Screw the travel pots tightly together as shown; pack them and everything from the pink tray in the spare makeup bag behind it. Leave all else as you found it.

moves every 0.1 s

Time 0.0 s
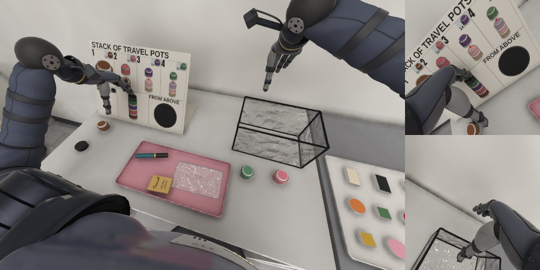C553 R550565359500600500535500594096t515488623i521606624m504606625r487607622l472604602e599536281 L422585352500600500465500406096t515512623i521394624m504394625r487393622l472396602e379589281 E521552

hold
R500499500 L500499500
R500496500e500496500 L500495500e500496500
R500491500e500491500 L500491500e500491500
R500487499e500487500 L500487499e500487499
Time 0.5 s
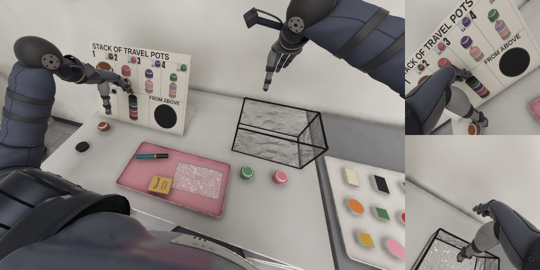C553 R550565359500600500535500594096t515488623i521606624m504606625r487607622l472604602e599536281 L422585352500600500465500406096t515512623i521394624m504394625r487393622l472396602e379589281 E521552

R500483499e500483500 L500484499e500484499
R500480500e500480500 L500480500e500480500
R500477500e500478500 L500476500e499477502
R500476500e499478500 L500475500e499477502
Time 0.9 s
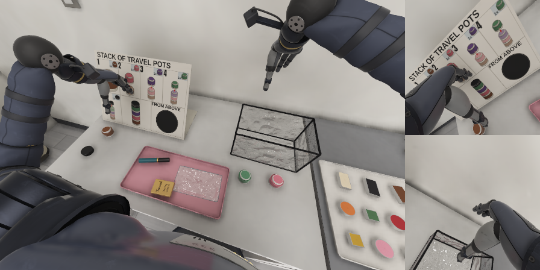C553 R550565359500600500535500594096t515488623i521606624m504606625r487607622l472604602e598535281 L422584352500600500465500406096t515512623i521394624m504394625r487393622l472396602e379588282 E521552

R500477500e500479500 L500477500e500478501
R500478500e500478500 L500478500e500478500
R500479500e500479500 L500479500e500479500
R501479500e500480500 L500480500e500480500
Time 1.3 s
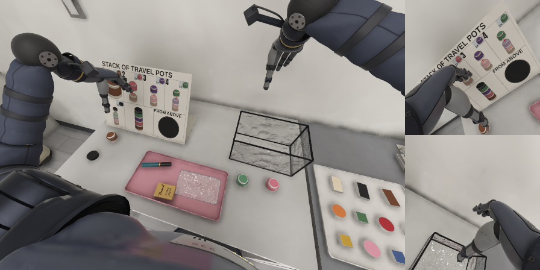C553 R550564359500600500535500594096t515488623i521606624m504606625r487607622l472604602e598535281 L422583353500600500465500406096t515512623i521394624m504394625r487393622l472396602e379588282 E521552

R501479499e500480500 L500479500e500480500
R500480499e501480500 L501480499e500480500
R500480500e500480500 L501480499e500480500
R500480500e500480500 L500480500e500480500
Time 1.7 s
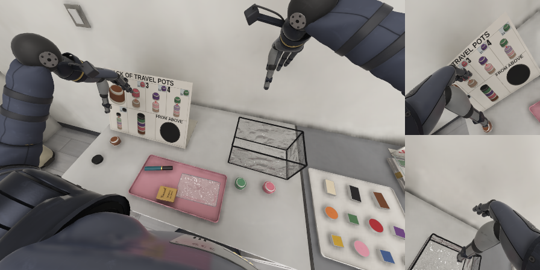C553 R550564359500600500535500594096t515488623i521606624m504606625r487607622l472604602e598535281 L422583352500600500465500406096t515512623i521394624m504394625r487393622l472396602e379588282 E521552

R500479500e500479500 L500479500e500479500
R500480500e500479500 L500480500e500480500
R500481500e500481500 L500481500e500481500
R500482500e500482500 L500482500e500482500
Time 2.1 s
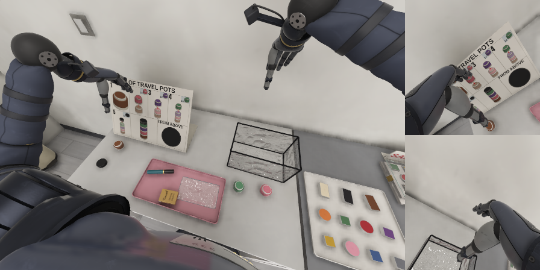C553 R550564359500600500535500594096t515488623i521606624m504606625r487607622l472604602e598534281 L422583352500600500465500406096t515512623i521394624m504394625r487393622l472396602e379587282 E521552

R500482500e500482500 L500482500e500482500
R500482500e500482500 L500482500e500482500
R500482499e500482500 L500482499e500482500
R500482499e500482500 L500482499e500483500
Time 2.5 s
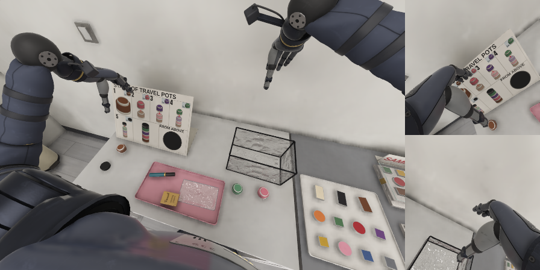C553 R550564359500600500535500594096t515488623i521606624m504606625r487607622l472604602e598535281 L422583352500600500465500406096t515512623i521394624m504394625r487393622l472396602e379588282 E521552

R501482500e500483500 L500482500e501483500
R501480500e500481500 L500480500e500480500
R500481500e500480500 L500480500e500480500
R500481500e500480500 L500480500e500480500
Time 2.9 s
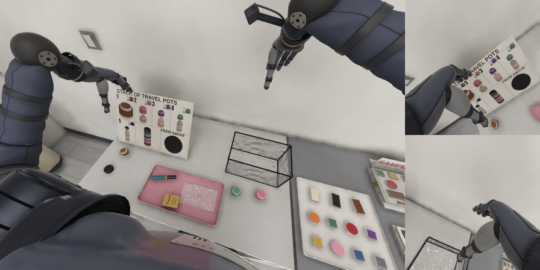C553 R550564359500600500535500594096t515488623i521606624m504606625r487607622l472604602e598535281 L422583352500600500465500406096t515512623i521394624m504394625r487393622l472396602e379588282 E521552

R500480499e500480500 L500481500e500481500
R500481499e500481500 L500482500e500482499
R500481500e500481500 L501481499e500481499
R500481500e500481500 L501481499e500481499
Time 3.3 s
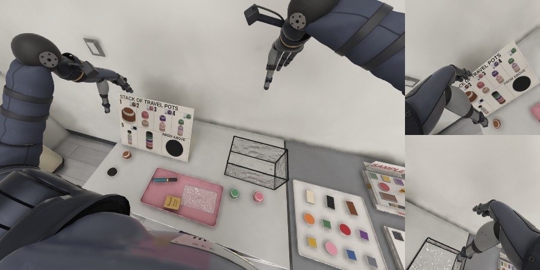C553 R550564359500600500535500594096t515488623i521606624m504606625r487607622l472604602e598535281 L422583352500600500465500406096t515512623i521394624m504394625r487393622l472396602e379588282 E521552

R500483500e500482500 L500483500e501483499
R500487500e501485500 L500487500e502486498
R500492500e501490500 L500491500e501490498
R500496500 L500496500
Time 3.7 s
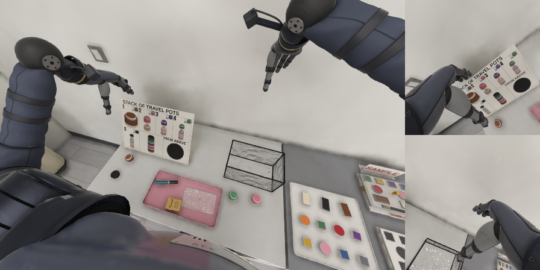C553 R550566359500600500535500594096t515488623i521606624m504606625r487607622l472604602e599536281 L422585352500600500465500406096t515512623i521394624m504394625r487393622l472396602e379589281 E521552

hold
R500499500
hold
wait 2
Lr500503501
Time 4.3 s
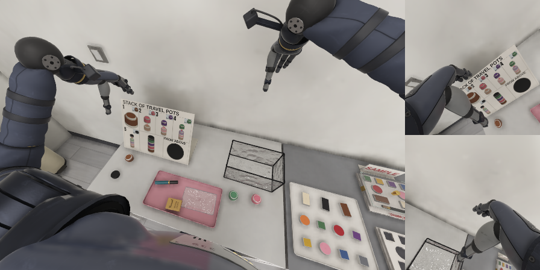C553 R550565359500600500535500594096t515488623i521606624m504606625r487607622l472604602e599536281 L422585352500600500465500406096t515512623i521394624m504394625r487393622l472396602e379589281 E521552

Li501500500m501500500r500525500l501510505
Li502500500m502500500r501555484l504540505
Lr502559458l507562484
Li502500500r502538446l506552457
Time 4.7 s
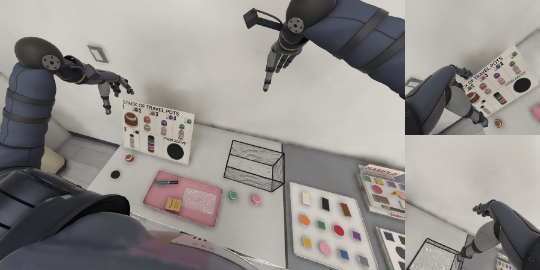C553 R550565359500600500535500594096t515488623i521606624m504606625r487607622l472604602e599536281 L422585352500600500465500406096t515512623i523395624m506394625r488447605l476437607e379589281 E521552

Lr502513462l503525456
Ll500503473
Lr500500496l500500493
Lr500500498l501500498
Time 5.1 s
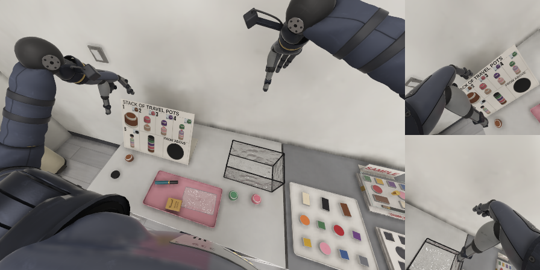C553 R550565359500600500535500594096t515488623i521606624m504606625r487607622l472604602e599536281 L422585352500600500465500406096t515512623i524395624m506394625r490460568l478461562e379589281 E521552

Rr500498500 Ll501500498
Ri501500500m501500500r500475500l501490505 Ll500499497
Ri502500500m502500500r501445484l504460505 Ll500500499
Rr502441459l507438484 Ll500500499
Rr502462446l506448457
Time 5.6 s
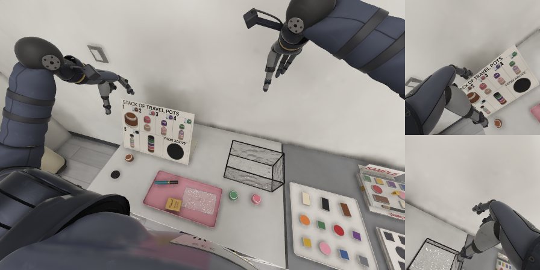C553 R550565359500600500535500594096t515488623i523605624m506606625r488553605l476563607e599536281 L422585352500600500465500406096t515512623i524395624m506394625r490460566l479461560e379589281 E521552

Ri501500500r501487462l503475456
Rr501498484l500497473
Rr501500496l500500493
Rl501500498
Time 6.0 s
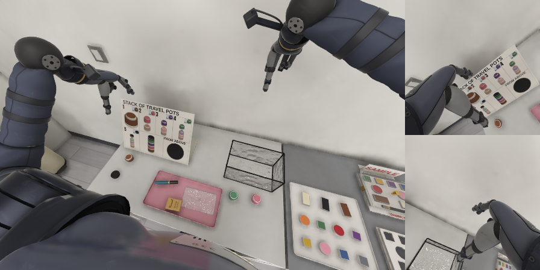C553 R550565359500600500535500594096t515488623i524605624m506606625r490540568l478539562e599536281 L422585352500600500465500406096t515512623i524395624m506394625r490460566l479461560e379589281 E521552

R499501499500500501500l501500498
R496503499499499503500
R492505498498497505500
R488508497498495508500e503505499
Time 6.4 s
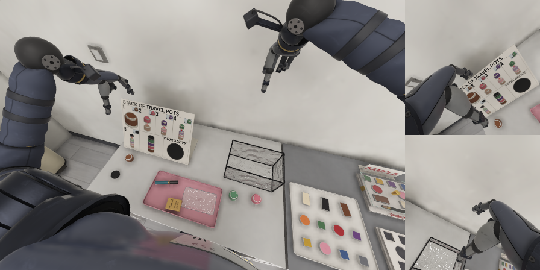C553 R549566359497600499534502594096t515488623i524605624m506606625r490540566l479538560e599537281 L422585352500600500465500406096t515512623i524395624m506394625r490460566l479461560e379589281 E521552

R483510496497495511500l500501499e504505498
R479511495496494514500e503508499
R475511493496493516500e505512498
R472510491496493519500e505513498
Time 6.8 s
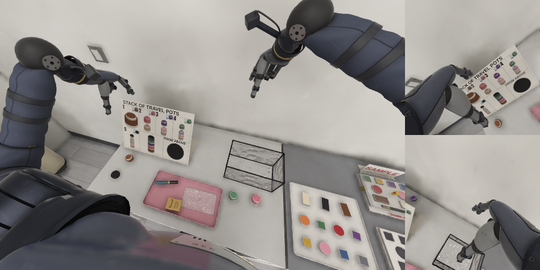C553 R538572356476597492522514597096t515488623i524605624m506606625r490540566l479539559e600541280 L422585352500600500465500406096t515512623i524395624m506394625r490460566l479461560e379589281 E521552

R469508490495493523500e506514497
R467505488494494526500e505516497
R466499487494494528500e506517496 Le499500500
R466493487494495531500e507521495
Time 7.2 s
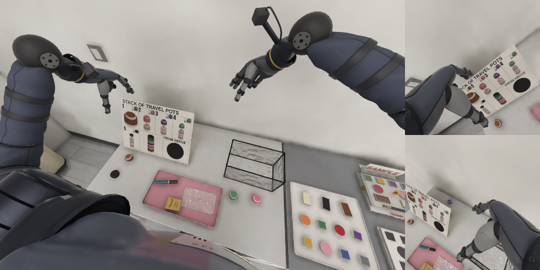C553 R524572351448583481507526596096t515488623i524605624m506606625r490540566l479539559e603547279 L422584352500600500465500406096t515512623i524395624m506394625r490460566l479461560e379588282 E521552

R468486488493498534500e507521494
R473481490492500536500e507522493
R479473494492503538500e507522492
R485469497489506540500e507524491
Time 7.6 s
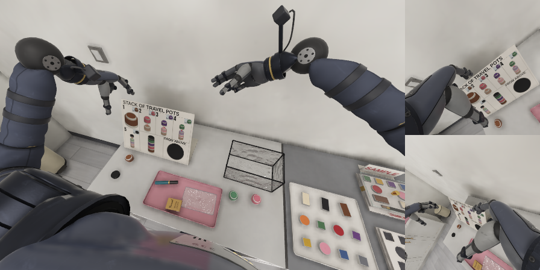C553 R508563346411537473487535593096t515488623i524605624m506606625r490540566l479539559e606557276 L422585352500600500465500406096t515512623i524395624m506394625r490460566l479461560e379589281 E521552

R493464501486508542500e506526490
R504462507482511544500e505525490
R514464512477513545500e505526488
R524469517473514545500e504526488
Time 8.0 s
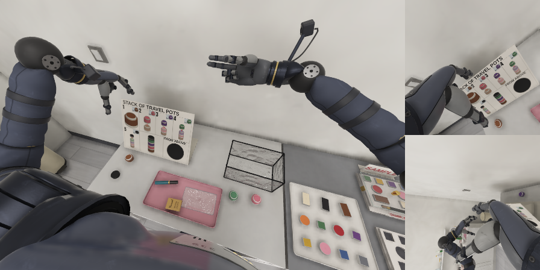C553 R508544349406469488474547584096t515488623i524605624m506606625r490540566l479539559e608568272 L422585352500600500465500406096t515512623i524395624m506394625r490460566l479461560e379589281 E521552

R533478522469515546500e503526487
R541492525465515546500e502526486
R547508526462514545500
R549525525460514543500
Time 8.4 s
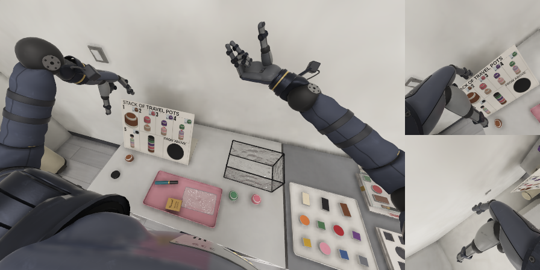C553 R524538360441425530456561566096t515488623i524605624m506606625r490540566l479539559e610578266 L422585352500600500465500406096t515512623i524395624m506394625r490460566l479461560e379589281 E521552

R547542521459515541500e501524484
R544557516458515538500e499526483
R542571509457515534500e500522482
R543582502457517528500e502517482
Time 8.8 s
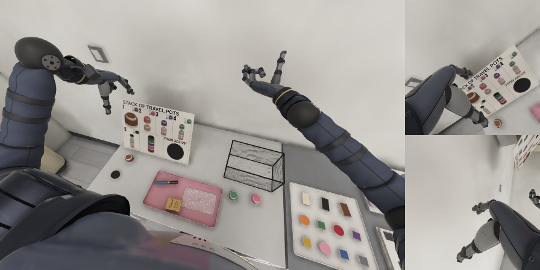C553 R547559371498444583430559539096t515488623i524605624m506606625r490540566l479539559e610588258 L422585352500600500465500406096t515512623i524395624m506394625r490460566l479461560e379589281 E521552

R547590493457519522500e503514482
R550591483457519518500e505510481
R551585472458518517500e507507480
R547573462462517518500e509506477
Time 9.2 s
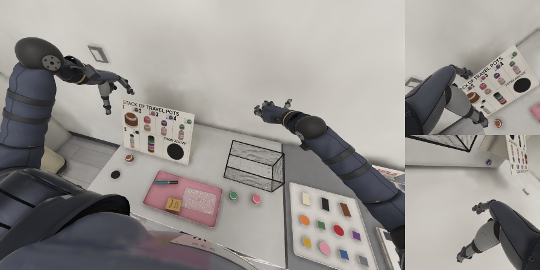C553 R573606364536519591418554521096t515488623i524605624m506606625r490540566l479539559e613593249 L422585352500600500465500406096t515512623i524395624m506394625r490460566l479461560e379589281 E521552

R540560455466517521500e509505475
R532547452470517523500e509504474
R523535451473516523500e508502475
R517525452476515523500e508500476
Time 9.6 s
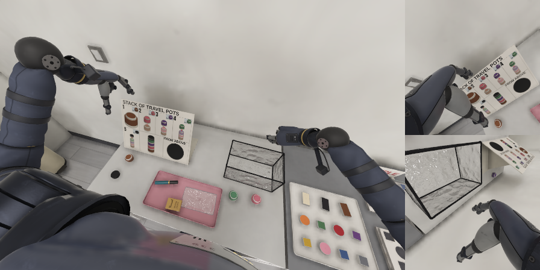C553 R587631342539570560408534521096t515488623i524605624m506606625r490540566l479539559e617595237 L422585352500600500465500406096t515512623i524395624m506394625r490460566l479461560e379589281 E521552

R512518455478514521500e507500477
R509513458480513519500e506500479
R506507462482511517500e505498481
R504503466484509515500e504497483
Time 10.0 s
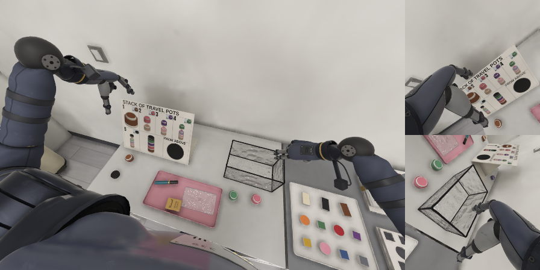C553 R591638321523593528406514532096t515488623i524605624m506606625r490540566l479539559e620594227 L422585352500600500465500406096t515512623i524395624m506394625r490460566l479461560e379589281 E521552

R503500470486508514500e504497485
R502498474488507512500e504497487
R501497478490505510500e503498490
R501497483491504508500
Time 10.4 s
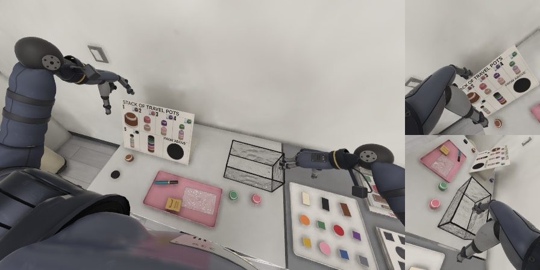C553 R591637308507599508408503540096t515488623i524605624m506606625r490540566l479539559e622593220 L422585352500600500465500406096t515512623i524395624m506394625r490460566l479461560e379589281 E521552

R500498487493503506500
R500497491496502504500
R500498494498501502500
hold
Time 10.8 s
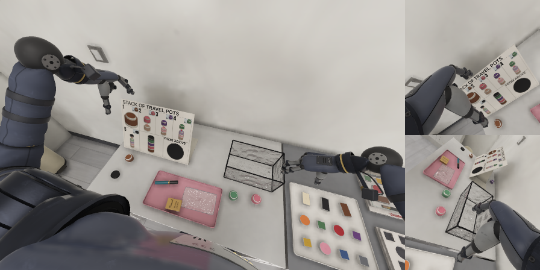C553 R591636304500600501410500543096t515488623i524605624m506606625r490540566l479539559e622592218 L422585352500600500465500406096t515512623i524395624m506394625r490460566l479461560e379589281 E521552

R500500500499500500500
hold
hold
hold
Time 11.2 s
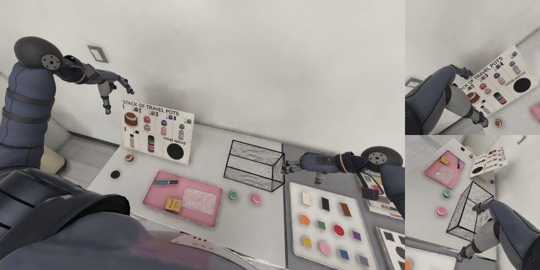C553 R591636303500600500410500543096t515488623i524605624m506606625r490540566l479539559e622592218 L422585352500600500465500406096t515512623i524395624m506394625r490460566l479461560e379589281 E521552

B498500505
B494500513
B489500524
R498499499 L498499498 B484500534
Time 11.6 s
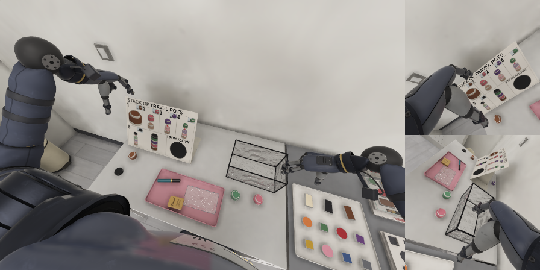C553 R591636303500600500410500543096t515488623i524605624m506606625r490540566l479539559e622592218 L422585352500600500465500406096t515512623i524395624m506394625r490460566l479461560e378589280 E521552

L497499497 B480499543
B477499551
B473499558
R500500500 L500500499 B470498564
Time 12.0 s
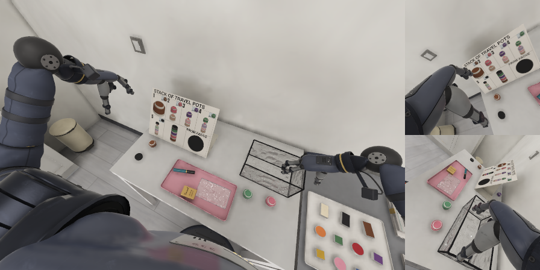C553 R591636304500600500410500543096t515488623i524605624m506606625r490540566l479539559e622592218 L422585352500600500465500406096t515512623i524395624m506394625r490460566l479461560e379589281 E521552

B468498571
R499499499 L499499498 B466498573
B464497576
B463497578
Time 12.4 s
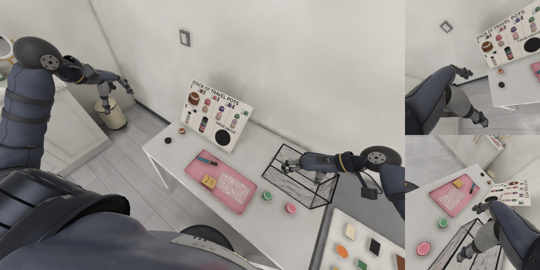C553 R591636304500600500410500543096t515488623i524605624m506606625r490540566l479539559e622592221 L421585352500600500465500406096t515512623i524395624m506394625r490460566l479461560e376589275 E521552

L500499499 B464497577
B465497575
B465497573
B467498568
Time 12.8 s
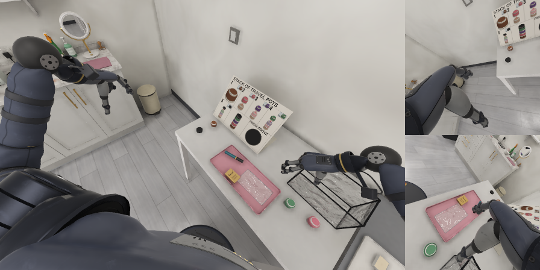C553 R591636304500600500410500543096t515488623i524605624m506606625r490540566l479539559e622592219 L421585352500600500465500406096t515512623i524395624m506394625r490460566l479461560e379589281 E521552

B470498563
B473498559
B476498552
L502500501 B480499542
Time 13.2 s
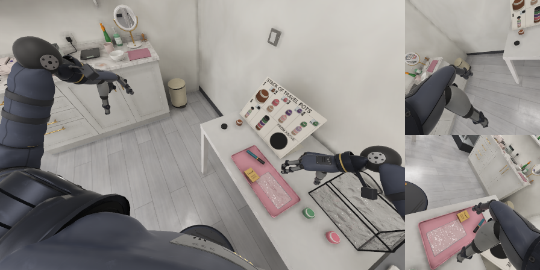C553 R591636304500600500410500543096t515488623i524605624m506606625r490540566l479539559e623592219 L421585352500600500465500406096t515512623i524395624m506394625r490460566l479461560e379589281 E521552

B484499533
R502501500 B488499525
L502500501 B493499516
R502500500 L502500502 B499499506
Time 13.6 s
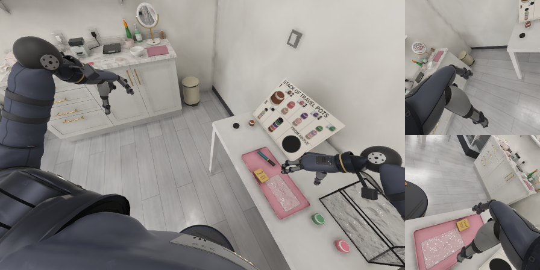C552 R591636304500600500410500543096t515488623i524605624m506606625r490540566l479539559e623592219 L422585352500600500465500406096t515512623i524395624m506394625r490460566l479461560e379589282 E521552

B507500502
R501501501 L502501502 B518500503
B530500507
B541500510
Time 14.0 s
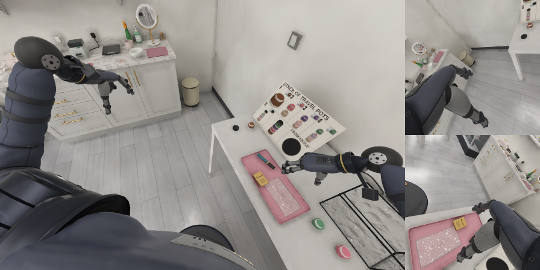C552 R591636304500600500410500543096t515488623i524605624m506606625r490540566l479539559e623592220 L422584353500600500465500406096t515512623i524395624m506394625r490460566l479461560e379589283 E521552

B550500511
B556501511
B561501512
B563501510
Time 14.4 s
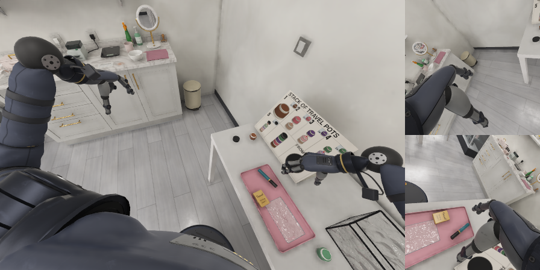C553 R591636304500600500410500543096t515488623i524605624m506606625r490540566l479539559e622592219 L422585352500600500465500406096t515512623i524395624m506394625r490460566l479461560e379589281 E521552

B562501509
B559501509
B554500507
B547500506
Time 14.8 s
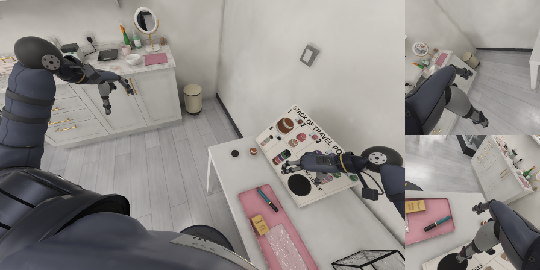C553 R591636303500600500410500543096t515488623i524605624m506606625r490540566l479539559e623592221 L422585352500600500465500406096t515512623i524395624m506394625r490460566l479461560e379589283 E521552

B537500506
B526500505
B515500502
hold
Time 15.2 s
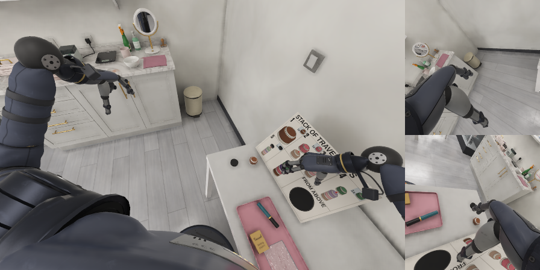C553 R591636303500600499410500543096t515488623i524605624m506606625r490540566l479539559e622592218 L422585352500600499465499406096t515512623i524395624m506394625r490460566l479461560e378589280 E521552

hold
hold
hold
hold
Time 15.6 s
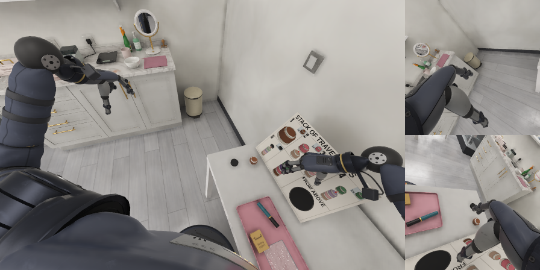C552 R591636304500600500410500543096t515488623i524605624m506606625r490540566l479539559e623592219 L422585353500600500465500406096t515512623i524395624m506394625r490460566l479461560e379589282 E521552

hold
hold
hold
E499500
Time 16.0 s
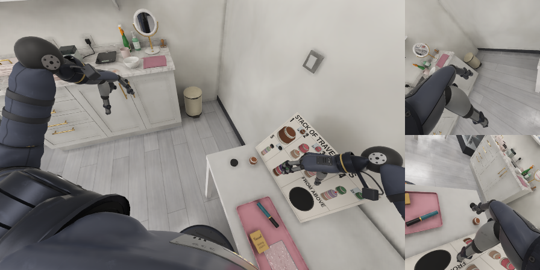C553 R591636303500600500410500543096t515488623i524605624m506606625r490540566l479539559e622592218 L422585352500600500465500406096t515512623i524395624m506394625r490460566l479461560e379589281 E521552

E487501
E462502
E431503
E399505
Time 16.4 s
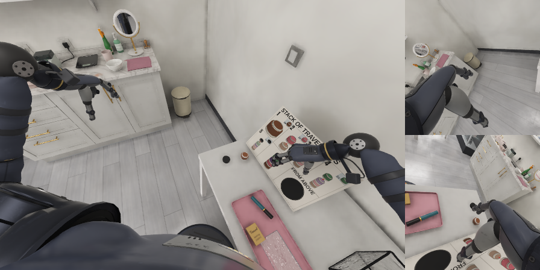C553 R580636316500600500405500530096t515488623i524605624m506606625r490540566l479539559e623592236 L406585341500600500478500402096t515512623i524395624m506394625r490460566l479461560e373589264 E513553

E374506
E358507
E352508
E357507
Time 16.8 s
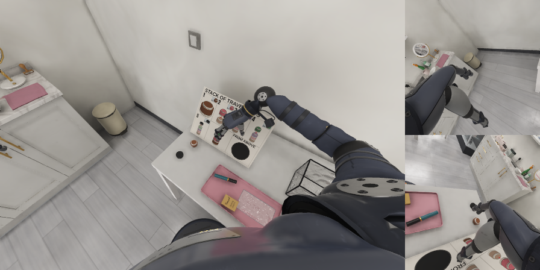C555 R518635348500600500404500472096t515488623i524605624m506606625r490540566l479539559e598591305 L359584272500600500536500407096t515512623i524395624m506394625r490460566l479461560e374588190 E479555

E372506
E397505
E430504
hold
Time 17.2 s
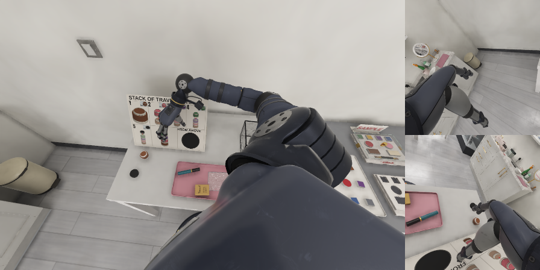C556 R460635344500600500429500430096t515488623i524605624m506606625r490540566l479539559e550591344 L355583202500600500576500435096t515512623i524395624m506394625r490460566l479461560e407588137 E451556

hold
hold
hold
hold
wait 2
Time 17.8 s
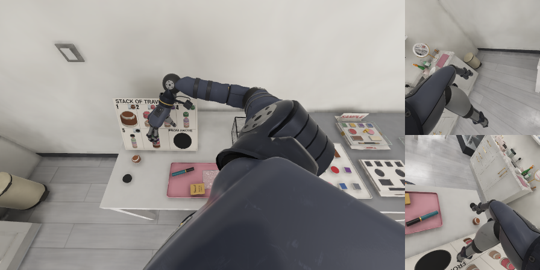C556 R453635342500600500433500426096t515488623i524605624m506606625r490540566l479539559e544591347 L357583194500600500579500439096t515512623i524395624m506394625r490460566l479461560e413588132 E448556

R489508498500501500500t500507501i500489501m500492500
R477517496t500512501i500485501m500488500
R466524493500502500500t500512501i500487500m500488500
R458529492500503500500t500513500i500496500m500488500
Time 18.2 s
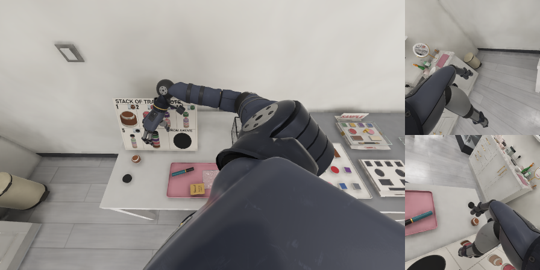C556 R446640341500600500432500427083t515497624i524593626m506597625r490540566l479539559e535596345 L357583194500600500579500439096t515512623i524395624m506394625r490460566l479461560e412588132 E448556

R455532492500503500500t500505500i500495500m500495500
R456532492501503501500t500506500m500495500
R456531491501503501500t500504500i500498500m500499500
R456531491t500513500i500496500m500494499r500500498l500500498
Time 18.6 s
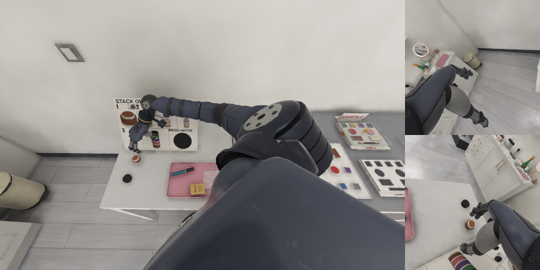C556 R425656336501600499428500431066t515506624i524587625m506588625r490540566l479539559e516603339 L357583194500600500579500439096t515512623i524395624m506394625r490460566l479461560e413588132 E448556

R456532492501502501500t500503500i500498500m500498500r500500499l500499500
R458532492501503501500t500498500i500499500l500500501
R469530494r500500501l500500501
R481525497501502501500i500501500
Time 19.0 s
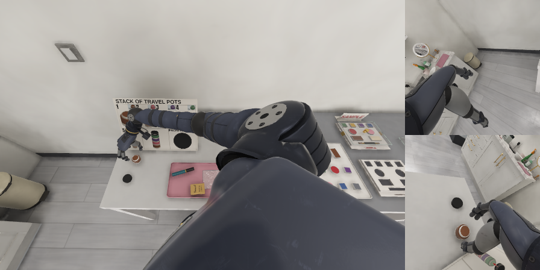C556 R407670333501600500426500432062t515509624i524585625m506586625r491540566l479539560e496605330 L357584194500600500579500439096t515512623i524395624m506394625r490460566l479461560e413588132 E448556

R492515499i500501500
hold
hold
hold
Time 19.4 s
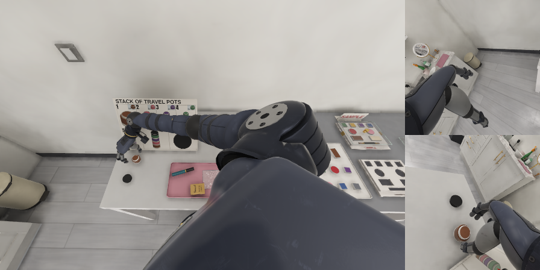C556 R405674332500600500425500434063t515508624i524586625m506586625r491540566l479539560e493605327 L357583194500600500579500439096t515512623i524395624m506394625r490460566l479461560e413588132 E448556

R500514501
R500526502
R500526501
R500520501
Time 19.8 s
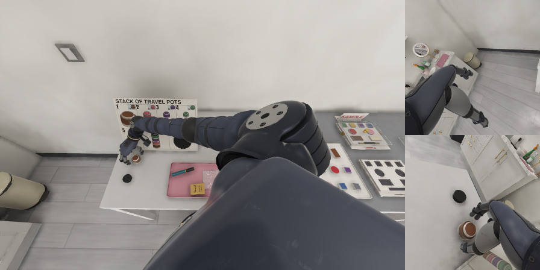C556 R405682333500600500425500434063t515508624i524586625m506586625r491540566l479539560e488605324 L357583194500600500579500439096t515512623i524395624m506394625r490460566l479461560e413588132 E448556

R500512500
hold
hold
hold
Rt500504500i500496500m500496500
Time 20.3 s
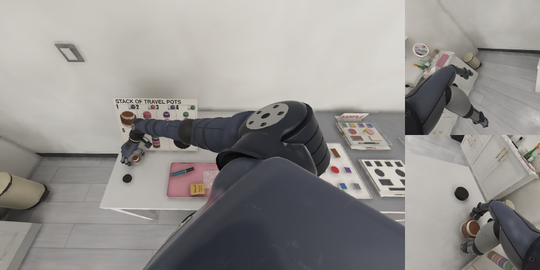C556 R405685333500600500425500434063t515508624i524586625m506586625r491540566l479539560e486605322 L357583194500600500579500439096t515512623i524395624m506394625r490460566l479461560e413588132 E448556

Rt500512500i500488500m500488500
Rt500512500i500488500m500488500
Rt500511500i500488500m500488500
Rt500510500i500495500
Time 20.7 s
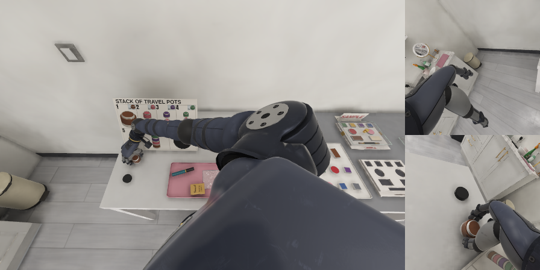C556 R405685333500600500425500434040t515519625i524574626m506574626r491540566l479539560e486605322 L357583194500600500579500439096t515512623i524395624m506394625r490460566l479461560e413588132 E448556

Rt500498500i500495500m501500500
Rt500506498i500496499m500496498
Rt501520495i499490497m500489496r499500497l500500498
Rt503534489i498485495m499484494l501500497
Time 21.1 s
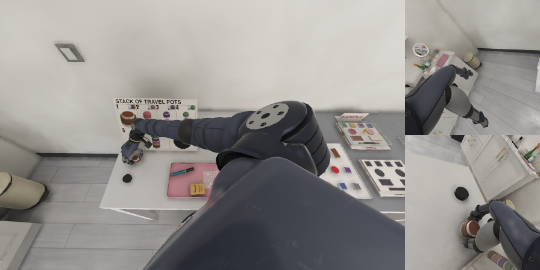C556 R405685333500600500425500434037t515519624i524571625m506572625r490540565l479539559e486605322 L357583194500600500579500439096t515512623i524395624m506394625r490460566l479461560e413588132 E448556

Rt504536488i498483495m499483494r500500497
R501498499t504536488i498482496m500482494r500500497l501501497
R503490498
R508483496i498482495r500500497l500500498
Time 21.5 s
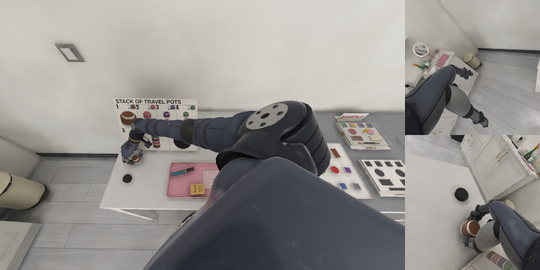C556 R406683333500600500425500434036t515521624i524570625m507572625r490540561l479540555e489605324 L357584194500600500579500439096t515512623i524395624m506394625r490460566l479461560e413588132 E448556

R522485487r500500497l500500498
R535491477e553515512
R545497470i497483495r500501497l500501498
R550501466
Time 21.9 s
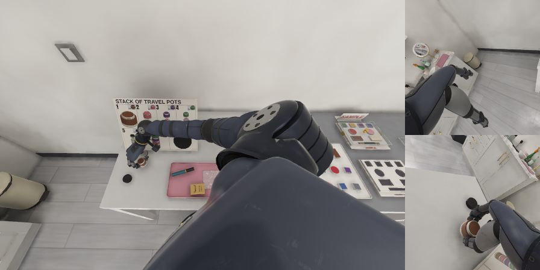C556 R419679324500600501425500434035t515520624i525570625m507572625r490540558l479540553e510612328 L357584194500600500579500439096t515512623i524395624m506394625r490460566l479461560e413588132 E448556

R547505468
R540508473t504535488i497484495r500501499l500501498
R526512482
R512515491
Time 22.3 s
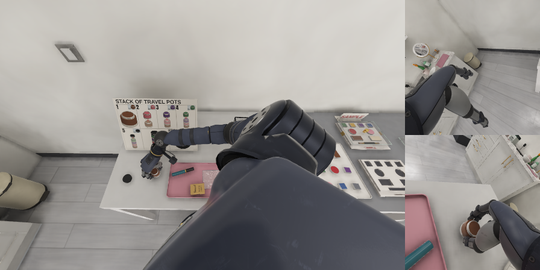C556 R436683312499600501425500434036t515520624i524570625m507572625r490542557l478541551e529615327 L357583194500600500579500439096t515512623i524395624m506394625r490460566l479461560e412588132 E448556

R503510497t505535488i498483495r499501499
R500504499
hold
hold
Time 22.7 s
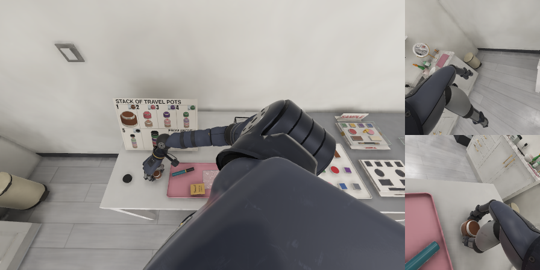C556 R438685311500600500425500434035t516520624i524570625m507572625r490542556l478542551e530615326 L357584194500600500579500439096t515512623i524395624m506394625r490460566l479461560e413588132 E448556

R500499500500499500500t503531491i498485496m499485495r500501500
R500500501t501513497i499494498m499494498
R500500501500499500500t500499500i500501500m500501500r500499500
R501497500500498500500t500498500i500502500m501502500r500499500
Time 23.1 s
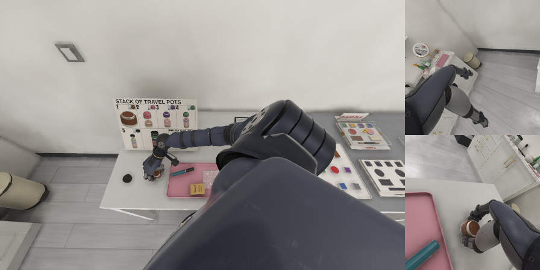C556 R438685312500600500426500433038t516519624i524571625m506572625r490543556l478542551e529615326 L357584194500600500579500439096t515512623i524395624m506394625r490460566l479461560e413588132 E448556

R504483500500491500500t500497500i500503500m501503500
R510469501500482500500t500497500i500504500m500504500
R527467503500472500500t499492500i500510500m500509500r500500503l500499503
R546472505500464499500t499490500i500512500m499511500r500499504
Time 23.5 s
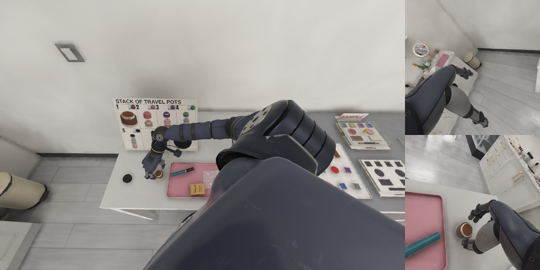C556 R441676312499600501441500419045t516516624i524575625m507576625r490542556l478542551e531610333 L357584194500600500579500439096t515512623i524395624m506394625r490460566l479461560e413588132 E448556

R557483507499463499500r500497505l501498506
R562495507499465499500r500499506l501499503
R564500507499467499500t500499500
R564501506499467499500r500501503l500500502
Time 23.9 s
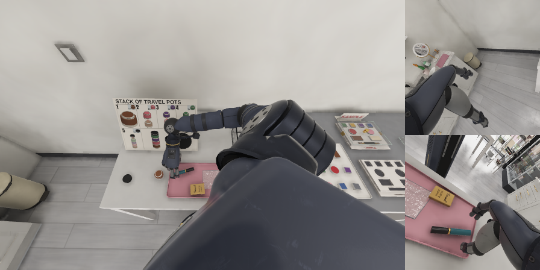C556 R466670315499600501491501400064t515507624i524586625m506586625r490540563l478540556e542601339 L357584194500600500579500439096t515512623i524395624m506394625r490460566l479461560e413588132 E448556

R564500506500467499500r500500502
R564500507500468499500r500500502
R564500507500469499500l500500502
R565501507500469499500
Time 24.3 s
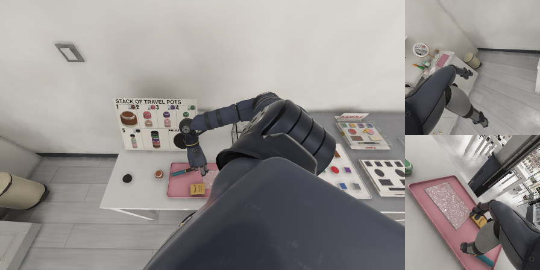C556 R498670318499600500545501411064t515507624i524586625m506586625r490540566l478539558e555591343 L357584194500600500579500439096t515512623i524395624m506394625r490460566l479461560e413588132 E448556

R564500507499470499500l501500501
R563500506499471499500
R563500506500471499500
R563500507500472499500
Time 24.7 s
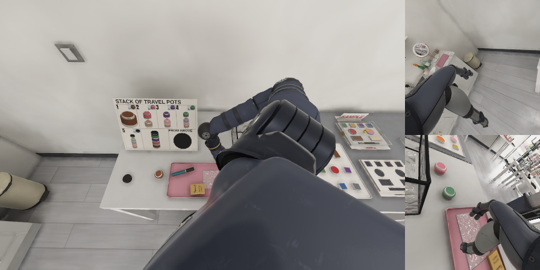C556 R526670321500600500580500440064t515507624i524586625m506586625r490540566l479540559e567578344 L357584194500600500579500439096t515512623i524395624m506394625r490460566l479461560e413588132 E448556

R562500507500473500500
R563500506500473500500
R563499506500474499500
R562499507500474499500
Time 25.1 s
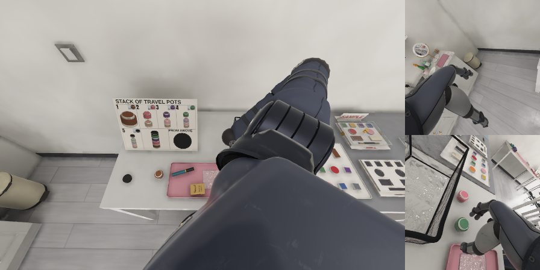C556 R554670325500600500597500477064t515507624i524586625m506586625r490540566l479540559e575562344 L357584194500600500579500439096t515512623i524395624m506394625r490460566l479461560e413588132 E448556

R562499507500474500500
R560500506500475500500
R548506505500480500500
R533512503501486500500
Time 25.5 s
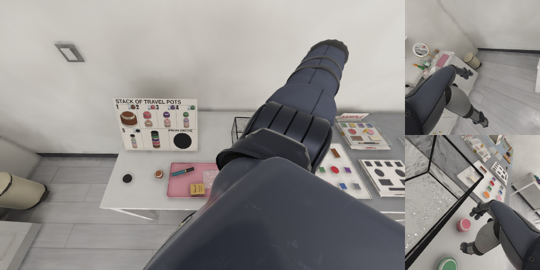C556 R579672328500600499599501514064t515507624i524586625m506586625r490540566l479540559e577552344 L357584194500600500579500439096t515512623i524395624m506394625r490460566l479461560e413588132 E448556

R517509502501493499500
R505503501
hold
R500500499500500500500
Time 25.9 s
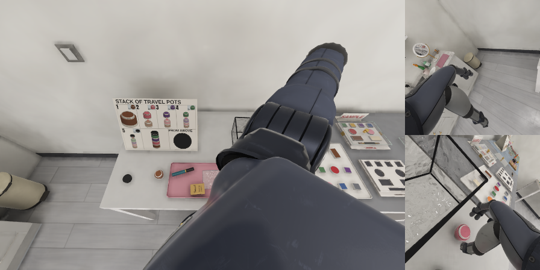C556 R584674328500600500598500520064t515507624i524586625m506586625r490540566l479540559e577554343 L357584194500600500579500439096t515512623i524395624m506394625r490460566l479461560e413588132 E448556

hold
R500500500
hold
hold
hold
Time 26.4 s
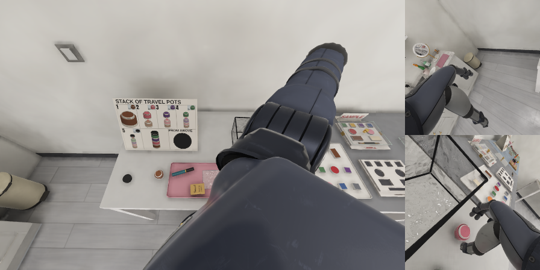C556 R584674328500600500598500521064t515507624i524586625m506586625r490540566l479540559e577554343 L357584194500600500579500439096t515512623i524395624m506394625r490460566l479461560e413588132 E448556

R499500501
hold
hold
hold
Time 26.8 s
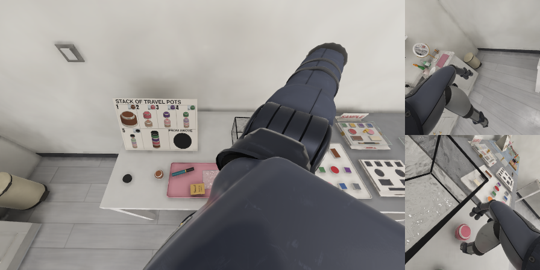C556 R584674328500600500598500520064t515507624i524586625m506586625r490540566l479540559e577554343 L357584194500600500579500439096t515512623i524395624m506394625r490460566l479461560e413588132 E448556

R501513499
R502525497
R502526497
R501521499
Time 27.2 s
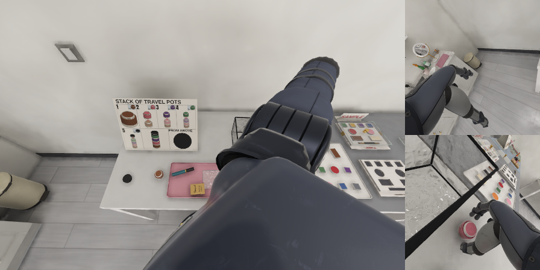C556 R584684327500600500598500521064t515507624i524586625m506586625r490540566l479540559e578562342 L357584194500600500579500439096t515512623i524395624m506394625r490460566l479461560e413588132 E448556

R500511500
hold
R500500500
hold
Rt500505500i499495500m500496500
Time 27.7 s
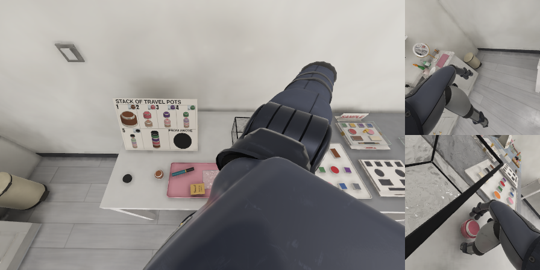C556 R584685327500600500598500520064t515507624i524586625m506586625r490540566l479540559e578565341 L357584194500600500579500439096t515512623i524395624m506394625r490460566l479461560e413588132 E448556

Rt500512500i499488500m500488500
Rt500512500i500488500m500488500
Rt500511500i500488500m500488500
Rt500510500
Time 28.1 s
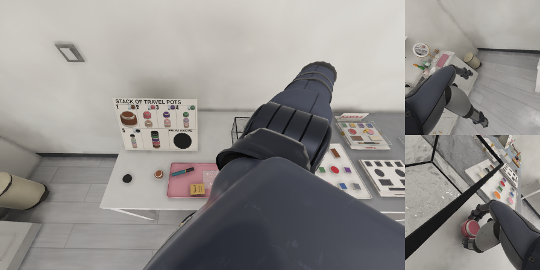C556 R584685327500600500598500520040t515519624i524573625m506574625r490540566l479540559e578565341 L357584194500600500579500439096t515512623i524395624m506394625r490460566l479461560e413588132 E448556

Rt500498500i500498500m501500500
Rt501511498i499495499m500495498r500500499
Rt502525493i499488497m500488495r500500497l500500497
R499498500t503537487i498483495m499483493
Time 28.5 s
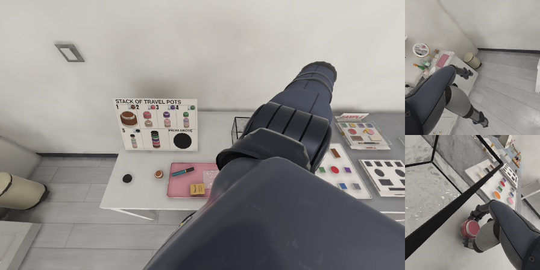C556 R584685327500600500598500520037t516520624i524571625m506572625r490540565l479540558e578565341 L357584194500600500579500439096t515512623i524395624m506394625r490460566l479461560e413588132 E448556

R493485500500501500500t503535488i498483495m499483494r500500497
R483473500t503536488i497480495m499481494r500500497l501501498
R465474499500501500500t503535488l501501498
R448480499500502500500i498480494r500500497l501501498
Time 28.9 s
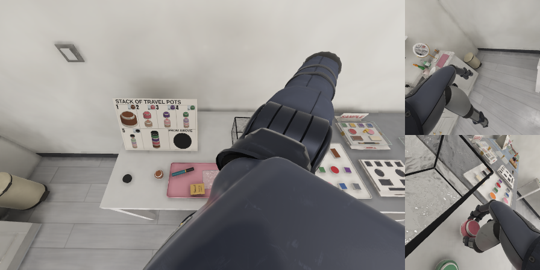C556 R576676327500600500598500519035t515521624i523571626m505571625r490540562l479540555e577559343 L357583194500600500579500439096t515512623i524395624m506394625r490460566l479461560e413588132 E448556

R440484499500502500500i498481494r500500497l500500498
R438486499500502500500
R438486499t503534488i498483495m500483494r500501497l500500498
R438486498500502500500
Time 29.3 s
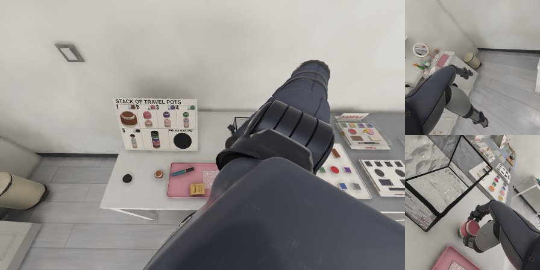C556 R549669327501600500599499516035t515521624i524570625m505571625r490540559l479541553e574567343 L357584194500600500579500439096t515512623i524395624m506394625r490460566l479461560e413588132 E448556

R438486497t503533489m500484494l500501498
R438486497500502501500r500501499
R438487496e464534506
R439487495500502500500t503532489r499501499e452527512
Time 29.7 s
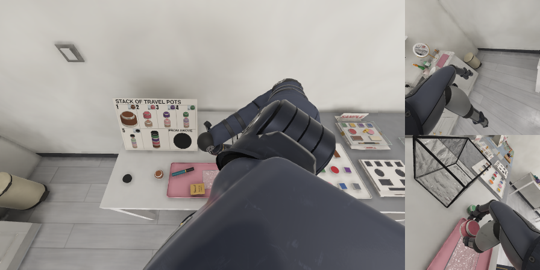C556 R526663325500600500599500514035t515520624i524570625m506571625r490541557l478541551e563582345 L357583194500600500579500439096t515512623i524395624m506394625r490460566l479461560e413588132 E448556

R441487494e446517514
R443487493500501500500e442508514
R442486491500502500500e438502513
R441485489e435497510
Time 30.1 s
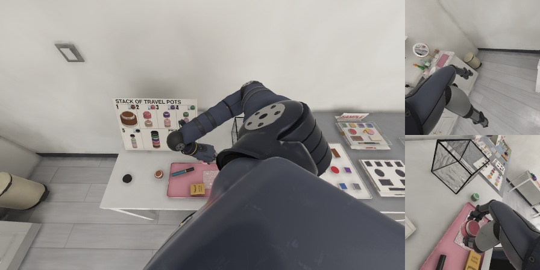C556 R497657322501600500599499511035t515520624i524570625m506571625r490542556l478542551e537587350 L357583194500600500579500439096t515512623i524395624m506394625r490460566l479461560e413588132 E448556

R440485488500501501500e432488507
R441486488500502501500e431480504
R441486487499502500500e432476498
R441488486499502500500e433471492
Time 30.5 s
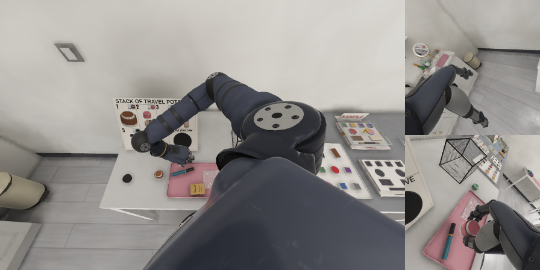C556 R474651317500600500600500509035t515520624i524570625m506571625r490542556l478542551e506579352 L357583194500600500579500439096t515512623i524395624m506394625r490460566l479461560e413587132 E448556

R441496487500502500500e436475484
R443507488500502501500e446492476
R453525489500502501500
R466541492500502501500
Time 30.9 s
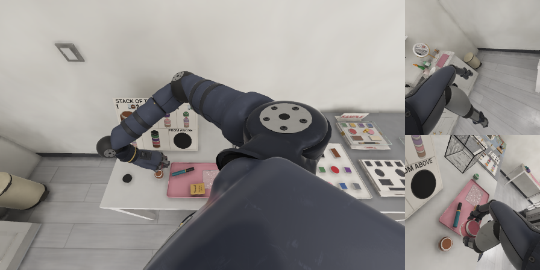C556 R446654311501600500600499505035t515520624i524570625m506571625r490542556l478542551e482575341 L357583194500600500579500439096t515512623i524395624m506394625r490460566l479461560e413587132 E448556

R481545496500502501500
R493539499
R500523499
R502508500
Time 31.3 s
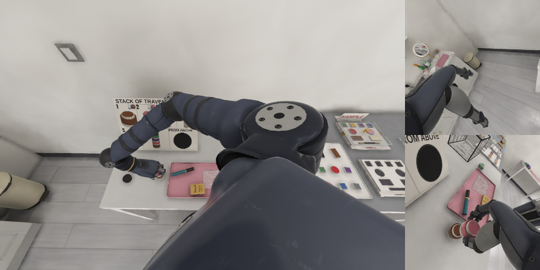C556 R440669309500600500600500503035t515520624i524570625m506571625r490542556l478542551e477584332 L357583194500600500579500439096t515512623i524395624m506394625r490460566l479461560e413587132 E448556

R501501500
hold
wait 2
R501500500
hold
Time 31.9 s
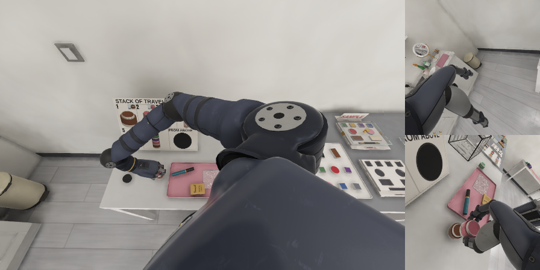C556 R440670309500600500600500503035t515520624i524570625m506571625r490542556l478542551e477585333 L357583194500600500579500439096t515512623i524395624m506394625r490460566l479461560e413587132 E448556

hold
hold
R500506505
R500512510
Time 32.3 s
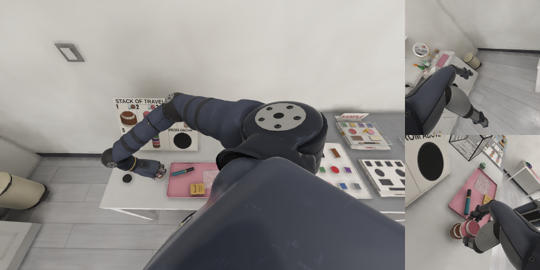C556 R440671310500600500600500503035t515520624i524570625m506571625r490542556l478542551e477585332 L357583194500600500579500439096t515512623i524395624m506394625r490460566l479461560e413587132 E448556

R500514507
R500512502
R501510500
R501508500500501500500
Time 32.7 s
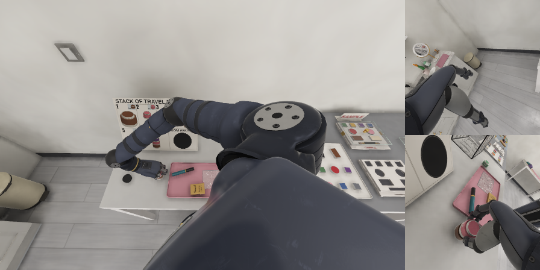C556 R440677312500600500600500503035t515520624i524570625m506571625r490542556l478542551e477588330 L357583194500600500579500439096t515512623i524395624m506394625r490460566l479461560e413587132 E448556

R500507500500506500500
R500507500500513500500e501503498
R501507500500525500500t504534489i497482494r500501499e505504501
R501506500499536501500
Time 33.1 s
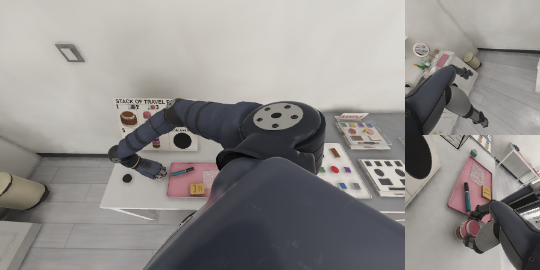C556 R440678312500600501597500475035t515520624i524570625m506571625r490542556l478542551e477589331 L357583194500600500579500439096t515512623i524395624m506394625r490460566l479461560e412588133 E448556

R501506500499544501500t504536488m500483495
R501506500500548500500i497481494m500483494
R501506500500550500500t504537487e530508516
R501506500499551500500e536506518
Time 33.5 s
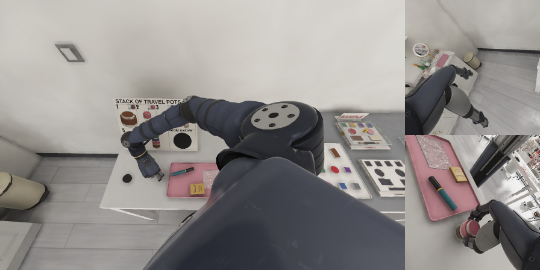C556 R440678312500600501555501417035t515520624i523570625m506571625r490543556l478542551e488592337 L357583194500600500579500439096t515512623i524395624m506394625r490460566l479461560e412588133 E448556

R501506500499551500500t504536488i498481495e541507517
R501506500500551500500e545506516
R501506500500551500500e546504514
R502506500499551500500e545502512
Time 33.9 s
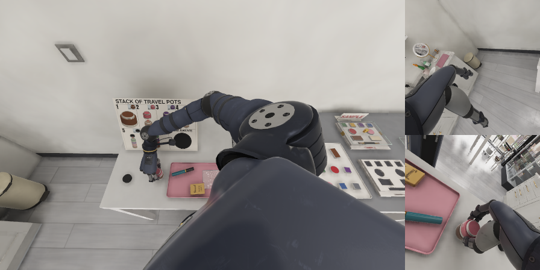C556 R440678311500600501491501400035t516520624i524570625m506571625r490543556l478542551e507593345 L357583194500600500579500439096t515512623i524395624m506394625r490460566l479461560e412588133 E448556

R502506500500548501500
R502507500500544500500
R502507501500540500500
R502506500499536500500e523504499
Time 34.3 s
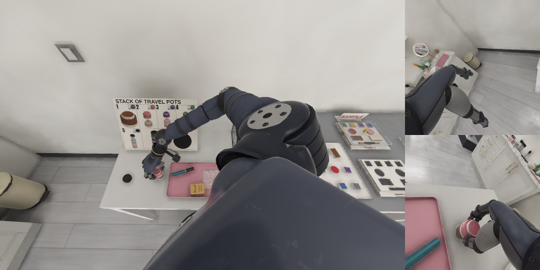C556 R440678312500600501426501433035t515520624i524570625m506571625r490543556l478542551e521592349 L357583194500600500579500439096t515512623i524395624m506394625r490460566l479461560e412588133 E448556

R502506500499531500500e523512493
R502506499500528500500
R502506499500530500500
R502507499500534500500
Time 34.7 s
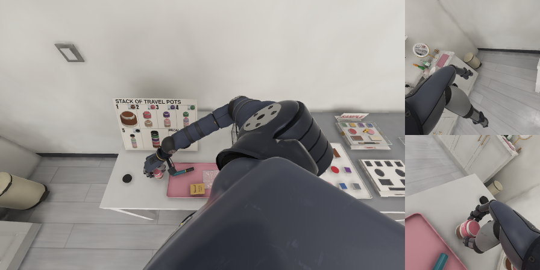C556 R440678311500600500404500473035t515520624i524570625m506571625r490543556l478542551e531598344 L357583194500600500579500439096t515512623i524395624m506394625r490460566l479461560e412588132 E448556

R501507498500539499500
R501506499500546499500
R501506500500548500500
R501506500500546500500
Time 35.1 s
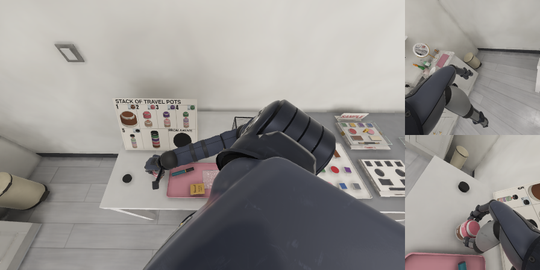C556 R439678311499600500408500539035t515520624i524570625m506571625r490543556l478542551e539615326 L357583194500600500579500439096t515512623i524395624m506394625r490460566l479461560e412588132 E448556

R502506500501535499500
R502506499501517499500
hold
hold
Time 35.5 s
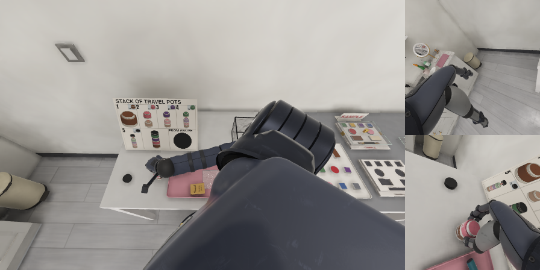C556 R440678311499600500419499559035t515520624i524570625m506571625r490543556l478542551e539621315 L357583194500600500579500439096t515512623i524395624m506394625r490460566l479461560e412588133 E448556

hold
R501503500t502521495i498489497m500490497
R501500500t500502500i500499500m500499500
R501499500t500499500i500501500m500501500
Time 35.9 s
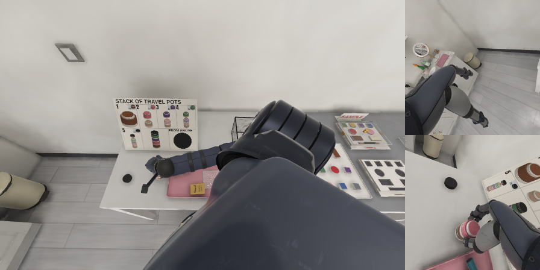C556 R440678311500600500419500559037t515519624i524571625m506572625r490543556l478542551e539621315 L357583194500600500579500439096t515512623i524395624m506394625r490460566l479461560e413588132 E448556

R501500500500497500500t500498500i500502500m500502500
R501500499500483500500t500497500i500503500m500503500e504487521
R501500498500467500500t500494500i500507500m500507500r500499502l500499501
R500500499499457500500t500493500i500510500m500510500r500499504l500499504
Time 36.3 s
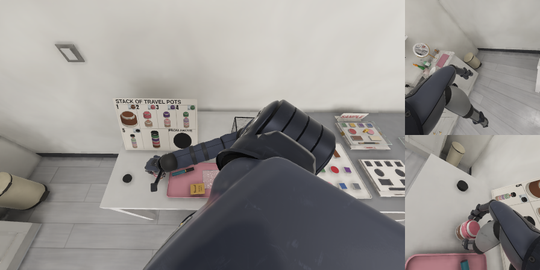C556 R440678310501600501404500528048t515514624i524576625m506577625r490542557l478541551e540616323 L357583194500600500579500439096t515512623i524395624m506394625r490460566l479461560e412588133 E448556

R500500500499452500500t500496500i500507500m500506500r500497504l501498506
R501499501499455501500r500499505
R501499501499461501500l500500502
R501499501499464500500r500500502l500500502
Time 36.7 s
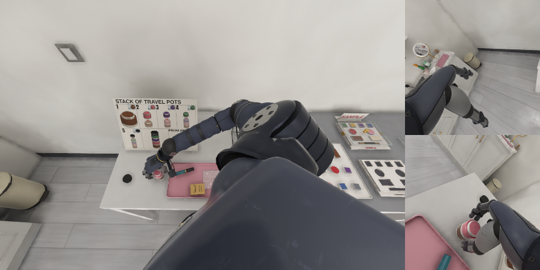C556 R441679310500600501407500463055t515511624i524581625m506582625r490541562l478540556e533601342 L357583194500600500579500439096t515512623i524395624m506394625r490460566l479461560e413588132 E448556

R500499502499467500500r500500502
R500499503500468500500r500500502l501499503
R500499502500468500500r500500502l500500502
R500499501499464500500r500500502l501500501
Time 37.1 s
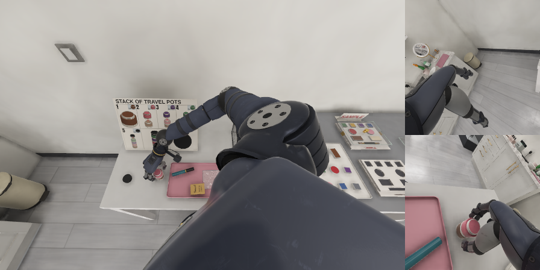C556 R441678311500600501431501428055t515511624i524581625m506582625r490540564l479539559e522592348 L357583194500600500579500439096t515512623i524395624m506394625r490460566l479461560e413588132 E448556

R499499500499457500500r500500502
R499499500499452500500
R499499500500450500500
R499500500500449500500
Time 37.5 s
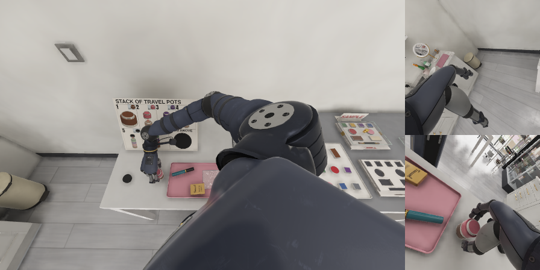C556 R441678311499600500504500400055t515511624i524581625m506582625r490540566l479539559e508594344 L357583194500600500579500439096t515512623i524395624m506394625r490460566l479461560e413588132 E448556

R499500500500449499500e452496484
R500499501501449499500
R499499502501449500500
R499500501501449500500
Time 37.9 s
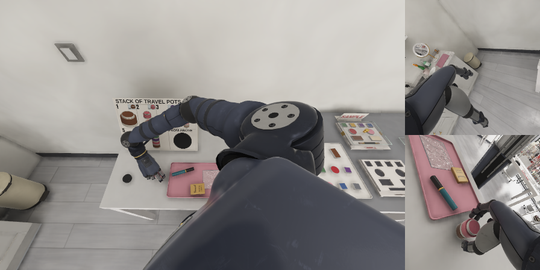C556 R441678311499600498573500431055t515511624i524581625m506582625r490540566l479539559e489592337 L357583194500600500579500439096t515512623i524395624m506394625r490460566l479461560e413587132 E448556

R499500501502449500500e467492481
R499500501502451500500
R499500501501456499500
R500500500501466499500
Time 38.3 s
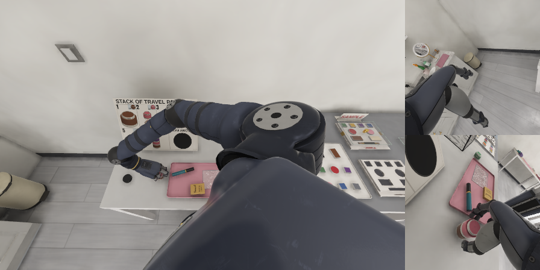C556 R440678311500600499600500494055t515511624i524581625m506582625r490540566l479539559e478590330 L357584194500600500579500439096t515512623i524395624m506394625r490460566l479461560e413588132 E448556

R500500500501483500500
hold
hold
hold
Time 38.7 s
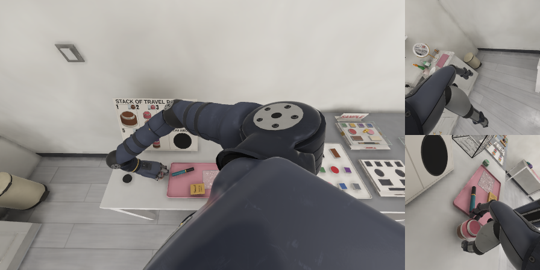C556 R440678311500600500600500503055t515511624i524581625m506582625r490540566l479539559e477589329 L357584194500600500579500439096t515512623i524395624m506394625r490460566l479461560e413588132 E448556

R501500499500500500500t500508500i500492500m500493500
R502500498500499500500t500512500i500488500m500488500
R502500499t500512500i500488500m500488500
Rt500510500i500495500m500495500
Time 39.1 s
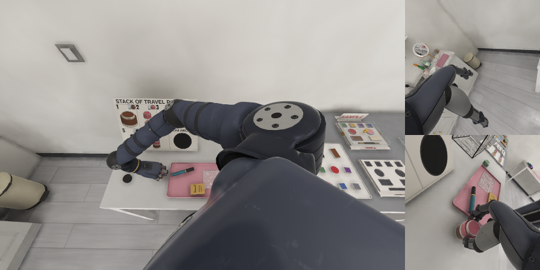C556 R441678311500600500600500504039t515518625i524572626m506572626r490540566l479539559e477589329 L357584194500600500579500439096t515512623i524395624m506394625r490460566l479461560e413588132 E448556

Rt501506499i499497499m500498499
Rt502520495i498491498m500492497r500500497l500500498
Rt503533489i498484495m500485494
Rt503535488i498482495m500483494r500500497l501500497
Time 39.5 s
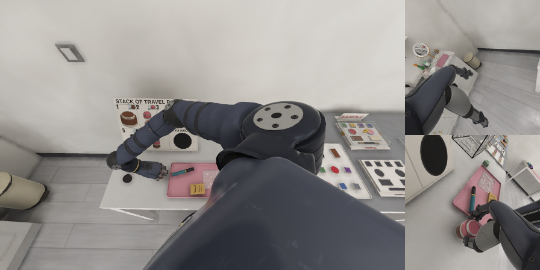C556 R441678311500600500600500504036t515521624i524572625m506573625r490540564l479539558e477589329 L357584194500600500579500439096t515512623i524395624m506394625r490460566l479461560e413588132 E448556

Rt503536487i498479494m500480493r500500497
Rl501500498
Rr500500497l500500498
R501500500500501500500t504536487r500500497l500500498
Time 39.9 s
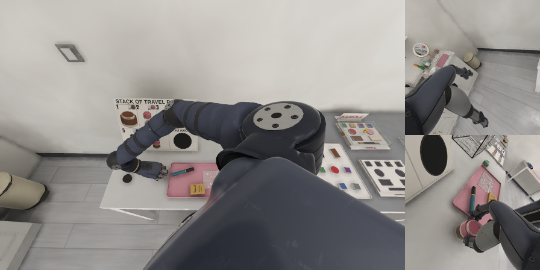C556 R441678311500600500600500504036t514521624i524571625m507572625r490540561l479539555e477589329 L357584194500600500579500439096t515512623i524395624m506394625r490460566l479461560e413588132 E448556

R501503500500506500500
R500506500500514500500i497481495r500501497l500501498
R501506500500528500500e506505503
R501506500500540500500t505535488m498481493l500501498e513506508
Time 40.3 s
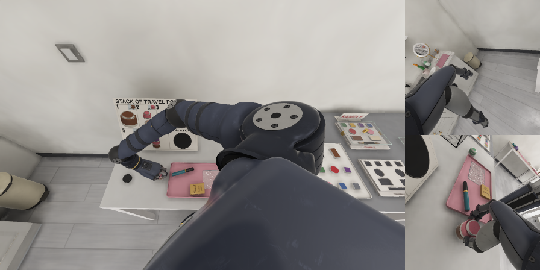C556 R441679311500600500598500480036t514521624i524571625m507572625r490541558l479540553e478590331 L357584194500600500579500439096t515512623i524395624m506394625r490460566l479461560e412588133 E448556

R501506500500548500500e522509512
R502506500500553500500r500501499l500501499e531509517
R502506500500556501500e538509520
R502507500500556501500e544508520
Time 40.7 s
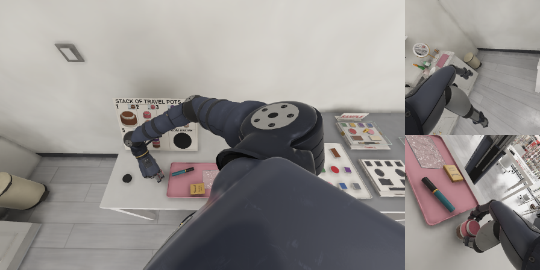C556 R441678311500600501556501417036t515521624i524571625m505572625r490542557l478541551e491592338 L357583194500600500579500439096t515512623i524395624m506394625r490460566l479461560e412588133 E448556

R502507500499556500500t504536487r499501499e548507517
R502506500499556500500e550506515
R501507500500555500500e550503513
R501507500500554500500e545500510
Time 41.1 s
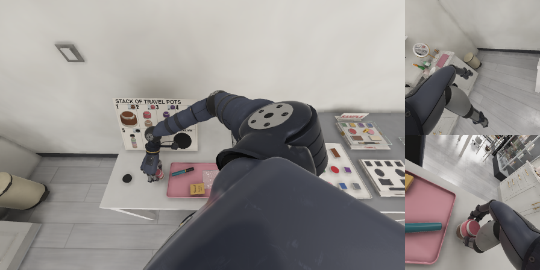C556 R441679311500600501465501406036t515521624i524571625m505572625r490542556l478541551e511593346 L357583194500600500579500439096t515512623i524395624m506394625r490460566l479461560e412588133 E448556

R502506500500547500500e536498507
R502507500500539500500
R502507500500535500500e523503499
R502506499500532501500e523510494
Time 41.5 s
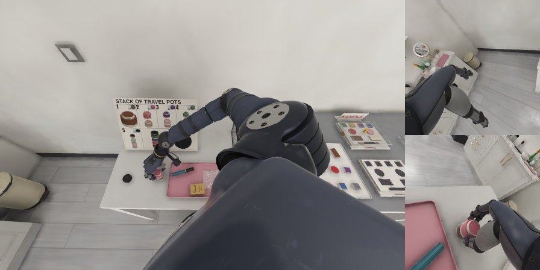C556 R441679311500600501419501442036t514521624i524571625m505572625r490542556l478541551e524593348 L357583194500600500579500439096t515512623i524395624m506394625r490460566l479461560e412588133 E448556

R501506498499532500500e526521485
R501506498499534500500e529532475
R501506498500537500500
R501506498501543500500
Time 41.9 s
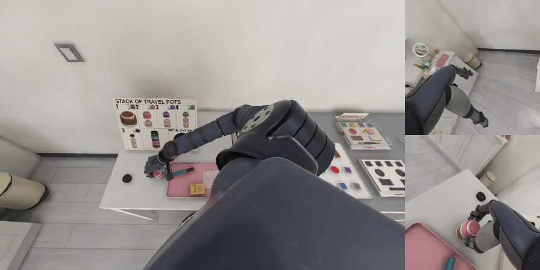C556 R440679310500600500400500491036t513520624i524570625m505572625r490542556l478541551e536604338 L357583194500600500579500439096t515512623i524395624m506394625r490460566l479461560e412587132 E448556

R500507500501548499500
R501506501500549499500
R501506501501545500500
R501506501501529500500
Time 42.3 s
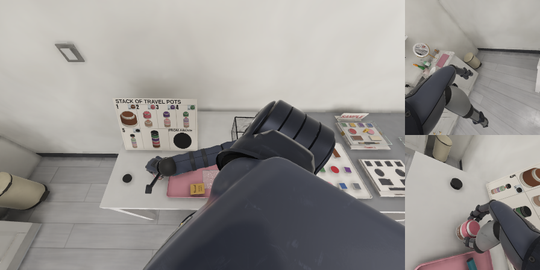C556 R440679310499600500414500551036t513520624i524570625m505572625r490542556l478541551e540621316 L357583194500600500579500439096t515512623i524395624m506394625r490460566l479461560e412587133 E448556

R502506500501511499500
hold
Rt507537487r500501500
Rt505530491i498485496m500486496
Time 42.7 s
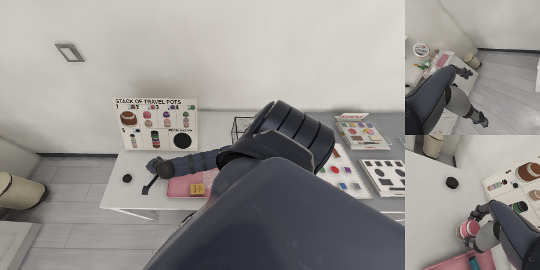C556 R440679310499600500419499559036t514520624i524571625m505572625r490543556l478541551e539622313 L357583194500600500579500439096t515512623i524395624m506394625r490460566l479461560e412587132 E448556

R501503500t502512498i499494499m500494499
R501500500500499499500t499499500i500501500m500501500r500499500
R501499500t499498500i500502500m500502500
Rt499497500i500503500m500503500e500497504
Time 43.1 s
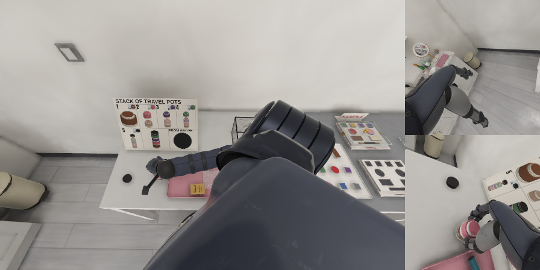C556 R441678310500600500419500558041t513518624i524573625m505574625r490542556l478541551e540622313 L357583194500600500579500439096t515512623i524395624m506394625r490460566l479461560e413587132 E448556

Rt500497500i500504500m500504500
R500498501t501490500i500510500m500511500r500499504l500499503
R500485500t501490500i500511500m501510500
R500469500500501500500t501493500l501498504
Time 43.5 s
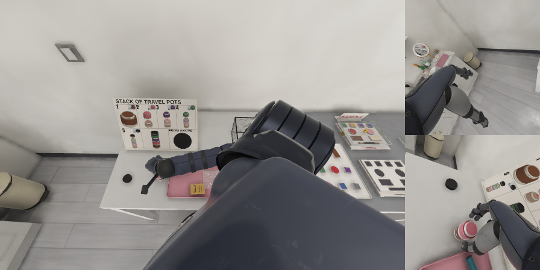C556 R441674310500600500419500558060t514509624i524583626m506584625r490541560l478540554e540622314 L357583194500600500579500439096t515512623i524395624m506394625r490460566l479461560e413588132 E448556

R500454501r500499505l501499504
R500444501t501500500l501499504
R500440501r500500504l500500504e489494515
R501440502r500500502l500500502e484493517
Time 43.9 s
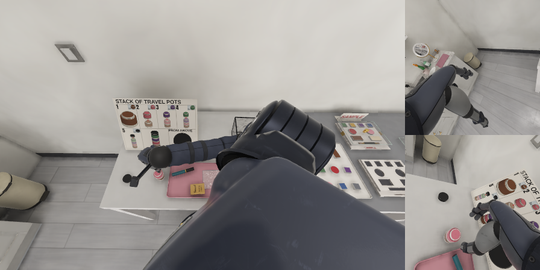C556 R441649310500600501419500559063t515508624i524585626m506585625r490540565l479539559e537619319 L357583194500600500579500439096t515512623i524395624m506394625r490460566l479461560e413588132 E448556

R503440507501498499500r500500502
R506441512502496498500
R511444519503493498500
R515449526504491497500
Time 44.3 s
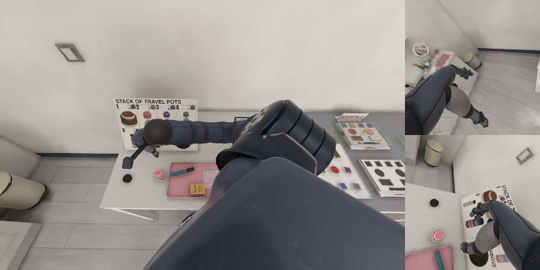C556 R445624317502600504415499552062t515508624i524585626m506585625r490540566l478539559e532614328 L357583194500600500579500439096t515512623i524395624m506394625r490460566l479461560e413588132 E448556

R519456534505488497500
R523464541506485497500
R527474546507484497500
R529483549508483497500
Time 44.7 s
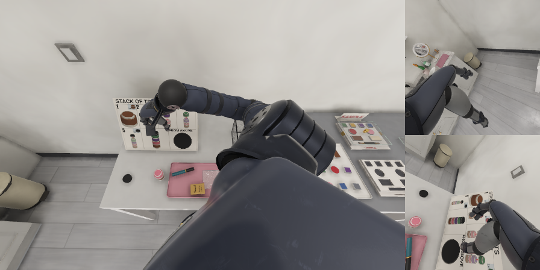C556 R455609336504599516405499531062t515508624i524585626m506585625r490540566l478539559e543600341 L357583194500600500579500439096t515512623i524395624m506394625r490460566l479461560e413588132 E448556

R530491551509481498500
R531497551510481499500
R529501547510482499500
R525502543509483500500e539467490
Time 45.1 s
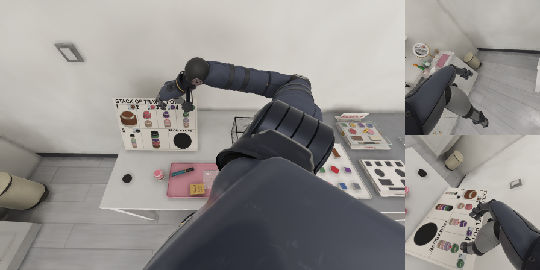C556 R468608358500595531400499503062t515508624i524585626m506585625r490540566l478539559e568577344 L357583194500600500579500439096t515512623i524395624m506394625r490460566l479461560e412588132 E448556

R524503543509483501500e528493483
R527505545510482501500e522507480
R530506548510481502500e515513481
R532507551511480503500e509513485
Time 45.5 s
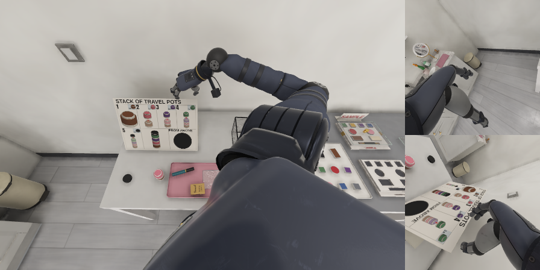C556 R480610379486590542403497475062t515508624i524585626m506585625r490540566l478539559e579577336 L357583194500600500579500439096t515512623i524395624m506394625r490460566l479461560e413588132 E448556

R532510553511479503500e502513491
R530513552511478504500
R520519550511478505500
R509528547509480505500
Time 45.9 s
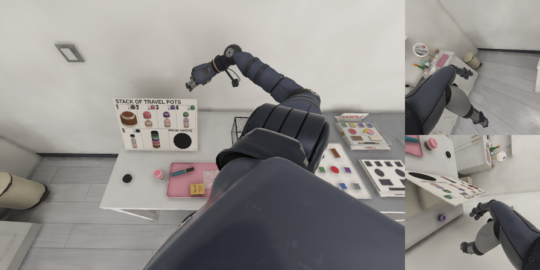C556 R489617402465581547417496444062t515508624i524585626m506585625r490540566l478539559e576583335 L357583194500600500579500439096t515512623i524395624m506394625r490460566l479461560e412588132 E448556

R500529537507485504500
R494525524505490503500
R494515512503495502500
R497505503
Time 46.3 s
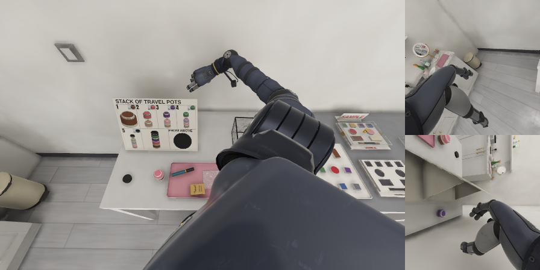C556 R487626411455576546425495434062t515508624i524585626m506585625r490540566l478539559e564588340 L357584194500600500579500439096t515512623i524395624m506394625r490460566l479461560e413588132 E448556

hold
hold
hold
R500500501e505490503
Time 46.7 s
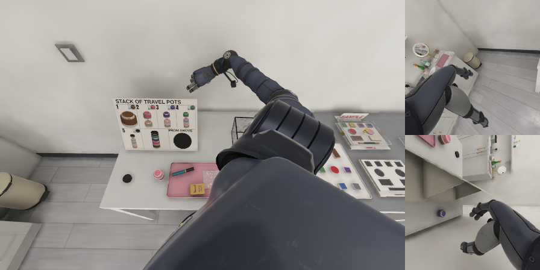C556 R487626411455576546425496434062t515508624i524585626m506585625r490540566l478539559e564588340 L357584194500600500579500439096t515512623i524395624m506394625r490460566l479461560e413588132 E448556

Re509480507
Re510476507
Re508476507
Re506477507
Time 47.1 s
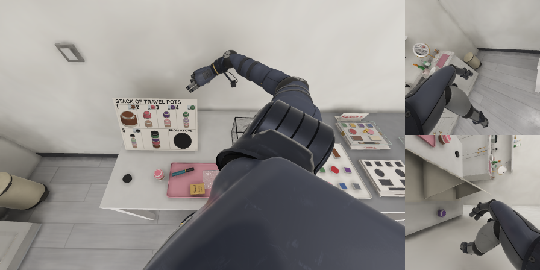C556 R487626412455577546425496434062t515508624i524585626m506585625r490540566l478539559e568578343 L357583194500600500579500439096t515512623i524395624m506394625r490460566l479461560e413588132 E448556

Re504478507
Re502481506
hold
hold
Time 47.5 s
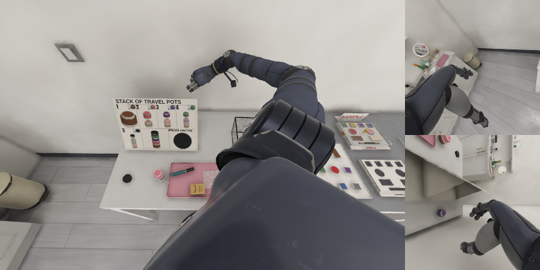C556 R487626412455576546425496434062t515508624i524585626m506585625r490540566l478539559e569571345 L357583194500600500579500439096t515512623i524395624m506394625r490460566l479461560e413588132 E448556

hold
hold
R500503500e500501501 L500504500e500503500
R500509500e500507501 L500509500e500509500
R500514500e500514500 L500514500e500515500
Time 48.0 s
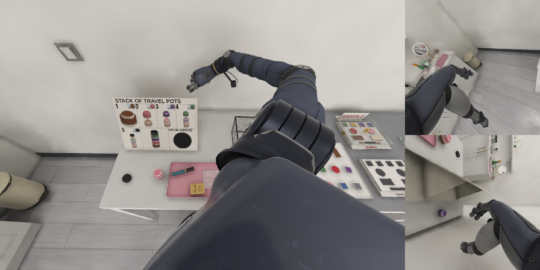C556 R487626412455576546425496434062t515508624i524585626m506585625r490540566l478539559e569570346 L357584194500600500579500439096t515512623i524395624m506394625r490460566l479461560e413588132 E448556

R500519500e500519500 L500519500e500519500
R500524500e499523500 L500524500e501523500
R500526500e499525500 L500526500e502525500
R500524500e499524500 L500524500e501523500
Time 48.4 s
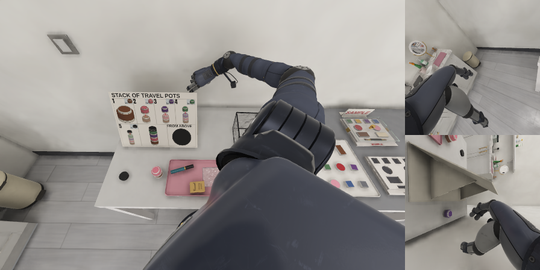C556 R487627411455576546425496434062t515508624i524585626m506585625r490540566l478539559e569571346 L357585194500600500579500439096t515512623i524395624m506394625r490460566l479461560e413589132 E448556

R500523500e500523500 L500522500e501522500
R500521500e500521500 L500521500e500521500
R500521500e500521500 L500521500e500521500
R500520500e500521500 L500520500e500521500
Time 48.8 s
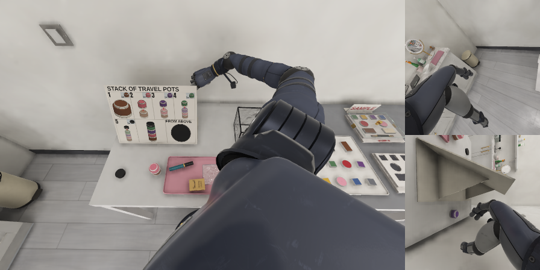C556 R487627412455576546425496434062t515508624i524585626m506585625r490540566l478539559e569572346 L357585194500600500579500439096t515512623i524395624m506394625r490460566l479461560e414590132 E448556

R500520500e500521500 L500520500e500521500
R500520500e500520500 L500520500e500521500
R500520500e500520500 L500520500e500520500
R500519500e500519500 L500519500e500519500
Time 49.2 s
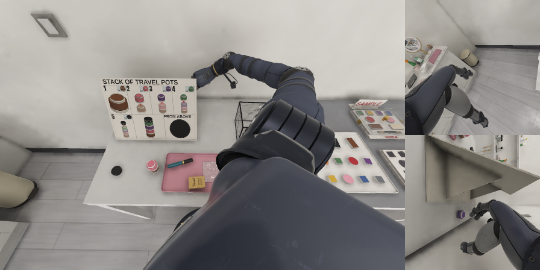C556 R487627412455576546425496434062t515508624i524585626m506585625r490540566l478539559e569571345 L357585194500600500579500439096t515512623i524395624m506394625r490460566l479461560e414589132 E448556

R500518500e501518500 L500518500e500518500
R500518500e501518500 L500518500e500518500
R500518500e500519500 L500519500e500519500
R500518500e500519500 L500518500e500519500
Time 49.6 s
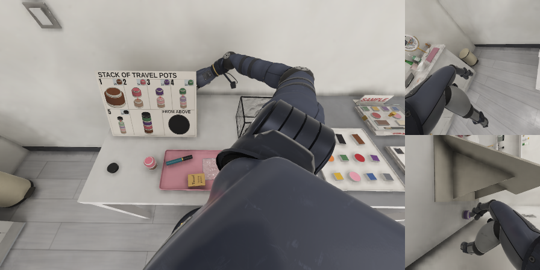C556 R487627412455576546425496434062t515508624i524585626m506585625r490540566l478539559e569571346 L357585194500600500579500439096t515512623i524395624m506394625r490460566l479461560e413589132 E448556

R500517500e501517500 L500516500e499517500
R500513500e502514500 L500513500e497514499
R500507500e502509500 L500508499e497509499
L500502499
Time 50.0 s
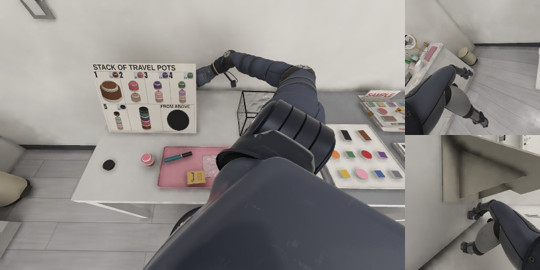C556 R487625412455576546425496434062t515508624i524585626m506585625r490540566l478539559e569570346 L357583194500600500579500439096t515512623i524395624m506394625r490460566l479461560e413587132 E448556

hold
hold
hold
hold
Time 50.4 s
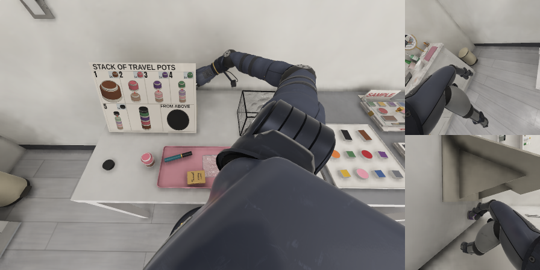C556 R487625412455576546425496434062t515508624i524585626m506585625r490540566l478539559e569570346 L357583194500600500579500439096t515512623i524395624m506394625r490460566l479461560e412587132 E448556

R492502500
R483503500
R473505501
R465507501
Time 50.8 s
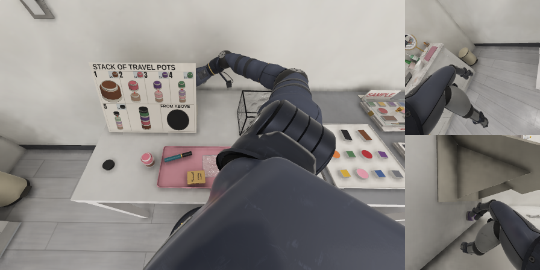C556 R480627412455576546425496434062t515508624i524585626m506585625r490540566l478539559e564575347 L357583194500600500579500439096t515512623i524395624m506394625r490460566l479461560e412587132 E448556

R461507499501499499500
R460506498
R462505496
R465504493
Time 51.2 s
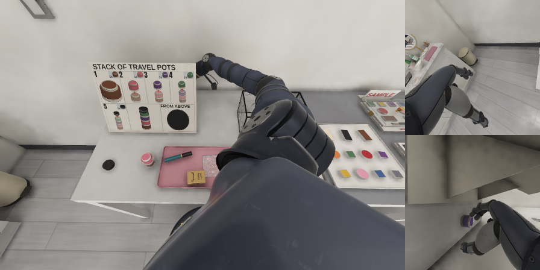C556 R463630411455577546426497433062t515508624i524585626m506585625r490540566l478539559e552582349 L357583194500600500579500439096t515512623i524395624m506394625r490460566l479461560e413587132 E448556

R470504493
R475505495
R481508499
R486511502
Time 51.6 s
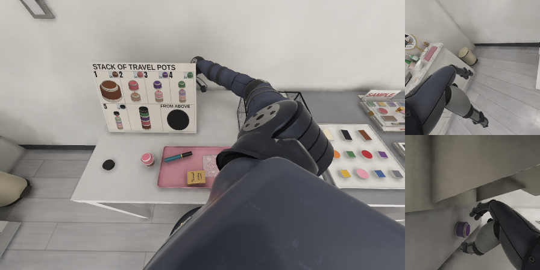C556 R451632409456577546426497433062t515508624i524585626m506585625r490540566l478539559e544586350 L357583194500600500579500439096t515512623i524395624m506394625r490460566l479461560e413587132 E448556

R491512503
R494512504
R495511504
R496510503
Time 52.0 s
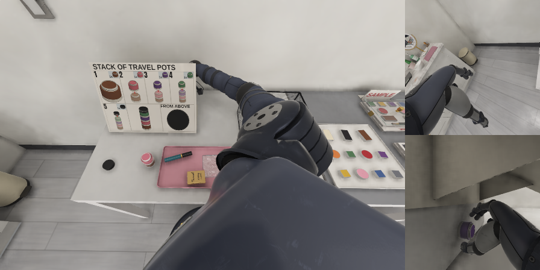C556 R448637410455576546426497433062t515508624i524585626m506585625r490540566l478539559e537588349 L357583194500600500579500439096t515512623i524395624m506394625r490460566l479461560e413587132 E448556

R497507502
R498505503
Re497498501
R500501500
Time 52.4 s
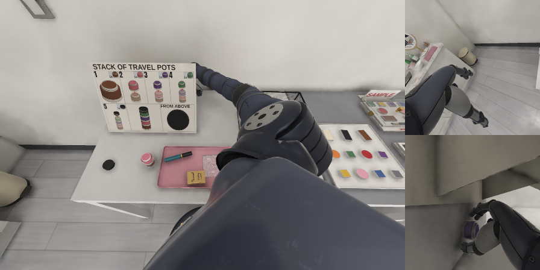C556 R447640412455576546426497433062t515508624i524585626m506585625r490540566l478539559e535589349 L357583194500600500579500439096t515512623i524395624m506394625r490460566l479461560e413587132 E448556

hold
hold
Rt500509500i500492500m500492500
Rt500512500i500488500m500488500
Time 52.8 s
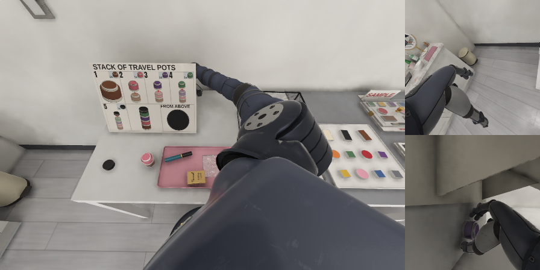C556 R447640412455576547426497433060t515509624i524584626m506584625r490540566l478539559e535589350 L357583194500600500579500439096t515512623i524395624m506394625r490460566l479461560e413587132 E448556

Rt500512500i500488500m500488500
Rt500510500i500488500m500488500
Rt500506500i500494500m500498500
Rt500500499i500499499
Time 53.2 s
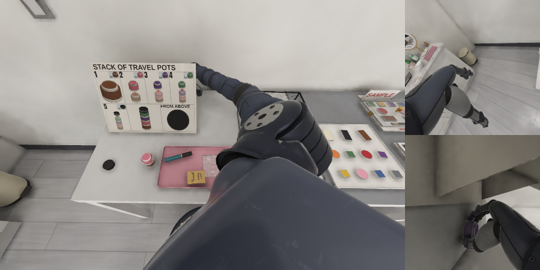C556 R447640412455576547426497433039t515518625i524572626m506573626r490540566l478539559e535589350 L357583194500600500579500439096t515512623i524395624m506394625r490460566l479461560e413587132 E448556

Rt501514497i499494498m500494497r500500498l500500499
Rt502528492i499487496m500486495r500500497l501500497
Rt503537488i498482495m500482493
Rt503535488r500500497
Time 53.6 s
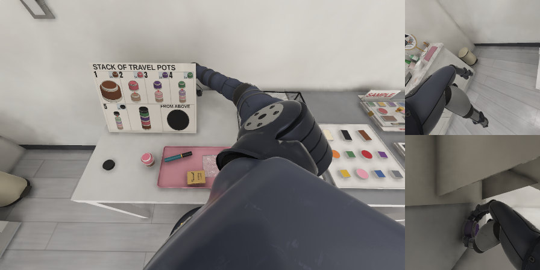C556 R447640412455576547426497433036t515520624i524571625m507573625r490540563l479539557e535589350 L357583194500600500579500439096t515512623i524395624m506394625r490460566l479461560e413587132 E448556

R505494500t503528492i498485497m499484495r500500497l501501498
R514481500t503525494i498487498m499486496l501501498
R530475501i498487497r500500497l500500498
R548478500l500500498
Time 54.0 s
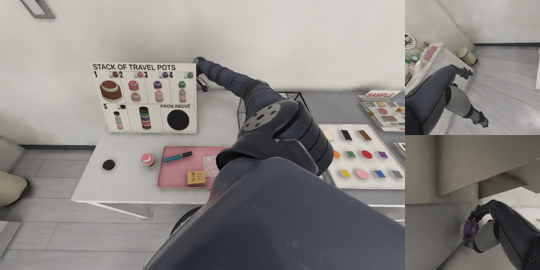C556 R457633412456576547426498433037t516520624i523571625m506572625r490540560l479540554e543586350 L357583194500600500579500439096t515512623i524395624m506394625r490460566l479461560e413587132 E448556

R558483500t502527492i499486496m500486495r500501497l500500498
R561485500t502532490i499485496m500485495l500501498e548473493
R555486500t503535488i498483495m500483494r500501498l500501498
R545488500t503536487i498482495m499482493r500501498
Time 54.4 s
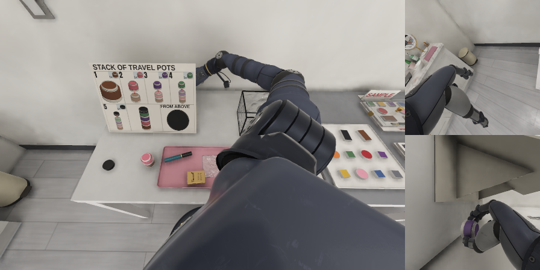C556 R481626412455576547426497433036t516520624i524571625m506572625r490541557l479541552e564575347 L357583194500600500579500439096t515512623i524395624m506394625r490460566l479461560e412587132 E448556

R530492500l500501499
R513496500r499501499
Rt502533489i498484495m500484494r499502499
Rt501525493i498487497m500487496
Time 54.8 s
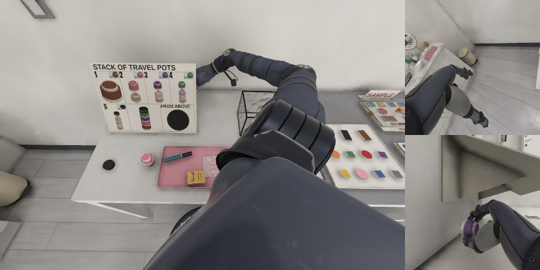C556 R487625412455576547426497433036t515520624i524571625m506572625r490542556l478542551e569570346 L357583194500600500579500439096t515512623i524395624m506394625r490460566l479461560e413588132 E448556

hold
R500499500 L501498500
R500495500e500493500 L501494500e500495500
R500489500e500487500 L500489500e500489500
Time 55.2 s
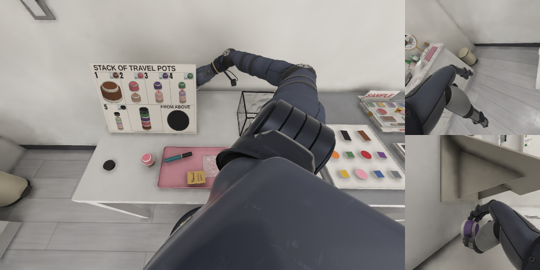C556 R487625411455577546426497433036t515520624i524571625m506572625r490543556l478542551e569569346 L357583194500600500579500439096t515512623i524395624m506394625r490460566l479461560e413587132 E448556

R500483500e500483500 L500484500e500484500
R500479500e501480500 L500479500e499480500
R501475500e501477500 L500476499e498477500
R500476500e501478500 L500477499e499477500
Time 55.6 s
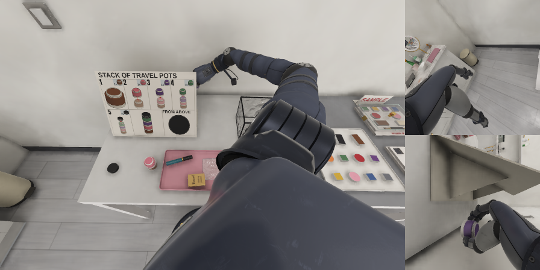C556 R487623412455576547426497433036t515520624i524571625m506572625r490543556l478542551e569570346 L357582194500600500579500439096t515512623i524395624m506394625r490460566l479461560e412588132 E448556

R500478500e501478500 L500477500e499478500
R500481500e500480500 L500480500e500480500
R500480500e500481500 L500481500e500481500
R500481500e500482500 L500482500e500482500
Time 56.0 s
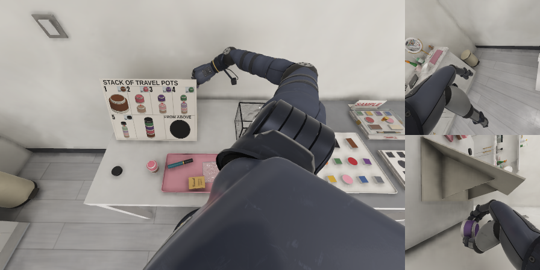C556 R487623412455576546426497433036t515520624i524571625m506572625r490543556l478542551e570569346 L357581194500600500579500439096t515512623i524395624m506394625r490460566l479461560e412587132 E448556

R500482500e500482500 L500482500e500482500
R500481500e500481500 L500481500e500481500
R500481500e500481500 L500481500e501481500
R500480500e500480500 L500480500e500480500
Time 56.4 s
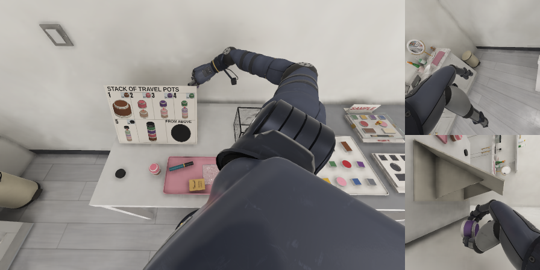C556 R487623412455576546426497433036t515520624i524571625m506572625r490543556l478542551e569570346 L357582194500600500579500439096t515512623i524395624m506394625r490460566l479461560e412587132 E448556

R500480499e501480500 L500480500e500480500
R500480500e501481500 L500481500e500481500
R501482500e500482500 L500483500e501482500
R500482500e500481500 L500482500e501482500
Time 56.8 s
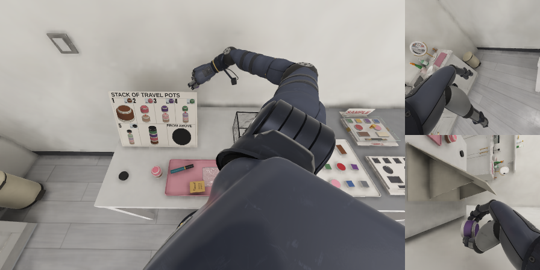C556 R487623412455576547426497433036t515520624i524571625m506572625r490543556l478542551e570569346 L357582194500600500579500439096t515512623i524395624m506394625r490460566l479461560e412587132 E448556

R500481500e500481500 L500480499e500481500
R500481500e500482500 L500481499e500482500
R500485499e500484500 L500485500e502484501
R500491499e499488499 L500491500e504489501
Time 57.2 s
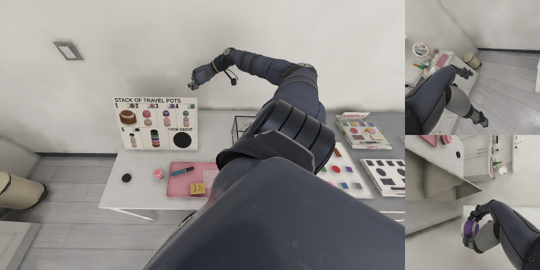C556 R487624411455576547426497433036t515520624i524571625m506572625r490543556l478542551e569570346 L357583194500600500579500439096t515512623i524395624m506394625r490460566l479461560e412588132 E448556

hold
hold
R500499501
hold
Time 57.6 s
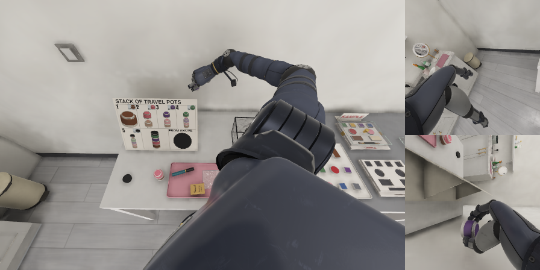C556 R487625412455576547426497433036t515520624i524571625m506572625r490543556l478542551e569570346 L357584194500600500579500439096t515512623i524395624m506394625r490460566l479461560e413588132 E448556

hold
R497484495500499500500
R491470489500497500500
R480472475500496500500
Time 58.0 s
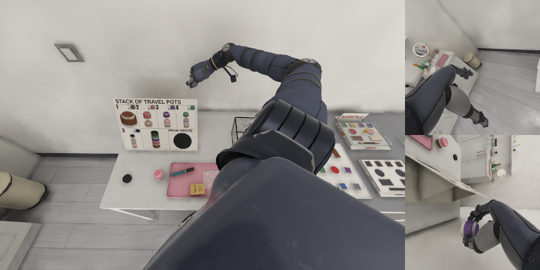C556 R484617408454576545427497431036t515520624i524571625m506572625r490543556l478542551e570566346 L357584194500600500579500439096t515512623i524395624m506394625r490460566l479461560e413588132 E448556

R468481462500495500500
R463489455500494500500
R461494453499495501500e499499501
R461496453499495501500t502529492i498485496m500485495e493508503
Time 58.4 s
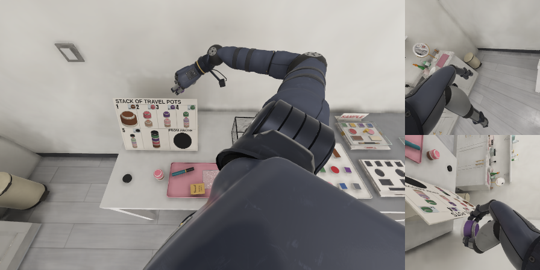C556 R468613388451577541433497426036t515520624i524571625m506572625r490543556l478542551e571561347 L357583194500600500579500439096t515512623i524395624m506394625r490460566l479461560e413588132 E448556

R462497454500495500500t502532490i498483495m500483494e490515503
R461498453500495500500t502536488i497481495m500482493e486519504
R461497453499495501500
R461498453499495501500t503532490i498484496m500483494 L500500500
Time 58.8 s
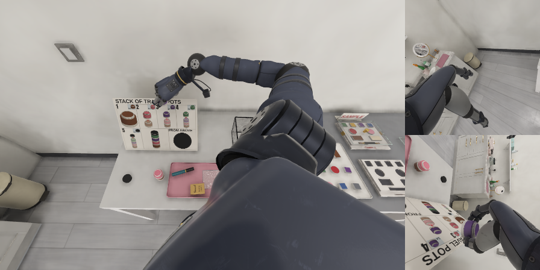C556 R452612369448577538438497422036t514520624i523571625m506572625r490543556l478542551e565569348 L357583194500600500579500439096t515512623i524395624m506394625r490460566l479461560e413588132 E448556

R461500453500495500500t503531491m500484495
R461504454500494500500t502525494i499487497m500487496
R462509454500494501500t503529492i498486496m499485495
R465518456500494501500t503527492i498487496m499486495
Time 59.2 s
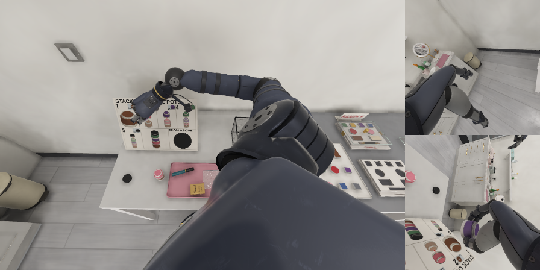C556 R433615346445576533446497416036t514520624i524570625m506572626r490543556l478542551e551583349 L357583194500600500579500439096t515512623i524395624m506394625r490460566l479461560e413588132 E448556

R468527460500494500500t503531491i498485496m499484494
R472538466499493500500t504534489i498483495m500483493
R477547472499493500500t504536488i498482495m500482493
R484553480500494500500
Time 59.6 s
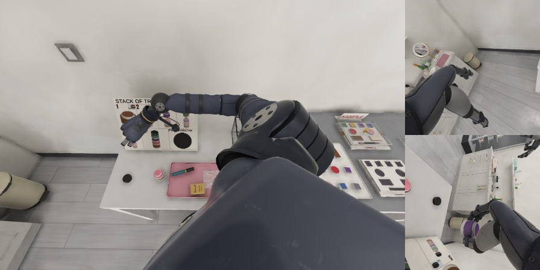C556 R422630333442577527453497412036t515520624i524570625m507572625r490543556l478542551e538596345 L357583194500600500579500439096t515512623i524395624m506394625r490460566l479461560e413588132 E448556

R491557487500494501500i497482495
R496560494500494501500
R499561498500495500500
R500560499500495500500
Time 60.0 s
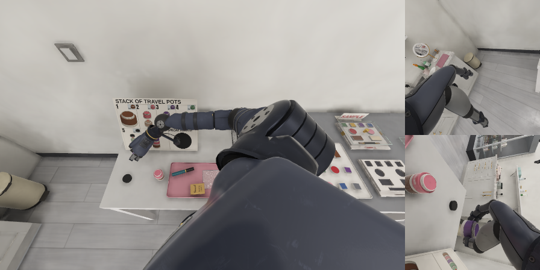C556 R419660329440577521462496407036t515520624i524570625m507572625r490543556l478542551e532606337 L357583194500600500579500439096t515512623i524395624m506394625r490460566l479461560e413588132 E448556

R501559500500495500500
R501552500500496500500
R501542500501497500500
R501530500501498500500
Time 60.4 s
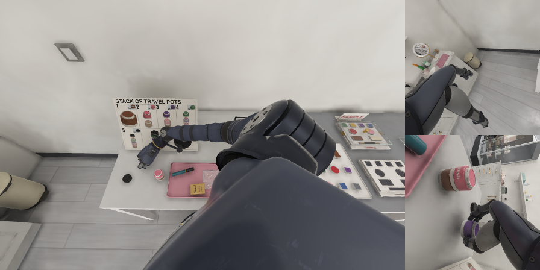C556 R420682329439577518468496405036t515520624i524570625m507572625r490543556l478542551e526614328 L357583194500600500579500439096t515512623i524395624m506394625r490460566l479461560e413588132 E448556

R500519501
R500509501500499500500t505533489i498484495m499484494
Rt504526493i498488497m499487496
hold
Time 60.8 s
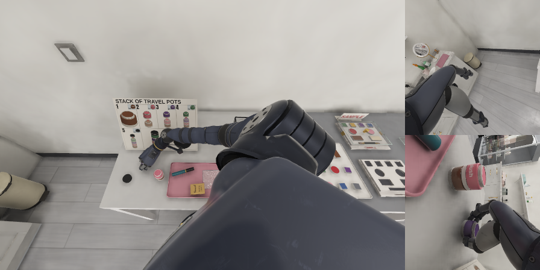C556 R419685329438577517469496405037t516520624i524571625m506572625r490543556l478542551e523616326 L357583194500600500579500439096t515512623i524395624m506394625r490460566l479461560e413588132 E448556

hold
Rt501514498i499493499m500493498
R500500500500499500500t499500500i501500500m501500500
Rt500499500i500501500m500501500
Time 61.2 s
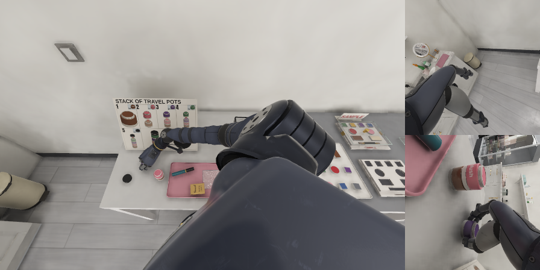C556 R419685329438577517470496405039t516518625i524571626m506573626r490543556l478542551e523615326 L357583194500600500579500439096t515512623i524395624m506394625r490460566l479461560e413588132 E448556

Rt500498500i500503500m500503500
Rt500497500i500504500m500504500
R501498500500500499500t500493500i500508500m500508500r500499502l500499501
R505488498497500490500t500493500i500509500m500508500r501497503l501497503
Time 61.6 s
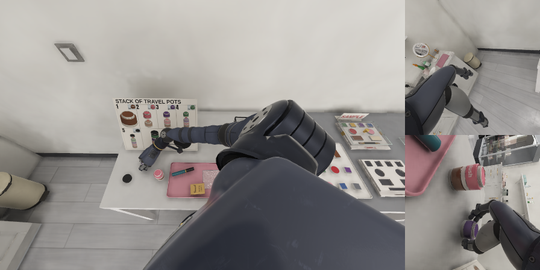C556 R420685328440579516470496405050t515513625i524578626m506579626r490542557l478541552e523615326 L357583194500600500579500439096t515512623i524395624m506394625r490460566l479461560e413588132 E448556

R507477497494500480500r500498506l501498505
R498467500490500467500t500499500r500499504l500499503e464469529
R488466504488500458500l500500502
R485480506491500465500r500500502l500500502
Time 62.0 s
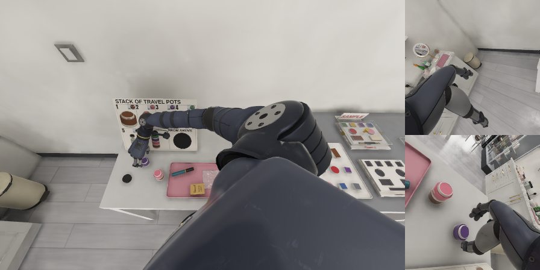C556 R419672329485599504468499405057t515510624i524583626m506583626r490540561l478539556e508604336 L357583194500600500579500439096t515512623i524395624m506394625r490460566l479461560e412588132 E448556

R489498502494500477500
R496503500497500489500r500500502
Rr500500502l501500502
Rr500500502
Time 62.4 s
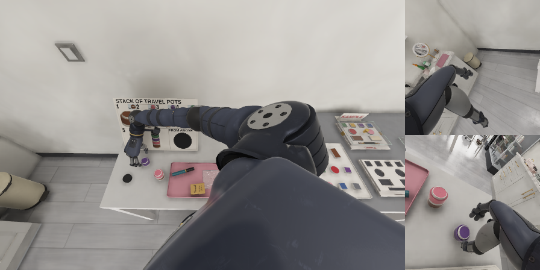C556 R419673329500600500468500405057t515511625i524583626m506583626r490540564l479539558e494600334 L357583194500600500579500439096t515512623i524395624m506394625r490460566l479461560e413588133 E448556

Rr500500502
R499503500r500500502l500500501
R498515500
R499525500
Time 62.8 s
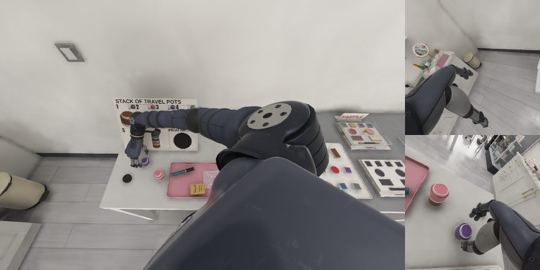C556 R418678329500600500468500405057t515511625i524583626m506583626r490540566l479539559e492600332 L357584194500600500579500439096t515512623i524395624m506394625r490460566l479461560e413588132 E448556

R500526501
R500521501
R500511500
R500503500
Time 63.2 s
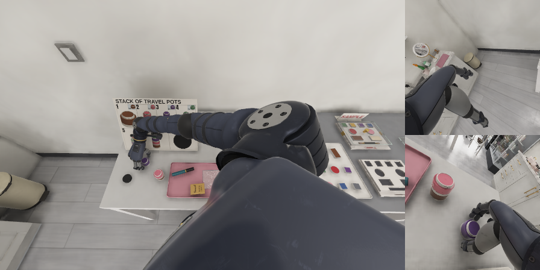C556 R418685329500600499468499405057t515511625i524583626m506583626r490540566l479539559e486601326 L357583194500600500579500439096t515512623i524395624m506394625r490460566l479461560e413588132 E448556

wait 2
Rt500508500i500492500m500491500
Rt500512500i500488500m500488500
Rt499512500i500488500m500487500
Rt499511500i500494500m500494500
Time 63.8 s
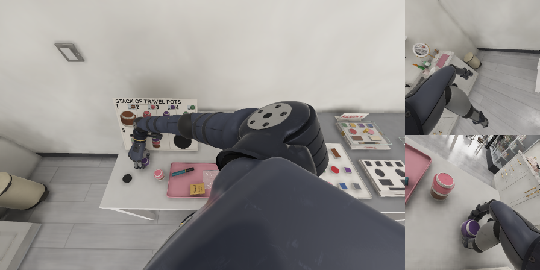C556 R418685329500600500468500405039t515519625i524573626m506573626r490540566l479539559e486601327 L357583194500600500579500439096t515512623i524395624m506394625r490460566l479461560e413588132 E448556

Rt500500499i500499500m500498499
Rt501514497i499493498m500493497r500500498l500500499
Rt503527492i498486496m500486494r500500497l501500497
Rt504537487i498482495m499482493
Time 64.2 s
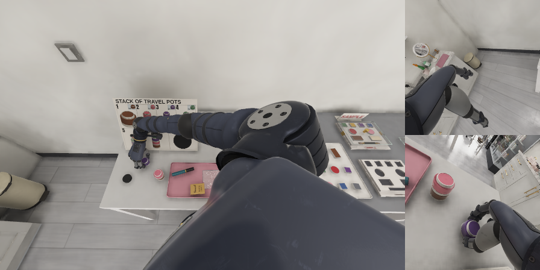C556 R418685329500600500468500405037t515520624i524571625m506572625r490540565l479539558e486601327 L357583194500600500579500439096t515512623i524395624m506394625r490460566l479461560e413588132 E448556

R501491500500492500500r500500497l501501497
R502475499500480500500t503537487i498482495m499481493r500500497l501500498
R504461496500467500500i498481495l500500498
R509452491500455499500t503536487r500500497l500500498
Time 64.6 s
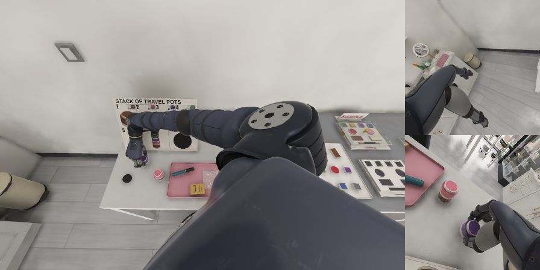C556 R419675328499600500497500400035t515521624i524571625m505572625r490540561l479539555e484597328 L357583194500600500579500439096t515512623i524395624m506394625r490460566l479461560e413588132 E448556

R515451486500448499500e492480511
R522457482500446500500r500501497l500501498e500484513
R529465477500447499500t503535488i497482495m500482494l500501498e506489513
R534471472500447499500e506483517
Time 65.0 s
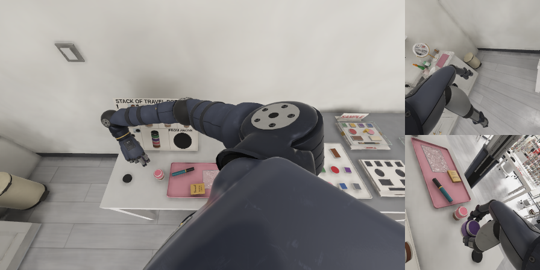C556 R427658322499600500562501422035t515521624i524570625m505572625r490541558l479540553e484590334 L357584194500600500579500439096t515512623i524395624m506394625r490460566l479461560e413588132 E448556

R536484470500447499500t503534488r500501498l500501499e499473517
R536503472500447498500e491472510
R529519479500451498500e488487499
R517529487499460498500t503533489i498483495m500483494r499501499l500501499e489503490
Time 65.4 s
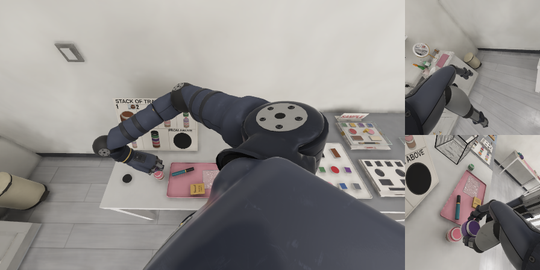C556 R443656309499600501600501499035t515521624i523571625m505572625r490542556l478541552e482581339 L357583194500600500579500439096t515512623i524395624m506394625r490460566l479461560e413588132 E448556

R507525494499473499500
R503512498500488499500
Rr500501500
R500500500
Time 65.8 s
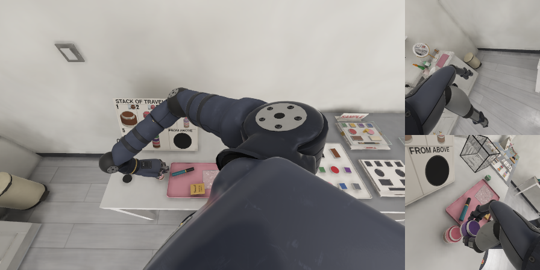C556 R445663308500600500597500524035t515521624i523571625m505572625r490543556l478542551e480583336 L357584194500600500579500439096t515512623i524395624m506394625r490460566l479461560e413588132 E448556

R500500500
R497503503t502533489
R491509509
R490513509
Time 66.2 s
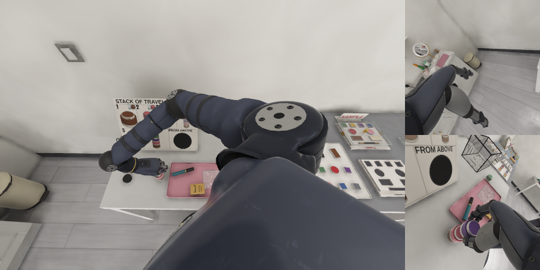C556 R442666310500600500597499523035t515521624i523571625m505572625r490543556l478542551e479584335 L357584194500600500579500439096t515512623i524395624m506394625r490460566l479461560e413588132 E448556

R494513504
R498511501
R500508501
R501507500500503501500
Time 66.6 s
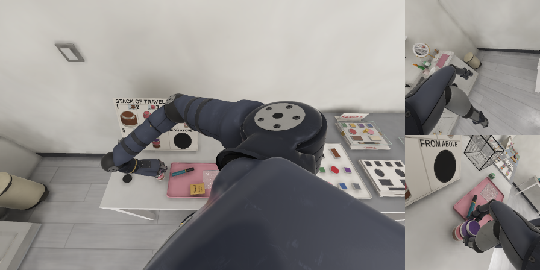C556 R441671311500600500597500523035t515521624i523571625m505572625r490543556l478542551e478586332 L357584194500600500579500439096t515512623i524395624m506394625r490460566l479461560e413588132 E448556

R501507500500509501500
R501506500500518500500
R501506500500530500500
R501505500499541500500e513508506
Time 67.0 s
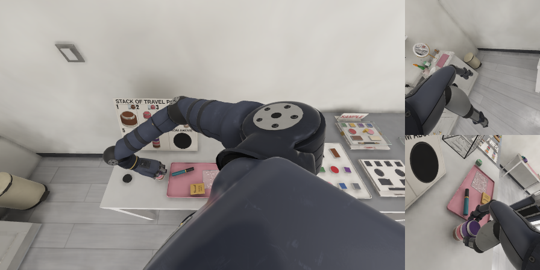C556 R441671311500600501599500487035t515521624i523570625m505572625r490543556l478542551e480589333 L357584194500600500579500439096t515512623i524395624m506394625r490460566l479461560e413588133 E448556

R502505500499547500500e519508510
R502506500500550500500t504534488i498483495e525509512
R502506500500551500500
R502505500500551501500
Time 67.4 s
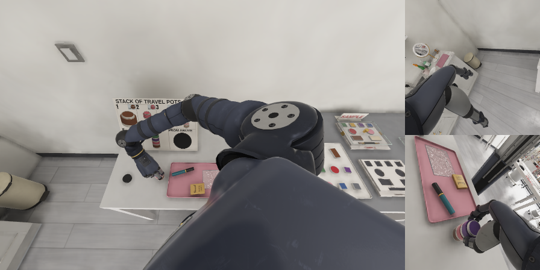C556 R441671311500600501564500423035t515521624i523570625m505572625r490543556l478542551e490591338 L357584194500600500579500439096t515512623i524395624m506394625r490460566l479461560e413588133 E448556

R502505500500551501500t504536488i498482495m500482494
R501505500499552500500t504536487e544506514
R501506501499552500500e545503513
R502506500500551500500
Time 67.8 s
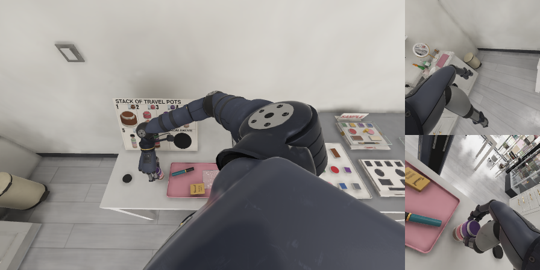C556 R441671310500600500491500400035t515521624i524570625m506572625r490543556l478542551e509593345 L357584194500600500579500439096t515512623i524395624m506394625r490460566l479461560e412588133 E448556

R502506500500551500500
R502506501500549500500
R502506501500545500500
R502506500500541500500e531508495
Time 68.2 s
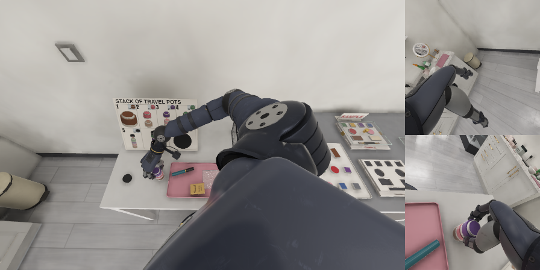C556 R441671310500600500433500425035t515521624i524570625m506572625r490543556l478542551e526593348 L357584194500600500579500439096t515512623i524395624m506394625r490460566l479461560e412588133 E448556

R502505500500536500500e527513490
R502506500500534500500e524517486
R502506500500536500500e523524479
R502506499500540499500e522532469
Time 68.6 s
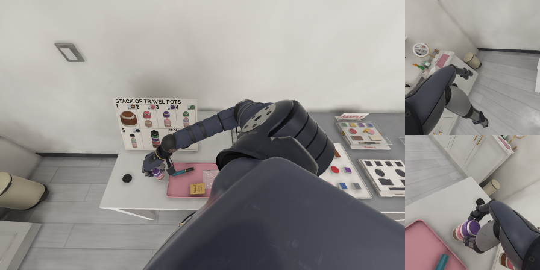C556 R441671310500600500402500478035t514521624i524570625m506572625r490543556l478542551e537601341 L357583194500600500579500439096t515512623i524395624m506394625r490460566l479461560e412588133 E448556

R501506499500545499500
R501506500501550499500
R501506500501552499500
R501505500500550499500
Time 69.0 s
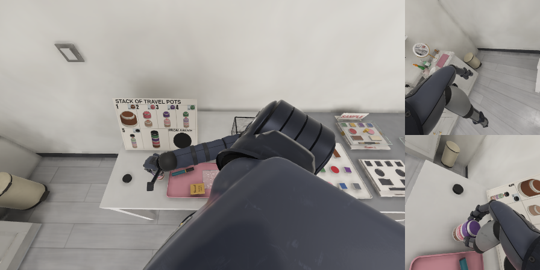C556 R440671310499600499413500550035t514521624i524570625m506572625r490543556l478542551e541618321 L357583194500600500579500439096t515512623i524395624m506394625r490460566l479461560e412588133 E448556

R501505500500546499500e485528449
R501505500501537499500
R502505500501519499500
Rt506536488i498481495
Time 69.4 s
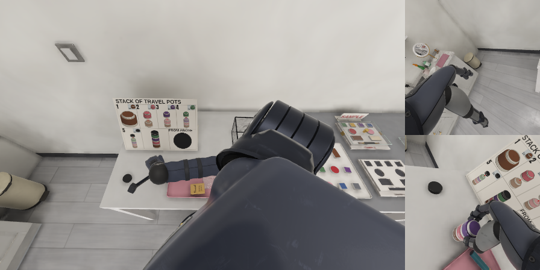C556 R441672310499600500441499581035t514521624i524570625m506572625r490543556l478542551e536626305 L357584194500600500579500439096t515512623i524395624m506394625r490460566l479461560e413588133 E448556

R502505500500501499500
hold
R501504500t503523494i498488497m500489497
R501501500500499499500t500504500i499498500m500498500
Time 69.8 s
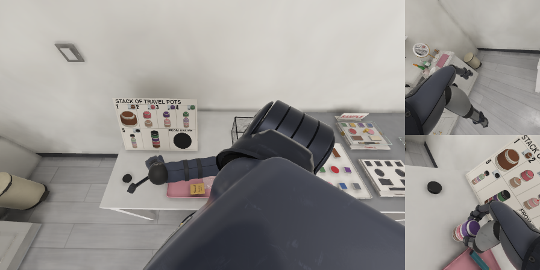C556 R441671310499600500442499581036t515520624i524571625m506572625r490543556l478542551e536626304 L357583194500600500579500439096t515512623i524395624m506394625r490460566l479461560e413588133 E448556

R501498500t499499500i500501500m500501500
Rt499498500i500502500m500503500
Rt500498500i500504500m500504500
Rt500495500i500506500m500506500r500499501l500499501
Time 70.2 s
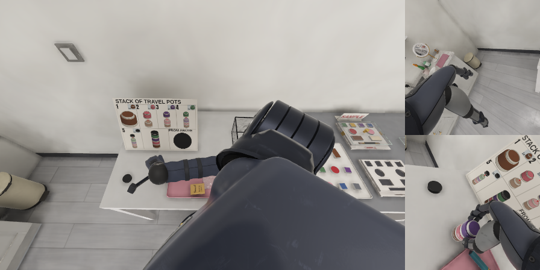C556 R441671310500600500441500581043t515517624i524574626m506576626r490543556l478542551e536626304 L357583194500600500579500439096t515512623i524395624m506394625r490460566l479461560e413588132 E448556

R500499499500494500500t500492500i500509500m500508500r500500503l501497503
R499500499500478500500t500495500m500505500r500498506l501497504
R499500499500464500500r500499503l501499505
R501500500499455500500i500501500r500497504l500500504e515471552
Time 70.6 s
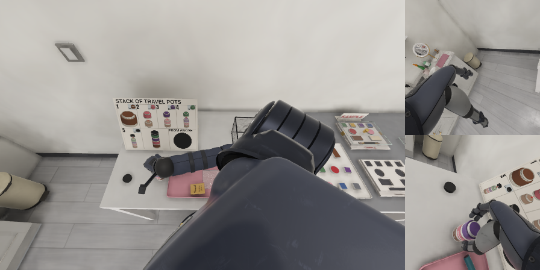C556 R441671309500600501414500552055t515511624i524582626m506582626r490541561l479539556e540622313 L357583194500600500579500439096t515512623i524395624m506394625r490460566l479461560e413588133 E448556

R502500500499450500500r500498504l500500502
R501500501499449500500m501500500l500500502
R500499500499451500500
R500499501499455501500r500501501l501500502
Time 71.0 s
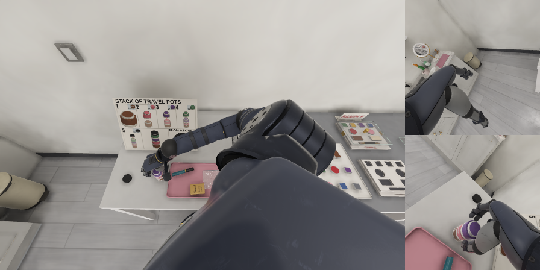C556 R441671309501600501401501487055t515511624i524582626m506582626r490539565l478539558e539606336 L357583194500600500579500439096t515512623i524395624m506394625r490460566l479461560e412588132 E448556

R501499502499459501500r500501501
R501499503499463500500r500501501
R500499502499464500500
R499499500499462500500
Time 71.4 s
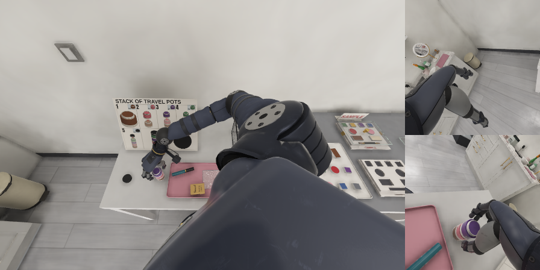C556 R442671310500600501430501429055t515511624i524582626m507582626r490540566l479539559e529594347 L357583194500600500579500439096t515512623i524395624m506394625r490460566l479461560e413588132 E448556

R499499500499460500500
R500499500499456500500
R500500501499451500500
R499500501500449499500
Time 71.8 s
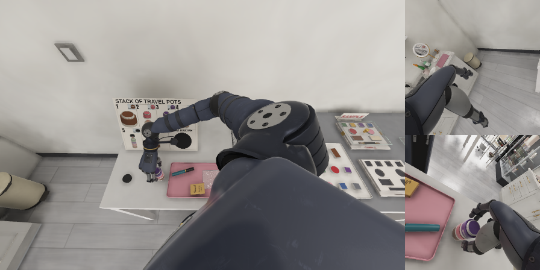C556 R442671310499600500492500400055t515511624i524582626m507582626r490540566l479539559e515594345 L357583194500600500579500439096t515512623i524395624m506394625r490460566l479461560e413588132 E448556

R499499500500449499500
R499499500500449499500
R499500501501449500500e455493485
R499500501501449500500
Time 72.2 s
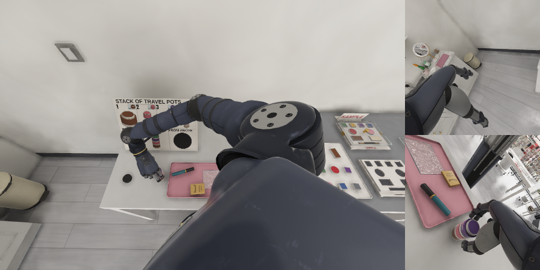C556 R441671310499600500565500424055t515511624i524582626m507582626r490540566l479539559e495593340 L357583194500600500579500439096t515512623i524395624m506394625r490460566l479461560e413588132 E448556

R500500501501449499500
R500500500501449499500
R499499500501449500500e474490488
R499499500501452500500
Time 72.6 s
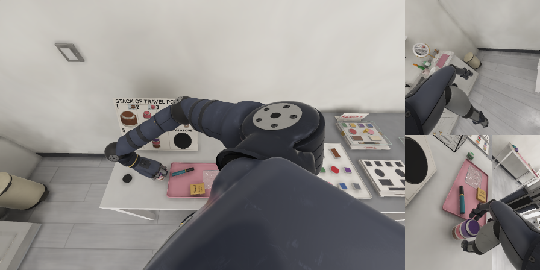C556 R441671310500600499600500491055t515511624i524582626m507582626r490540566l479539559e482590333 L357584194500600500579500439096t515512623i524395624m506394625r490460566l479461560e413588132 E448556

R499500500501458500500
R499500500501473500500
hold
hold
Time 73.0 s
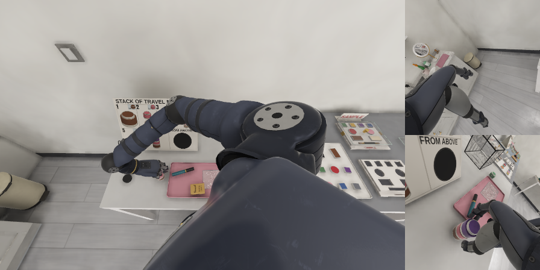C556 R441671310500600500597500523055t515511624i524582626m507582626r490540566l479539559e478588332 L357584194500600500579500439096t515512623i524395624m506394625r490460566l479461560e413588132 E448556

R501500501500499500500t500503500i500497500m500497500
R502500500t500511500i500489500m500489500
R502500500t500512500i500488500m500487500
Rt500511500i500488500m500488500
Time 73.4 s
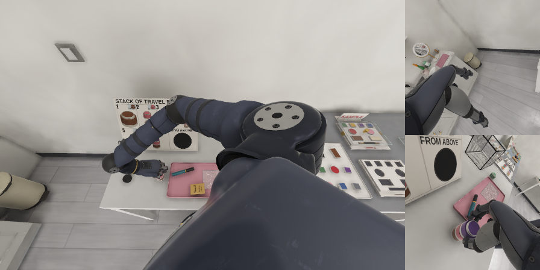C556 R441671310500600500597500524039t515519625i524572626m507573626r490540566l479539559e479587332 L357584194500600500579500439096t515512623i524395624m506394625r490460566l479461560e413588132 E448556

Rt500498500i500494500m500500499
Rt501513497i499494498m499493497r500500499l500500499
Rt502528492i498489496m499487494r500500497l500500497
Rt503531491i498489496m499486495
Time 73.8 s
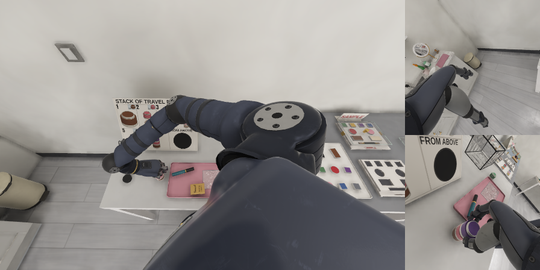C556 R441671310500600500597500524036t515520624i524570625m506572625r490540564l479539557e479588332 L357584194500600500579500439096t515512623i524395624m506394625r490460566l479461560e413588132 E448556

Rt502526493m500487496r500500497
Rt502526493i498487497m500486496r500500497l501501498
Rl501501498
R500500500500501500500r500500497l501501498
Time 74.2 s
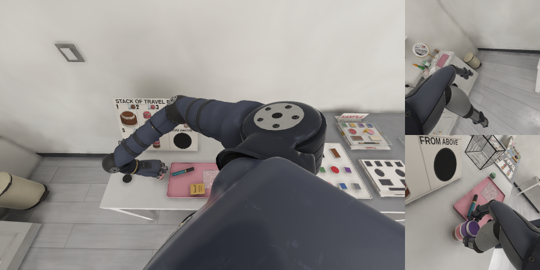C556 R441671310500600500597500524036t515520624i524571625m506572625r490540561l479540555e479588332 L357584194500600500579500439096t515512623i524395624m506394625r490460566l479461560e413588132 E448556

R500503500500506500500r500500497l500500498
R500506500500514500500
R501507500500527500500t503528492i498486496m500485495r500501497l500500498
R501506500500540500500t503531490i498484495m500483494e511508504
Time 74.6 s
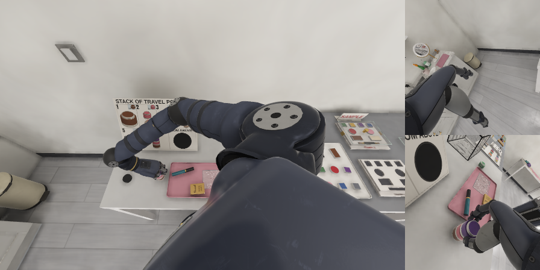C556 R441672311500600501600500493036t514520624i524570625m506571625r490541558l479540552e480589333 L357584194500600500579500439096t515512623i524395624m506394625r490460566l479461560e412588133 E448556

R501506501500548500500t504535488i498482495m499482493l500501498e517508508
R502506501499553500500t504537487i498482495m499481493r499501499e526510512
R502506500499555500500l500501499e533510515
R502506500500556500500r500502499e539510516
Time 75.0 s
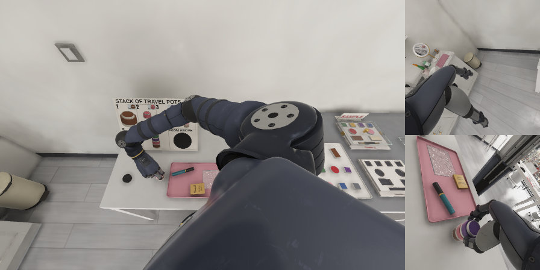C556 R441671310500600500564500424035t514521624i524570625m506571625r490542556l478542551e490592338 L357583194500600500579500439096t515512623i524395624m506394625r490460566l479461560e413588133 E448556

R502506500500556500500e545509516
R502506500500555500500e549508514
R502506501500555500500e551506512
R502506501500555500500e551504509
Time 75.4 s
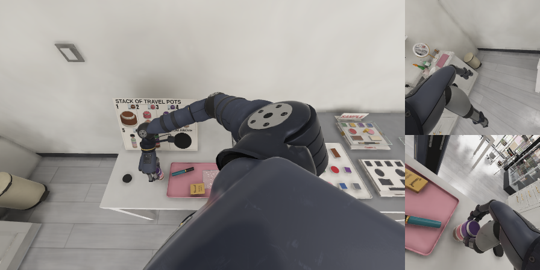C556 R441672310501600501486501401035t514521624i524570625m506571625r490543556l478542551e510595345 L357583194500600500579500439096t515512623i524395624m506394625r490460566l479461560e412588133 E448556

R502506501500551500500e546501506
R502507501500547500500e539500504
R502507501500544500500e532500502
R502506500500541501500e530507495
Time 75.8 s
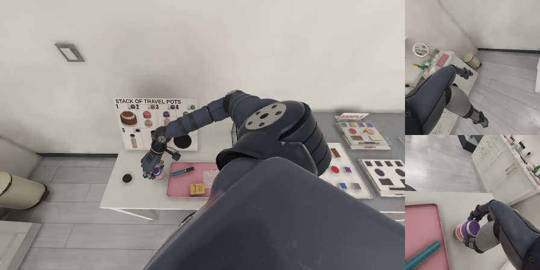C556 R441672310500600500425501434035t514521624i524570625m506571625r490543556l478542551e527594347 L357583194500600500579500439096t515512623i524395624m506394625r490460566l479461560e412588133 E448556

R502506499499539501500e533523480
R502506499499539500500e532533470
R502507499500541499500e527536464
R501507499501546499500
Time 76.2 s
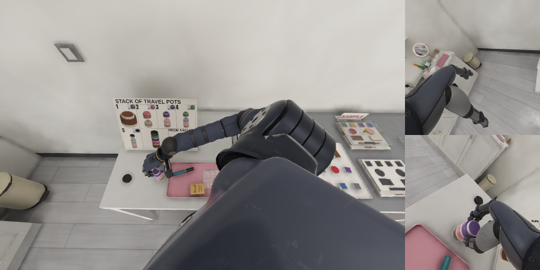C556 R441672309500600499401500489035t513521624i524570625m506571625r490543556l478542551e539606336 L357583194500600500579500439096t515512623i524395624m506394625r490460566l479461560e412587132 E448556

R501506500501550499500
R501506500500553499500t507536487
R501507500500554500500
R502506500501550499500
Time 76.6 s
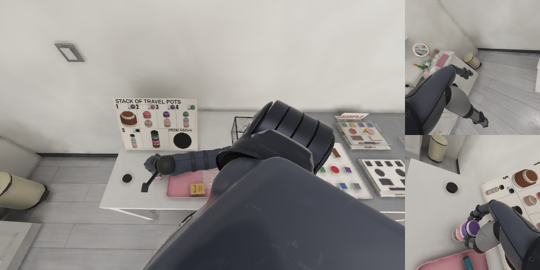C556 R441672310499600499422500563035t515521624i524570625m506571625r490543556l478542551e541623311 L357583194500600500579500439096t515512623i524395624m506394625r490460566l479461560e412587133 E448556

R502506499501540499500e482519452
R502506499501521499500
hold
R501506500500501499500
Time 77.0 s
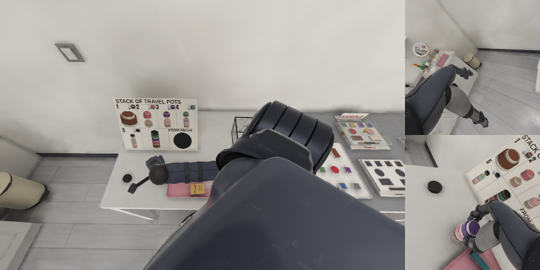C556 R441672310499600500442499581035t515521624i524570625m506571625r490543556l478542551e537628298 L357583194500600500579500439096t515512623i524395624m506394625r490460566l479461560e413588133 E448556

hold
R502505500t502523494i498488497m500489497
R501501500500499499500t500504500i500498500m500498500
R501499500t500499500i500501500m500501500
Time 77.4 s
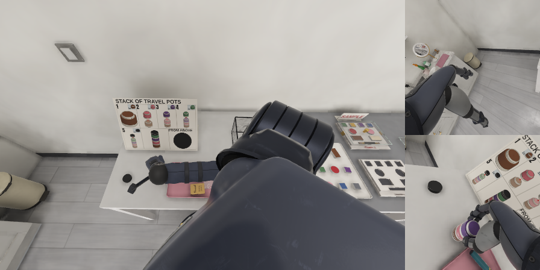C556 R441672310500600500441500581036t515520624i524571625m506572625r490543556l478542551e537628298 L357583194500600500579500439096t515512623i524395624m506394625r490460566l479461560e413588133 E448556

Rt500498500i500502500m500502500
Rt500498500i500504500m500503500
Rt500495500i500506500m500506500r500499501l500499501
R501494500500495500500t500491500i500510500m500510500r500499502
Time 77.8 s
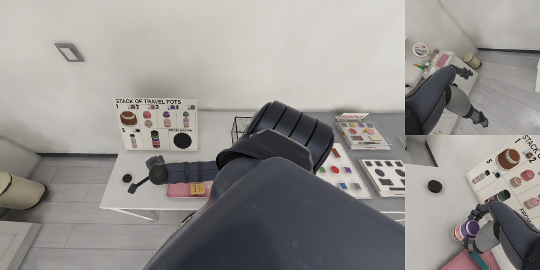C556 R441671310500600500440500580047t515515624i524576625m506577625r490542556l478541551e537628298 L357583194500600500579500439096t515512623i524395624m506394625r490460566l479461560e412587132 E448556

R502481500500483500500t500494500m500507500r500498506l500499504
R505469501499469500500r500499504l500499503
R511463503499457500500i499501500l501499506e526469560
R520465503500450500500r500498503e531453570
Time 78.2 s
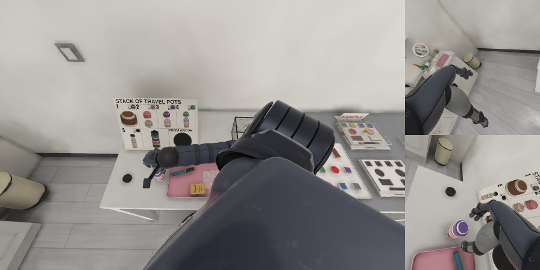C556 R445658310500600501408500539057t515510624i524583625m506582625r490541561l478540556e544620315 L357583194500600500579500439096t515512623i524395624m506394625r490460566l479461560e413588132 E448556

R529473503499447500500r500498503l501499504e534440568
R534482504499449500500t500501500r500499503l500500502e532435559
R536491505499455501500
R537498505498460500500r500501502l500500501
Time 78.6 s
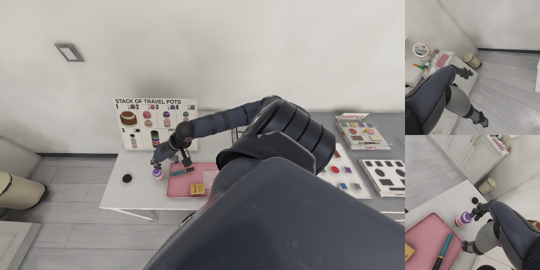C556 R460651312500600501405500467057t515511624i523582625m506582625r491539564l479539559e557594340 L357583194500600500579500439096t515512623i524395624m506394625r490460566l479461560e413588132 E448556

R539503505498463500500
R540507506499465500500
R542510507500464500500
R544510506499462500500
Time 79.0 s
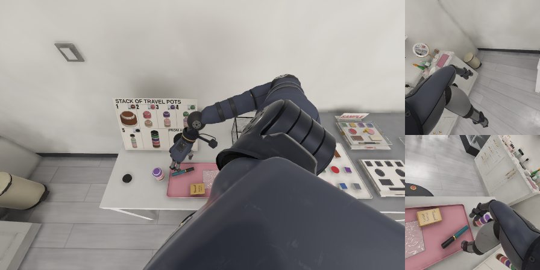C556 R478654314500600501437501422057t515511624i523582625m506582625r491540566l479539560e563578346 L357583194500600500579500439096t515512623i524395624m506394625r490460566l479461560e413588132 E448556

R548510506499458499500
R555512506500452499500
R559513507499449499500
R561513507499448499500
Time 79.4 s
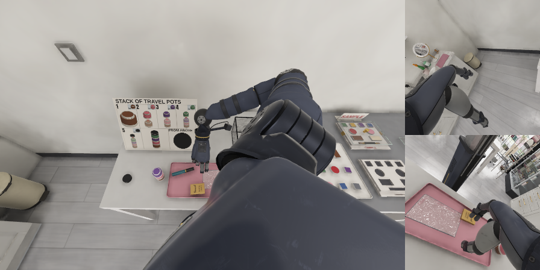C556 R502659317499600500505500400057t515511624i523582625m506582625r491540566l479539560e566574347 L357583194500600500579500439096t515512623i524395624m506394625r490460566l479461560e413588132 E448556

R562512507500447499500
R562512508500447499500
R561512508500448499500
R561511507500448499500
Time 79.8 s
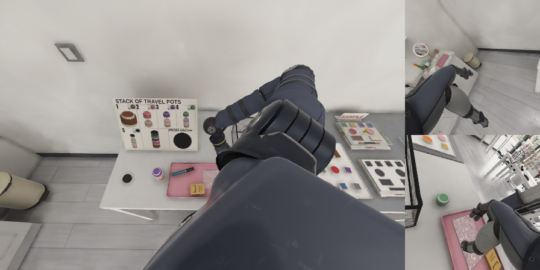C556 R529665321499600500575501434057t515511624i523582625m506582625r491540566l479539560e569570346 L357583194500600500579500439096t515512623i524395624m506394625r490460566l479461560e413587132 E448556

R562511507501447499500
R562511507501447499500
R552513506501452499500
R535516504500460499500
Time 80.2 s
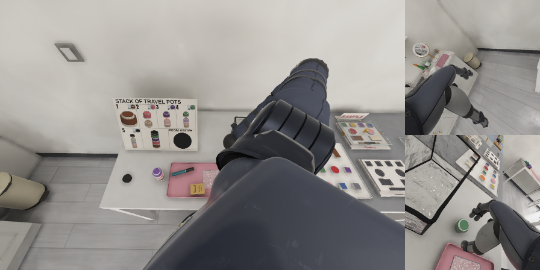C556 R553670324499600500600501503057t515511624i523582625m506582625r491540566l479539560e573564344 L357583194500600500579500439096t515512623i524395624m506394625r490460566l479461560e412587132 E448556

R519514502500473499500
R507508501501488499500
hold
R500500500
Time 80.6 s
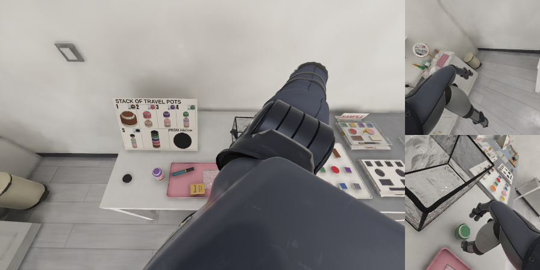C556 R556673324500600500598500520057t515511624i523582625m506582625r491540566l479539560e574566343 L357583194500600500579500439096t515512623i524395624m506394625r490460566l479461560e413587132 E448556

R501500500500500500500
hold
hold
R501513499e495509501
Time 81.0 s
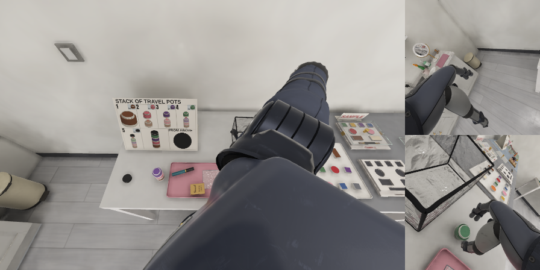C556 R557674324500600500598500520057t515511624i523582625m506582625r491540566l479539560e574566343 L357583194500600500579500439096t515512623i524395624m506394625r490460566l479461560e412588132 E448556

R501526499
R500526500
R501521499
R501511500
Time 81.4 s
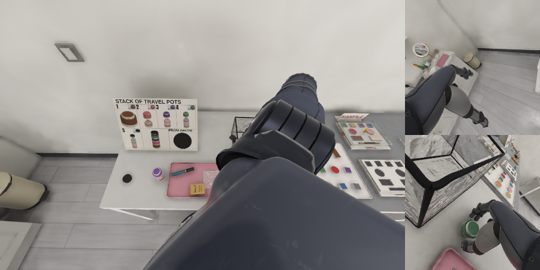C556 R557685324500600500598500520057t515511624i523582625m506582625r491540566l479539560e571575342 L357583194500600500579500439096t515512623i524395624m506394625r490460566l479461560e413588132 E448556

R501503500
hold
hold
Rt500505500i500496500m500496500
Rt500512500i500488500m500488500
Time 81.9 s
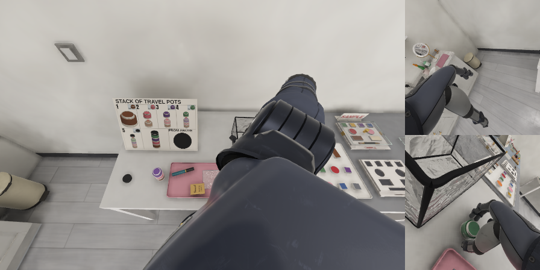C556 R557685324500600500598500520052t515513624i523580625m506580625r491540566l479539560e571575342 L357583194500600500579500439096t515512623i524395624m506394625r490460566l479461560e413588132 E448556

Rt500512500i500488500m500488500
Rt500511500i500488500m500488500
Rt500499500i500499500m500499500
Rt501513497i499495498m500494497r499500499l500500499
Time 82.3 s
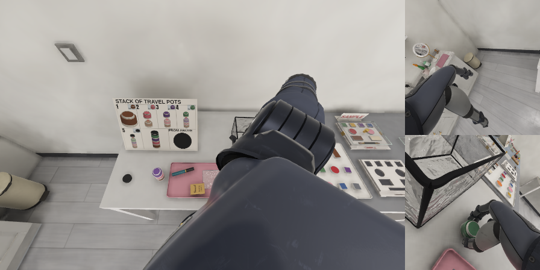C556 R557685324500600500598500520039t515518625i524571626m506573626r491540566l479539560e571575342 L357583194500600500579500439096t515512623i524395624m506394625r490460566l479461560e413588132 E448556

Rt502528492i499489497m500488495r499500497l500500497
Rt503537487i498483495m500483493r500500497l501500497
R499498500r500500497
R494486499500499500500t503536488i498481495m499480493r500500497l501501497
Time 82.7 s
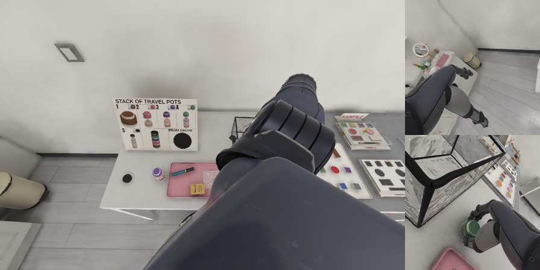C556 R556684324500600500598500520036t516521624i524571625m507573625r490540562l479539557e571575342 L357583194500600500579500439096t515512623i524395624m506394625r490460566l479461560e413588132 E448556

R485474498500498500500
R467474496500497500500r500500497
R450479493500497500500t503536487r500501497l500500498
R442484492500497500500
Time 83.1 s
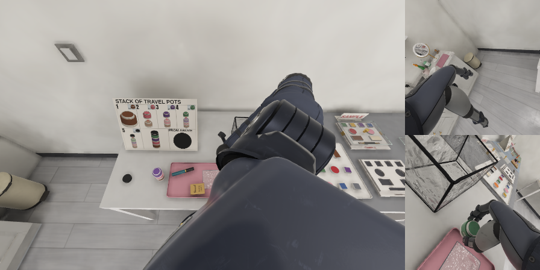C556 R540673321500600500597500524035t516521624i524570625m506572625r490540559l479540554e569575344 L357583194500600500579500439096t515512623i524395624m506394625r490460566l479461560e412588132 E448556

R440486493500496500500t503535487i498483495m500482493r500501498l500500498
R440487492500496500500e463530504
R441487491500497500500t502534488r500501499l500501498e451523509
R442487492500497500500e443514513
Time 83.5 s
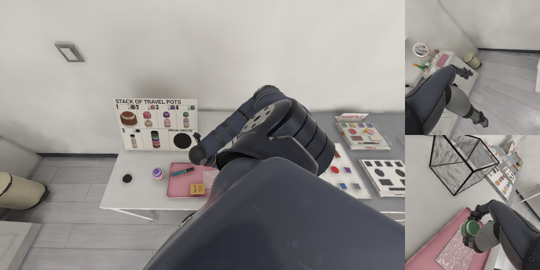C556 R517668318500600500596500529035t516521624i524570625m507572625r490541557l478540552e552588346 L357584194500600500579500439096t515512623i524395624m506394625r490460566l479461560e413588132 E448556

R443486493500497500500e438506513
R443486493500497500500t503535488r499501499l500501499e434498512
R442486492500497500500e430491508
R442486492500497500500e429483504
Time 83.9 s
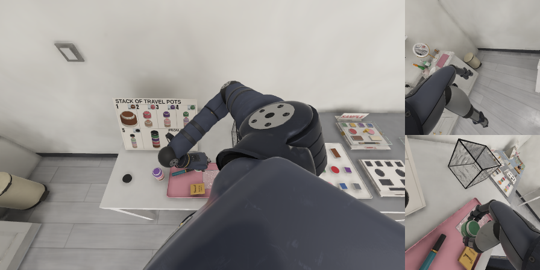C556 R488661314500600500594500534035t516521624i524570625m507572625r490542556l478542551e523588350 L357583194500600500579500439096t515512623i524395624m506394625r490460566l479461560e413588132 E448556

R442486492500496500500e429476500
R441486492500496501500e431470495
R441486492500497501500e436468489
R442486493499497500500e441469482
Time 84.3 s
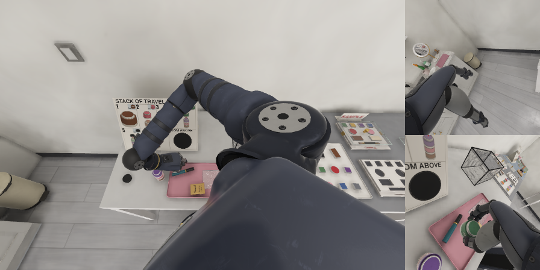C556 R462655311500600501592500539035t516521624i524570625m507572625r490542556l478542550e493575348 L357583194500600500579500439096t515512623i524395624m506394625r490460566l479461560e413588132 E448556

R445488493499497500500e452478479
R457500494500497500500e467495479
R473512496500497500500
R488511498
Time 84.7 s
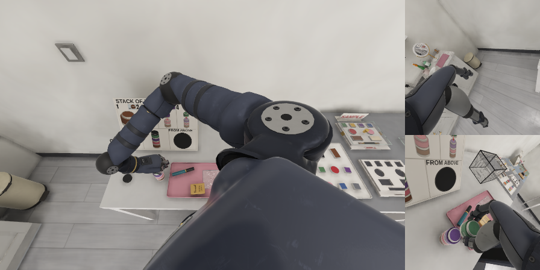C556 R446656308501600500590499543035t516521624i524570625m507572625r490542556l478542550e477572339 L357584194500600500579500439096t515512623i524395624m506394625r490460566l479461560e413588133 E448556

R497504500500499501500
hold
hold
R493506503
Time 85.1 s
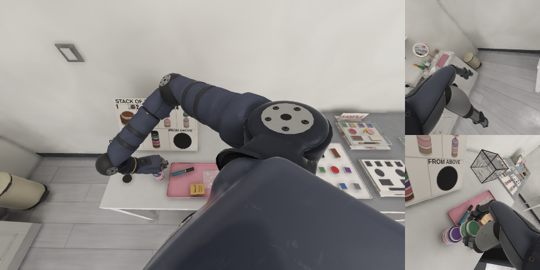C556 R445657308500600500590500543035t516521624i524570625m507572625r490542556l478542550e476572338 L357583194500600500579500439096t515512623i524395624m506394625r490460566l479461560e413588132 E448556

R487512506
R491513505
R498512502
R501509500
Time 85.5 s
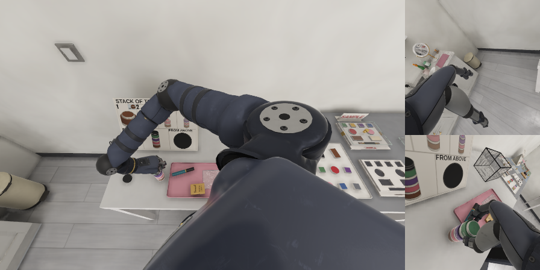C556 R442662310501600500590499543035t516521624i524570625m507572625r490542556l478542550e474575335 L357584194500600500579500439096t515512623i524395624m506394625r490460566l479461560e413588132 E448556

R501507500500501501500
R500507500500506501500
R500507500500513500500
R500506500500525500500
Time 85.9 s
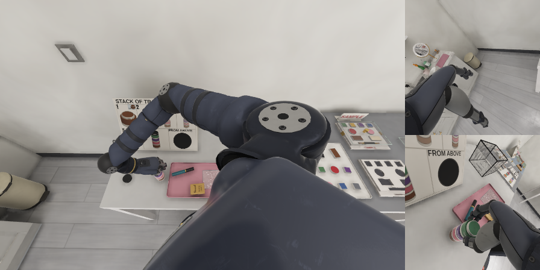C556 R441664310500600501596500529035t515521624i524570625m507572625r490542556l478542550e474578335 L357584194500600500579500439096t515512623i524395624m506394625r490460566l479461560e412588133 E448556

R501506501500538500500t505535488r500501500e510510504
R501506501499546500500e515510508
R501506501499551500500e521511511
R502506500500553500500e527510514
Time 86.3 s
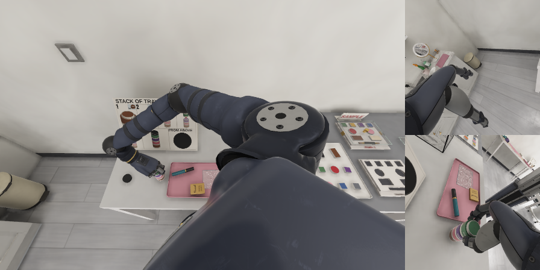C556 R442664310500600501591500459035t516521624i524570625m507572625r490543556l478542550e481581339 L357583194500600500579500439096t515512623i524395624m506394625r490460566l479461560e412588133 E448556

R502506500500553500500t504536487i497482495e532509516
R502506501499553500500e538509518
R501506501499553500500e542509517
R501506501500553500500e545504517
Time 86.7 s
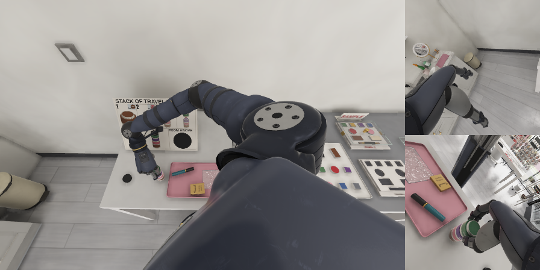C556 R442664310500600500534500406035t516521624i524570625m507572625r490543556l478542550e496584346 L357583194500600500579500439096t515512623i524395624m506394625r490460566l479461560e412588133 E448556

R502506500500553500500
R502506500500554501500
R501506501500552501500
R501506501499546500500e533495507
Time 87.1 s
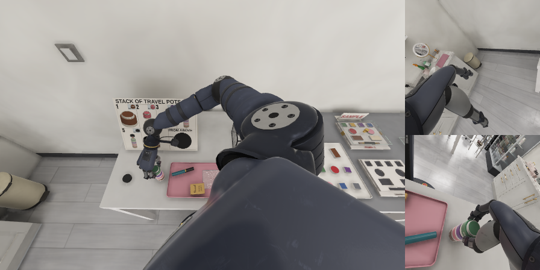C556 R442664310500600501458501409035t516521624i524570625m507572625r490543556l478542550e515584352 L357583194500600500579500439096t515512623i524395624m506394625r490460566l479461560e412588133 E448556

R502506501499539500500
R501506501500535500500
R501506500500532500500
R502506500499530500500
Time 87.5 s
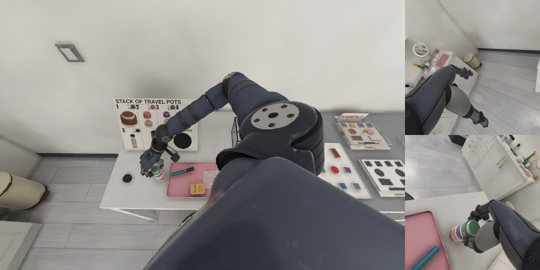C556 R442665310500600500418500442035t516521624i524570625m507572625r490543556l478542550e524581354 L357584194500600500579500439096t515512623i524395624m506394625r490460566l479461560e413588133 E448556

R502506499499531500500
R502506499500533500500
R501506500500538499500
R501506500500544499500
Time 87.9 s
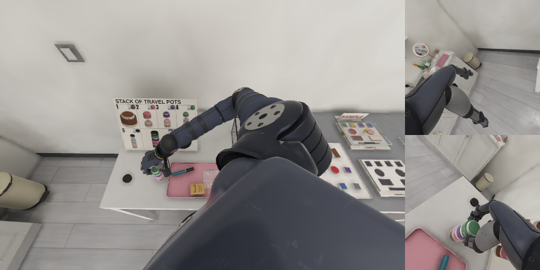C556 R441665309500600499401500484035t516521624i523570625m507572625r490543556l478542550e533592348 L357583194500600500579500439096t515512623i524395624m506394625r490460566l479461560e412588132 E448556

R501506500501549500500
R500506501501552500500
R500506501500553500500e488542460
R500506500500553500500e479538458
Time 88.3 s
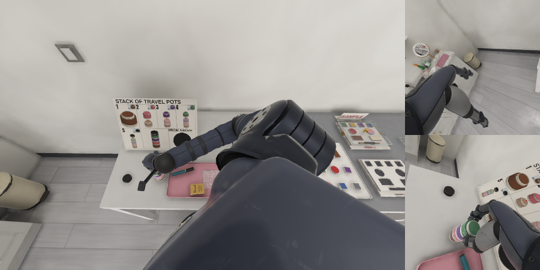C556 R441665310499600499424500565035t516521624i523570625m507572625r490543556l478542550e534610333 L357583194500600500579500439096t515512623i524395624m506394625r490460566l479461560e412588133 E448556

R500506501501554499500e473536454
R501506501501553499500e468531453
R501506500500549499500e468523456
R501506500500542499500e471516462
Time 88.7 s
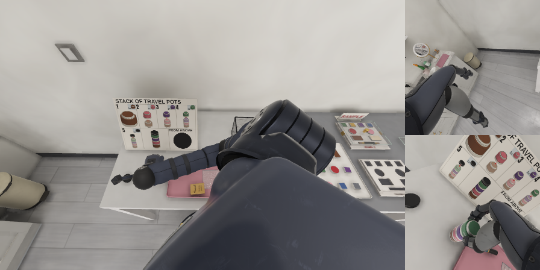C556 R441665310498600500482500598035t516521624i523570625m507572625r490543556l478542550e522623314 L357583194500600500579500439096t515512623i524395624m506394625r490460566l479461560e412588133 E448556

R501506500500525498500
R501505500500509498500
hold
hold
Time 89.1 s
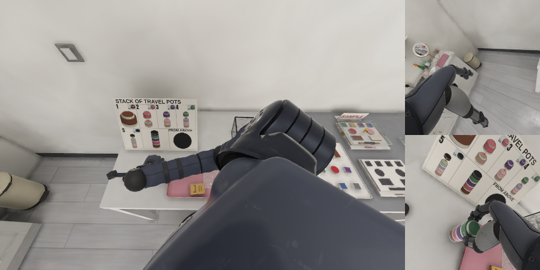C556 R441665310500600500504500600035t516521624i523570625m507572625r490543556l478542550e517625308 L357583194500600500579500439096t515512623i524395624m506394625r490460566l479461560e412588133 E448556

R501502500t502528492i499486497m499486496
R501499500500499500500t501510498i500495499m500495499
R500499500t500499500i500501500m500501500
Rt500498500i499502500m500502500
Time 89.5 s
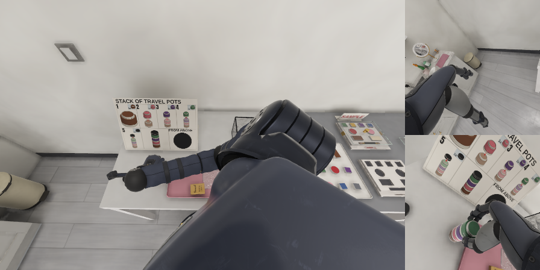C556 R441664309500600500503500600039t516519624i524572625m507573625r490543556l478542550e518625308 L357583194500600500579500439096t515512623i524395624m506394625r490460566l479461560e413588132 E448556

Rt500497500i499503500m500503500
R500499500500497500500t500497500i500504500m500504500
R500499499500482500500t499492500i500509500m500509500r500498503l501498504
R499500499500466500500t499494500i500507500m500506500r500499503l500499503
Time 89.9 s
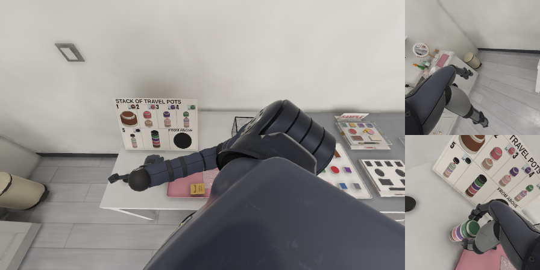C556 R441664309500600500484500599051t516513624i524579625m507580625r490542558l478541552e520624311 L357583194500600500579500439096t515512623i524395624m506394625r490460566l479461560e413588133 E448556

R500501499500455500500r500498507l501498506e528481539
R501500500500450500500r500500504l500499503
R501499500499448500500t500501500e530467546
R501499499499447500500t500501500r500500502l500500502
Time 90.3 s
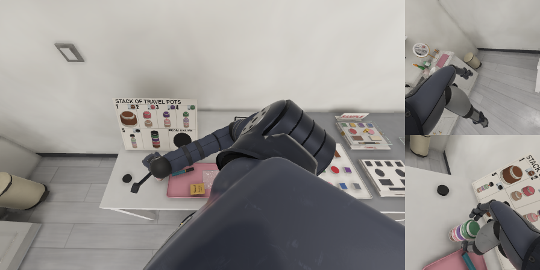C556 R441664309501600501420500560055t515511624i523581625m507582625r490541562l478539556e532613329 L357583194500600500579500439096t515512623i524395624m506394625r490460566l479461560e412588132 E448556

R501500499499446501500
R501500499499447501500r500500502e509457539
R501499500499451500500r500500502l501500502
R501499501498455500500
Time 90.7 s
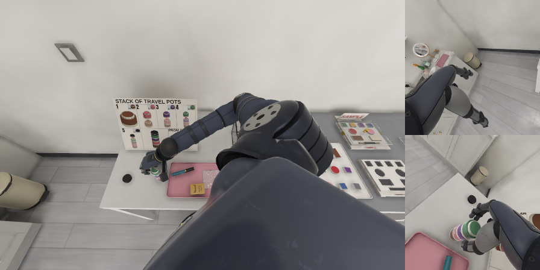C556 R442664308501600501401501486055t515512624i523581625m507582625r490541565l478539559e535596345 L357583194500600500579500439096t515512623i524395624m506394625r490460566l479461560e412588132 E448556

R500499502498460501500r500499501
R499499502499465501500r500499501
R500499502499468500500
R500499502499469500500
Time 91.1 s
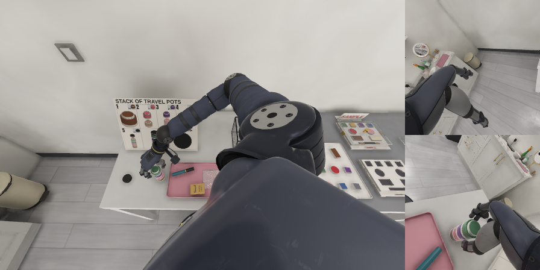C556 R442664309500600500422501438055t515512624i523581625m507582625r490540566l479539559e526582353 L357583194500600500579500439096t515512623i524395624m506394625r490460566l479461560e413588132 E448556

R499499501500468500500
R499500500500464500500
R499499501499460500500
R500499500499455500500
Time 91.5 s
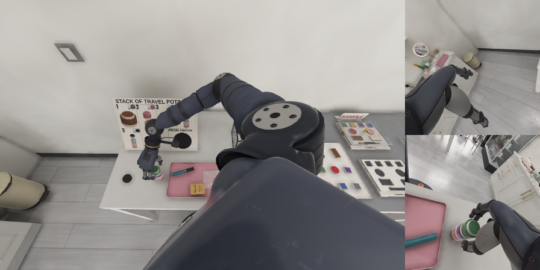C556 R442664309500600500468500405055t515512624i523581625m507582625r490540566l479539559e516581353 L357583194500600500579500439096t515512623i524395624m506394625r490460566l479461560e412588132 E448556

R499500500500450500500
R499500501500448500500e453501487
R499500501500447500500
R499500501501447500500
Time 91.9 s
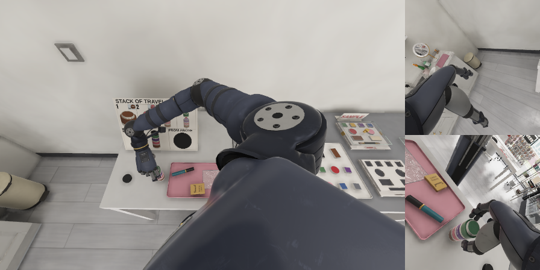C556 R442664310499600499546500411055t515512624i523581625m507582625r490540566l479539559e498583347 L357583194500600500579500439096t515512623i524395624m506394625r490460566l479461560e413588132 E448556

R499500500501447500500e456495480
R499500501501446500500
R499500501502446500500
R499500500502447500500e471492483
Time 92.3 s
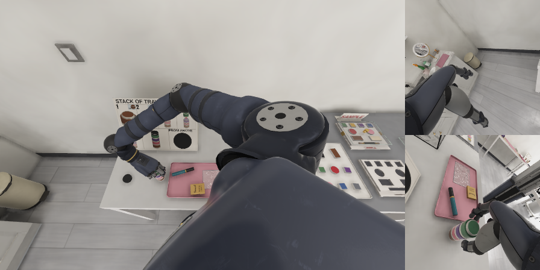C556 R442664310499600499596500472055t515512624i523581625m507582625r490540566l479539559e482581339 L357584194500600500579500439096t515512623i524395624m506394625r490460566l479461560e413588132 E448556

R499500501501447500500
R499500501501451500500
R500500500501457500500e486490493
R500500500501473500500
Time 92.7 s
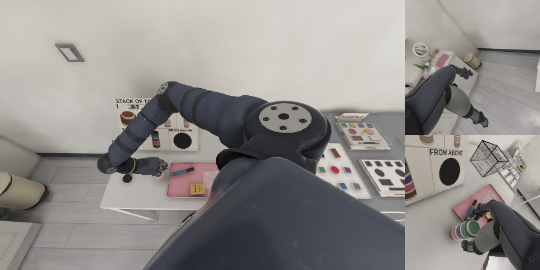C556 R441664310500600500592500540055t515512624i523581625m507582625r490540566l479539559e474576335 L357584194500600500579500439096t515512623i524395624m506394625r490460566l479461560e413588132 E448556

hold
hold
hold
R501500500500499500500t500508500i500493500m500492500
R502500500t500512500i500488500m500488500
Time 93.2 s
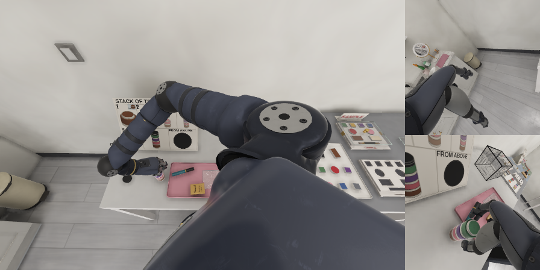C556 R441664309500600500590500544052t515513624i523580625m507580625r490540566l479539559e473576334 L357583194500600500579500439096t515512623i524395624m506394625r490460566l479461560e413588132 E448556

Rt500512500i500488500m500488500
Rt500509500i500495500m500495500
Rt500506499i500498499m499497498r500500499
Rt501521495i499491498m499491496r500500497l500500498
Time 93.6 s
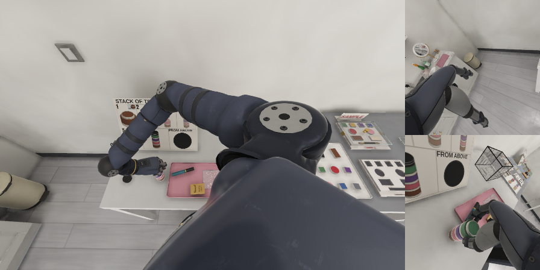C556 R442664310500600500590500544039t515519625i524573626m506573626r490540566l479539559e473576334 L357583194500600500579500439096t515512623i524395624m506394625r490460566l479461560e413588132 E448556

Rt503533489i498484496m499484494
Rt503535487i498482495m500482493r500500497l501500497
Rt504536487i498480495m500480493r500500497
Rt503535487l501501498
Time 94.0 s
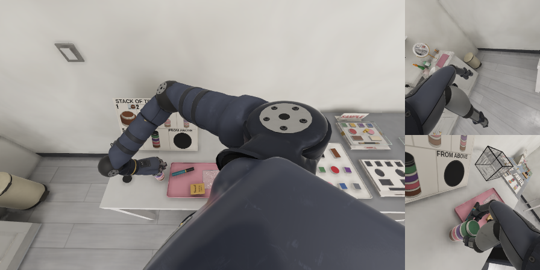C556 R442664310500600500590500544036t515521624i524572625m507573625r490540562l479539556e473576334 L357583194500600500579500439096t515512623i524395624m506394625r490460566l479461560e413588132 E448556

Rr500500497l500500498
R500501500t503533489i497482495m499482494l500500498
R500504500500506500500t502526493i498486497m499485496r500501497l500500498
R500507500500514500500t502527492i498486496m499485495r500501497l500501498
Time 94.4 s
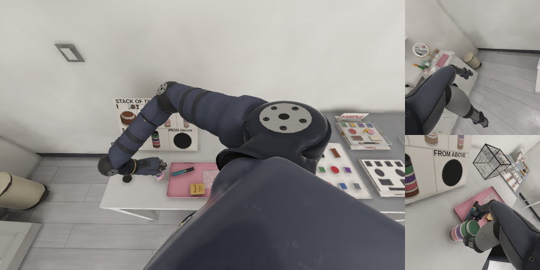C556 R441665310500600500593500538036t515521624i525571626m506573625r490540559l479540554e473576334 L357583194500600500579500439096t515512623i524395624m506394625r490460566l479461560e412588133 E448556

R501507501500527500500t503530491i498484496m499483495l500501498
R501507501500538500500t504533489i497482495m499481494r500501498l500501498
R501507501500546500500t504536487i497481495m499480493e517511508
R502507501499552501500r500501499l500501499e521509513
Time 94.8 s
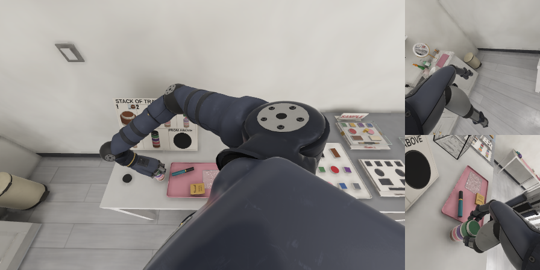C556 R442665310500600501598500479035t515521624i524571625m506572625r490541557l478541551e478580337 L357584194500600500579500439096t515512623i524395624m506394625r490460566l479461560e413588133 E448556

R502506500499553501500r499501499
R502506500500553500500
R501507500500554500500e536509517
R501507500499554500500e541506518
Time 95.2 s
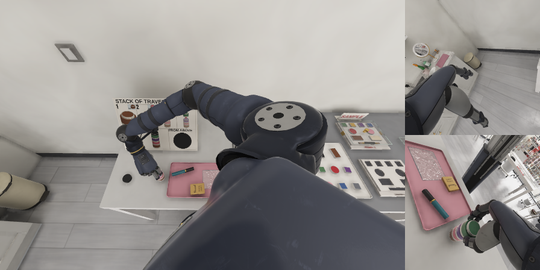C556 R442665310500600501552501414035t515521624i524571625m506572625r489542556l478542551e491583344 L357583194500600500579500439096t515512623i524395624m506394625r490460566l479461560e412588133 E448556

R501506501499553500500e545505517
R502507500500553500500e547503515
R501507500500554500500e547501512
R501507500500553500500e543498510
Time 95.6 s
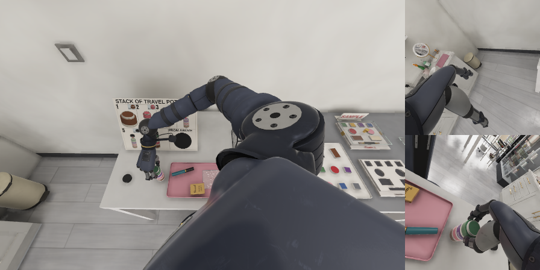C556 R442665309500600501474501404035t515521624i524571625m506572625r489542556l478542551e510583351 L357583194500600500579500439096t515512623i524395624m506394625r490460566l479461560e412588133 E448556

R501507501500546500500
R501507501500539500500
R502507501500534500500
R502507500499531500500
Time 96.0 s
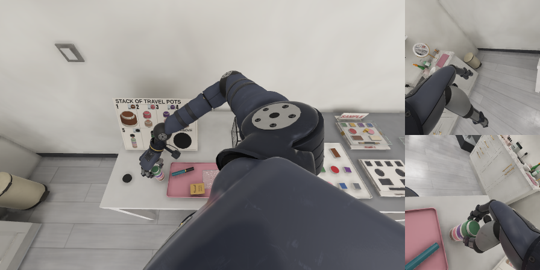C556 R442665309500600500425500434035t515521624i524571625m506572625r489542556l478542551e522580354 L357583194500600500579500439096t515512623i524395624m506394625r490460566l479461560e412588133 E448556

R502507500499530500500
R502507500500530500500
R501507499500533499500
R501507500500538499500
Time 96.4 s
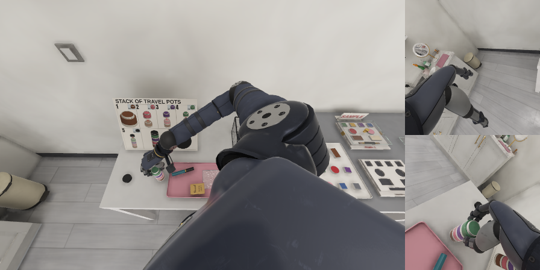C556 R442665309500600500403500476035t514521624i524571625m506572625r489542556l478542551e531588351 L357583194500600500579500439096t515512623i524395624m506394625r490460566l479461560e412588133 E448556

R501507500500543499500
R501507500501549500500
R500507501501553500500
R500507501500554499500t506536487r500501500e489541460
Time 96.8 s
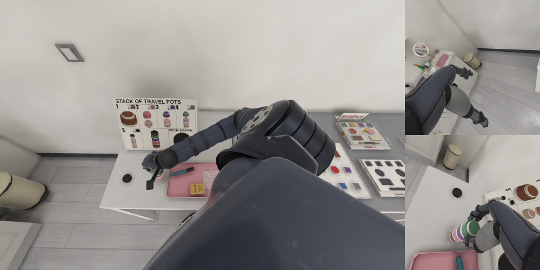C556 R441665309499600499412500548035t514521624i524571625m506572625r489542556l478542551e536606337 L357583194500600500579500439096t515512623i524395624m506394625r490460566l479461560e412588133 E448556

R500507501500554499500e479538458
R500507501501554499500e474536454
R501507500500553499500e470531453
R501507500500549499500e469523456
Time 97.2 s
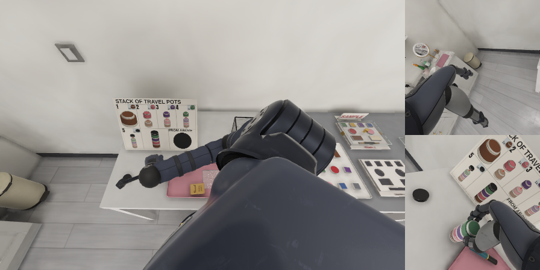C556 R441665310498600499473500596035t515521624i524571625m505572625r490543556l478542551e525621319 L357583194500600500579500439096t515512623i524395624m506394625r490460566l479461560e412588133 E448556

R501507500500542498500e471516462
R501506500500525498500
R501506499500509499500
hold
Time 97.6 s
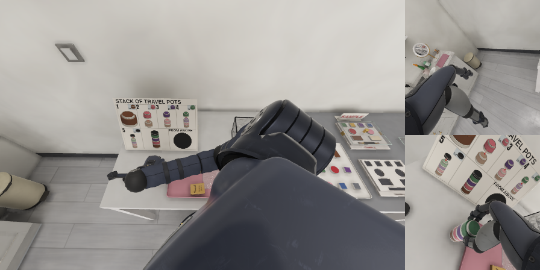C556 R441665310499600500504500600035t515521624i524571625m505572625r490543556l478542551e517625308 L357584194500600500579500439096t515512623i524395624m506394625r490460566l479461560e413588133 E448556

hold
R501503500t503528492i497485496m500486496
R501500500500499499500t501510498i499495499m500495499
R500500500t500499500i500501500m500501500
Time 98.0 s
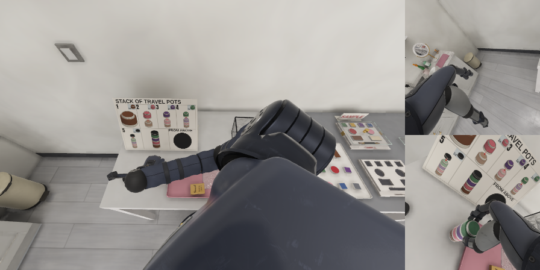C556 R442665309500600500503500600037t516520624i524572625m505572625r490543556l478542551e518625308 L357584194500600500579500439096t515512623i524395624m506394625r490460566l479461560e413588132 E448556

R500500500t500498500i501502500m500502500
Rt500498500i500503500m500503500
R499497500500498500500t500497500i500504500m500504500
R492485499500488500500t499491500i500509500m500510500r500499502l501498502
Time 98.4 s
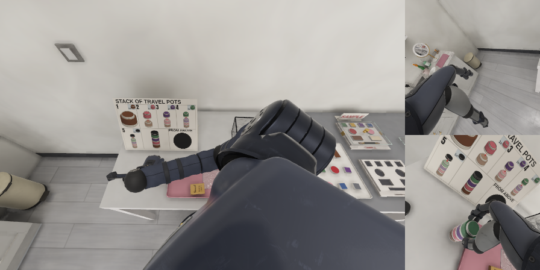C556 R441664309500600500502500600043t516517624i524575625m505576625r490543556l478542551e517625308 L357583194500600500579500439096t515512623i524395624m506394625r490460566l479461560e413588132 E448556

R481473499500476500500t500492500i500508500m501508500r500498506l501497503
R462475498499467500500t500495500m501505500r500499504l501498506
R445484497499462500500t500499500r500499503l500500504e471482523
R436494495500457500500r500500502l500500503e469479523
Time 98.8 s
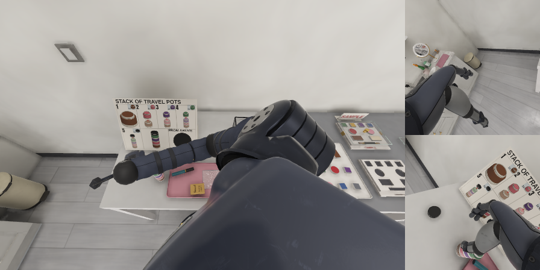C556 R425655308500600500457500590058t515510624i524583625m506583625r490541561l479539556e509619317 L357583194500600500579500439096t515512623i524395624m506394625r490460566l479461560e412588132 E448556

R436504495500453501500r500500502l500500502e473479521
R446523495499449501500r500500502e483481520
R460539497499448501500r500500502l501500502e488482518
R478544499499456501500r500500502
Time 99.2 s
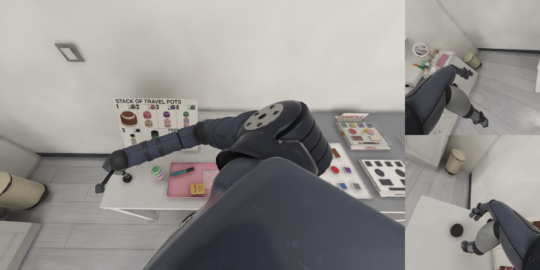C556 R401666306502600501404501527058t515510624i524583625m506583625r490541564l479539559e500610326 L357583194500600500579500439096t515512623i524395624m506394625r490460566l479461560e413588132 E448556

R491540501499469502500r500500502
R497524501499484502500
R500508500499495501500r500499501
hold
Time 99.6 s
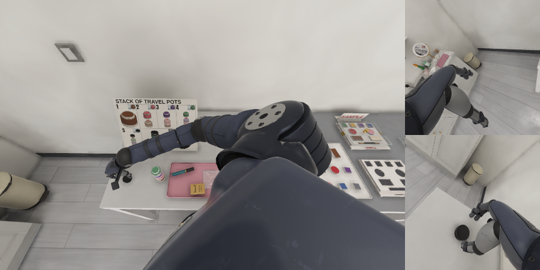C556 R399675306500600500400500506058t515510624i524583625m506583625r490540566l479539559e498608328 L357584194500600500579500439096t515512623i524395624m506394625r490460566l479461560e413588132 E448556

R501501500
R500503501
R500516501
R500529501
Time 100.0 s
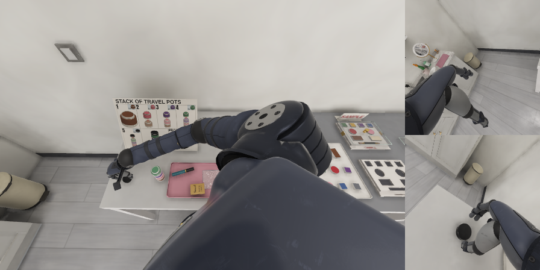C556 R399680306500600500400500506058t515510624i524583625m506583625r490540566l479539559e498608326 L357583194500600500579500439096t515512623i524395624m506394625r490460566l479461560e413588132 E448556

R500529501
R500522500
R500511499
R501503500
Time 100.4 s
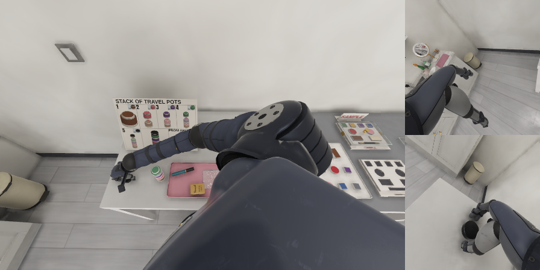C556 R398687306500600500400500506057t515510624i524583625m506582625r490540566l479539559e496611323 L357583194500600500579500439096t515512623i524395624m506394625r490460566l479461560e413588133 E448556

hold
hold
R501502501500499500500t500505500i500496500m500496500
R501501501i500495500m500495500
R501500500500499499500i500495500
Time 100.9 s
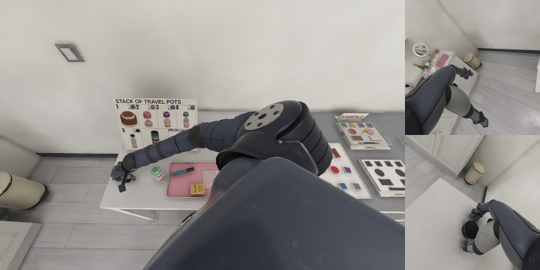C556 R399687306499600500400499505053t515512624i524580625m506580625r490540566l479539559e496611323 L357584194500600500579500439096t515512623i524395624m506394625r490460566l479461560e413588133 E448556

Rt500505500i500495500m500495500
Rt500504500i500495500m500495500
Rt500504500i500495500
R501501501t500504500i500495500m500495500
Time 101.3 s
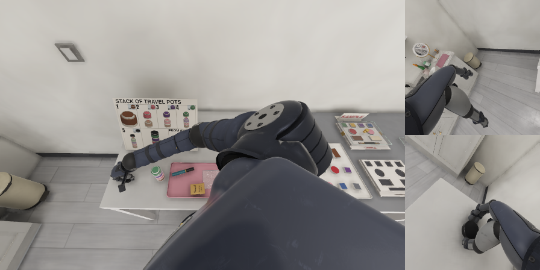C556 R399687306500600500400500505042t515517624i524575625m506574625r490540566l479539559e496610323 L357584194500600500579500439096t515512623i524395624m506394625r490460566l479461560e413588132 E448556

Rt500504500i500495500m500495500
Rt500499500i500494500m500501500
Ri500494500m500501500
Rt500502500i500499500m500499500
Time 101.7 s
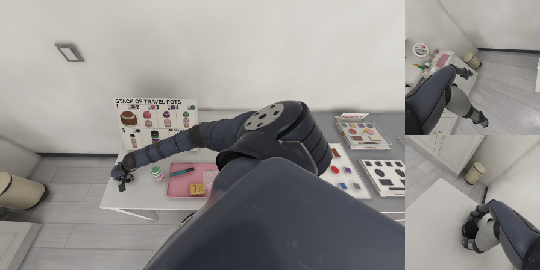C556 R399687306500600500400500505040t515517624i524570626m506573625r490540566l479539559e496610323 L357583194500600500579500439096t515512623i524395624m506394625r490460566l479461560e413588132 E448556

R501499500500498500500t501517497i499493498m500492498r500500499l500500499
R504486500500488500500t502531492i498487496m500486495r500500497l500500497
R507471500500476500500t503538487i497482494m499482493l501500497
R514464501500467500500t503536488r500500497
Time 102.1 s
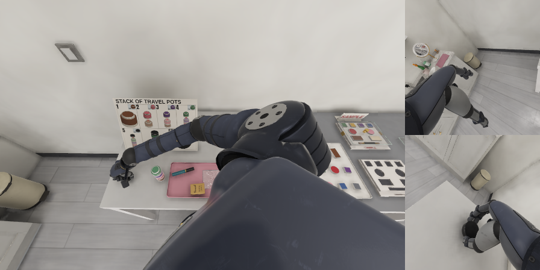C556 R401681306500600500401500486035t515521624i524569625m506572625r490540563l479539557e497605330 L357584194500600500579500439096t515512623i524395624m506394625r490460566l479461560e413588133 E448556

R521462501500462500500t503536487i498482494m499481493r500500497l501501497
R526461500499460500500
R529461499499459499500r500500497
R532459499499456499500r500501497l500500498
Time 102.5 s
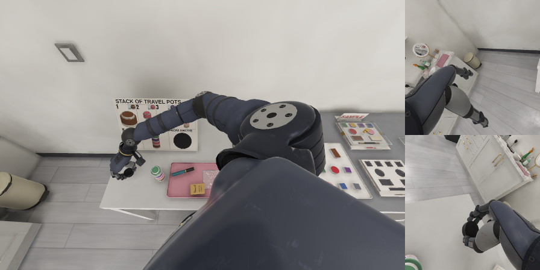C556 R411664307500600501426501433034t515521624i525568625m505572625r490540560l479540554e500591343 L357584194500600500579500439096t515512623i524395624m506394625r490460566l479461560e413588132 E448556

R535454499499451499500
R538451499499447499500
R538453499499446499500r500501498l500501498e492476509
R535460499499446499500e486477505
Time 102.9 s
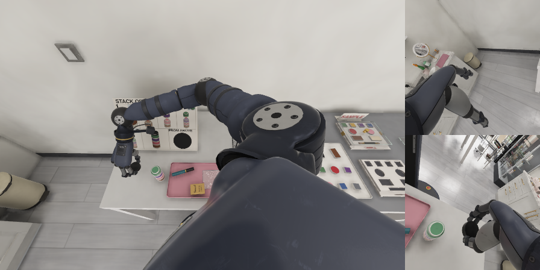C556 R428644306499600501494501400034t515521624i525568625m505572625r490541558l479540552e501581349 L357583194500600500579500439096t515512623i524395624m506394625r490460566l479461560e413588132 E448556

R532470500499446499500e482482501
R528483499500446499500r499501499l500501499e478488496
R523497499500446499500e475494491
R518510500500446498500e475498488
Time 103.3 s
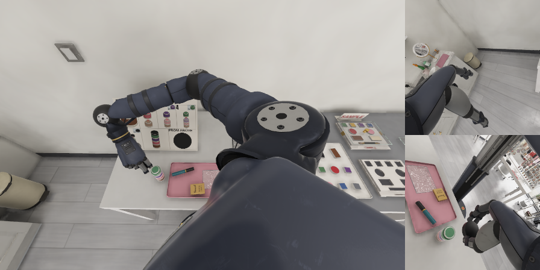C556 R440636306499600500569501427034t515521624i525568625m505572625r490542556l478542551e493576348 L357583194500600500579500439096t515512623i524395624m506394625r490460566l479461560e413588132 E448556

R513523500501446499500e473498486
R509531500501451499500e472496485
R505533500500459499500e477501485
R502526500500472499500
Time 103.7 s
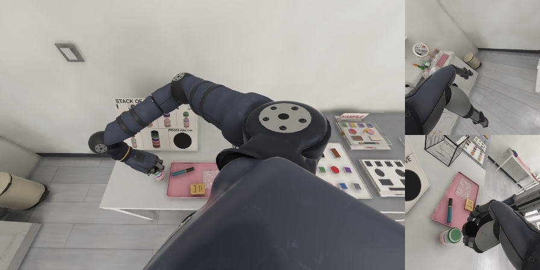C556 R445649307500600500600500492034t515521624i525568625m505572625r490542556l478542551e482575342 L357583194500600500579500439096t515512623i524395624m506394625r490460566l479461560e413588132 E448556

R501512499501488500500
hold
R501499500500500500500
hold
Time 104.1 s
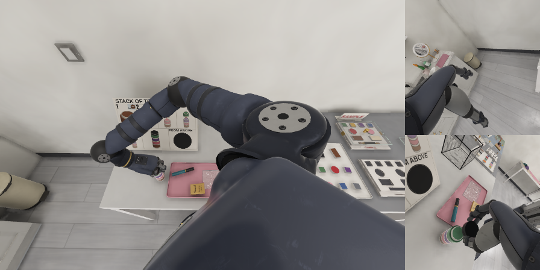C556 R445652306500600500600500503034t515521624i525568625m505572625r490542556l478542551e481576340 L357583194500600500579500439096t515512623i524395624m506394625r490460566l479461560e412588132 E448556

hold
R495506508
R491512514
R494513510
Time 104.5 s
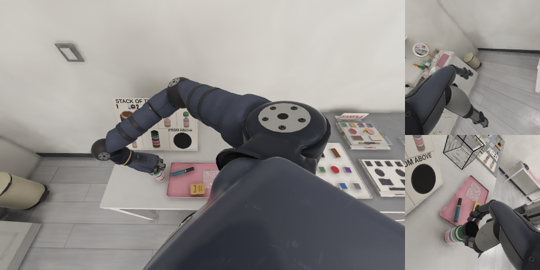C556 R443653309500600500600500503034t515521624i525568625m505572625r490542556l478542551e480577340 L357583194500600500579500439096t515512623i524395624m506394625r490460566l479461560e413588133 E448556

R498512504
R500510501
R500507499500501501500
R500507499500506500500
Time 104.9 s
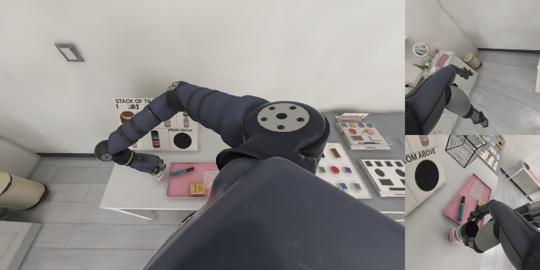C556 R442659310500600500600500502034t515521624i525568625m505572625r490542556l478542551e480579338 L357583194500600500579500439096t515512623i524395624m506394625r490460566l479461560e413588132 E448556

R501507500500513500500
R502506500500526500500
R502506500500539500500e517507508
R502506499500547500500e524507512
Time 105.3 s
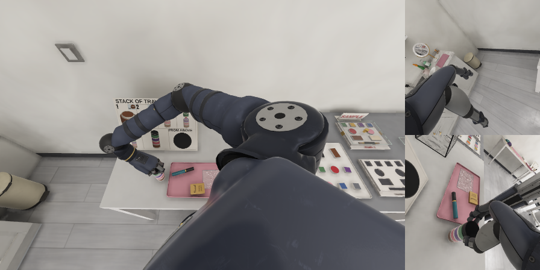C556 R442660311500600500594500465034t515521624i525568625m505572625r490542556l478542551e484582341 L357584194500600500579500439096t515512623i524395624m506394625r490460566l479461560e412588133 E448556

R502506499500552500500e533509515
R502506499499554500500e540510516
R502506499499554500500e544509515
R501506499500554500500e547505514
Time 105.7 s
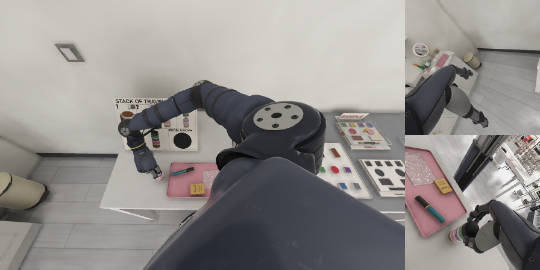C556 R443660310500600500549500413034t515521624i525568625m505572625r490542556l478542551e500584347 L357583194500600500579500439096t515512623i524395624m506394625r490460566l479461560e412588133 E448556

R501506498500555500500e548503512
R501506498499555500500e548501510
R500506499499553500500
R500506500500548500500
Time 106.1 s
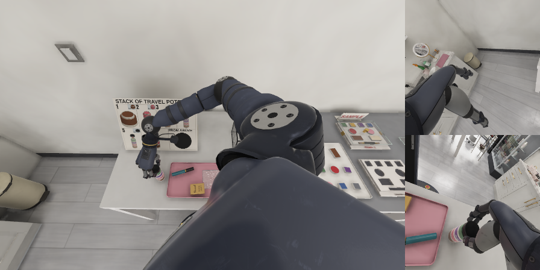C556 R443660309501600501460501408034t515521624i525567625m505572625r490542556l478542551e519584352 L357583194500600500579500439096t515512623i524395624m506394625r490460566l479461560e412588133 E448556

R500506500500543500500
R500506499499538501500e524506497
R500506499499535501500e522513493
R500506499500535500500e522523487
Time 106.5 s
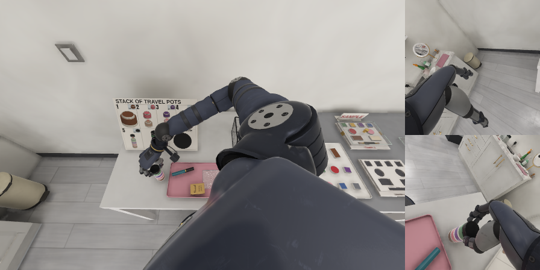C556 R442660308500600500415500447034t515521624i525567625m505572625r490542556l478542551e530585352 L357583194500600500579500439096t515512623i524395624m506394625r490460566l479461560e412588133 E448556

R500506500500538500500e521531480
R499506500500543500500
R499506500500548500500
R498506501500552500500
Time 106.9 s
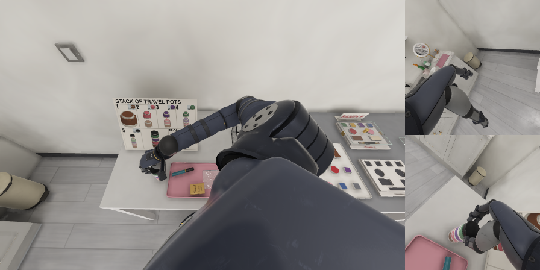C556 R441660308500600500400500507034t514521624i525567625m505572625r490542556l478542551e538600342 L357583194500600500579500439096t515512623i524395624m506394625r490460566l479461560e412588133 E448556

R498506502500554500500
R499506502501555500500e482541455
R499506502501555499500t505536488i496483495m501481494r500501500e473537454
R499506503500555499500e468532451
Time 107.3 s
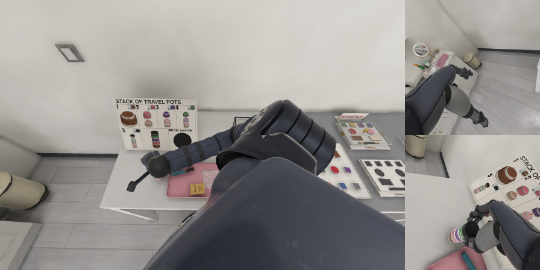C556 R440660309499600499437500578034t514521624i524567625m506572625r490542556l478542551e530618323 L357583194500600500579500439096t515512623i524395624m506394625r490460566l479461560e412588133 E448556

R500505503500555499500e465526451
R501506502501548499500e467518457
R501506501501536499500e473510471
R501505500501523499500e482503486
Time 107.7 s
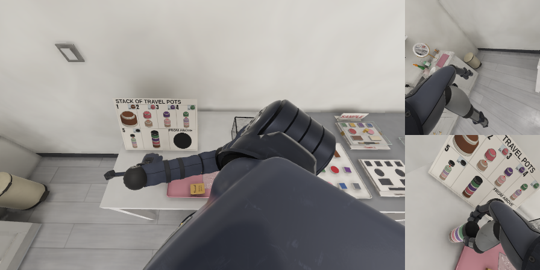C556 R440660310499600500502500600034t515521624i524568625m507572625r490543556l478542551e517626306 L357584194500600500579500439096t515512623i524395624m506394625r490460566l479461560e413588133 E448556

R501505500500510499500
hold
hold
hold
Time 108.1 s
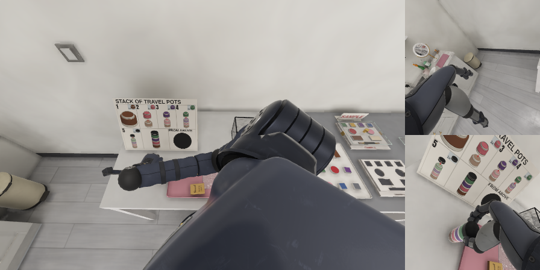C556 R440660310499600500511500599034t515521624i524568625m507572625r490543556l478542551e515626305 L357583194500600500579500439096t515512623i524395624m506394625r490460566l479461560e412588133 E448556

R501502500t503519496i499491498m499490498e501502496
R501499500500499499500t499500500i500499500m500499500e501503493
R500499500t500499500i500501500m500501500e501502495
Rt500498500i500503500m501503500
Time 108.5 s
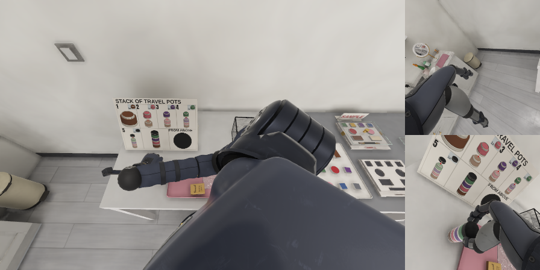C556 R441659309500600500510500599037t515519624i524569625m507573625r490543556l478542551e516626303 L357583194500600500579500439096t515512623i524395624m506394625r490460566l479461560e413588132 E448556

Rt500498500i499504500m501504500
R501499500500497500500t500493500i499509500m500508500r500499502l500499501
R501500499500483500500t500492500i500511500m499509500r500500504l501498505
R501500498500467500500t500495500i500508500m499504500r500499503l500499504
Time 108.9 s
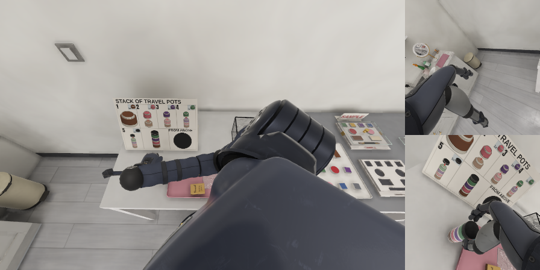C556 R441659309500600500504500600048t515514624i523576625m507579626r490542557l478541551e518626305 L357583194500600500579500439096t515512623i524395624m506394625r490460566l479461560e413588133 E448556

R501500499500456500500r500498506l501498504e532485539
R501500499499450500500i500501500m500499500l501499504
R501500500499447501500t500501500r500500503l501499504
R501500499499447501500r500500502e531466547
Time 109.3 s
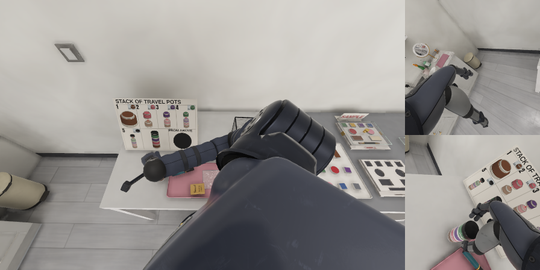C556 R441660309500600500432500573056t515511624i523582625m506582626r490540564l479539558e532617323 L357583194500600500579500439096t515512623i524395624m506394625r490460566l479461560e413588132 E448556

R501499499499447500500r500500502
R501499500499448500500l500500501
R501499501499450501500
R501500501499452501500r500500501e495459534
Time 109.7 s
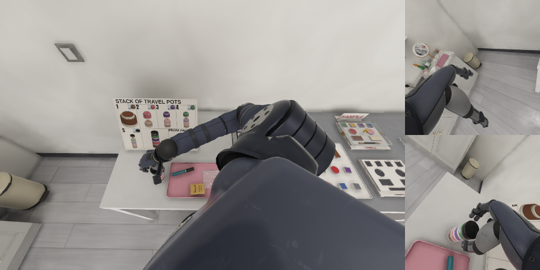C556 R442660308501600501400501502055t515512624i524582625m506582626r490540565l479539559e538600341 L357583194500600500579500439096t515512623i524395624m506394625r490460566l479461560e413588132 E448556

R500499501499456501500
R499499502499460501500
R499499502499462500500
R499499502499464500500
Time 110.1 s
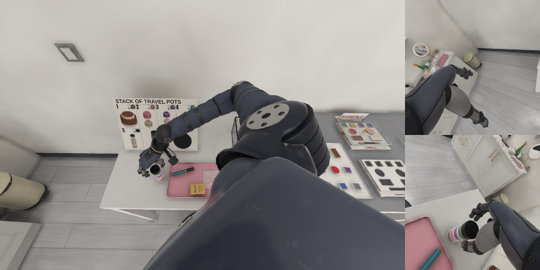C556 R442660308500600501418501443055t515512624i524582625m506582626r490540566l479539559e531586351 L357583194500600500579500439096t515512623i524395624m506394625r490460566l479461560e413588132 E448556

R499499501499462500500
R500499501499458500500
R499499501499454500500
R499499500500450500500e458501494
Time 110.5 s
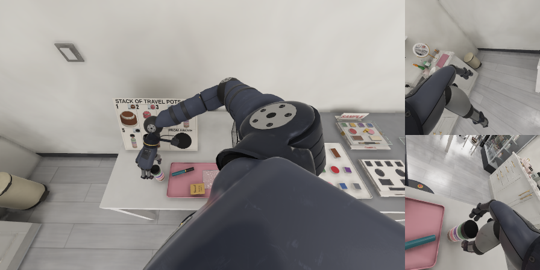C556 R442660309500600500468500405055t515512624i524582625m506582626r490540566l479539559e518585351 L357583194500600500579500439096t515512623i524395624m506394625r490460566l479461560e412588132 E448556

R499499500500448500500
R498499501500448499500
R499500501501447499500e451497485
R499500500501447499500
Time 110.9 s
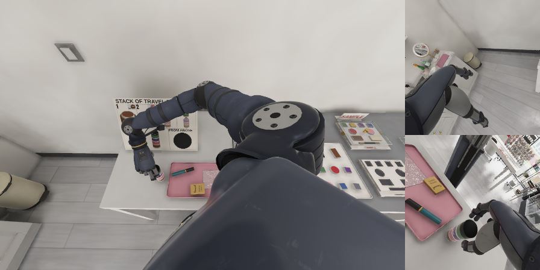C556 R442659309499600500546500411055t515512624i524582625m506582626r490540566l479539559e499585346 L357583194500600500579500439096t515512623i524395624m506394625r490460566l479461560e413588132 E448556

R499500501501447499500e457490483
R499500501501447500500
R499499501501449500500e469489485
R499499500501454499500
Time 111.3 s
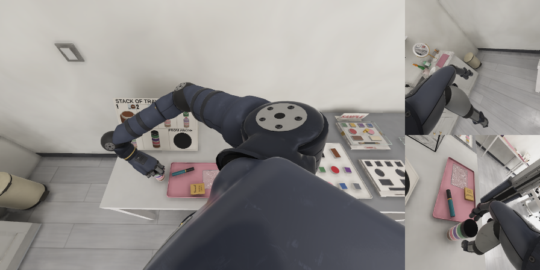C556 R442660309500600499596500471055t515512624i524582625m506582626r490540566l479539559e483581340 L357583194500600500579500439096t515512623i524395624m506394625r490460566l479461560e413588132 E448556

R499499500501465500500
R500500500501483500500
hold
hold
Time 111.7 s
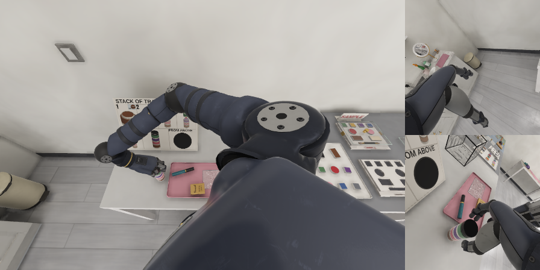C556 R441660309500600500600500502055t515512624i524582625m506582626r490540566l479539559e479579337 L357584194500600500579500439096t515512623i524395624m506394625r490460566l479461560e413588133 E448556

R500500500500500500500
R500500500t500505500i500495500m500495500
R502500501500499500500
Rt500505500i500495500m500495500
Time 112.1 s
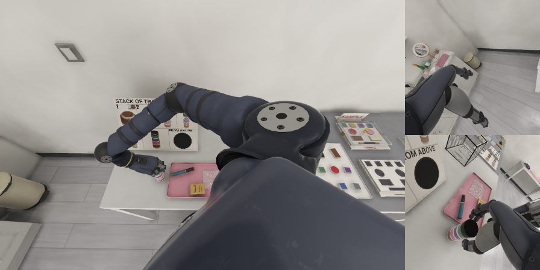C556 R442660310500600500600500503048t515515624i524578625m506578626r490540566l479539559e479579337 L357584194500600500579500439096t515512623i524395624m506394625r490460566l479461560e413588132 E448556

R501500501500499500500t500504500i500495500m500495500
Rt500504500i500495500m500495500
Rt500504500i500495500m500495500
Rt500499500i500495500m500499500
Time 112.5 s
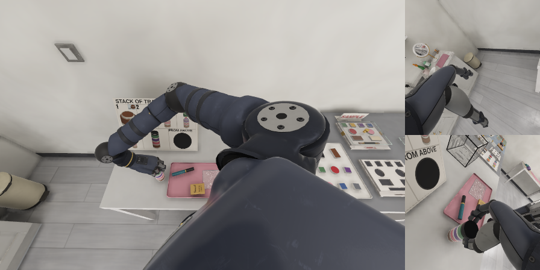C556 R442660310500600500600500504040t515518624i524573625m506574626r490540566l479539559e479579337 L357583194500600500579500439096t515512623i524395624m506394625r490460566l479461560e413588132 E448556

Ri500495500
Rt501512498i500495499m500493498r500500499l500500499
Rt502528493i499490497m499487495r500500497l501500498
Rt503529493l501501497
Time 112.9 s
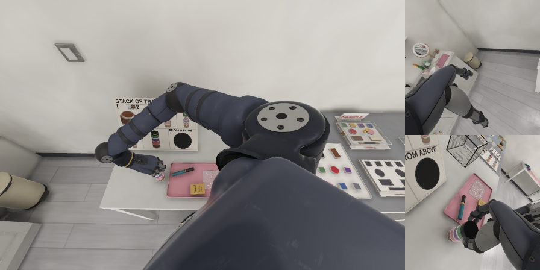C556 R442660310500600500600500504037t515519624i524570625m506572625r490540565l478539559e479579337 L357584194500600500579500439096t515512623i524395624m506394625r490460566l479461560e413588132 E448556

Ri498488497m500486496r500500497
R501501500500503500500r500500497l501501497
R501504500500509500500t502526493
R501506500500519500500t502528492i498487497m499485495r500500497l500500498
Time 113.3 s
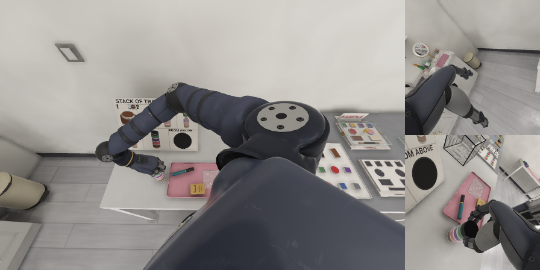C556 R442660310500600500600500500036t515520624i524570625m507572625r490540562l479540555e480580338 L357584194500600500579500439096t515512623i524395624m506394625r490460566l479461560e413588133 E448556

R501506500500533500500t503532490i498485496m499484494l500500498e512506506
R501506501500544500500t503535488i498483495m499482493r500501497l500500498e519508510
R501506501500550500500t504536487i498482495m500481493l500501498e528509514
R502505501499553500500r500501498l500501498e536509516
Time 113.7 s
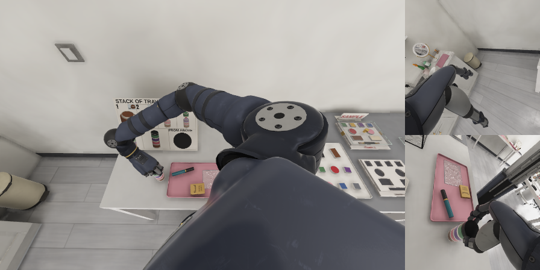C556 R442660310500600501580500441035t515521624i524570625m506572625r490541558l479540553e488582342 L357583194500600500579500439096t515512623i524395624m506394625r490460566l479461560e413588133 E448556

R502505500499555500500r500501498e542508517
R502505500500555500500e546506517
R502505500500555500500e549505515
R501505500499555500500r499501499l500501499e550502512
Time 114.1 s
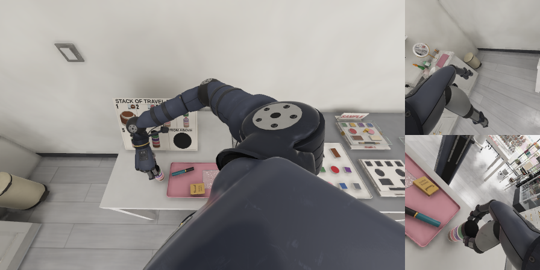C556 R442660309500600501510501401035t515521624i524570625m506572625r490542556l478541551e506584350 L357583194500600500579500439096t515512623i524395624m506394625r490460566l479461560e412588133 E448556

R501505501499555500500e548499509
R502506501500552500500e541497507
R502506500500545500500
R502505500500539500500e526502500
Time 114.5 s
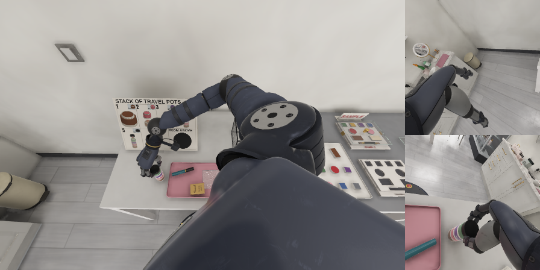C556 R442660309501600501445501417035t515521624i525570625m506572625r490543556l478542551e523583353 L357583194500600500579500439096t515512623i524395624m506394625r490460566l479461560e412588133 E448556

R501505500500536500500e524508496
R501505500499534500500e523516491
R502505500499536500500e524526485
R502506499500540500500
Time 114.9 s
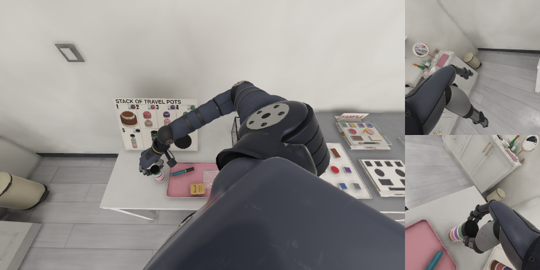C556 R442660309501600499407500464035t515521624i525570625m506572625r490543556l478542551e533589350 L357583194500600500579500439096t515512623i524395624m506394625r490460566l479461560e412588133 E448556

R501506500501545500500
R500505501501550500500
R500505501501554500500
R500505501501555500500e488543457
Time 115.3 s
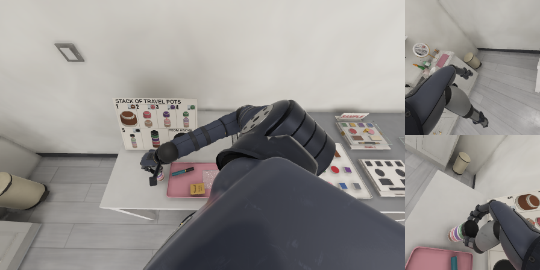C556 R441660309500600499407500536035t515521624i525570625m506572625r490543556l478542551e537606336 L357583194500600500579500439096t515512623i524395624m506394625r490460566l479461560e412587133 E448556

R500505501500555499500e478539455
R500505501500555499500e471536451
R501505501501555499500e466532449
R501505501501555499500e463524451
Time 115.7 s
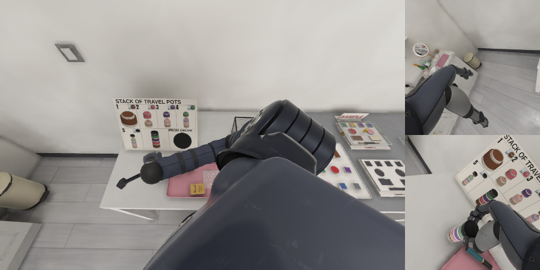C556 R441661309499600499464501593035t515521624i525570625m506572625r490543556l478542551e526622316 L357583194500600500579500439096t515512623i524395624m506394625r490460566l479461560e412588133 E448556

R501505500501544499500
R501505500501528498500
R501505500500515498500
hold
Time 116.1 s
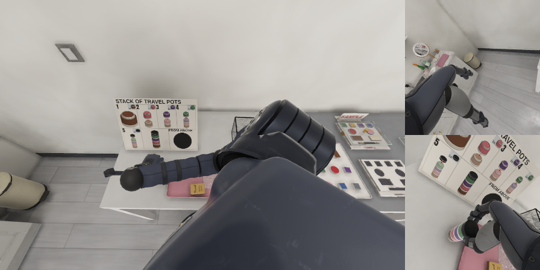C556 R441661309499600500509500600035t515521624i525570625m506572625r490543556l478542550e516626304 L357584194500600500579500439096t515512623i524395624m506394625r490460566l479461560e413588133 E448556

hold
hold
R501501500t503531491i497484496m500484495 L507510512502501499500t500498501i500504501m500502500
R501498500501499500500t501513498i499493499m500493499 L516521525504503497500t500490501i500514501m500511500
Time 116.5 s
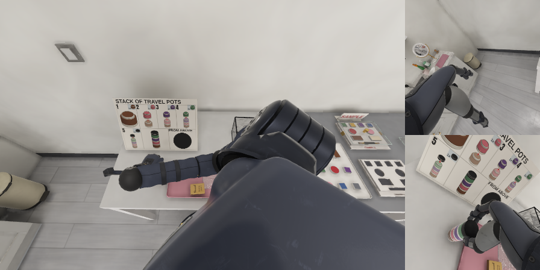C556 R441661309500600500511500599035t515521624i525570625m506572625r490543556l478542550e516626304 L358585196501600501579500439096t515512623i524396625m506394625r490460566l479461560e413589133 E448556

R501498501t500499500i500501500m500501500 L523528534505504496500t500489501i500514501m500512500
Rt500498500i500502500m500502500 L527533540505504495500t500487501i500511500m500512500
Rt500498500i500503500m500503500 L529535542506504495500t500489500i500503500m500511500
R500500500500497500500t500497500i500504500m500503500 L529535542507505495500t500495500i500504500m500505500
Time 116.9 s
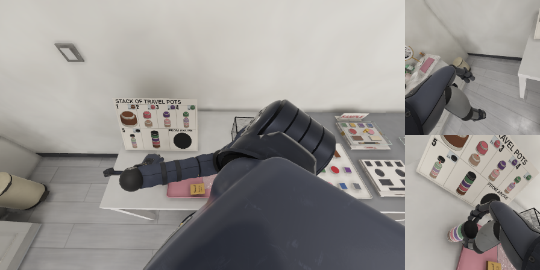C556 R442660309500600500510500599041t515518624i525573625m506575626r490543556l478542550e516626304 L370599213508599509575500434072t515497625i524411626m506409625r490460566l479461560e417598137 E448556

R499501499500484500500t500491500i500510500m500509500r500500503l500499503 L529536542507505494500t500496500m500505500
R499501499500469500500t500493500i499508500m500507500r500499504 L529536542506505494500t500493500i500504500m500503500r500500499
R500501499500457500500t500496500r500498507l501498506 L530535543506505494500t500498500i500501500m500502500r500499500
R501501499499451500500l501499503e533479544 L530535543506504494500t500493500i500503500m500504500r500500499l500499499
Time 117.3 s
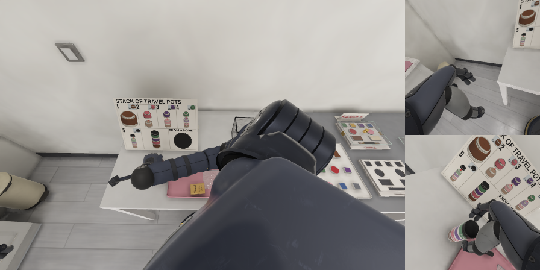C556 R441661309500600501468499595056t515511624i524582625m506582626r490541560l478541554e525623313 L383615233518597517570499428062t515491625i524414626m506414625r490460565l479461560e422608144 E448556

R501501500499448500500r500500504l501498503 L529536542506504495500t500502500i500499500m501500500r500500501l500499500
R501500500499447500500r500500502l501499503 L528536542506505495500i500499500e520525525
R501500499499448501500r500500502 L528536542506505494500i500499500m500498500e521524527
R501499499499448501500r500500502 L528536542506504494500
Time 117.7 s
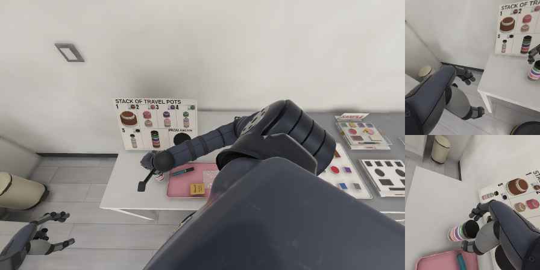C556 R442661308501600500410500543056t515511624i524582625m506582626r490541564l479539558e537609333 L396631252528593524564500423063t515492625i524414626m507414625r490460566l478460559e430619156 E448556

R501499500499449500500l500500501 L528536541505504494500
R501500501499451500500r500500501 L527535540505504494500
R500500501499455501500e486460530 L526535539505504494500
R500499502498459501500 L526535539505504494500
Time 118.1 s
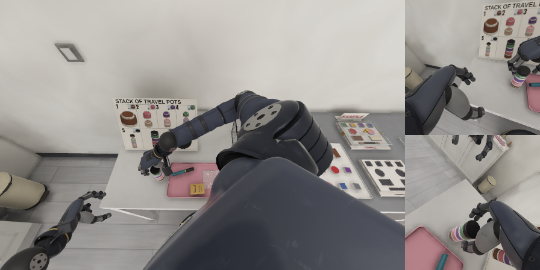C556 R442661308501600501405501470056t515511624i524582625m506582626r490541566l479539559e535592348 L409647271539588528559500419063t515492625i524414626m506414625r490460566l478460559e438625167 E448556

R500499503499462500500 L526534540505504494500
R499499502499465500500 L527534540504504494500
R499499501499464500500 L526534538504504494500
R499499501499462500500 L524532536504504494500e497502524
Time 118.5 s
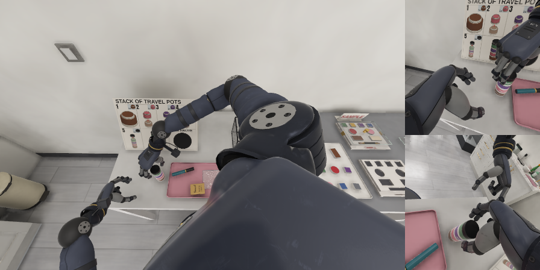C556 R442661309500600501435501424056t515511624i524582625m506582626r490541566l479539559e525583353 L422662289549582531553500415064t515492625i524414626m506414625r490460566l478460559e443629180 E448556

R499499500499459500500 L525533534504504494500e484498520
R499499500500453500500 L527537533504504493500e480495521
R499500500500449500500 L527537528504503493500e489497525
R499500500500448499500 L522531520503502495500
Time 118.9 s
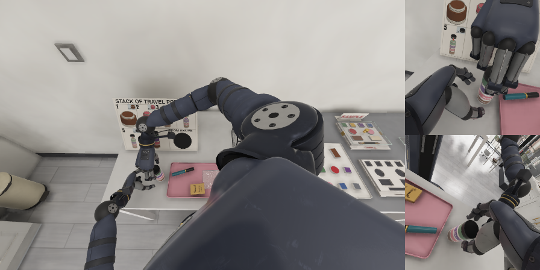C556 R442661309499600500500500400056t515511624i524582625m506582626r490541566l479539559e510584350 L435677304559574531547500412064t515492625i524414626m506414625r490460566l478460559e437628191 E448556

R499500500500448499500 L517524513502502497500
R499499501501448500500e454495484 L513517508501501498500
R500500500501447500500 L508511504501500498500
R499500500501447499500e459489483 L503505501
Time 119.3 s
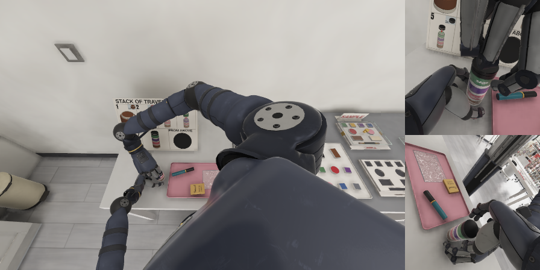C556 R442661309499600499572500430056t515511624i524582625m506582626r490541566l479539559e491583343 L441685308563571532545500411064t515492625i524414626m506414625r490460566l478460559e438628197 E448556

R499500500501450499500 L500501500500500500500
R498499501501455500500
R499500501501465500500e482492490
R500500501501482500500
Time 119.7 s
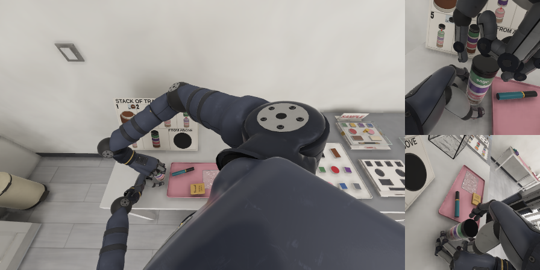C556 R442661309500600499599500490056t515511624i524582625m506582626r490541566l479539559e480579338 L441685308563571532545500411064t515492625i524414626m506414625r490460566l478460559e439628198 E448556

hold
hold
R500500499501500500500t500503500i500497500m500497500 L501500500t500498500i500502500m500503500
R501500498500499500500t500505500i500495500m500494500 L501500501500499500500t500495500i500504500m500505500
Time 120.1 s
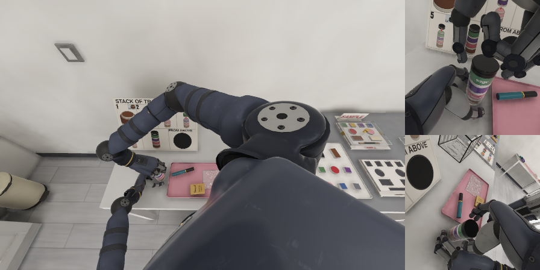C556 R442661309500600500600500494055t515511624i524581625m506582626r490541566l479539559e479579337 L441685308563571532545500411063t515492625i524414626m506414625r490460566l478460559e439628197 E448556

R501500499500499500500t500505500i500495500 L501500501i500504500m500505500
Rt500505500i500495500m500494500 Lt500496500i500504500m500504500
Rt500504500i500495500m500494500 Li500501500m500502500
Rt500504500i500495500m500494500 Lt500488499i499506500m500506499r500500498l501500498
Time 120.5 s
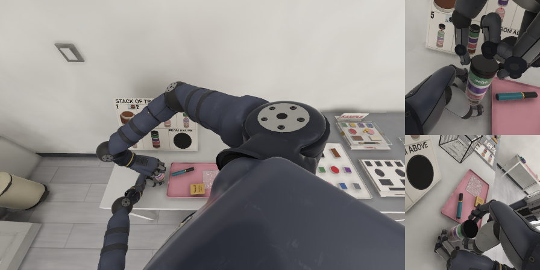C556 R442661309500600500600500495042t515517624i524575625m506574626r490541566l479539559e479579337 L441685309563571532546500411053t515487625i524419626m506420625r490460566l478460559e439628198 E448556

Rt500504500i500495500m500494500 Lt500497500i500502500m500502500r500500499l500501500
Rt500499500i500495500m500499499 Lt500489499i500507499m500506499r500500498l500500499
Rt501507499i500497499m500496498 Lt500505500i500499499m500498500r500500501l500500501
Rt502522495i499491497m499490496r500500498l500501498 Li500498500
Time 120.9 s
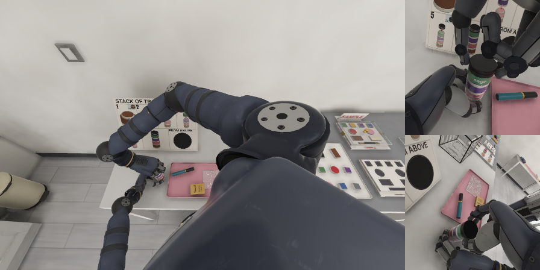C556 R442661309500600500600500495039t515517624i524571626m506571625r490541566l479539559e479579337 L441685309563571532546500411041t515480624i524424625m506424625r490460565l478461559e439628198 E448556

Rt503535490i498486496m499484495r500500497l501500497 Lt500507500m500496500
R500500500500501500500t503537488i498483496m499482494l501501497 Lt500503500m500498500
R500502499500506500500i498482495m500481493r500500497l501501497
R500505500500514500500t503536488r500500497 Lt500499500
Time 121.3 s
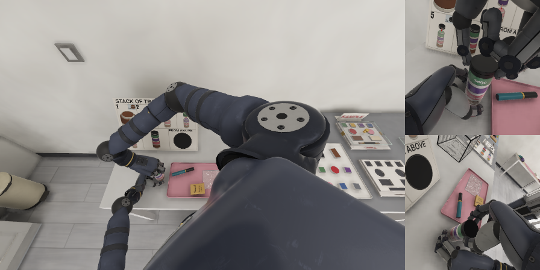C556 R442661309500600500600500491035t515520624i524570625m506571625r490541563l479540556e479579337 L441685309563571532546500411051t515486624i524420625m506420625r490460566l479461559e439628198 E448556

R500505500500526500500l500500498
R500504501500537500500r500500497l500500498
R500505502500545500500e524507513
R501505502500550500500r500501497l500501498e531506516
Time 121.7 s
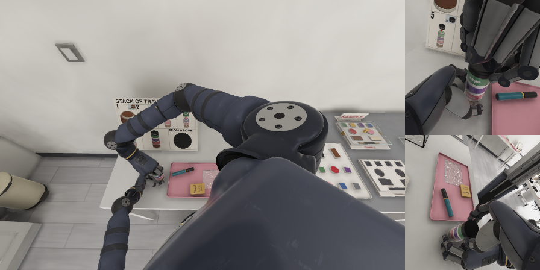C556 R441661309500600500587500451035t513520624i525569625m507571625r490541560l479540554e486582342 L441685309563571532546500411050t515485624i524420625m506420625r490460566l479461559e439628198 E448556

R501504501500551500500e538507517
R501505501500551500500t507536487r500501498l500501498e543505517
R501505501499552500500e545504516
R502505502499552500500e547502514
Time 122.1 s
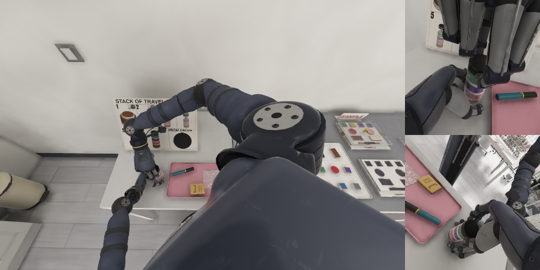C556 R441661309500600500518500402035t514520624i525569625m507571625r490542557l478541551e503583349 L441685309563571532546500411050t515485624i524420625m506420625r490460566l479461559e439628198 E448556

R502505502500552500500r500501499l500501500
R502505502500551500500
R502505501500546500500
R502505501500541500500
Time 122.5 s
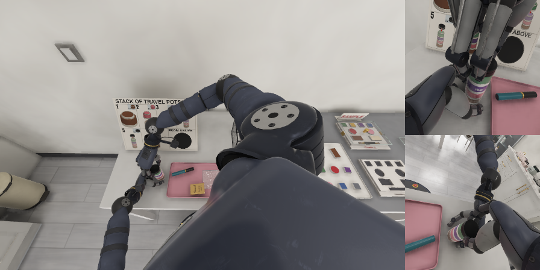C556 R441661310500600500446501416035t515520624i525569625m507570625r490543556l478542551e520582353 L441685309563571532546500411050t515485624i524420625m506420625r490460566l479461559e439628198 E448556

R502505500500536500500e525505499
R502505499499532500500e523511495
R502505500500529500500
R502505500500527500500
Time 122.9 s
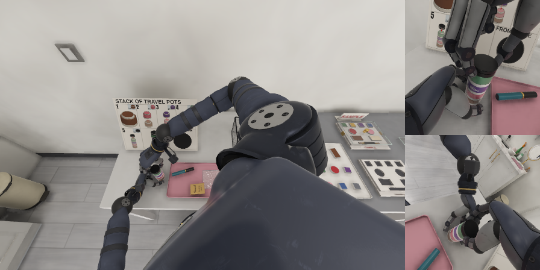C556 R441661310500600500412500452035t515520624i525569625m507570625r490543556l478542551e530585352 L441685309563571532546500411050t515485624i524420625m506420625r490460566l479461559e439628198 E448556

R502505500500519500500
hold
hold
hold
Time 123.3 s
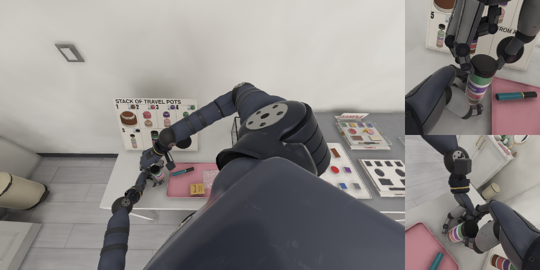C556 R441661310499600500406499467035t515520624i525569625m507570625r490543556l478542551e533589350 L441685309563571532546500411050t515485624i524420625m506420625r490460566l479461559e439628198 E448556

hold
R501505500 L500500501500499500500t500495500i500505500m500504500
R500505500 L500500502
L500500502500499500500i500505500m500504500
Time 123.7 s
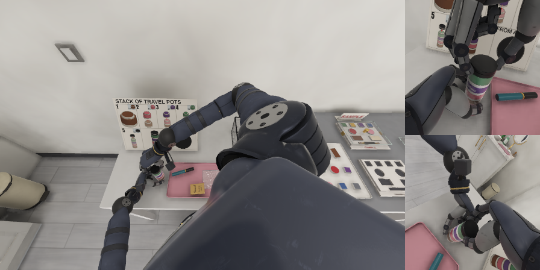C556 R441661310499600500406499467035t515520624i525569625m507570625r490543556l478542551e533589350 L441685309562571533547500412044t515482624i524424625m506423625r490460566l479461559e439628198 E448556

L499500501t500496500i500505500m500504500
Lt500501500i500505500m500504500
Li500505500m500504500
Lt500493499i500503499m500502499
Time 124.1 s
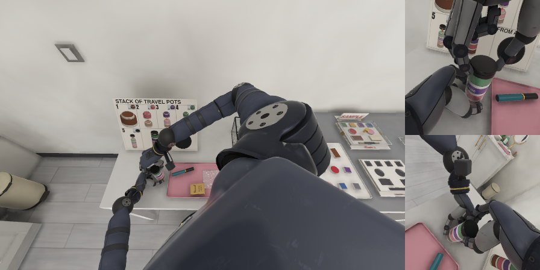C556 R441661310499600500406499467035t516520624i525569625m507570625r490543556l478542551e533589350 L441685309562571533547500412040t515483624i524428626m506427625r490460566l479461559e439628198 E448556

R501505500500501499500 Lt502478496i499509498m500507498r500500498l500500498
R501503501500505499500 Lt503465490i498515496m500513496r500500497
R501501501500511499500 Lt504463487i498517495m500516494l501500497
R501501500500519500500 Lt504463487i498519495m499518494r500500497
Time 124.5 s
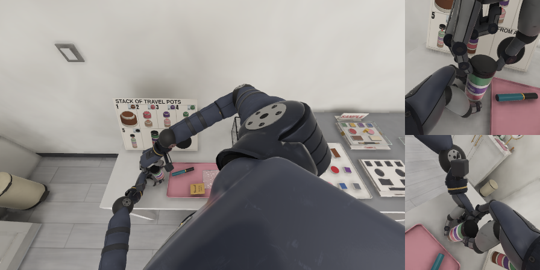C556 R441661310500600500403500475035t515520624i525570625m507570625r490543556l478542551e534590349 L442685309562571533547500412036t515479624i524429625m506427625r490460563l479461557e439628198 E448556

R501502500500528500500 Li498520494r500500497l501499498
R501502500500539499500 Lr500500497l500500498
R500502500500548499500t506537487m499482494 Lr500500497l500500498
R500502500501552500500e491540465
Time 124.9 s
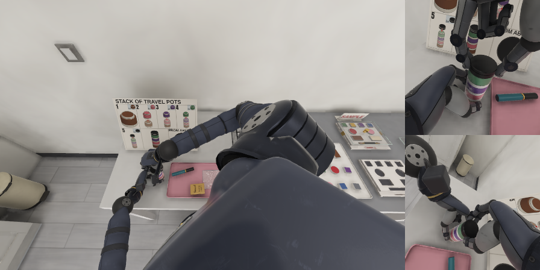C556 R441661310500600499405500530035t514520624i525569625m507571625r490543556l478542551e537604339 L441685309562571533547500412036t514478624i524429625m506427625r490460560l479460555e439628198 E448556

R501502501501553500500 Lr500499497l500499498
R501502501501553499500
R501501500500551499500t509537487i496483495m498481493e470532457
R501502500500544499500 Lt506465487m500519493r499499499l500499498
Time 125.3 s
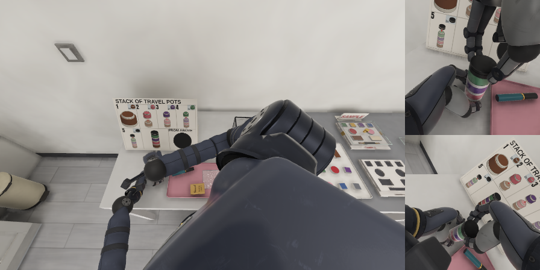C556 R441661310499600499453500588035t513520624i525569625m507571625r490543556l478542551e528619321 L442685309562571533547500412035t514478624i525429625m506426625r491459558l479459553e439628198 E448556

R501502500501535499500
R502501500501520499500
R501501500500507499500 Lr500499499
hold
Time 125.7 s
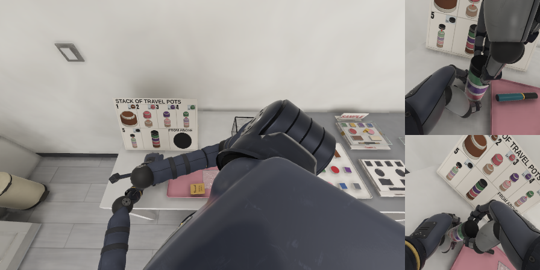C556 R442661310499600500483500599035t514520624i524570625m506571625r490543556l478542551e522623313 L442685309562571533546500411035t514478624i525429625m507426625r490458557l478459551e439628198 E448556

hold
Rt505520496i499491498m500490497 Lt503482496i498510498m499510497
R501501500500500500500t499500500i500499500m500499500 L500501500500498500500t500499500i500501500m500501500
Rt500499500i500502500m500501500 Lt500501500i500499500m500499500
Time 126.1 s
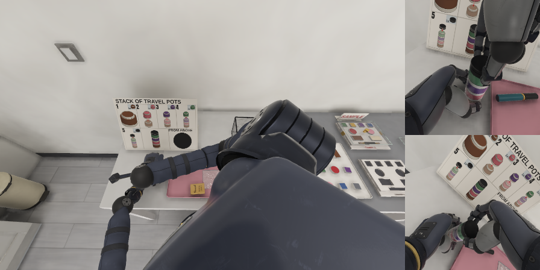C556 R442661310499600500483500599038t513518624i524570625m506571625r490543556l478542551e522623313 L441685309562571533547500412038t514480624i525428626m507425625r490458556l478459551e439628198 E448556

Rt500498500i500503500m500503500 Lt500502500i500497500m500497500
R500502500t501498500i500504500m500504500 Lt500503500i500496500m500496500
R500498500t501493500i500508500m500508500r500499502l500499501 L498498499t500508500i500492500m500492500r500501502l500501501
R502481503t501490500i500512500m500511500r500499504l501498505 L491488493t501511500i499490500m500491500r500503503l501503503
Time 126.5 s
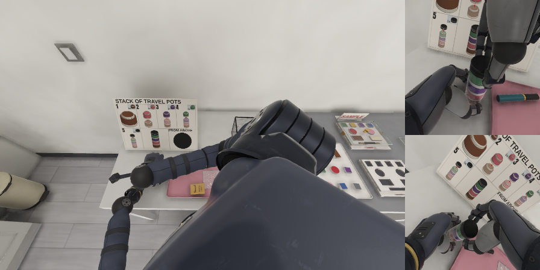C556 R442660310500600500483500599049t514513624i524577625m506578625r490542557l478542552e522623313 L441684309562571534548500412050t514485624i525422626m507419625r490459557l478459551e440628197 E448556

R505464507500501500500t501493500i500509500l500499503e496493511 L484479485501501500500t501508500m499495500r500501506l501502505
R511458514t501497500r500499506l501498505e501493512 L483476474r500501504
R516459521m500501500l501499504e511508485 L486477465t501500500r500500503l500500502
R519473525t500501500r500499505e519517464 L495482457r500500502l500499503
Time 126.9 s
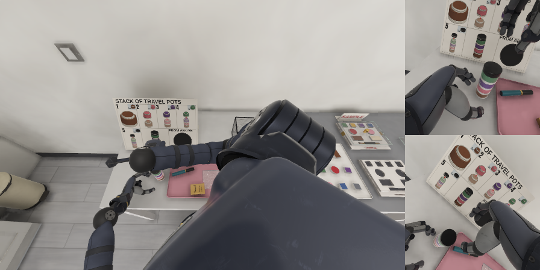C556 R447643317499600499484501599061t515508624i524584625m506584625r490541564l479539558e524623313 L434674296562571534547501412060t515491624i524416626m506416625r490460562l479461556e436627184 E448556

R521497524r500500502l500500502e524510476 L506489448500500499500r500500502
R516508517r500500502e521502494 L513496448r500500502l500500503
R507506509l500500501 L515501458r500500502
L511502473r500500502
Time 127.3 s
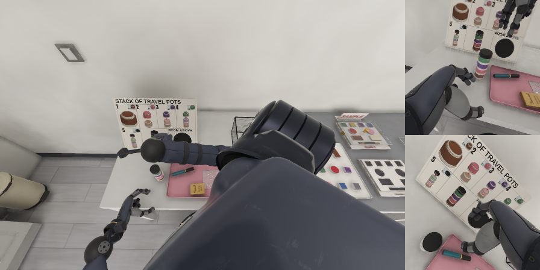C556 R452644324499600500484500599060t515509624i524584625m506584625r490540566l479539559e531625308 L438672278562571534548501412060t515491624i524416626m506416625r490460565l478461559e438624164 E448556

L505502488
hold
hold
hold
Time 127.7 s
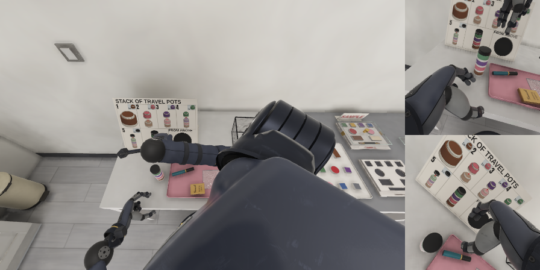C556 R452644324500600500484500599060t515509624i524584625m506584625r490540566l479539559e531625308 L440673274562571534547500412060t515491624i524416626m506416625r490460566l478461559e439624161 E448556

B500500497
B498500488
B496500475
R502500500 B494500462
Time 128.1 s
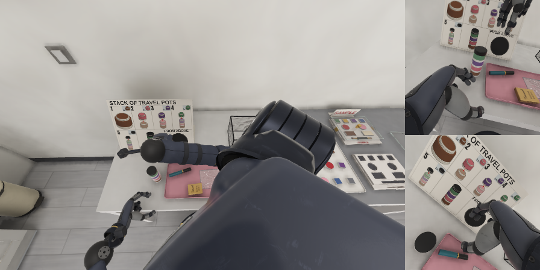C556 R452644324500600500484500599060t515509624i524584625m506584625r490540566l479539559e530625308 L440673274562570534547500412060t515491624i524416626m506416625r490460566l478461559e440624160 E448556

B492500451
L502500501 B491500442
R501500500500501500500 L501500501 B490501434
L500500500500501500500 B489501428
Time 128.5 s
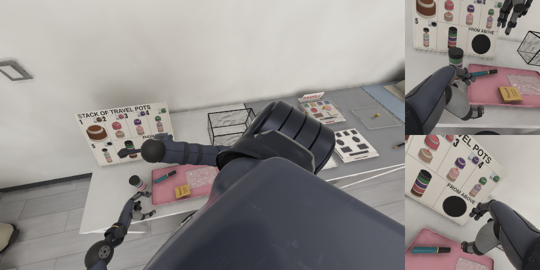C556 R453644324500600500485500599060t515509624i524584625m506584625r490540566l479539559e532625307 L440673275562571534547500412060t515491624i524416626m506416625r490460566l478461559e439624161 E448556

B488501425
R501499500 B488501425
B488501426
B488501430
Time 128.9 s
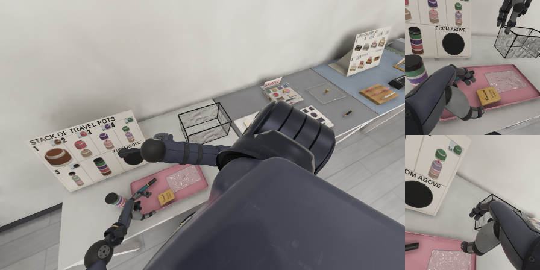C556 R453644324500600500485500599060t515509624i524584625m506584625r490540566l479539559e531625307 L440673274563571533546500411060t515491624i524416626m506416625r490460566l478461559e438624161 E448556

B489500437
B491500445
R499500499 B493500454
B495500466
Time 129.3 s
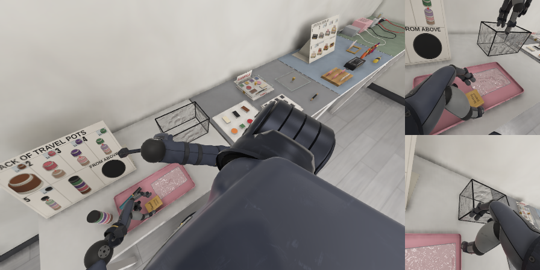C556 R453644324500600500485500599060t515509624i524584625m506584625r490540566l479539559e531625307 L440673275563571533547500411060t515491624i524416626m506416625r490460566l478461559e438624161 E448556

L499500500 B497500480
R498500500 B498500492
R498500499 L499500499500499500500
hold
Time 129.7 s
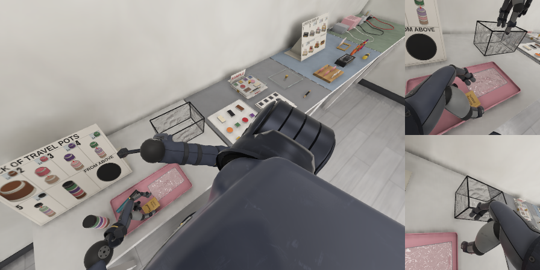C556 R452644324500600500485500599060t515509624i524584625m506584625r490540566l479539559e531626307 L440673274562571534547500412060t515491624i524416626m506416625r490460566l478461559e439624161 E448556

R500500500500499500500
hold
hold
hold
hold
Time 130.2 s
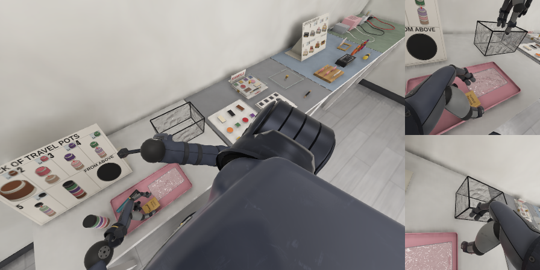C556 R452644324500600500484500599060t515509624i524584625m506584625r490540566l479539559e531625307 L440673274562571534547500412060t515491624i524416626m506416625r490460566l478461559e439624161 E448556

R498485499499494506500t500498500i500502500m500502500 L491491493
R495472499497486514500 L483483484
R484475496492478522500 L480483469
R470485492488471528500 L480488456
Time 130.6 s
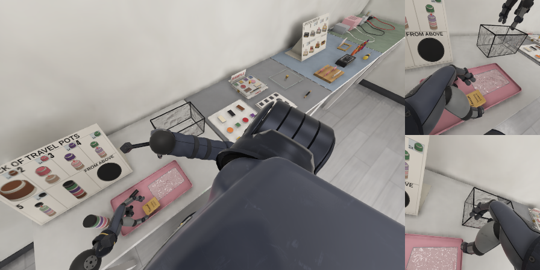C556 R448636323481598492465501594063t515508624i524586625m506586625r490540566l479539559e539623310 L434667267562571534547500412060t515490624i524416626m506416625r490460566l478461559e435619153 E448556

R460501488485470528500 L485497449
R455515486483472526500e516489514 L491506447
R455522484482474522500e502491518 L493510447
R457524483482476519500 L494510449
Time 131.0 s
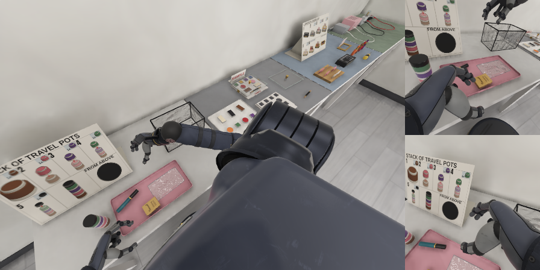C556 R428639315459579455427501569063t515508624i524586625m506586625r490540566l479539559e545619317 L429668244562571534547500412060t515490624i524416626m506416625r490460566l478461559e432606136 E448556

R459525481482479516500 L495509449e514478473
R461526478482482512500e464502506 L496509448
R463527473483484510500e455512488 L497508453
R463529466485485508500e450514477 L497506462
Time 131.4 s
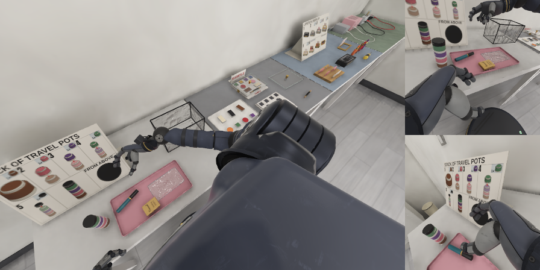C556 R411650303464555425410501544063t515508624i524586625m506586625r490540566l479539559e530620319 L427672221562571534548500412060t515490624i524416626m506416625r490460566l478461559e439597125 E448556

R465529461487487506500 L498503477
R469528457489489505500 L499502491
R473527455491491503500e455504472
R475527454493492502500e456499473
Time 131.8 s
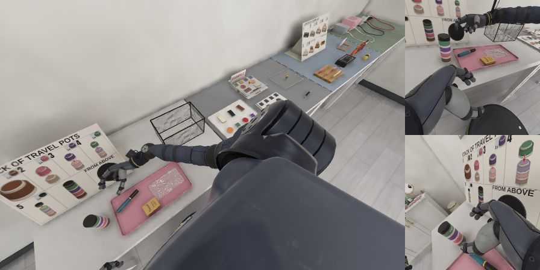C556 R398661284475537411404500527063t515508624i524586625m506586625r490540566l479539559e508624306 L427673215562571534547500412060t515490624i524416626m506416625r490460566l478461559e442596123 E448556

R480523458495494502500e461496474
R486517465496496501500e469494479
R492510479498498500500e482495489
R498504493500499500500
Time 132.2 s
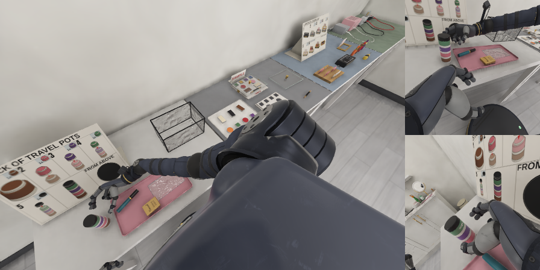C556 R391669269481530407402500520063t515508624i524586625m506586625r490540566l479539559e494622297 L427673216562571534547500412060t515490624i524416626m506416625r490460566l478461559e442596123 E448556

hold
R501500501
hold
R498503491
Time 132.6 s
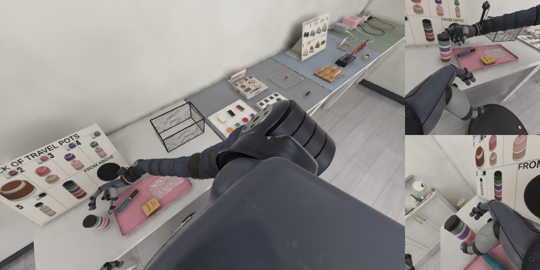C556 R391669269481531407402500520063t515508624i524586625m506586625r490540566l479539559e494621297 L426673215562571534547500412060t515490624i524416626m506416625r490460566l478461559e441596123 E448556

R496507479e494498495
R495508475e492497496
R496507479e493498495
R498504487e495499496
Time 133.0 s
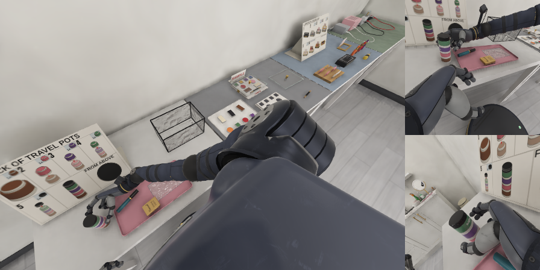C556 R390672261481531407402500520063t515508624i524586625m506586625r490540566l479539559e491621295 L427673215562571534547500412060t515490624i524416626m506416625r490460566l478461559e441596123 E448556

R499501495e498499498
Re499500500
hold
Rt500503500i500498500m500498500
Rt500506500i500494500m500495500
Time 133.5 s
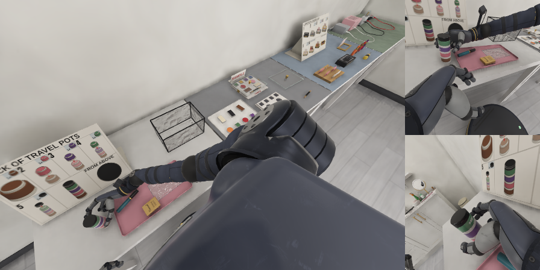C556 R389673258481531407402500520063t515508624i524586625m506586625r490540566l479539559e490620294 L426673215562571534547500412060t515490624i524416626m506416625r490460566l478461559e441596123 E448556

hold
Rt500505500i500495500m500495500
Rt500504500i500495500m500495500
Rt500504500i500495500m500495500
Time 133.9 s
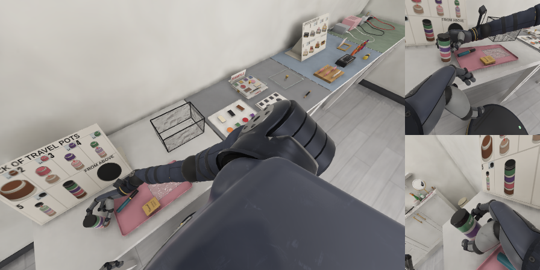C556 R389673258481531407402500520051t515514624i524579625m506580625r490540566l479539559e490620294 L426673215562571534547500412060t515490624i524416626m506416625r490460566l478461559e441596123 E448556

Rt500504500i500495500m500495500
Rt500504500i500495500m500495500
Rt500504500i500495500m500495500
Rt500499500i500498500m500495500
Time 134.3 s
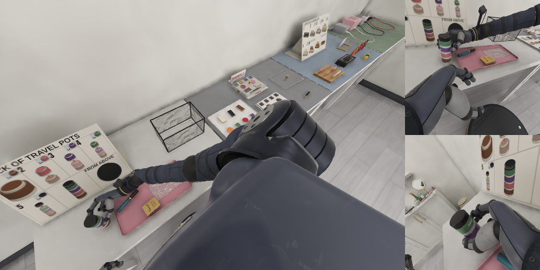C556 R389673258481531407402500520041t515517624i524573625m506574626r490540566l479539559e490620294 L427673215562571534547500412060t515490624i524416626m506416625r490460566l478461559e441596123 E448556

Rt501509499i499496500m500496499r500500499
Rt502524495i498490498m500490497r500500497l500500498
Rt503537488i498484496m500485494l501500497
R501492503t503536488i498483495m500484494r500500497
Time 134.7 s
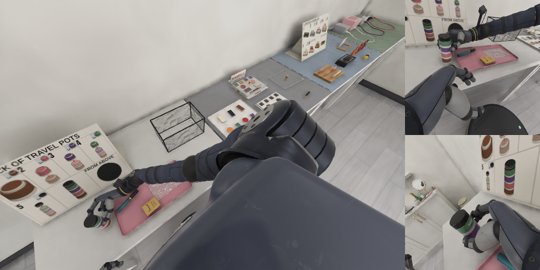C556 R389672259481531407402500520037t515520624i524572625m506573625r490540564l479539557e490620294 L427673215562571534547500412060t515490624i524416626m506416625r490460566l478461559e441596123 E448556

R503481506501500500500t503537487i498481494m499481493r500500497l501501497
R511472517503498499500r500500497
R522468532504497498500i498481495r500500497l500500498
R529469542505497498500r500500497l500500498
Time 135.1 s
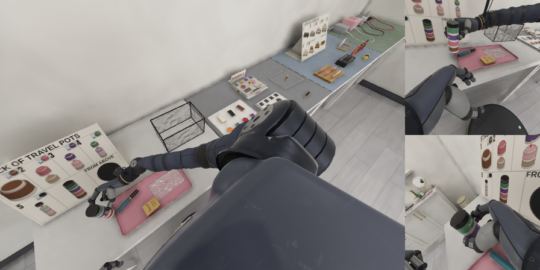C556 R396660269484537408402501517037t514520624i523572625m506573625r490540560l479540554e501621307 L427673215562571534547500412060t515490624i524416626m506416625r490460566l478461559e441596123 E448556

R532472545506496498500e533485550
R531474546507496498500r500501497l500501498
R531474546506496498500
R531474546506495498500
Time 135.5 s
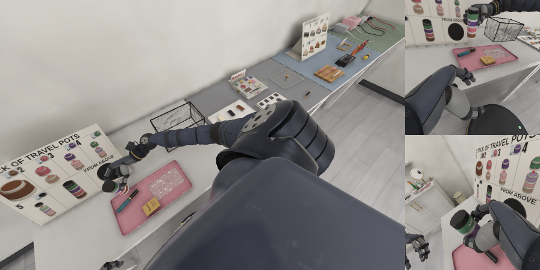C556 R411649289491546412401503512037t515520624i523572625m506573625r490541557l479541552e516613327 L427673215562571534547500412060t515490624i524416626m506416625r490460566l478461559e441596123 E448556

R531474546506495498500r499501499l500501499
R531475546506495498500e524474529
R531475547507495498500
R531477547508495498500r500501499l500500499
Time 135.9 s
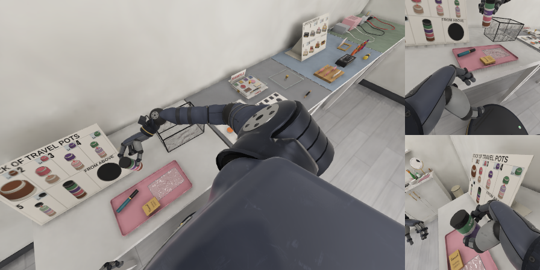C556 R423640308497555416400505507037t515520624i523572625m506573625r490542557l478542551e527602340 L426673215562571534547500412060t515490624i524416626m506416625r490460566l478461559e441596123 E448556

R532480547509494498500
R532483547511493498500
R532487548513491498500
R533492549516490498500e511475514
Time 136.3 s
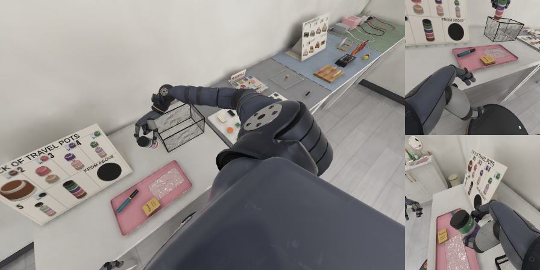C556 R439633332509571430400508496037t515520624i523572625m506573625r490543556l478542551e535592348 L426673215562571534547500412060t515490624i524416626m506416625r490460566l478461559e441596123 E448556

R533495549518489498500e510475513
R533498548519488498500
R534500547520487499500
R534500547520487500500
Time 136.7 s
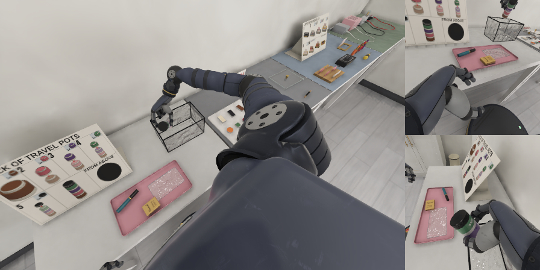C556 R453633352519586453402513483037t515520624i523572625m506573625r490543556l478542551e540582352 L427673215562571534547500412060t515490624i524416626m506416625r490460566l478461559e441595123 E448556

R534500546520487500500
R534502546520486501500
R534504546520486502500
R532515542521485503500
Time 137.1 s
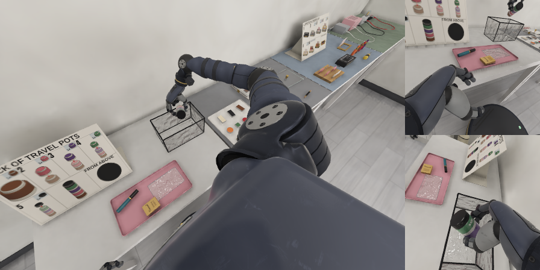C556 R470635377523597490408519466037t515520624i523572625m506573625r490543556l478542551e546576353 L426673215562571534547500412060t515490624i524416626m506416625r490460566l478461559e441595123 E448556

R528529536521484504500e516495497
R520543525519485505500
R512553513517487505500
R506560503515489505500
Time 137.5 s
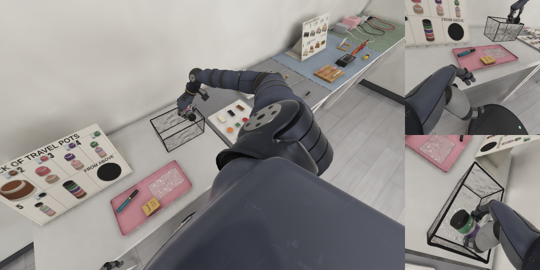C556 R477653387517597519415524454037t515520624i523572625m506573625r490543556l478542551e551578351 L426673215562571534547500412060t515490624i524416626m506416625r490460566l478461559e441595123 E448556

R502561498513490505500
R500555496511491504500
R500546497509493504500
R500534498506495503500
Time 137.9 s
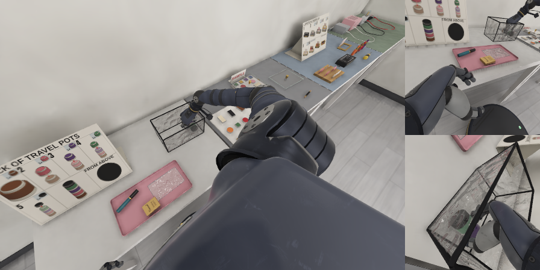C556 R478679388506593537420527446037t515520624i523572625m506573625r490543556l478542551e550588347 L426673215562571534547500412060t515490624i524416626m506416625r490460566l478461559e441595123 E448556

R500523498504496502500
R499512498
hold
R500500499501500500500
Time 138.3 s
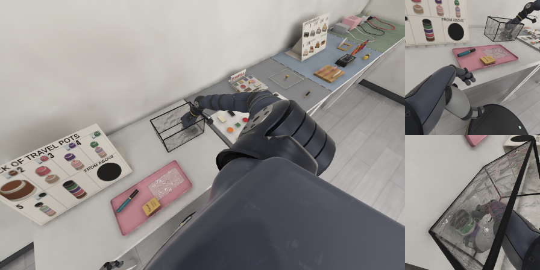C556 R478683387504592540421527445037t515520624i523572625m506573625r490543556l478542551e548592345 L426673215562571534547500412060t515490624i524416626m506416625r490460566l478461559e441595123 E448556

hold
hold
Rt503533490i499483496m500483494
R500500500500499500500t501516497i500492499m500492498
Rt500499500i500501500m499500500
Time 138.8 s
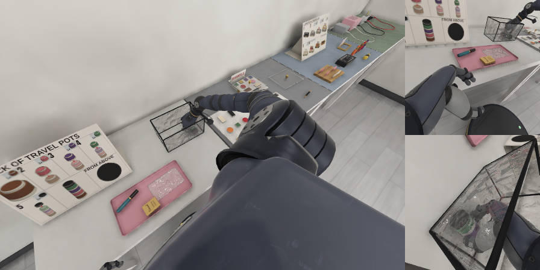C556 R478683387504591541422528444038t515520624i524572625m506573625r490543556l478542551e549592345 L426673215562571534547500412060t515490624i524416626m506416625r490460566l478461559e441595123 E448556

R499499500t500498500i499502500m499502500
Rt500498500i499503500m500503500
R500497499t500497500i500504500m500504500
R500484493499500500500t500492500i500508500m500508500r500498502l500499501e509487505
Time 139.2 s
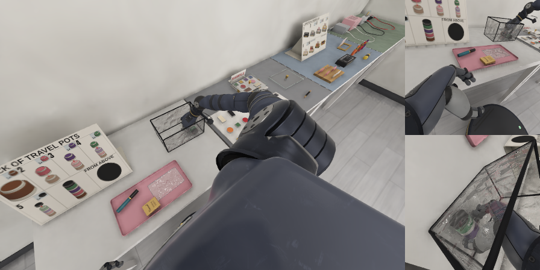C556 R478683387504591541422528444044t515517625i523575626m506576626r490543556l478542551e549592345 L426673215562571534547500412060t515490624i524416626m506416625r490460566l478461559e441595123 E448556

R499469486497501501500t500494500i500506500m500505500r500498506l501498505e517477507
R498455481496501501500t500497500i500503500r500500505l500499504
R498446477496500500500m501500500r500499504l501499506
R498442475496499500500r500500502
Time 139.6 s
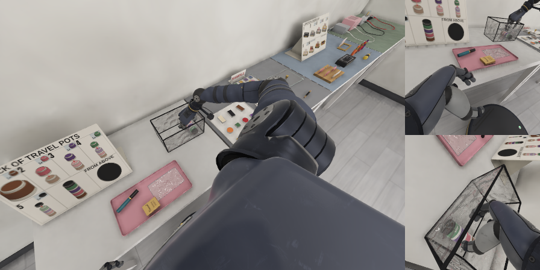C556 R477664379503593536421525444055t515511625i523581626m506581626r490541561l478540555e557580348 L426673215562571534547500412060t515490624i524416626m506416625r490460566l478461559e441596123 E448556

R497442475496499500500t500501500r500500502l501499504
R497443475495500500500r500500502l500500502
R496444474495500501500r500500502
R494448468495499501500r500500502
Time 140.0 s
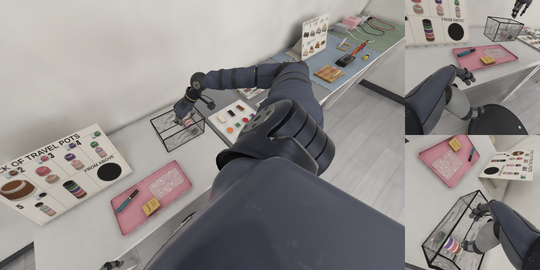C556 R476639367502595531422521442054t515512625i523581626m506581626r490541564l478539559e565566349 L426673215562571534547500412060t515490624i524416626m506416625r490460566l478461559e441596123 E448556

R491454461494499500500r500500502
R486470453493499500500
R480487447494499500500
R477505446494499500500
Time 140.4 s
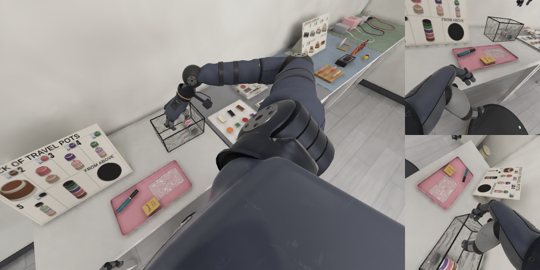C556 R470626347501597523423515439054t515512625i523581626m506581626r490541566l478539559e564565350 L426673215562571534547500412060t515490624i524416626m506416625r490460566l478461559e441596123 E448556

R477519448494500500500
R477528450495500501500
R478531452496499501500e474535497
R478532452496499501500
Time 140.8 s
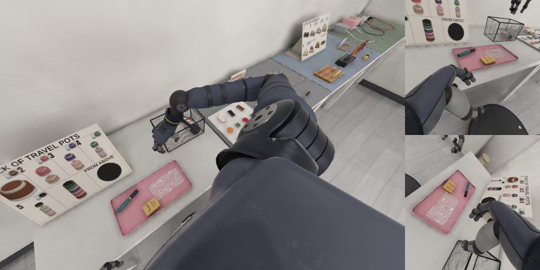C556 R460637324501599515423510437054t515512625i523581626m507581626r490541566l478539559e553580350 L426673215562571534547500412060t515490624i524416626m506416625r490460566l478461559e441596123 E448556

R478532452496499501500
R478533452496499500500
R478533452496499500500
R478533452496499501500
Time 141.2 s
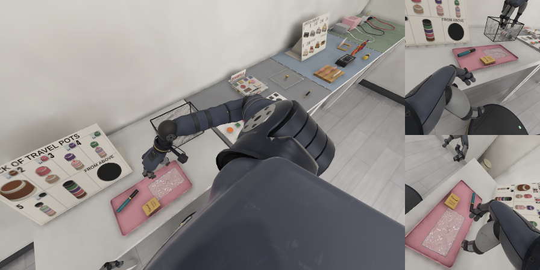C556 R450651302501600509424507435054t515512625i523581626m507581626r490541566l478539559e540598343 L426673215562571534547500412060t515490624i524416626m506416625r490460566l478461559e441596123 E448556

R478532452496499501500
R478532452496499500500
R479532455496499501500
R484531465496499501500
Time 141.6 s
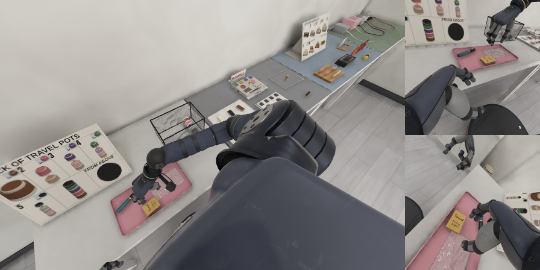C556 R440666281500600503425502434054t515512625i523581626m507581626r490541566l478539559e528612331 L427673215562571534547500412060t515490624i524416626m506416625r490460566l478461559e441596123 E448556

R490528477497499500500
R496517489
R499505497
hold
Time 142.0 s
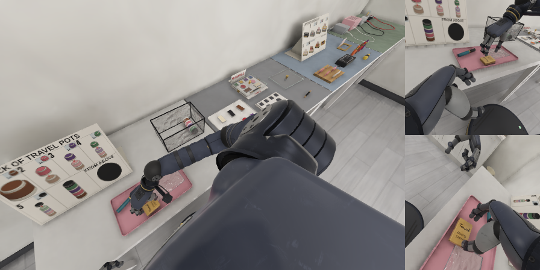C556 R437674274501600500426501433054t515512625i523581626m507581626r490541566l478539559e525616325 L427673215562571534547500412060t515490624i524416626m506416625r490460566l478461559e441596123 E448556

hold
R499501503t500496500i500504500m500504500
R498502505t500488500i500513500m500513500
Rt500484500i500517500m500516500
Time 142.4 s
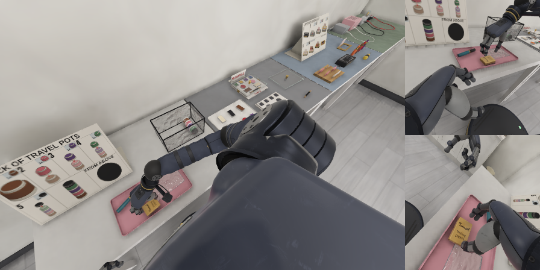C556 R437674275500600500425500433063t515508625i523586626m507586626r490541566l478539559e524616326 L426673215562571534547500412060t515490624i524416626m506416625r490460566l478461559e441596123 E448556

hold
hold
R500500500
hold
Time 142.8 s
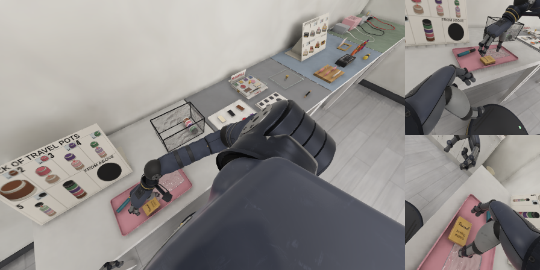C556 R437675275500600500425500433087t514496625i523598626m507598626r490541566l478539559e524616326 L426673215562571534547500412060t515490624i524416626m506416625r490460566l478461559e441596123 E448556

R500502500
R500512500
R500522500
R500524500
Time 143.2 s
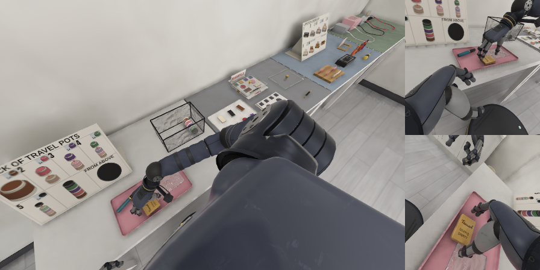C556 R437681275501600500426501433088t515496625i523598626m507598626r490541566l478539559e524617324 L426673215562571534547500412060t515490624i524416626m506416625r490460566l478461559e441596123 E448556

R500521500
R501512500
hold
hold
Rt501503500i500497500m500497500
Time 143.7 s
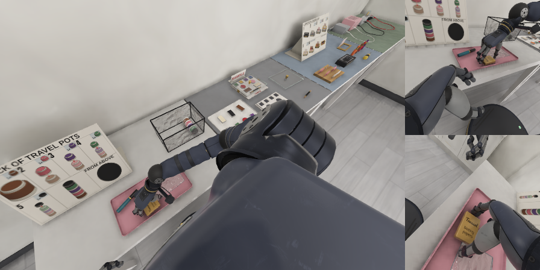C556 R437685275500600500426500433088t514496625i523598626m507598626r490541566l478539559e524618323 L426673215562571534547500412060t515490624i524416626m506416625r490460566l478461559e441596123 E448556

R500500500t501511500i500489500m500489500
Rt500511500m500489500
Rt500510500i500490500m500489500
Rt500510500i500490500
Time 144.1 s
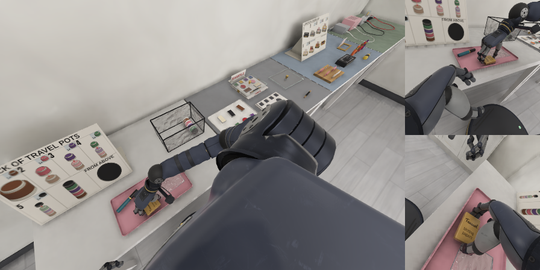C556 R437685275500600500425500433067t515505625i523587626m507587626r490541566l478539559e524618323 L426673215562571534547500412060t515490624i524416626m506416625r490460566l478461559e441596123 E448556

Rt500513500i500495500m500493499r500500499l501500499
Rt501528497i499488499m499487497r500500497l501500497
Rt503540492i499482498m499481495
R500497500r500500497
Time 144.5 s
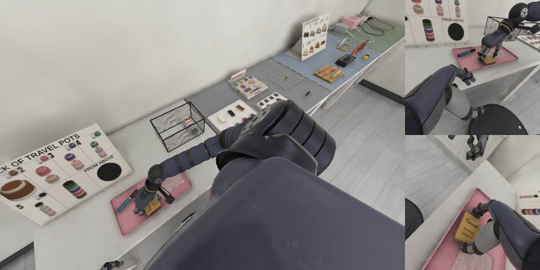C556 R437685275500600500425500433064t515507625i523586625m506586625r490540563l479539557e524618323 L426673215562571534547500412060t515490624i524416626m506416625r490460566l478461559e441596123 E448556

R500483501t503539492i499481498m500480496r500500497l500500498
R500467503l500500498
R502454509500501500500t502539492r500500497l500501498
R504446517500502500500r500500497l501501498
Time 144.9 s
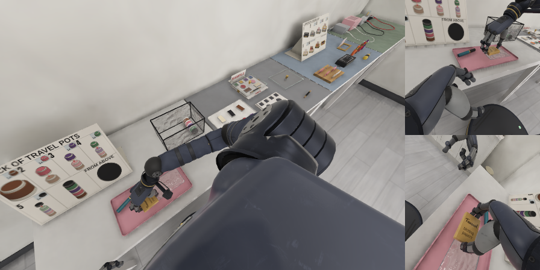C556 R437672277500600500425500434064t515507625i523586625m507586625r490540560l479540555e526615327 L427673215562571534547500412060t515490624i524416626m506416625r490460566l478461559e441596123 E448556

R506447527
R507453536500501500500r500501498l500501498
R509462544499502500500
R511471551
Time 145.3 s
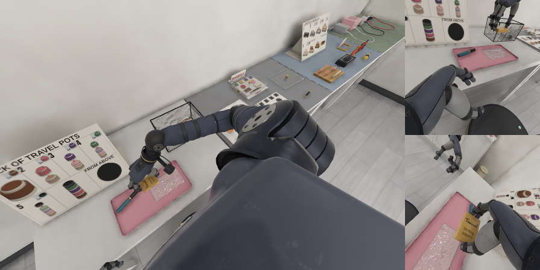C556 R441650295499600500423499436064t515507625i523586625m507586625r490541558l479541552e531604339 L427673215562571534547500412060t515490624i524416626m506416625r490460566l478461559e441596123 E448556

R512479556500501499500t503539492r499501498l500501499
R513486558
R513491559500501500500
R513492560500502500500
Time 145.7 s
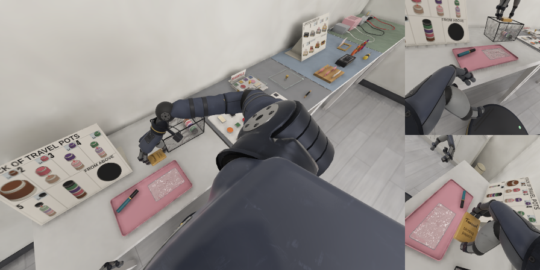C556 R447644321500600500422500437064t515507625i523586625m507586625r490542556l478542551e541592347 L426673215562571534547500412060t515490624i524416626m506416625r490460566l478461559e441596123 E448556

R513492560
R513494560
R513498559500501500500
R513503559
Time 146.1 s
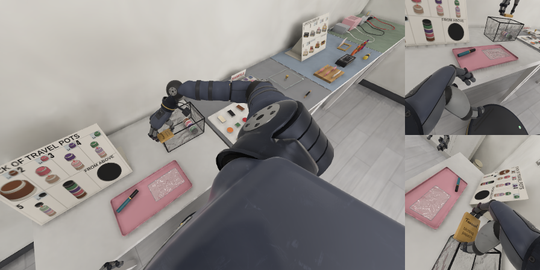C556 R452642348500600499421499439064t515507625i523586625m507586625r490542556l478542551e546585350 L426673215562571534547500412060t515490624i524416626m506416625r490460566l478461559e441596123 E448556

R512512557501501499500
R511524553501502499500
R510538543500502500500
R507548533
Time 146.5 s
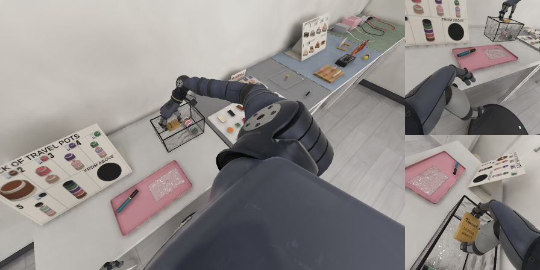C556 R457652368500600499420499440064t515507625i523586625m507586625r490542556l478542551e541588349 L426673215562571534547500412060t515490624i524416626m506416625r490460566l478461559e441596123 E448556

R505556521501501500500
R503558511501502499500
R501553503
R500543500
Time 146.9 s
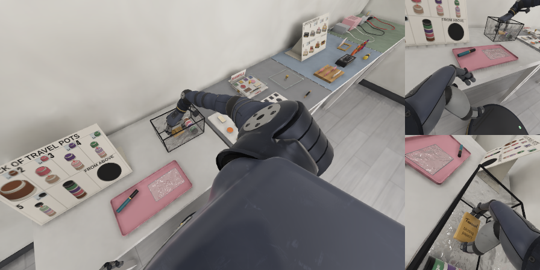C556 R458678374500600499418499442064t515507625i523586625m507586625r490542556l478542551e530598344 L426673215562571534547500412060t515490624i524416626m506416625r490460566l478461559e441595123 E448556

R500531500
R500520500501501500500
R500510499
R500503499501500500500
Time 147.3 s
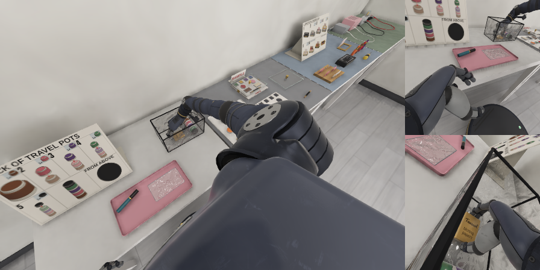C556 R458686374500600500418500443064t515507625i523586625m507586625r490542556l478542551e523601341 L427673215562571534547500412060t515490624i524416626m506416625r490460566l478461559e441596123 E448556

hold
R500499500
Rt502530495i499486499m499485497r500501500
R500500500500499500500t500510500i500495500m500495500
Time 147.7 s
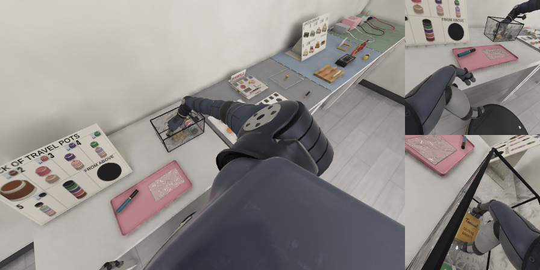C556 R458686374500600500418500442064t515507625i523586625m506586625r490542556l478542551e524601341 L426673215562571534547500412060t515490624i524416626m506416625r490460566l478461559e441596123 E448556

Rt500499500i500501500m500501500r500499500
Rt500498500i500502500m500502500r500499500
Rt500498500i500504500m500503500
Rt500497500i500504500m500504500
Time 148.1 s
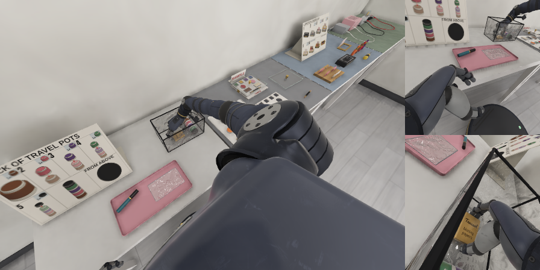C556 R458686374500600500419500442070t515504625i524589626m507589625r490541556l478542551e523601341 L426673215562571534547500412060t515490624i524416626m506416625r490460566l478461559e441596123 E448556

R500497500t500493500i500507500m500507500r500499504l501498502
R500485501500504500500t500495500i500504500m500505500l500499503e516493507
R500470501500508500500r500499507l501498505
R501453499500511500500l500499503
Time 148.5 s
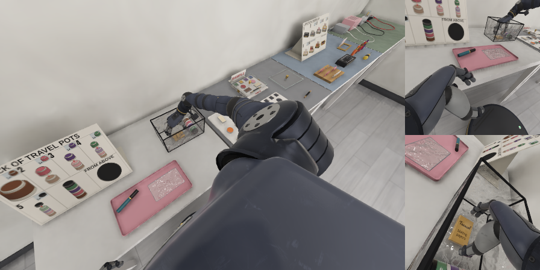C556 R458676374500600500414500449081t515498625i524594626m507595625r490540562l479540555e530598344 L427673215562571534547500412060t515490624i524416626m506416625r490460566l478461559e442596123 E448556

R499442496500514500500t500501500r500500504
R495439489500517500500r500500502l500500502
R489444479499519501500r500500502
R481459466499520501500
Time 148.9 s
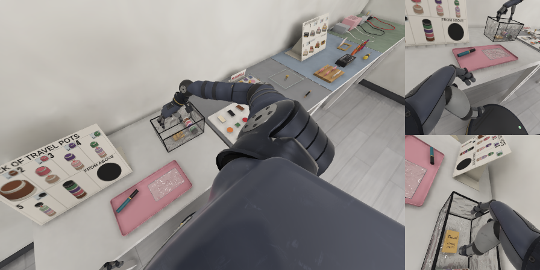C556 R455651368500600501404500473080t515499625i524594626m507595625r490540565l478540558e547587348 L426673215562571534547500412060t515490624i524416626m506416625r490460566l478461559e441596123 E448556

R475475455499520500500l500500502
R472492448499518500500
R471505446499517500500
R471513445499515500500l501499501
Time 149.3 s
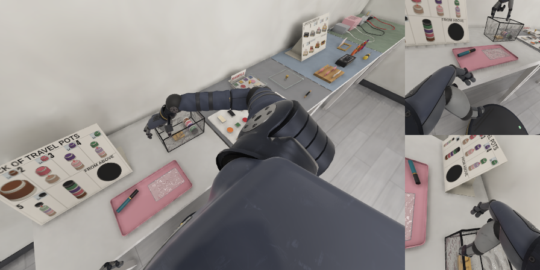C556 R443649345500600500400500500080t515499625i524594626m507595625r490540566l478540559e547589347 L426673215562571534547500412060t515490624i524416626m506416625r490460566l478461559e441596123 E448556

R471516446500514501500
R471518446500514500500
R471518446500515500500
R471517446501515500500e466538465
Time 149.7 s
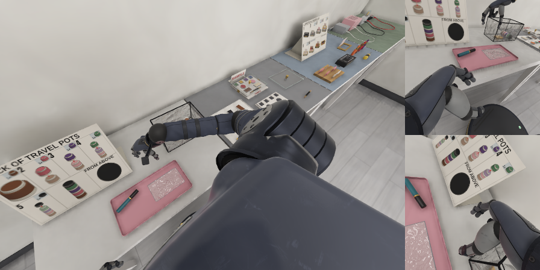C556 R430657320500600499402500522080t515499625i524594626m507595625r490540566l479539560e534607336 L426673215562571534547500412060t515490624i524416626m506416625r490460566l478461559e441595123 E448556

R471516446501514500500
R472517447500514500500
R472518447500514500500
R472517446501513500500
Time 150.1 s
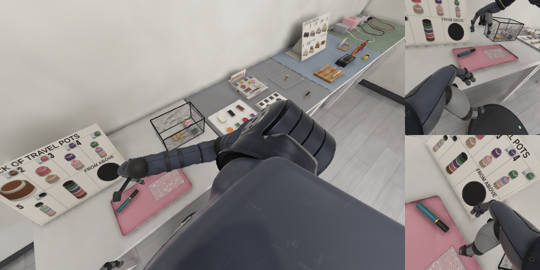C556 R417665296500600499409501542080t515499625i524594626m507595625r490540566l479539560e518621316 L426673215562571534547500412060t515490624i524416626m506416625r490460566l478461559e441596123 E448556

R472517447501513500500
R478520458501512500500e471509458
R485521471501510501500
R493514486500506501500
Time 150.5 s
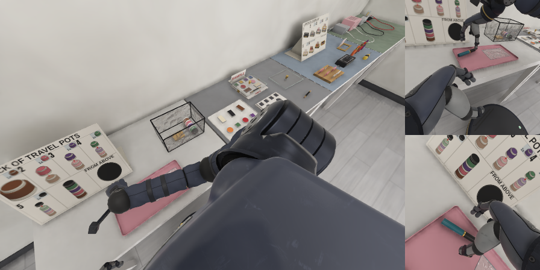C556 R409673280500600500418500557080t515499625i524594626m507595625r490540566l479539560e506626297 L427673216562571534547500412060t515490624i524416626m506416625r490460566l478461559e442595123 E448556

R499505496
hold
hold
R493501492t500503500i500497500m500497500
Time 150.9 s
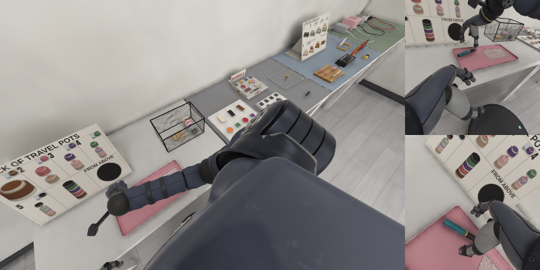C556 R408674279500600500418500558080t515499625i524594626m507595625r490540566l479539560e505626295 L426673215562571534547500412060t515490624i524416626m506416625r490460566l478461559e441595123 E448556

R487501485500501500500t500511500i500489500m500489500
R490500489t500511500i500489500m500488500
Rt500511500i500489500m500488500
Rt500510500i500489500m500488500
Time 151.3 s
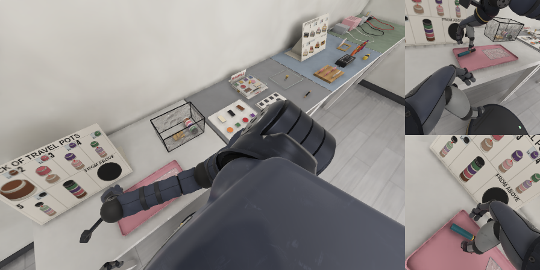C556 R405674276500600500419500558054t515512625i524581626m507581626r490540566l479539560e501626292 L427673216562571534547500412060t515490624i524416626m506416625r490460566l478461559e442595123 E448556

Rt500510500i500489500m500489500
Rt500509500i500495500m500495500
Rt500503500i500497500m500497500
R499503500t500499500
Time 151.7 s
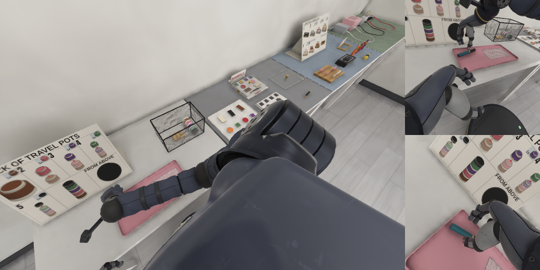C556 R405674276500600500419500558038t515520625i524573626m506573626r490540566l479539560e501626292 L427673215562571534547500412060t515490624i524416626m506416625r490460566l478461559e441595123 E448556

R499514500t500503499i500496499m500496499l500500499
R500524500t500501500i500499500m500499500
R501526500t500502500
R500520500
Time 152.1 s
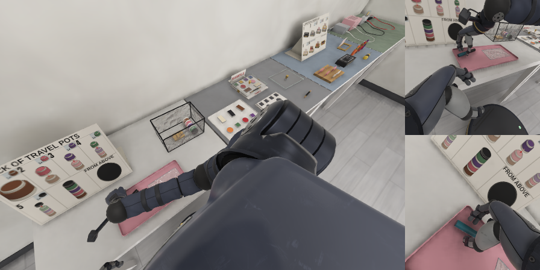C556 R405684276500600500419500558035t515521624i524572626m506571625r490540566l479539559e501626290 L426673215562571534547500412060t515490624i524416626m506416625r490460566l478461559e441595123 E448556

R500510500m500501500
hold
hold
Rt500505500i500494500m500495500
hold
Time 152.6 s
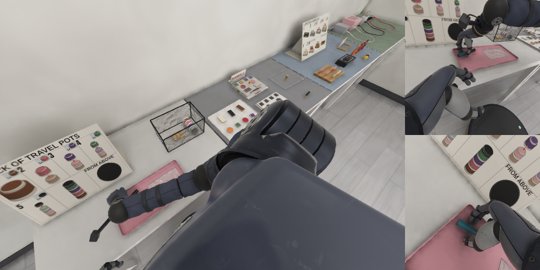C556 R405685276500600500419500558030t515524625i524569626m507569625r490540566l479539559e501626289 L426673215562571534547500412060t515490624i524416626m506416625r490460566l478461559e441595123 E448556

Rt500505500i500494500m500495500
Rt500505500i500494500m500495500
Rt499505500i500494500m500495500
Rt499505500i500494500m500495500
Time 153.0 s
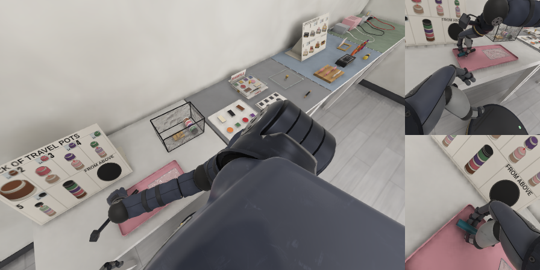C556 R405685276500600500419500558017t515530625i524561626m506563626r490540566l479539559e501626289 L426673215562571534547500412060t515490624i524416626m506416625r490460566l478461559e441595123 E448556

Rt500505500i500494500m500494500
Rt500505500i500494500m500494500
Rt500502499i500497499m500499499
Rt502516495i498492497m499494497r500501499
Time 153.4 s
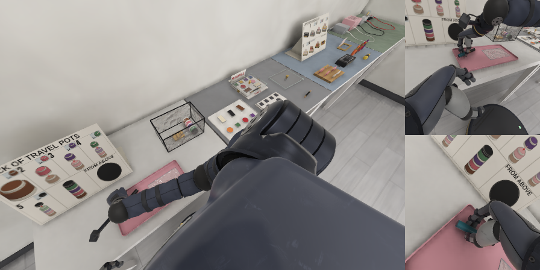C556 R405685276500600500419500558014t515530625i524558626m507560626r490540566l479539559e501626289 L426673215562571534547500412060t515490624i524416626m506416625r490460566l478461559e441595123 E448556

Rt504530488i497486494m499488493r500500497l500500498
Rt505537482i496482492m499483491l501500497
R501497501r500500497
R501483503i497480491m498483491r500500497l501501497e501499508
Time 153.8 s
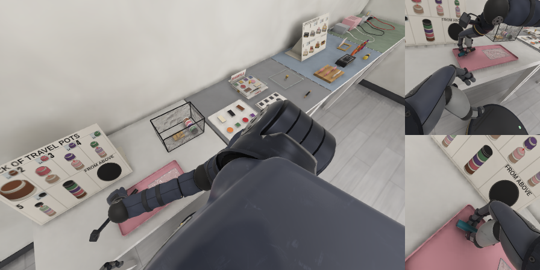C556 R405684276500600500419500558010t515534624i523558626m508559625r490540562l479539556e501626290 L427673215562571534547500412060t515490624i524416626m506416625r490460566l478461559e441595123 E448556

R503468509t505535483i497480491r500500497e503499514
R508460523r500500497l500500498e509499521
R514460537500501499500i494483492r500501497l500500498e515498528
R518467547i499480492m500484492l500500498e518496533
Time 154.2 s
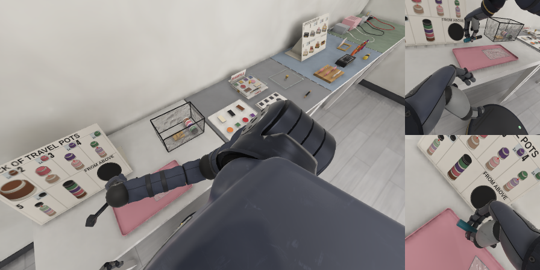C556 R409667288500600500419500559010t515533624i523558626m504558625r490540559l479539553e505625299 L427673215562571534547500412060t515490624i524416626m506416625r490460566l478461559e441595123 E448556

R519474552e522494535
R520477554500501500500i495481492r500501498l500501498e523491534
R520478553e523489533
R520478553e522487533
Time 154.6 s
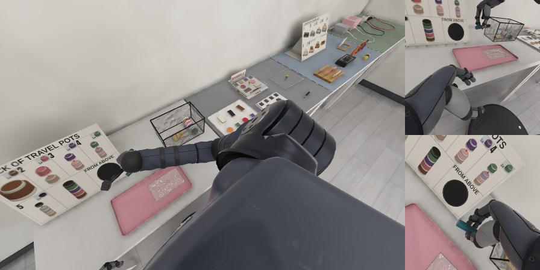C556 R418657312500600500420500560010t514533624i522558626m504558625r490541557l478540551e515622314 L426673215562571534547500412060t515490624i524416626m506416625r490460566l478461559e441596123 E448556

R520478554500501500500i497480491r499501499l500501499e522486532
R520478554e522484530
R520478553e521482528
R520477553500501500500e521480527
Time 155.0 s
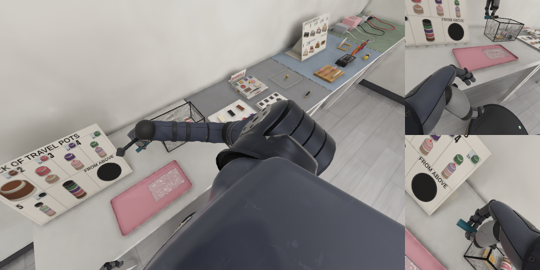C556 R427647335500600500420500561010t515533624i521559626m503558625r490542556l478541551e525614327 L426673215562571534547500412060t515490624i524416626m506416625r490460566l478461559e441595123 E448556

R520478554
R521482555500501499500t504536483r500501500
R521489554
R519506551500501500500
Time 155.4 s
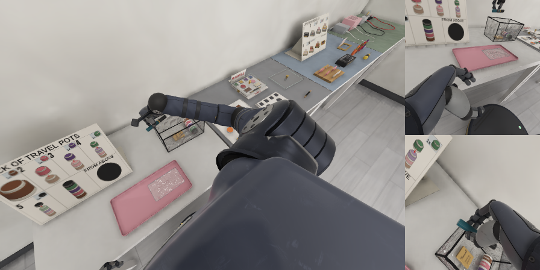C556 R435640357500600500421500561010t515533624i520559626m503558625r490543556l478541551e534605337 L426673215562571534547500412060t515490624i524416626m506416625r490460566l478461559e441595123 E448556

R516525544500502500500
R511544529t503535483
R506556514501501500500
R502561504501501501500
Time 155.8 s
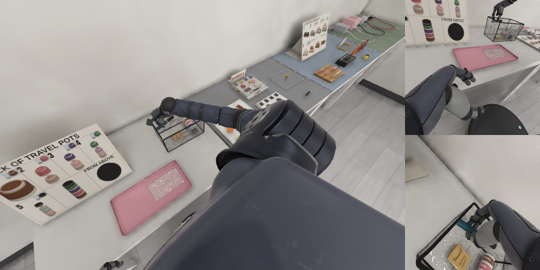C556 R440661371500600500422501563010t514533624i520559626m503558625r490543556l478541551e537606336 L426673215562571534547500412060t515490624i524416626m506416625r490460566l478461559e441595123 E448556

R501560499
R500553498501501500500
R500543498t502535483
R500531498
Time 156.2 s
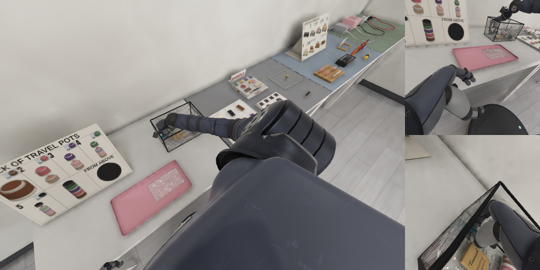C556 R440682371500600500423500564010t513533624i520559626m503558625r490543556l478541551e533613330 L427673215562571534547500412060t515490624i524416626m506416625r490460566l478461559e441595123 E448556

R500519498
R499509498
hold
hold
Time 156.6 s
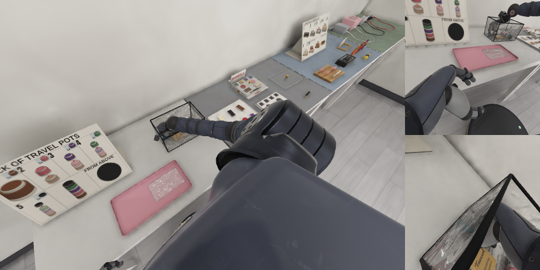C556 R440686371500600500423500564010t513533624i520558626m503558625r490543556l478541551e531614328 L426673215562571534547500412060t515490624i524416626m506416625r490460566l478461559e441595123 E448556

hold
Rt501526490i500485494m502489495
R500500500500499500500t500508498i500495499m501497499
Rt500499500i499501500m499501500
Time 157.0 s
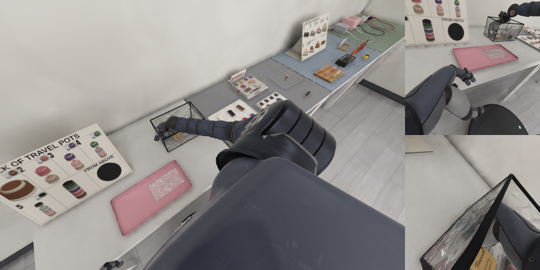C556 R440686371500600500423500563012t513532624i521559626m504560626r490543556l478541551e531614328 L426673215562571534547500412060t515490624i524416626m506416625r490460566l478461559e441595123 E448556

R500497501t500498500i499503500m498501500
R500484500499501500500t501497499i499504499m499503499e506494506
R501468499500502500500t501496500i499505500m500504500e511491509
R503454497500503500500t501489500i501513500m501513500r500500503l501498503
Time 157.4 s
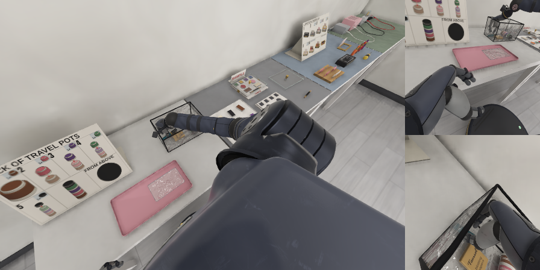C556 R440676370500600500424500565021t513528624i520564626m503563625r490543556l478541551e534612330 L427673215562571534547500412060t515490624i524416626m506416625r490460566l478461559e441596123 E448556

R506446492500503500500t501489500i502513500m502513500r500499504l501498505
R509443486500502500500t501492500i503509499m502510500r500498507l500499504
R513446480499502499500m502504500l500499505
R517451473499502499500t501499500i502501500r500500503
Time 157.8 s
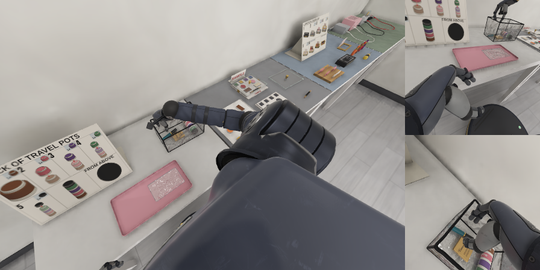C556 R445651363500600501426499568042t514518624i523575625m505575625r490541563l478539557e542607334 L426673215562571534547500412060t515490624i524416626m506416625r490460566l478461559e441596123 E448556

R520456467499502500500m501500500r500500502l501500504
R520464459499503500500r500500502l501500502
R519472451500503499500
R515479446500502499500r500499501e505504494
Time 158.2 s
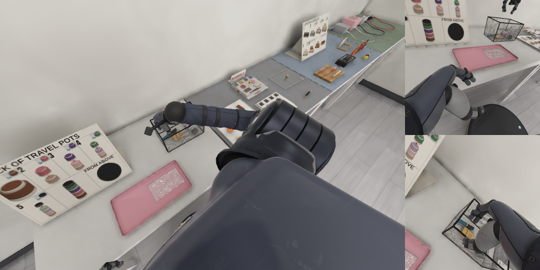C556 R453637344499600501429499571042t515518624i524575626m506575625r490541565l479539559e550605333 L426673215562571534547500412060t515490624i524416626m506416625r490460566l478461559e441596123 E448556

R510486443499502499500r500499501
R504493442499502499500
R499501441499502499500
R493515444499503499500
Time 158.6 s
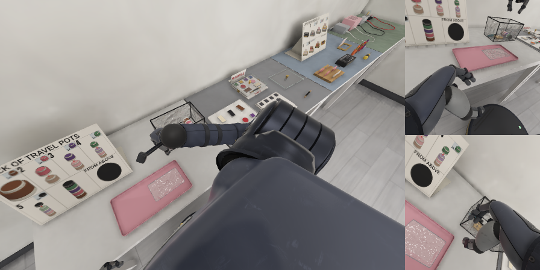C556 R455635319499600500432499573042t515518624i524575626m506575625r490540566l479539559e546613326 L426673215562571534547500412060t515490624i524416626m506416625r490460566l478461559e441595123 E448556

R489528450500503499500
R490540460500503500500
R492549471e500512476
R495556482499502500500e505507483
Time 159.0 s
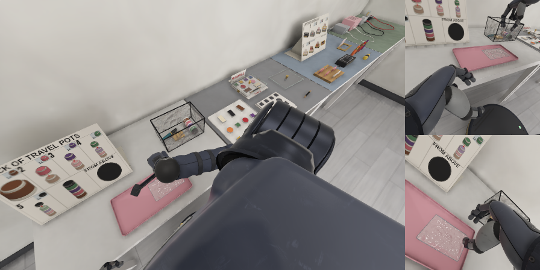C556 R451651304500600501435500576042t515518624i524575626m506575625r490540566l479539559e542622313 L427673216562571534547500412060t515490624i524416626m506416625r490460566l478461559e441595123 E448556

R498557491499502500500e507505485
R500549496500502500500e506503489
R500538499
R500521500
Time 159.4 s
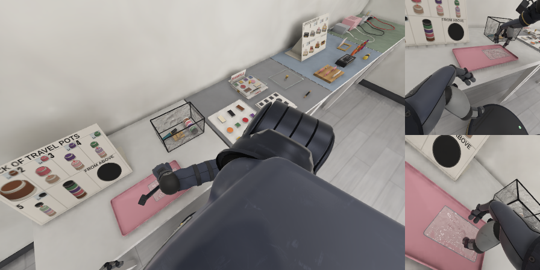C556 R451674301501600500437500577042t515518624i524575626m506575625r490540566l479539559e543624308 L426673215562571534547500412060t515490624i524416626m506416625r490460566l478461559e441596123 E448556

hold
R501500501
hold
R500500500
hold
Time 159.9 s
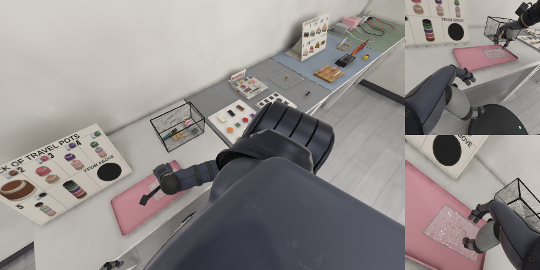C556 R451674301500600500437500577042t515518624i524575626m506575625r490540566l479539559e544624308 L426673215562571534547500412060t515490624i524416626m506416625r490460566l478461559e441596123 E448556

R499507500500501500500
R499520500500503500500
R500526500
R500524500
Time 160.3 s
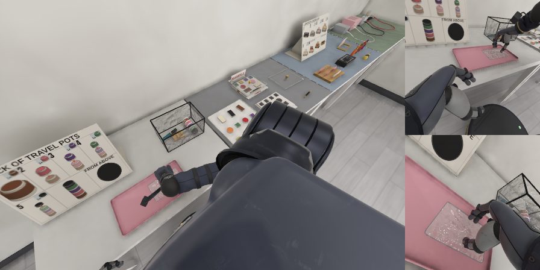C556 R450680301501600500439500579042t515518624i524575626m506575625r490540566l479539559e543625305 L426673215562571534547500412060t515490624i524416626m506416625r490460566l478461559e441596123 E448556

R500516499
R501507500
hold
R501501500
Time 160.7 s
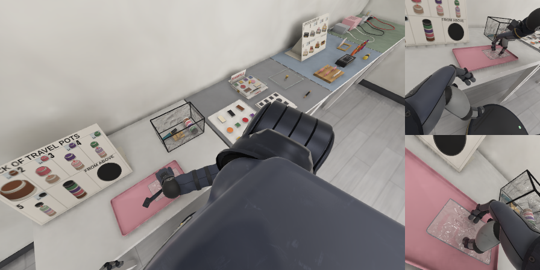C556 R450686301500600500439500579042t515518624i524575625m506575625r490540566l479539559e543625304 L426673215562571534547500412060t515490624i524416626m506416625r490460566l478461559e441596123 E448556

hold
R501502500
R501503500
Rm501501500
R501504500
hold
Rm500501501
hold
Rt500500501
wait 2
R501505500
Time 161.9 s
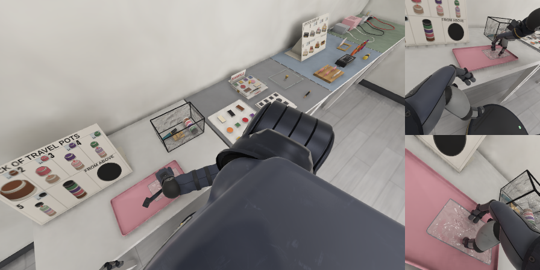C556 R450686301500600500439500579042t515518625i524575625m507575625r490540566l479539559e543625304 L426673216562571534547500412060t515490624i524416626m506416625r490460566l478461559e441596123 E448556

Rt500506500i500495500m500495500
R502504500
Ri500495500m500495500
Rt501506500i500495500m500495500
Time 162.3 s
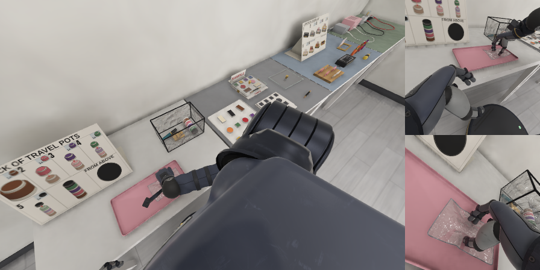C556 R450686301500600500439500579034t514521625i524571625m507571625r490540566l479539559e543625304 L426673216562571534547500412060t515490624i524416626m506416625r490460566l478461559e441596123 E448556

R501504501t501506500i500495500m500495500
Rt501507500i500495500m500495500
Rt500507499i500494500m500494500
Rt500507499i500494500m500494500
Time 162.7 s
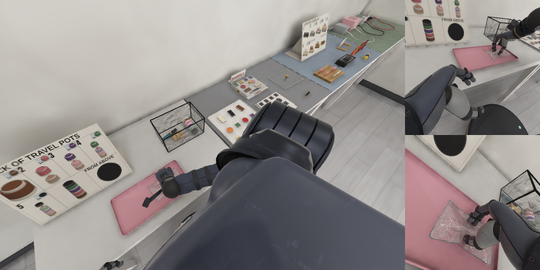C556 R450685301500600500439500579025t515526625i524565626m507566626r490540566l479539559e543625304 L426673216562571534547500412060t515490624i524416626m506416625r490460566l478461559e441596123 E448556

Rt500507500i500494500m500494500
Rt500505500i500494500m500494500
Rt500505500i500494500m500494500
R502504500t501507500i500494500m500494500
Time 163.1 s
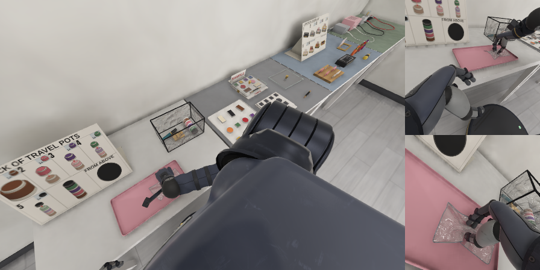C556 R450685301500600500439500579013t514531625i524558626m507559626r490540566l479539559e542625304 L426673216562571534547500412060t515490624i524416626m506416625r490460566l478461559e441596123 E448556

Ri500493499m500494499
Rt501508499i500493499m500494499
Rt500508499i500493499m500494499
Rt500503499m499494499
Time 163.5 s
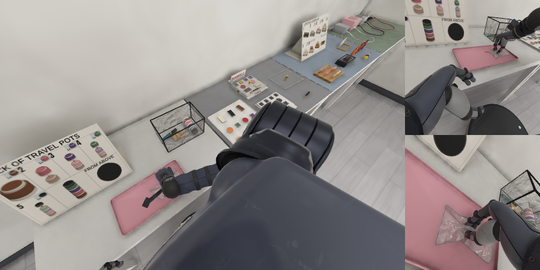C556 R450685301500600500439500579003t515535625i525552626m507554626r490540566l479539559e543625304 L426673215562571534547500412060t515490624i524416626m506416625r490460566l478461559e441596123 E448556

Ri499495499m499493499
Rt502517494i497492497m499492496r500500499l500501499
Rt504531487i495487494m499487492r500500497l500500498
Rt505541480i494483492m498483489l501500497
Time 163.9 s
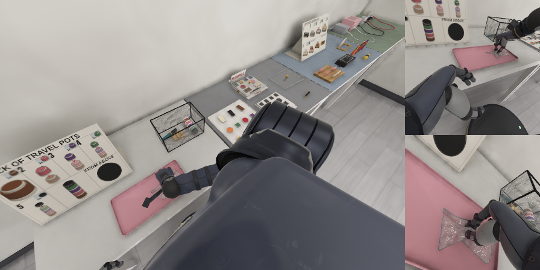C556 R450685301500600500439500579000t514535625i524548625m507550625r490540565l479539558e543625304 L426673215562571534547500412060t515490624i524416626m506416625r490460566l478461559e441596123 E448556

Rr500500497l501500497
Rt506540480i495484492r500500497
Rr500500497l500500498
R502504501r500500497l500500498
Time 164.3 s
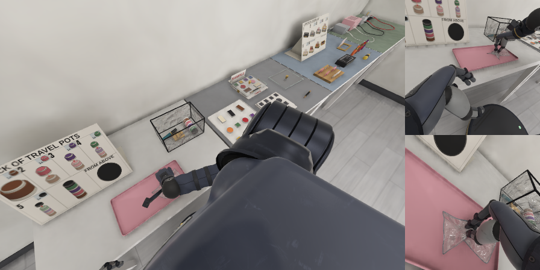C556 R450686301500600500439500579000t513537625i523548625m506550625r490540561l479539555e543625304 L426673215562571534547500412060t515490624i524416626m506416625r490460566l478461559e441596123 E448556

Rr500500497l500501498
Rl500501498
Rr500501498l500501498
R501492501r500501498l500501498
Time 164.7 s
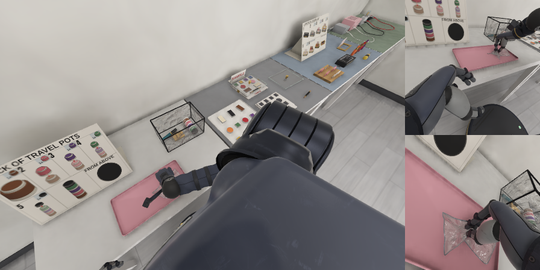C556 R450685301500600500439500579000t513538625i523547625m506550625r490540558l479540552e543625304 L426673215562571534547500412060t515490624i524416626m506416625r490460566l478461559e441596123 E448556

R501476501500501500500
R500458502r500501499l500501499
R501446502e498497510
R500441507r499501499e493497514
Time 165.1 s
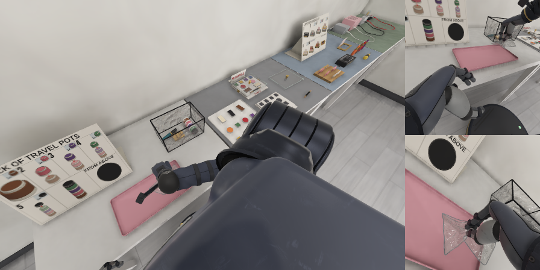C556 R450665302499600500439500580000t513538625i523547625m506550625r490541557l478541551e543624306 L426673215562571534547500412060t515490624i524416626m506416625r490460566l478461559e441595123 E448556

R500441514500501499500r499501499e490496515
R501445522r499502499e489494518
R502449531e490491523
R503455540e494488527
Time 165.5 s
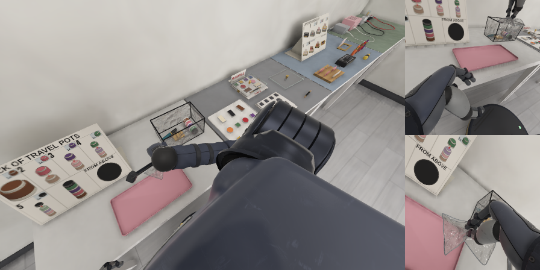C556 R451644311500600500440500580000t513538625i523547625m506550625r489543556l478542551e540621315 L427673215562571534547500412060t515490624i524416626m506416625r490460566l478461559e441595123 E448556

R503462547500501500500e499484528
R504471552e504481528
R504479556
R504487559
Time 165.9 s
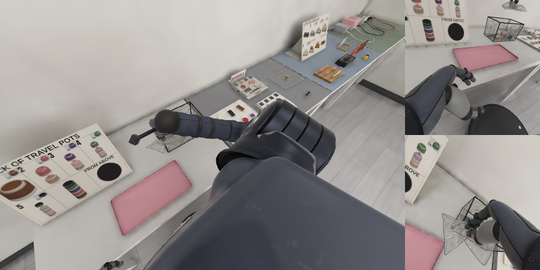C556 R453630337500600500441500581000t513538625i523547625m506550625r489543556l478542551e541614327 L426673215562571534547500412060t515490624i524416626m506416625r490460566l478461559e441596123 E448556

R504492560
R505502559500501500500
R505512557
R504526551
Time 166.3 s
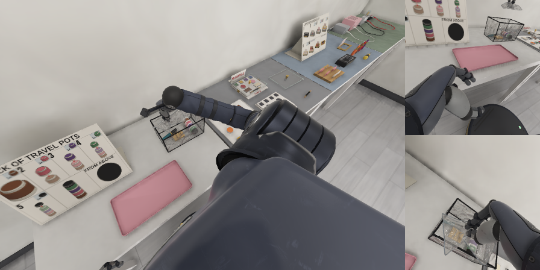C556 R454632363500600499441501581000t513538625i523547625m506550625r489543556l478542551e546606334 L426673215562571534547500412060t515490624i524416626m506416625r490460566l478461559e441596123 E448556

R503539543501501501500
R503550531
R502557518
R501561508501501500500e497513487
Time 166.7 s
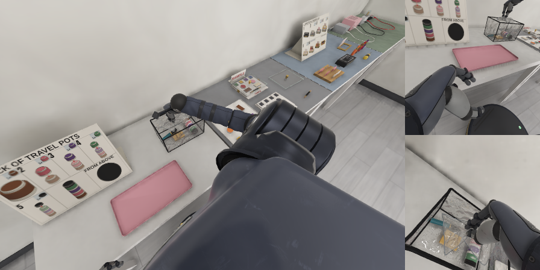C556 R455655375500600499442501582000t513538625i523547625m506550625r489543556l478542551e547608331 L426673215562571534547500412060t515490624i524416626m506416625r490460566l478461559e441595123 E448556

R500562502
R500557499
R500548497
R500535497
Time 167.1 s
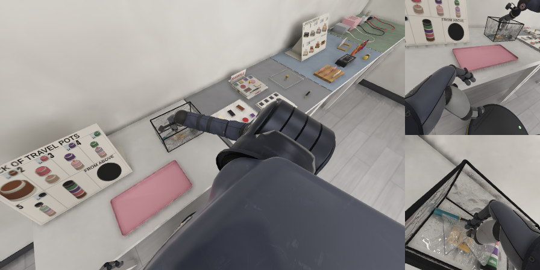C556 R455675376500600500443500582000t513538625i523547625m506550625r489543556l478542551e543614326 L426673215562571534547500412060t515490624i524416626m506416625r490460566l478461559e441595123 E448556

R500524497
R499513498
hold
R500501500
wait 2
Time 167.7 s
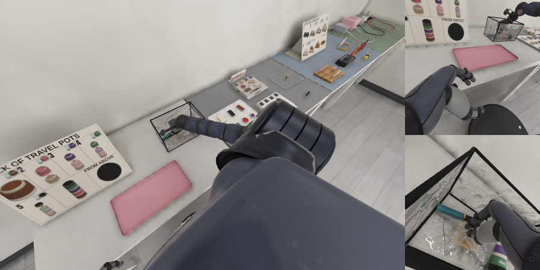C556 R455682375500600500443500582000t513538625i523547625m506550625r489543556l478542551e542616324 L426673215562571534547500412060t515490624i524416626m506416625r490460566l478461559e441595123 E448556

Rt506531485i496490495m499489493r500499501l500500501
R500500500500499500500t503510495i500506500m500504498l501498503
Rt502488500i502520501m500517500r501497506l501497505
R500499500t502481501i502522500m500518501r500498506l501499504
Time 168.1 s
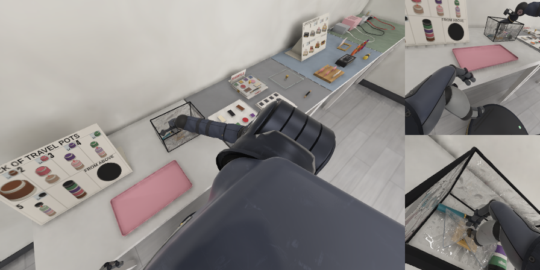C556 R455682375500600500442500581008t515536623i524559625m506560624r490541560l479539555e542616324 L426673215562571534547500412060t515490624i524416626m506416625r490460566l478461559e441595123 E448556

R500488500t501478501i501520499m500519501l500500503
R500473500500501500500t500489500i500510499m500509500r500500502l500500502
R500457500t500498500i500503500m500503500r500500502
R500445500i500499501r500500502l500500502
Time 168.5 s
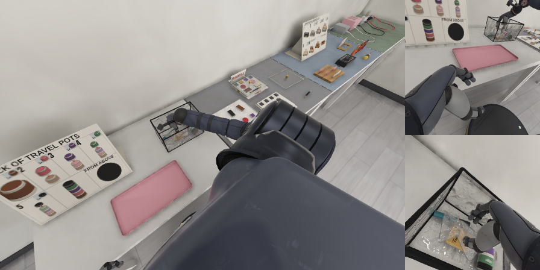C556 R455668375500600500443500582037t515521624i524573625m506573625r490540563l478539557e544613326 L426673215562571534547500412060t515490624i524416626m506416625r490460566l478461559e441595123 E448556

R500440500r500500502l501500502e509482518
R500440500r500500502
R500446500
R500456500l500500501
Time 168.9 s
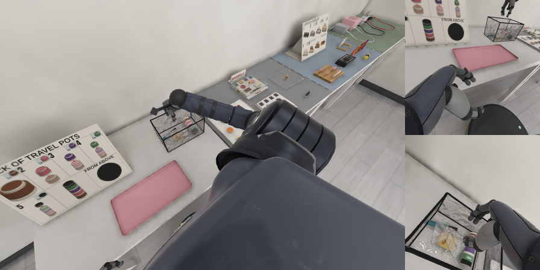C556 R455643375500600500443500582036t515521625i524572626m506572625r490540566l479539559e547606333 L426673215562571534547500412060t515490624i524416626m506416625r490460566l478461559e441596123 E448556

R500473500
R500490501
hold
hold
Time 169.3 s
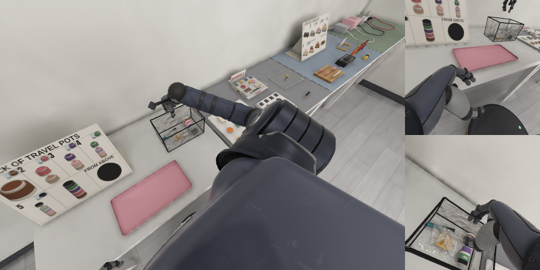C556 R455638375500600500443500582036t515521625i524572626m506572625r490540566l479539560e547605335 L426673215562571534547500412060t515490624i524416626m506416625r490460566l478461559e441596123 E448556

hold
hold
hold
hold
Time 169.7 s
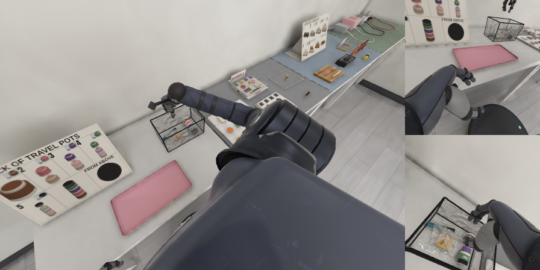C556 R455638375500600500443500582036t515521625i524572626m506572625r490540566l479539560e547605335 L426673215562571534547500412060t515490624i524416626m506416625r490460566l478461559e441596123 E448556

hold
hold
hold
hold
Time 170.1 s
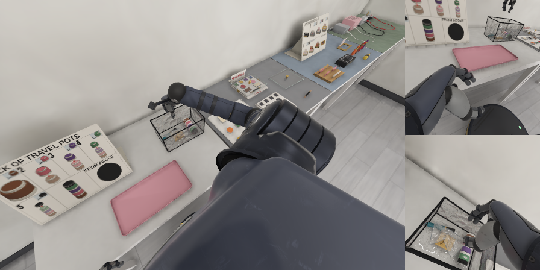C556 R455638375500600500443500582036t515521625i524572626m506572625r490540566l479539560e547605335 L426673215562571534547500412060t515490624i524416626m506416625r490460566l478461559e441596123 E448556

done
